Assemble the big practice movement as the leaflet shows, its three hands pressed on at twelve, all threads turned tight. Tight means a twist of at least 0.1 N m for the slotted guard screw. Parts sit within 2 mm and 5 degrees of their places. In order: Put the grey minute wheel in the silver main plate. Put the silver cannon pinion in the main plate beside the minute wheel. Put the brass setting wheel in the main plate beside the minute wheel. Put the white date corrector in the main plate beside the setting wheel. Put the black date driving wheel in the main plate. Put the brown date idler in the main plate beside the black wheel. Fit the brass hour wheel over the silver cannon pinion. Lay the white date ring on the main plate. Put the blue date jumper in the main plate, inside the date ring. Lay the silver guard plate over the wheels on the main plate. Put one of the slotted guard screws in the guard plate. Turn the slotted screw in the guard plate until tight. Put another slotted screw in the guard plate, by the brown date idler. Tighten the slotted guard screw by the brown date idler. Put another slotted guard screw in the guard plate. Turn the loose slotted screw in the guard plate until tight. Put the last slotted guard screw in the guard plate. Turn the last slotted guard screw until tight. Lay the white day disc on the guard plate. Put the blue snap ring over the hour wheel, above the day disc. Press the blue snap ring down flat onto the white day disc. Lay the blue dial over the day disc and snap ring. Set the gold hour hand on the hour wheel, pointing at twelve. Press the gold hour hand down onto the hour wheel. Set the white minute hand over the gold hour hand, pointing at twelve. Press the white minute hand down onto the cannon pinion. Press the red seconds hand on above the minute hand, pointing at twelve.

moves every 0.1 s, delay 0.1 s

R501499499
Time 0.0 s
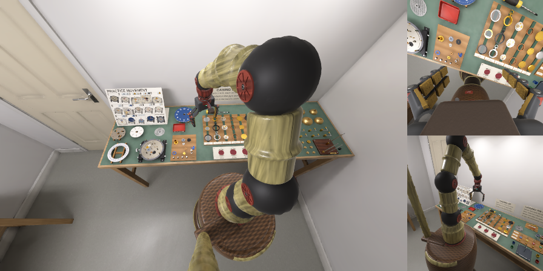C558 R505662376500600499590500543132e531532294

B501503500
B504510500
B509519500
B513529500
B517539500
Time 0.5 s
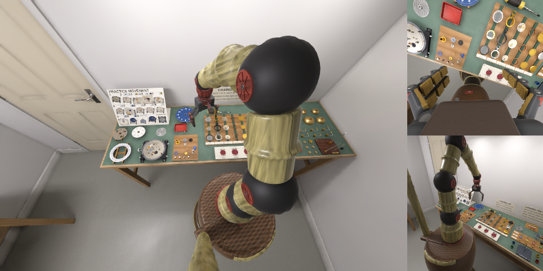C558 R504662376500600499590500543132e530532294

B520547500
B523553500
B525558500
B526562499
R501498499 B527564499
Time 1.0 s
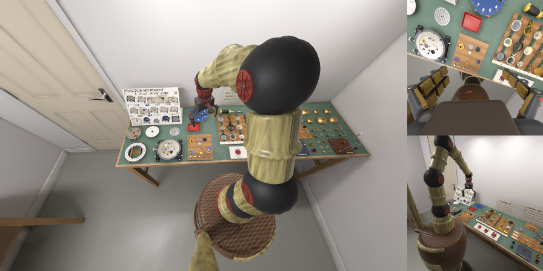C558 R505662376500600499590500543132e534532294

B528564500
B527563500
B525560500
B523555500
B521548500
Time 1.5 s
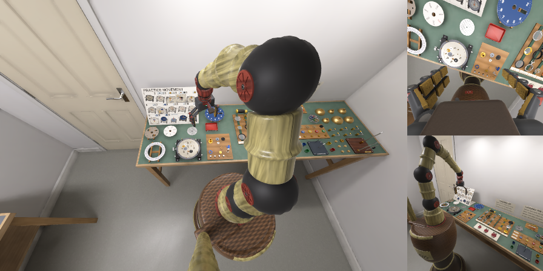C558 R505661376501600499590500543132e535532294

B518541500
B514532500
B510523500
B506513500
hold
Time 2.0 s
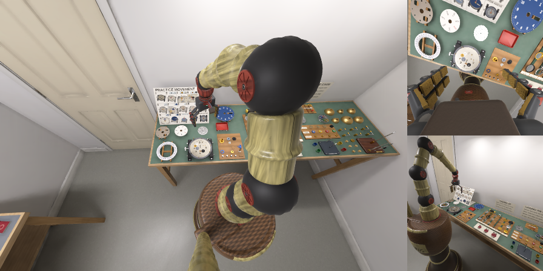C558 R506661376501600499590500543132e534532294

hold
hold
hold
hold
hold
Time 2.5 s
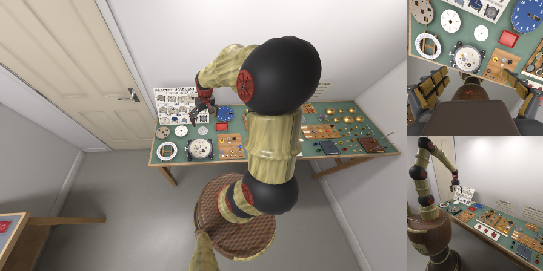C558 R505662376500600499590500543132e531532294

hold
hold
hold
R508503499
R515508498
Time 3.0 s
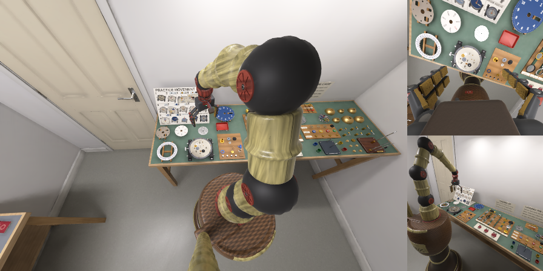C558 R505662376500600499590500543132e531532294

R524515496
R532520495
R542526495
R549530494
R552533493
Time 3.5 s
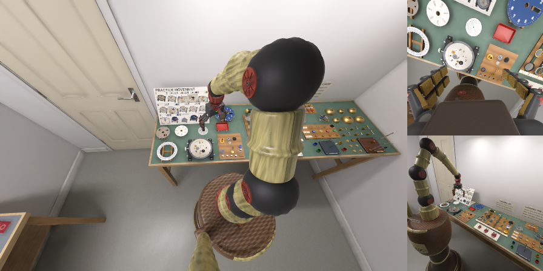C558 R521672374500600499590501543132e534533296

R552534493501500499500
R550533493
R547530494501500499500
R539524494
R531518495
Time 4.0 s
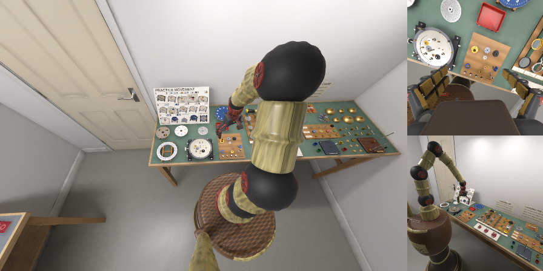C558 R546690371499600499590501543132e542538305

R520512497
R512507498
R506503498
hold
R501499498
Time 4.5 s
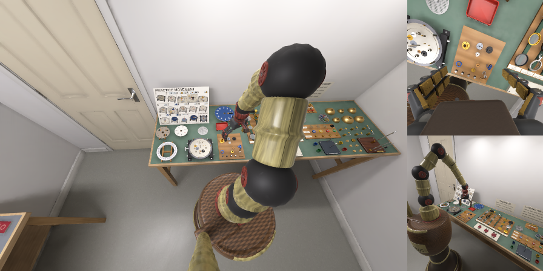C558 R554695370500600500590501543132e546541309

hold
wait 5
R500497498
hold
hold
R499499498
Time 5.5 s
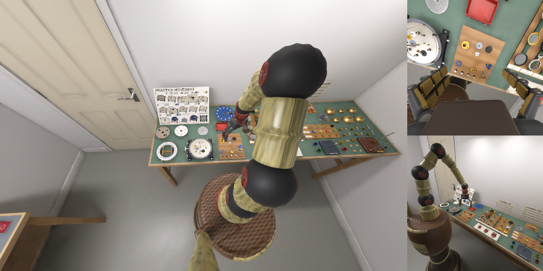C558 R554695370500600500590500543132e546541309

hold
R500499498500500500460
R500500500500501500460
R500501501500502500460
R499502502501503500500
R499503502501504500460
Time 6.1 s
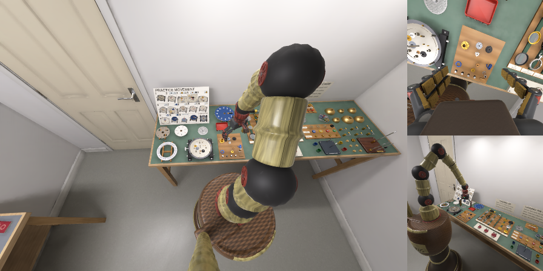C558 R554696370500600500591500541126e546541310

R499503501500504500460
R500503502500503500460
R499505504500505500460
R499508505500507500460
R499509505500508500460
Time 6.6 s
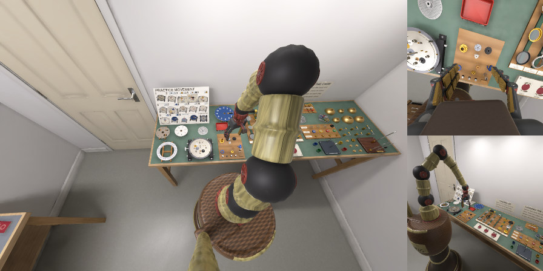C558 R554699372500600500594500533082e546543313

R499509506501508500460
R499509506501508500460
R499509506501508500461
R499510506500509500500
R499511506500509500500
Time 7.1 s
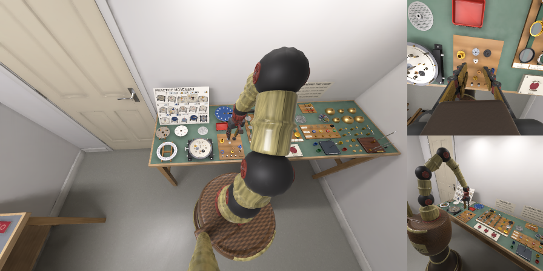C558 R553705376500600500598500519036e547547319

R499512507500509500500
R499513506500509500500
R499512507501509500500
R499512506501509500500
R499516506501509500500
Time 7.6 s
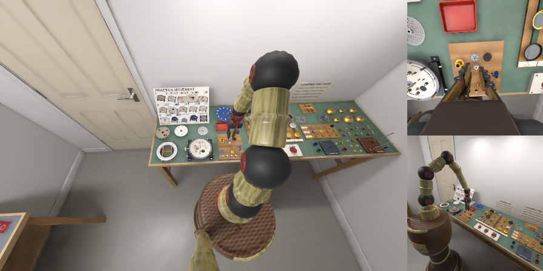C558 R553712380500600500600500502020e547552326

R498520506500508500500
R499518503500505500500
R499511501501502500500
R500505498
R500501498
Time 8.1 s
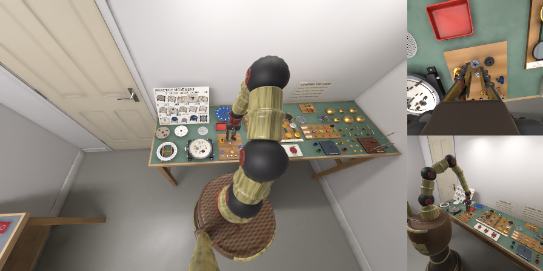C558 R553721382500600500600500492020e547559332

hold
R499499499
hold
hold
hold
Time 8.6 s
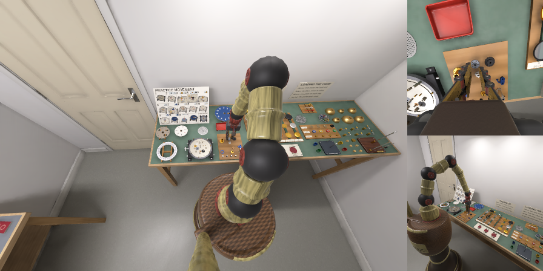C558 R553722382500600500600500492020e547559333

R500503499
R500508499
R499511499
R499511500
R499509499
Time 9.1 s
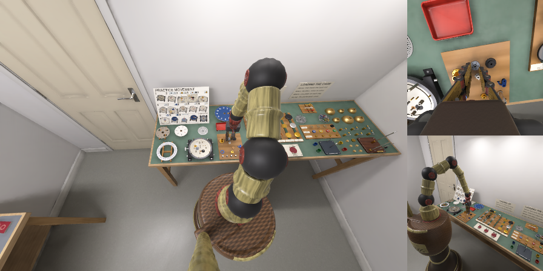C558 R553725383500600500600500492020e548562335

R500507498
R500503498
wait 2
R500501498500500500490
R500501498500500500490
R500501498500500500490
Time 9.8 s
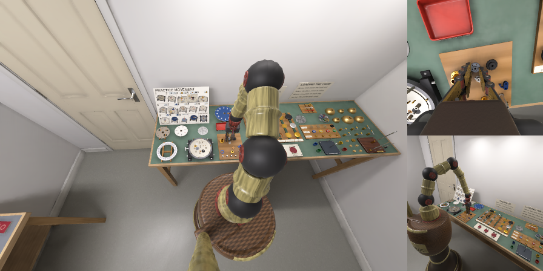C558 R553728383500600500600500492020e548564338

hold
R499501498500500500491
R499500499500500500496
hold
hold
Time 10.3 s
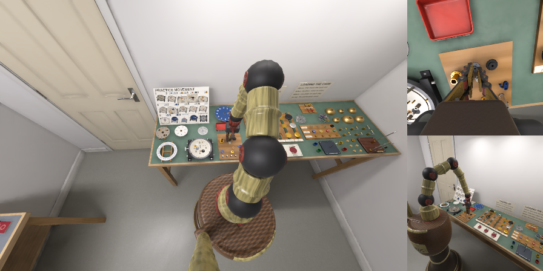C558 R553728383500600500600500492010e548564338

hold
hold
hold
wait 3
R500492499
R500483499
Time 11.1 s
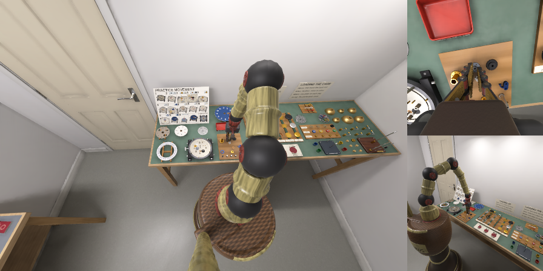C558 R553728383500600500600500492009e548564338

R500469499
R498458497500499500500
R487451494500491500500
R474453489500480500500
R459468485500468500500
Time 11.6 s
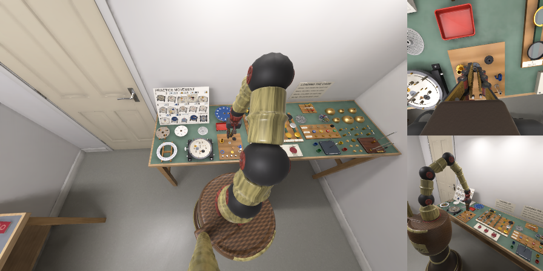C558 R551712382500600501600500497009e545553327

R448486483499460500500
R443497481499457500500
R443499481499456500500
R443499479500455500500
R443499478500455501500
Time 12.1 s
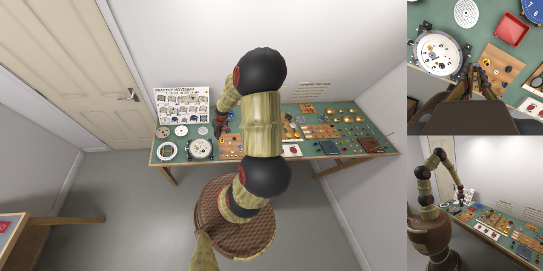C558 R526704374501600500579499561009e533546317

R444498479500456501500
R446498481500457501500
R454500484499463501500
R463501487499471501500
R476503492500481501500
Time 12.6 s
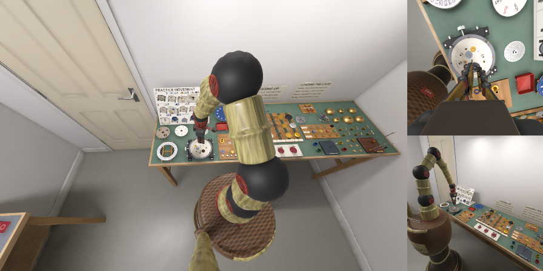C558 R499704364501600500516499599009e520546313

R487504495500489501500
R496504498500495501500
R500503499
hold
R501500499500500501500
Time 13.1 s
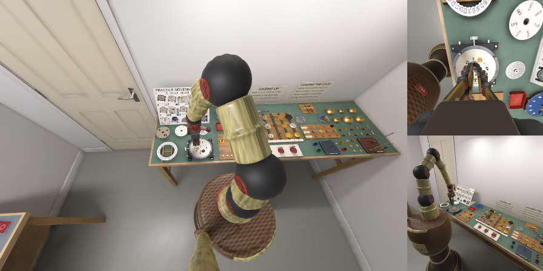C558 R491706362501600500496500600009e516547313

hold
hold
hold
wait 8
R503499500
hold
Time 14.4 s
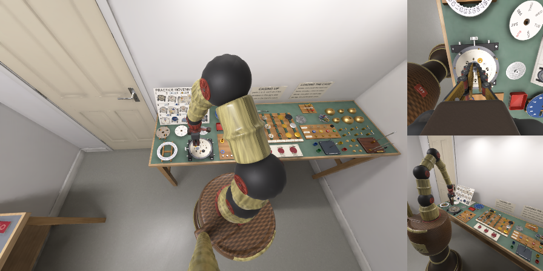C558 R491707362500600500496500600009e516547313

hold
hold
R507501499
R513505498500501500500
R511513498
R505519500
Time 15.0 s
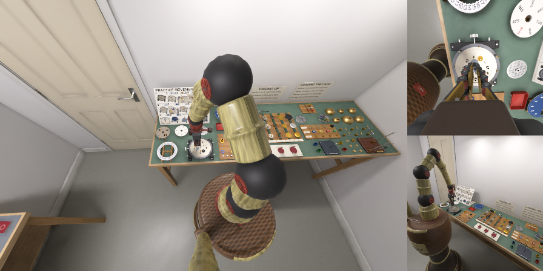C558 R494708362500600500497500600009e517548314

R501519500
R501513500
R501507499500500500500
R501502499
R501500499
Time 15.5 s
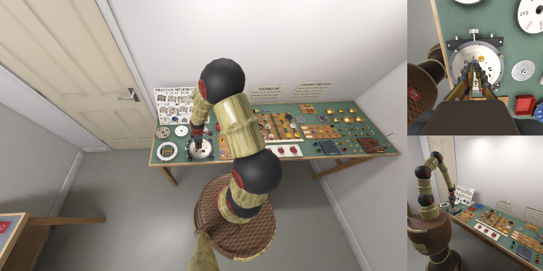C558 R495716361500600500497500600009e515553319

hold
hold
hold
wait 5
R501502499
R500505499
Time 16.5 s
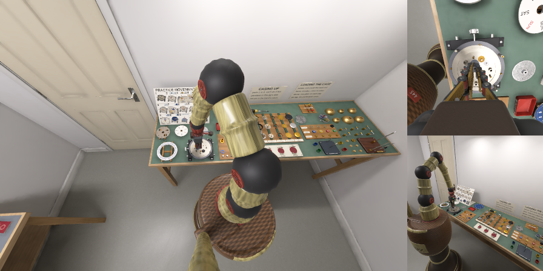C558 R495717362500600500497500600009e515553320

R500506499
R501505500
hold
R502500499
hold
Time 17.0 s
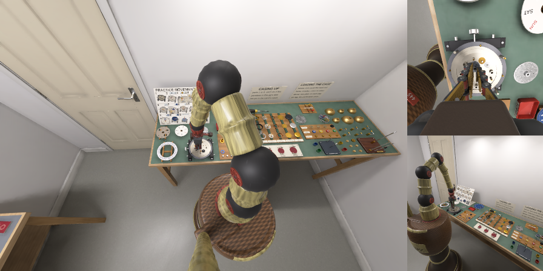C558 R495720361500600500497500600009e514555321

hold
R501501500
R501503500
R502504499
R502503499500500500505
hold
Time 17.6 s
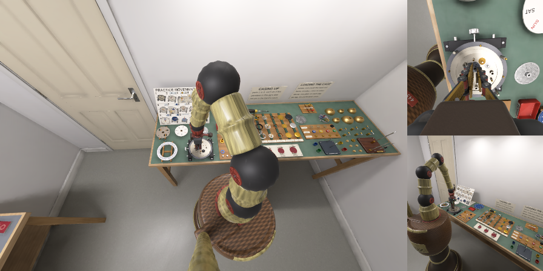C558 R495721361500600500497500600009e513556322

hold
hold
hold
hold
hold
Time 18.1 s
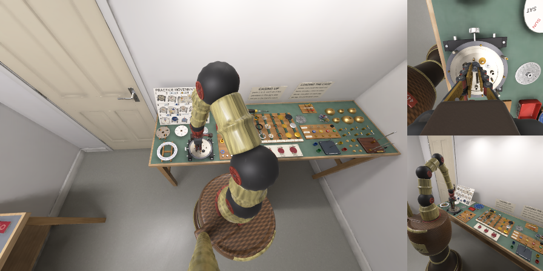C558 R495722361500600500497500600014e513557323

hold
R501492500
R501483500
R502471499
R506464498500500500510
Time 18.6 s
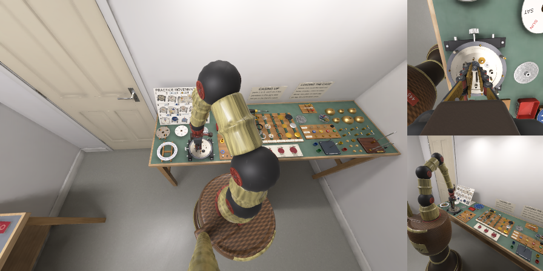C558 R495719361500600500497500600014e514555320

R523465498
R542474498
R556486498
R562495498
R564500497
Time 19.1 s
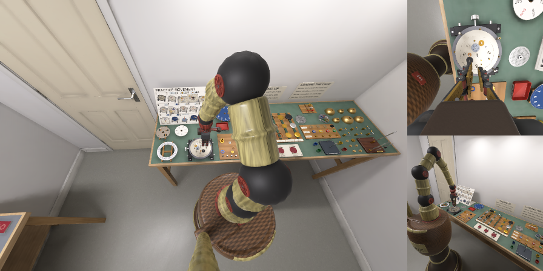C558 R509705361499600500497500600014e526545311

R564500497
R564500497
R564500496
R564500496
R563501496
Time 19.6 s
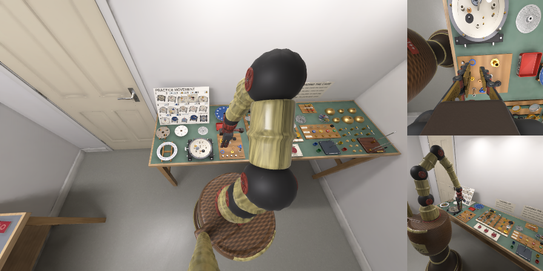C558 R541705359498600500497500600024e541543310

R560503496
R554506496500500498500
R539513497
R524518498
R510517498
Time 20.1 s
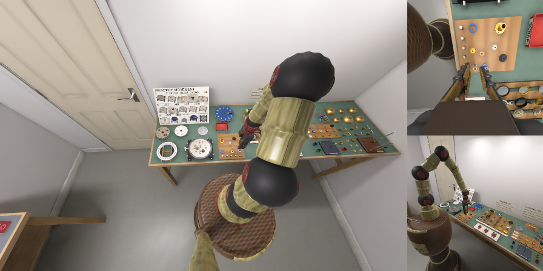C558 R569708358498600500497500600024e555546312

R503512499
R500506499
R500503498
hold
hold
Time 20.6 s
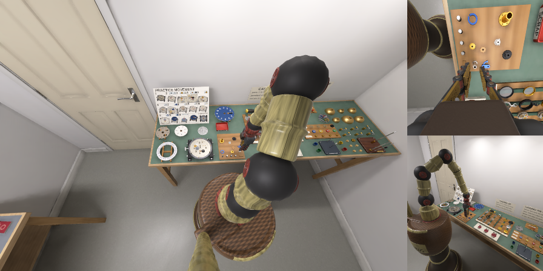C558 R571714358499600500497500600024e558550317

hold
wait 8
R498499498
hold
hold
hold
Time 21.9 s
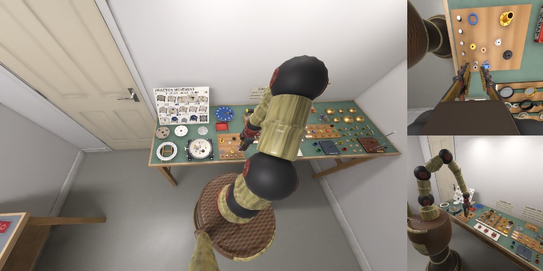C558 R571715358500600500497500600024e557550317

R498503499
R496508499
R497511499
R498511500
R499511499
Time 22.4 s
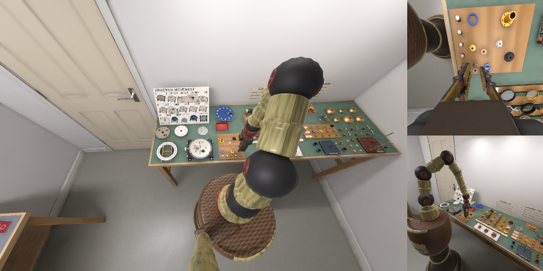C558 R570719358500600500497500600024e558552319

R500509499
R500504498
hold
hold
R499499499500500500485
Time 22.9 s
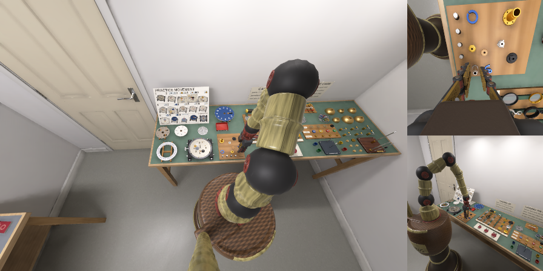C558 R570722358500600500497500600024e559555322

hold
hold
R500498499
hold
hold
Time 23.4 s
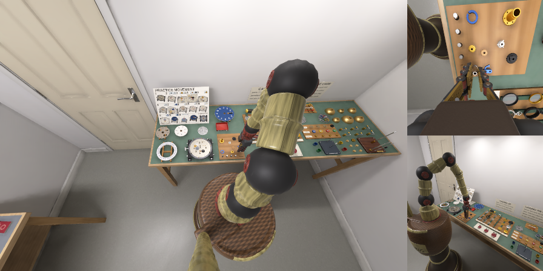C558 R570722358500600500497500600010e559555322

R500498498501500500497
hold
hold
R499499499
hold
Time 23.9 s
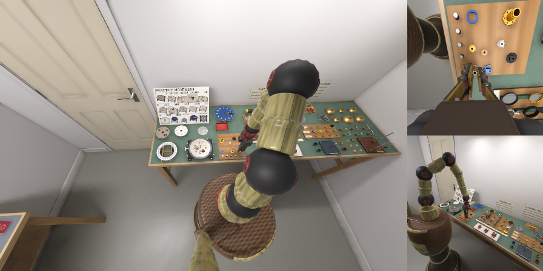C558 R570722358500600500497500600009e559555322

hold
hold
R500491498
R500481498
R500467499
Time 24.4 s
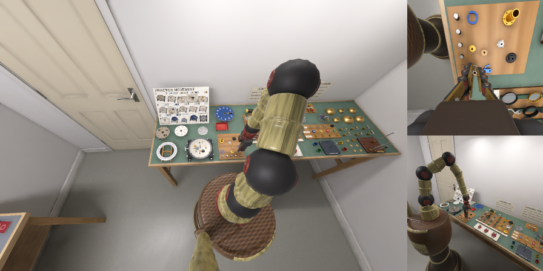C558 R570720358500600500497500600009e558554321

R497457499
R484452500
R468455501
R450471502499499500500
R438488503
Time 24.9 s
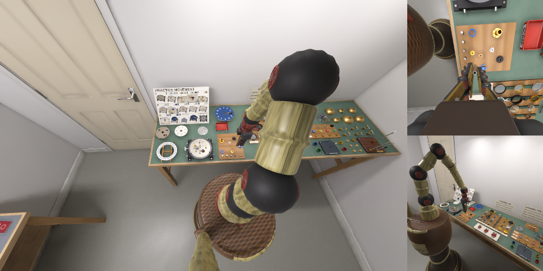C558 R561699359500600501497499600009e550542306

R433498504
R433500504
R433499503
R433499502500499502500
R434499502
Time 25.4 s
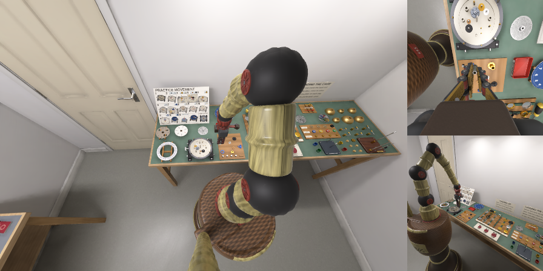C558 R528698361502600500496500600009e536540305

R438499502
R447499503
R458501502
R472503501
R485505500500500502500
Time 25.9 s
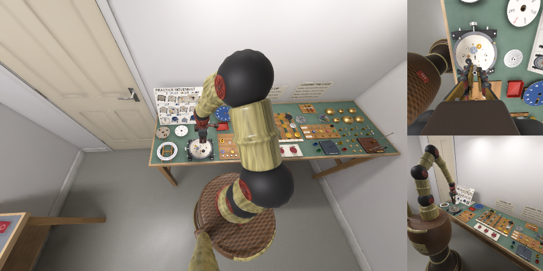C558 R501698363501600500495500600009e524542307

R494504500
R499503500
hold
R501500499500500501500
hold
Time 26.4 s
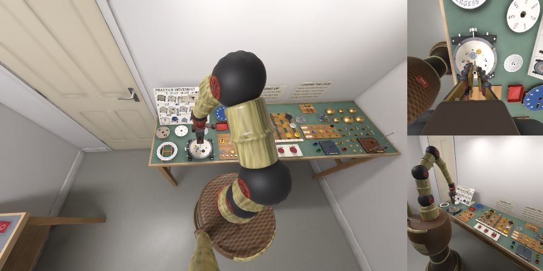C558 R498701363500600500495500600009e521544309

hold
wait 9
R503499500
hold
hold
hold
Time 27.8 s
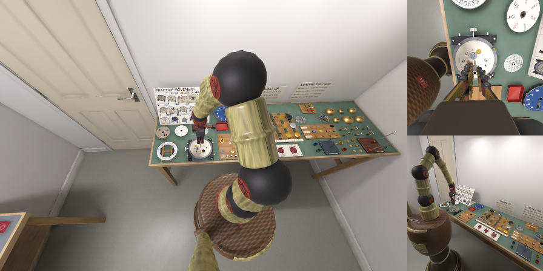C558 R498701363499600500495500600009e522544309

R502501499
R502503500
R502504500
R501503500
R501503499
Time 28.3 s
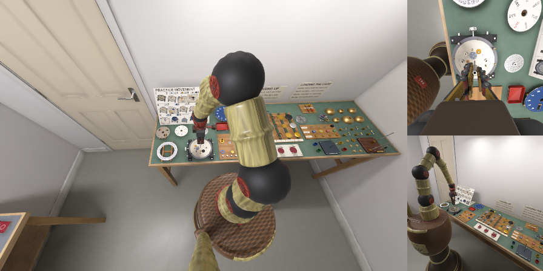C558 R499703363499600500495500600009e521545310

R501502499
R501501499
hold
hold
R502499500
R502500500
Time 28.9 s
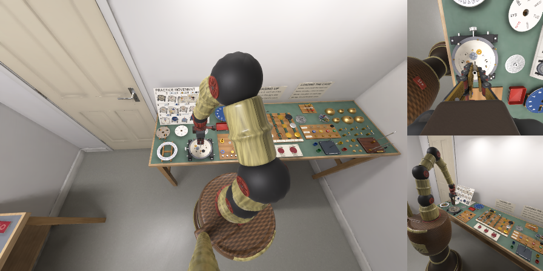C558 R499704363499600500495500600009e521546311

R502506500
R502514500
R502521499
R501525500
R502521499
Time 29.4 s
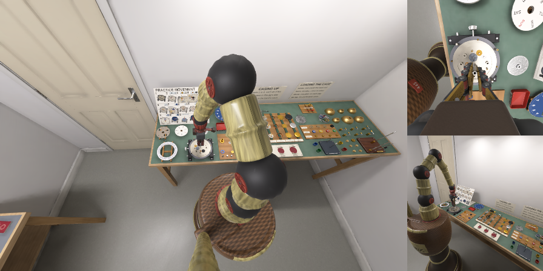C558 R499710363499600500495500600009e520549316

R503514499500500500505
R503505500
hold
hold
hold
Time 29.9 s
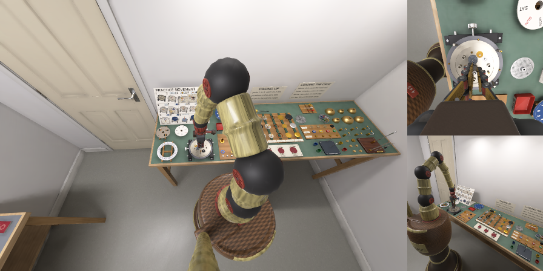C558 R499716363499600500495500600010e518553320

hold
R501499499
hold
hold
hold
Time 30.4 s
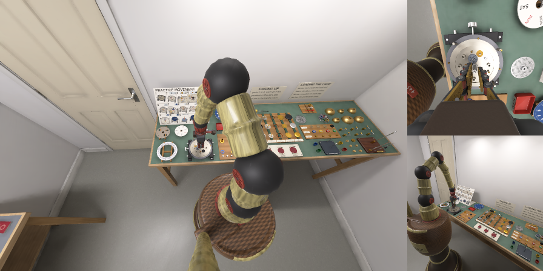C558 R499716363499600500495500600014e518553320

R501491499
R502483499500501500500
R509474499501506500500
R520471497500514500508
R537478495500526500500
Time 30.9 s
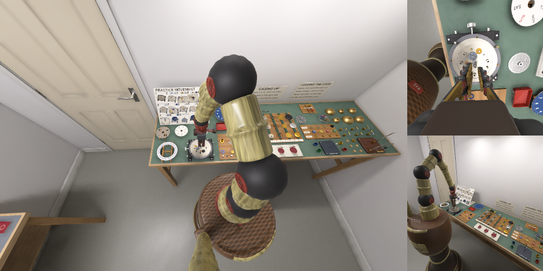C558 R501709362499600501501499600014e520549315

R550490494499536500500e523491497
R557498494499542500500
R558500494499543500500
R558501492499543499500
R558500492500543499500
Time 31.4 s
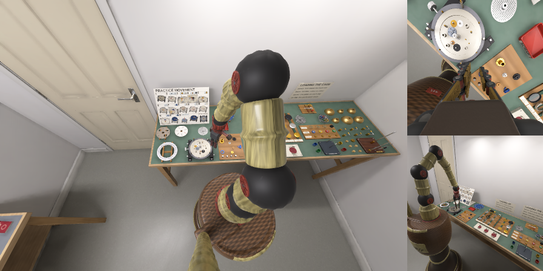C558 R527706360498600500564501577022e533544311

R557500492500543499500
R556502492499542499500
R549512494499537498500
R538524495500529498500
R522530497500517498500
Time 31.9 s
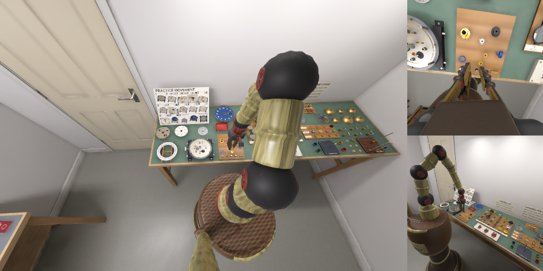C558 R553710357499600500599501516022e546545312

R509530498500507499500
R502522499500502499500
R500514497
R500506498
R500503498
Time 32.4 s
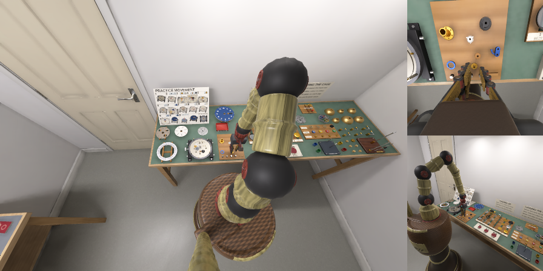C558 R558722356500600499600500505022e551553321

hold
hold
R499499499
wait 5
R499498498
hold
hold
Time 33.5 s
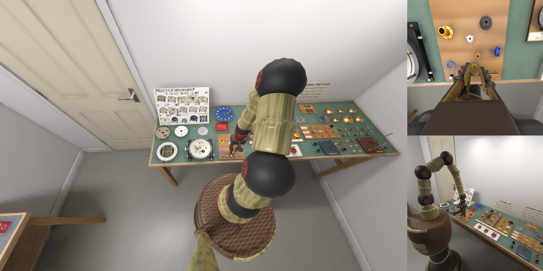C558 R557722356500600500600500505022e551554322

R499499499
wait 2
R499502499
R499506499
R499510499
R500511500
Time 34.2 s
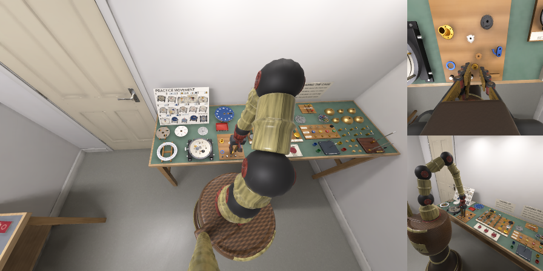C558 R557724356500600500600500505022e551555324

R500509499
R500506499
R499502499
R499500498
hold
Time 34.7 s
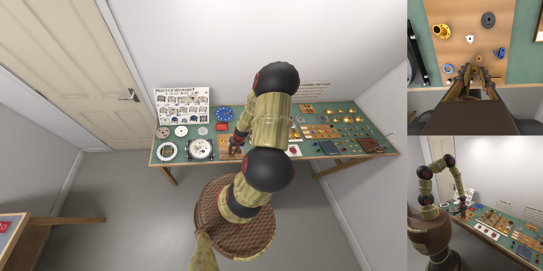C558 R557729356500600500600500505022e552559327

R500499498500500500487
R500498499
hold
hold
hold
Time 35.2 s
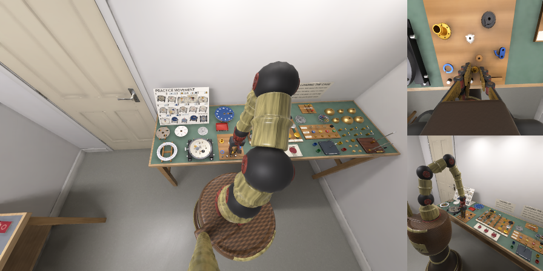C558 R557729356500600500600500505019e552559327

hold
R500499499501500500497
hold
hold
R500491499
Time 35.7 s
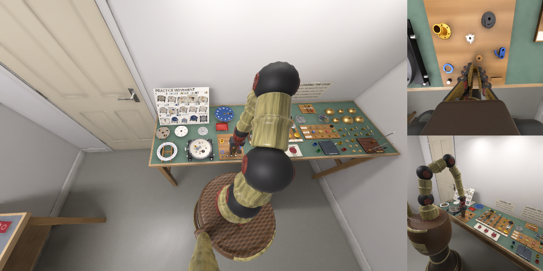C558 R557729356500600500600500505009e552559327

R500482499
R499470499
R497461498
R487453501500501500500
R473453502499503500500
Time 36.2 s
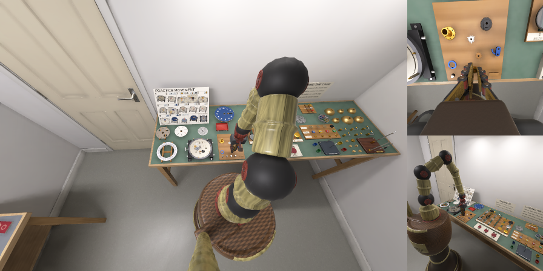C558 R557718356500600501600500505009e550551318

R456468506499505500500
R443486508499507500500
R436497509499507501500
R435499509500507501500
R436499508500508502500
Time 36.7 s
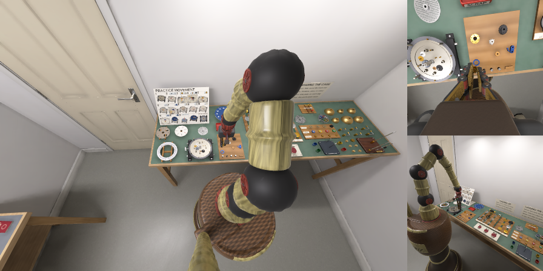C558 R534705360501600500600499496009e537543310

R436499508500508502500
R437499507500507502500
R438500508500507502500
R446505507500507502500
R457511506500505502500
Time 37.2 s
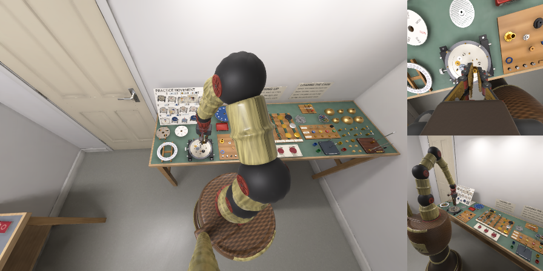C558 R502705364501600500598499483009e521546313

R475520503500503501500
R489525501
R498523499
R500514500
R501507499
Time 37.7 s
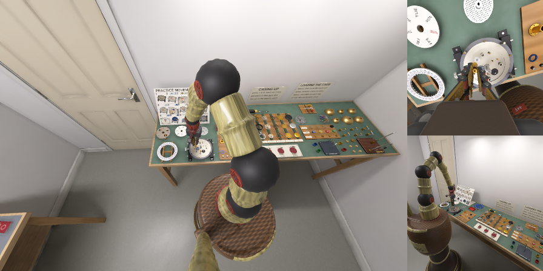C558 R489715366501600499597499477009e513554320

R501503499
R501501499
hold
hold
hold
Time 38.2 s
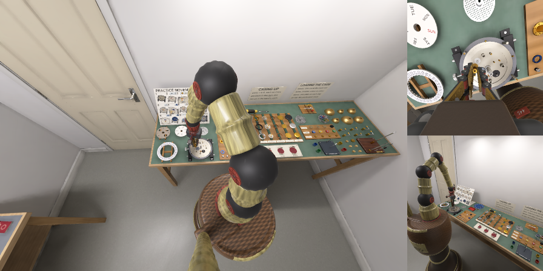C558 R489717366501600500597499477009e512556322

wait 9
R503499500
hold
hold
hold
R501500499
R502502499500500501500
R502504499
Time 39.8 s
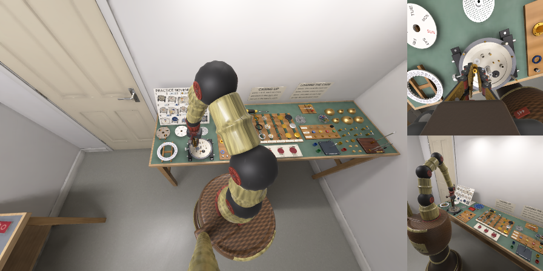C558 R490718366501600500597499477009e512556322

R501504500
R501503500
R501502499
hold
hold
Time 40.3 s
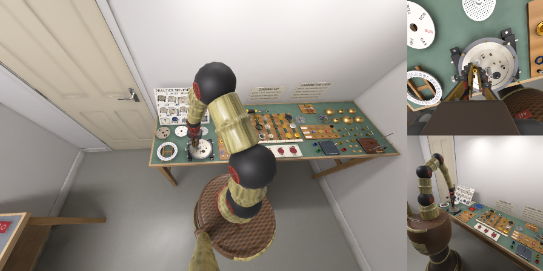C558 R490720366500600500597500477009e511557323

hold
R502501500
R502503500
R502505499
R502504499500500500506
R502503499
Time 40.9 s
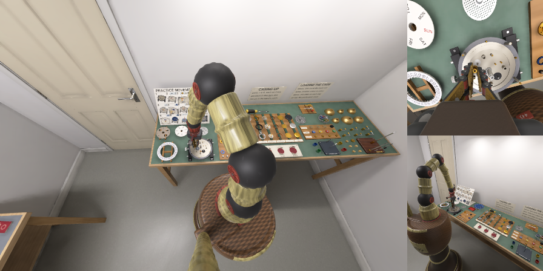C558 R490721366499600500597501477009e511558324

hold
hold
hold
hold
hold
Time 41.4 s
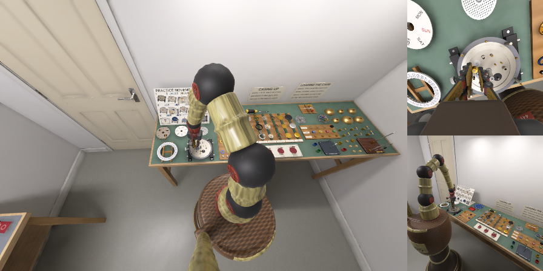C558 R490723366500600500597500477015e511559325

hold
R502491500
R502481500
R503468500
R509460500500501500507
R529466503500502500500
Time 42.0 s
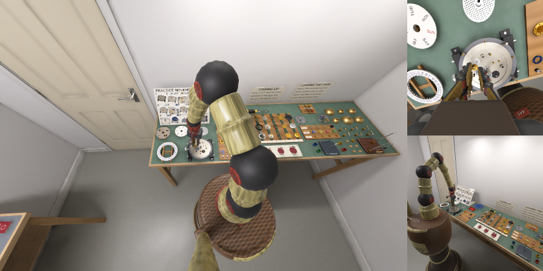C558 R490716366500600500597500477015e513554320

R550479506500504500500
R563491509500505499500
R567496510500505499500
R568499509500505499500
R568500508500505499500
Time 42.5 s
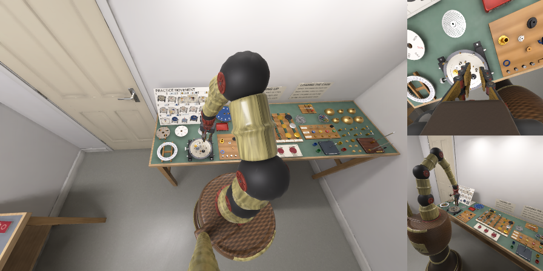C558 R513706370499600500596501471022e528547316

R567500508500505499500
R566501508500505499500
R560509507500505498500
R550518506500504498500
R531528503
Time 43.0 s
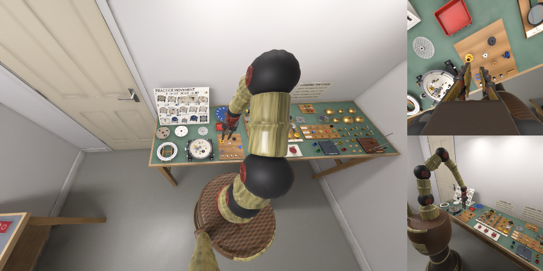C558 R546707375498600500593502463022e544549320

R514532501500501499500
R504527499
R501517499
R500509497
R500504498
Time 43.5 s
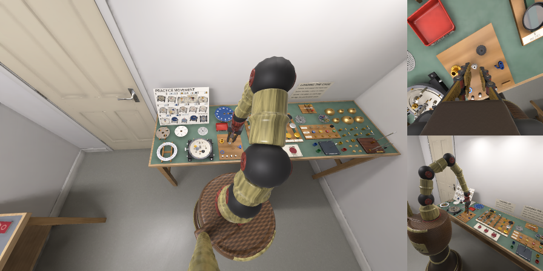C558 R555721375499600500592501461022e549558329

hold
R500499499
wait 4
R499499499
R498499498
R498498498
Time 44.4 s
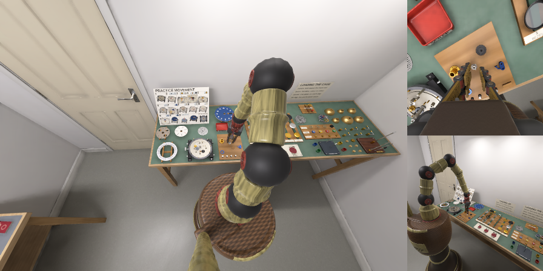C558 R555722376500600500592500461022e549559330

hold
hold
hold
R499503499
R499507499
R499510499
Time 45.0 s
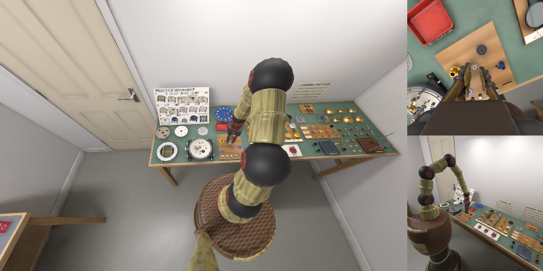C558 R554723375500600500592500461022e549559331

R499510500
R499509499
R499506498
R499503498
hold
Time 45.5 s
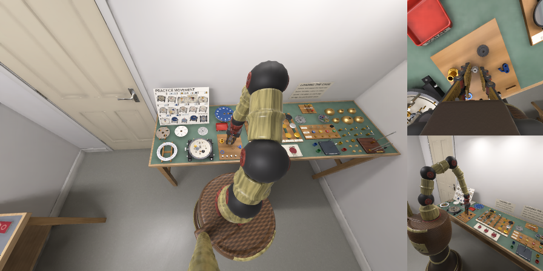C558 R554728375500600500592500461022e549563334

hold
R500498498500500499487
hold
R499499499500500500500
hold
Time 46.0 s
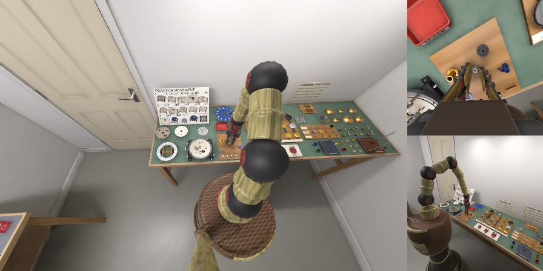C558 R554729375500600500592500461021e549563334

R500498499
R500498499500500500497
hold
hold
hold
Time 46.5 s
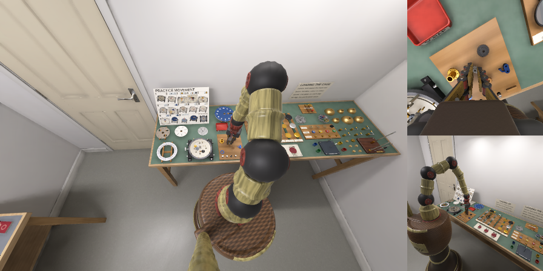C558 R554729375500600500592500461010e549563334

hold
R500491498
R500483498
R500471499
R498463498
R489454498500502500500
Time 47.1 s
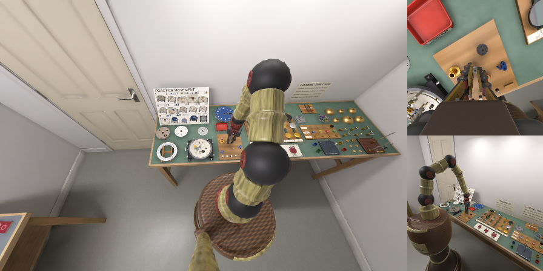C558 R554723375500600500592500461010e548559330

R477454497500505500500
R460467496500509500500
R446484495500512500500
R439496494499513501500
R438498495500513501500
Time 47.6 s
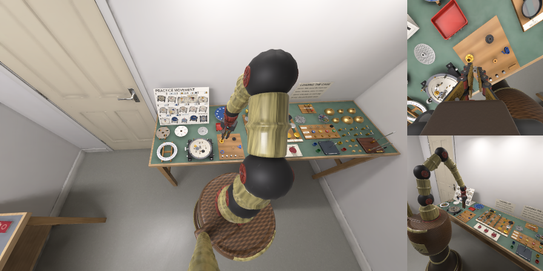C558 R539705374501600500587500450010e539547318

R438499493500513501500
R439498493500513501500
R440499493500513502500
R442500494500512502500
R452508495500510502500
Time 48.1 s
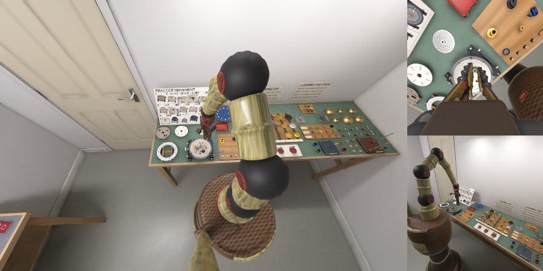C558 R508705371501600500573499431010e524548316

R464516496500508502500
R481523497
R493524499500502501500
R500519499
R501512499
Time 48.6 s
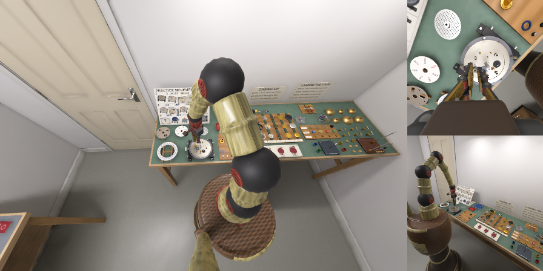C558 R492714370501600500564500423010e515554321

R501505500
R501502499
R501500500
R501500500
hold
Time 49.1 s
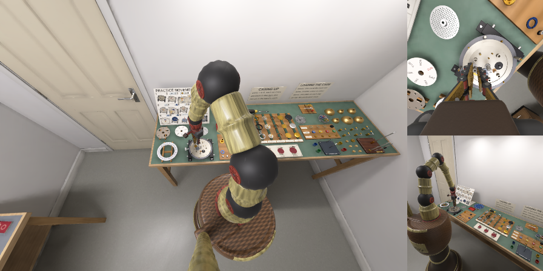C558 R492718370500600500564500423010e514556323

hold
hold
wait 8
R502499500
R503499500
hold
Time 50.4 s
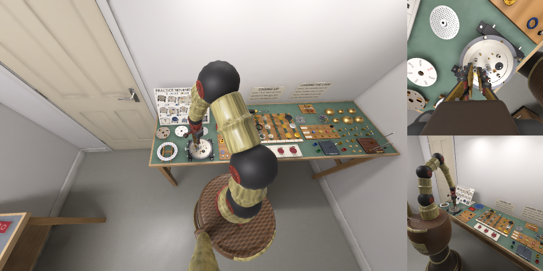C558 R492718370500600500564500423010e514557323

hold
R501498499
hold
R500501499
R500504499
R500506499
R501505499
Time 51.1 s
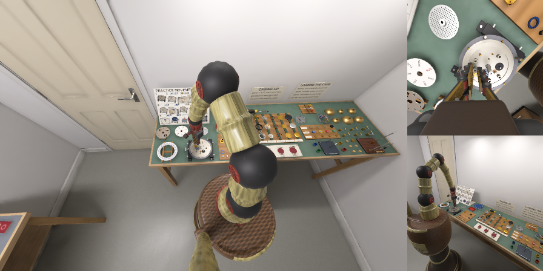C558 R492719370500600500564500423010e513557324

hold
R502500499
hold
hold
R501501499
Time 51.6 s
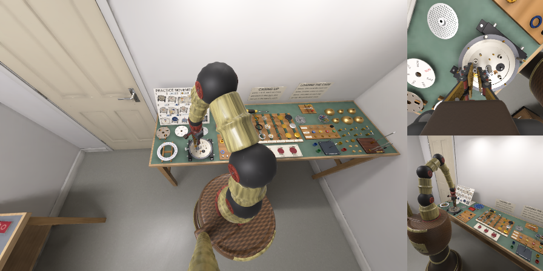C558 R492721370500600500564500423010e513558325

R501503500
R501504500
R501503499500500500505
hold
hold
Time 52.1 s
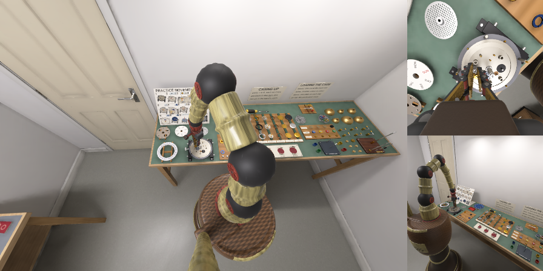C558 R492723370500600500564500423009e512560326

hold
hold
R501499500
hold
hold
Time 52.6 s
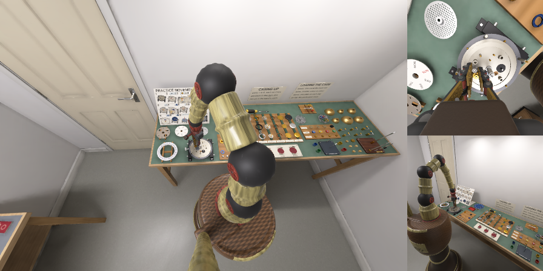C558 R492723370500600500564500423014e512560326

hold
hold
hold
hold
hold
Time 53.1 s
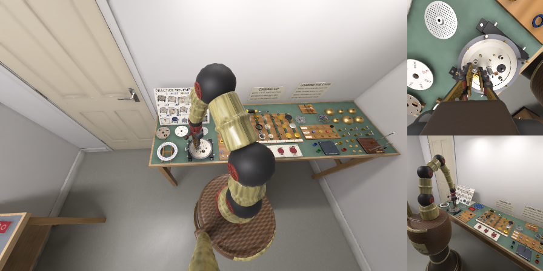C558 R492723370500600500564500423014e512560326

hold
hold
R501491500
R501482500
R502469499
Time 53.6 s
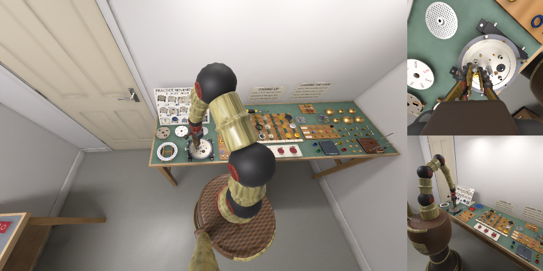C558 R492721370500600500564500423014e512559325

R508463499499502500512
R525465504500511501500
R545476509500521500500
R559488511499527500500
R563495513499530500500
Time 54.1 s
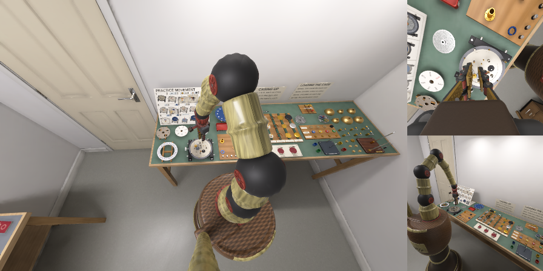C558 R505706373500600501547501412016e522549318

R564499512500531500500
R564500512500530499500
R564500511500530499500
R564499511500531499500
R564499511500531499500
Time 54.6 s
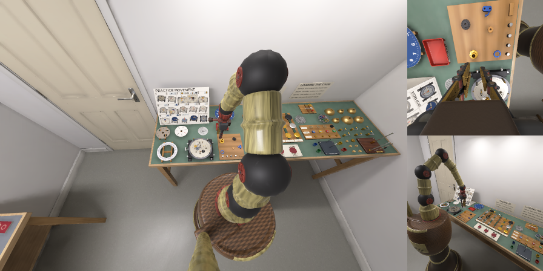C558 R537706379499600500495500400026e537549320

R562502512500529498500
R554512510500525498500
R542522507500520499500
R525529503500513499500
R510530501
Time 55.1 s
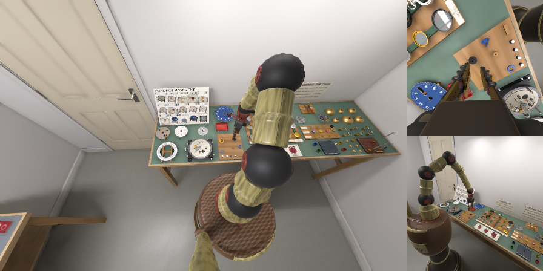C558 R563712384498600500452499412026e551554327

R502523500
R500514499
R500507498
R500503498
hold
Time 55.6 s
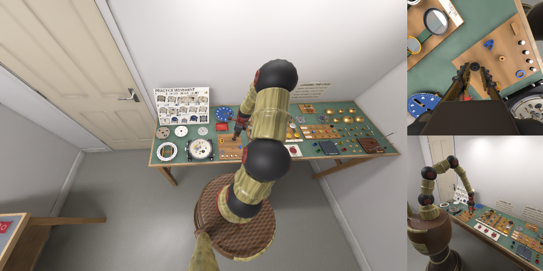C558 R565722384500600500450499413026e554561333

R500499499
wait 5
R498498498
hold
hold
hold
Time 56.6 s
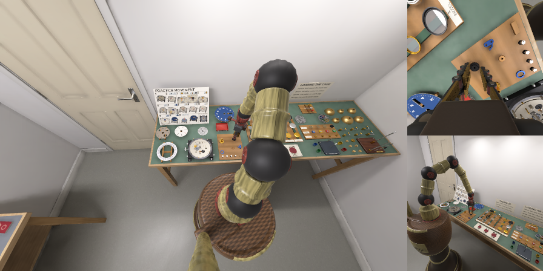C558 R564722384500600500450500413026e554561333

R498505499
R497511500
R497514499
R498511500
R499506498
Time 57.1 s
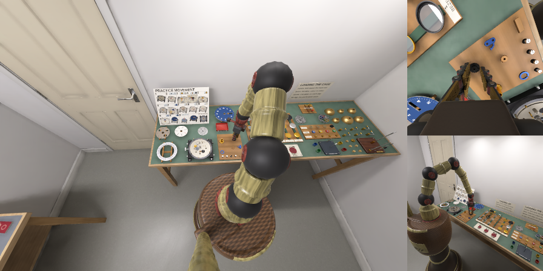C558 R563727384500600500450500413026e554564336

hold
hold
R500498499500501500487
hold
hold
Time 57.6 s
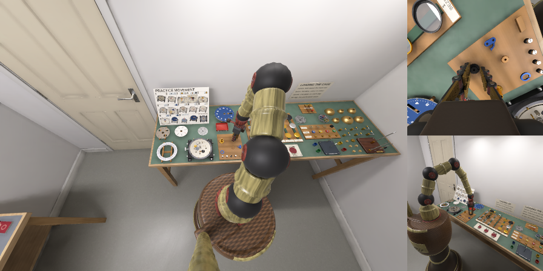C558 R563728385500600500449500414026e554566337

hold
hold
hold
hold
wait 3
R499491498
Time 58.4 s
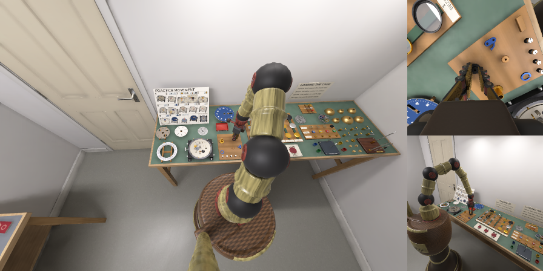C558 R563728384500600500449500414016e554566337

R499482498
R500470499
R498461498
R489453494500501500500
R477454487500502500500
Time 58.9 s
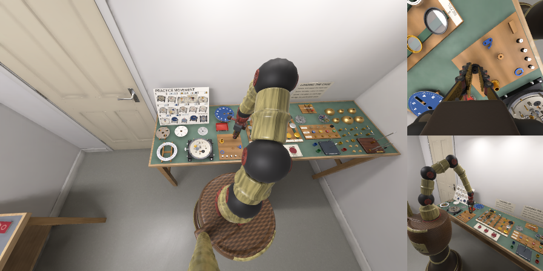C558 R563718384500600500449500414016e553558330

R461468480500503500500
R449485475499505500500
R443497473499506500500
R442499473499506501500
R442499472500506502500
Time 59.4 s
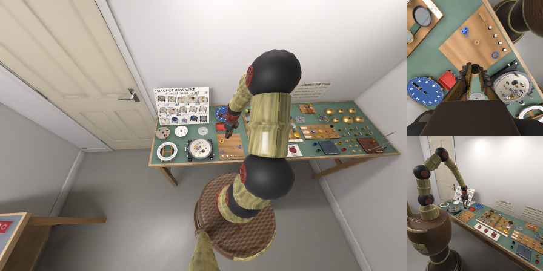C558 R543704375501600500444501417016e541547317

R442499471500506502500
R443500471500505502500
R445501472499505502500
R453506477499505501500
R464513482499504501500
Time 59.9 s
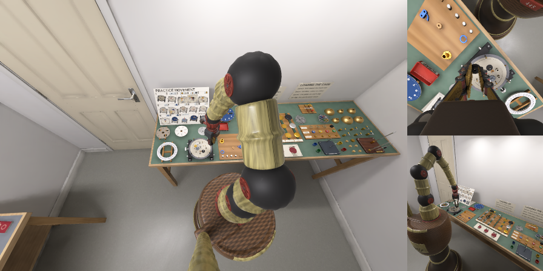C558 R514705361501600500436501423016e528545310

R479521489
R491526494500501502500
R498522498
R501513499
R501505500
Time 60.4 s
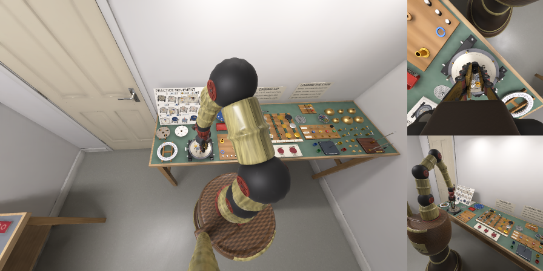C558 R503715356500600500433500426016e520550315

R501502499
R501501499
hold
hold
hold
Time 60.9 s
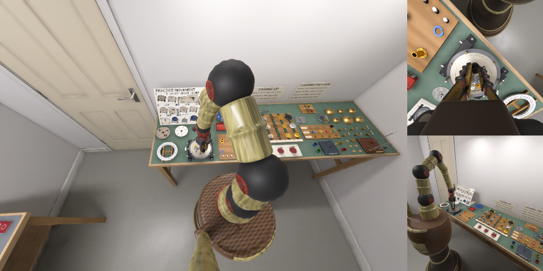C558 R503717356500600500433500426016e520552316

hold
R501499499
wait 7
R503499500
hold
hold
hold
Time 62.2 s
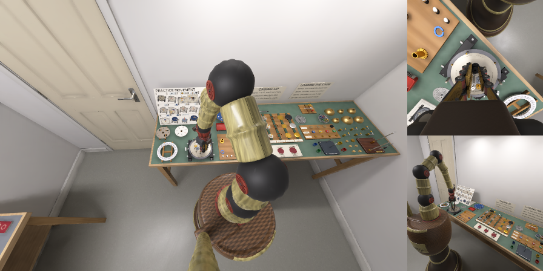C558 R504717356500600500433500426016e520552317

R501502500
R501505500
R501506500
R501504500
R501502499
hold
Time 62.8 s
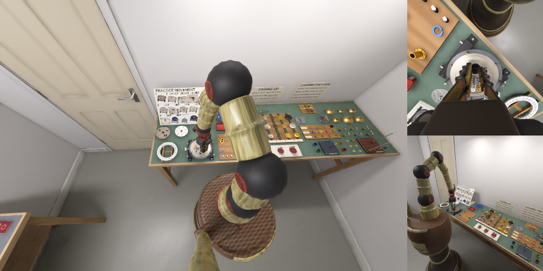C558 R504719356500600500433500426016e519553318

hold
hold
R500498500
R500495500
R501493499
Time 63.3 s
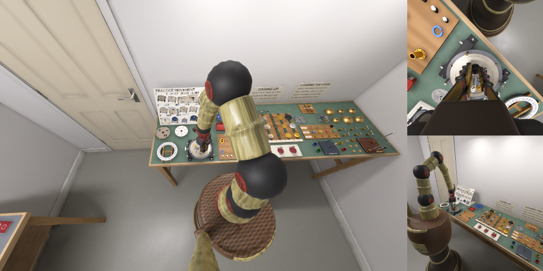C558 R504720356500600500433500426016e519554319

R501493498
R501495499
R501496500
hold
hold
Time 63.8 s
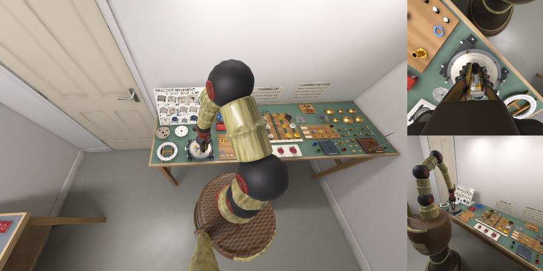C558 R504717356500600500433500426016e520552317

hold
hold
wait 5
R501502499
R500504498
R500506498
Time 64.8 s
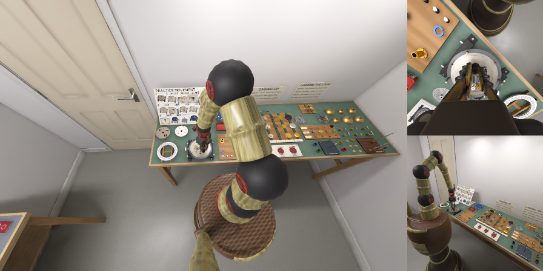C558 R504718356500600500433500426016e520552317

R501505500
hold
hold
R501498499
hold
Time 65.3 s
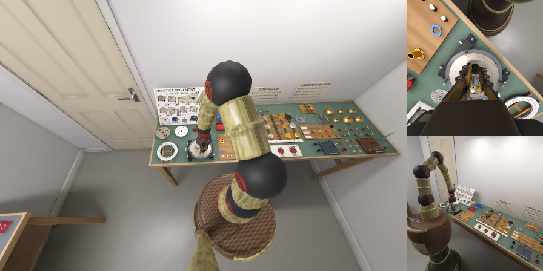C558 R504720356500600500433500426016e519554319

R501499499
R501501499
R501503499
R501504499
R501503499500500500510
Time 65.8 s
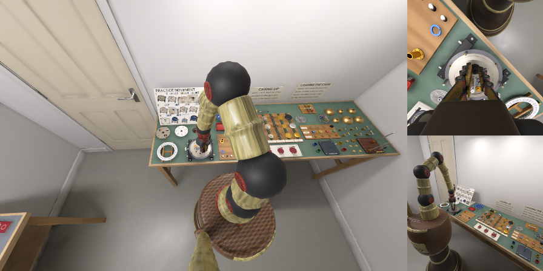C558 R503721356500600500433500426016e519554319

R502501499500500500505
R502500499
hold
hold
hold
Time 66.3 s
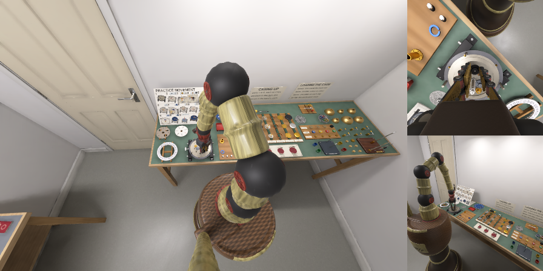C558 R504722356500600500433500426024e518555320

hold
hold
R500492500
R501483500
R502471500
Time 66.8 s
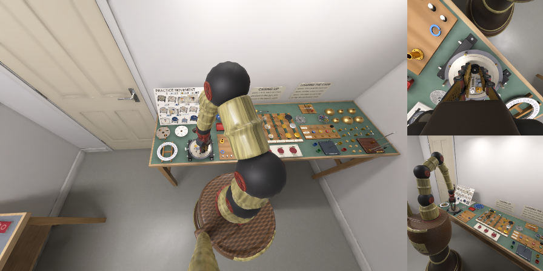C558 R503720356500600500433500426021e519555319

R507464499500498500506
R524467502500488500500
R543476505499478499500
R557488508499471499500
R562496510500468499500
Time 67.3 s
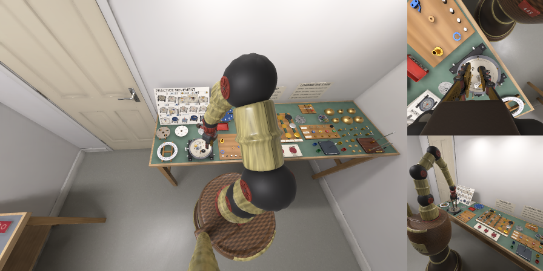C558 R515706358500600500450500413023e527545310

R564500508500467499500
R563500508500468499500
R563500508500468498500
R561503507500469498500
R550514505500474498500
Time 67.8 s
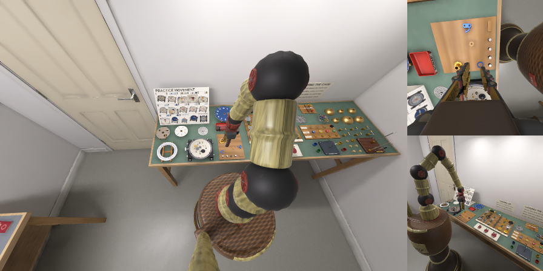C558 R547706363499600500506500400027e542545311

R537525504500480498500
R520531501500488498500
R508529500
R501521499
R500512498
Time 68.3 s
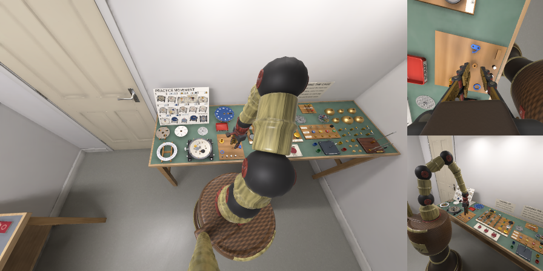C558 R560719364500600499530499405027e551553321

R500505498
R500503498
R500501499
R500500499
hold
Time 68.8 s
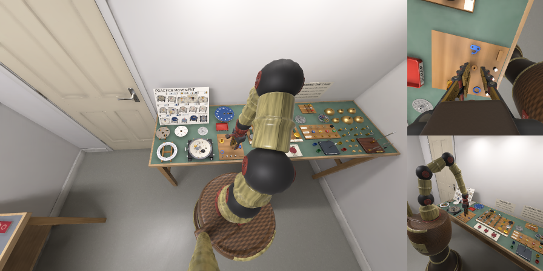C558 R560722364500600500530500405027e552556325

hold
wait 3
R498498499
hold
R499499498
hold
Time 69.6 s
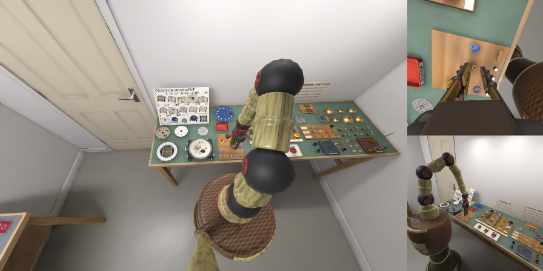C558 R560722364500600500530500405027e552556325

hold
R499504499
R498511499
R498514499
R499511499
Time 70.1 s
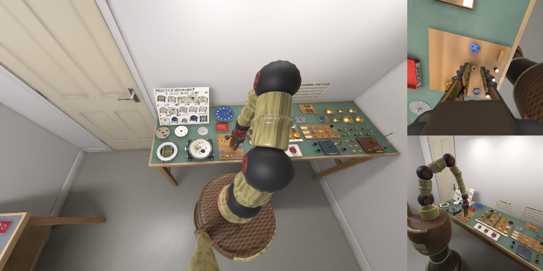C558 R559726364500600500530499405027e552558327

R499505498
R500500498
R500498499
R500499499500499500486
hold
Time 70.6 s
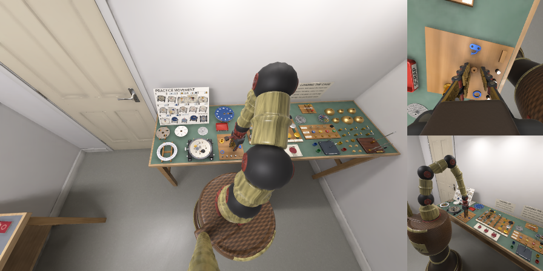C558 R559728364500600500530500405027e552561329

hold
hold
hold
hold
hold
R499498499501500500497
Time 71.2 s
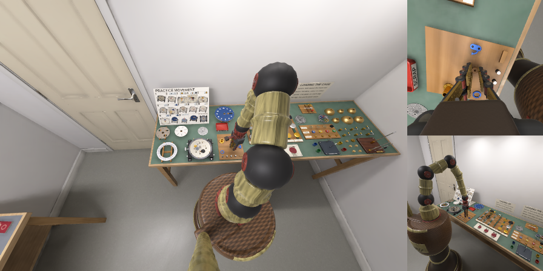C558 R559729364500600500531499405015e552561329

hold
hold
hold
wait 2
R500491499
R500481499
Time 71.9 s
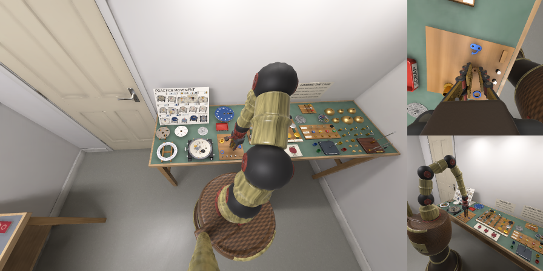C558 R559729364500600500531500405015e552561329

R500467498
R497457497499499500500
R484452497500491500500
R467456494499480500500
R450471492499469500500
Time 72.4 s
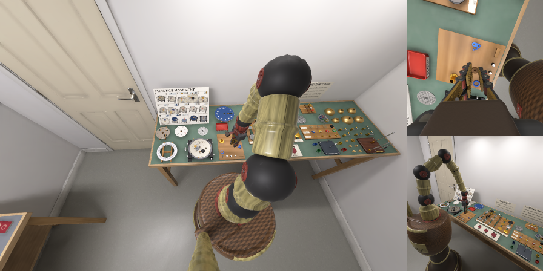C558 R557712364500600501535501406015e548549316

R439488492499462500500
R434498490499459501500
R433500489499458501500
R433499489500458501500
R434499489500459501500
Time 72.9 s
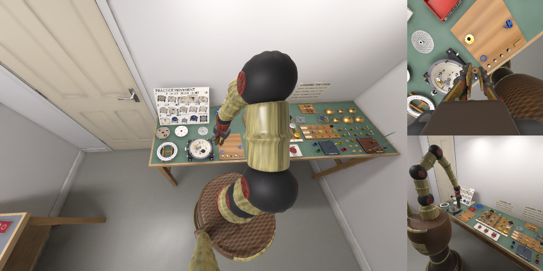C558 R527704360501600500585499447015e534544309

R440502490499462502500
R450508491499468502500
R468519494500479502500
R484526497500489501500
R495525498
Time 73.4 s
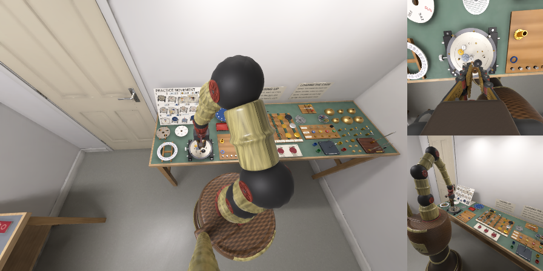C558 R500708356501600501600499505015e521547310

R499516499
R501509499
R501504499
hold
R501499500
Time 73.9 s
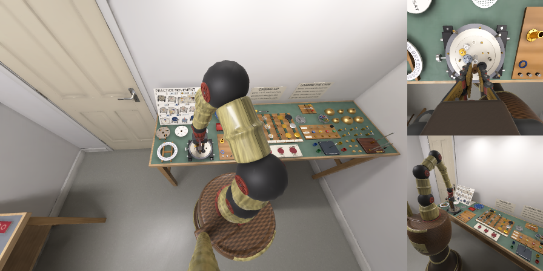C558 R498717355501600500600499508015e517552316

hold
hold
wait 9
R503499500
hold
hold
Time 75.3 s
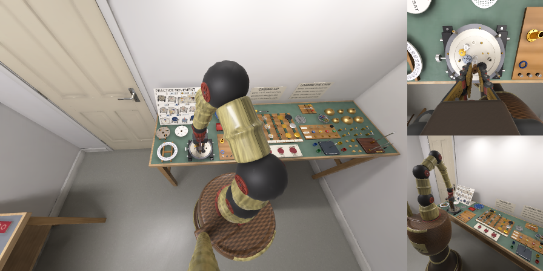C558 R499717356500600500600500508015e517552316

hold
R502502499
R502506499500499501500
R502507499
R502505500500500500500
hold
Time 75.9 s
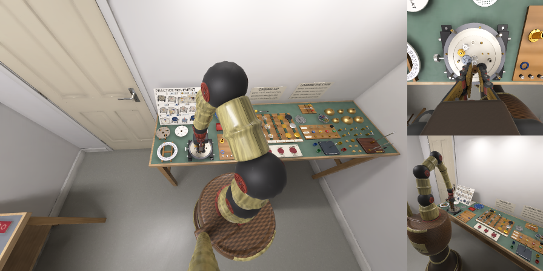C558 R499719356500600500600500509015e517554318

R501500499
hold
hold
R502496499
R502493499
R502492499
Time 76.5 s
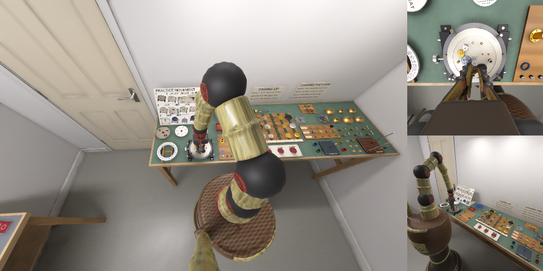C558 R499720356500600500600500509015e516554318

R501493499
R501495500
hold
R501498500
hold
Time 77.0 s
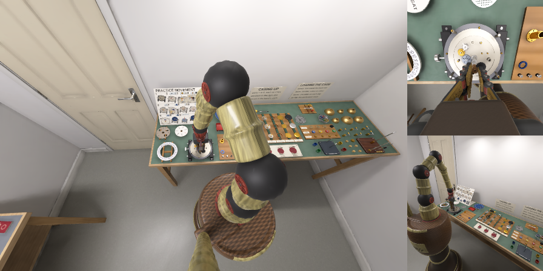C558 R499718356500600500600500509015e517553317

hold
hold
R501498500
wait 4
R501501499
R500504499
R500506499
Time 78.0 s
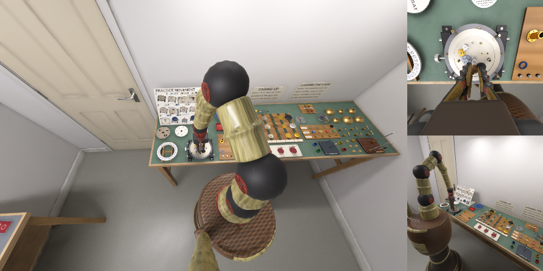C558 R499718356500600500600500508015e517553317

R501506499
hold
hold
hold
R501499499
R501499499500500500505
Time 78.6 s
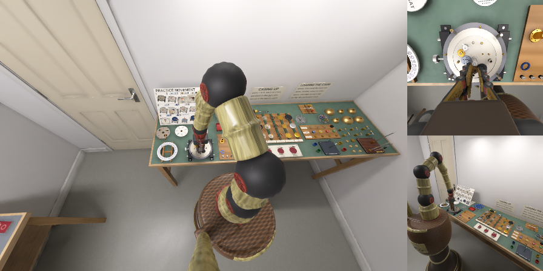C558 R499720356500600500600500508015e516554318

hold
hold
hold
hold
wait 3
R501492500
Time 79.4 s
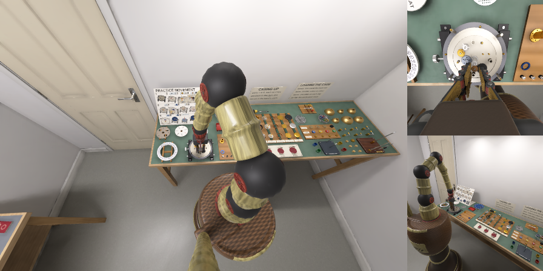C558 R499720356500600500600500509020e516554318

R502484500
R503473500
R508467502500500500510
R523470512
R540480522
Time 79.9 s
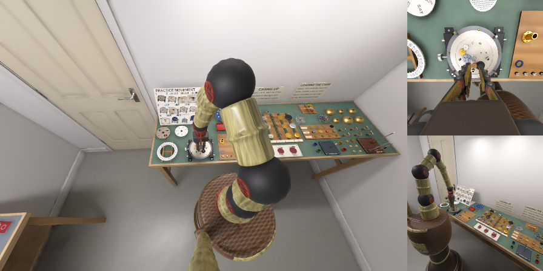C558 R500711356500600501600500509020e520548312

R550491529
R553497531
R554500530
R553500529
R547507525
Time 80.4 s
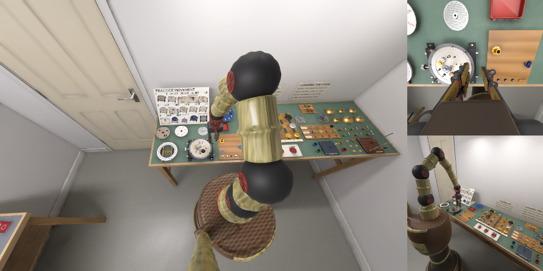C558 R523706370499600500600501509030e532547316

R538515521
R524522513
R511524506
R503519501
R500511499
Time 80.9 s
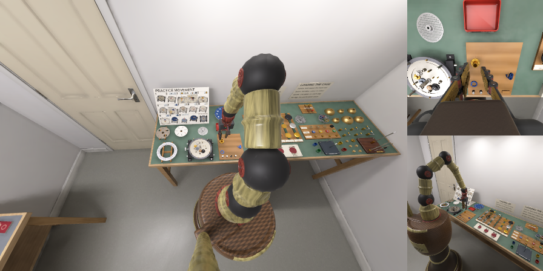C558 R539715379499600499600501509030e540554326

R500505498
hold
R500500499
hold
R499500499
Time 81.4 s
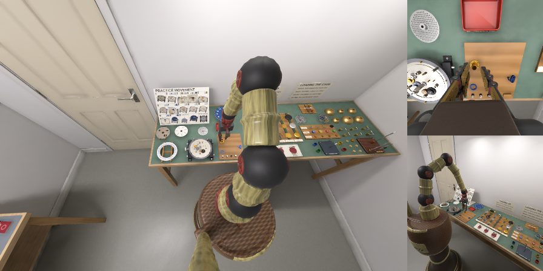C558 R540718379500600500600500509030e540557329

hold
hold
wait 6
R499498499
hold
hold
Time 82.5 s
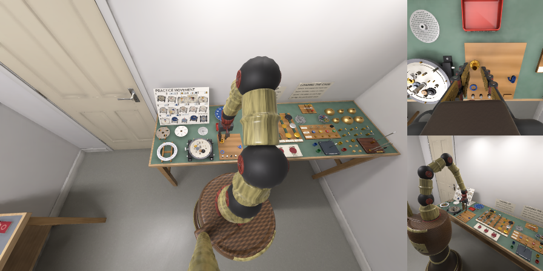C558 R539719379500600500600500509030e540557329

hold
R500504498
R500509498
R500512498
R500511500
R500510499
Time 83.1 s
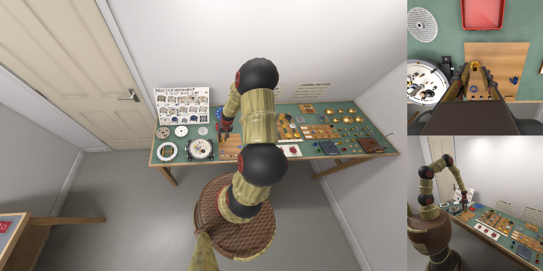C558 R539722379500600500600500509030e540559331

R500509499
R500505498
hold
hold
R499498499500500500483
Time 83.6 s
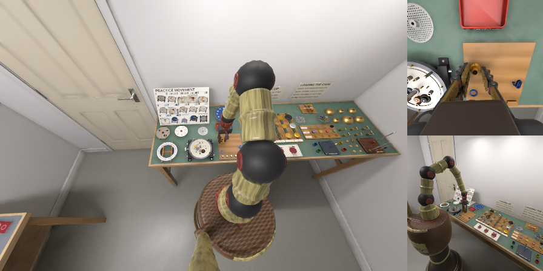C558 R539726379500600500600500509030e540562334

hold
hold
hold
hold
hold
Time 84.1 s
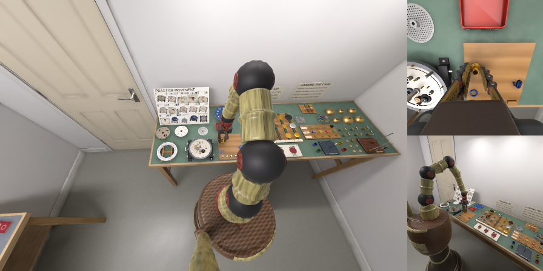C558 R539726379500600500600500509025e540562334

hold
hold
R500498499
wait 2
R500491499
R500481499
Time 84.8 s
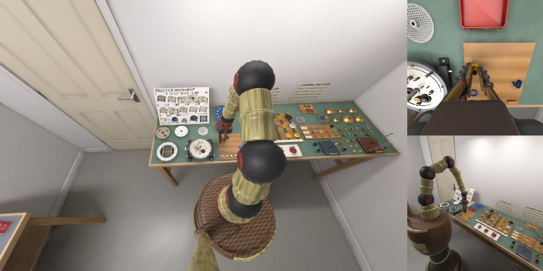C558 R539726379500600500600500509016e540562334

R500467499
R498458497
R485452493
R470455487500501500500
R454471480
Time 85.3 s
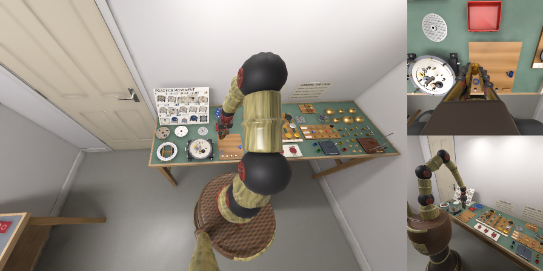C558 R535707377500600500600500508016e538551322

R443488476499501500500
R439498475499502500500
R442499476499502501500
R451500478
R462501482
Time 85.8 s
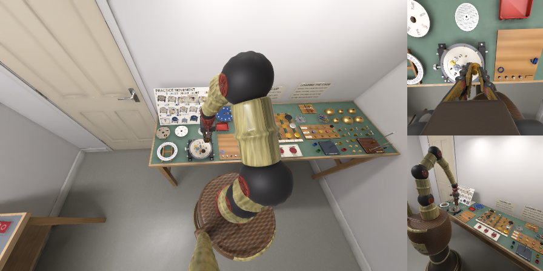C558 R508702366501600500600499506016e527545312

R476504488
R487506493
R496506497
R499503499500501501500
R501501499
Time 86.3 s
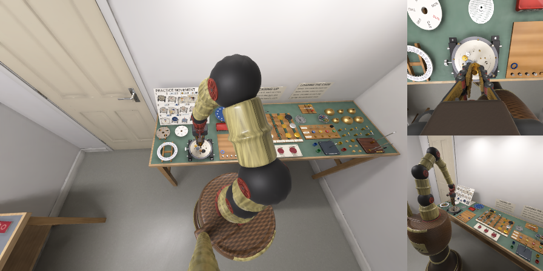C558 R498705362500600500600500505016e521547311

R501500499500500501500
hold
hold
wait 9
R502498500
hold
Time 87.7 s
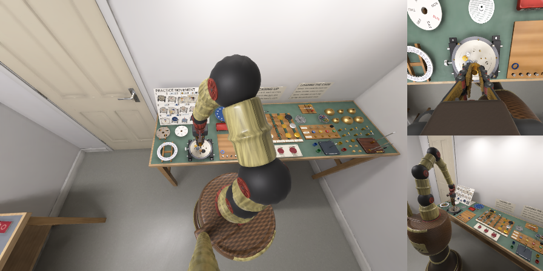C558 R498706362500600500600500505016e520547312

hold
hold
R502503499
R502508500
R502509500
R501508500
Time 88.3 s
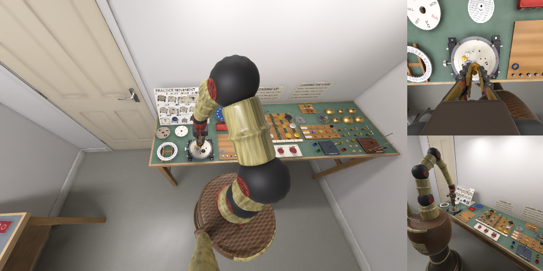C558 R499707363500600500600500505016e520548313

R501506499
R501504499
R501501499
hold
hold
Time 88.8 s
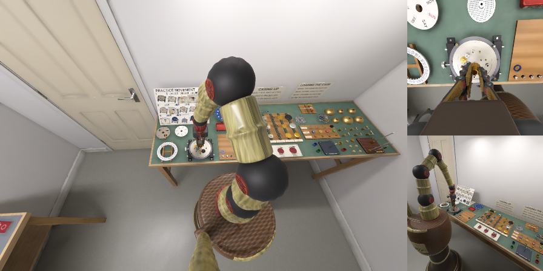C558 R499710363499600500600501505016e519550315

hold
R500500500
hold
R500500499
hold
R502497498
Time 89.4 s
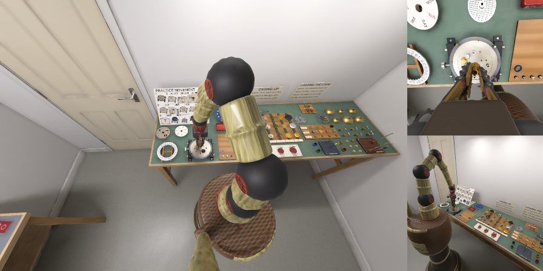C558 R498711363500600500600500505016e519550315

hold
R503498498
R503499499
R503499500
hold
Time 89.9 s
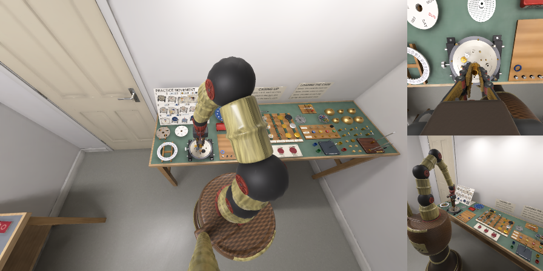C558 R499711362499600500600501505016e519550315

R502499501
R501499501500500499500
hold
R501498500
R501498499
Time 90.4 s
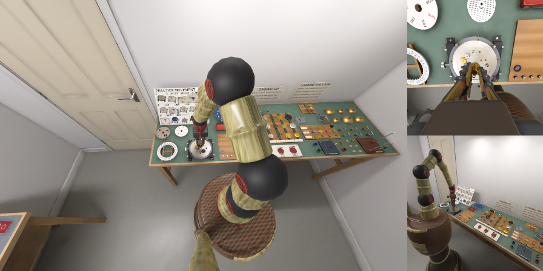C558 R499711363500600500600500505016e519550316

hold
hold
R501499499
hold
hold
hold
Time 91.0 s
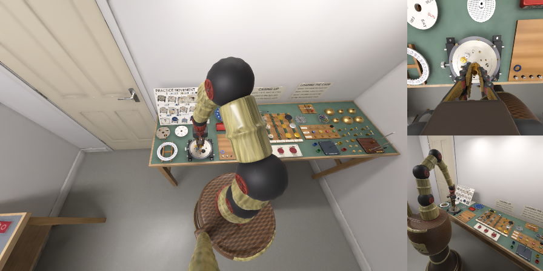C558 R499711363500600500600500505016e519550315

R502503499
R502509500
R501514500
R501515500
R502511499
R502506499500500500505
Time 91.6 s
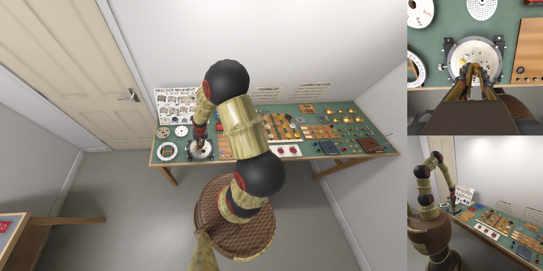C558 R499717363500600500600500505016e517554319

R502504499
hold
hold
hold
hold
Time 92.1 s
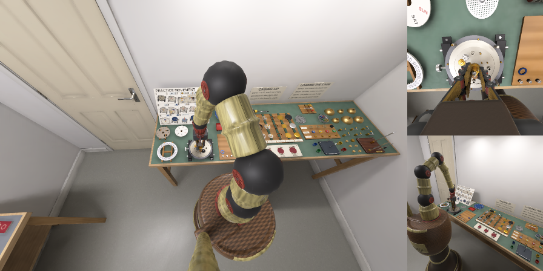C558 R499719363500600499600500505021e517555321

hold
hold
hold
hold
R501491499
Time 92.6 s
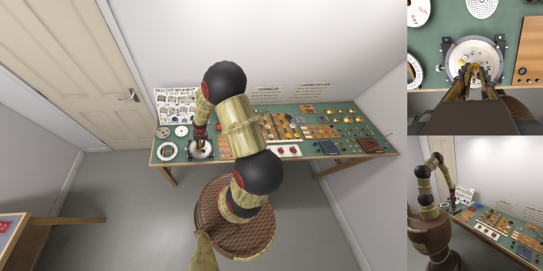C558 R499719363500600500600500505021e517555321

R500482499500499500500
R495471497500494500500
R488467494500487500515
R475475490500474500500
R464488487500463500500
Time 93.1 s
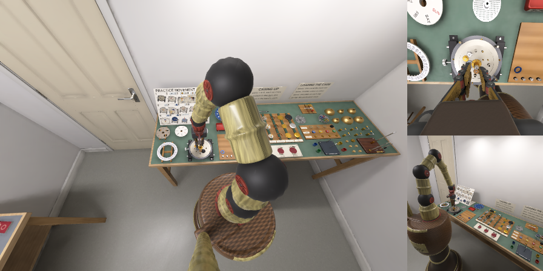C558 R496709361500600500599500514021e518549313

R459497486500457500500
R458499486500456500500
R459499485499456501500
R459498484499457501500
R460498484500457501500
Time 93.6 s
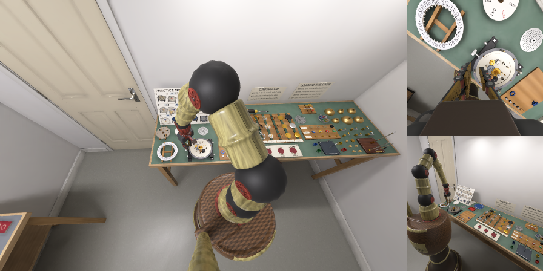C558 R476706355501600500563499577022e509548308

R460499484500456501500
R459500484500456501500
R460502485500457501500
R463510486500461501500
R468520488499466500500
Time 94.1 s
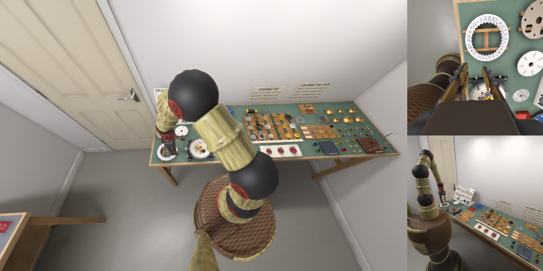C558 R454706347501600501489500599036e498551305

R480528492499478500500
R492530497500490501500
R500523499500497502500
R502513499
R502505500
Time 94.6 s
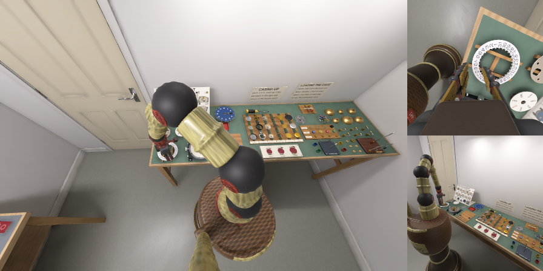C558 R445720343501600500455501589036e488561308

R502503499
hold
R501500500
hold
hold
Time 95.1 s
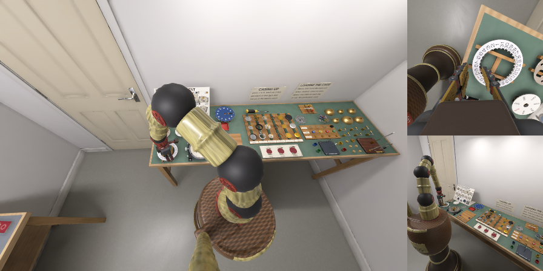C558 R444722343500600500455500590036e486562310

hold
R501505501
R501511502
R501513501
R501510500
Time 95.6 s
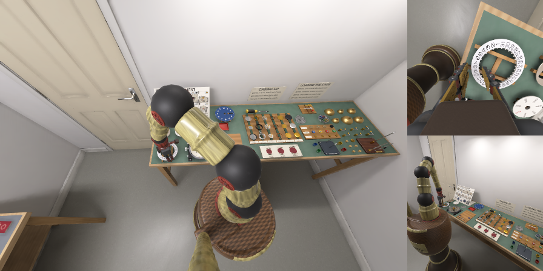C558 R444726344500600500456500590036e485564311

R502506499
hold
hold
R501498500501500500482
hold
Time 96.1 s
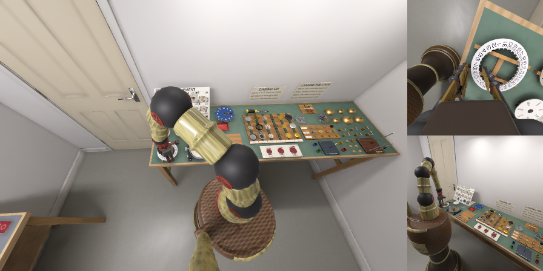C558 R444728344500600500456500590036e484566312

R501498500500500500500
hold
hold
R501498499
hold
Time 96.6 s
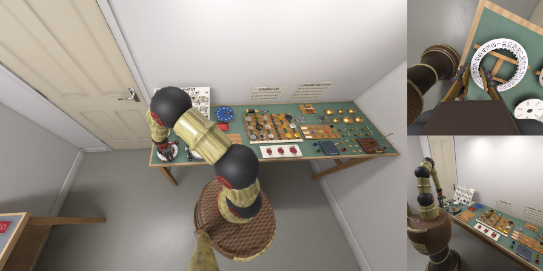C558 R444728344500600500455500589024e484566312

hold
hold
R501499500500500500495
hold
R501499500
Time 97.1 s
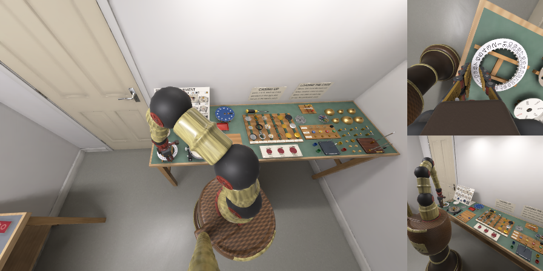C558 R444728344500600501455499590021e484566312

hold
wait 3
R502492500
R502484500499500500500
R501471500
R505461498500501500500
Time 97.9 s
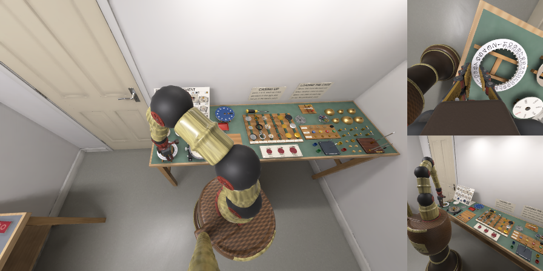C558 R444725344500600500455500589020e485564311

R515454500500507500500
R529455501500514500500
R545470503500522500500
R557487505500528499500
R563497505499532499500
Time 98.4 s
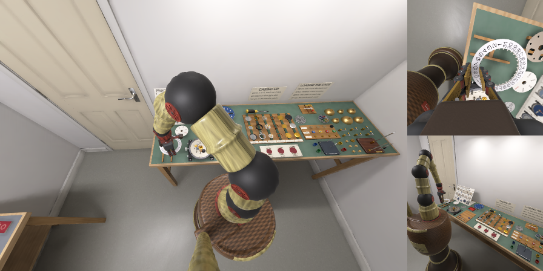C558 R455706345499600501473499596020e500550304

R563499505500532499500
R560500504500530499500
R555502503501527499500
R543508502501521498500
R528514502500514498500
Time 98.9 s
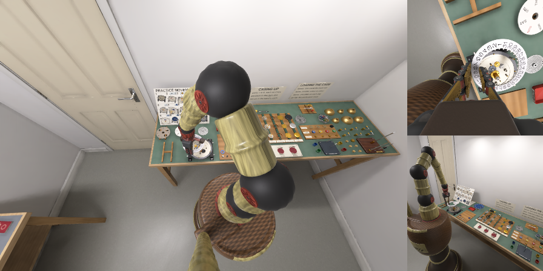C558 R485706347499600500527500596020e515545304

R514515501500507499500
R505511501
R502506499
R501502499
R502500499
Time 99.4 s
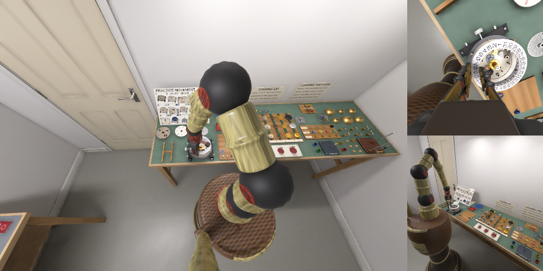C558 R492712348501600500539500592020e515548308

hold
hold
R501499499
hold
hold
hold
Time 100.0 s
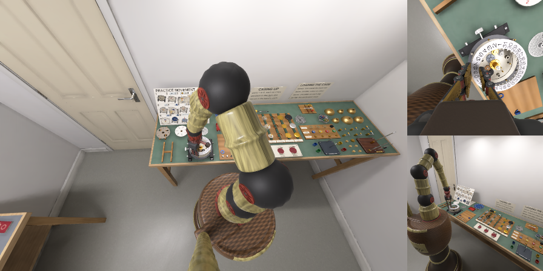C558 R492712348501600500539500592020e515549308

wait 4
R501502500501500500500
R500506500502500500500
R500511500
R501514500
R502514500
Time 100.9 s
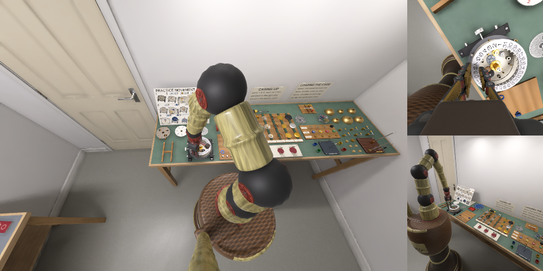C558 R492715348501600502539498592020e513550310

R502511500
R501507499
R501505499
hold
hold
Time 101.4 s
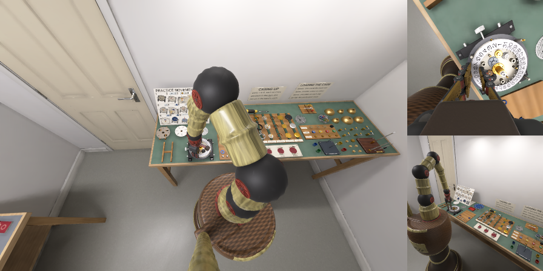C558 R492722348501600502539498592020e511555314

hold
hold
R501499500500501500510
R501499500500500500506
hold
R501499500501500500500
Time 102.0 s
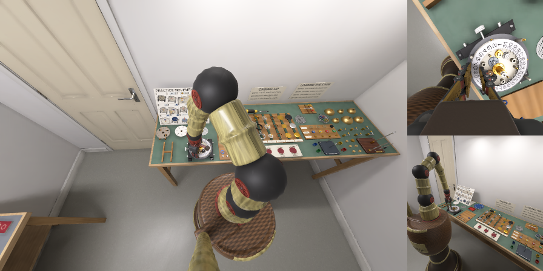C558 R492722348501600501539498592020e511555314

hold
R502499499
hold
hold
hold
R501492499
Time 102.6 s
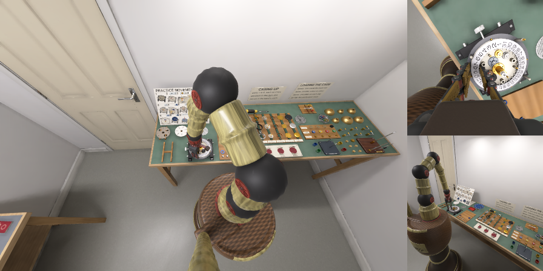C558 R492722348501600502539498592027e511555314

R501483499
R503470500
R508463501500503500500
R526468505499511500500
R545479510499518501500
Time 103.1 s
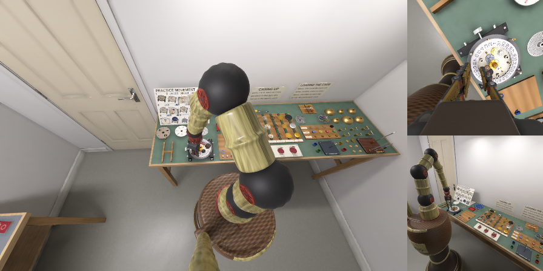C558 R493711348501600503541497591027e516548307

R558490514499523501500
R562496515500526500500
R564500513500526499500
R564500513500526499500
R563499513500526499500
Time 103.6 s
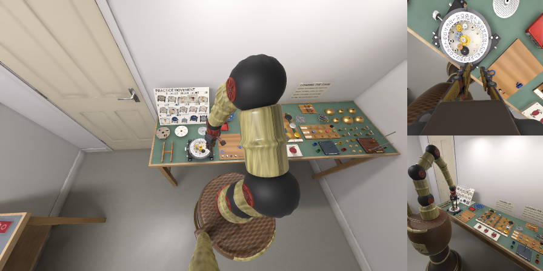C558 R520706355500600501573500568027e531544306

R563499513500526499500
R563499513500526499500
R564500514500526499500
R563501513500526499500
R560504512499525499500
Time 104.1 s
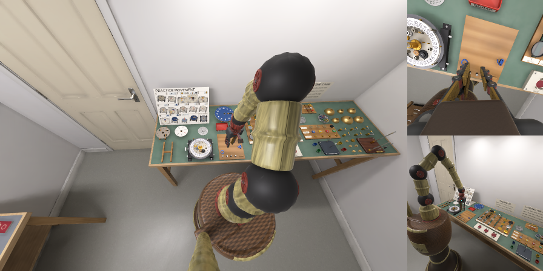C558 R552706362499600501596501528027e546545311

R549514510499521499500
R535526507500515498500
R519532503500508498500
R507530501
R501522499501501499500
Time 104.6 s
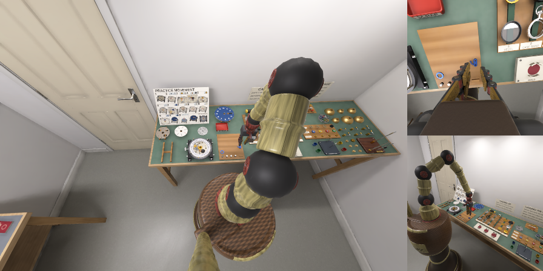C558 R573716367499600499600501496027e558554321

R499514498
R500506498
R500503498
R500501499
hold
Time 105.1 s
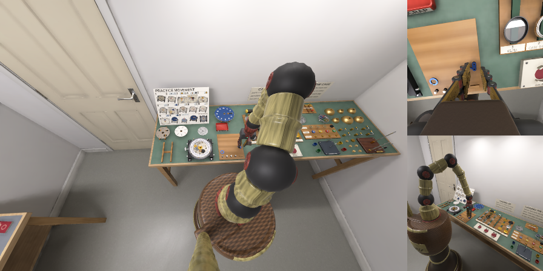C558 R574723367500600500600500495027e560559325

hold
hold
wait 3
R499498498
R498498498
hold
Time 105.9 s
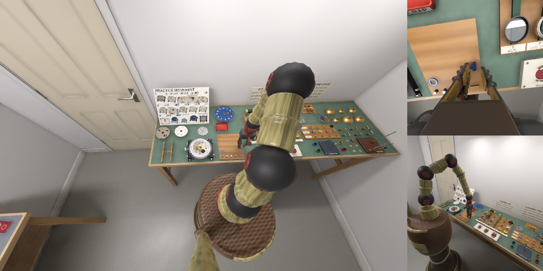C558 R574724367500600500600500495027e560559325

hold
hold
R499505499500499500500
R498511499500498500500
R498513499
R499510499
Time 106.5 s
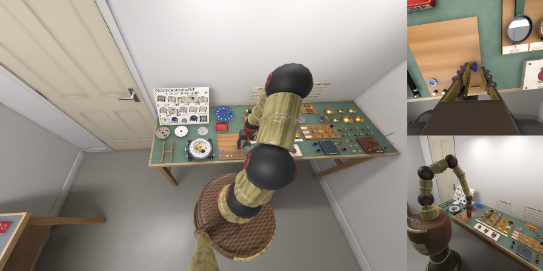C558 R573726367500600500600500497027e560561327

R499505499
hold
R500501498500500499483
hold
hold
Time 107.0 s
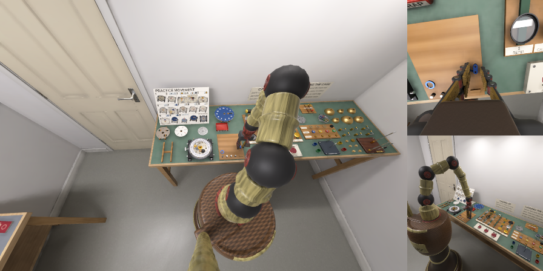C558 R573729367500600500600500497027e561563329

hold
hold
hold
R499500498
hold
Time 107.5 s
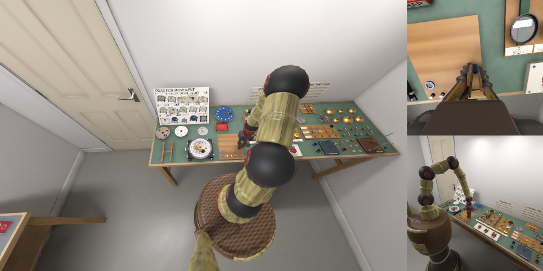C558 R573729367500600500600500497013e561563329

hold
hold
R499493498
R499484498
R500469499
R498459498500501500500
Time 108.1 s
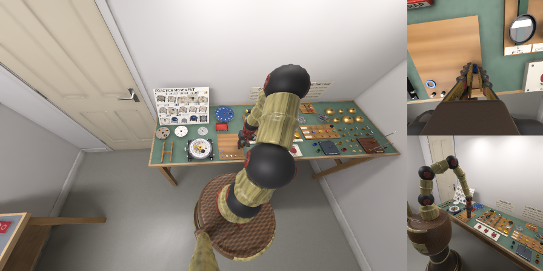C558 R573726366500600500600500497012e560561327

R487452498500508501500
R473453498500516501500
R456468500499526501500
R442486499499535501500
R435497499500539501500
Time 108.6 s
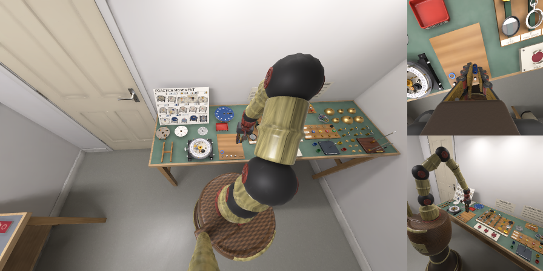C558 R563706367501600501597500476012e550547314

R435498499500540501500
R435499498500541502500
R435499497501541502500
R435499497501540502500
R437500498500539502500
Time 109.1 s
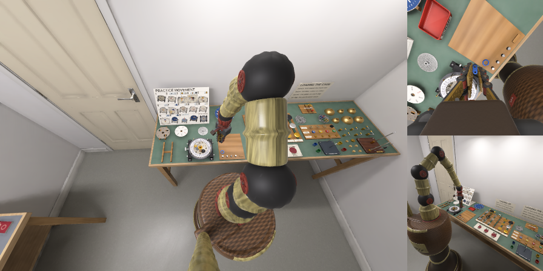C558 R530705367502600500557499418012e535546312

R446505499500534503500
R457512499500527502500
R475521499500517502500
R489526499500508502500
R498522499
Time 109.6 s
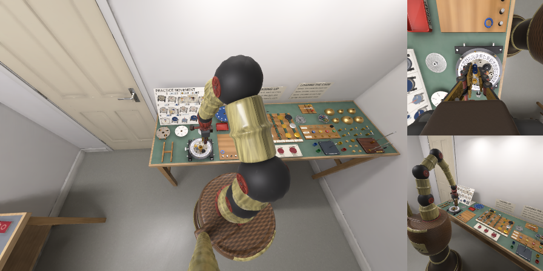C558 R506710367501600500507500400012e523550317

R501514500
R501507499
R501503499
hold
hold
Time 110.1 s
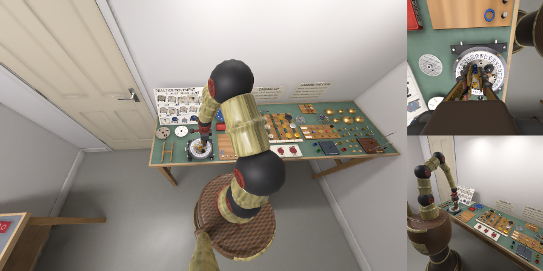C558 R505718366500600500505500400012e521555321

hold
R501499499
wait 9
R502499500
hold
hold
hold
R500502499
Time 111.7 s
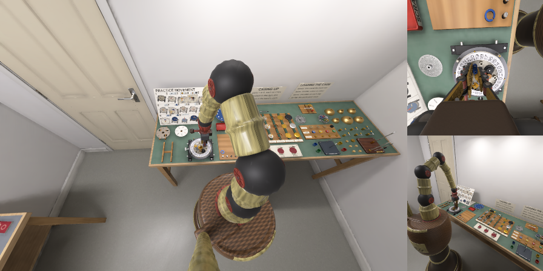C558 R505718366500600500505500400012e521555322

R500506499500501500500
R500507499
R501505500
R501502499
hold
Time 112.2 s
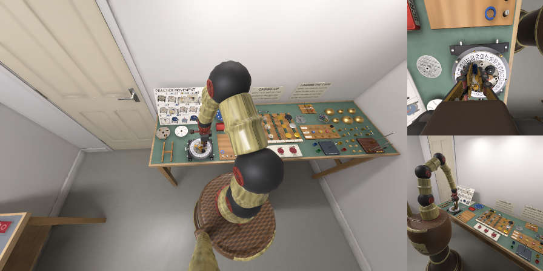C558 R505720367500600500504500400013e520557323

hold
R501498499
R501495499
R501493499
R501493499
R501494499
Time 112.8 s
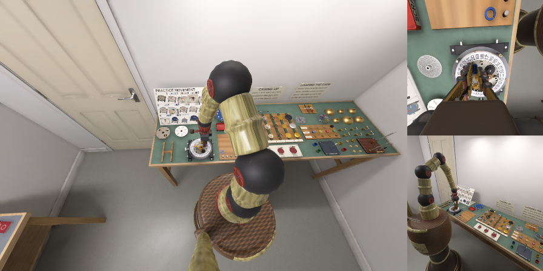C558 R505719366500600500504500400012e521556322

R501496499
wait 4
R501498499
hold
hold
hold
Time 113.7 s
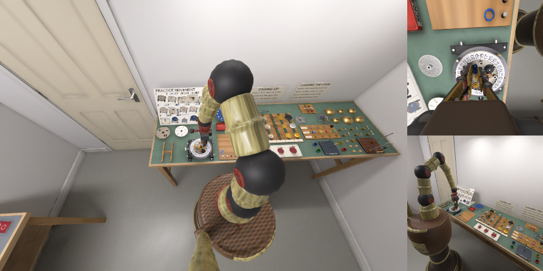C558 R505718366500600500504500400012e521555322

hold
R500501499
R500503499
R500504499
R501503500
R501503499
R501502499
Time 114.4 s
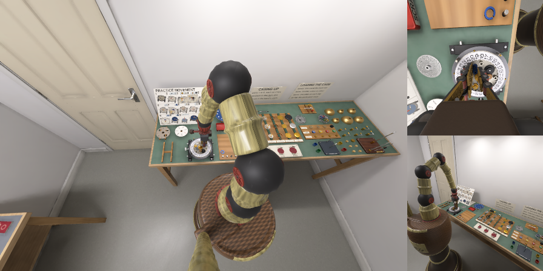C558 R505720366500600500504500400012e520556323

R501501499
hold
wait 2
R501499499
R501500499500500500510
R501500499500500500505
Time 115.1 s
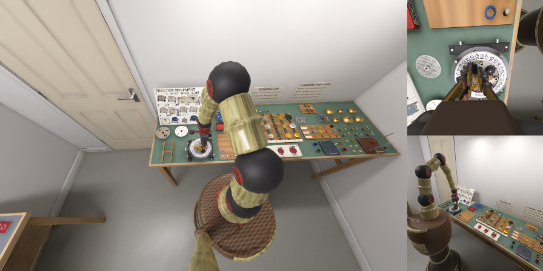C558 R505721366500600500504500400012e520557323

hold
hold
hold
hold
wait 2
R501491499
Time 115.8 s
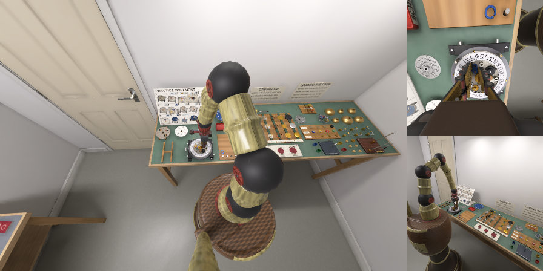C558 R505721366500600500504500400018e520557324

R501482499
R501468499
R499458500500499500540
R485455506500492500540
R469461512500483499540
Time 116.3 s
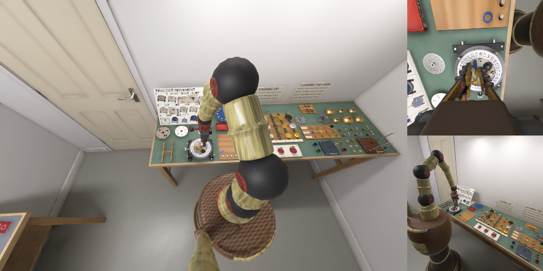C558 R505710366500600500504500400018e523550316

R453477518500475499540
R443491522499469500540
R440499524499466500540
R440499524500466501540
R440498522500466501540
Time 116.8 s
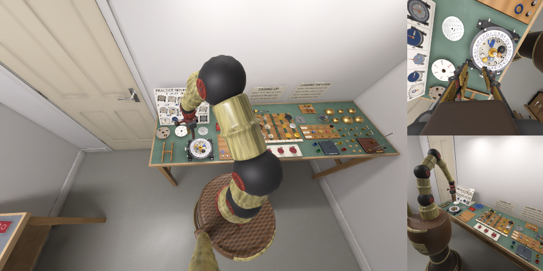C558 R481700376501600500548499412042e513550316

R440497522500466501540
R440498523500466501540
R440499524500467501540
R440499524501467501540
R442500524501467501534
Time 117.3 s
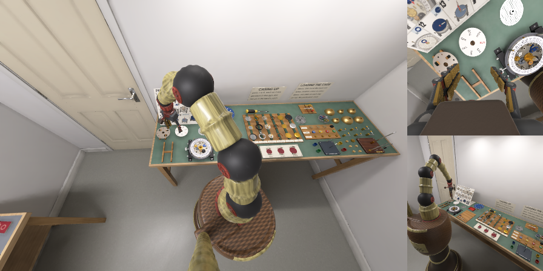C558 R449699388501600499590498456087e496561325

R448508521500470501500
R457519517500475502500
R474532510501484502500
R489540505501493502500
R499542501501498501500
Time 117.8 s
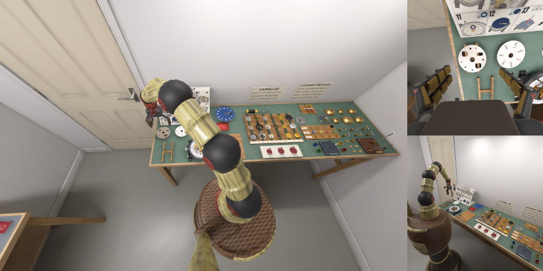C558 R425707398501600499600499503121e482577332

R501537500
R501527499
R502517499
R502508499
R502503499
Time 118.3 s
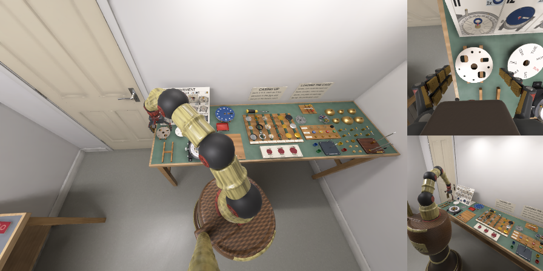C558 R424724398501600500600499504121e478588336

hold
R502500500
hold
hold
hold
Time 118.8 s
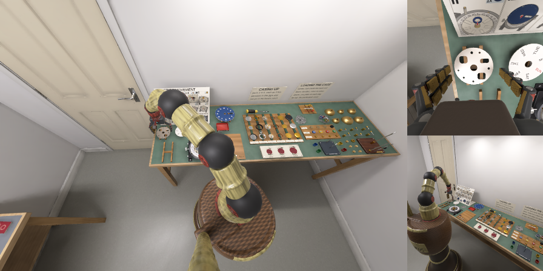C558 R424726399500600500600500504121e478589336

hold
hold
R500502499
R499506500
R499509501
R499509501
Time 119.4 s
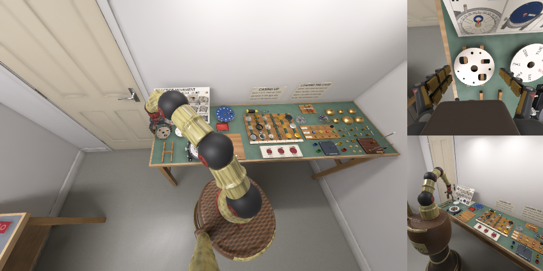C558 R423728399501600500600499504121e477591337

R500509500
R501507499500499501500
hold
R502499499500500500500
hold
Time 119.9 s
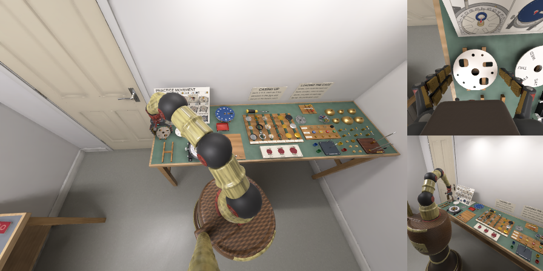C558 R423732399500600500600500505121e476594338

R501498500500500500486
R501498500
hold
hold
hold
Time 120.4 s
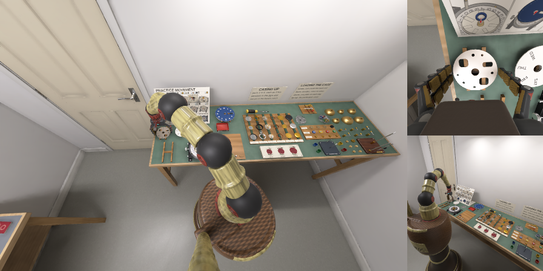C558 R423732399500600500600500505114e476594338

hold
hold
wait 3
R501490499
R501481499
R502466500
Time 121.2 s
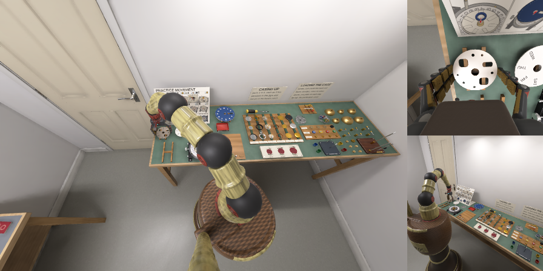C558 R423731399500600500600500505110e477593338

R506456497
R518451492
R533456484
R548472477
R557488473
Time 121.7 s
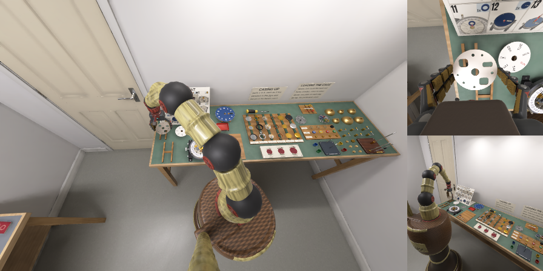C558 R430711396500600501600500505110e484576331

R561499471
R560500471
R560499471
R561499471
R561499471
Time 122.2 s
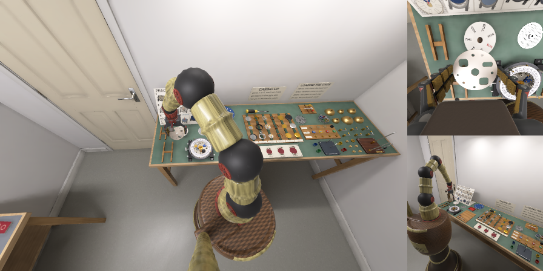C558 R459709381499600500600501505110e500560323

R561499471
R560499471
R557500473
R547506478
R534512484
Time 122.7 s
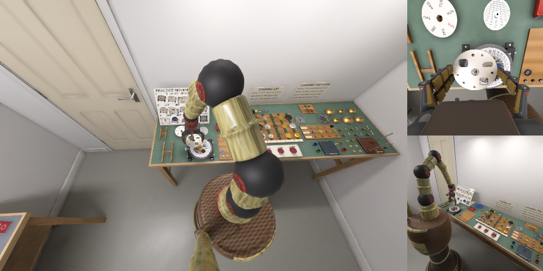C558 R489709367499600500600501505110e515551315

R519514492
R507512497
R501508500
R500503499
R501500499
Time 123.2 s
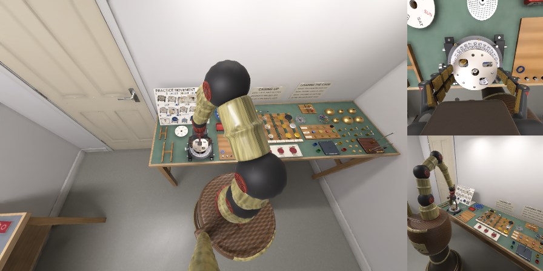C558 R498715362500600500600500505110e518553317

R502499499
R502499499
hold
hold
hold
hold
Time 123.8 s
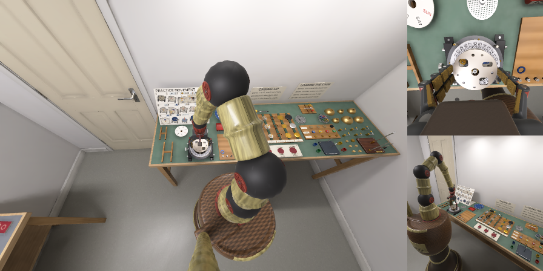C558 R498716362500600500600500505110e518553318

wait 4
R501502500
R501505500
R501506500
R501505500
R501503499
R501502499
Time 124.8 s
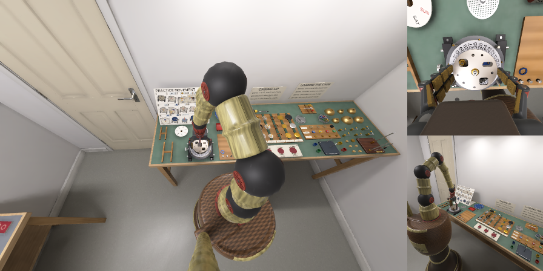C558 R498719362500600500600500505110e517555320

R501501499
hold
hold
hold
R501502500
R501505500
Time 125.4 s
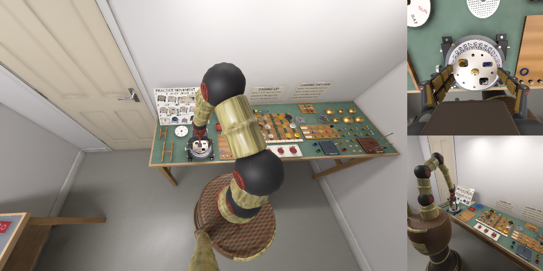C558 R498720362500600500600500505110e516556320

R501507499
R501505500
hold
hold
hold
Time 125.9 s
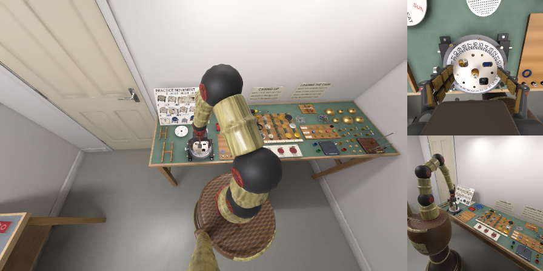C558 R498723362500600500600500505111e516558322

R501500499
R501502499500500500510
R501501499500500500508
hold
hold
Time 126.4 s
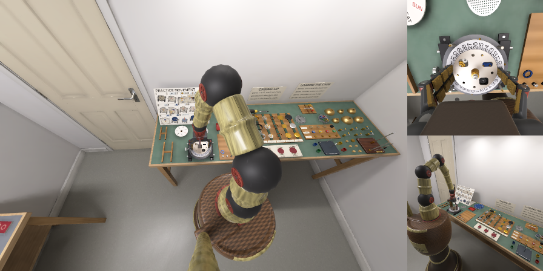C558 R498724362500600500600500505110e515559323

hold
hold
hold
hold
R501492500
R501483500
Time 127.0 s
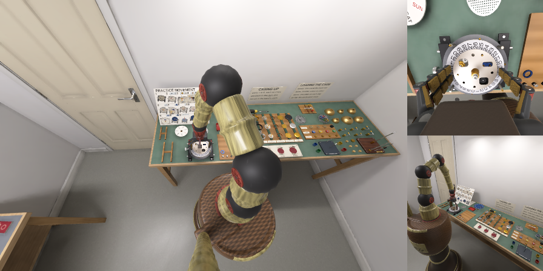C558 R498724362500600500600500505119e515559323

R502471499
R504464498500499500460
R511469496500495500460
R518479494500492500460
R523486492500490500500
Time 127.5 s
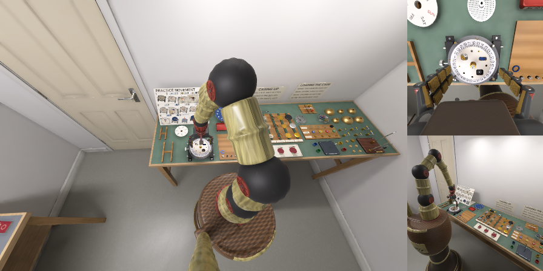C558 R501710362500600500600500510119e520550314

R524487492500489500500
R526491490500488499460
R529496489500487499460
R531499489499486499460
R530499489500486499460
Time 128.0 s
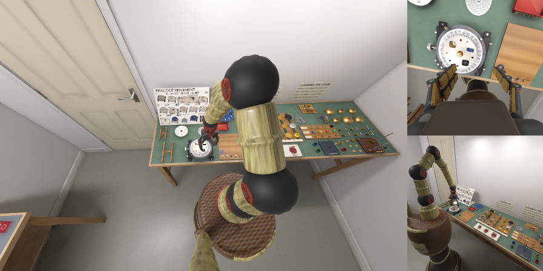C558 R514706357499600500595500531090e528545308

R530500489500486499460
R530500489500486499460
R530499489500486499460
R528500489500487499461
R524505490500489499500
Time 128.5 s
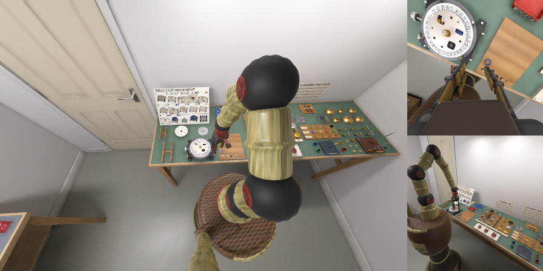C558 R529706351500600500584500555045e535543305

R519511492500491499500
R517514494500492499500
R515515495500493500500
R511520495500495500500
R506525497
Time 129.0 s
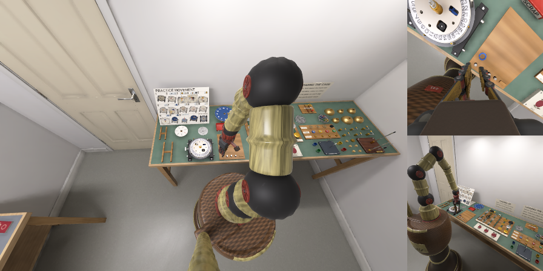C558 R538713348499600500574501567019e539546308

R502520499
R500512499
R500505499
R501503498
hold
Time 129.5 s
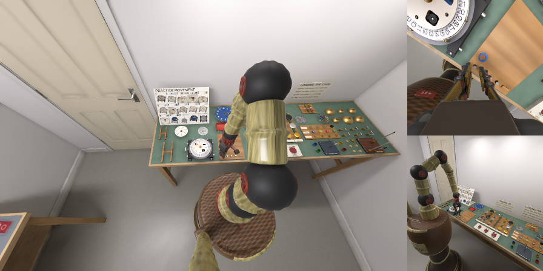C558 R539722347500600500574500568019e540552316

R500499499
hold
R500499499
hold
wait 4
R500505499
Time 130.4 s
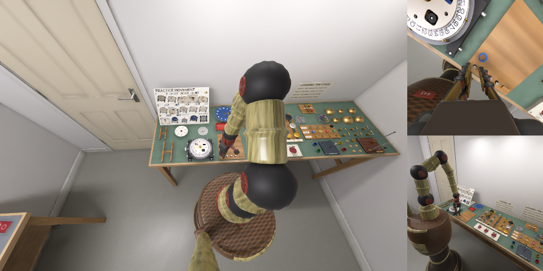C558 R539722348500600500574500568019e540553317

R500512499
R500514499
R500511500
R500506499
hold
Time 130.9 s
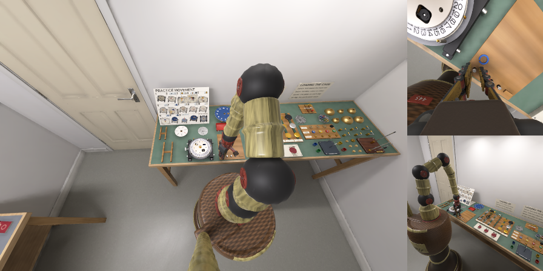C558 R539728348500600500574500568019e539557321

hold
R501498499501500500488
hold
R500499499
hold
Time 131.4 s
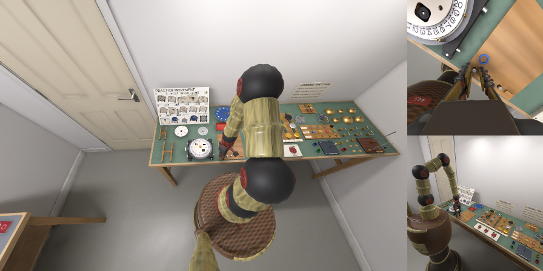C558 R539728348500600500574500568019e539557322

hold
hold
hold
hold
hold
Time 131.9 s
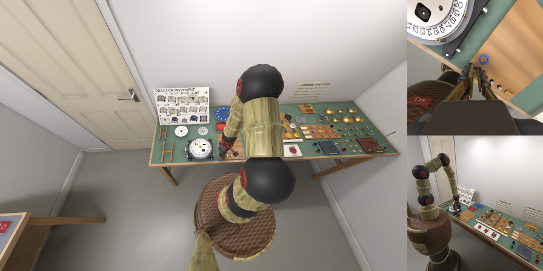C558 R539728348500600500574500568008e539558322

hold
R500491499
R500481499
R500467499
R498457499
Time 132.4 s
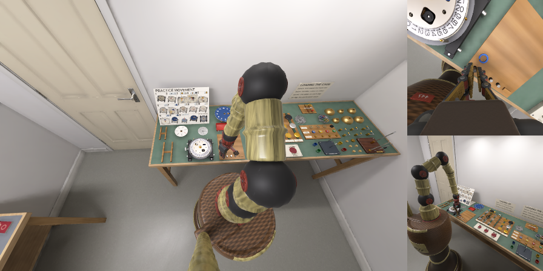C558 R539723347500600501574500568008e539555318

R484453502500499500500
R466457504499498500500
R448472507
R438489509499498500500
R433498509
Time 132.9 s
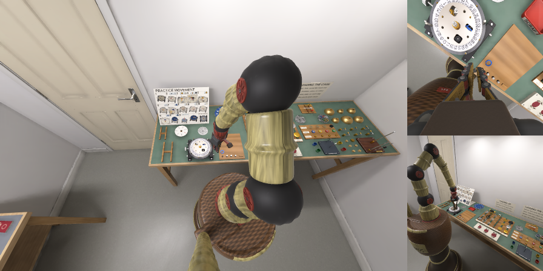C558 R523704351501600501572499569008e534542303

R434500509500498501500
R440502507500498502500
R449507505500498502500
R466517503
R483526502
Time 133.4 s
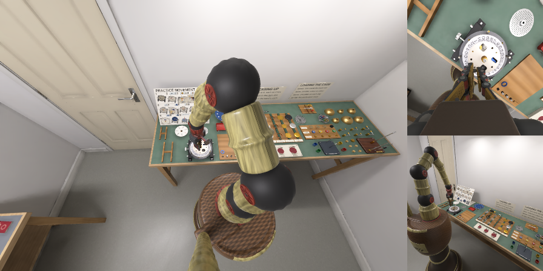C558 R493707355502600501570498572008e519546307

R495525500
R500517500
R501508499
R501504499
hold
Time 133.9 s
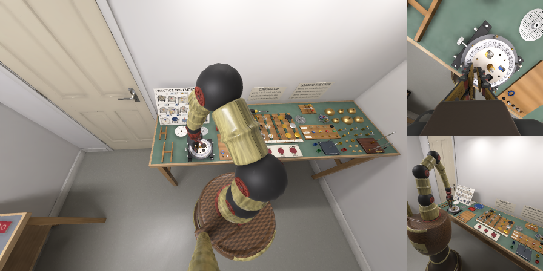C558 R491717354500600500570499572008e513553314

R501500500
hold
hold
hold
hold
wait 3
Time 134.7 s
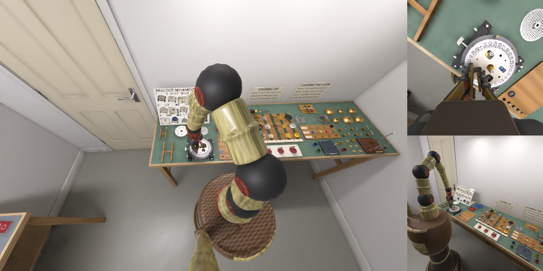C558 R491717355500600501570499572008e513553315

hold
hold
R502499500
R502501500
R502502500
R501503499
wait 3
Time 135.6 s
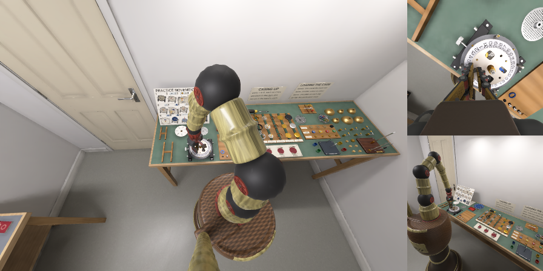C558 R491719355500600500570499572008e512554316

R502500500
R502502500499500500506
hold
hold
R501499499
hold
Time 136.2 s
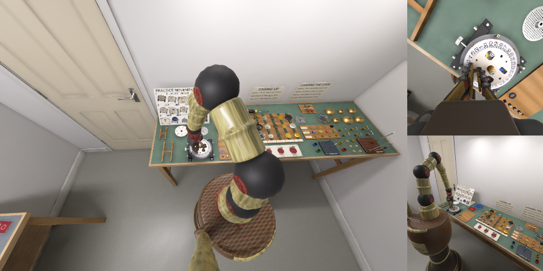C558 R491720355501600499570500572008e512555316

hold
hold
hold
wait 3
R499498501
R496498504
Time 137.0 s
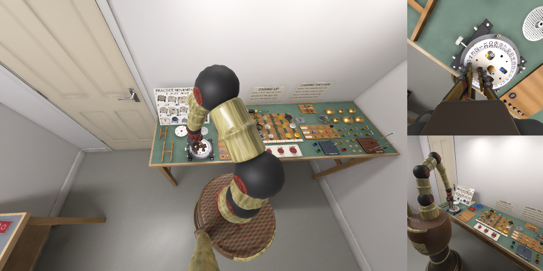C558 R491720355500600500570500572014e512555317

R495498505
R496498504
R498498502
hold
hold
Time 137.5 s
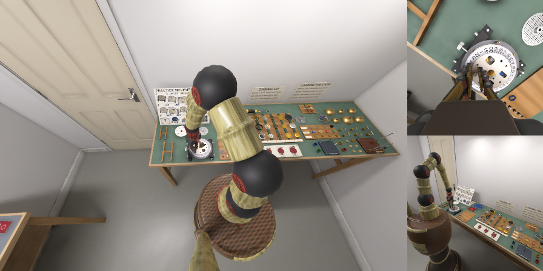C558 R488719357501600500570500572014e511556317

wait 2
R501499496
R502499492
R504499490
R508499487
R510499486
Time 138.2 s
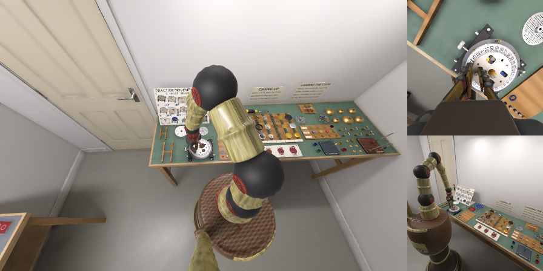C558 R489719355500600500570499572015e511555315

R510499488
R509499494
R507499500
R503499506
R499499509
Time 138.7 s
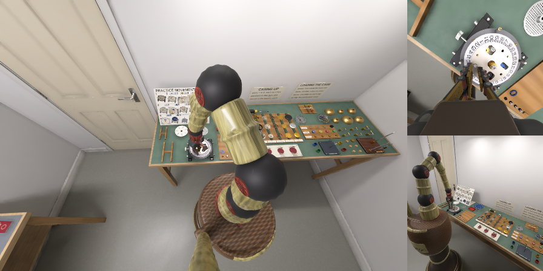C558 R493719353500600500570500572014e513554316

R495498510
R493498512501500501500
R493498510
R493498505
R492497502
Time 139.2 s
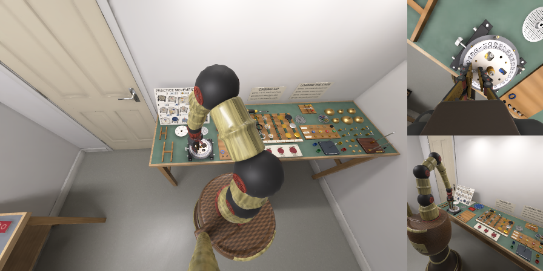C558 R491720356500600499570501572014e512556318

R496498496
R502499490
R506499488
R510499486
R511499486
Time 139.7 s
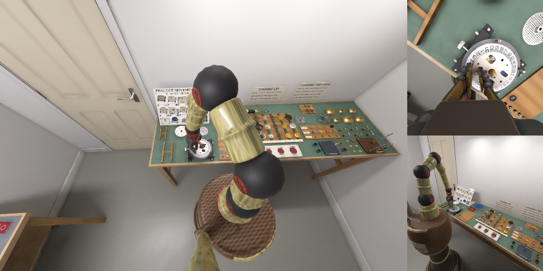C558 R489720355500600501570500572015e512555315

R510499491
R508499497
R505499503
R501499508
R497499510
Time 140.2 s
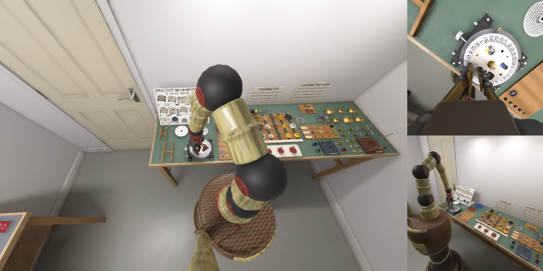C558 R493719353500600500570500572014e514554316

R494498511
R493498510
R493498507
R492498504
R494498499
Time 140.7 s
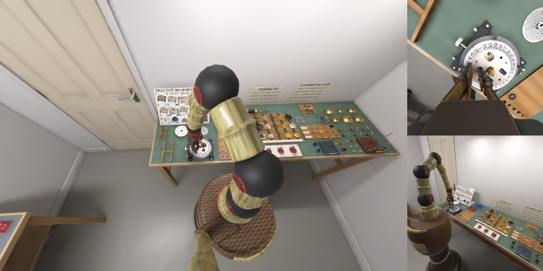C558 R490720357500600499570501572014e512556318

R500498492
R504498489
R508498487
R511499486
R510499488
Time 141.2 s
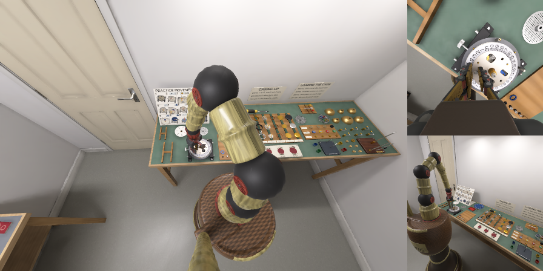C558 R489720354500600501570500572015e511555314

R509500493
R506500500
R504500506
R500499509
R496498510
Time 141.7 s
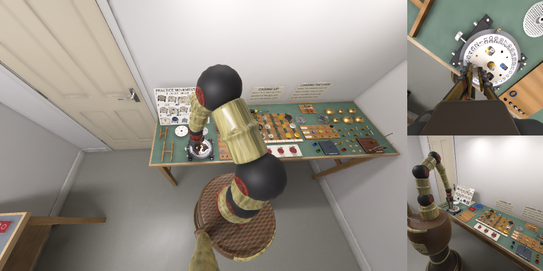C558 R493720354500600500570500572014e513554316

R493498511
R492498510501500500500
R493498504
R492498502
R497498495
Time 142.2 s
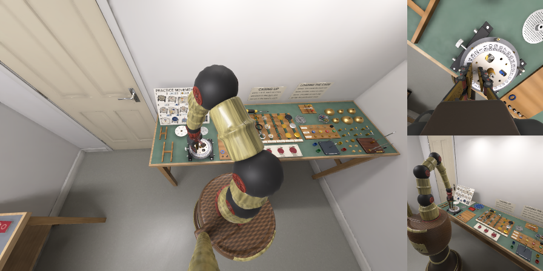C558 R489720357500600499570501572014e511556318

R502498491
R507498489
R511499486
R511499486
R510499490
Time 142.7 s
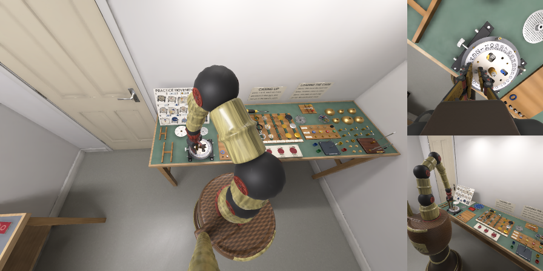C558 R490720353500600501569499572014e512555314

R508499497
R506499503
R501499508
R497499510
R494498511
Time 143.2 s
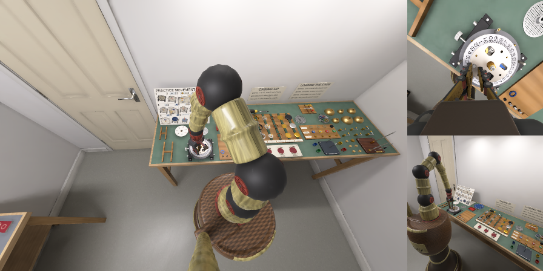C558 R493720354500600500569500572014e513555317

R493498511
R493498508
R492498504
R494498500
R498498493
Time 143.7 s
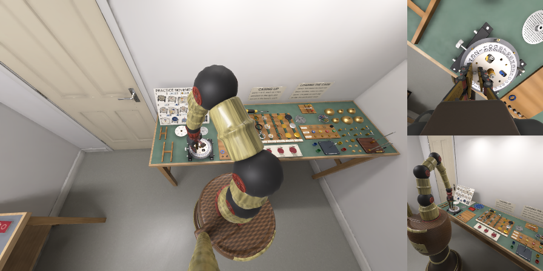C558 R489720357500600500570500572014e511556318

R501498493
hold
hold
hold
hold
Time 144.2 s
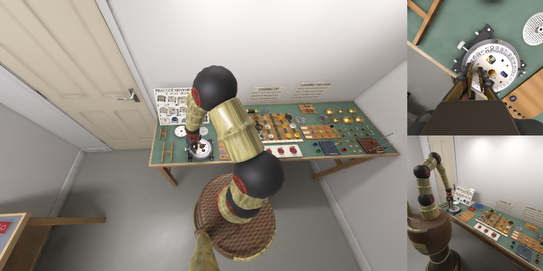C558 R488720355500600501569500572014e511555316

hold
R504498492
R508498488
R510498486
R510499488
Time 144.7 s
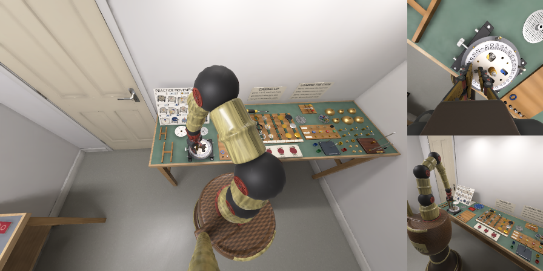C558 R490720353500600501569499572014e512555314

R509500494
R507500500
R503499506
R499499509
R496498510
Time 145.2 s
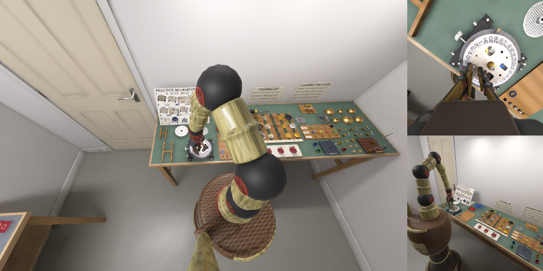C558 R493720354500600500569500572014e513555316

R494498511
R493498510
R493498506
R492498503
R495498496
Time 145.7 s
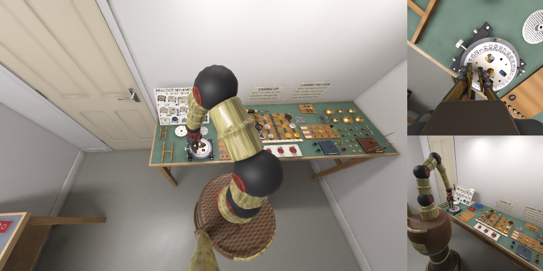C558 R489720357500600499570500572014e511556318

R501498490
R506498489
R511499486
R512499486
R511500491
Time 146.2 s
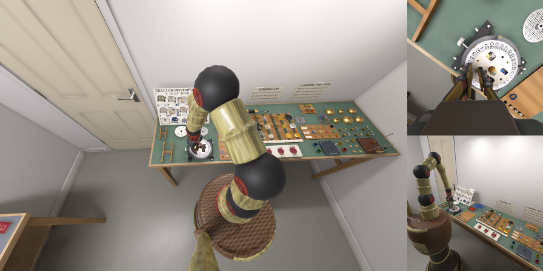C558 R491720353500600501569499572014e512555315

R508500497
R505499503
R501498508
R497498510
R494499511
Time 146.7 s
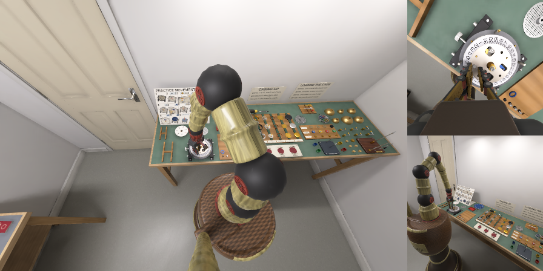C558 R493720354500600500569500572015e513555317

R493499510
R493498508
R492498504
R494499498
R500499492
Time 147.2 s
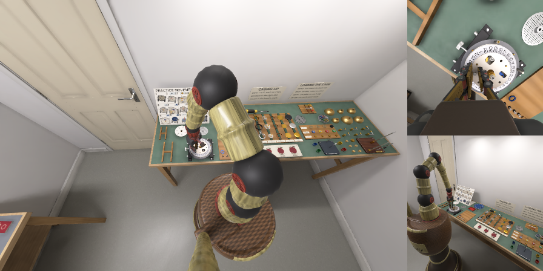C558 R489720357500600499570500572014e511556318

R505498490
R509498487
R511499486
R510499489
R509499493
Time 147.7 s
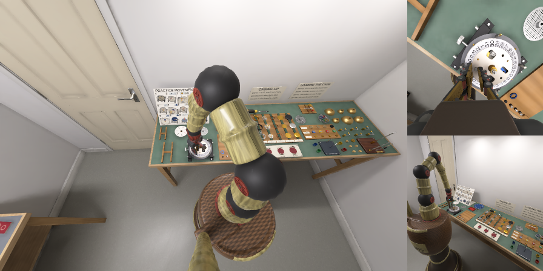C558 R491720353500600501569499572014e512555315

R507499499
R504499506
R500499510
R496499511
R493498511
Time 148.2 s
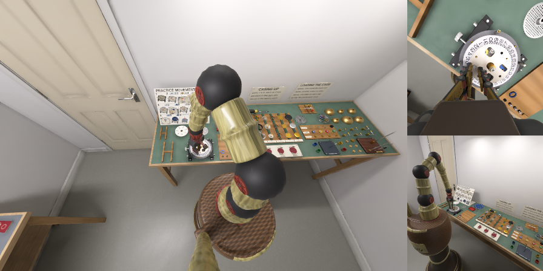C558 R493720355500600499569501572015e513555317

R493498510
R493499505
R492498502
R497498495
R502498490
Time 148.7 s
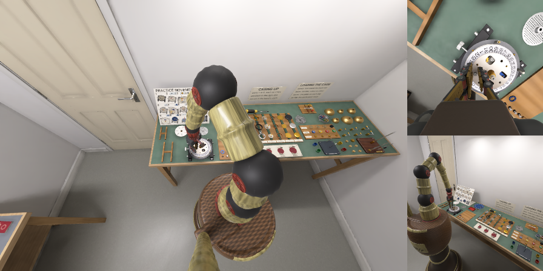C558 R488720357500600500569500572014e511556317

R506498489
R510499486
R514499485
R512499489
R509499496
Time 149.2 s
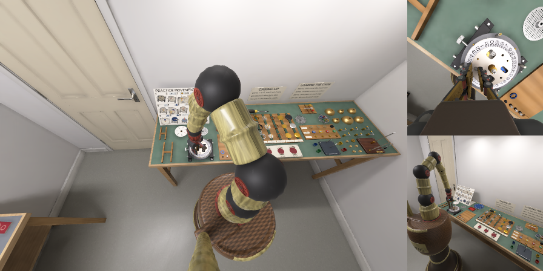C558 R492720352500600501569499572014e512554314

R506500503
R501499508
R498499509
R494499511
R493499511
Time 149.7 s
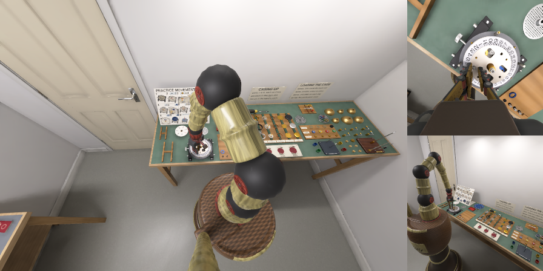C558 R492720355500600499569501572015e513555317

R492498508
R491498505
hold
R499499499
hold
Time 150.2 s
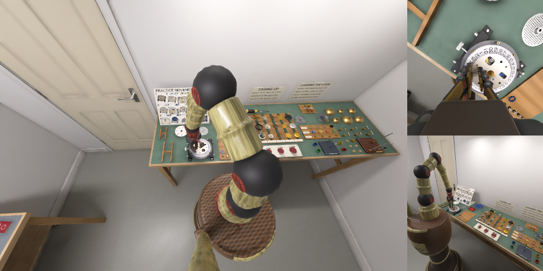C558 R489720357500600500569500572014e511556318

hold
hold
hold
hold
R504499498
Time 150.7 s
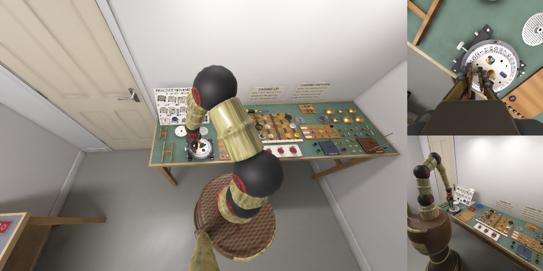C558 R489720357500600500570500572014e511556317

R506498495
R508497494
R507497495500497500500
R504498497500481500500
R501498499500464500500
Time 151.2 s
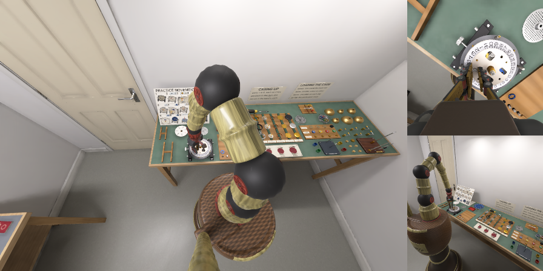C558 R491719355500600500566500575014e512555316

R500498500500455500500
R501499500500453500500
R502505499501452500500
R502509498501456500486
R502508498500472500500
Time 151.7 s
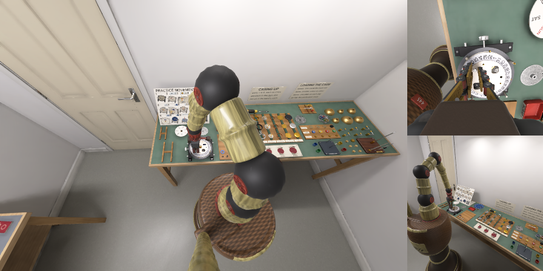C558 R491720355500600500491500600014e512555317

R502508500500489500500
hold
hold
hold
hold
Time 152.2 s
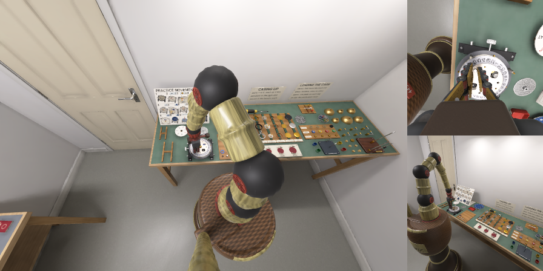C558 R490720356500600499474501597010e511556318

hold
hold
hold
R503507498500503500500
R503507498500519500500
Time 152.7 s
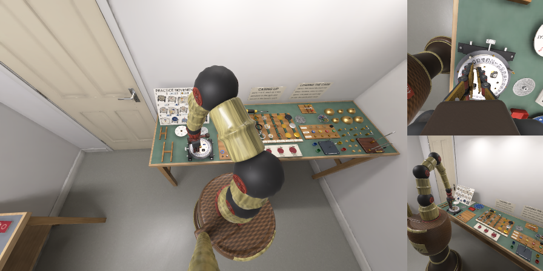C558 R490720356500600500474500597007e511556318

R503507498500538501500
R503507497500548501500
R503507497500550501500
R502507497500550500500
R502507497499550500500
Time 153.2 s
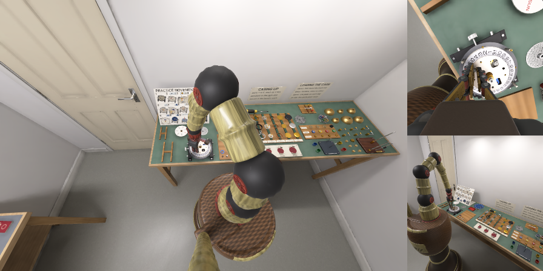C558 R490720356500600501541500591007e511556318

R502507498499551501500
R502507497499551501500
R501507498500550501500
R502507498500547500500
R502507498500531500500
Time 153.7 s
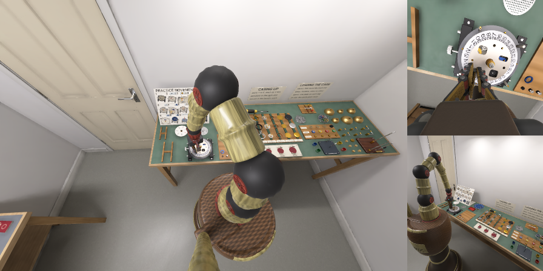C558 R491720356500600501596500527007e511556318

R502507498499513501500
hold
hold
R502507498500502500511
hold
hold
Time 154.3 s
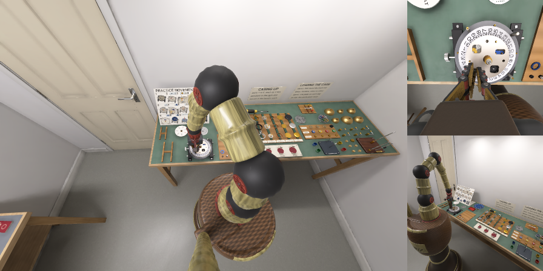C558 R491720355500600500600500510007e511556318

hold
hold
hold
R501506498
R501502499
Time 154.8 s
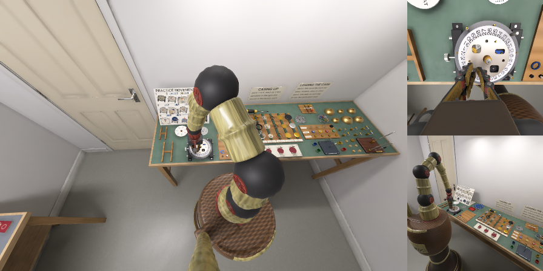C558 R491720355500600500600500509017e511556318

R501496499
R501491499
R501488500
R502491499
hold
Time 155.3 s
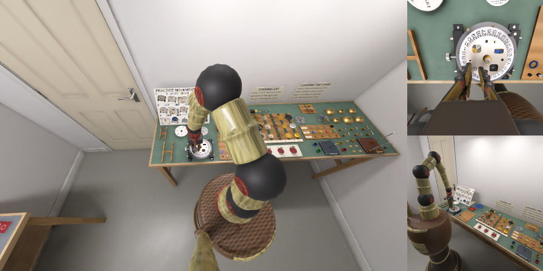C558 R491717355500600500600500509019e513554315

hold
hold
hold
hold
R502491499
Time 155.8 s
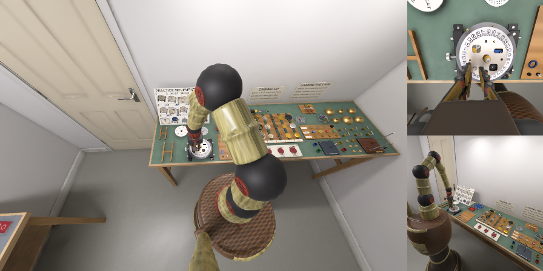C558 R491717355500600500600500509019e513553315

R503482499500499500500
R511473498501496500500
R523471496500492500500
R542480494500486500500
R558492494500481500500
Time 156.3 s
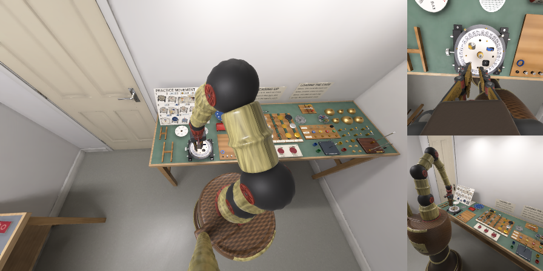C558 R497707354500600500599500517019e519547308

R566499492500478499500
R566500493500477499500
R566500492500477498500
R565501492500478498500
R558509492500480498500
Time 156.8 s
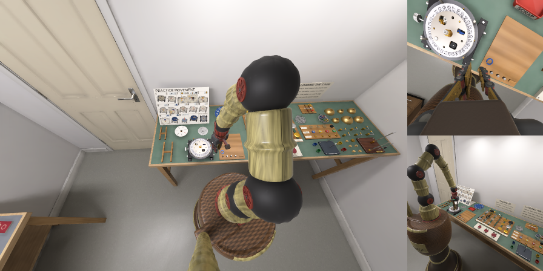C558 R530706350499600500584501554019e534543304

R548519493500483498500
R531528495500489498500
R515531498500495498500
R505526498
R501516498
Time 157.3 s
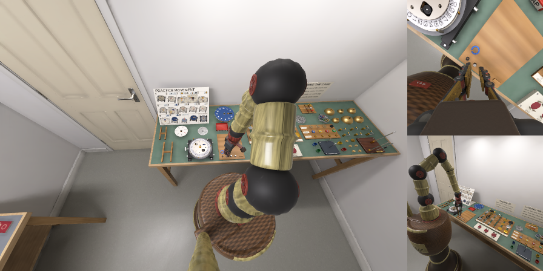C558 R546718348499600499571501570019e544549312

R500507499
R500504498
hold
R500500499
hold
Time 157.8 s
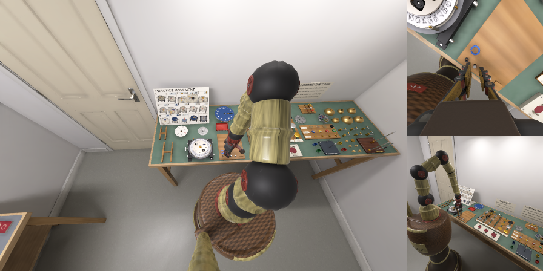C558 R547722348500600500571500570019e544553317

hold
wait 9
R499505499
R499512499
R500515499
R500512500
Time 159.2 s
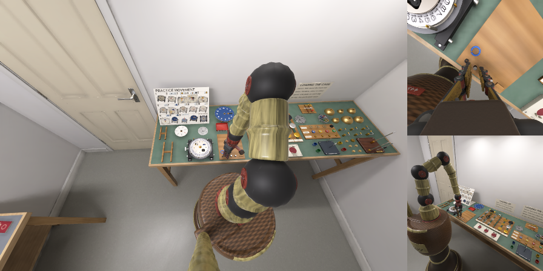C558 R546726348500600500571500570019e544555319

R500506499
hold
hold
R500498499501499500489
R500499499
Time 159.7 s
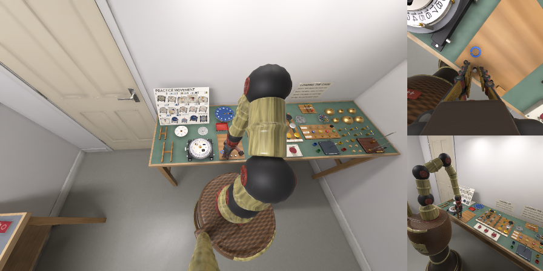C558 R546728348500600500571500570019e544558322

R500499499500500500500
hold
hold
hold
hold
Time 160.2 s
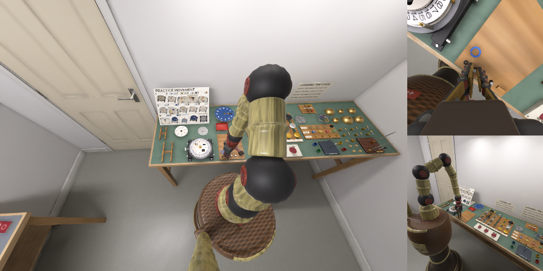C558 R546728348500600500571500571008e544558322

R500498499500500500497
hold
hold
hold
hold
hold
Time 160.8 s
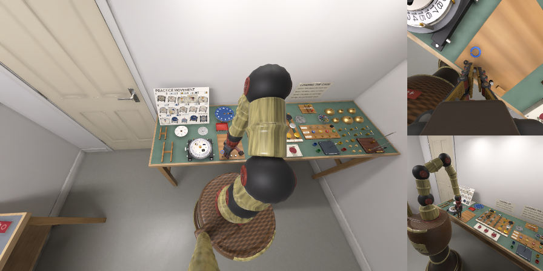C558 R546728348500600500571500571008e544558322

R500492499
R500484499
R500473499
R499464498
R490455500500496500500
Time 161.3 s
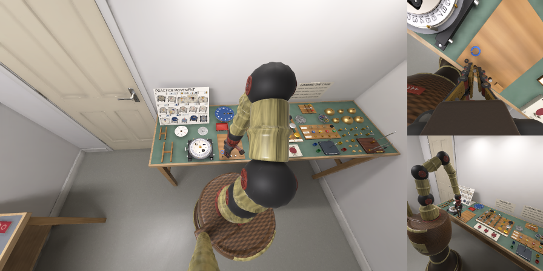C558 R546722348500600500571500571007e544553317

R478453500500491500500
R461467502500483500500
R447484503499477500500
R439495504499474501500
R438498505499473501500
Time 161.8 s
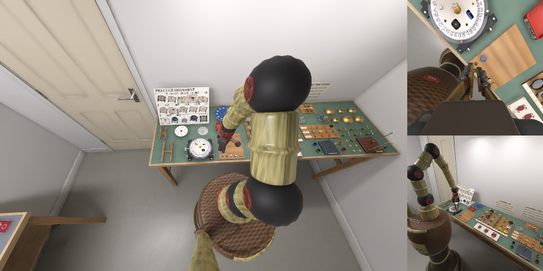C558 R532705350501600501554499584007e536542303

R440499503500473501500
R443500502500475502500
R452507501500479502500
R465516501500484502500
R480523501500491501500
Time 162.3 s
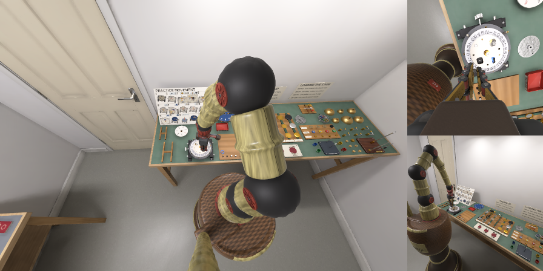C558 R503706351501600500512499599007e523544305

R492524501500496501500
R499519499
R501511499
R501505499
R501502499500500501500
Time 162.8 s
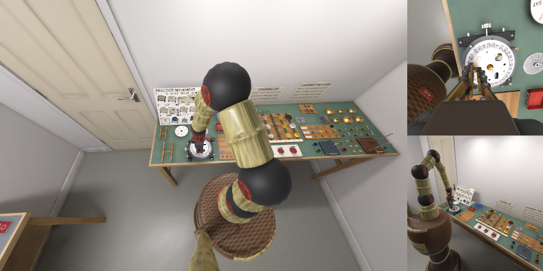C558 R498716351501600500503500600007e517551312

R501501499
hold
hold
hold
hold
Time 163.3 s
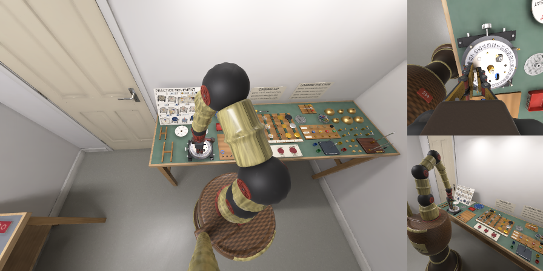C558 R497717351500600500503500600007e517552313

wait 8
R502499500
R503499500
hold
hold
hold
hold
R502500500
R502502500
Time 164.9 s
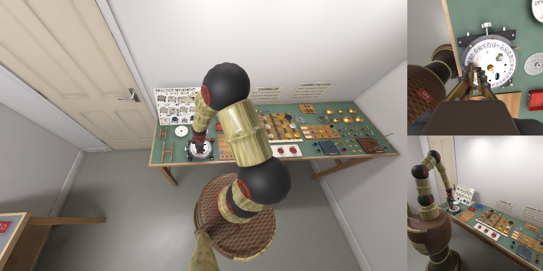C558 R498717352500600500503500600007e517552314

R502503500
R501502500
hold
hold
R501501500
R501503500500500500506
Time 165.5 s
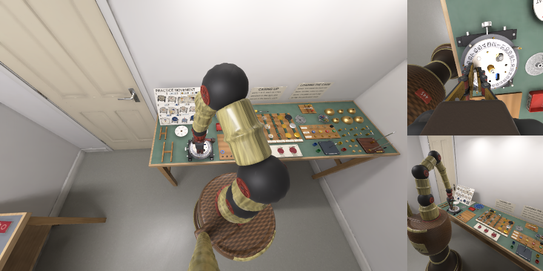C558 R498719352500600500503500600007e516553315

hold
hold
hold
hold
hold
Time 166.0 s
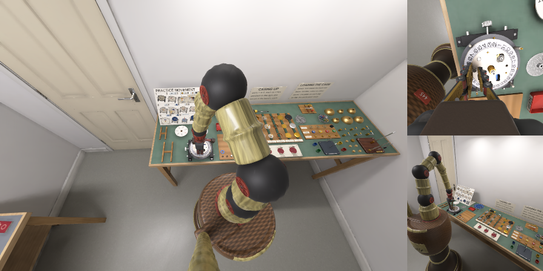C558 R498720352500600500503500600013e516554316

hold
hold
hold
R498499499
R495498499
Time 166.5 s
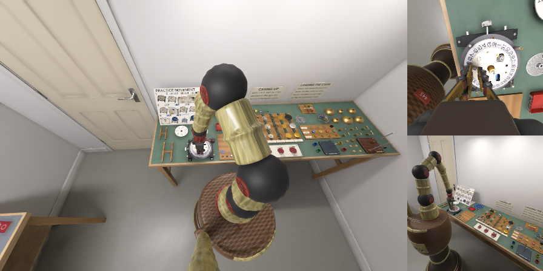C558 R498720352500600500503500600013e516554315

R493498499
R494498499
R497499499
hold
hold
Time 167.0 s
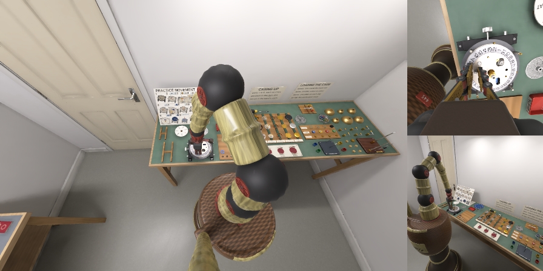C558 R495719352500600500503500600013e514554315

hold
R500498499500500499500
R499498499500500497500
R498499499500500495500
R498499499500500494500
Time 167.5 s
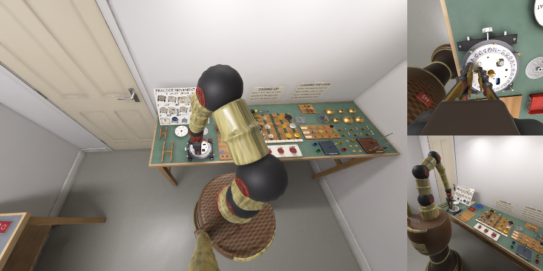C558 R494719352502600500503500600013e513554315

R499498500500500495500
R500498500500500496500
hold
hold
R501498500
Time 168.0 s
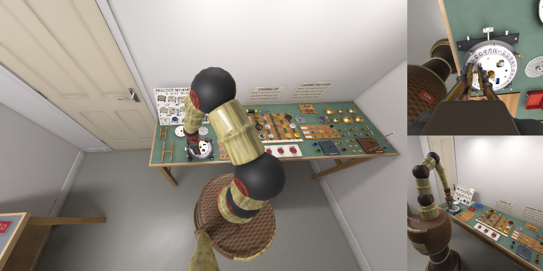C558 R494719352511599500503500600013e510555314

R501498500500500501497
hold
hold
hold
hold
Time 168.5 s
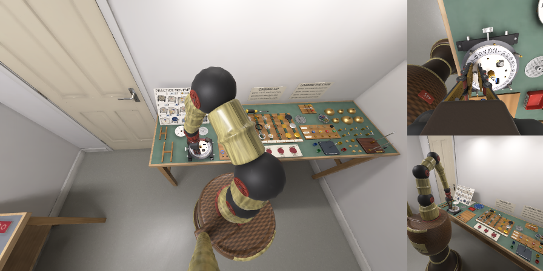C558 R494719352510600500503500600011e510555315

hold
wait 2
R502498499500500505500
R503498499500500509500
R504497499500500511497
R504497499500500512500
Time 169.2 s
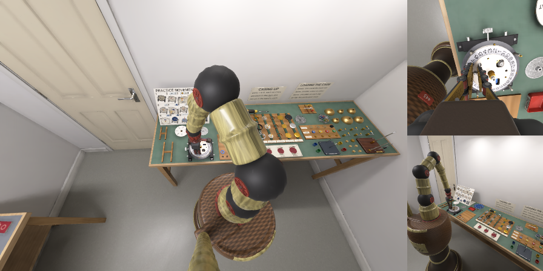C558 R494719351503600500504500600011e513554315

R504497500501500512500
R505497500501499512500e519504496
R504497500501499512500
R504498499500500512500
R504498499500500512500
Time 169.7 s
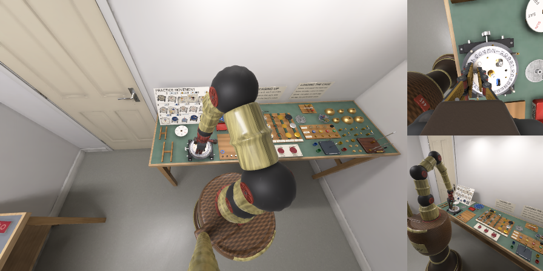C558 R495718352482598501503500600010e523554312

R504498499501500512495
R504498500501500511500
R503498500500500509500
R502499500500499505500
R501499500501500502510
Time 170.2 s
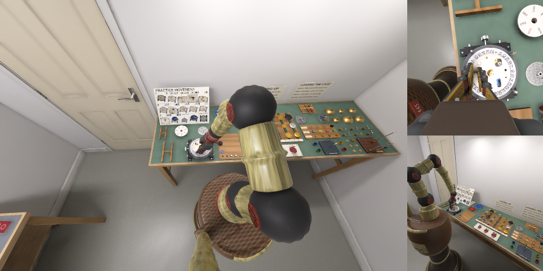C558 R496717352462593501504500600009e532560305

R501499499501500500500
hold
R501499499500500499497
R501499499500500500494
hold
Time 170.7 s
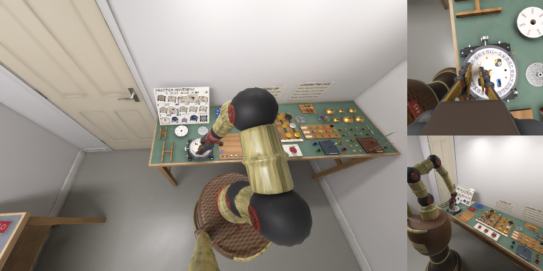C558 R496718352461592501503500600020e533561304

hold
hold
hold
hold
hold
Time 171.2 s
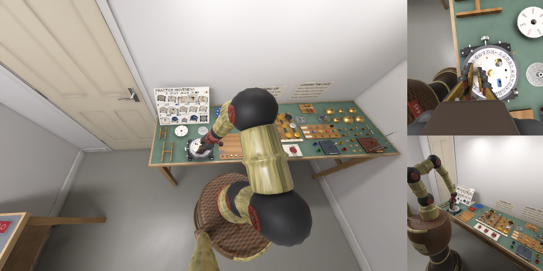C558 R496718352461592501503500600010e533561304

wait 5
R501498500500500500509
hold
hold
hold
hold
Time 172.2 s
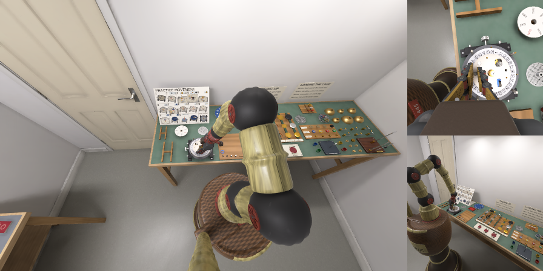C558 R496718352461592501503500600011e533561304

hold
hold
hold
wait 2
R500499499500500499500
R500498499500500496500
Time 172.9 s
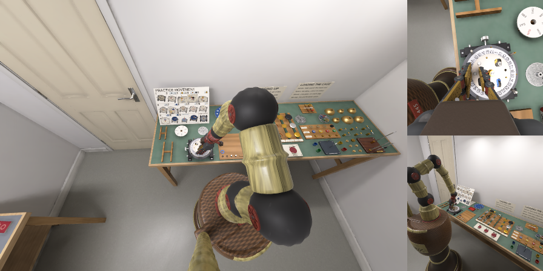C558 R497717352461592501503500600019e533561304

R499497499500500492500
R498498499500500489500
R498499499499500487500
R498501499499500486500
R498501500500500486500
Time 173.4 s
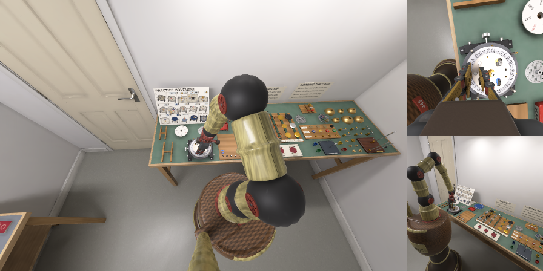C558 R496717352478598500503500600019e527555309

R497501500500500486500
R498501499500500488500
R499502498499501491500
R501501499500501495500
hold
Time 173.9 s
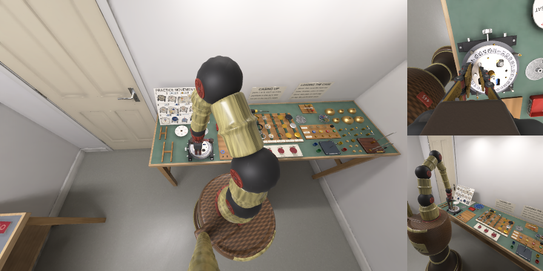C558 R495719351499600500503500600019e514551318

hold
R501499500500500500500
R501499500500500500494
hold
hold
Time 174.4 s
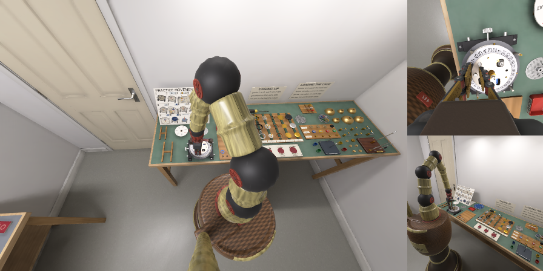C558 R495719351500600500503500600019e512551319

hold
hold
Re495501506
hold
hold
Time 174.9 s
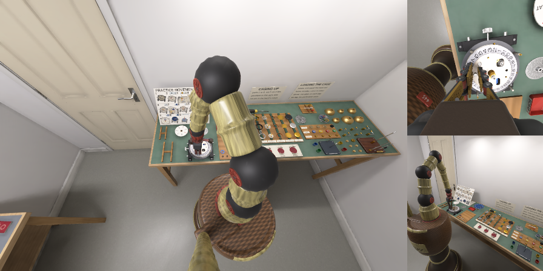C558 R495719351500600500503500600013e512551319

hold
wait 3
R503498497
R506499494
R509499494
R514499494
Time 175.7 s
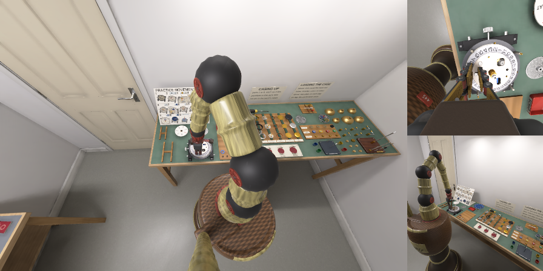C558 R496719351499600501503499600014e513551318

R516499495499500499500
R515499497
R510500500
R505500503
R499499506
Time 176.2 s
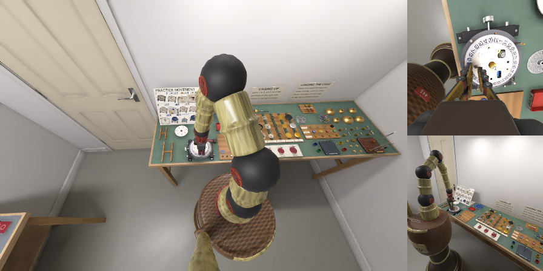C558 R501719351500600501503499600013e515550319

R494498505
R489498504
R487498504
R488498502
R491498499
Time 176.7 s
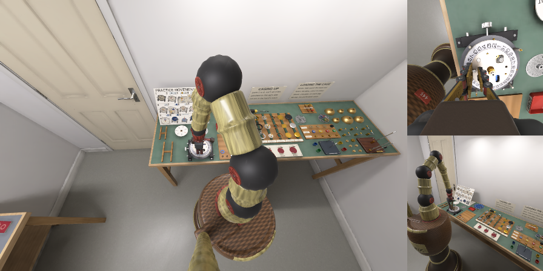C558 R497719352501600499503501600014e513551321

R495498497
R501498494
R508498492
R512499494
R515499495
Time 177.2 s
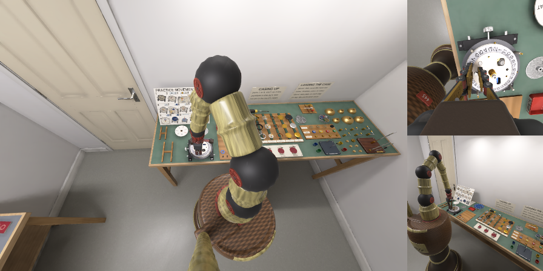C558 R496719351500600501503499600014e513551318

R515499496
R512499499
R509499502
R502499504
R496499506
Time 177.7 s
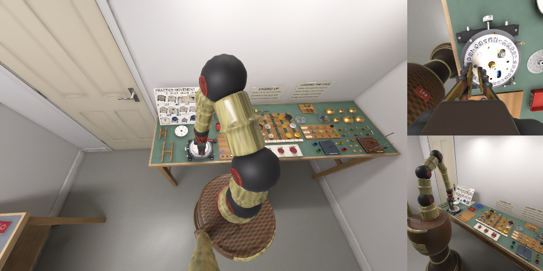C558 R501719351500600500503500600013e515551319

R491499504
R488499504
R488498503
R490498500
R493498498
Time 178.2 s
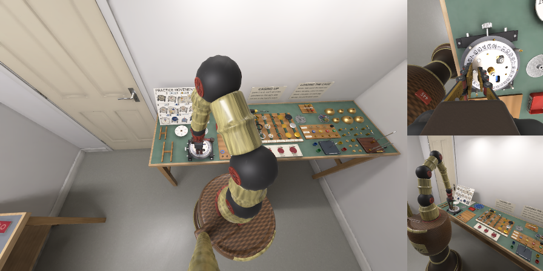C558 R496719352501600499503501600014e513552320

R498498495
R504498493
R509499493
R514499495
R517499495
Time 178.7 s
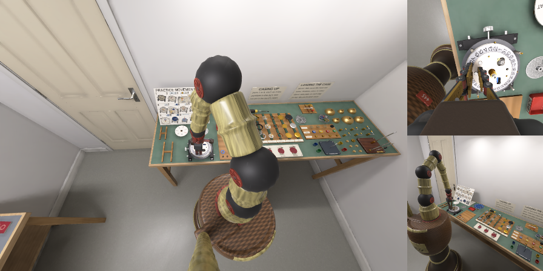C558 R497719350500600501503499600014e513551318

R515499497
R510499499
R505500503
R499500506
R493499506
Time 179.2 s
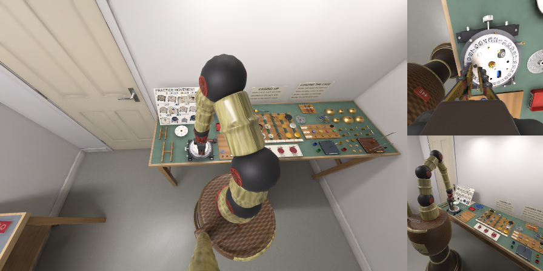C558 R501719352500600500503500600013e515551320

R490499505
R488498504
R488498502
R491498498
R495498496
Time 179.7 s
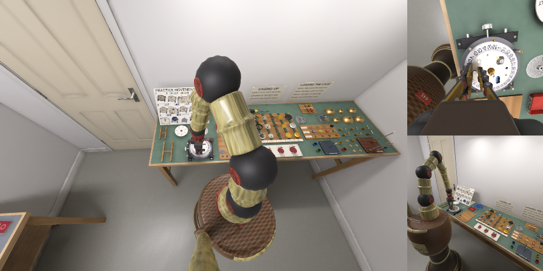C558 R496719352501600499503501600013e512552320

R501498494
R507498493
R512498495
R516499495
R516499496
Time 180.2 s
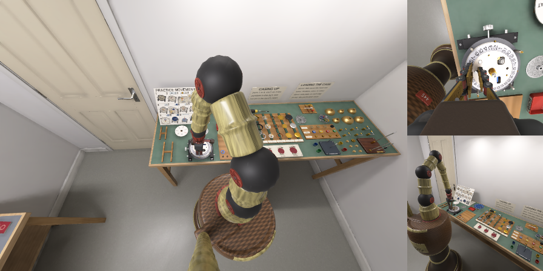C558 R498719350500600501503499600014e514551318

R513499498
R507499501
R502500505
R496499507
R492499505
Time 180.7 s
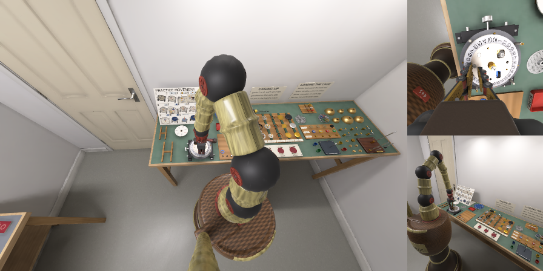C558 R500719352500600500503500600013e515551320

R488498504
R487498503
R489498500
R492498498
R498498495
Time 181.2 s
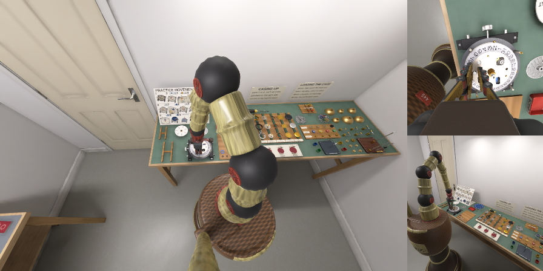C558 R495719352501600499503501600013e512552320

R504498493
hold
R504498496
hold
hold
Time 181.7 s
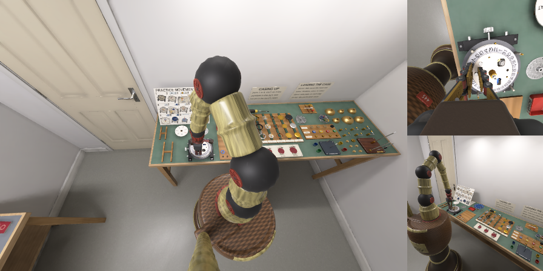C558 R496719350500600501503499600014e513551318

R509499496
R514499495
R516499496
R514499497
R510499500
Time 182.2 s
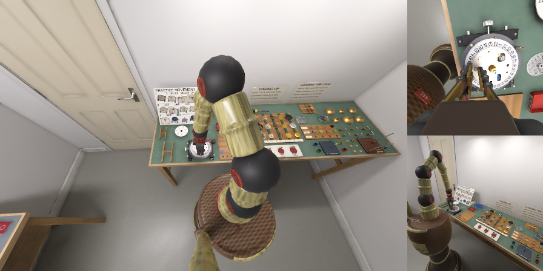C558 R499719350499600501503499600014e514551318

R505499504
R499499506
R494499505
R490499505
R487499504
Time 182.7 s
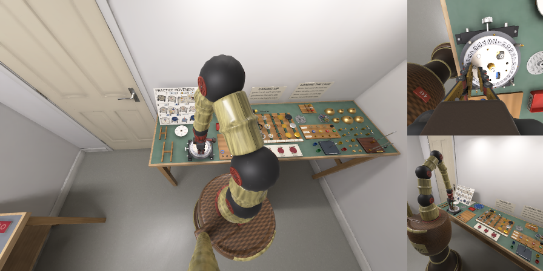C558 R499719352500600499503501600014e514551320

R488500502
R491500499
R495499497
R500499494
R507499493
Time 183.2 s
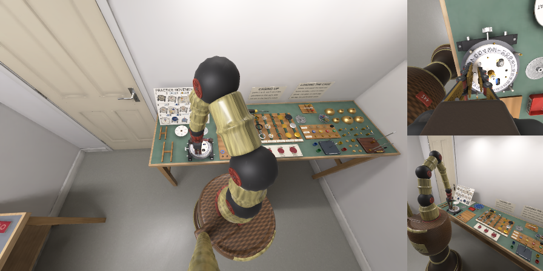C558 R495719351501600500503500600013e512552319

R512498494
R515499495
R515499496
R512499499
R508499502
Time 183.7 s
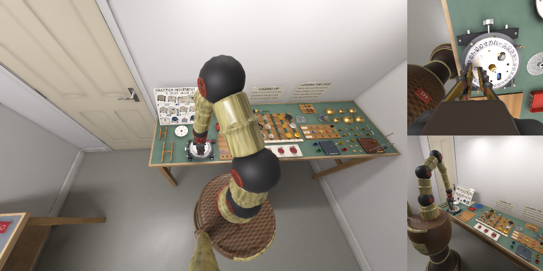C558 R500719350500600501503499600013e515551318

R502499505
R496499506
R492499505
R488499504
R487499503
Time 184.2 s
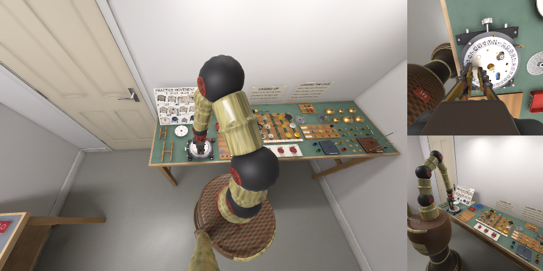C558 R498719353500600499503501600014e514551321

R489499500
R493500497
R498499495
R505499493
R510498493
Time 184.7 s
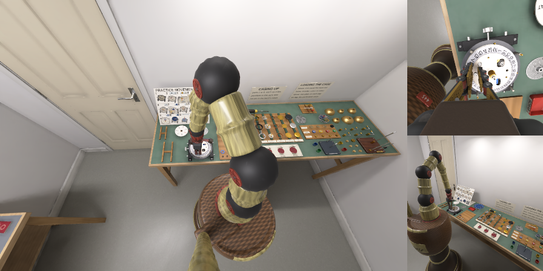C558 R495719351500600500503500600013e512552319

R513499495
R516499495
R514499497
R511499500
R505499503
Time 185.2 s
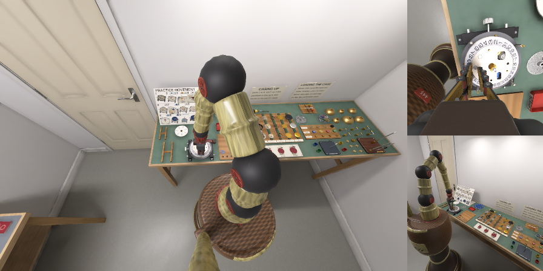C558 R500719350500600501503499600013e515551318

R499499506
R493499506
R490499505
R487498504
R488498503
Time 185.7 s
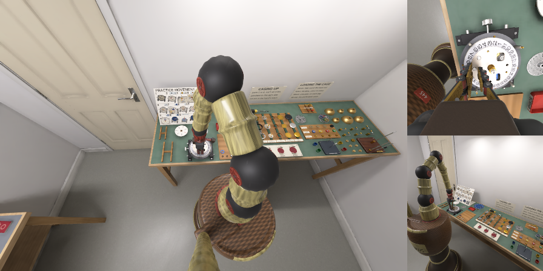C558 R498719353501600499503501600013e514552321

R491499498
R491499495
R497499494
R505499493
R512498495
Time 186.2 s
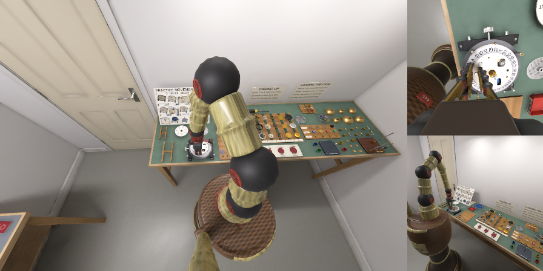C558 R496719351501600500503500600013e512552319

R516499495
R516499496
R513499498
R508499502
R503500505
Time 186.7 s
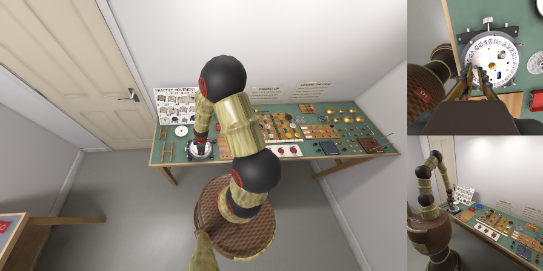C558 R500719351500600501503499600013e515551318

R496499507
R491499505
R488498504
R487498504
R489499501
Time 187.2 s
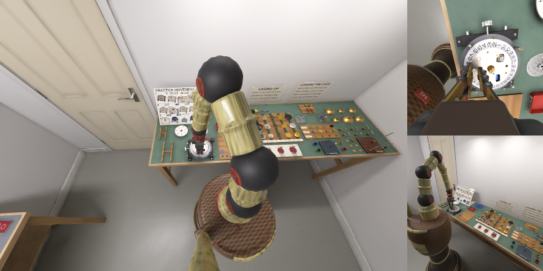C558 R497719353501600499503501600013e513552320

R490499498
R492499498
hold
hold
hold
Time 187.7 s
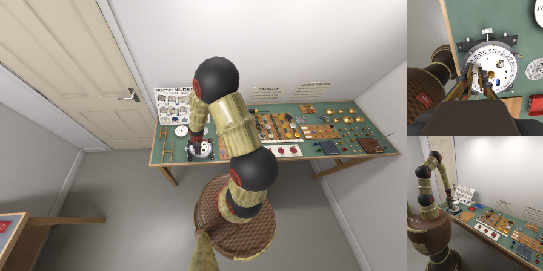C558 R495719352501600500503500600013e512552319

hold
hold
hold
R505498500
R508498500
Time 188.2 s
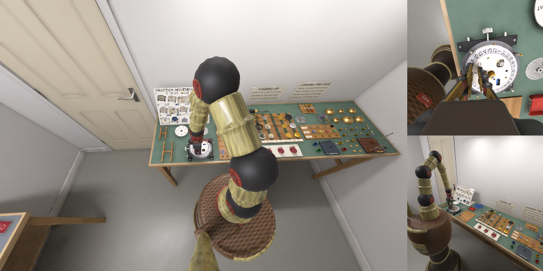C558 R495719352500600500503500600013e512552319

R510498500
R509499499
R506503499
R503508498500500500487
R501508499
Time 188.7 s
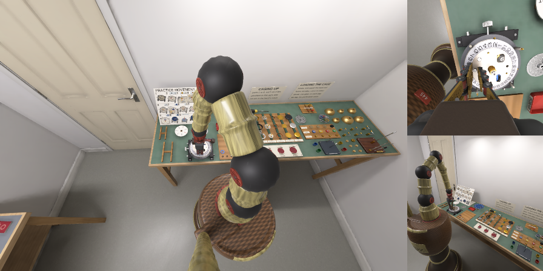C558 R498720352500600500503500600013e514552320

hold
hold
hold
hold
hold
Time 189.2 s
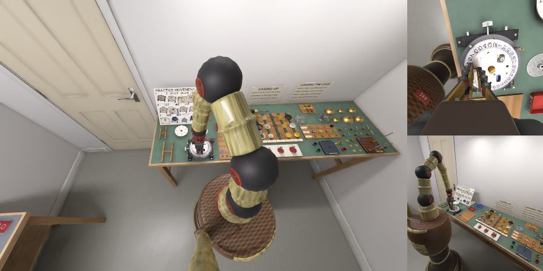C558 R497720353500600500503500600007e513552321

hold
hold
hold
R502507498500503500500
R502507498500520500500
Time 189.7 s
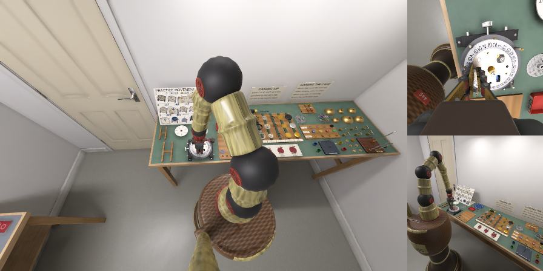C558 R497720353500600500503500600006e513552321

R502507498500538501500
R502507498500547501500
R502507498500549500500
R502507498500549500500
R501507498500549501500
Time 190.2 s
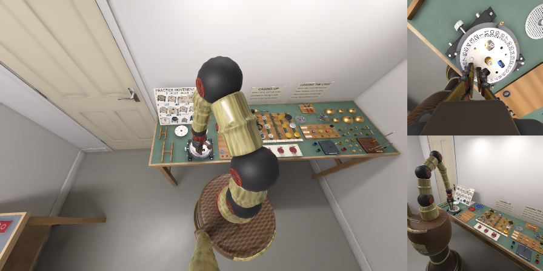C558 R498720352500600500566499575006e513552321

R501507497499549501500
R501507497499550501500
R501507498500550501500
R501507498500547501500
R501507499500530501500
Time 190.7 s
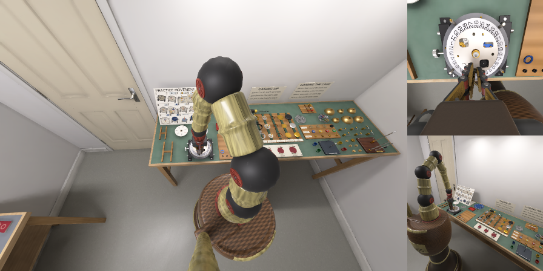C558 R498720352500600500600500498007e513552320

hold
R501507499500503500500
hold
hold
R501507498500500500512
hold
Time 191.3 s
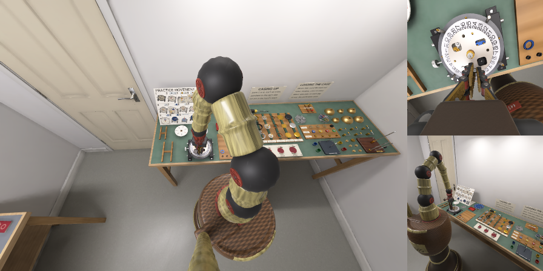C558 R498720352500600500598500479006e513552320

hold
hold
hold
hold
hold
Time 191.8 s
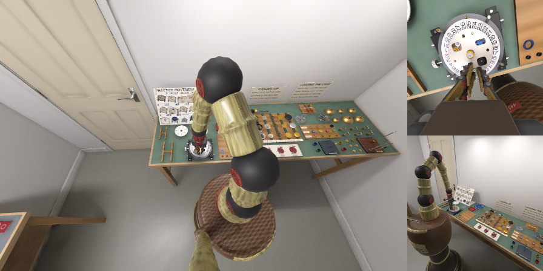C558 R498720352500600500598500479016e513552320

R501507499
R501506499
R501502499
R501496499
R501491500
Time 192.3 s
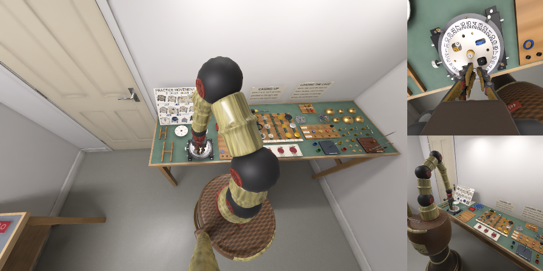C558 R498720352501600500598499479016e513552320

R500488500
R501490500
hold
R501498500
hold
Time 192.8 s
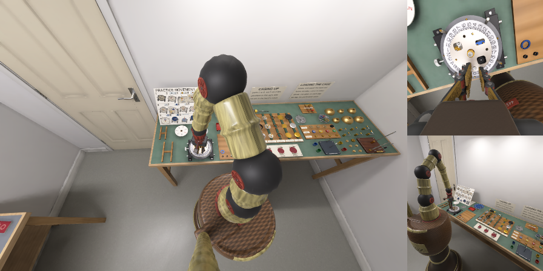C558 R498716351500600500598500479019e515550317

hold
hold
R501499499500476500500
R501499500500451500500
R502499500500441500500
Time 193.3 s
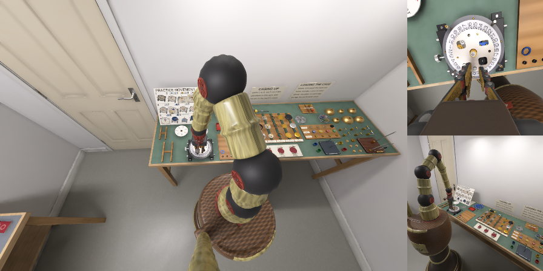C558 R498716351500600500600500502019e515550317

R502499500500441500500
R501499500500440500500
R501498500501440500500
R501498500501440500500
R500499500500444500500
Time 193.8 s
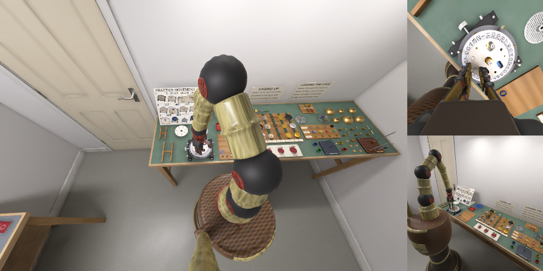C558 R498716351500600500545500589019e515550317

R497501500500464500500
R495502500500486500500
R496501499
hold
hold
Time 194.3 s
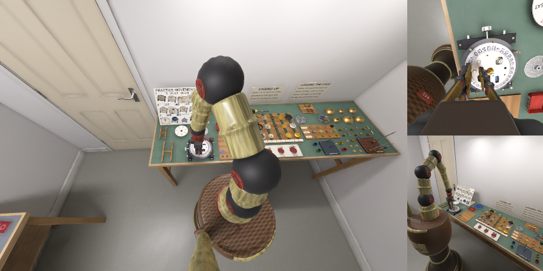C558 R496717352500600500503500600019e514550317

hold
hold
hold
hold
R501492500
R502484499
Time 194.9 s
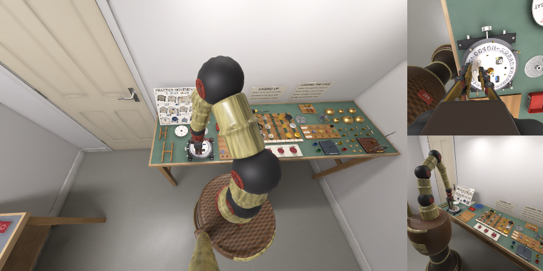C558 R496717352500600500503500600019e514550317

R507474499
R516469498
R533476498
R550488497
R560496497
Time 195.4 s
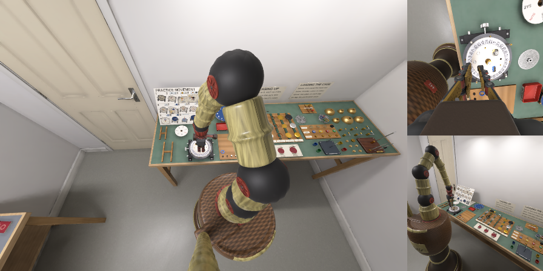C558 R503706351499600500503500600019e522543309

R562499497500500499500
R563500496
R562500495
R562501495
R559504495
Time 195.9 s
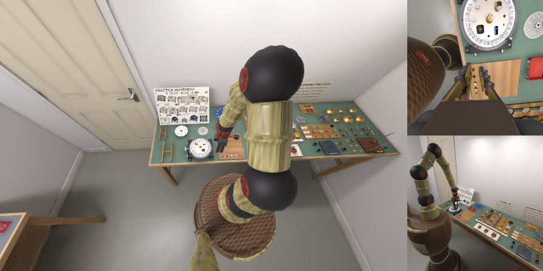C558 R533705350498600500503500600019e537540307

R548514496
R535525497
R519530499
R507528499
R501519499
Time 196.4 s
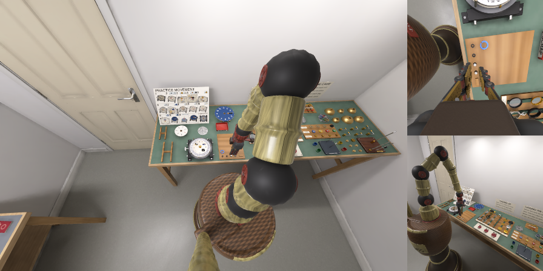C558 R554714349499600500503500600019e549546315

R500511497
R501505498
R501503498
hold
hold
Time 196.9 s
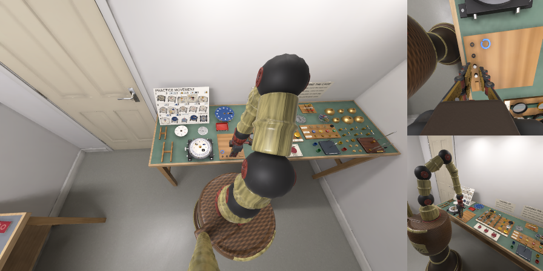C558 R555721348500600500503500600019e550551321

hold
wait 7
R499499499
R498499498
hold
hold
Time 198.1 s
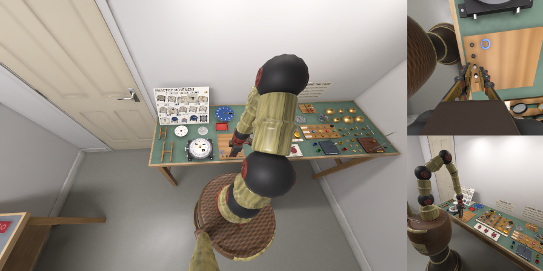C558 R554721348500600500503500600019e550551321

hold
R499505499
R499512499
R499514499
R499511500
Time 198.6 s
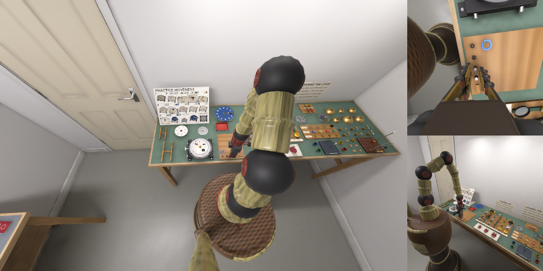C558 R554725348500600500503500600019e550553323

R499506499
hold
R500498498
R500498498500500500489
hold
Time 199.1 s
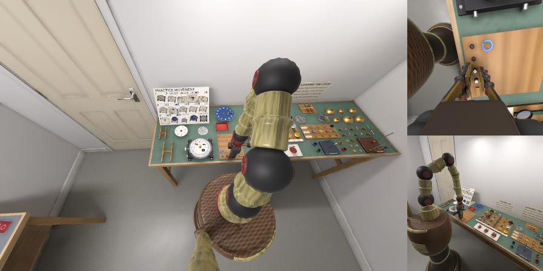C558 R554728348500600500503500600019e550556326

hold
hold
hold
hold
hold
hold
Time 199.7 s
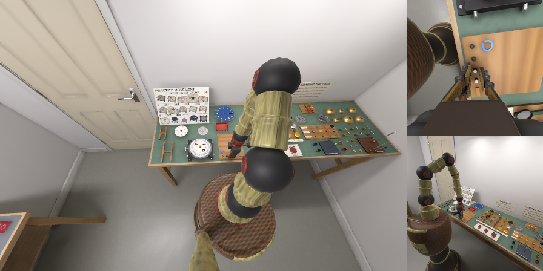C558 R554728348500600500503500600017e550556326

hold
hold
hold
hold
R500498499501500500497
hold
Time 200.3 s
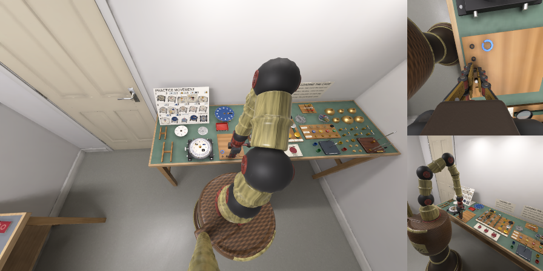C558 R554728348500600500503500600008e550556326

hold
R500499499
Re500500514
hold
Re499499510
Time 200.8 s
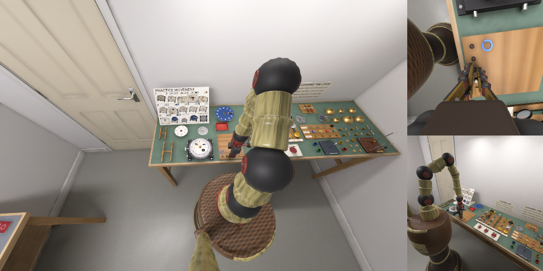C558 R554727348500600500503500600008e550556327

hold
hold
R500499499500500500500
R500497499
R500491499
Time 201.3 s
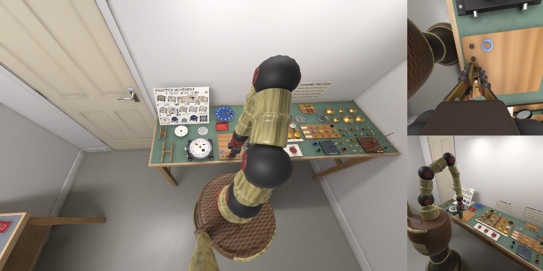C558 R554728348500600500503500600007e551556328

R499482499
R499469498
R497458499
R485452505
R470456512
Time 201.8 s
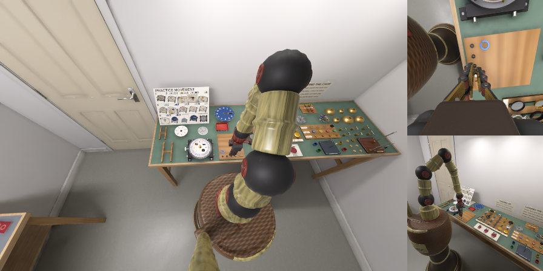C558 R553716348500600501503499600007e549547317

R454472519
R443488524
R439497526
R438499527500499501500
R439499526
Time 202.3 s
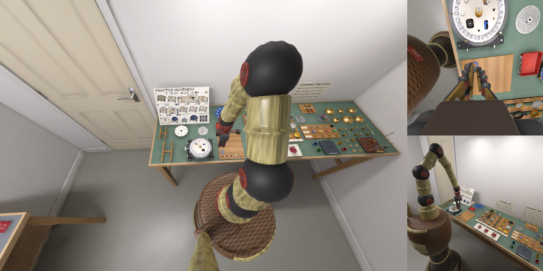C558 R531704359501600500503500600007e535541312

R440499524
R444501522
R451506520500500502500
R466516514
R482524507
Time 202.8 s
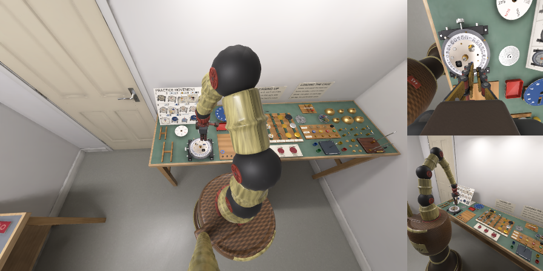C558 R502705371502600500502500600007e520546319

R494523502
R500516500
R501508500
R501504499
hold
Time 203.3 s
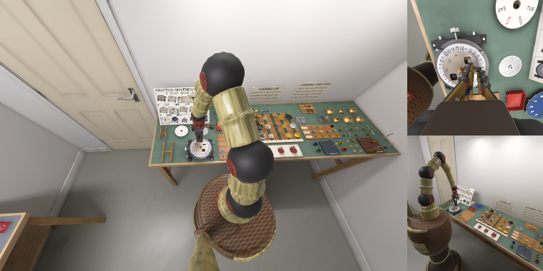C558 R497715373500600500502500600007e516553326

hold
hold
hold
R501499499
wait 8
R502498500
hold
hold
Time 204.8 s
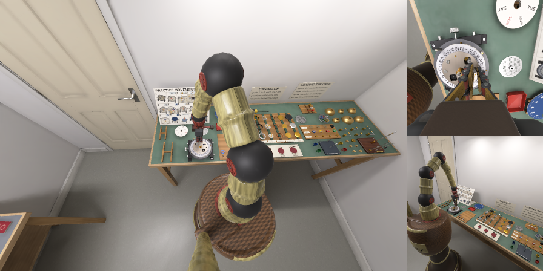C558 R497715373500600500502500600007e516554327

hold
R501500499
R501502499
R502502499
hold
R501499499
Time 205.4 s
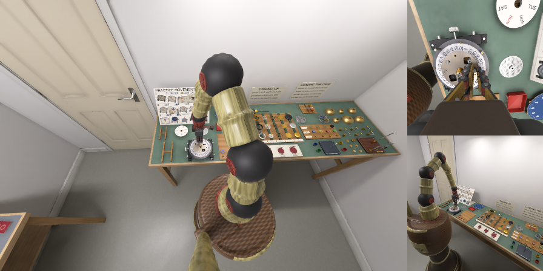C558 R497716373500600500502500600007e516554327

hold
hold
R501499500
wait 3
R501498499
hold
hold
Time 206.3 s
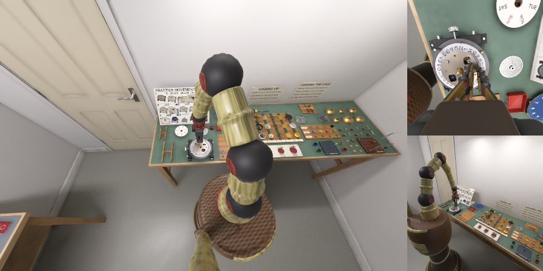C558 R497717373500600500502500600007e515554327

R501501499
R501503499500499500500
hold
R501500500
hold
hold
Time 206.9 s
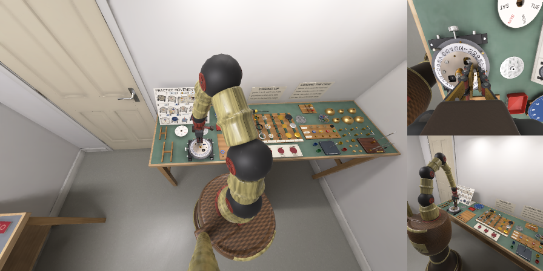C558 R497718373500600500501500600007e515555328

R501500499
R501502499500500500506
hold
hold
hold
hold
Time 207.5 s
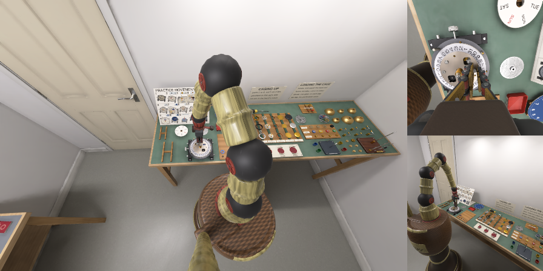C558 R497718374500600500501500600007e515555329

hold
hold
hold
hold
hold
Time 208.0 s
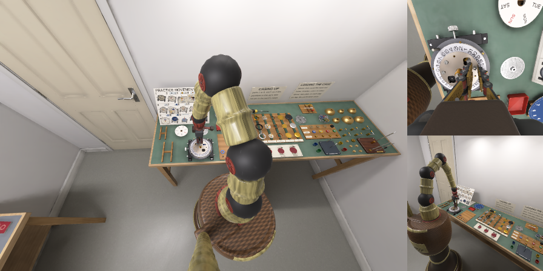C558 R497719373500600500501500600013e515556329

hold
R498499500
R495498499
R493498499
R493498499
hold
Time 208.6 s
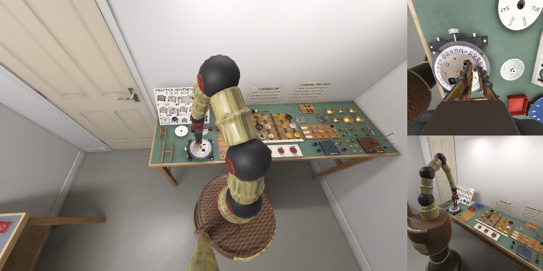C558 R495719373500600500502500600013e514556328

hold
hold
R504499496
R506499494
R509498494
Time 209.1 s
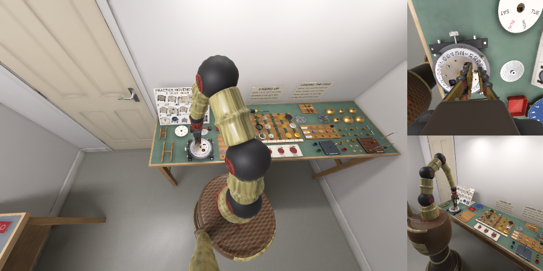C558 R494719373500600500501500600013e513556328

R512498497
R513499500
R512499502
R508499505
R504499506
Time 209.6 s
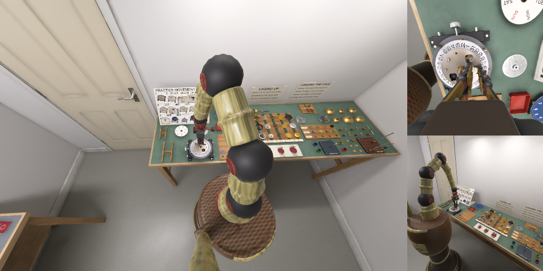C558 R499719372500600500501500600013e516555328

R498499507
R494499505
R491498502
R489498499
R490498497
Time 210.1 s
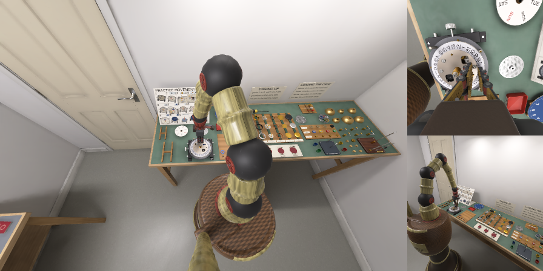C558 R498719374500600500501500600013e515556329

R492499495
R497499493
R502499492
R508498493
R511498496
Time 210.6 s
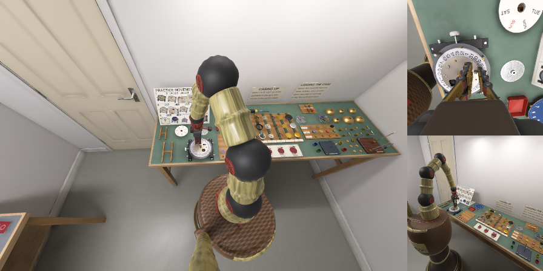C558 R495719372500600500501500600013e514556328

R513499499
R513499501
R510499504
R506499506
R501499506
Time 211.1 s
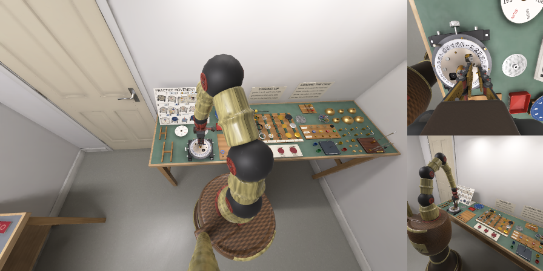C558 R500719372500600500501500600013e516555328

R497498506
R492498503
R489498501
R489499498
R491499496
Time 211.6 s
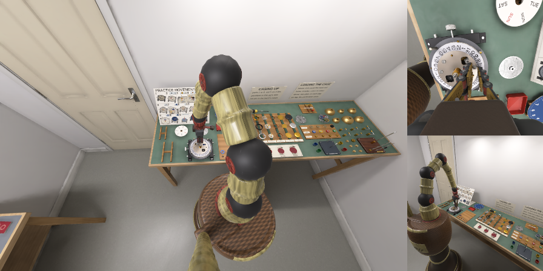C558 R497719375500600500501500600013e515556329

R495499493
R500498492
R505498492
R509499495
R512499498
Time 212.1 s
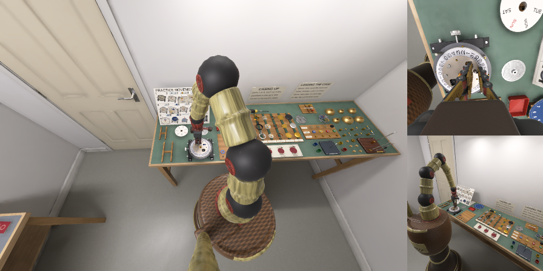C558 R495719372500600500501500600013e514556328

R513499500
R512499502
R509499504
R503499506
R499498506
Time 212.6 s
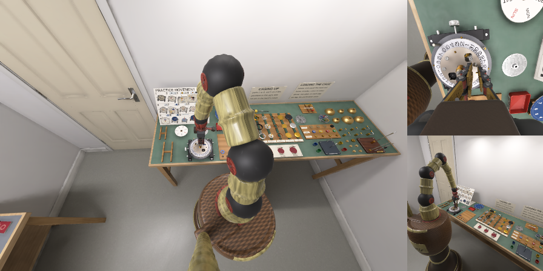C558 R500719372500600500501500600013e516556328

R494498505
R490498503
R489499499
R489499497
R493499494
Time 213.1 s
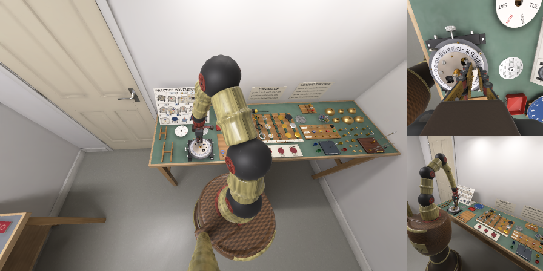C558 R496719375500600500501500600013e514556329

R497498493
R503498492
R507499493
R511499497
R513499499
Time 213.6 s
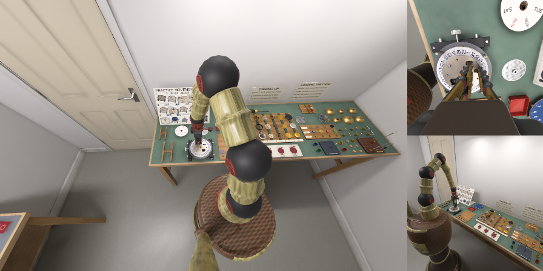C558 R495719372500600500501500600013e514556328

R513499501
R511499502
R506499505
R501498507
R495498506
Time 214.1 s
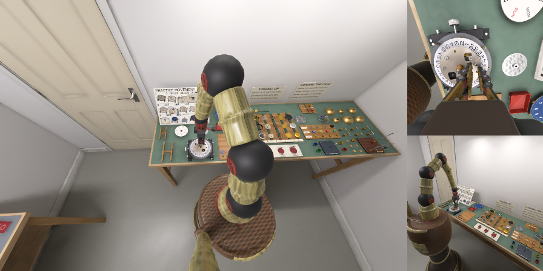C558 R500719373500600500501500600013e516556329

R492498504
R489498501
R489498499
R491499496
R495499493
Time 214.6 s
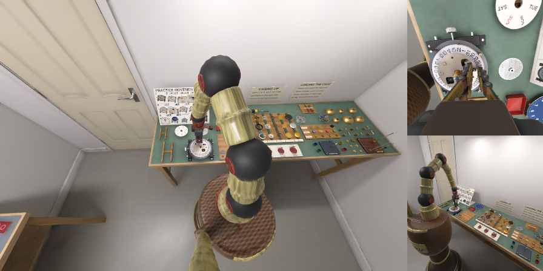C558 R496719375500600500501500600013e514556329

R500499492
R504499492
hold
R502498499
hold
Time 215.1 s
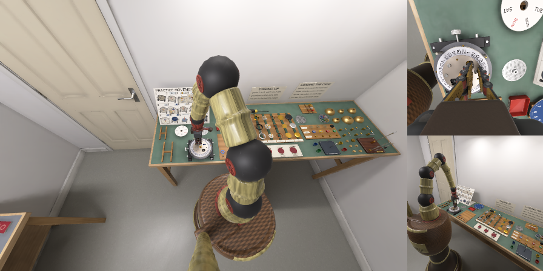C558 R495719372500600500501500600013e514556328

hold
R506498499
R511498498
R514499499
R513499501
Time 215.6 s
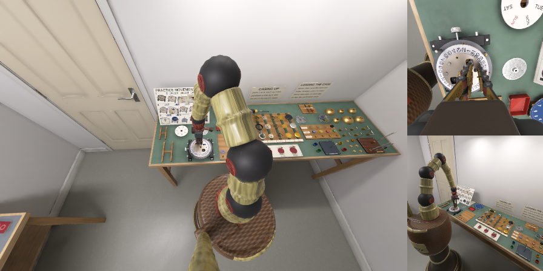C558 R497719371500600500501500600013e515555328

R508499505
R503499507
R498499507
R494499505
R490498502
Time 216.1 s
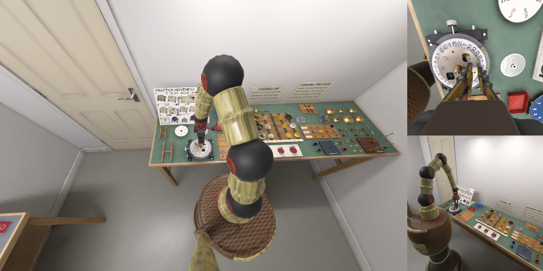C558 R500719374500600500501500600013e516556329

R488498501
R490498498
R493499495
R497499493
R502499491
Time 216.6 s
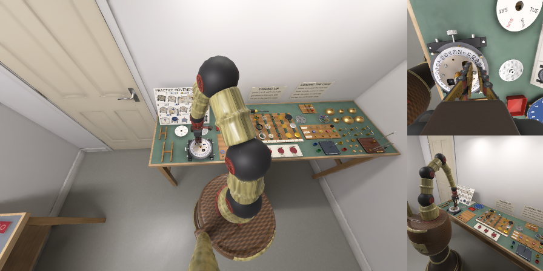C558 R494719374501600500501500600013e513557329

R507498493
R511498496
R513499497
R514499499
R511499503
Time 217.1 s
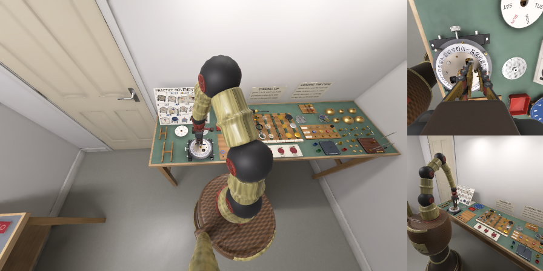C558 R498719371500600500501500600013e515556327

R506499506
R500498507
R496498506
R492499504
R489499501
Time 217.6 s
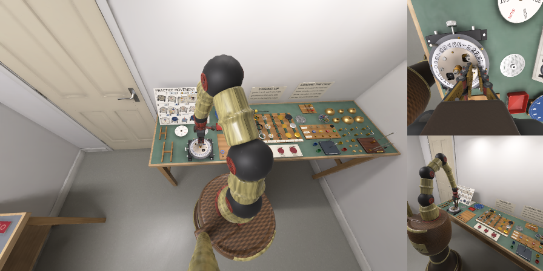C558 R499719374500600500501500600013e516556329

R489498499
R490498497
R495499494
R500499492
R505499492
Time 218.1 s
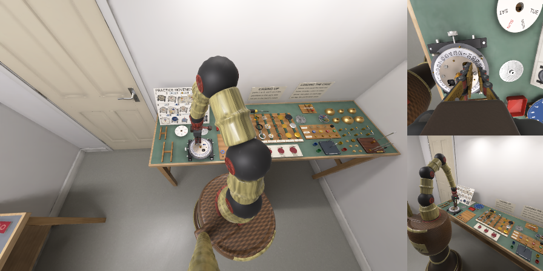C558 R494719374501600500501500600013e513557328

R509498495
R512499497
R514499497
R512499500
R509499504
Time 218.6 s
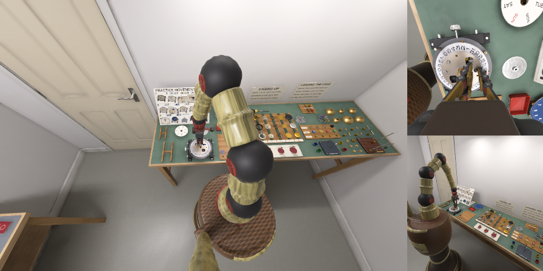C558 R498719371500600500501500600013e516556327

R503499507
R499498507
R494498506
R490498503
R488498500
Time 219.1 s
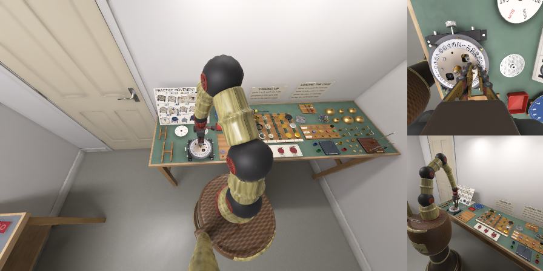C558 R499719374500600500501500600013e516556329

R489499498
R493499494
R497499492
R503498492
R507499494
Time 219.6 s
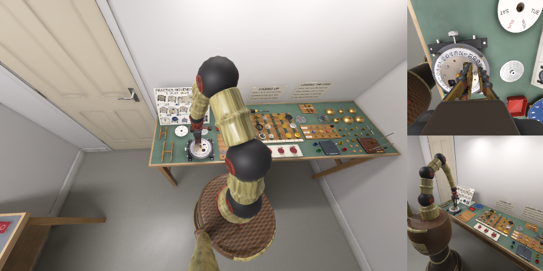C558 R494719373501600500501500600013e513556328

R511498497
R513499497
R513499499
R511499502
R506499505
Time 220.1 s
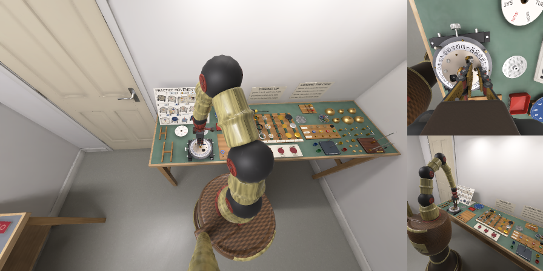C558 R499719372500600500501500600013e516556328

R501499507
R496499507
R492498504
R488497504
R487497503
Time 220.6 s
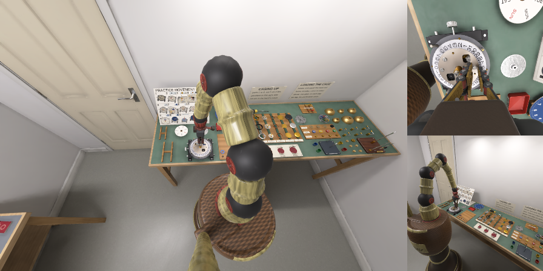C558 R498719374500600499501501600014e515557330

R489498500
R492498498
R496498498
R499498498
hold
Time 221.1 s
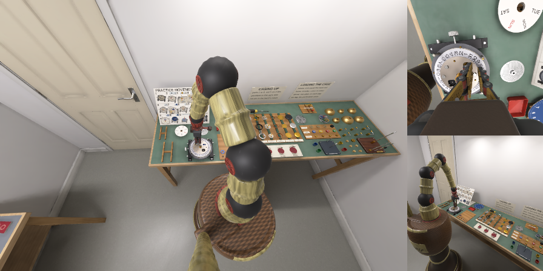C558 R494719373501600500501500600013e513557328

hold
hold
hold
R504498500
R508497500
R509497499
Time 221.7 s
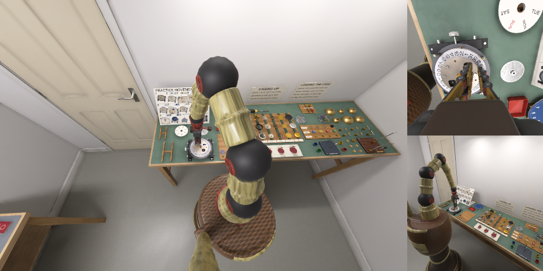C558 R494719373500600500501500600013e513557328

R509498499
R506504499
R503509499500500500487
R501508499
hold
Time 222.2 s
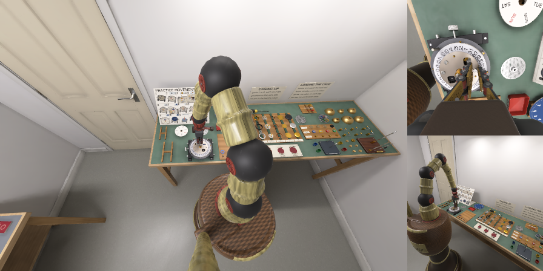C558 R497720373500600500501500600013e515557329

hold
hold
hold
hold
hold
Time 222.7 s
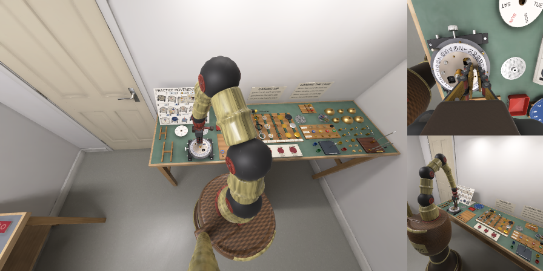C558 R497720374500600499501501600008e514557330

hold
hold
R502507498500504500500
R502507498500520500500
R502507498500537500500
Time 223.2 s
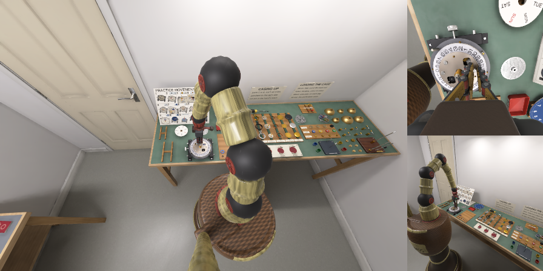C558 R497720374500600500503500600007e514557330

R502507497500546501500
R502507497500549501500
R502507497500549501500
R502507497500549501500
R502507497500550501500
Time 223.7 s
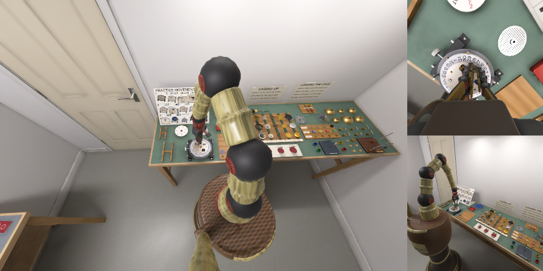C558 R497720374500600500571500570007e514557330

R502507497500550501500
R502507497500549501500
R502507497500546501500
R502507497501530500500
R502507497500513500500
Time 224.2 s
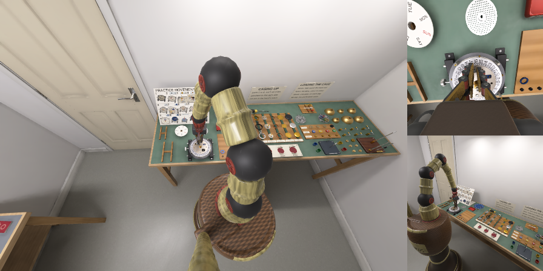C558 R497720374500600500600500492006e515557330

hold
hold
hold
R502507497501500500512
hold
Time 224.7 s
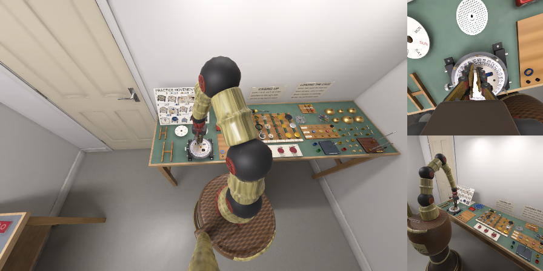C558 R497720374500600500598500481006e515557330

hold
hold
hold
hold
hold
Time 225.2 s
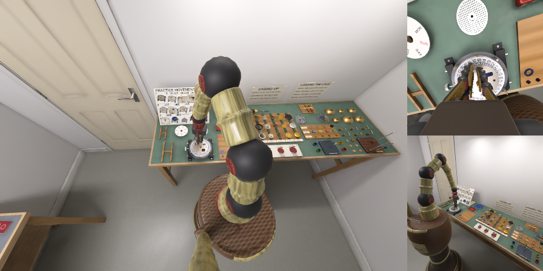C558 R497720374500600500598500481011e515557330

hold
R501506497
R501501498
R501496498
R501491498
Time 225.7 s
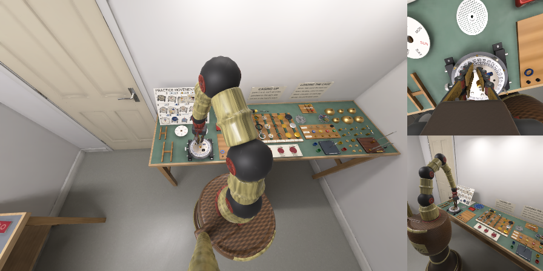C558 R497720373500600500598500481017e515557329

R501487499
R500486499
hold
hold
hold
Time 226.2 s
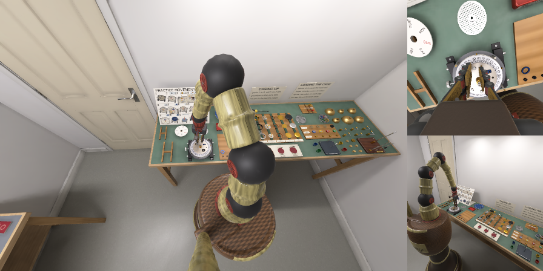C558 R497716373500600501598500481019e516554326

hold
hold
hold
R501499499500476500500
R501499500500452500500
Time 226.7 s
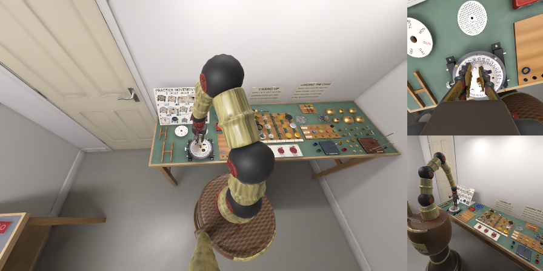C558 R497716373500600500598500481019e516554326

R501499500500441500500
R501498500500440500500
R501499500500440500500
R501499500500440500500
R501499500500440499500
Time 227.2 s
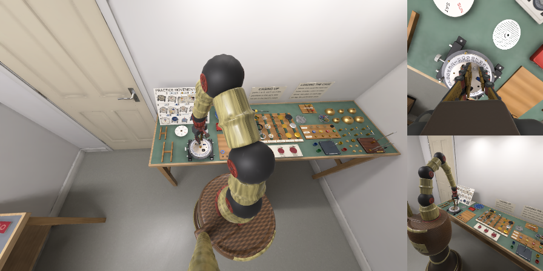C558 R497716373500600500570500572019e516555326

R500499500501444499500
R496500499501464500500
R494501499
R496500499500498500500
hold
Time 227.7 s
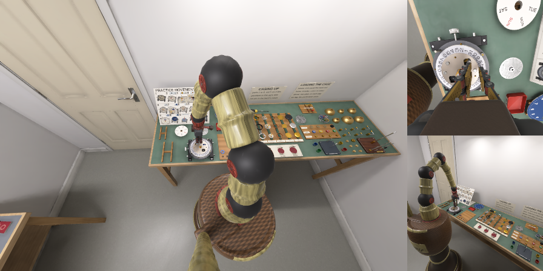C558 R496717373500600500502500600019e515555327

hold
R501499499
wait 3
R499502500500500500495
R497504499
R499504496
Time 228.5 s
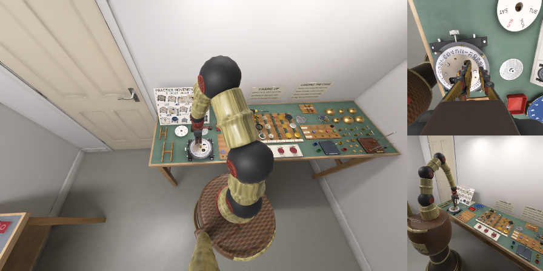C558 R495718373500600500502500600019e514556327

R503502494
R508500494
R511499496
R513499497
R514499498
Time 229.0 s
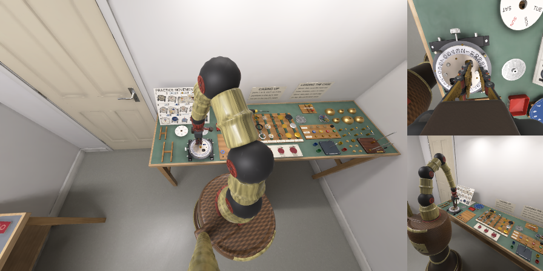C558 R496719372500600501501499600019e515556327

R512499500
R508499501
R503498503
R498498506
R493499505
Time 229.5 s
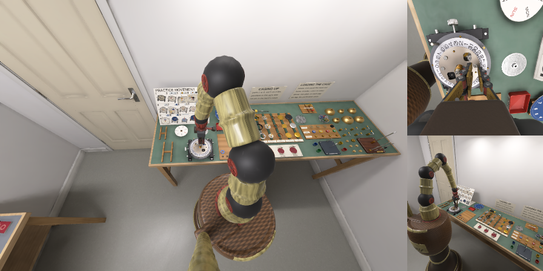C558 R500719373500600500502500600014e517556328

R490499504
R489498503
R489498502
R491498498
R493498497
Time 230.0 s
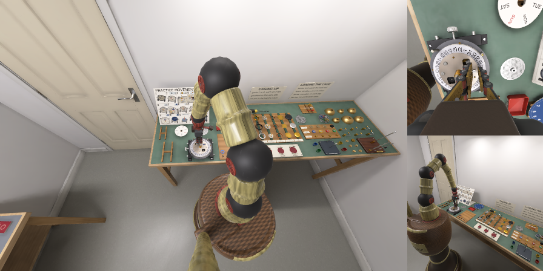C558 R496719374501600499502501600014e514557329

R498498495
R504498493
R509498494
R513499495
R514499495
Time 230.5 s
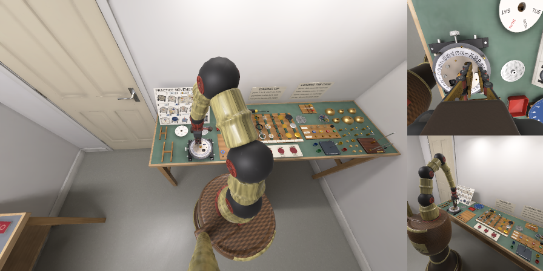C558 R495719372500600501501499600014e515556327

R514499496
R511499498
R508499501
R503499504
R498499506
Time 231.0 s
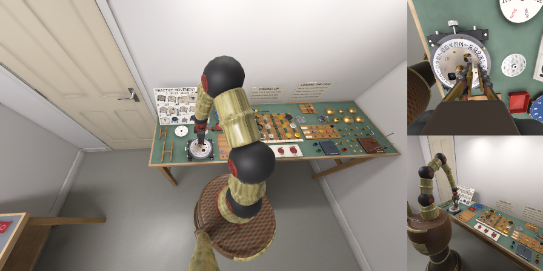C558 R500719372500600500502500600014e517556327

R494499505
R490498504
R488498503
R488498502
R492498499
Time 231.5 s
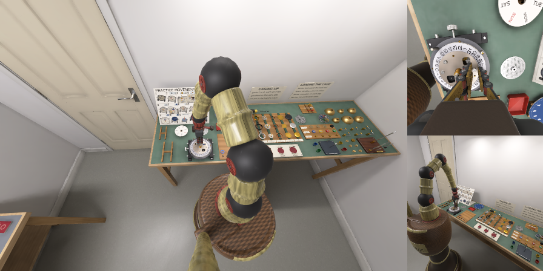C558 R497719374501600499501501600014e514557329

R494498498
R497498498
hold
R501498498
hold
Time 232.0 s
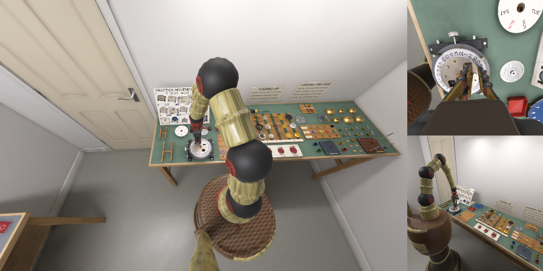C558 R494719373501600500502500600014e513557328

hold
hold
R504498500
R508498500
R510497500
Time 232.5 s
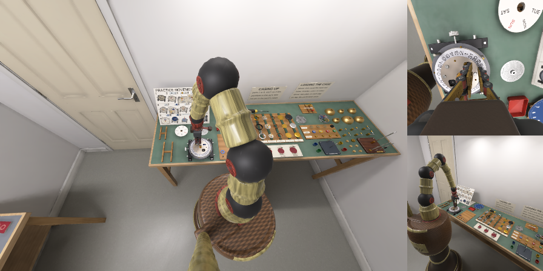C558 R495719373500600500502500600014e514557328

R509498499
R506503499
R503509498500500500486
R501507498
hold
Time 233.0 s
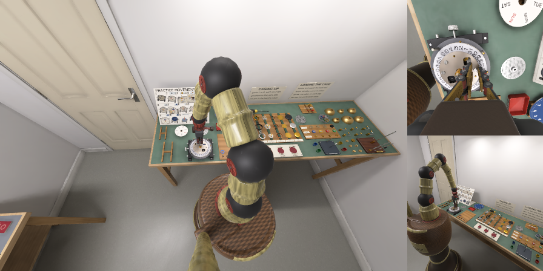C558 R497720374500600500502500600013e515557329

hold
Re496504513
hold
R501507499
hold
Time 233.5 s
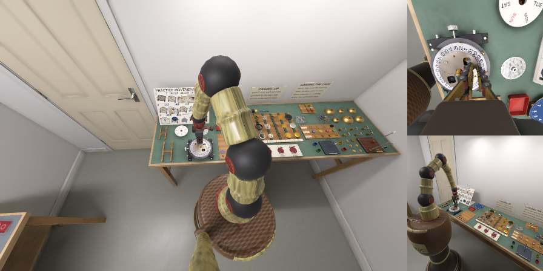C558 R497720374500600500502500600009e514557330

hold
hold
R502507497500504500500
R502507497500520500500
R502507497500537500500
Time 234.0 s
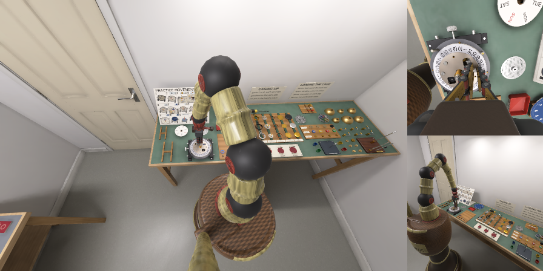C558 R497720374500600500506500600007e514557330

R502507497500546501500
R502507497500549501500
R502507497500549501500
R502507497500549501500
R502507497500550501500
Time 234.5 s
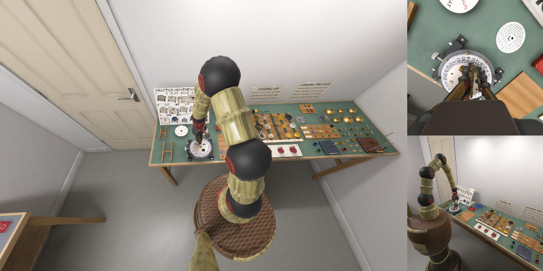C558 R497720374500600500577500564007e514557330

R502507497500550501500
R502507497500549501500
R502507497500546501500
R502507497501530500500
hold
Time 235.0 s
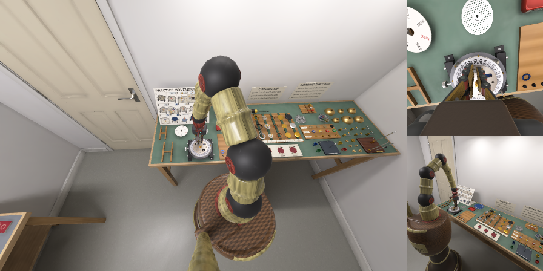C558 R497720374500600500599500486007e514557330

hold
R502507497500501500500
hold
hold
R502507497500501500512
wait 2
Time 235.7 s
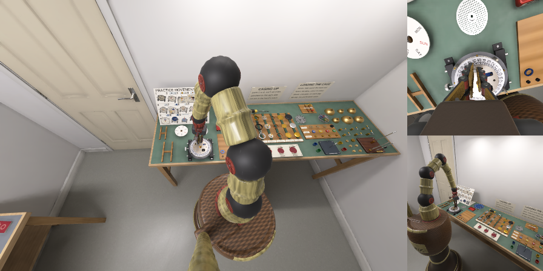C558 R497720374500600500598500481007e514557330

hold
R502507497500500500500
hold
R501506497
R501501498
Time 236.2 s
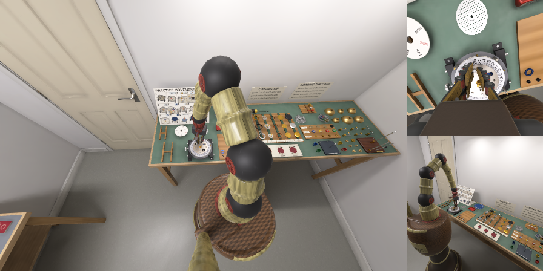C558 R497720374500600500598500481017e514557330

R501496498
R501491498
R501488499
R501490499
hold
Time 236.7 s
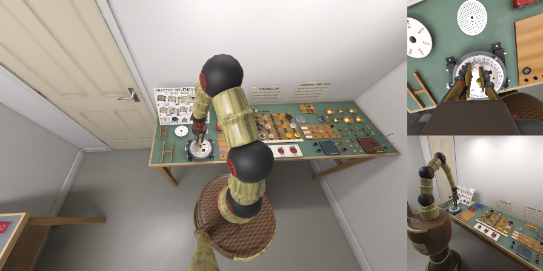C558 R497717373500600500598500481019e516555327

hold
hold
hold
hold
R501498499500476500500
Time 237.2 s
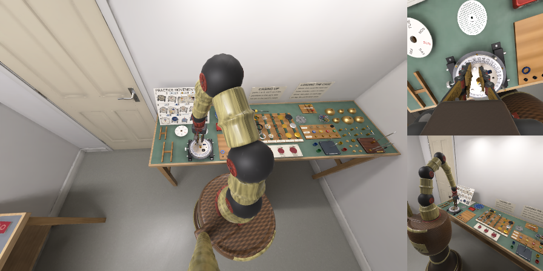C558 R497716373500600500598500481019e516554327

R501498500500451500500
R501499500500441500500
R501499500500440500500
R501499500501440500500
R501498500501440500500
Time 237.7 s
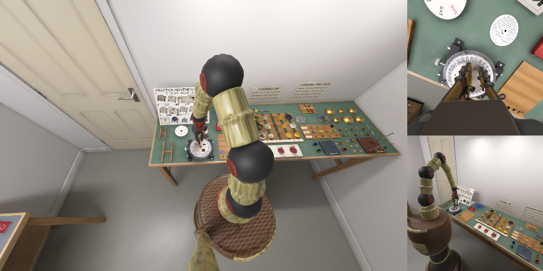C558 R497716373500600500577500564019e516554327

R501498500500440500500
R500499500500444500500
R497500500500464500500
R494501500
R495501500
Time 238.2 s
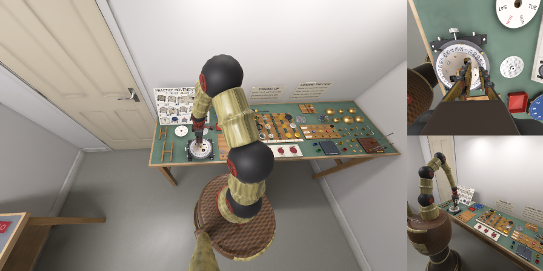C558 R496717373500600499502501600019e515555327

R499500499
hold
hold
hold
hold
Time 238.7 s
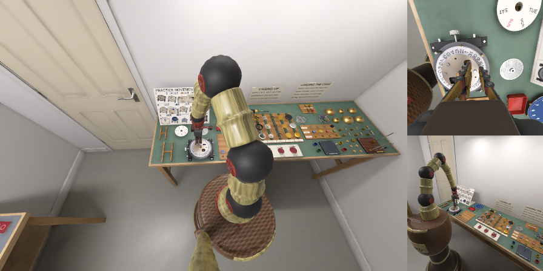C558 R495717373500600500502500600019e515555327

hold
R498502499501500500495
R497504499
R499504496
R503502494
R508500494
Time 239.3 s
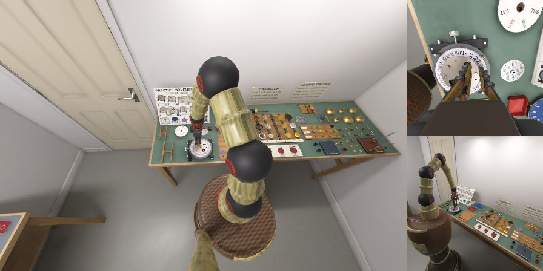C558 R494719372500600500502500600019e514556327

R511499496
R514499495
R514500496
R512500498
R508500501
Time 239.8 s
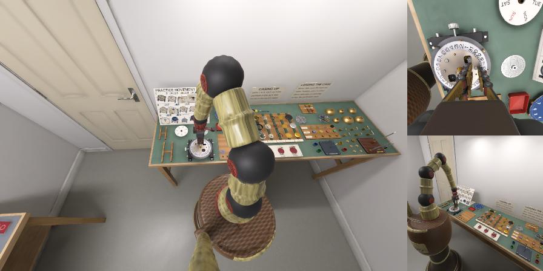C558 R499719372499600501502499600014e516555327

R503500504
R498499506
R494499505
R491499504500500500500
R489498503
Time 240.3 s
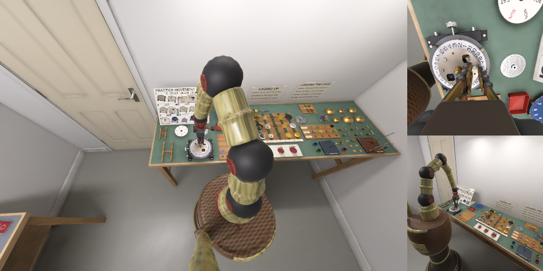C558 R498719374500600500502500600014e516557329

R488498502
R491498499
R493498497
R498498495
R503498493
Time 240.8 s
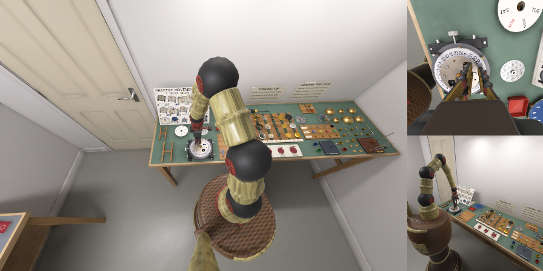C558 R494719373500600500502500600014e513557328

R508498494
R512499494
R515500495
R514500496
R511500498
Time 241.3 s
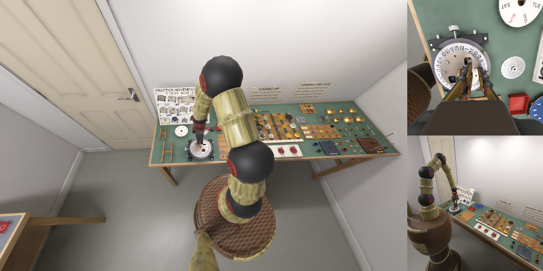C558 R498719372499600501502499600014e516556327

R508500501
R503499503
R498499506
R493499505
R491499504
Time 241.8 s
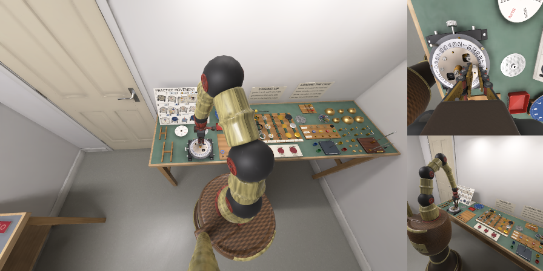C558 R499719374500600500502500600014e516556329

R489498503
R489498502
R491498498
R493498498
R496498497
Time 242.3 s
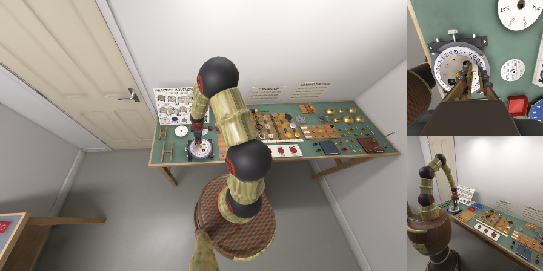C558 R494719374500600500502500600014e513557329

hold
hold
R502498499
hold
hold
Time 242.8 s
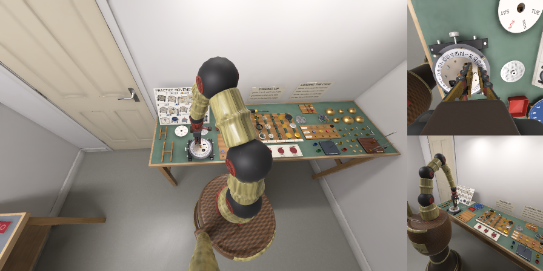C558 R494719373500600500502500600014e513557328

hold
R504498500
R508498500
R510497500
R509498499
R506504498
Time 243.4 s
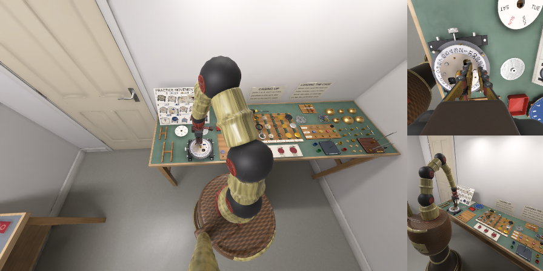C558 R496719373500600500502500600014e515556328

R503509498500500500486
R501507498
hold
hold
hold
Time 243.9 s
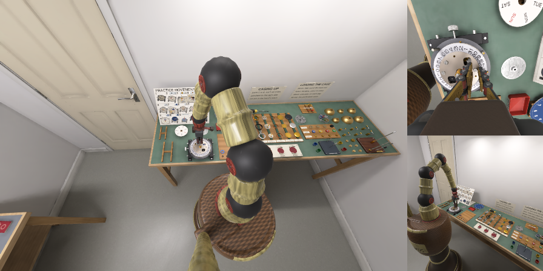C558 R497720374500600500502500600013e515557330

hold
hold
R501507498
hold
hold
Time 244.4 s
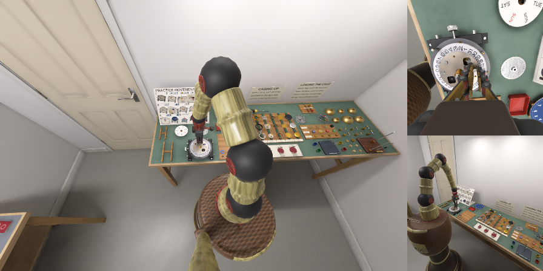C558 R497720374500600500502500600008e514557330

R501507498500503500500
R501507498500519500500
R502507497500537500500
R502507497500546500500
R502507497500549500500
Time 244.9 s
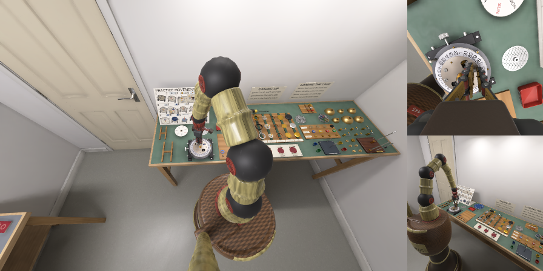C558 R497720374500600500535500593007e515557330

R502507497500549501500
R502507497500549501500
R502507496500549501500
R502507496500550501500
R502507496500549500500
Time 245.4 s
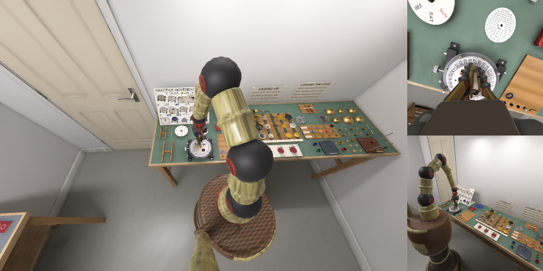C558 R497720374499600500594501533006e515557330

R501507497500546500500
R501507497500529500500
R502507497500512500500
hold
hold
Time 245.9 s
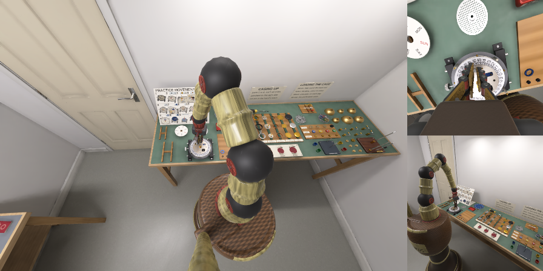C558 R497720374500600501598500481006e515557329

R502507497499500500513
hold
hold
hold
hold
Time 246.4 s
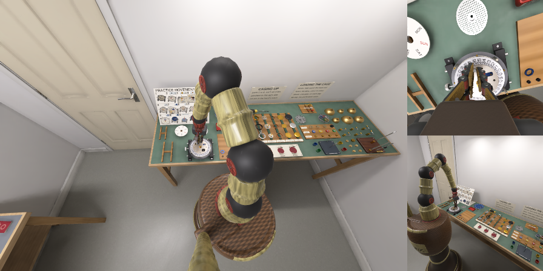C558 R497720374500600500598500481009e515557329

R501507497
R501506497
R501501498
R501496498
R501491498
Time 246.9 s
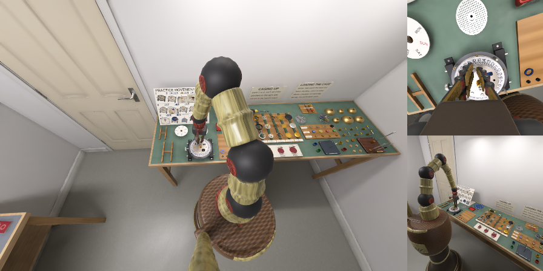C558 R497720373500600500598500481018e515557329

R500487499
R500490499
hold
hold
R501499500
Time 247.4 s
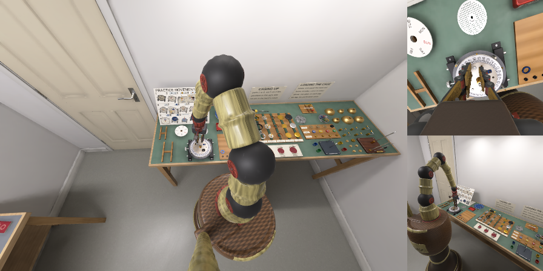C558 R497716373500600500598500481019e516555326

hold
hold
R502499499501476500494
R501499500501451500500
R501499500500441500500
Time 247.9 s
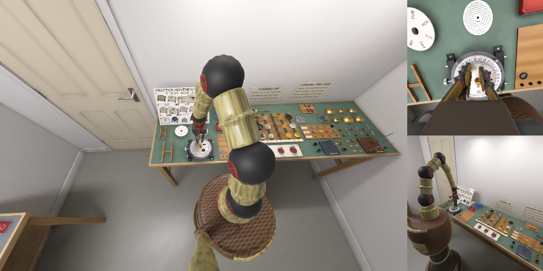C558 R497716373500600500600500504019e516555326

R501498500500440499500
R501499500500440499500
R501499500500440500500
R501499500500440500500
R500499500501444500500
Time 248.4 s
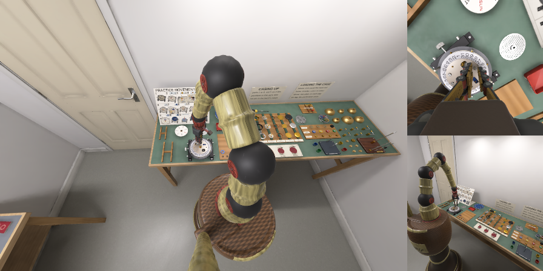C558 R497716373500600499543500590013e516555326

R497500500501464500500
R494503499
R493504499
R494504499
R498502497
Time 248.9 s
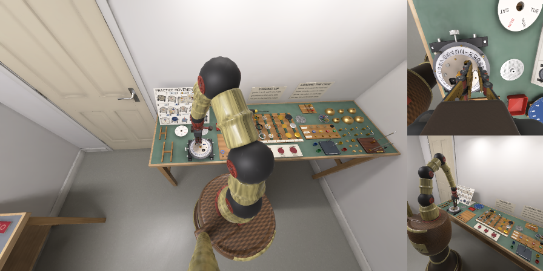C558 R495718373500600500502500600013e514556327

R504501494
R509500494
R512500494
R514500495
R514500496
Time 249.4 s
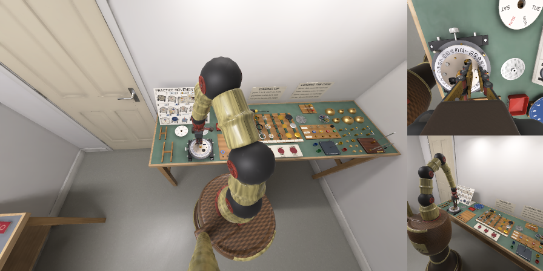C558 R497719372500600501502499600014e515556326

R512500498
R508499500
R503499503
R498499506
R494500505
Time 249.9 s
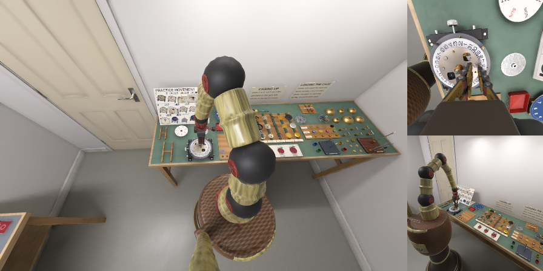C558 R500719374500600500502500600013e517556328

R491499504
R489498503
R488498502
R490498499
R493498497
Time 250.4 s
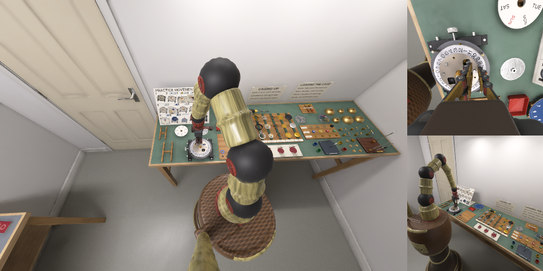C558 R495719374500600499502501600014e514557329

R498499495
R504499493
R509498493
R512498494
R515499495
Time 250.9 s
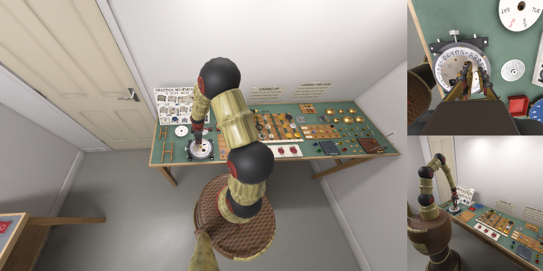C558 R496719372500600501502499600014e515556326

R514499496
R512499498
R508499501
R503501505
R498500507
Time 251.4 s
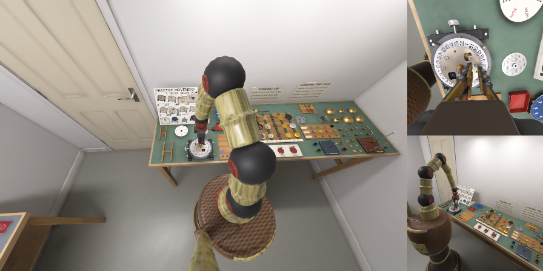C558 R500719373500600501502500600013e517556328

R494499505
R490498504
R488498503
R488498502
R492499498
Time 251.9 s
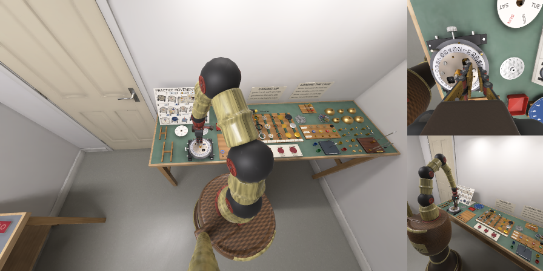C558 R496719374501600499502501600013e515557329

R491499496
hold
hold
hold
hold
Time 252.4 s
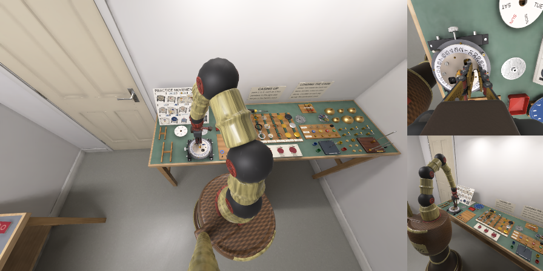C558 R494719373502600500502500600013e512557328

hold
R495498500
R498497500
R501497500
R503497500
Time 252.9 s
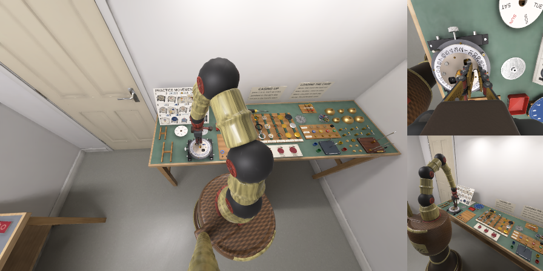C558 R496719373501600500502500600013e513557328

R504502498
R504508497500500501487
R503507497
hold
hold
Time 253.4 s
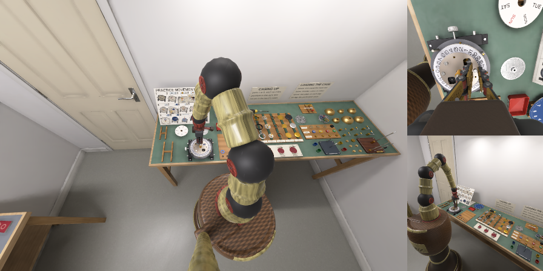C558 R497720374500600500502500600013e515557329

R503507498
hold
hold
hold
hold
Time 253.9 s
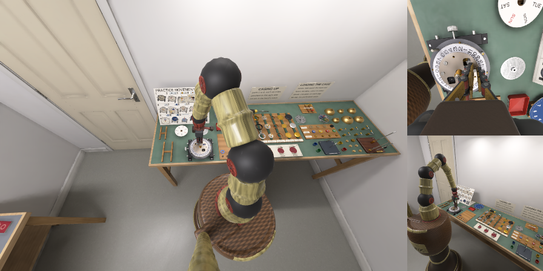C558 R497720374500600500502500600007e515557329

hold
R503507497500503500500
R503507497499519500500
R503507497499537500500
R503507496500547500500
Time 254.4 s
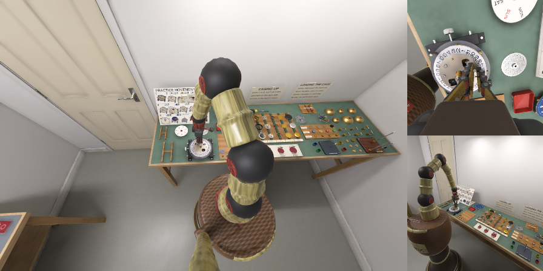C558 R497720374500600500519500598006e515557329

R502507496500549500500
R502507496500549501500
R502507496499550501500
R502507496499550501500
R502507497499550500500
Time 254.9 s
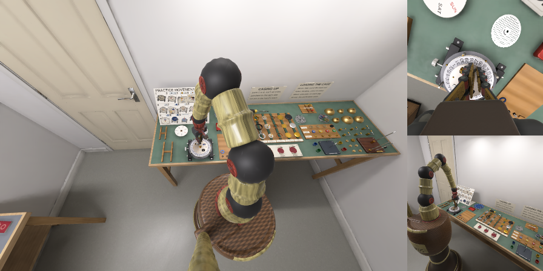C558 R497720374500600500587500549007e515557329

R502507497499550500500
R502507497500546501500
R502507497500530501500
hold
hold
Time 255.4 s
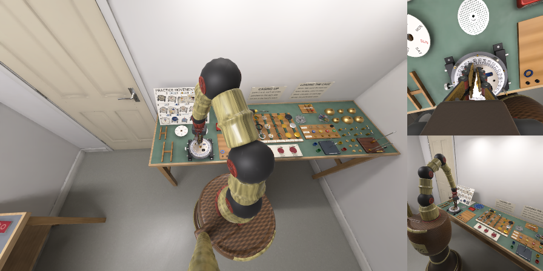C558 R497720374500600500598500482007e515557329

hold
R502507497500501500511
hold
hold
hold
hold
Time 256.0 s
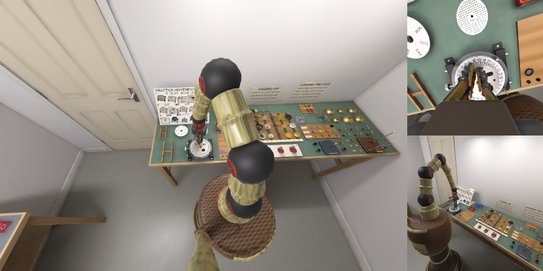C558 R497720374500600501598500481009e515557329

hold
R502504498
R502498498
R501493499
R501488499
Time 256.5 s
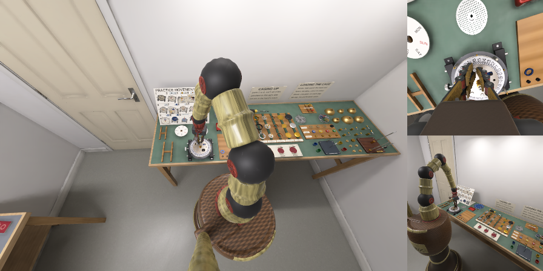C558 R497720373500600500598500481016e515557328

R501488499
hold
hold
hold
hold
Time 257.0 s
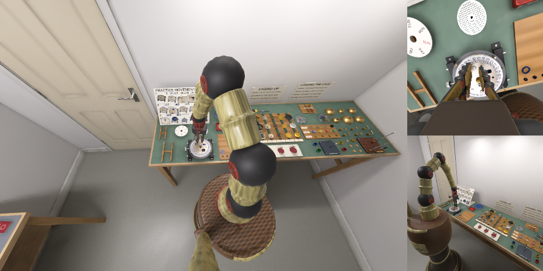C558 R497716373500600500598500481019e516555326

R501498500
hold
hold
hold
R501492499
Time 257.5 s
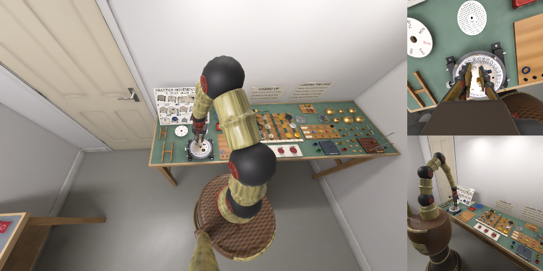C558 R497716373500600500598500481019e516555325

R503483499
R511474496
R523471490
R539479485
R554491480
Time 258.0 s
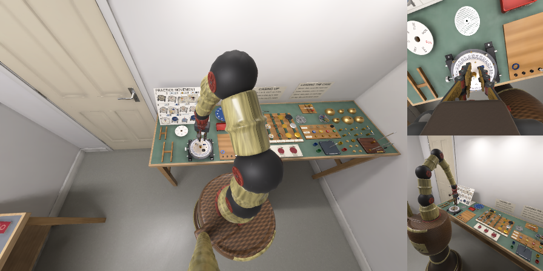C558 R504706370500600501598500481019e521548319

R562499477
R563500478
R562500477
R562499477
R562499476
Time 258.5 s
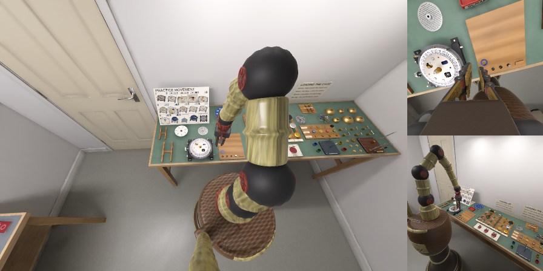C558 R534705359499600500598501481019e536543311

R561501476
R554509478
R545519482499500498500
R528528489
R513531495
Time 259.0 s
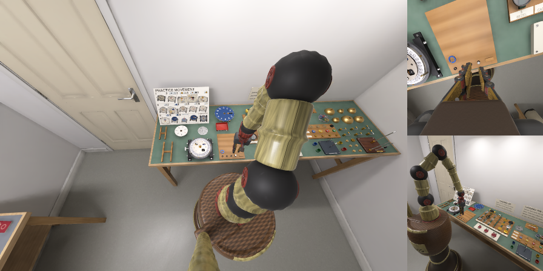C558 R561711349498600500598502481019e550544310

R504525498
R501516498
R500507498
R500503498
R500501499
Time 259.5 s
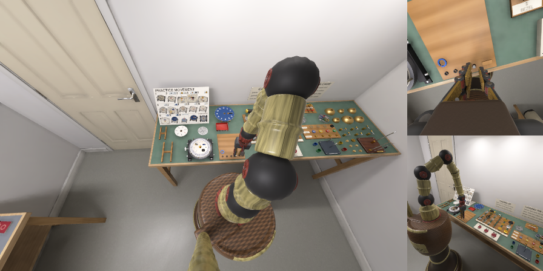C558 R563721348500600500598500481019e555551318

hold
hold
hold
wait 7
R498499498
hold
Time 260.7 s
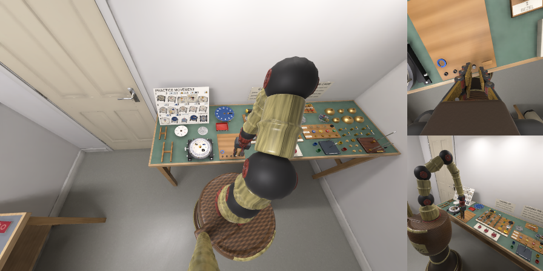C558 R563721348500600500598500481019e555552319

hold
hold
R499502498
R499506498
R498509499
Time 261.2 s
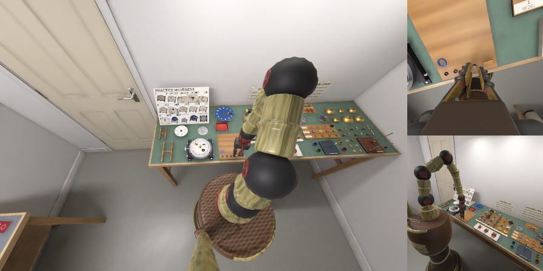C558 R562722348500600500598500481019e555552320

R499510499
R499509499
R499507499
hold
R500500498
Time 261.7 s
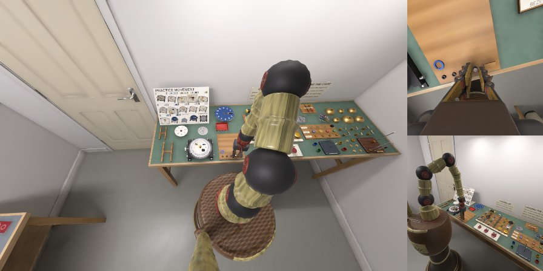C558 R562728348500600499598500481019e555556324

hold
R500499498500500500489
hold
hold
hold
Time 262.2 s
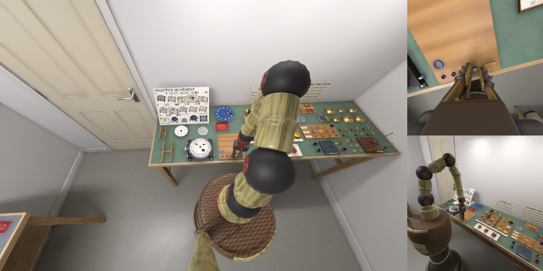C558 R562728348500600499598500481018e556557324

R499498499
hold
hold
R500498499501500500497
hold
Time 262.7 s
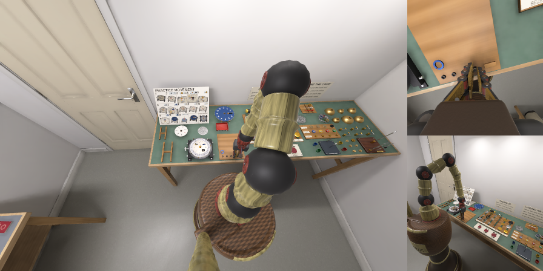C558 R562728348500600500598500481009e556557324

hold
hold
R500492499
R500483499
R500471499
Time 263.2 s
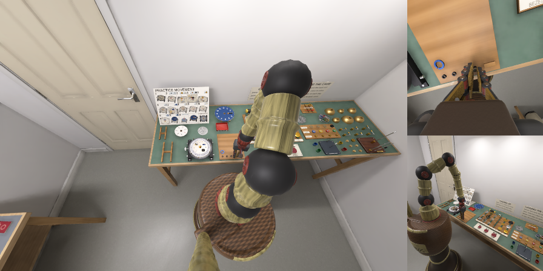C558 R562726348500600500598500481009e555556323

R497461498
R488454501500499500500
R476454505499498500500
R459468510499497500500
R445486514499495500500
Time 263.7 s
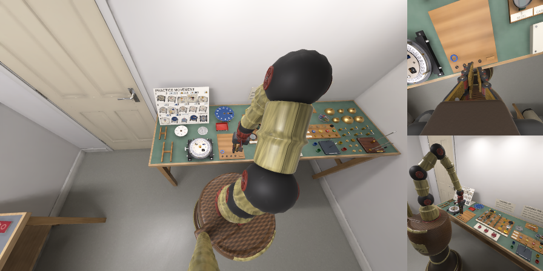C558 R555705350500600500598500483009e548542308

R439496516500495501500
R438499516500495501500
R439499514500495502500
R440500513500495502500
R447504511500495502500
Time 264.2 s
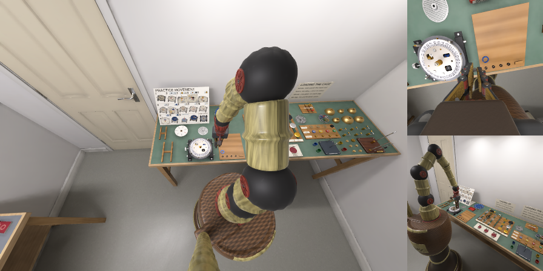C558 R525704358501600500600499492009e534542308

R456510510500496502500
R472518506
R487523503
R497520500
R500513500
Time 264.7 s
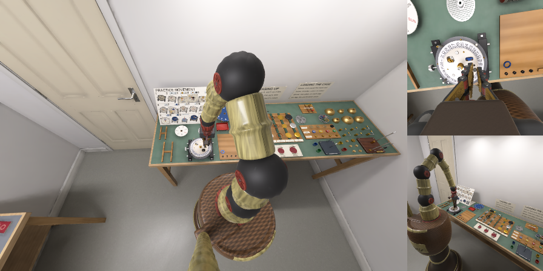C558 R509712362501600500600499496009e524548316

R500506499
R500503499
hold
R501500500
hold
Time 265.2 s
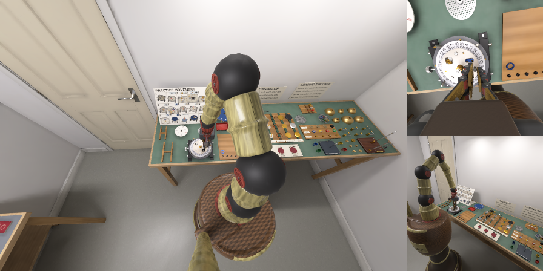C558 R509715362500600500600500496009e523551320

R501499499
hold
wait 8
R502499500
hold
hold
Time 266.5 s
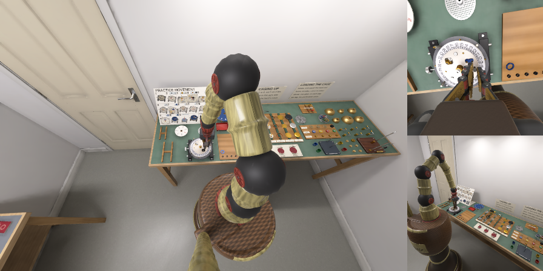C558 R509715362500600500600500496009e523551320

hold
R501500499
R501501499
hold
R501500500
hold
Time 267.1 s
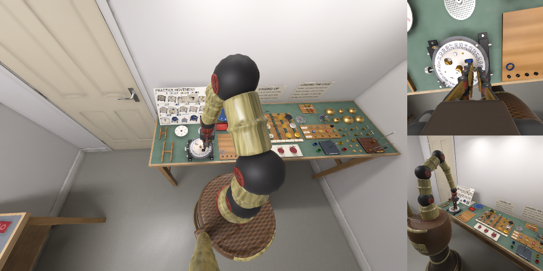C558 R509716362500600500600500496009e523551320

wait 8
R500500499
R500501499500499500500
R500502499
R501503499
hold
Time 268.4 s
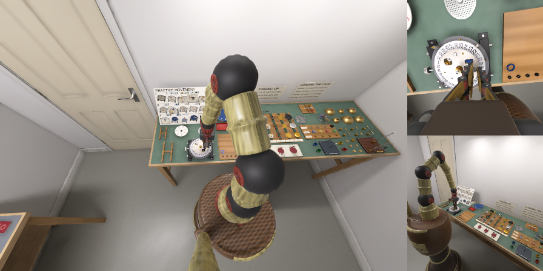C558 R509717362500600500600500497009e522552321

hold
hold
R500500499
R500502499
hold
hold
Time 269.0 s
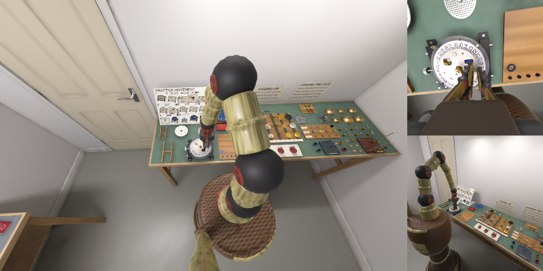C558 R509718362500600500600500497009e522553322

R501501500
hold
hold
hold
R501500499
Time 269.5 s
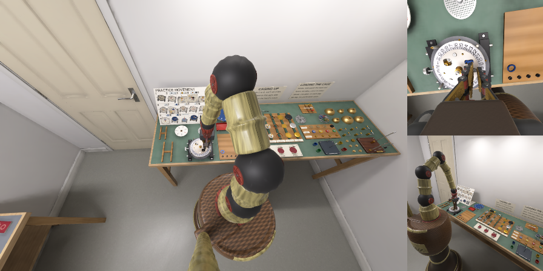C558 R509718362500600500600500497008e522553322

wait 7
R500500499
R500500498
hold
hold
hold
hold
hold
hold
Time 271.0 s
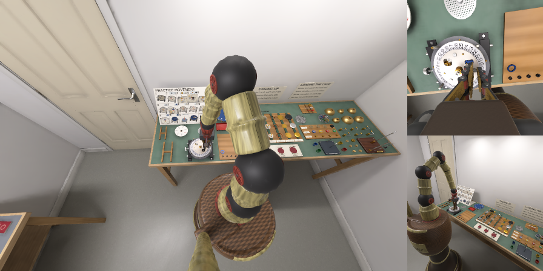C558 R509718362500600500600500497008e522553322

hold
hold
R501498499500500500509
hold
hold
R501499499
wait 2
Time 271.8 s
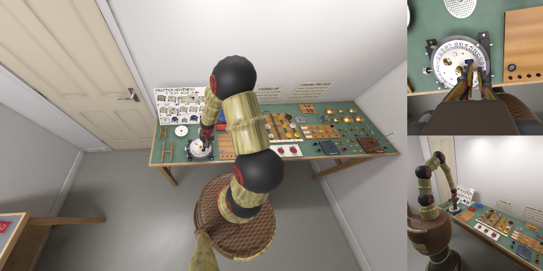C558 R509718362500600500600500497014e522553322

hold
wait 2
R501499503
R501499506
R501500508
R501500506
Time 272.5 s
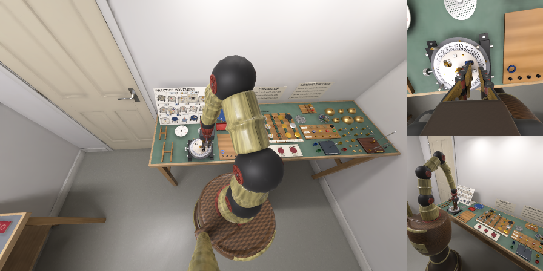C558 R509718363500600500600500497018e522553323

R501499504
hold
hold
R501499498501500500496
hold
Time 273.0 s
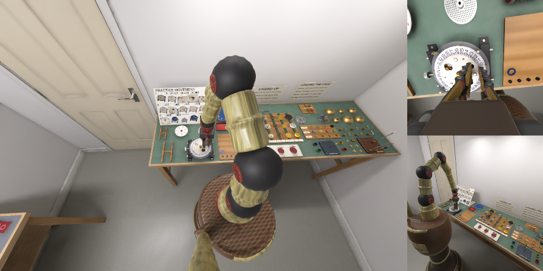C558 R509719365500600500600500497018e522554324

hold
hold
hold
hold
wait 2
R498498498
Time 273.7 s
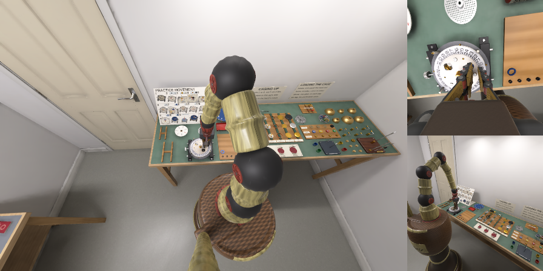C558 R509719365500600500600500497014e522554324

R495498495
R495499491
R497499487
R498499487
R499499488
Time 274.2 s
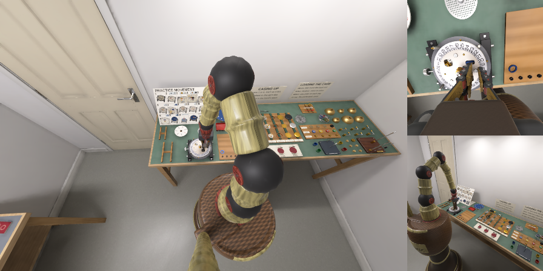C558 R507719361501600500600499497014e520553322

R502499491
R505498495
R507498501
R507499506
R505499510
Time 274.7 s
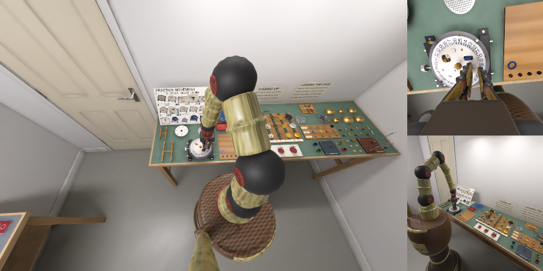C558 R510719360500600501600500497015e522552321

R505499512
R503499512
R500499509
R497498508
R495499501
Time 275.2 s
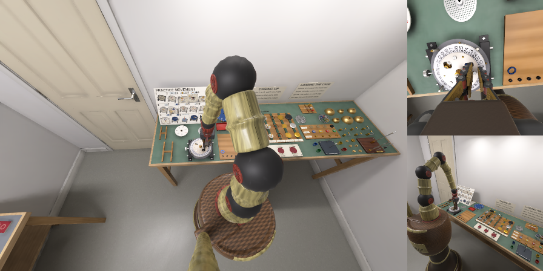C558 R510719365500600500600500497014e523554324

R495499494
R496498489
R497498485
R498498486
R501499489
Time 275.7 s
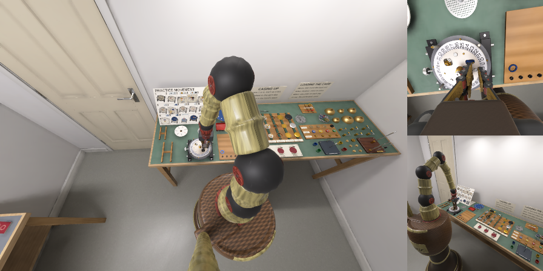C558 R507719361501600501600499497014e520553322

R504499494
R506499499
R507499503
R506499508
R505499511
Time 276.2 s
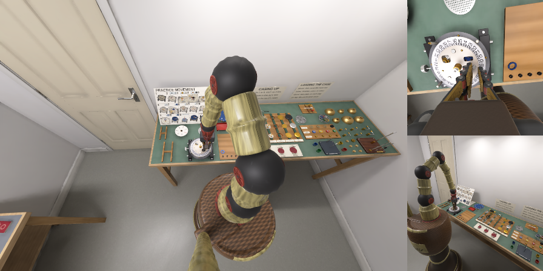C558 R510719360500600500600500497015e523553322

R504498512
R502498510
R497498509
R495498507
R496499498
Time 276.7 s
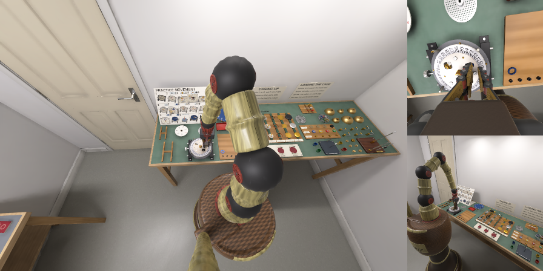C558 R509719365500600500600500497014e522554324

R496499491
R497498486
R498498485
R499498488
R502499491
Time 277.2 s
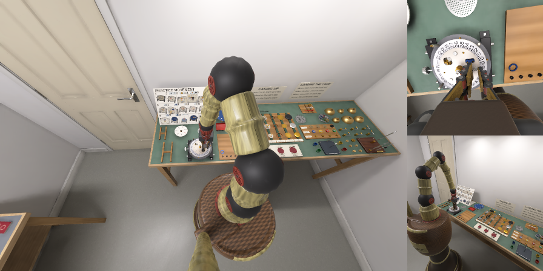C558 R508719360500600501600500497014e520553322

R505499496
R507499501
R507499506
R506499509
R505498512
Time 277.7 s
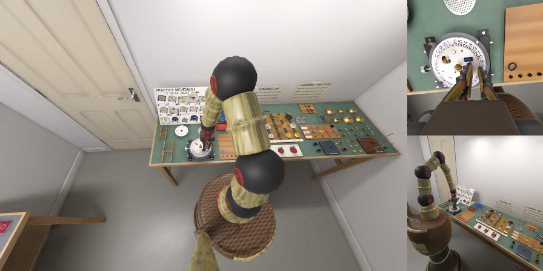C558 R510719361500600500600500497015e523553322

R503498512
R499498509
R496498509
R496499501
R495499494
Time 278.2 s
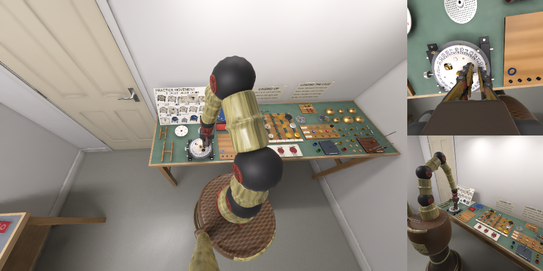C558 R509719365500600500600500497014e522554324

R496498488
R498498485
R498498486
R500498489
R504499494
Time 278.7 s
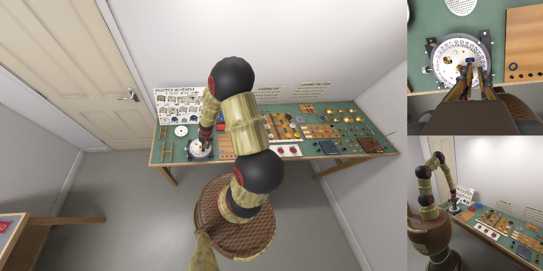C558 R508719360501600501600499497014e520553321

R507499498
R508499504
R506499508
R505499511
R504499512
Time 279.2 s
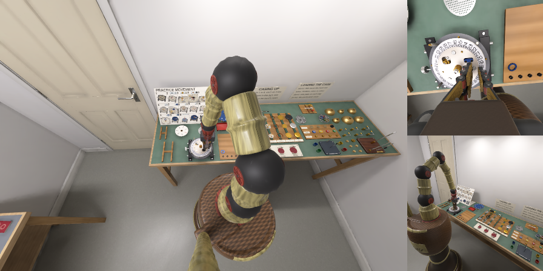C558 R510719361500600500600500497015e523553322

R502498510
R498498510
R496498507
R495498498
hold
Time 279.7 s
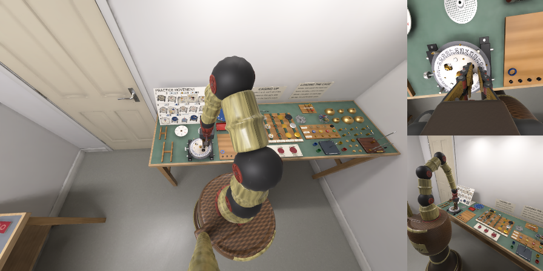C558 R508719365500600500600500497014e522554324

hold
hold
hold
hold
R497499494
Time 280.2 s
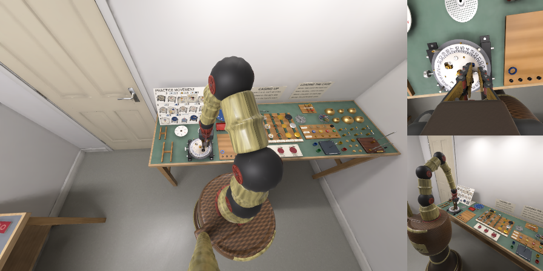C558 R508719364500600500600500497014e521554323

R497499489
R498499486
R499498487
R502498491
R505498495
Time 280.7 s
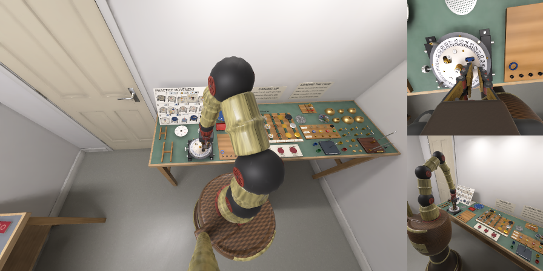C558 R508719359501600501600500497014e521553321

R507499501
R507499506
R505500510
R505500512
R503500511
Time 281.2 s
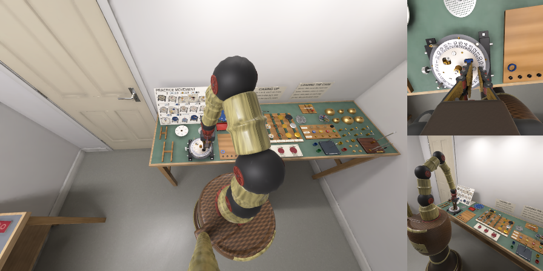C558 R510719362500600500600500497014e523553322

R500500510
R496501508
R495501503
R495499494
R496498489
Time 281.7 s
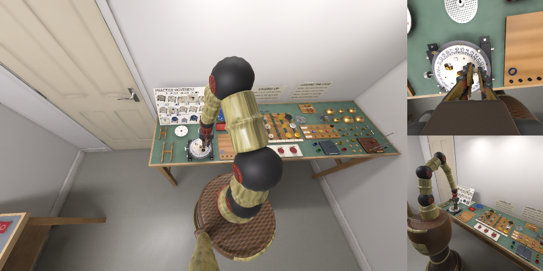C558 R508719364500600500600500497014e521554323

R498498485
R498498486
R501499489
R504499493
R506499498
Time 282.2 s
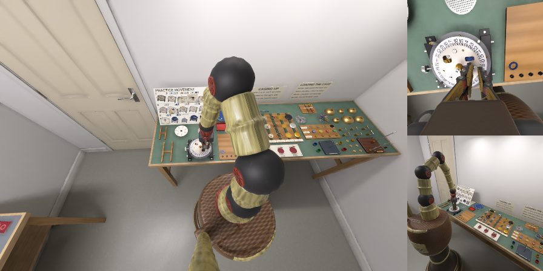C558 R508719359500600501600500497014e521553321

R507498504
R506498508
R506498511
R504499512
R502499511
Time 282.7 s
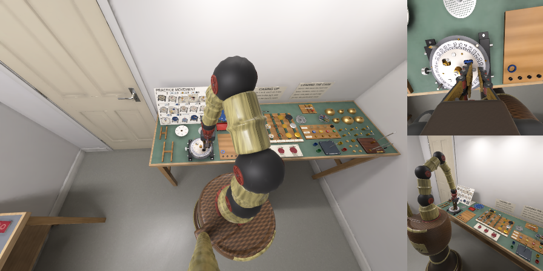C558 R511719362500600500600500497014e524553323

R497499510
R496499506
R495499496
R495498491
R497498486
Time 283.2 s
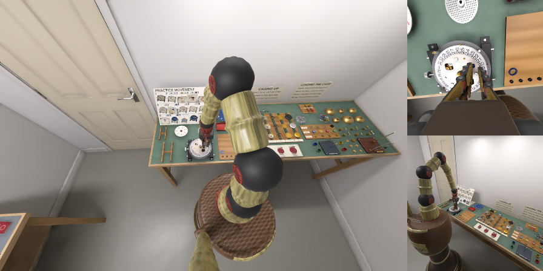C558 R508719364500600500600500497015e521554323

R498498484
R499499488
R502499491
R505500496
R507500501
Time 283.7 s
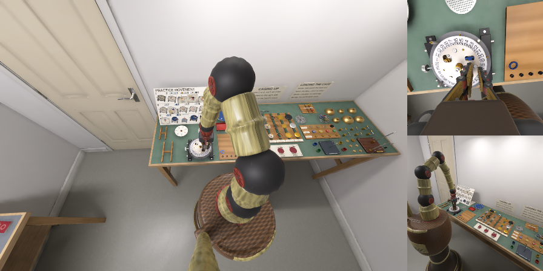C558 R508719359500600501600500497014e521553321

R507499506
R506498510
R505498512
R503498512
R499499510
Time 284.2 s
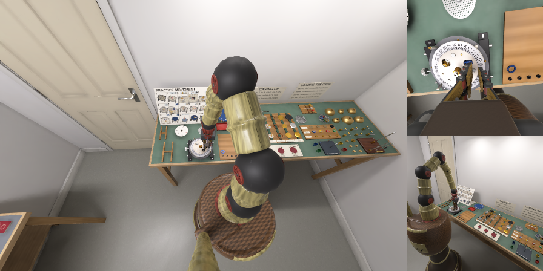C558 R510719362500600499600500497015e523553323

R495499510
R495499503
R496499494
R497498488
R498499484
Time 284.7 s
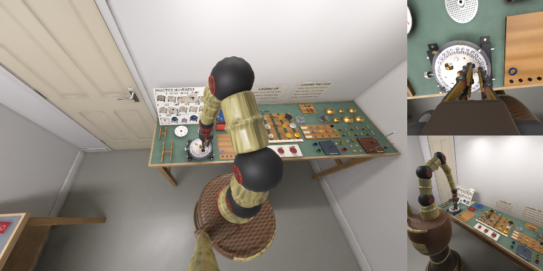C558 R508719363500600500600500497014e521554322

R499499485
R501499488
R504499493
R507499498
R507499505
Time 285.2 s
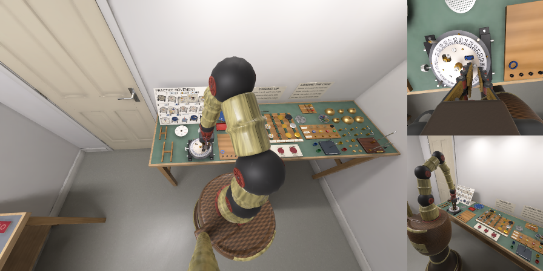C558 R509719359500600501600500497014e522553321

R506499509
R505499511
R504499511
R501499509
R498499511
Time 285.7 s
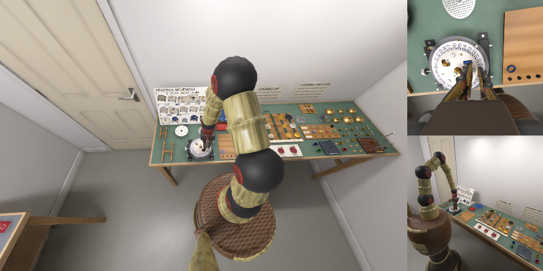C558 R510719363500600499600500497014e523554323

R498499511
hold
hold
hold
hold
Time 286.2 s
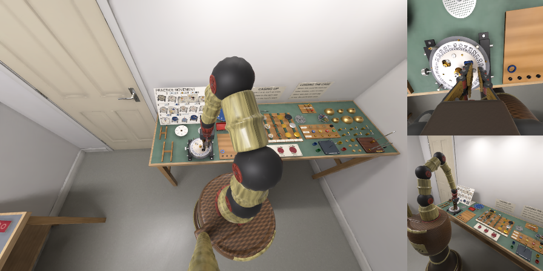C558 R509719364500600498600500497013e522555326

R501499506
hold
hold
hold
hold
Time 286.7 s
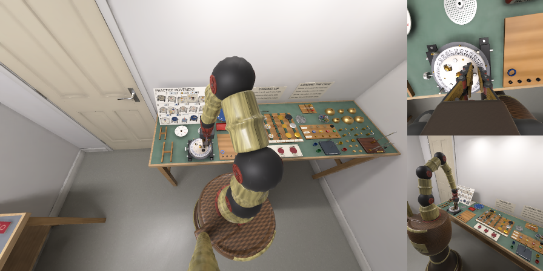C558 R509719365500600500600500497014e522554324

hold
R500499499
hold
R501498498
hold
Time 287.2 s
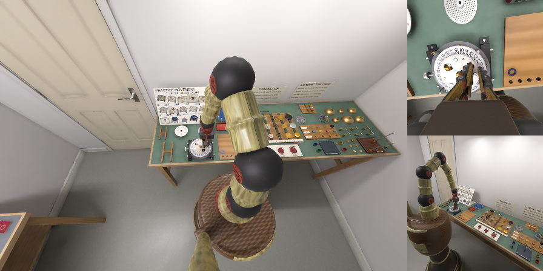C558 R509719365500600500600500497014e522554323

hold
R501499496
R501498493
R501498491
R501498492
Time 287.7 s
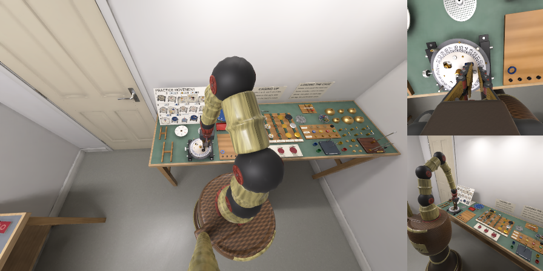C558 R509719363500600500600500497014e522554323

R501504495
R501508497500500500486
R501508498
hold
hold
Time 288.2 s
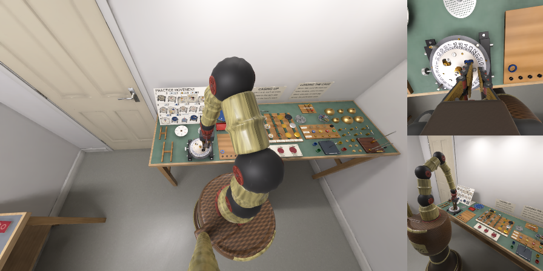C558 R509720362500600501600500497014e521554323

hold
hold
hold
hold
hold
hold
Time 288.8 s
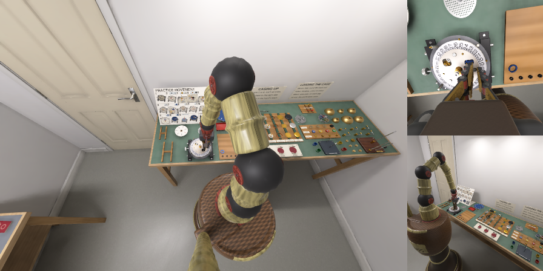C558 R509720363500600500600500497009e521554324

hold
hold
R502507497500503500500
R502507497500519500500
R502507497500537500500
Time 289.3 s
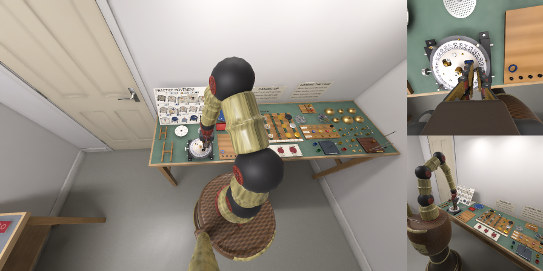C558 R509720363500600500600500495007e521554324

R501507496499547501500
R501507496500549501500
R501507496500549500500
R500507497500549500500
R500507497499550501500e497505509
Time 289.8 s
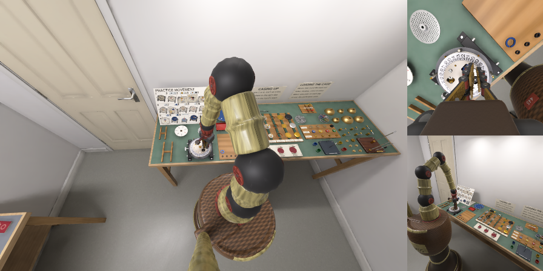C558 R509720362500600501569500428005e521554323

R501507497499550501500
R501507497500550501500
R501507497500546501500
R502507497500530500500
R502507496500513500500
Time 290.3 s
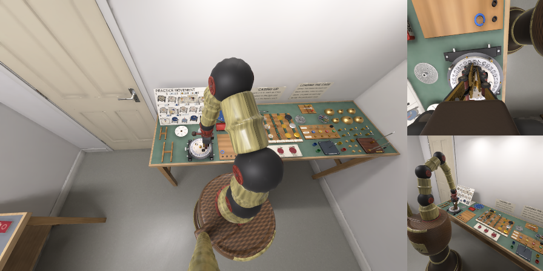C558 R508721362500600500491500400007e521555324

R502507496
hold
R502507496499501500511
hold
hold
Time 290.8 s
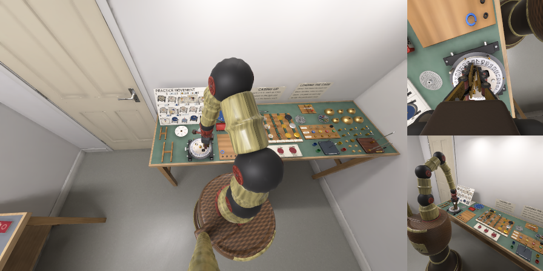C558 R508721362500600501480501402007e521555324

hold
hold
hold
hold
hold
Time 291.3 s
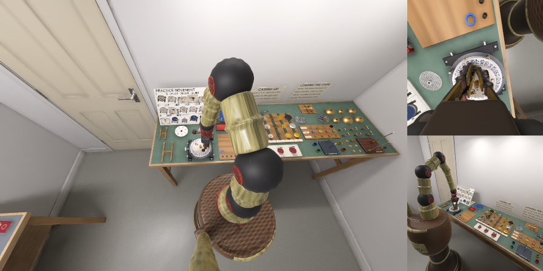C558 R508721362500600500479501402017e521555324

R502506498
R502502498
R502496498
R502491498
R503488499
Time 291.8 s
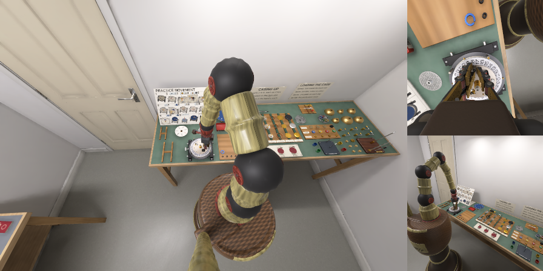C558 R508720361500600500479500402017e521554323

R503490500
hold
hold
hold
R500499499
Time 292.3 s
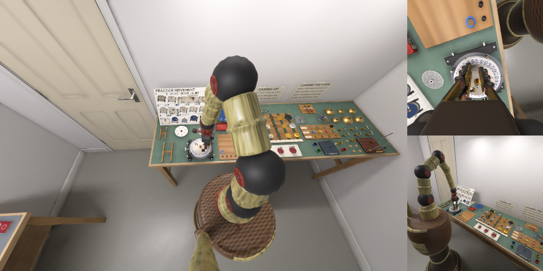C558 R509717362500600500479500402019e522552321

hold
hold
hold
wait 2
R501499500
R501499501
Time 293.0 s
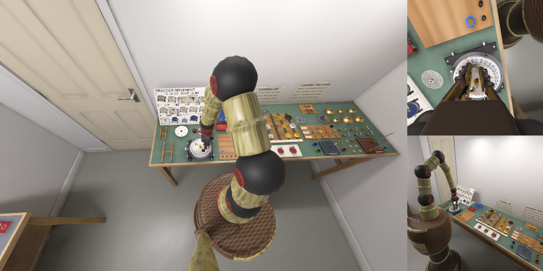C558 R509717361500600500479500402019e522552321

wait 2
R501499499
hold
R501495499
R501488499
R497479502
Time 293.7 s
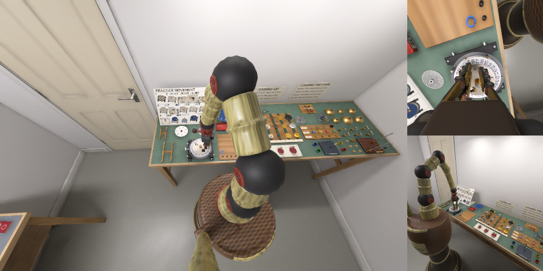C558 R509717362500600500479500402019e522552320

R490471508
R482473515500501500540
R475485520500501500540
R471495523500501500540
R470499525500502500540
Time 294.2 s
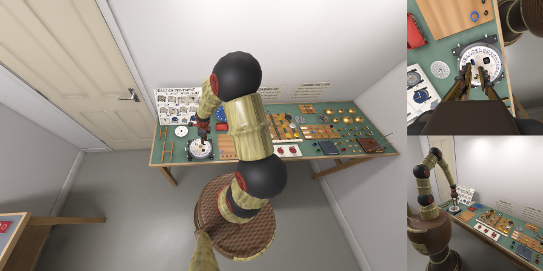C558 R501706368500600500479500402019e521548317

R470498525500502501540
R470498523500501501540
R470498523501501501540
R470498524501501501540
R471498524500501501540
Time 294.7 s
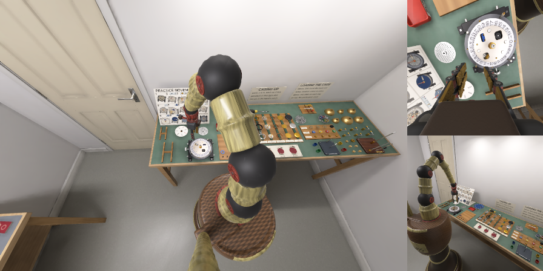C558 R485706380501600500476500403050e513553323

R471498524500501501540
R471499524501501500540
R471500523501502500540
R473502521500502501534
R477507518
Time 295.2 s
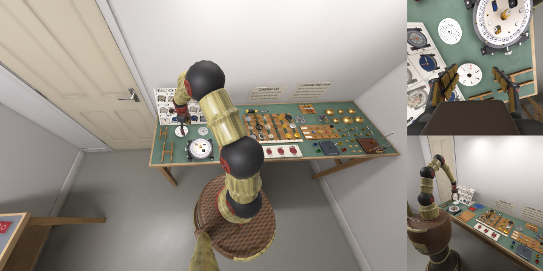C558 R469707393501600500474500404095e504560330

R482513516
R485517513
R490522509501501501500
R495527504
R500526500
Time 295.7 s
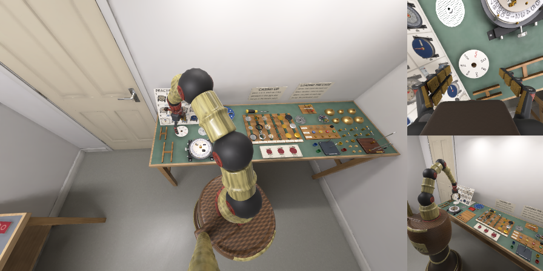C558 R460715401500600499472500404120e498571337

R501518499
R501509499
R501504500
hold
R502500500
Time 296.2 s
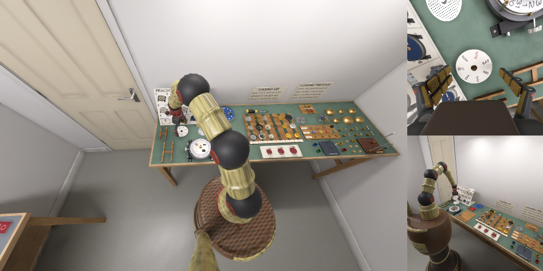C558 R459724401500600500472500404120e496577340

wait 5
R501498499
hold
R502498499
R502498499
hold
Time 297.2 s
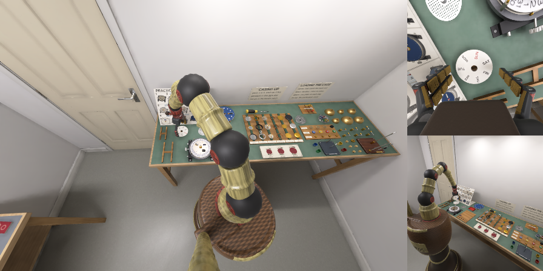C558 R459725401500600500472500404120e496577340

hold
R501502500
R501506500
R502510500500501500500
R502510501
R502508500
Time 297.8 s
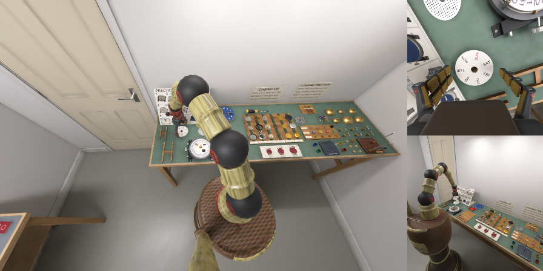C558 R459727402500600500471500404120e495579341

R501506500
R501503499
hold
hold
R502498499500500500482
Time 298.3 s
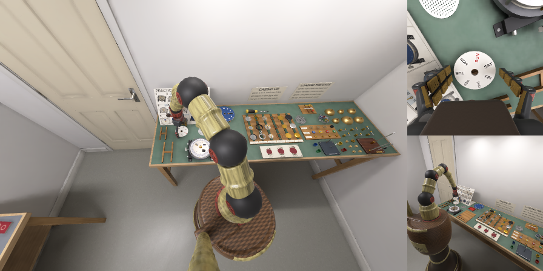C558 R459731402500600500471500404120e495581342

hold
R501498500
hold
hold
hold
hold
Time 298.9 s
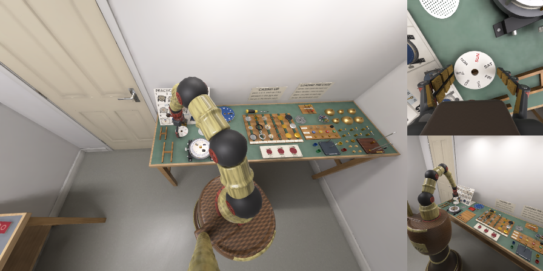C558 R459731402500600500471500404108e495581342

hold
hold
R501499499500500500497
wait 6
R502491499
R502482499
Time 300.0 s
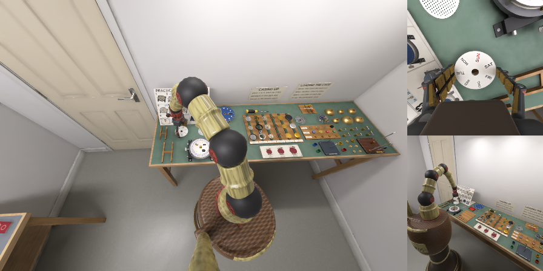C558 R459731402500600500471500404104e494581342

R501467500
R504458497500501500500
R514453487500504500500
R526457475500506500500
R538473463500509500500
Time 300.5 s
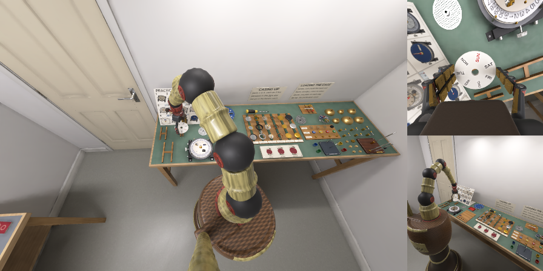C558 R463713398500600501467501405104e499569335

R544489456499511500500
R547499453499511500500
R546499455499511500500
R546499455499511499500
R544500457499511499500
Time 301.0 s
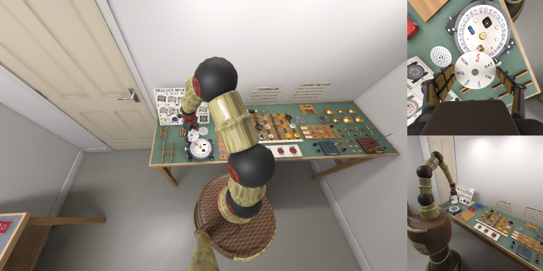C558 R485708376499600501450501413104e511554322

R536505464499509499500
R526511474499506500500
R514513486499503500500
R506512495
R502507499500500499500
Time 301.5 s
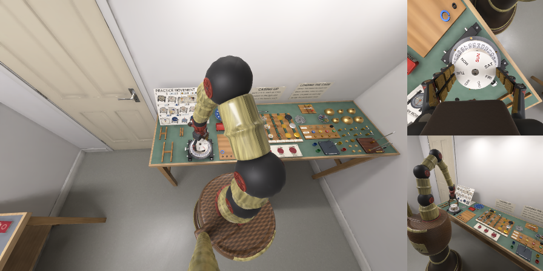C558 R498713363499600500440500420104e518550317

R501503499
hold
R501499499
hold
R501499500
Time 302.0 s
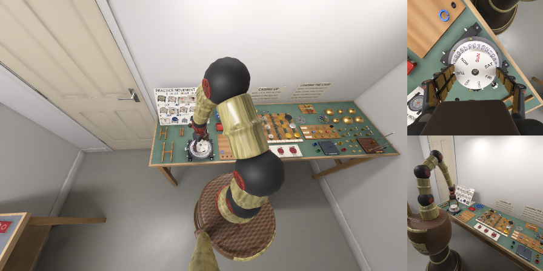C558 R498714362500600500440501420104e517552318

hold
hold
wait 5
R501502500
R501505500
R501506500
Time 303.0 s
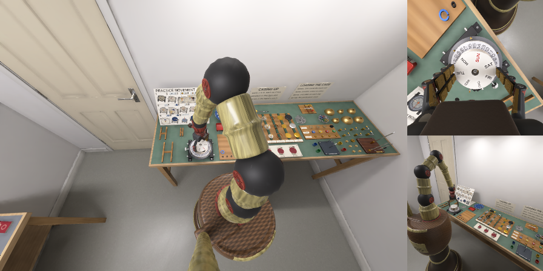C558 R498715363500600500440501420104e517552319

R501505499
R501503499
R501502499
hold
R502500499
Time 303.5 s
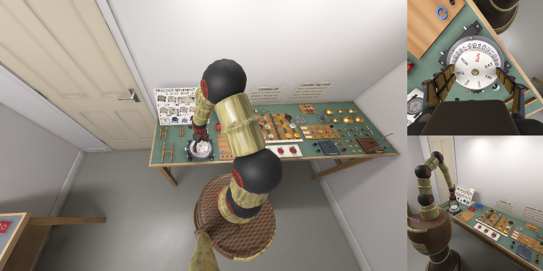C558 R498718362500600500440500420104e516554321

hold
hold
hold
R501502499
R501505499
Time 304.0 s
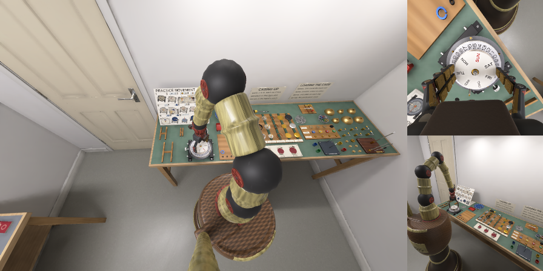C558 R499719362500600500440501420104e516554321

R501507500
R501506500500500500509
R501502500
hold
hold
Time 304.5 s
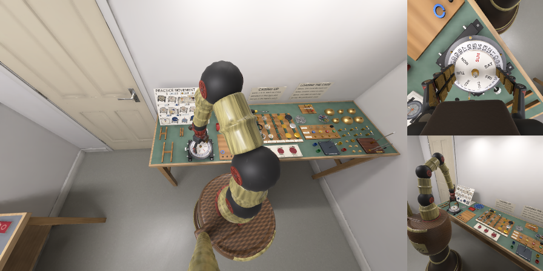C558 R499722362501600500440501420104e515556323

hold
hold
hold
hold
R501491499
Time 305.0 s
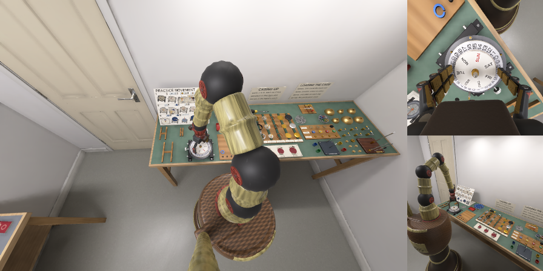C558 R498722363500600500440501420114e515556323

R501482499
R503470499500499500500
R508464498500495500460
R519471497500486500460
R530484495500477500460
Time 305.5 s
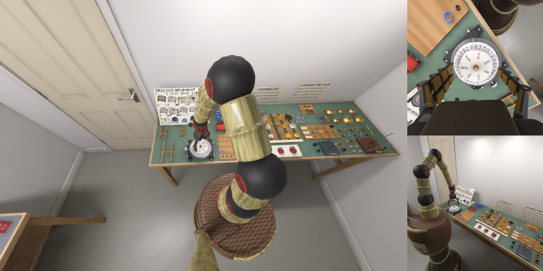C558 R501709362500600501445501417114e519549316

R536493495499473500500
R537495496499472499460
R537497494500472499460
R536498494500471499460
R536499493500471499460
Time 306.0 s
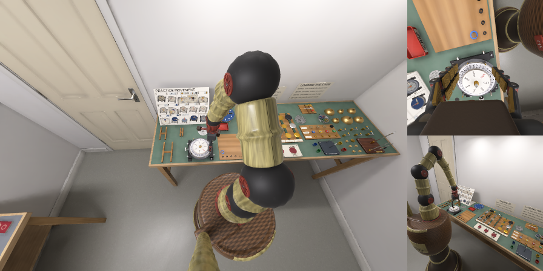C558 R518706360499600500491500400084e529545311

R536501494500472499460
R533505495500474499468
R530509496500476499500
R525515496500480499500
R520520496500484499500
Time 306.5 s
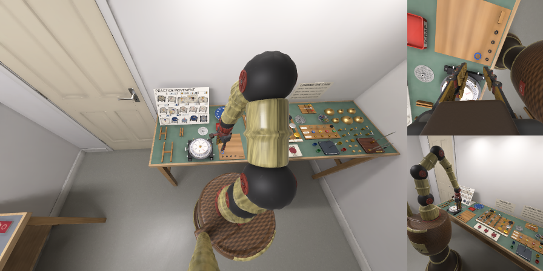C558 R535710358499600500538500407039e537545312

R512526497501490499500
R506529498501495499500
R502523498
R500514499
R500506499
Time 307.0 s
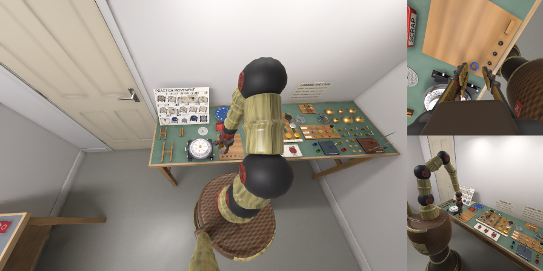C558 R539723356500600500550500413038e540554322

R500502498
R500500499
hold
hold
R500499499
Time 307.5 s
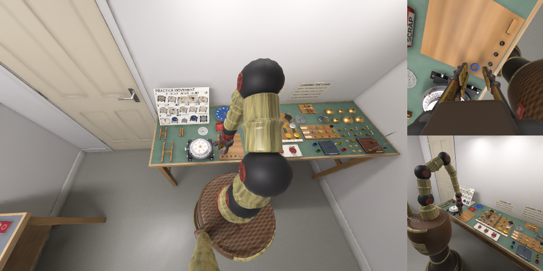C558 R539724357500600500549500413038e540555324

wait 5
R499499499
hold
hold
hold
R500505499500501500500
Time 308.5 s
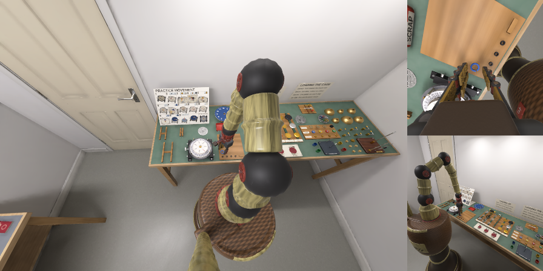C558 R539725357500600500549500413038e539556324

R499511499
R499513498500501500500
R499511499
hold
R500501499500500500500
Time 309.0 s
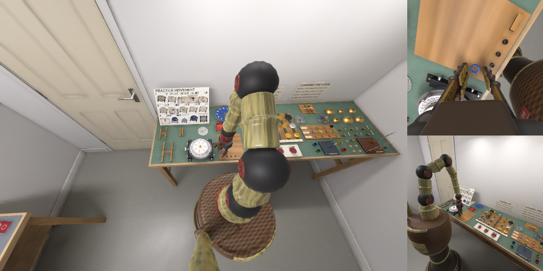C558 R539730356500600500548500412038e539560328

R500501499500500500483
hold
hold
hold
hold
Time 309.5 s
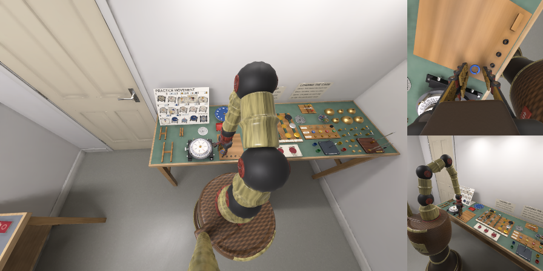C558 R538730357500600499548499412038e539560329

hold
hold
hold
R500500499501500500495
hold
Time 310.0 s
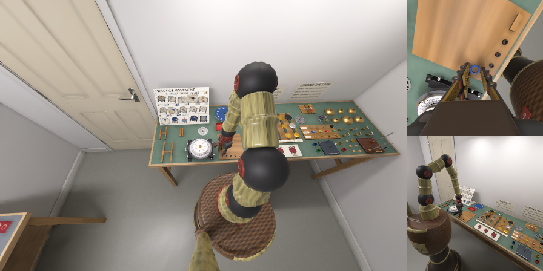C558 R538730357500600500548499412026e539560329

hold
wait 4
R500493499
R500484499
R501470499
R500460499500498500500
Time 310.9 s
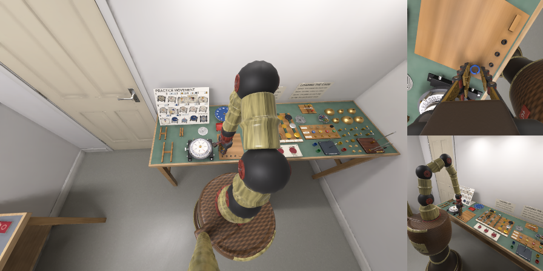C558 R538727356500600500548500412026e539558326

R493455499499488500500
R484457501499475500500
R477469503499465500500
R474483503499459500500
R474493503499457500500
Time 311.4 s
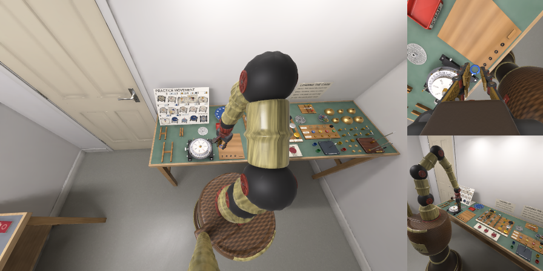C558 R533708358500600501573500431026e536545311

R474498503500457500500
R474499502500457500500
R474498503500456501500
R474498503500456501500
R475499503500457501500
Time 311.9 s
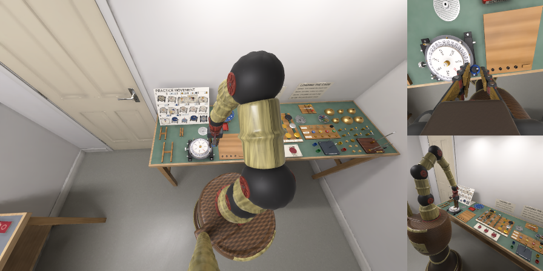C558 R519706359501600500600499504026e530545311

R475499503500457500500
R474498503500457500500
R474499503500457500500
R476500502500459501500
R480502502500465501500
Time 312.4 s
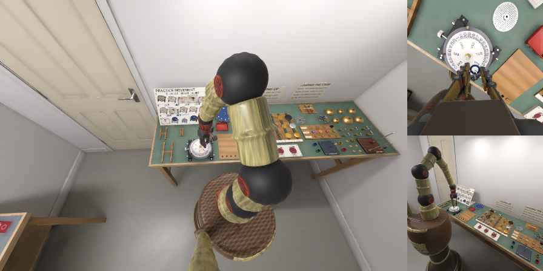C558 R506706361501600500568499574026e523546312

R485505502500472501500
R491507501500482501500
R496508500500491501500
R499505499
R501502499
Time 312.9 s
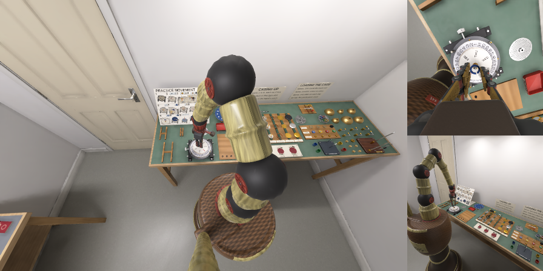C558 R498710362500600499530501595026e519549315

R502500499501500500500
R502500499
hold
hold
hold
hold
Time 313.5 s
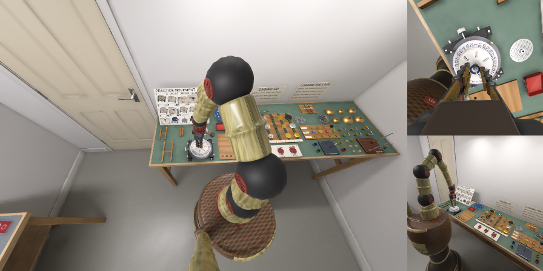C558 R498711362500600500529500596026e519550316

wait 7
R502499500
hold
hold
hold
R501499499
R501500499
R501501500
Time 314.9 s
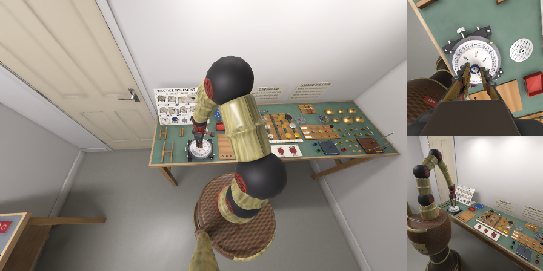C558 R498711362500600500529500596026e519550316

hold
hold
R501499499
hold
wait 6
R501503499
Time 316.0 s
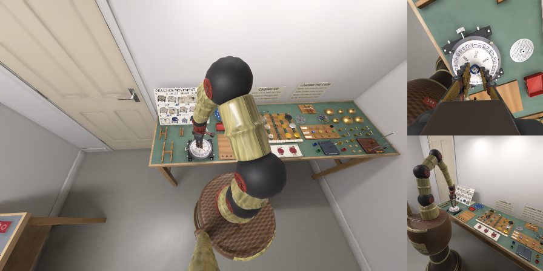C558 R498712362500600500529500596026e518550316

R501507500
R501508500
R501507500
R502506499
R502505499
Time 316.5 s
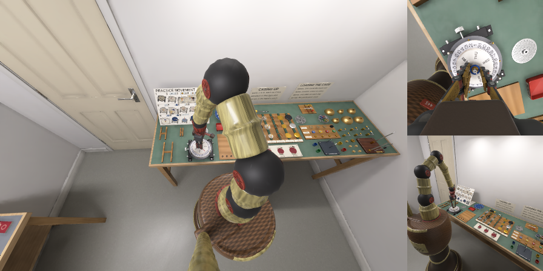C558 R498716363500600500529500596026e517552319

hold
hold
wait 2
R502499498
hold
hold
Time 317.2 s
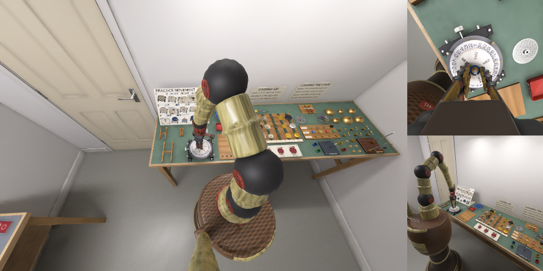C558 R498717363500600500529500596026e517553320

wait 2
R503499499
R502499500
hold
R501499500
hold
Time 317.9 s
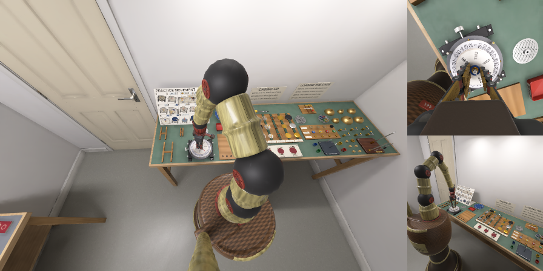C558 R499717363500600500529500596026e517553320

R500499500
R500499499
hold
R502499498
hold
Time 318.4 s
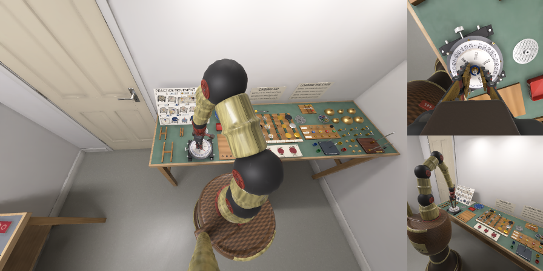C558 R498717363500600500529500596026e517553320

R502499499
R502499500
hold
hold
hold
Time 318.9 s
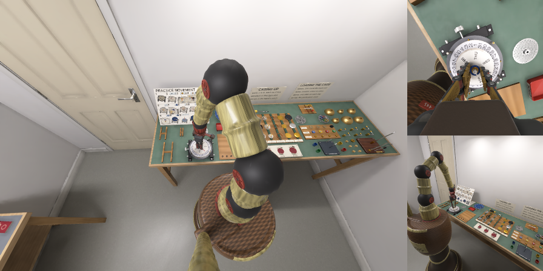C558 R499717363500600500529500596026e517553320

hold
R501500499
R501502499
R501503499
R502504499
R502502499
R501500499499500500510
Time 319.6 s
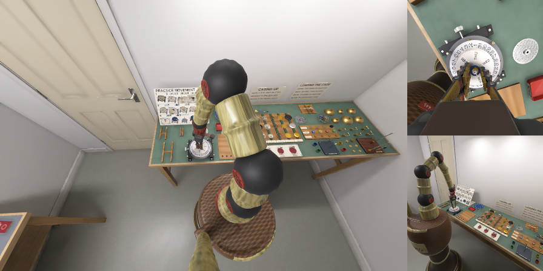C558 R498717363500600500529500596026e517554320

R501499499499500500506
hold
hold
hold
hold
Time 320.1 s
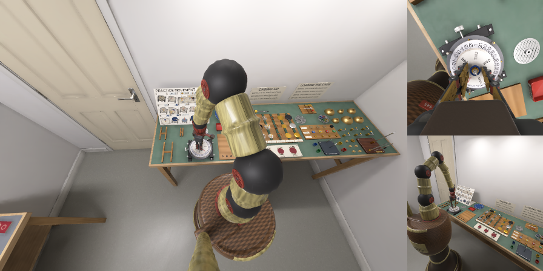C558 R498718362500600499529501596036e517554320

hold
hold
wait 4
R501495499
R501493499500500500489
R501494500
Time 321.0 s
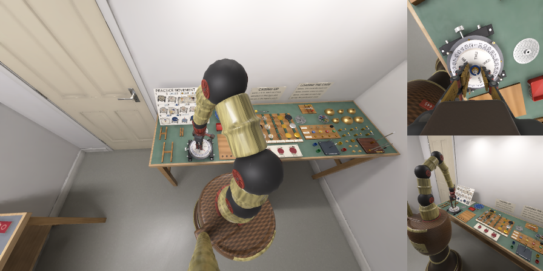C558 R498717362500600500529500596032e517554320

hold
hold
hold
hold
R501498499501500500492
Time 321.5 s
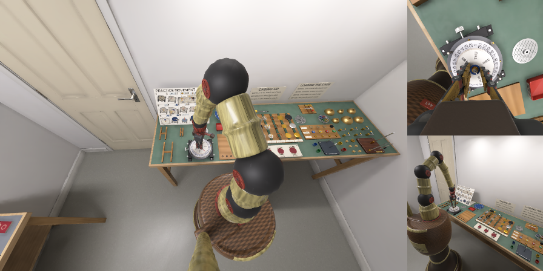C558 R498716363500600499529501596026e517553319

hold
R501499499500500500504
hold
hold
R501501499
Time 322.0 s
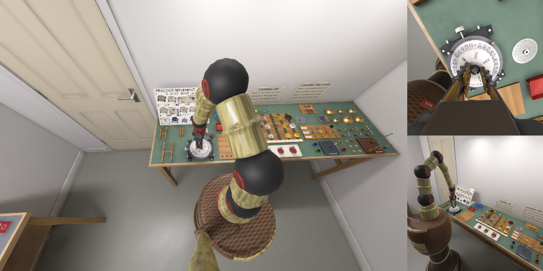C558 R498716363500600500529500596026e517553319

R501503499
R501506499
R502508498
R502510498
R502510497
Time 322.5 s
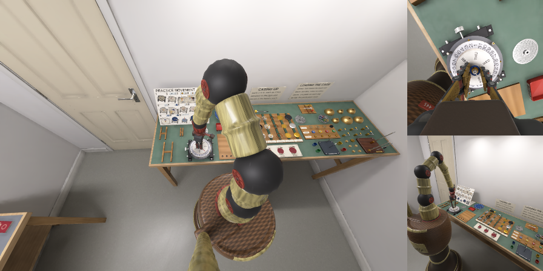C558 R498717363500600500529500596026e517554320

R503510497
R503510496
R503512496
R503514496
R503515496
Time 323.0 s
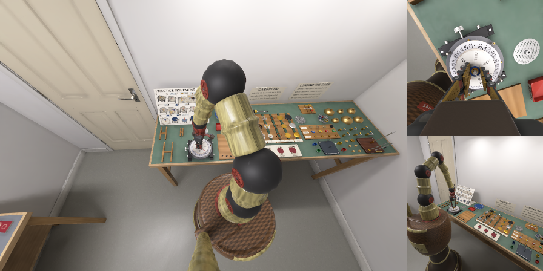C558 R498718364500600500529500596025e516555322

hold
hold
R503510496
R502506497
R502502498
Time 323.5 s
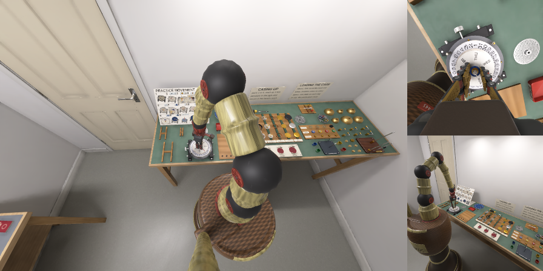C558 R498718364500600500529500596025e516555322

R502498499500500500510
hold
hold
hold
hold
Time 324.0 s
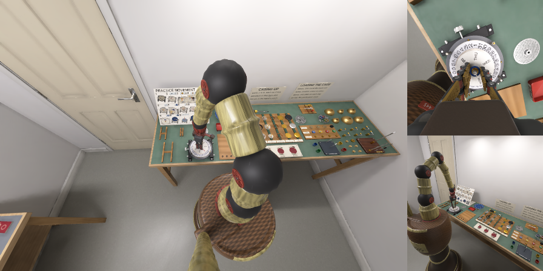C558 R498718363500600500529500596025e517554320

R501498499
hold
hold
hold
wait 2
R501497499500500498500
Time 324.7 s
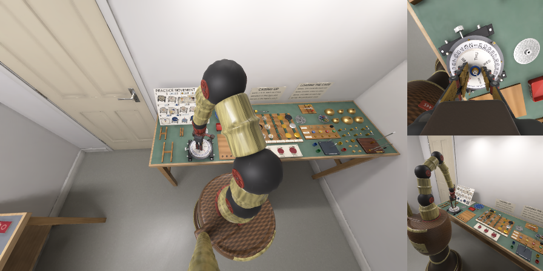C558 R498718362500600500529500596035e517554320

R501496500499500496500
R499495500498500494500
R499496500497500492500
R499497500497500490500
R499498500497500489500
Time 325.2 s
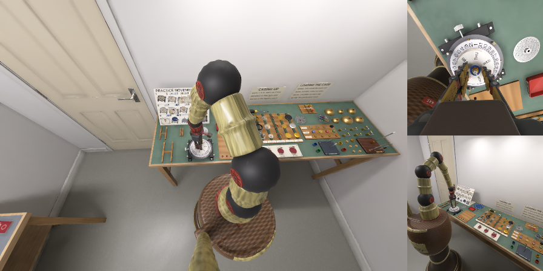C558 R498717363510599496529500596035e513555321

R498497501497500489500
R499497500497500489500
R500497500497500489500
R500498499497500490500
R500499500497500491500
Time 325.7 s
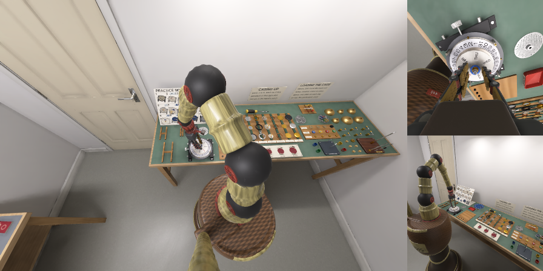C558 R497716363530595491529500596035e505559323

R500499500497500492500
R500499500498500493500
R500499499499500495500
hold
hold
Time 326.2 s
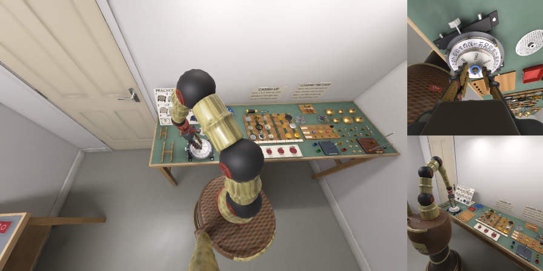C558 R496716363542590487529500596035e499564326

hold
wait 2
R501499500
hold
hold
R502498500
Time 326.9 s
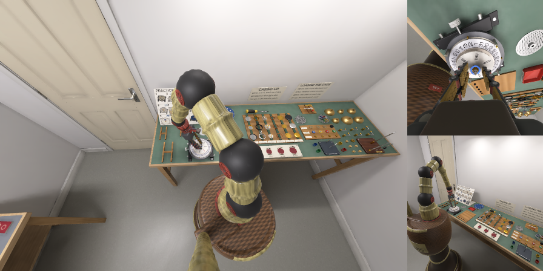C558 R496716363542590487529500596035e499564326

R502498501500500500486
hold
hold
hold
hold
hold
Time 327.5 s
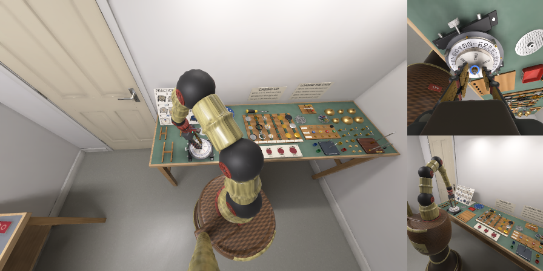C558 R497716363542590487529500596034e499564326

hold
R502499500500500500500
hold
hold
hold
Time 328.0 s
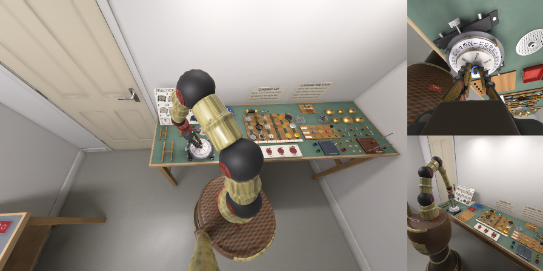C558 R497716363542590487529500596022e499564326

R502498500501500502500
R502497500502500505500
R503495500503500508500
R504494499503500511500
R504495499504500512500
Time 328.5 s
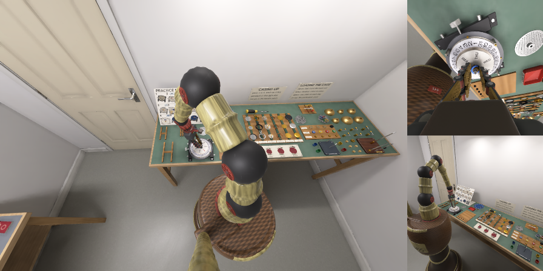C558 R497715363534593489530500596022e502561325

R504496499504500512500
R503496498504500513500
R503497498504500513500
R504497498504500513500
R504497499504500512500
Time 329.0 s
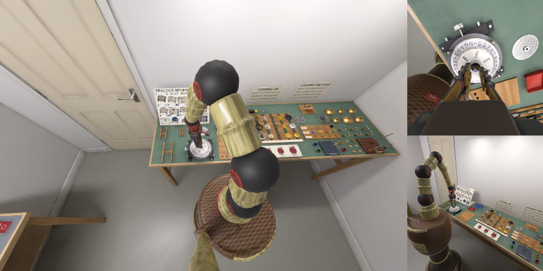C558 R498714363512599496530500595021e512554320

R503497499503499512500
R503498499503499511500
R503499499503500508500
R503498499502500506500
hold
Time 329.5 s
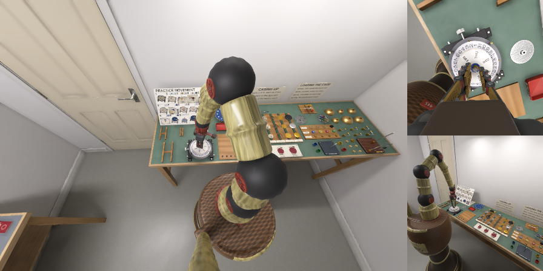C558 R499714362494600502529500596021e520551317

R501498500
hold
hold
hold
hold
hold
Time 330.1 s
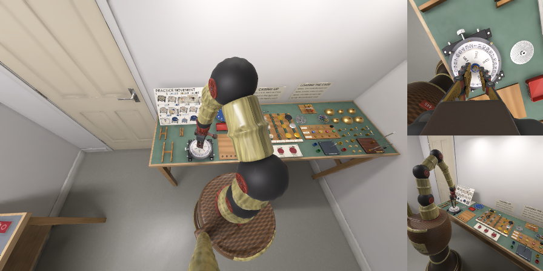C558 R499713362492600502529500596021e521551316

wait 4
R501502499
R501505499500500499500
R500505499499500497500
R499502500498500495500
R499500500499500495500
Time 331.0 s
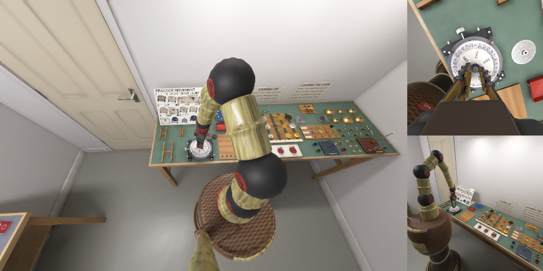C558 R499715362494600502529500596021e520552318

R500499501500500496500
hold
hold
hold
hold
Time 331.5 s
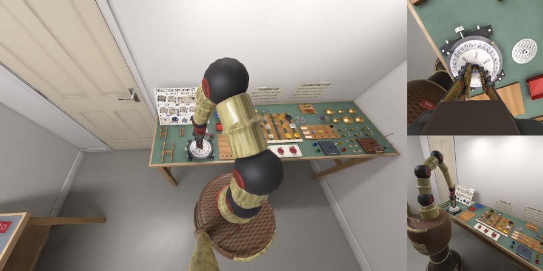C558 R499716363500600500529500596021e517552319

hold
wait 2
R501500499
R501502499
R501504499
R501505499
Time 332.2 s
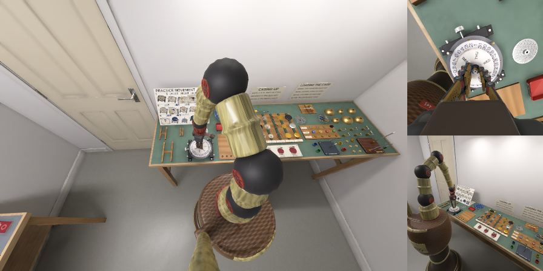C558 R498717363500600500529500596021e517553320

R502505498500500500497
R502508498499500500509
R502510497
R502512497
R502514497
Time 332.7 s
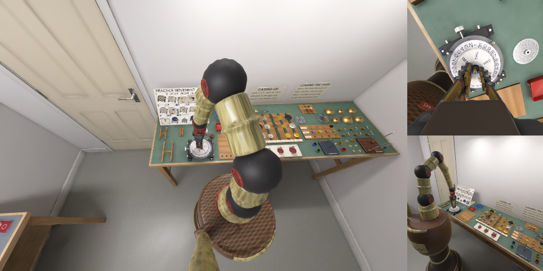C558 R498717364500600500529500596020e516554322

R502517496
R502518496
hold
hold
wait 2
R502510497
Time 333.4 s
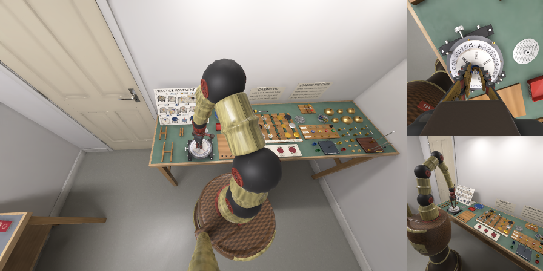C558 R497718364500600500529500596021e515554323

R502502498
R501489498
R502474499501501500500
R507457503501506500500
R513452510500513500540
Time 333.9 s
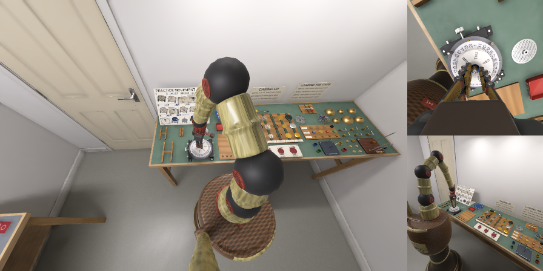C558 R499713362500600500529500596020e518551316

R524467524500526500540
R534486538500538500540
R539497545499545500540
R539499545499546500540
R539499542500545500540
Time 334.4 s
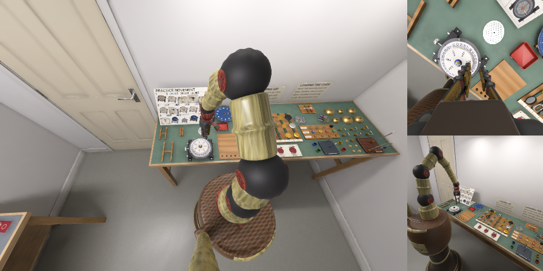C558 R511700377500600500573500569024e527546317

R539498541501545500540
R539498541501546499534
R539499542500546499500
R539499543501545499500
R538499543501545499500
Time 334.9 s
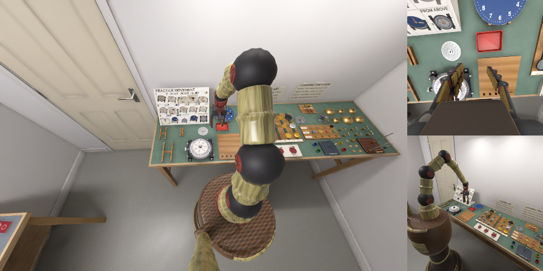C558 R530700399499600499600501493067e536553329

R538498541501545499500
R538498541501544500500
R537498541501544500500
R537499541501544500500
R535504540501543499500
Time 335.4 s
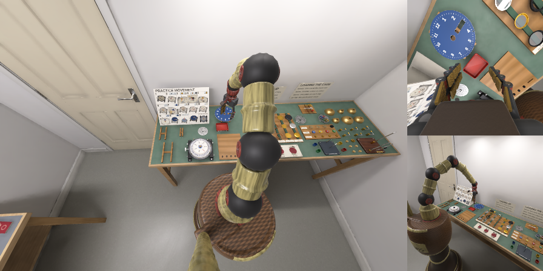C558 R550700421499600499563500422074e545562341

R533511537501540499500
R523524526501529499500
R513535514501517500500
R504539504501507500500
R500535500
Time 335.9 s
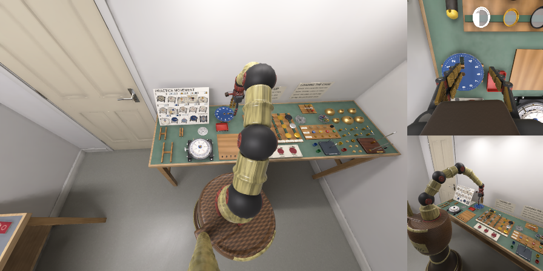C558 R564710438499600499507499400074e552578353

R499526498
R499517498
R499508498
R499504498
hold
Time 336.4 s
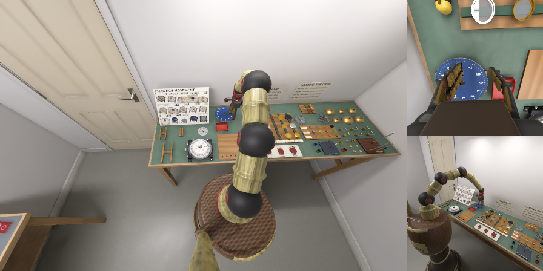C558 R565723438500600500506500400074e553585358

hold
hold
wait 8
R498498498
hold
hold
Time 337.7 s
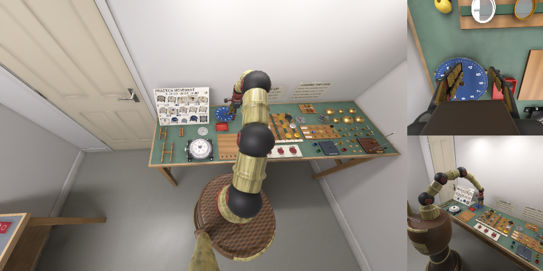C558 R564724438500600500506500400074e553586358

hold
R499493498
R498489499
R495492500
R493501500500501500500
R494505500
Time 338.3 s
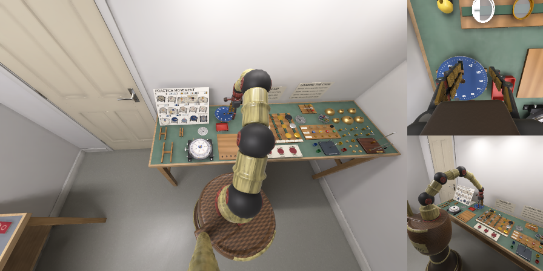C558 R563721438500600500506500400074e552584357

R497505500
R499502499
R500500498
hold
hold
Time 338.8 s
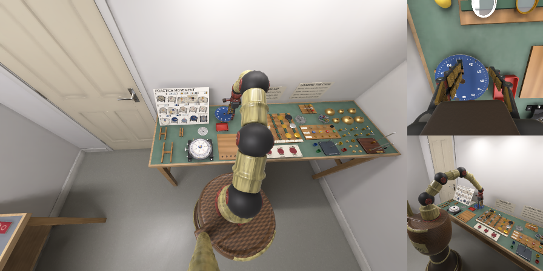C558 R562724438500600500505500400074e552586358

R499498499
hold
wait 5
R500505499
R501511499
R501513498
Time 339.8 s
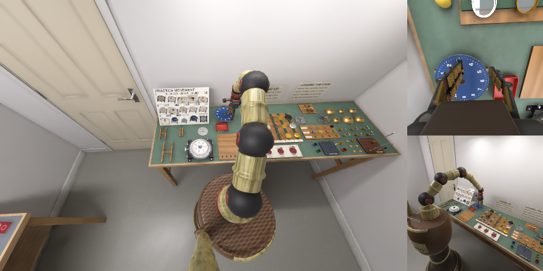C558 R562725439500600500505500400074e552587359

R500510499
R500505498
hold
R499500498500500499490
R499500499500500499492
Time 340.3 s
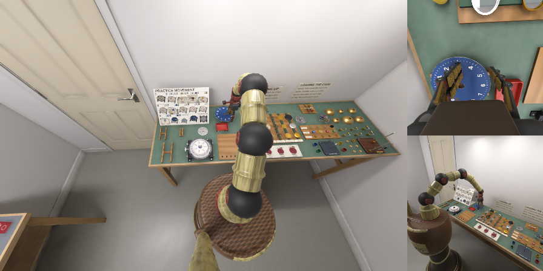C558 R562730439500600500505500400074e552590360

hold
hold
hold
hold
hold
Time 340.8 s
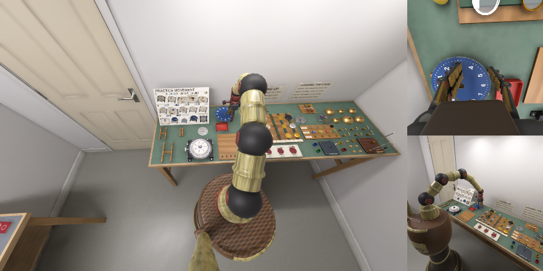C558 R562729439500600499505499400069e552590361

hold
R500500497501500500496
hold
hold
hold
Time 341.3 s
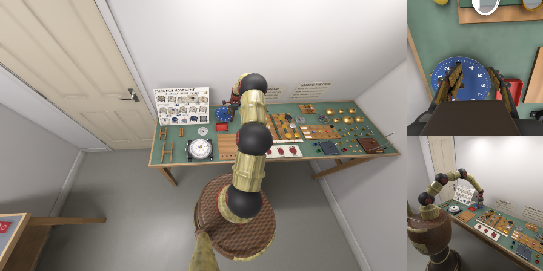C558 R562729439500600500505500400068e552590360

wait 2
R500493498
R500484498
R499468499
R499456498
R496445493
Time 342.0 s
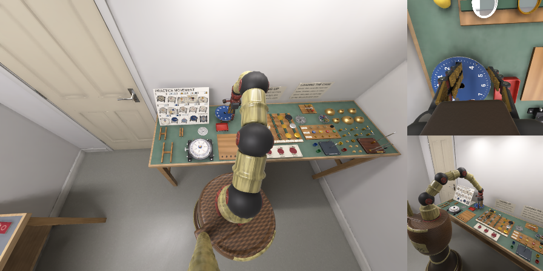C558 R562724438500600500505500400068e552586357

R492443486
R482455471
R473474455
R467490446
R465495445
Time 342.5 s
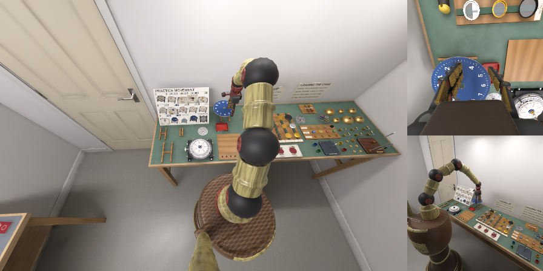C558 R555701428501600501505501400068e547566344

R466499444
R466499444
R466499444
R466498444
R465498444499499501500
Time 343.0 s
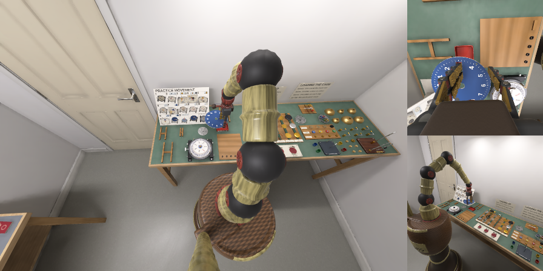C558 R538700399501600501505501400068e539553328

R465499444
R467500446
R469501450
R476507461
R484515473
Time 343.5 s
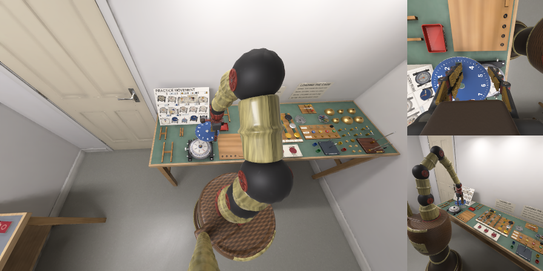C558 R521701372501600501506501400068e531545313

R492516487
R498513496
R501507500
R502503499
hold
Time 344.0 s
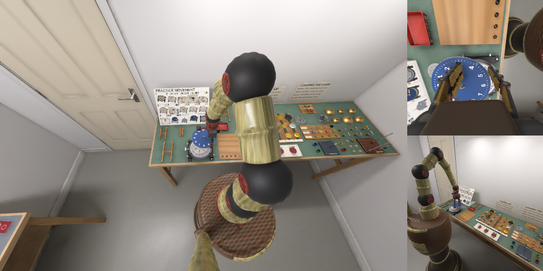C558 R516708365501600500506500400068e528547314

R501499498
hold
hold
hold
hold
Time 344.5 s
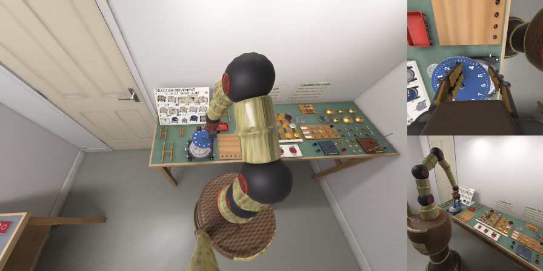C558 R517708365500600500506500400068e528547315

hold
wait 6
R501499500
hold
hold
hold
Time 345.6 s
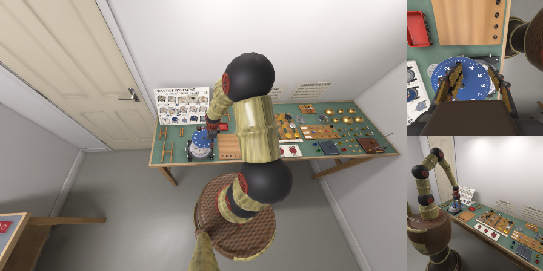C558 R517708365500600500506500400068e528548315

R501499499
R501501500500499501500
hold
R501500500
hold
hold
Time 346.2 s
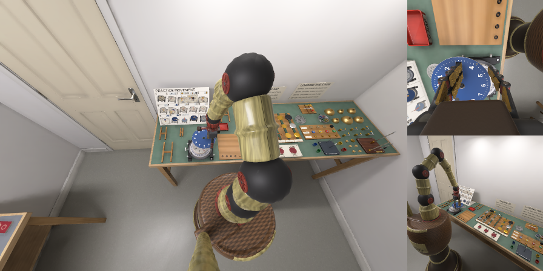C558 R517709365500600500507500400068e529548316

hold
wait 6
R497499493
R494499485
R490498476
R487499471
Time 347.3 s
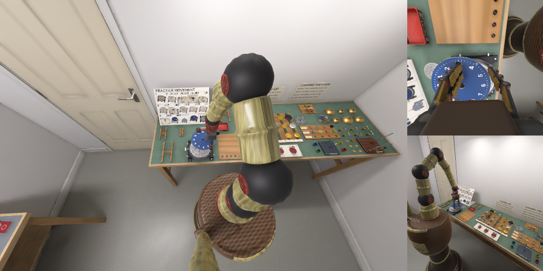C558 R515710361500600500507500400068e528548314

R489504475
R493510484
R497514493
R500514498
R501511499
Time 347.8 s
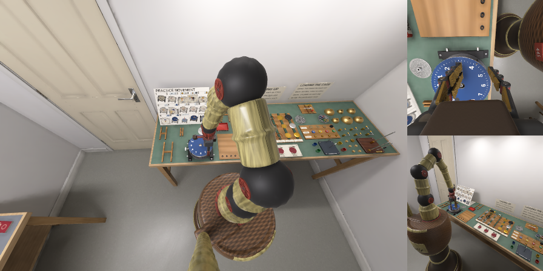C558 R511714353500600500507500400068e524548313

R501506499
R501502499
hold
hold
R501499499500500500510
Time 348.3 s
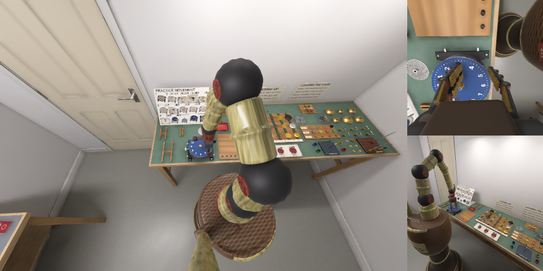C558 R511717353500600500507500400068e524551315

R501499499500500500505
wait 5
R501498500
hold
hold
hold
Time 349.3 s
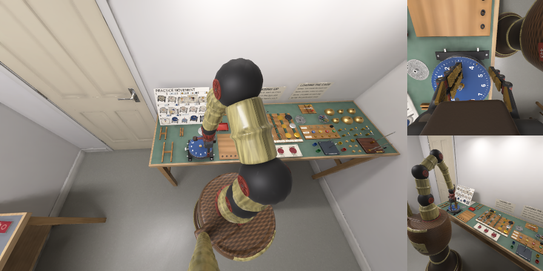C558 R511717353500600500507500400073e524551315

R501492499
R501482499
R502469500
R506462504500500500537
R518467519
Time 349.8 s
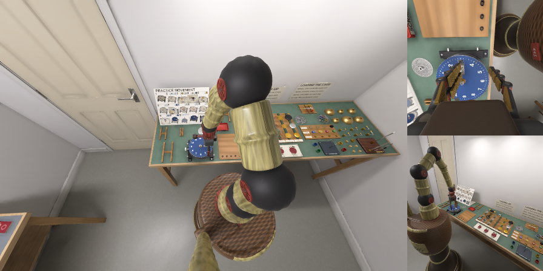C558 R511708353500600500507500400073e526546310

R531478535
R540489546
R543495550
R544499548
R544499547
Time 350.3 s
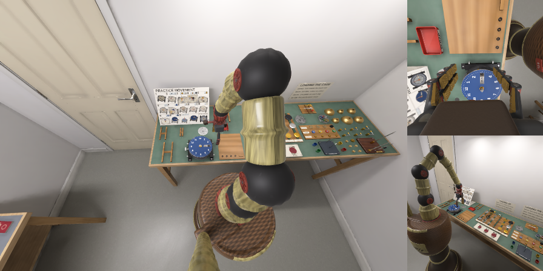C558 R528701373499600499507499400099e534544312

R544498547
R543498547
R543498548
R543499548
R542499549
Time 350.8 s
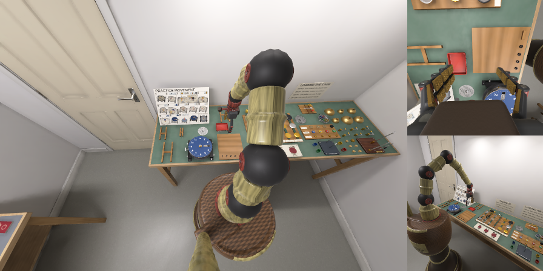C558 R550701398499600499507499400110e544552327

R542499548
R542498547
R542498547
R541498547
R541498547
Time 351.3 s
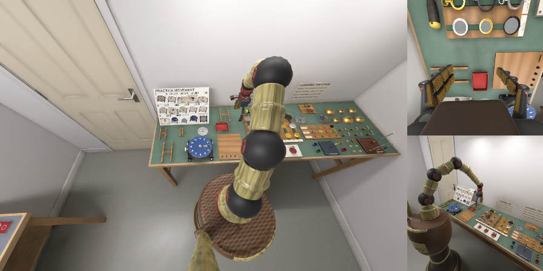C558 R572701423499600499507499400110e555564341

R541498546
R540498545
R535498539
R529498532
R520498522
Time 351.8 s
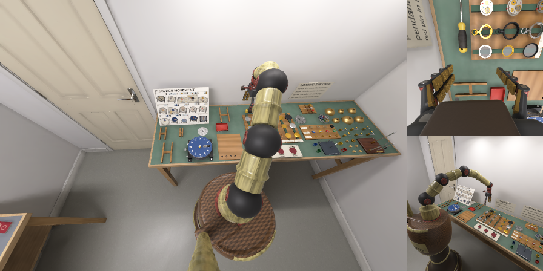C558 R592701446499600499507499400110e565582355

R511498514
R504498506
R501498500501500499500
hold
hold
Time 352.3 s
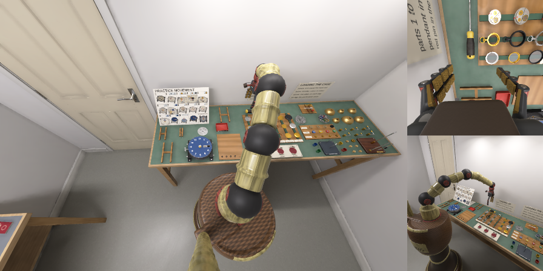C558 R597701452500600499507500400110e568589359

hold
hold
hold
R498497498
hold
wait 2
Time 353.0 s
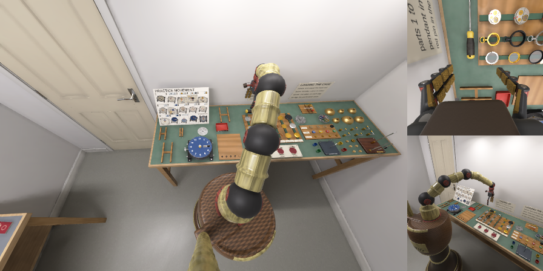C558 R596701452500600500507500400110e568589359

hold
B499498500
B498494500
B496490500
B494486500
B493482501
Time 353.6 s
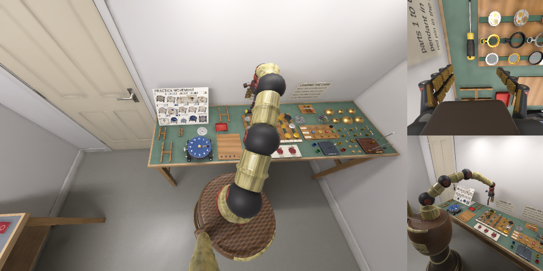C558 R597700452500600500507500400110e569589359

B491478501
B489474500
B488470500
B487466501
B486463501
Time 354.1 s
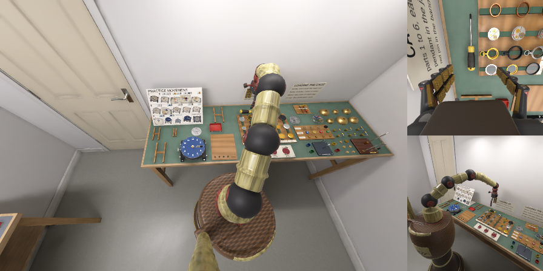C558 R597701452500600500507500400110e569589359

B484461500
B483458500
B482456501
B481453501
B481451501
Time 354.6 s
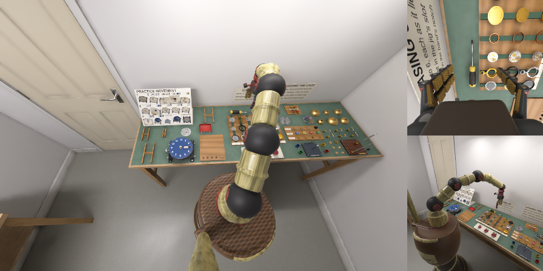C558 R597701452500600500507500400110e569589359

B480450501
B480449501
B479448501
B479448501
B479448501
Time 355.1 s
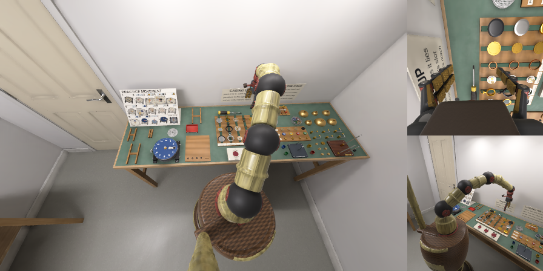C558 R597701452500600500507500400110e568589358

B479448500
B479448500
B480449501
B480450501
B481452501
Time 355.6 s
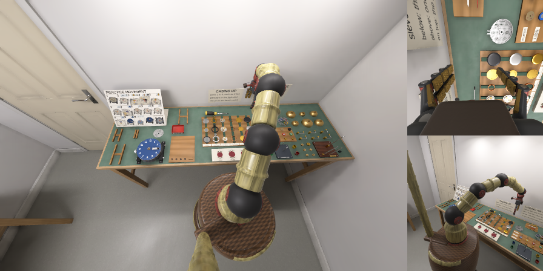C558 R596701452500600500507500400110e568589359

B482454501
B483456501
B483459501
B484462501
R499498498 B486465500
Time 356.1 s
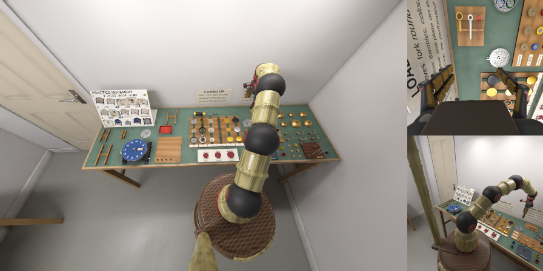C558 R596701452500600500507500400110e568589358

B487467500
B489471500
B490475501
B492479501
B493483501
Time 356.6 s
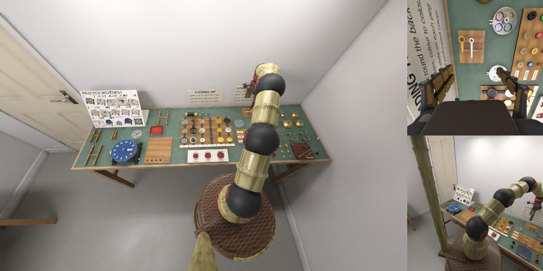C558 R596701452500600500507500400110e567589358

B495487500
B497491500
hold
hold
hold
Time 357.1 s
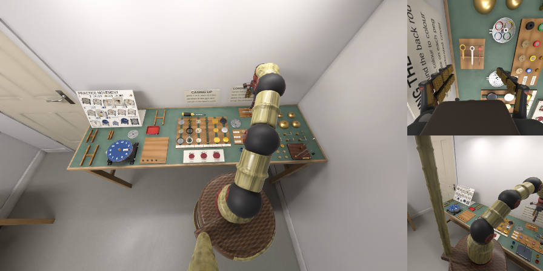C558 R596701452500600500507500400110e567589359

hold
hold
hold
hold
hold
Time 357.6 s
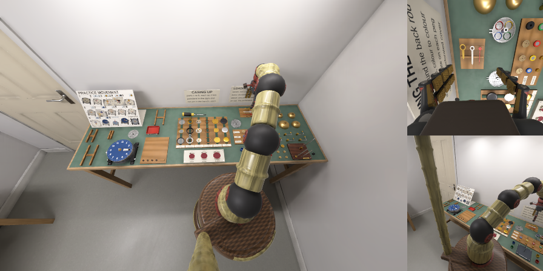C558 R596701452500600500507500400110e568589359

R499498499
R500502502
R501507506
R502511509500501500500
R502512511
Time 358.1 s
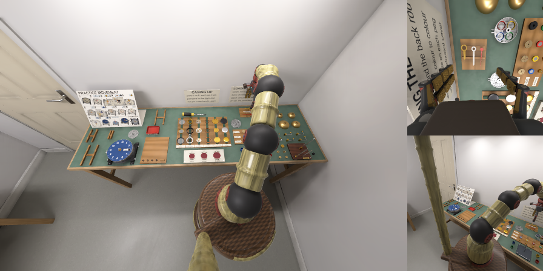C558 R597703454500600499507499400110e569592360

R501508509
R500505504
R500500501
R500499500
R500498500501501500500
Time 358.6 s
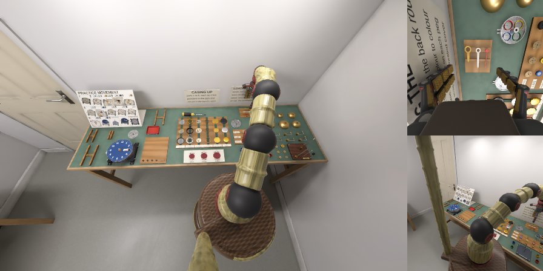C558 R598707457500600499506499400110e569599363

hold
hold
hold
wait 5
R500498498500494499460
R501499498500487499460
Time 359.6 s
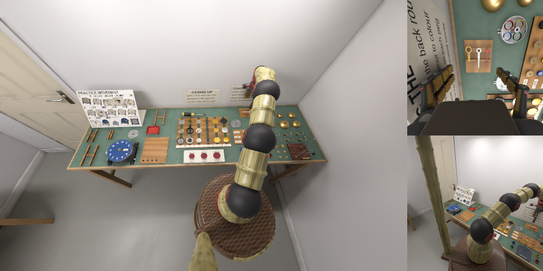C558 R598708458500600500505500400110e569599363

R502501499500478500460
R504502500500470500500
R505503501500463500460
R505504501500460500460
R504504500500458500460
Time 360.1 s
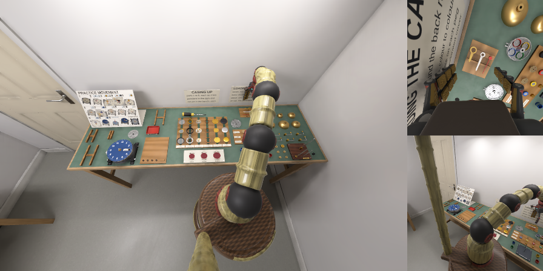C558 R599709459500600500548500412096e570602364

R504503501501457499460
R504504500501457499460
R505504500500457499460
R505504501500457500500
R505504502500457500500
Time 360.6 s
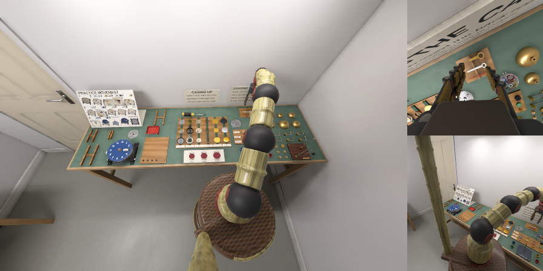C558 R602712460500600500596500472051e572606365

R505504501500457499500
R504503501500457499500
R504504500500457500500
R504504501500457500500
R505504501501457499500
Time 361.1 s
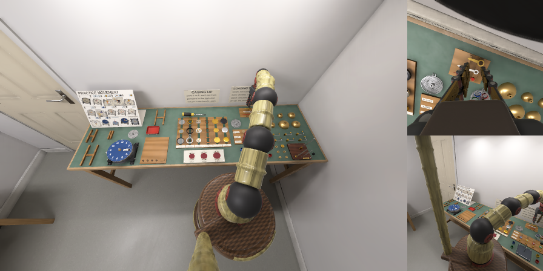C558 R605715462500600500588500548029e573612366

R505505501501458499500
R504505500500458500500
R504505500500459500500
R504505500500464499500
R503504499501472499500
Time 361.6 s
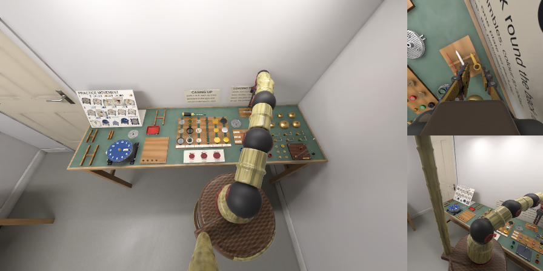C558 R608719463500600500530500595029e575618367

R501504498501481500500
R501502498500489500500
R500502498500495500500
R499501498
R499500497
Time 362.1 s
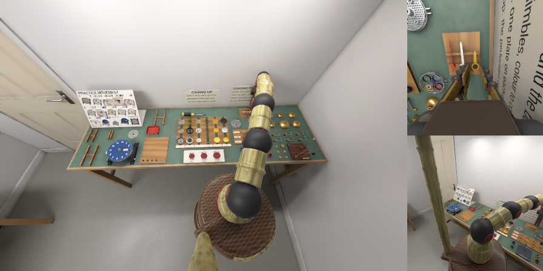C558 R609722464500600500498500600029e575622368

R499499497
hold
hold
hold
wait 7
R499497496
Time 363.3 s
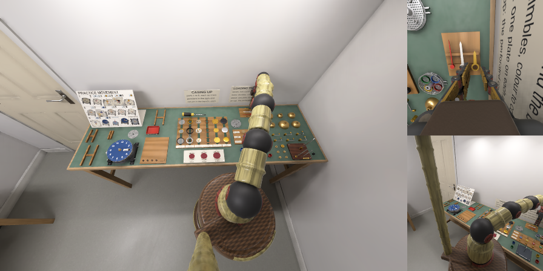C558 R609723464500600500498500600029e575622368

hold
hold
R499498498
R499499498
R499502498
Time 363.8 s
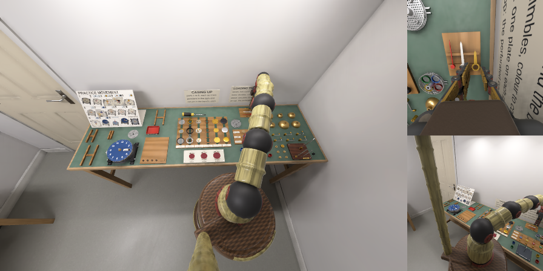C558 R609723464500600500498500600029e575622368

R499506498
R499509498500501500500
R500510498
R500508497
R499506497
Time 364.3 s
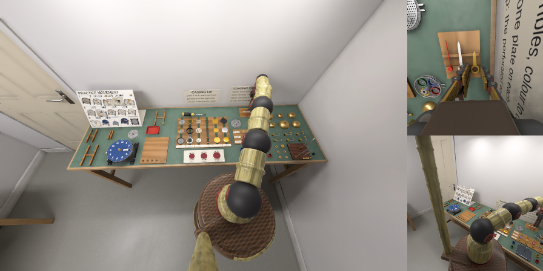C558 R609728464500600500499500600029e575627368

hold
hold
R499498497500500500488
hold
hold
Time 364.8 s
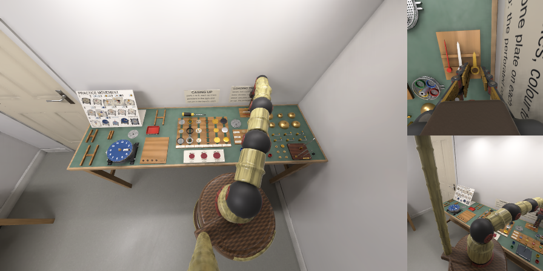C558 R609729464500600500499500600029e576628369

hold
R499498497
hold
hold
R499498497501500500493
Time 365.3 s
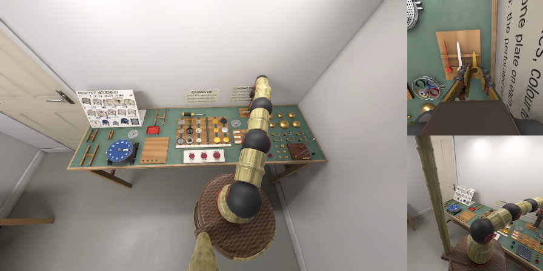C558 R609729464500600500499500600022e576629369

hold
hold
hold
hold
hold
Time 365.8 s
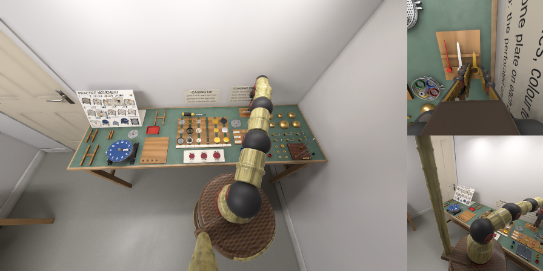C558 R609729464500600500499500600022e576628368

hold
R499491497
R499481497
R499466497
R498456496
R494446494500501500500
R486444492499502500500
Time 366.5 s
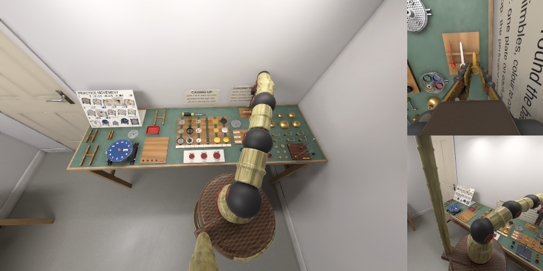C558 R609718464500600501499499600022e575618367

R472456486499504500500
R459475480499507500500
R449489477500509500500
R444493476500509500500
R441497473499510501500
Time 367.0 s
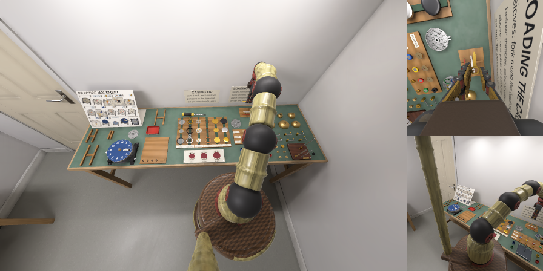C558 R593700457501600501509499600022e566592361

R441498473499510501500
R441498473500510501500
R441498473500510501500
R441498473499510501500
R441498473499510501500
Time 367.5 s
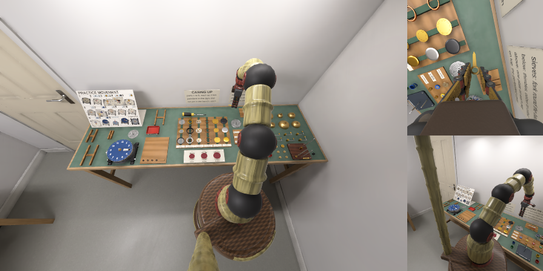C558 R563700444501600501527499596022e551575353

R441498474500510501500
R441498473500510501500
R441498473499510501500
R440498474499510501500
R440498473500510500500
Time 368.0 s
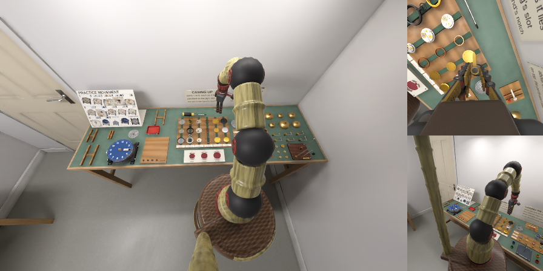C558 R532700430500600501544499590022e536567346

R441498473500510500500
R441498473500510501500
R441499474499510501500
R441499474499510501500
R441498474500510501500
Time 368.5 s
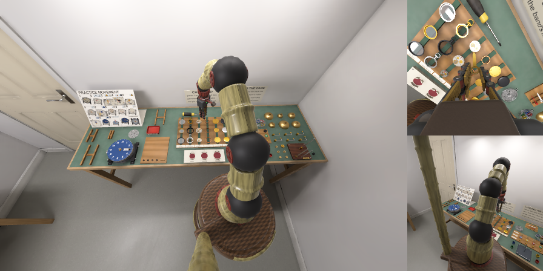C558 R501700417501600500560499580022e521562339

R441498474500510501500
R442498473500510501500
R442498474500510501500
R442498474499510502500
R442499474499511502500
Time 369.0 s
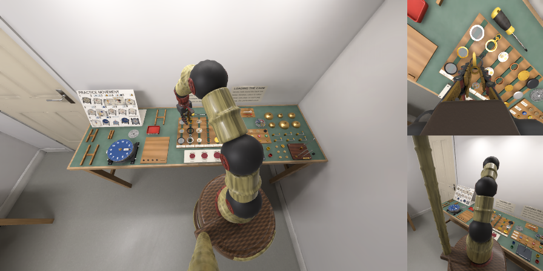C558 R470700404501600501574498567022e506561332

R443499474500510501500
R458498481500507501500
R481497491
hold
R504498501
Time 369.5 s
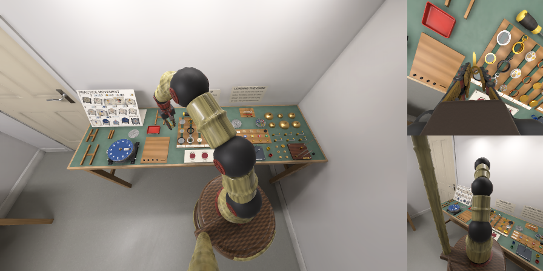C558 R447700393501600501583499556022e496563327

hold
hold
hold
R502499501
R503499502500501500500
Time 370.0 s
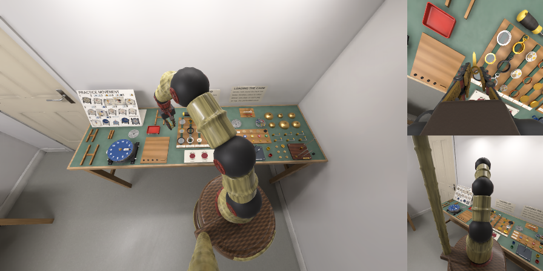C558 R447700393500600500583500556022e495563327

R503499501
hold
hold
R477498488500504500500
R453498478500508500500
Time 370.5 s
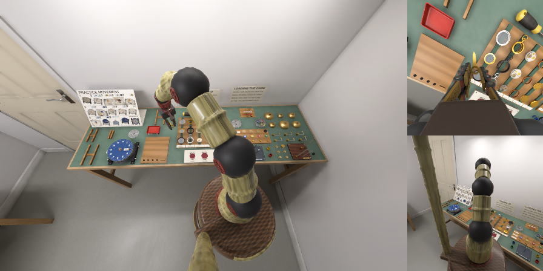C558 R447700394500600500583500556022e495564328

R440498473500510500500
R440499473500510501500
R442498474500510501500
R444497474500510501500
R444497474500510501500
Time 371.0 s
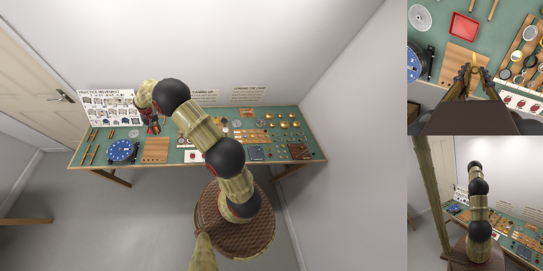C558 R419700382501600500591499541022e481569322

R443498474500510502500
R442499474500510502500
R442498474500510501500
R443498474500510501500
R444498474500510501500
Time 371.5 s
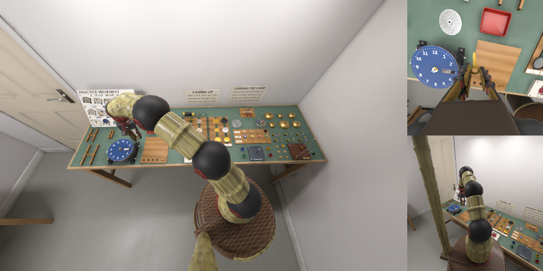C558 R388700369501600500597499523022e465579316

R445498475500510501500
R449499476500509502500
R459505481500507502500
R472510486500506501500
R487512493
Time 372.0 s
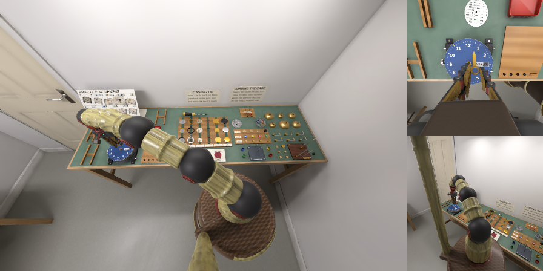C558 R360701357501600501600499507022e450597311

R497510498
R502505500
R503502499
hold
R502499499
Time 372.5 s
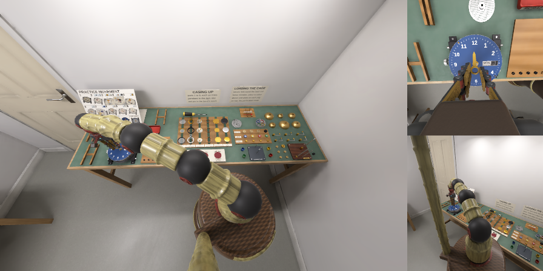C558 R356707355501600500600499504022e447603310

hold
hold
hold
hold
hold
hold
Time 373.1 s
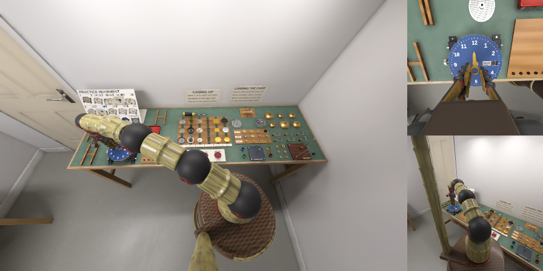C558 R356707355501600500600499504022e447604311

hold
R502498499
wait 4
R504497499
hold
R504497499
hold
R502498499
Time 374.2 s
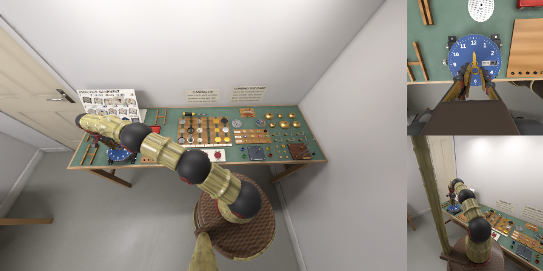C558 R357707355501600500600499504022e447603311

hold
R502500500
R503503502
R503504502500500501500
R503503502
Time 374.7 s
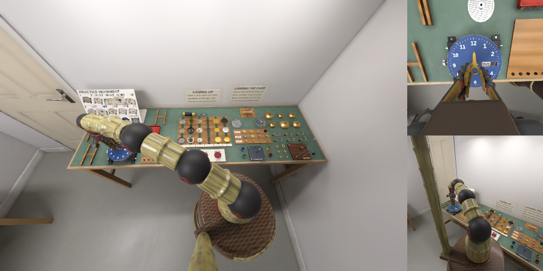C558 R357708356501600500600499504022e447604311

R503501501
hold
hold
R502498499
hold
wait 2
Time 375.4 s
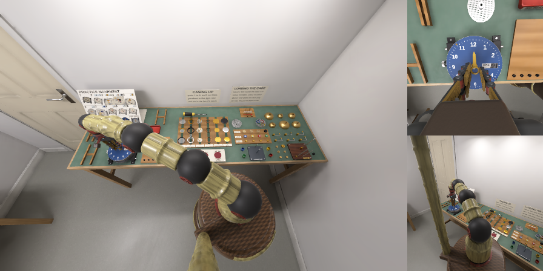C558 R357710356500600500600500504022e447604311

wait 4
R501502500
R501507501
R501511500
R502510500
R502507499
R502503499
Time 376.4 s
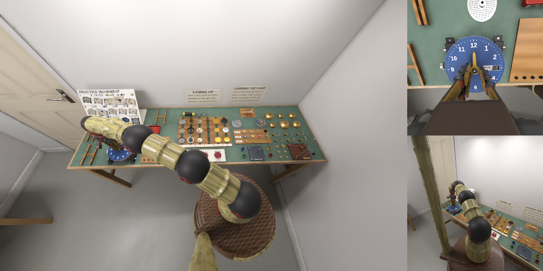C558 R357714356500600500600500504022e447608312

R502501499
hold
hold
hold
R503500498
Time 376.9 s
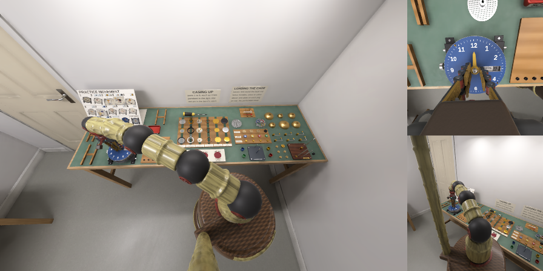C558 R356715357500600500600500504022e446609312

R504499498
hold
hold
hold
R503499500
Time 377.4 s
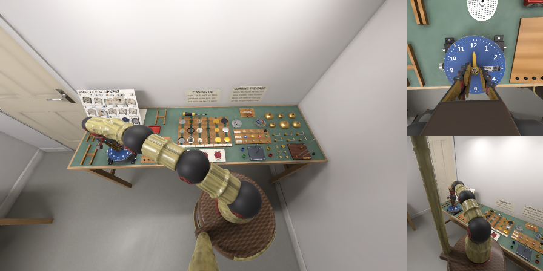C558 R357715356500600500600500504022e447608312

hold
R502499501
hold
R501499500
R501499499
hold
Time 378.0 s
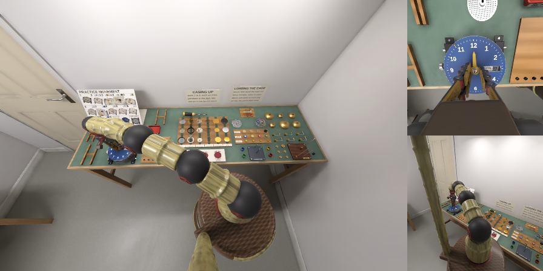C558 R357715357500600500600500504022e446609312

R501499498
R502499498
hold
R503497500
hold
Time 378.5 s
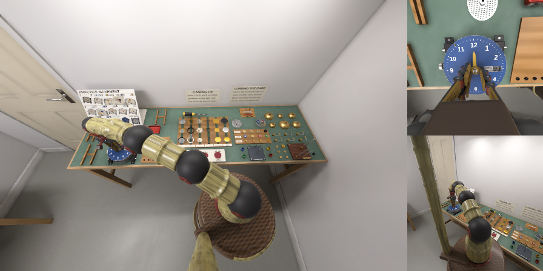C558 R357716356500600500600500504022e446609312

R503498500
hold
R502499499
hold
hold
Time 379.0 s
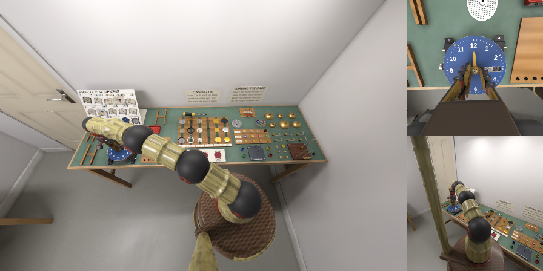C558 R357716357500600500600500504022e446609312

hold
R502497499500500500510
R502497499500500500506
hold
hold
hold
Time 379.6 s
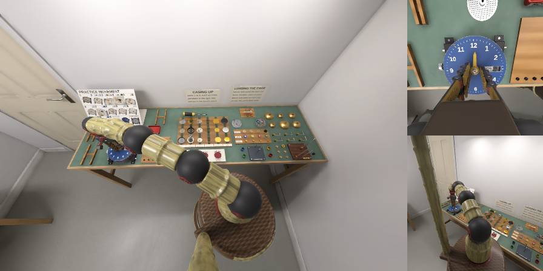C558 R357716356500600500600500504029e446609312

hold
hold
hold
R502496499
R502493499
R502492499
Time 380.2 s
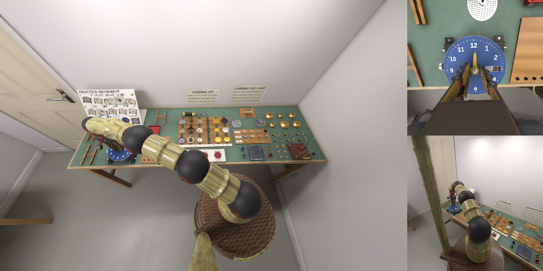C558 R357715356500600500600500504028e446609312

R502493499
R502495499
hold
hold
R503498499500500500486
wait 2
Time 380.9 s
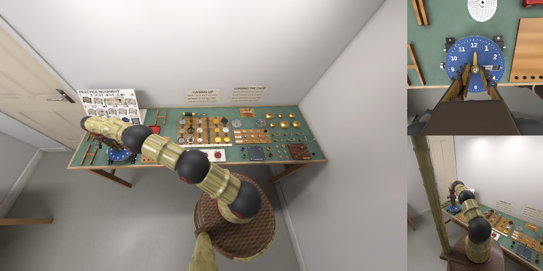C558 R357714356500600500600500504028e447608312

hold
hold
hold
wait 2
R502498499
R502500499
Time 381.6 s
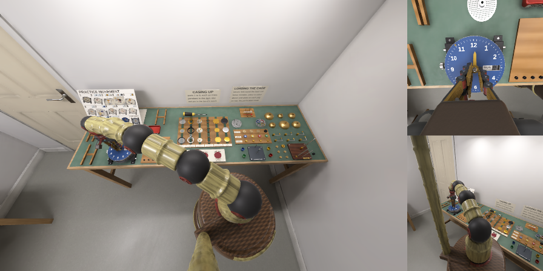C558 R357714356500600500600500504014e447608312

R502501499
R502501499
R502500499
R502500499500499500500
R502500499500498500500
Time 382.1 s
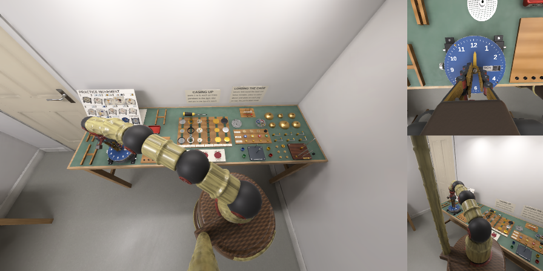C558 R357715356500600500600500504014e446608312

R502500499500497500500
hold
hold
R503501499
R504503499
R504505498
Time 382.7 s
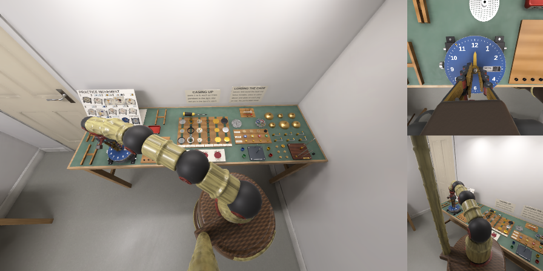C558 R356715357500600500600500507014e446609312

R505508498
R505510498
R506512498
R506515497
R507516497
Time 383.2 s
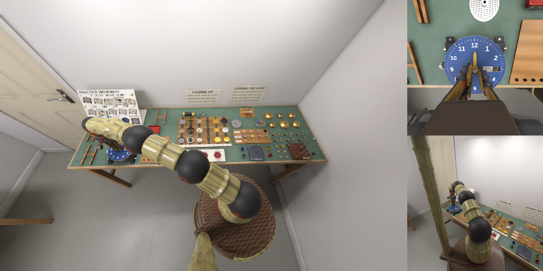C558 R356715357499600501600501507014e445609312

R507519497499499499500
R508521496
R508523496
R509526496
R509527496
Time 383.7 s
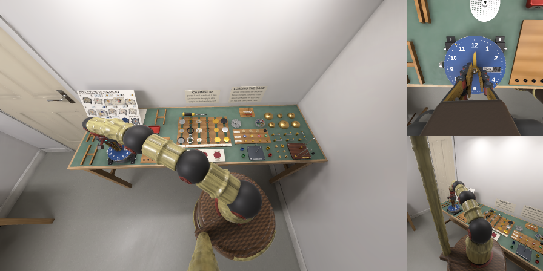C558 R355715357498600501600502508014e444609313

hold
hold
R507520496
R506512497
R504501498
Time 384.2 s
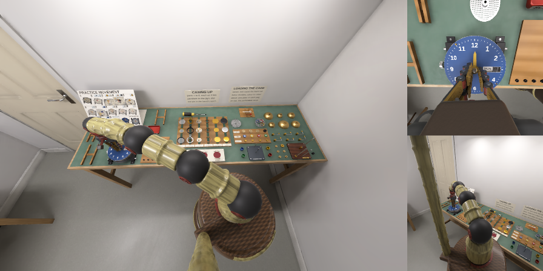C558 R355715358498600501600502508014e444610313

R503488499
R504471499
R509455501500499501512
R528459508500496501500
R548475516500493500500
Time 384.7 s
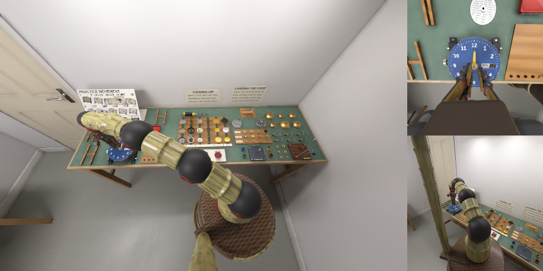C558 R359703357499600500600501509014e449601311

R559490521500491499500
R560496524500490499500
R560499523500490499500
R561499523500490499500
R562498522500490499500
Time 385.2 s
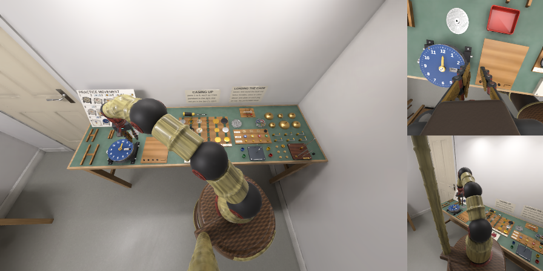C558 R388700368499600500597501526026e464580316

R562498523500490499500
R561498523501490499500
R561498523501489499500
R561499523500489499500
R561499523500490499500
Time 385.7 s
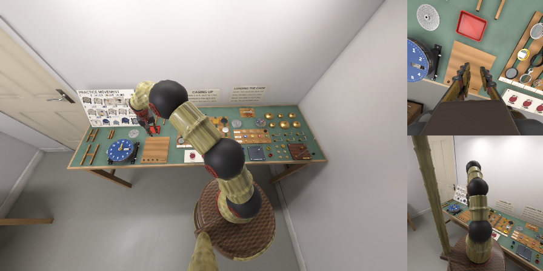C558 R420700381500600500590500544026e480568321

R561499524500490499500
R562498523500490499500
R562498523500490499500
R562498523501490499500
R561498523501490499500
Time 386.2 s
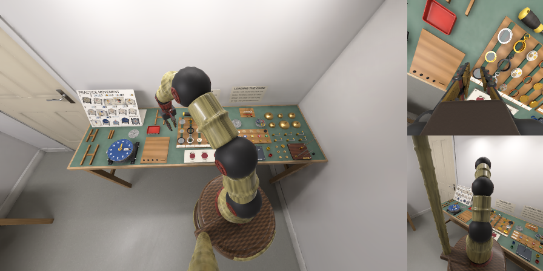C558 R451700393500600499580501560026e496562326

R561499523500490499500
R561498524500490499500
R562498524501490499500
R562498523501490499500
R561499522500490499500
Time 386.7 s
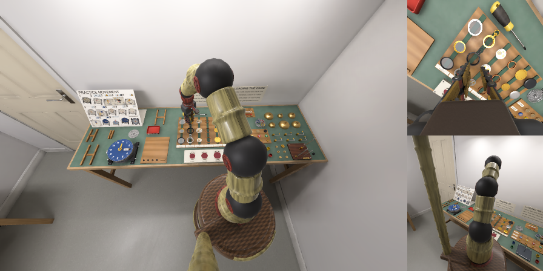C558 R483700405500600500568500573026e511560332

R561499523500490499500
R561498524501490499500
R561498524501490499500
R557498521501491499500
R537499513500494499500
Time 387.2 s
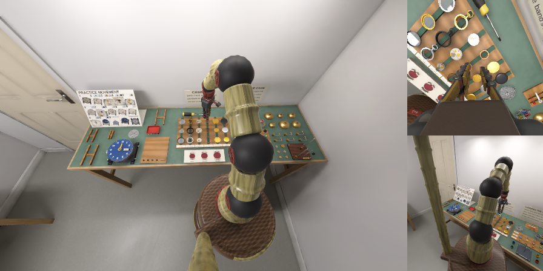C558 R514700418499600500553501585026e526561338

hold
hold
hold
hold
hold
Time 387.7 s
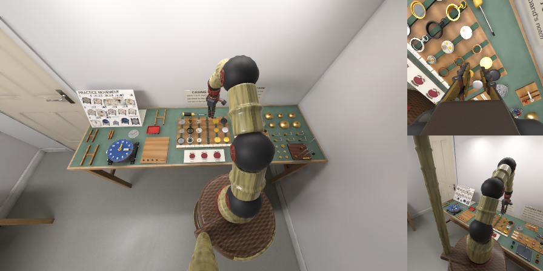C558 R520700420500600500550500587026e531562340

hold
R499499499
hold
hold
hold
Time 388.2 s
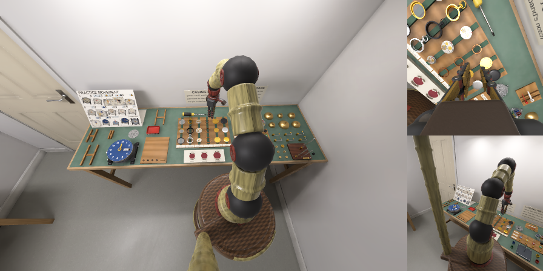C558 R520700420500600500550500587026e530563340

hold
R524498508500496500500
R549498518500492500500
R563498523500490501500
R563499523500490500500
R562498523501490499500
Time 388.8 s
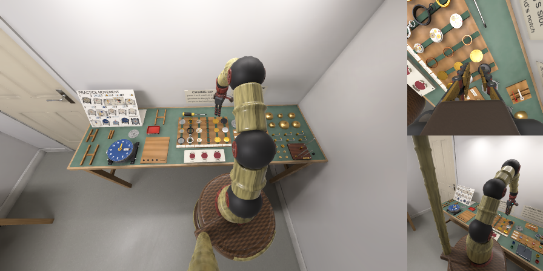C558 R536700426500600499542501591026e539565344

R560498522501489499500
R559497522501489499500
R559498521501490499500
R560498521501490499500
R560498522500490499500
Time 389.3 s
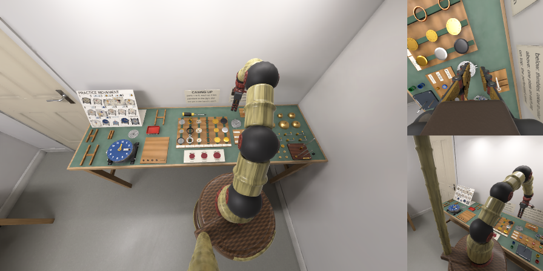C558 R567700439499600500524501597026e554574351

R560498522500490499500
R559499522501490499500
R556503520501490499500
R550509518501491499500
R535523512501494499500
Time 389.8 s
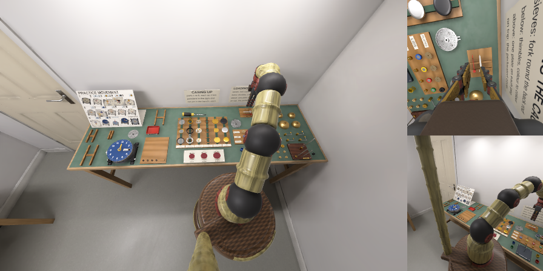C558 R598701451499600499505501600026e569589358

R519534507501497499500
R506538502
R500534500
R498525498
R498515498
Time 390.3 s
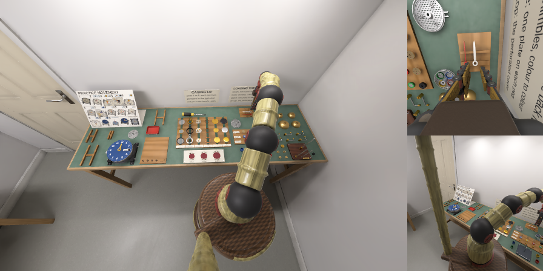C558 R609718455500600499499501600026e575607363

R499506499
R499503498
hold
hold
hold
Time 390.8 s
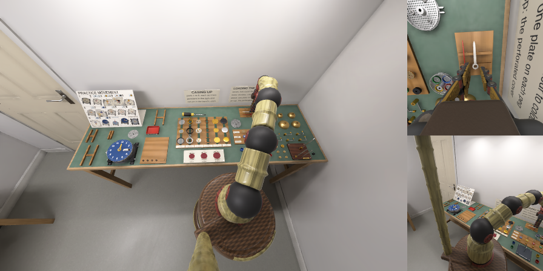C558 R609723455500600500499500600026e576610364

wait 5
R499498498
hold
hold
hold
hold
R499497498
hold
hold
R499498498
hold
R499499498
R498503499
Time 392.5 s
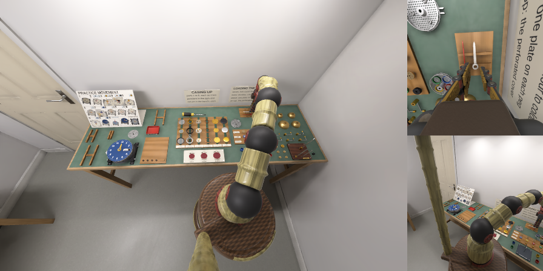C558 R609723455500600500499500600026e575609364

R498507499
R498509500
R499508500
R499507499
R499506498
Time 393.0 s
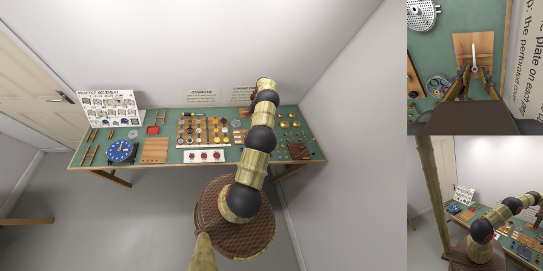C558 R608727455500600500499500600026e575613365

hold
R500499499
R500499499500499500484
hold
hold
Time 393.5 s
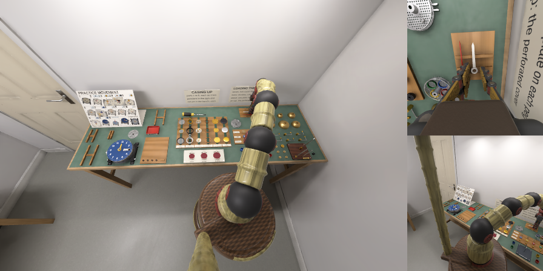C558 R608729456500600499499501600026e576615366

hold
hold
R499499498
hold
hold
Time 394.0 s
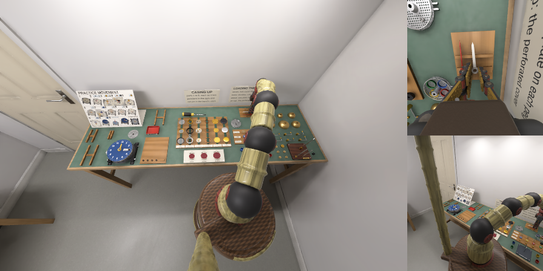C558 R608729455500600499499501600016e576615365

R499498498501500500493
R499498498501500500504
hold
hold
hold
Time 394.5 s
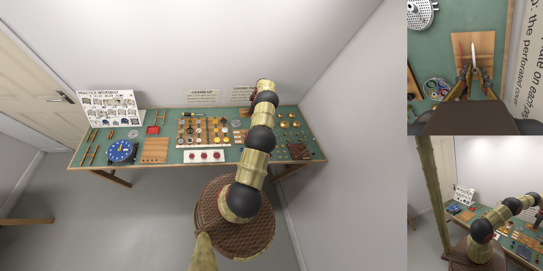C558 R608729455500600500499500600016e576614365

hold
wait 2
R500491498
R500481498
R500466498
R498455497
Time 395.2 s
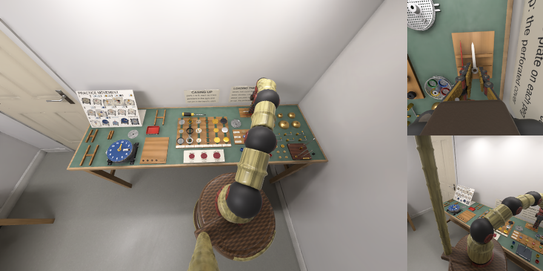C558 R608727455500600500499500600016e575612364

R492444495500502500500
R483443492499503500500
R465457485499506500500
R449477479499509501500
R439491475499511501500
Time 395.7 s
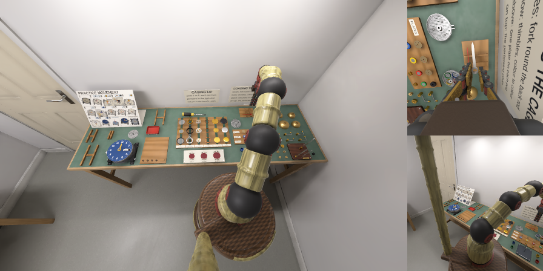C558 R601702452500600501503499600016e570591359

R438496475499511500500
R438499474499511500500
R439499474500511501500
R439498474500511501500
R438498474500511501500
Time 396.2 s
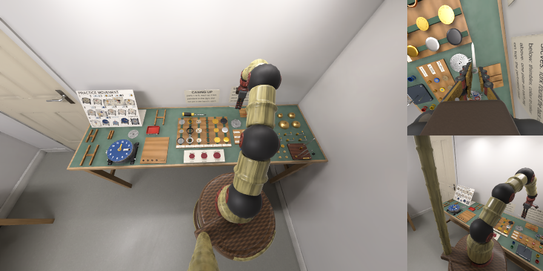C558 R569700440501600500523499597016e554574351

R438498475499511501500
R438498475499511501500
R438498475500510501500
R438498474500510501500
R439498475500511501500
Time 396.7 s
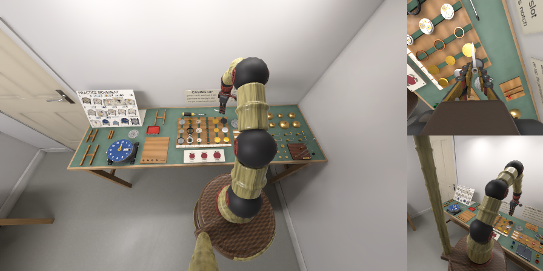C558 R537700427501600500542499591016e538565344

R439498475499511501500
R438499475499511501500
R438499475500511501500
R438498475500511501500
R438497475500511501500
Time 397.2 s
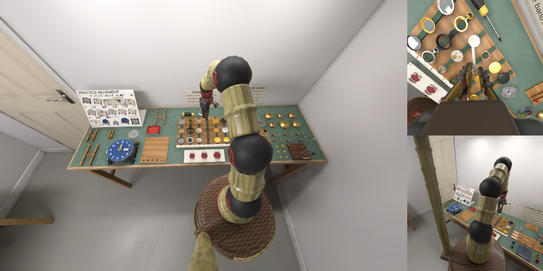C558 R505700415501600500560499580016e523561337

R439498475500511501500
R439498475499510501500
R439499476499510502500
R439498476500511502500
R440498476500511501500
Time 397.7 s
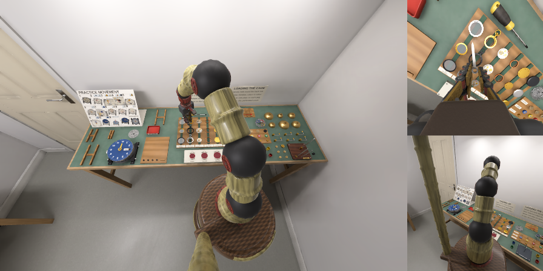C558 R473700402501600500574499567016e508561331

R440498475500511501500
R440499475499511501500
R439498476500511501500
R440498476500511501500
R440498476500511502500
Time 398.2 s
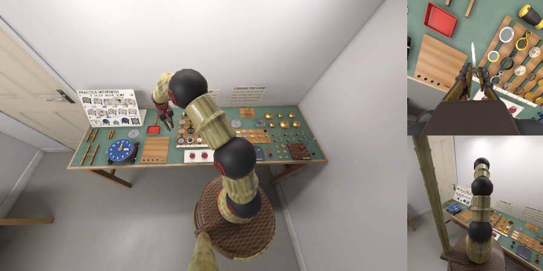C558 R441700390501600500586499550016e492564325

R440498476500510502500
R440498476499510501500
R440498476499511501500
R440498476500511501500
R441498476500511501500
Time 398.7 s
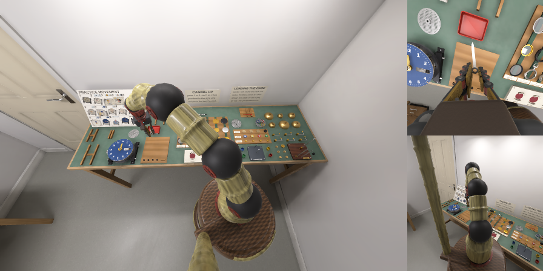C558 R409700377501600500595499532016e476572320

R441497475500511502500
R441497475500511502500
R441498476500511501500
R442498477500510501500
R445500478500510501500
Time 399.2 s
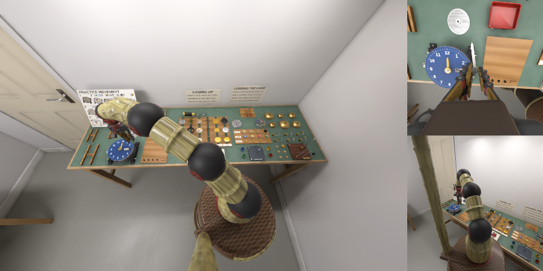C558 R377700365501600500599499513016e459585315

R456505481500508501500
R469511486500506501500
R484512492500503502500
R496510497
R503506500
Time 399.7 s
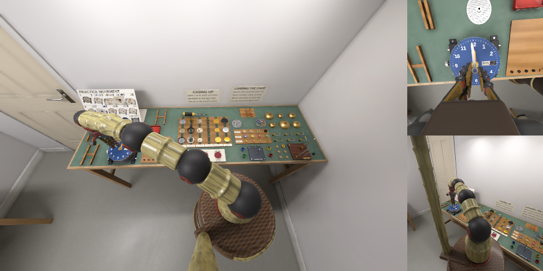C558 R357704356501600500600499500016e448604311

R503503500
R502500500
hold
R502499499
hold
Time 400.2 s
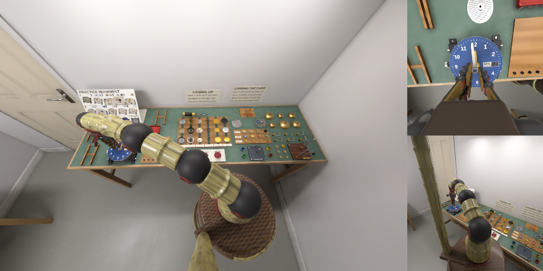C558 R356707356500600500600500500016e447605311

hold
hold
hold
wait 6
R504497500
R505497500
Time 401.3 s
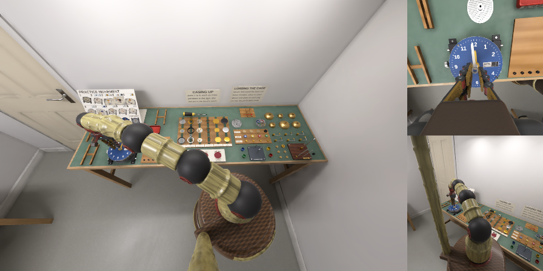C558 R356707356500600500600500500016e447605311

hold
hold
hold
R502502499500501500500
R503505499500502500500
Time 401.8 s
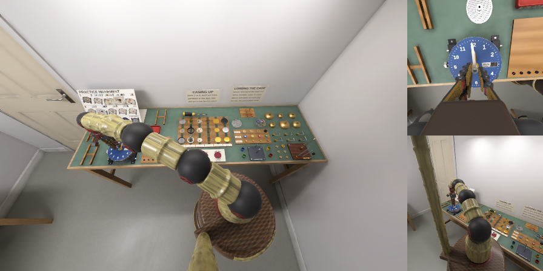C558 R357707357500600500600500500016e448604312

R503505499
R502501499
R502499499
hold
R503499499500501500500
hold
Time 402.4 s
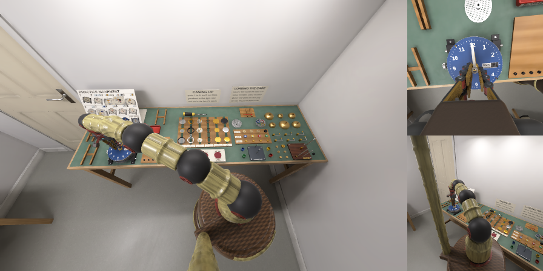C558 R357710356500600500600500498016e447605312

R502498499
hold
hold
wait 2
R502501499
R501505499
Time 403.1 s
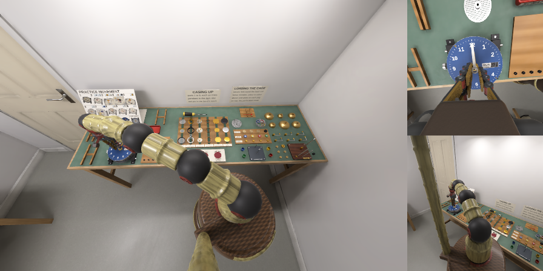C558 R357710356500600500600500497016e447606312

R501507499
R501506499
R502504499
R502503499
hold
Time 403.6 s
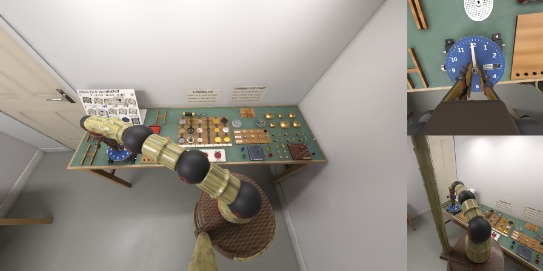C558 R356713356500600500600500497016e446608312

hold
R502501498
R503500498
R503499498
hold
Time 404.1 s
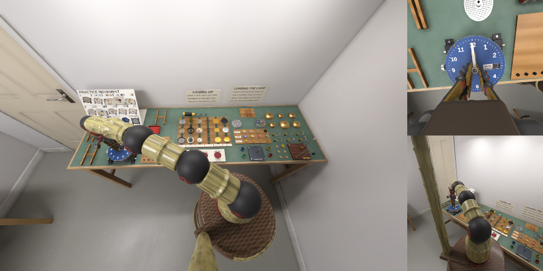C558 R356713356500600500600500497016e446609312

hold
R504499499
R504499500
R503499501
R501498501
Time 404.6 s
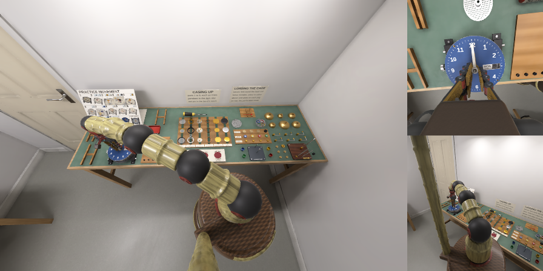C558 R357714356500600500600500497016e447608312

hold
R501497500
R500497499501499501500
R500497498
R501497498
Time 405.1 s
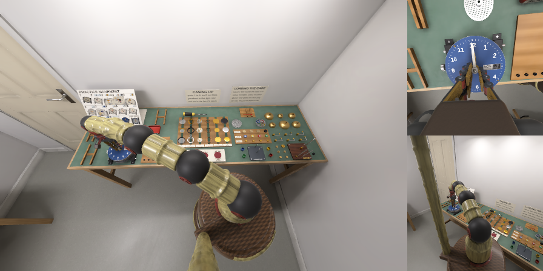C558 R356714357500600500600500498016e446609312

R502497499
hold
R503499500
R502500500
R502500499
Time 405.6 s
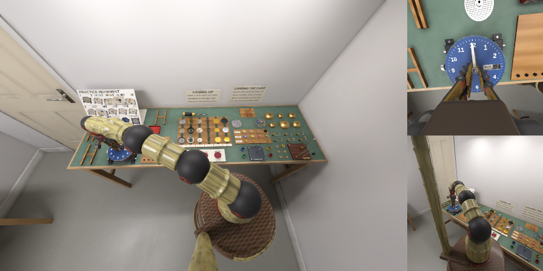C558 R356714356500600500600500498016e446608312

R502499499
hold
hold
R502498499500500500510
R502498499500500500505
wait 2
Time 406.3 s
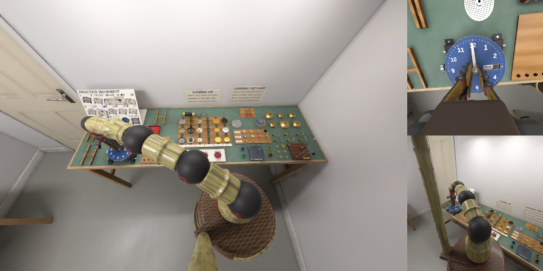C558 R356714356500600500600500498016e446609312

hold
hold
hold
hold
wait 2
R502495499
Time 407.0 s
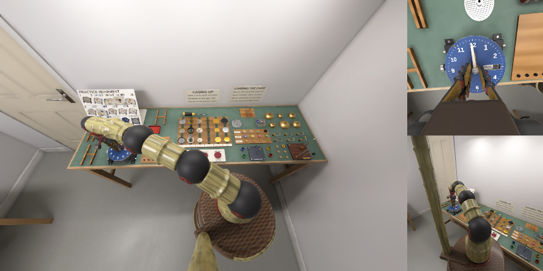C558 R356714356500600500600500498021e446608312

R502493499
R502492499
R503493499
hold
hold
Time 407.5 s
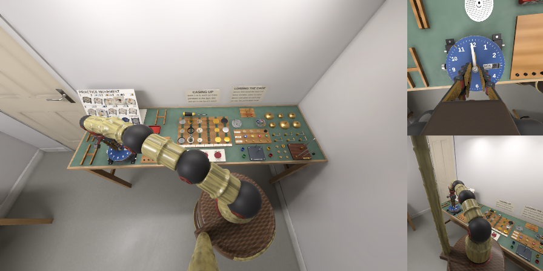C558 R356712356500600500600500498021e447607312

R502498499500500500488
hold
R502498499
hold
hold
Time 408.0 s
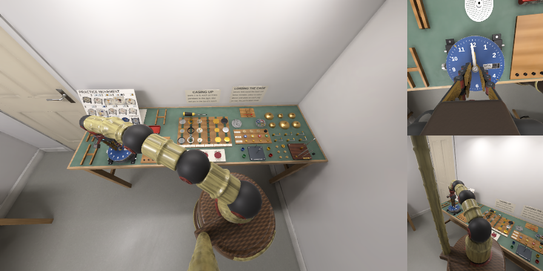C558 R356712356500600500600500498020e447607312

hold
hold
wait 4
R502499499
R502501499
R502502499
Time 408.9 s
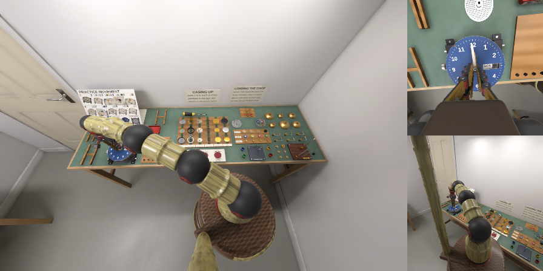C558 R356712356500600500600500498008e447607312

R502501499
R503500499500502500500
R503500499500503500500
R502500499500503500500
R502500499500502500500
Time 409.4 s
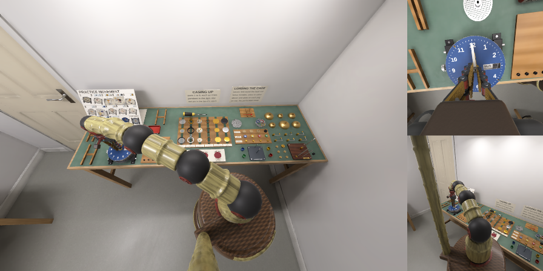C558 R356713356500600500600500495008e446608312

hold
R503500499500501500500
R503502499
R504504499
R505506498
R505509498
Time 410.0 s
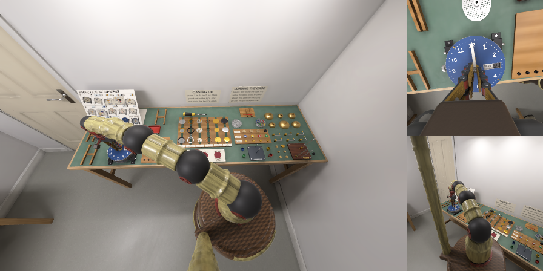C558 R356713357500600500600500494008e446608312

R505511498
R506513498
R506515497
R507518497
R507520497
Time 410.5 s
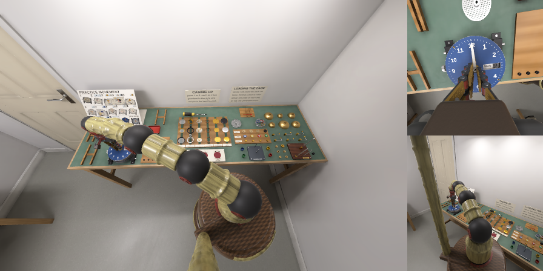C558 R355714357499600501600501494008e445609313

R508522497
R508525496
R509526496
R509527496
hold
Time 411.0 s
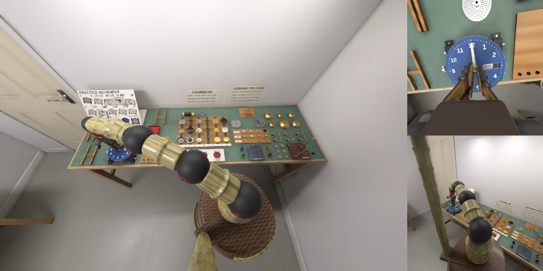C558 R354714358498600501600502494008e444609313

hold
R507520497
R505512498
R503502498
R502489499
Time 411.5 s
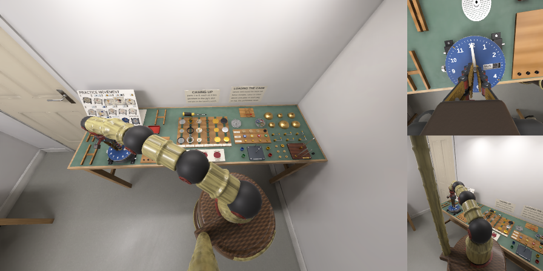C558 R355714357499600500600501494008e444610313

R504473500
R511458502500498501514
R531461508500495501500
R550477515500492500500
R560491520500490500500
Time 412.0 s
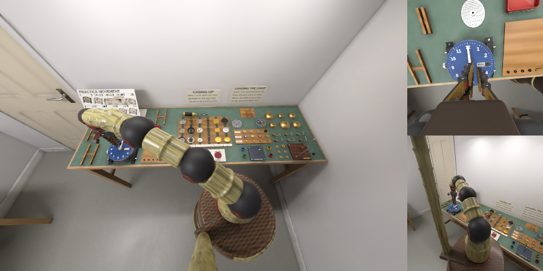C558 R364701359500600500600500498008e452596312

R561498522500489499500
R560500521500488499500
R560499521500488499500
R561498521500489499500
R562498521500489499500
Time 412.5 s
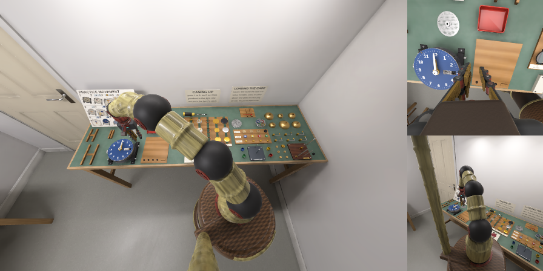C558 R395700370499600500598501519022e468577316

R562498521500489499500
R561498521501489499500
R561498521501489499500
R561498521500489499500
R561498521500489499500
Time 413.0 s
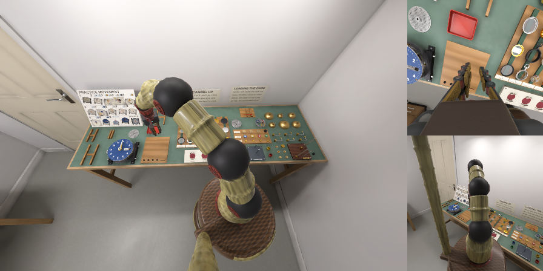C558 R426700381499600500592501538022e484566321

R561499522500489499500
R561499521500489499500
R561498522501489499500
R561498521501489499500
R562499521500489499500
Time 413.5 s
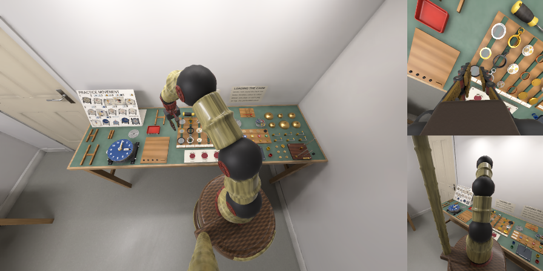C558 R458700393499600500583501556022e500561326

R561498522500489499500
R561498521501489499500
R561498521501489499500
R561498521500489499500
R562499522500489499500
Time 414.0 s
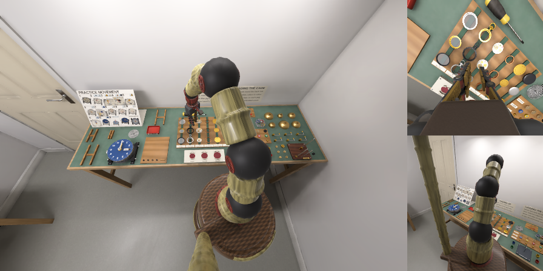C558 R489700404499600500569501572022e515559331

R562499522501488499500
R561498522501489499500
R556497520501490499500
R536498512500493499500
R513499504
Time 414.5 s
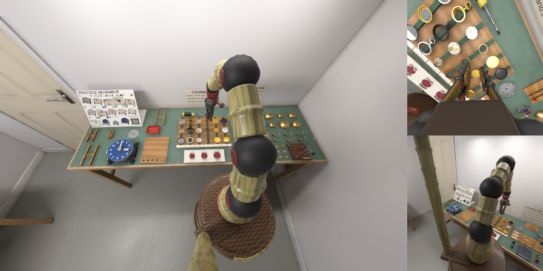C558 R519700415499600500554501584022e529560336

hold
hold
hold
hold
R500498499
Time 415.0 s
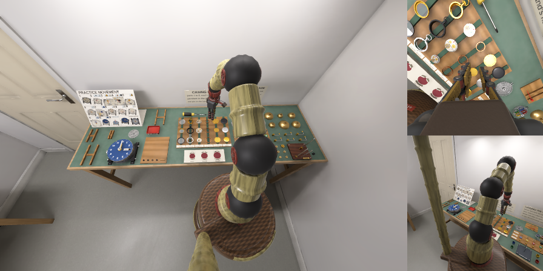C558 R520700415500600500553501585022e531560337

R498499498
hold
hold
R500498499
hold
R514498504501498500500
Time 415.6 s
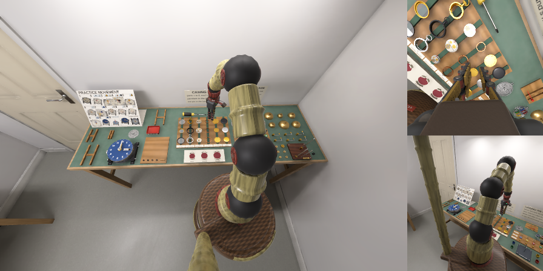C558 R519700415500600500553501585022e530561337

R537498513501494500500
R555498519500490500500
R562499521500489500500
R562499520500489499500
R561498520500489499500
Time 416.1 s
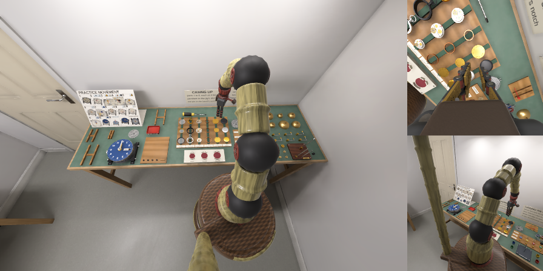C558 R539700422499600500542500591022e540563341

R560498520500488499500
R559498520501488499500
R559498520501489499500
R559498519501489499500
R560498520501489499500
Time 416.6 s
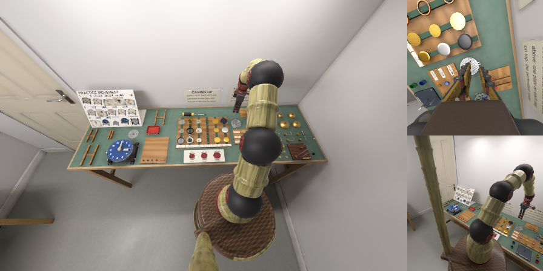C558 R570700434499600500523501597022e555571348

R560498520501489499500
R557501520500489499500
R554506518500490499500
R542516514501492499500
R526529508501495499500
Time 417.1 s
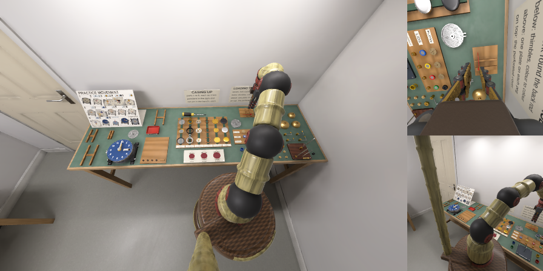C558 R601702445499600499503501600022e570586355

R511536503
R502536500501499499500
R499528499
R498519498
R499510499
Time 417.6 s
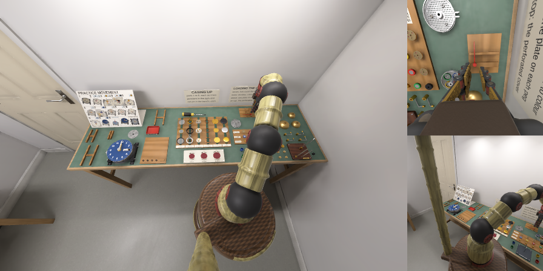C558 R608719447499600499498501600022e575600360

R499504499
R499502498
hold
hold
hold
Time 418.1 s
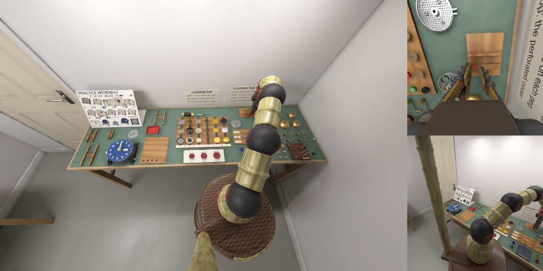C558 R608723447500600500498500600022e575602360

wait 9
R499498498
hold
hold
hold
R499502498500501500500
R500507498500502500500
R500511498
R500511498501501499500
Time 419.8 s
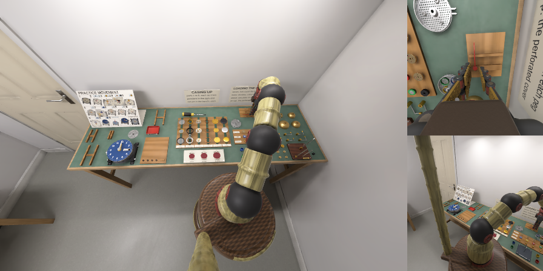C558 R608725447499600500500500600022e576603361

R499509498
R499507498
hold
hold
R500499498500500500478
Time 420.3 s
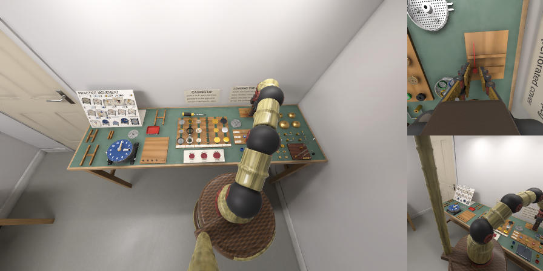C558 R608729447500600500500500600022e576605362

hold
hold
hold
R499499499
hold
hold
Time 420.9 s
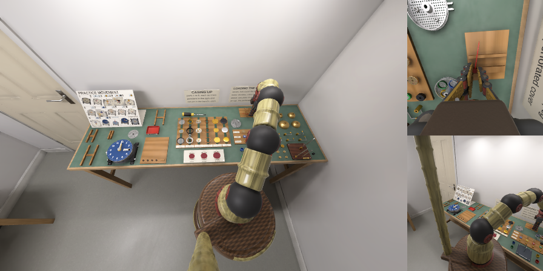C558 R608730447500600500500500600011e576606362

hold
hold
hold
hold
hold
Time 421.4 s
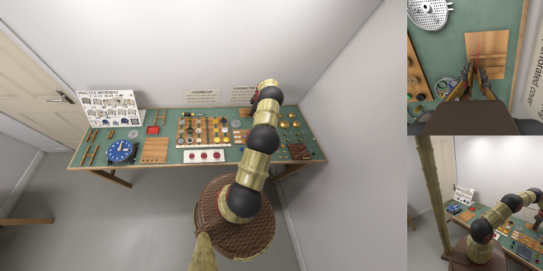C558 R608730447500600500500500600010e576606362

R500491498
R500481498
R500466499
R498455498
R493445496500501500500
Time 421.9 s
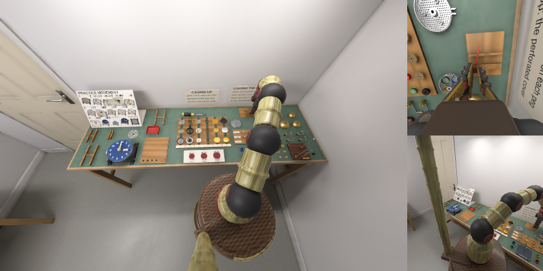C558 R608721447500600500500500600010e575601360

R484444492500502501500
R466457486499505501500
R449476481499508500500
R439491478499509500500
R437496477499509501500
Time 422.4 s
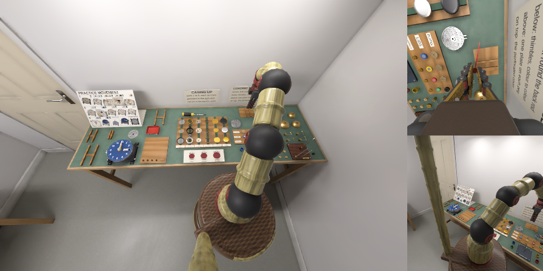C558 R592701441501600501509499600010e567581353

R438498476499509501500
R439499476500509501500
R438498476500509501500
R438498476500509501500
R438498477499510501500
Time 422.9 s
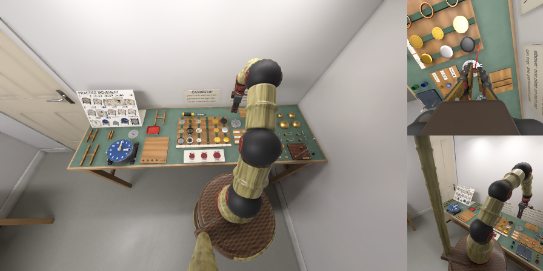C558 R560700430501600501525499597010e551568345

R438499477499510501500
R438499477500509501500
R438499476500509501500
R438498476500509501500
R438498476499509501500
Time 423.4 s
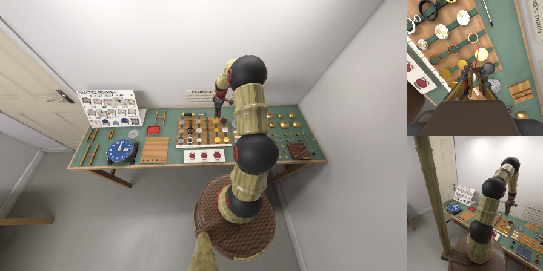C558 R528700418501600501542499591010e536562339

R438498477500509501500
R438498478500509501500
R438499477499509501500
R438498477499509501500
R439498477500509501500
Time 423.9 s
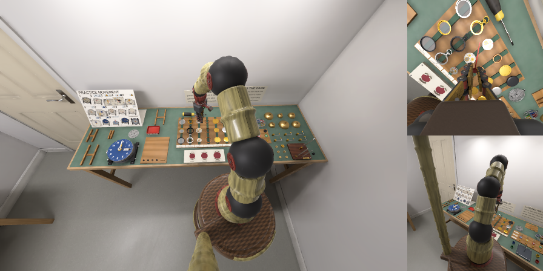C558 R496700407501600500556499583010e520559333

R439498477500510501500
R439498477500510502500
R439499477500509502500
R439498478500509501500
R439498478499509501500
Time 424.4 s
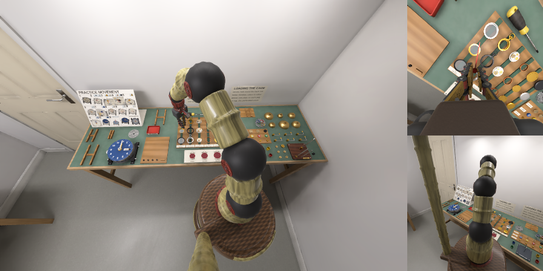C558 R464700395501600501570499572010e505560327

R439498478499509501500
R440499478500509501500
R440499478500509501500
R440498477500509502500
R440497477500509502500
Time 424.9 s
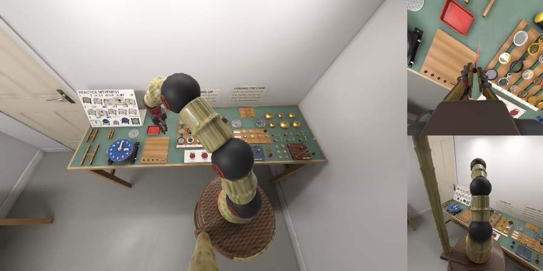C558 R431700383501600500581499559010e489564323

R440498477500509501500
R440498478500509501500
R440498478499510501500
R440498478499510502500
R440498477500509502500
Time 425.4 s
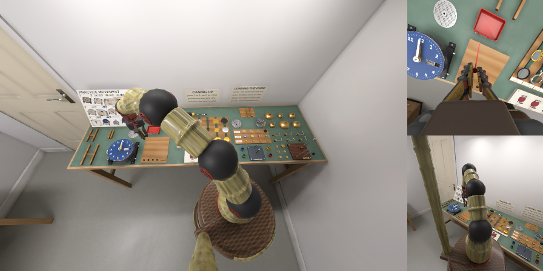C558 R399700372501600500590499544010e473573318

R440498477500509501500
R441498477500509501500
R442498478500509501500
R446499479500508501500
R456504483500507502500
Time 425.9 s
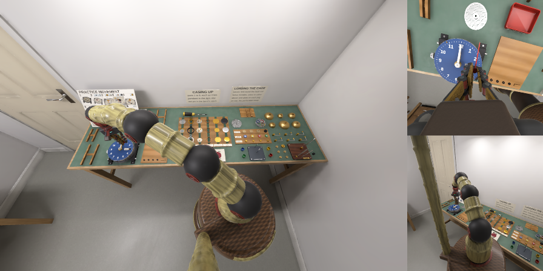C558 R368700360501600500596499528010e456589313

R469510488500505502500
R485512493
R496511498500501501500
R502507500
R503502500
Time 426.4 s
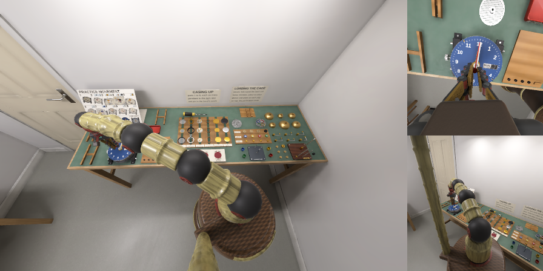C558 R356706356500600500598500522010e447604311

R503500499
hold
R502499499
hold
hold
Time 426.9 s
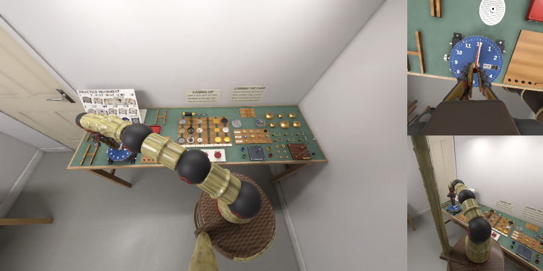C558 R356707356500600500598500522010e447605311

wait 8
R504498500
R505497500
hold
R503497499
hold
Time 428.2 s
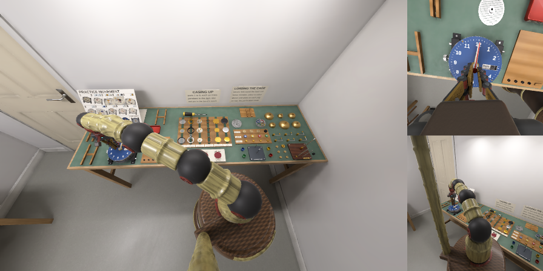C558 R356707356500600500598500522010e448604311

hold
R503501499
R503504499500499500500
R503505499
R503502500
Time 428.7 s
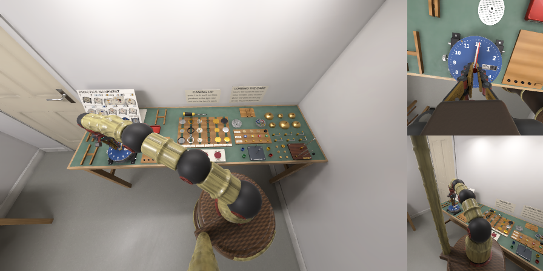C558 R357708356500600500597500522010e447605311

hold
R503498499
hold
hold
hold
hold
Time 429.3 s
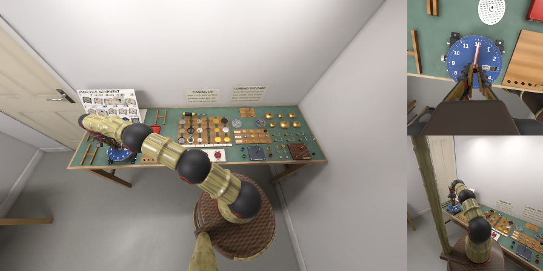C558 R357709356500600500597500523010e447605311

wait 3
R501501499501499500500
R501505499
R501507499
R502505500500500501500
hold
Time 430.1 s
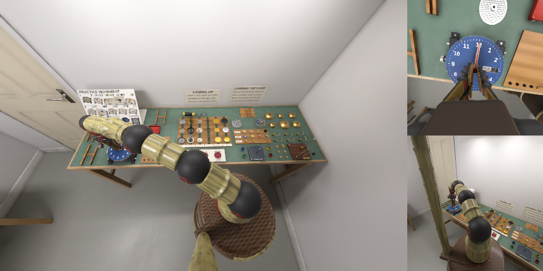C558 R357712356501600501597499524010e447607311

hold
hold
R502498499
hold
R503500498
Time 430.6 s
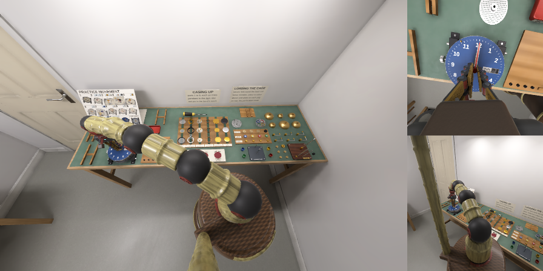C558 R357713356500600500597500524010e447607312

R503503498
R504506498
R505508498
R505511498
R506514497
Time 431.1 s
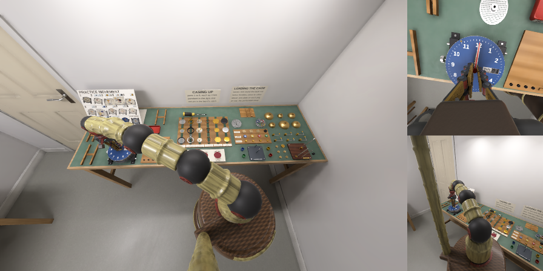C558 R356713357499600501597501524010e446607312

R506516497
R507518497
R507518497
hold
hold
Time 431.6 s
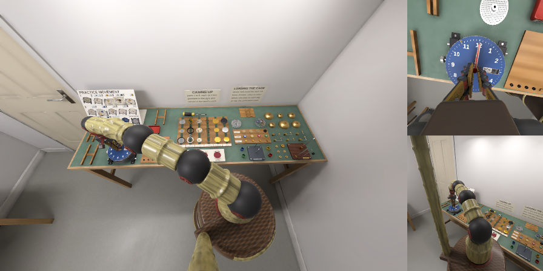C558 R355713357498600501597502524010e445608312

R506512497
R505507498
R503501498
R502497499
R502496499
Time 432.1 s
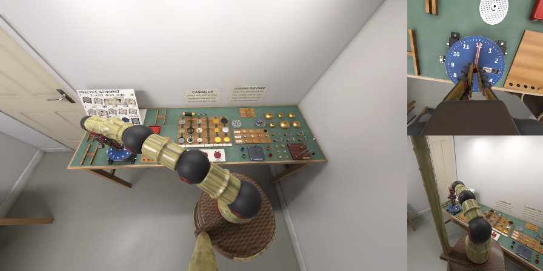C558 R356713357500600500597500524010e446608312

hold
hold
hold
R502497499500500500510
R502497499500500500506
hold
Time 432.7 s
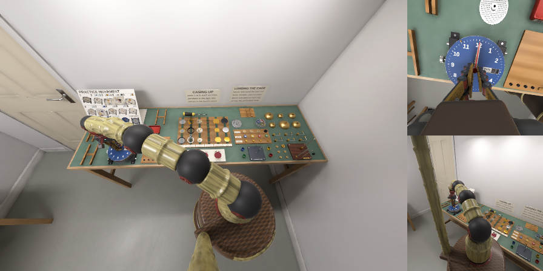C558 R357713356500600500597500524010e447607312

hold
hold
hold
hold
hold
hold
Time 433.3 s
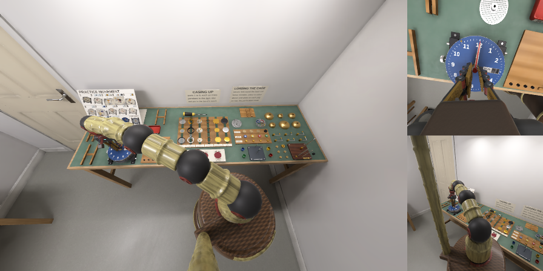C558 R357713356500600500597500524016e447607312

hold
R502491499
R502481499
R502468497
R503459494500500500540
R503457490500500500540
R503463488500500500540
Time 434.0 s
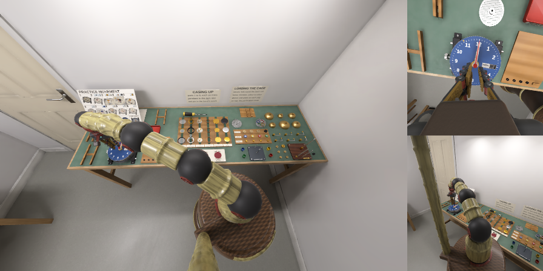C558 R357702355500600500597500524016e449600310

R502475489500500500540
R502484493500500500540
R502491496500500500540
R502494498500500500540
R502495498500500500540
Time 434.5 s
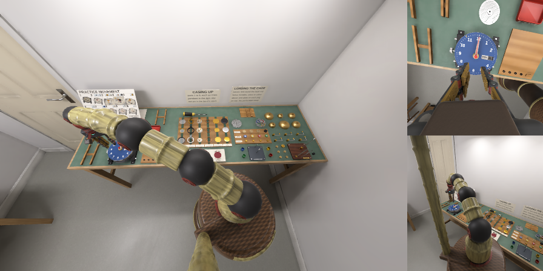C558 R357690352500600501597500524035e450592308

R502496499500500500540
R502497499500500500538
hold
hold
hold
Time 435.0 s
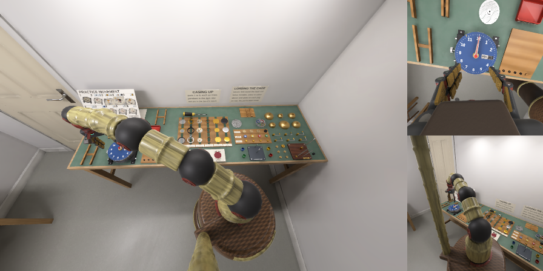C558 R357690351500600501597500524079e450592307

hold
hold
hold
hold
hold
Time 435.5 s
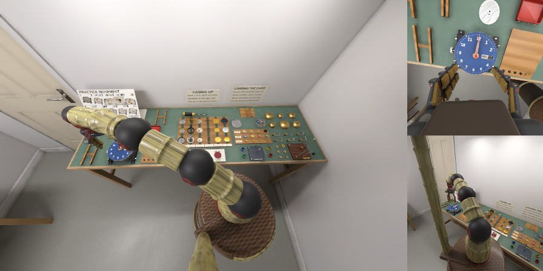C558 R357690351500600501597500524090e450592307

hold
hold
hold
hold
hold
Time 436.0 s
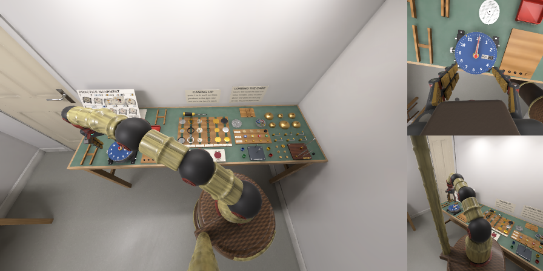C558 R357690351500600501597500524090e450592307

done
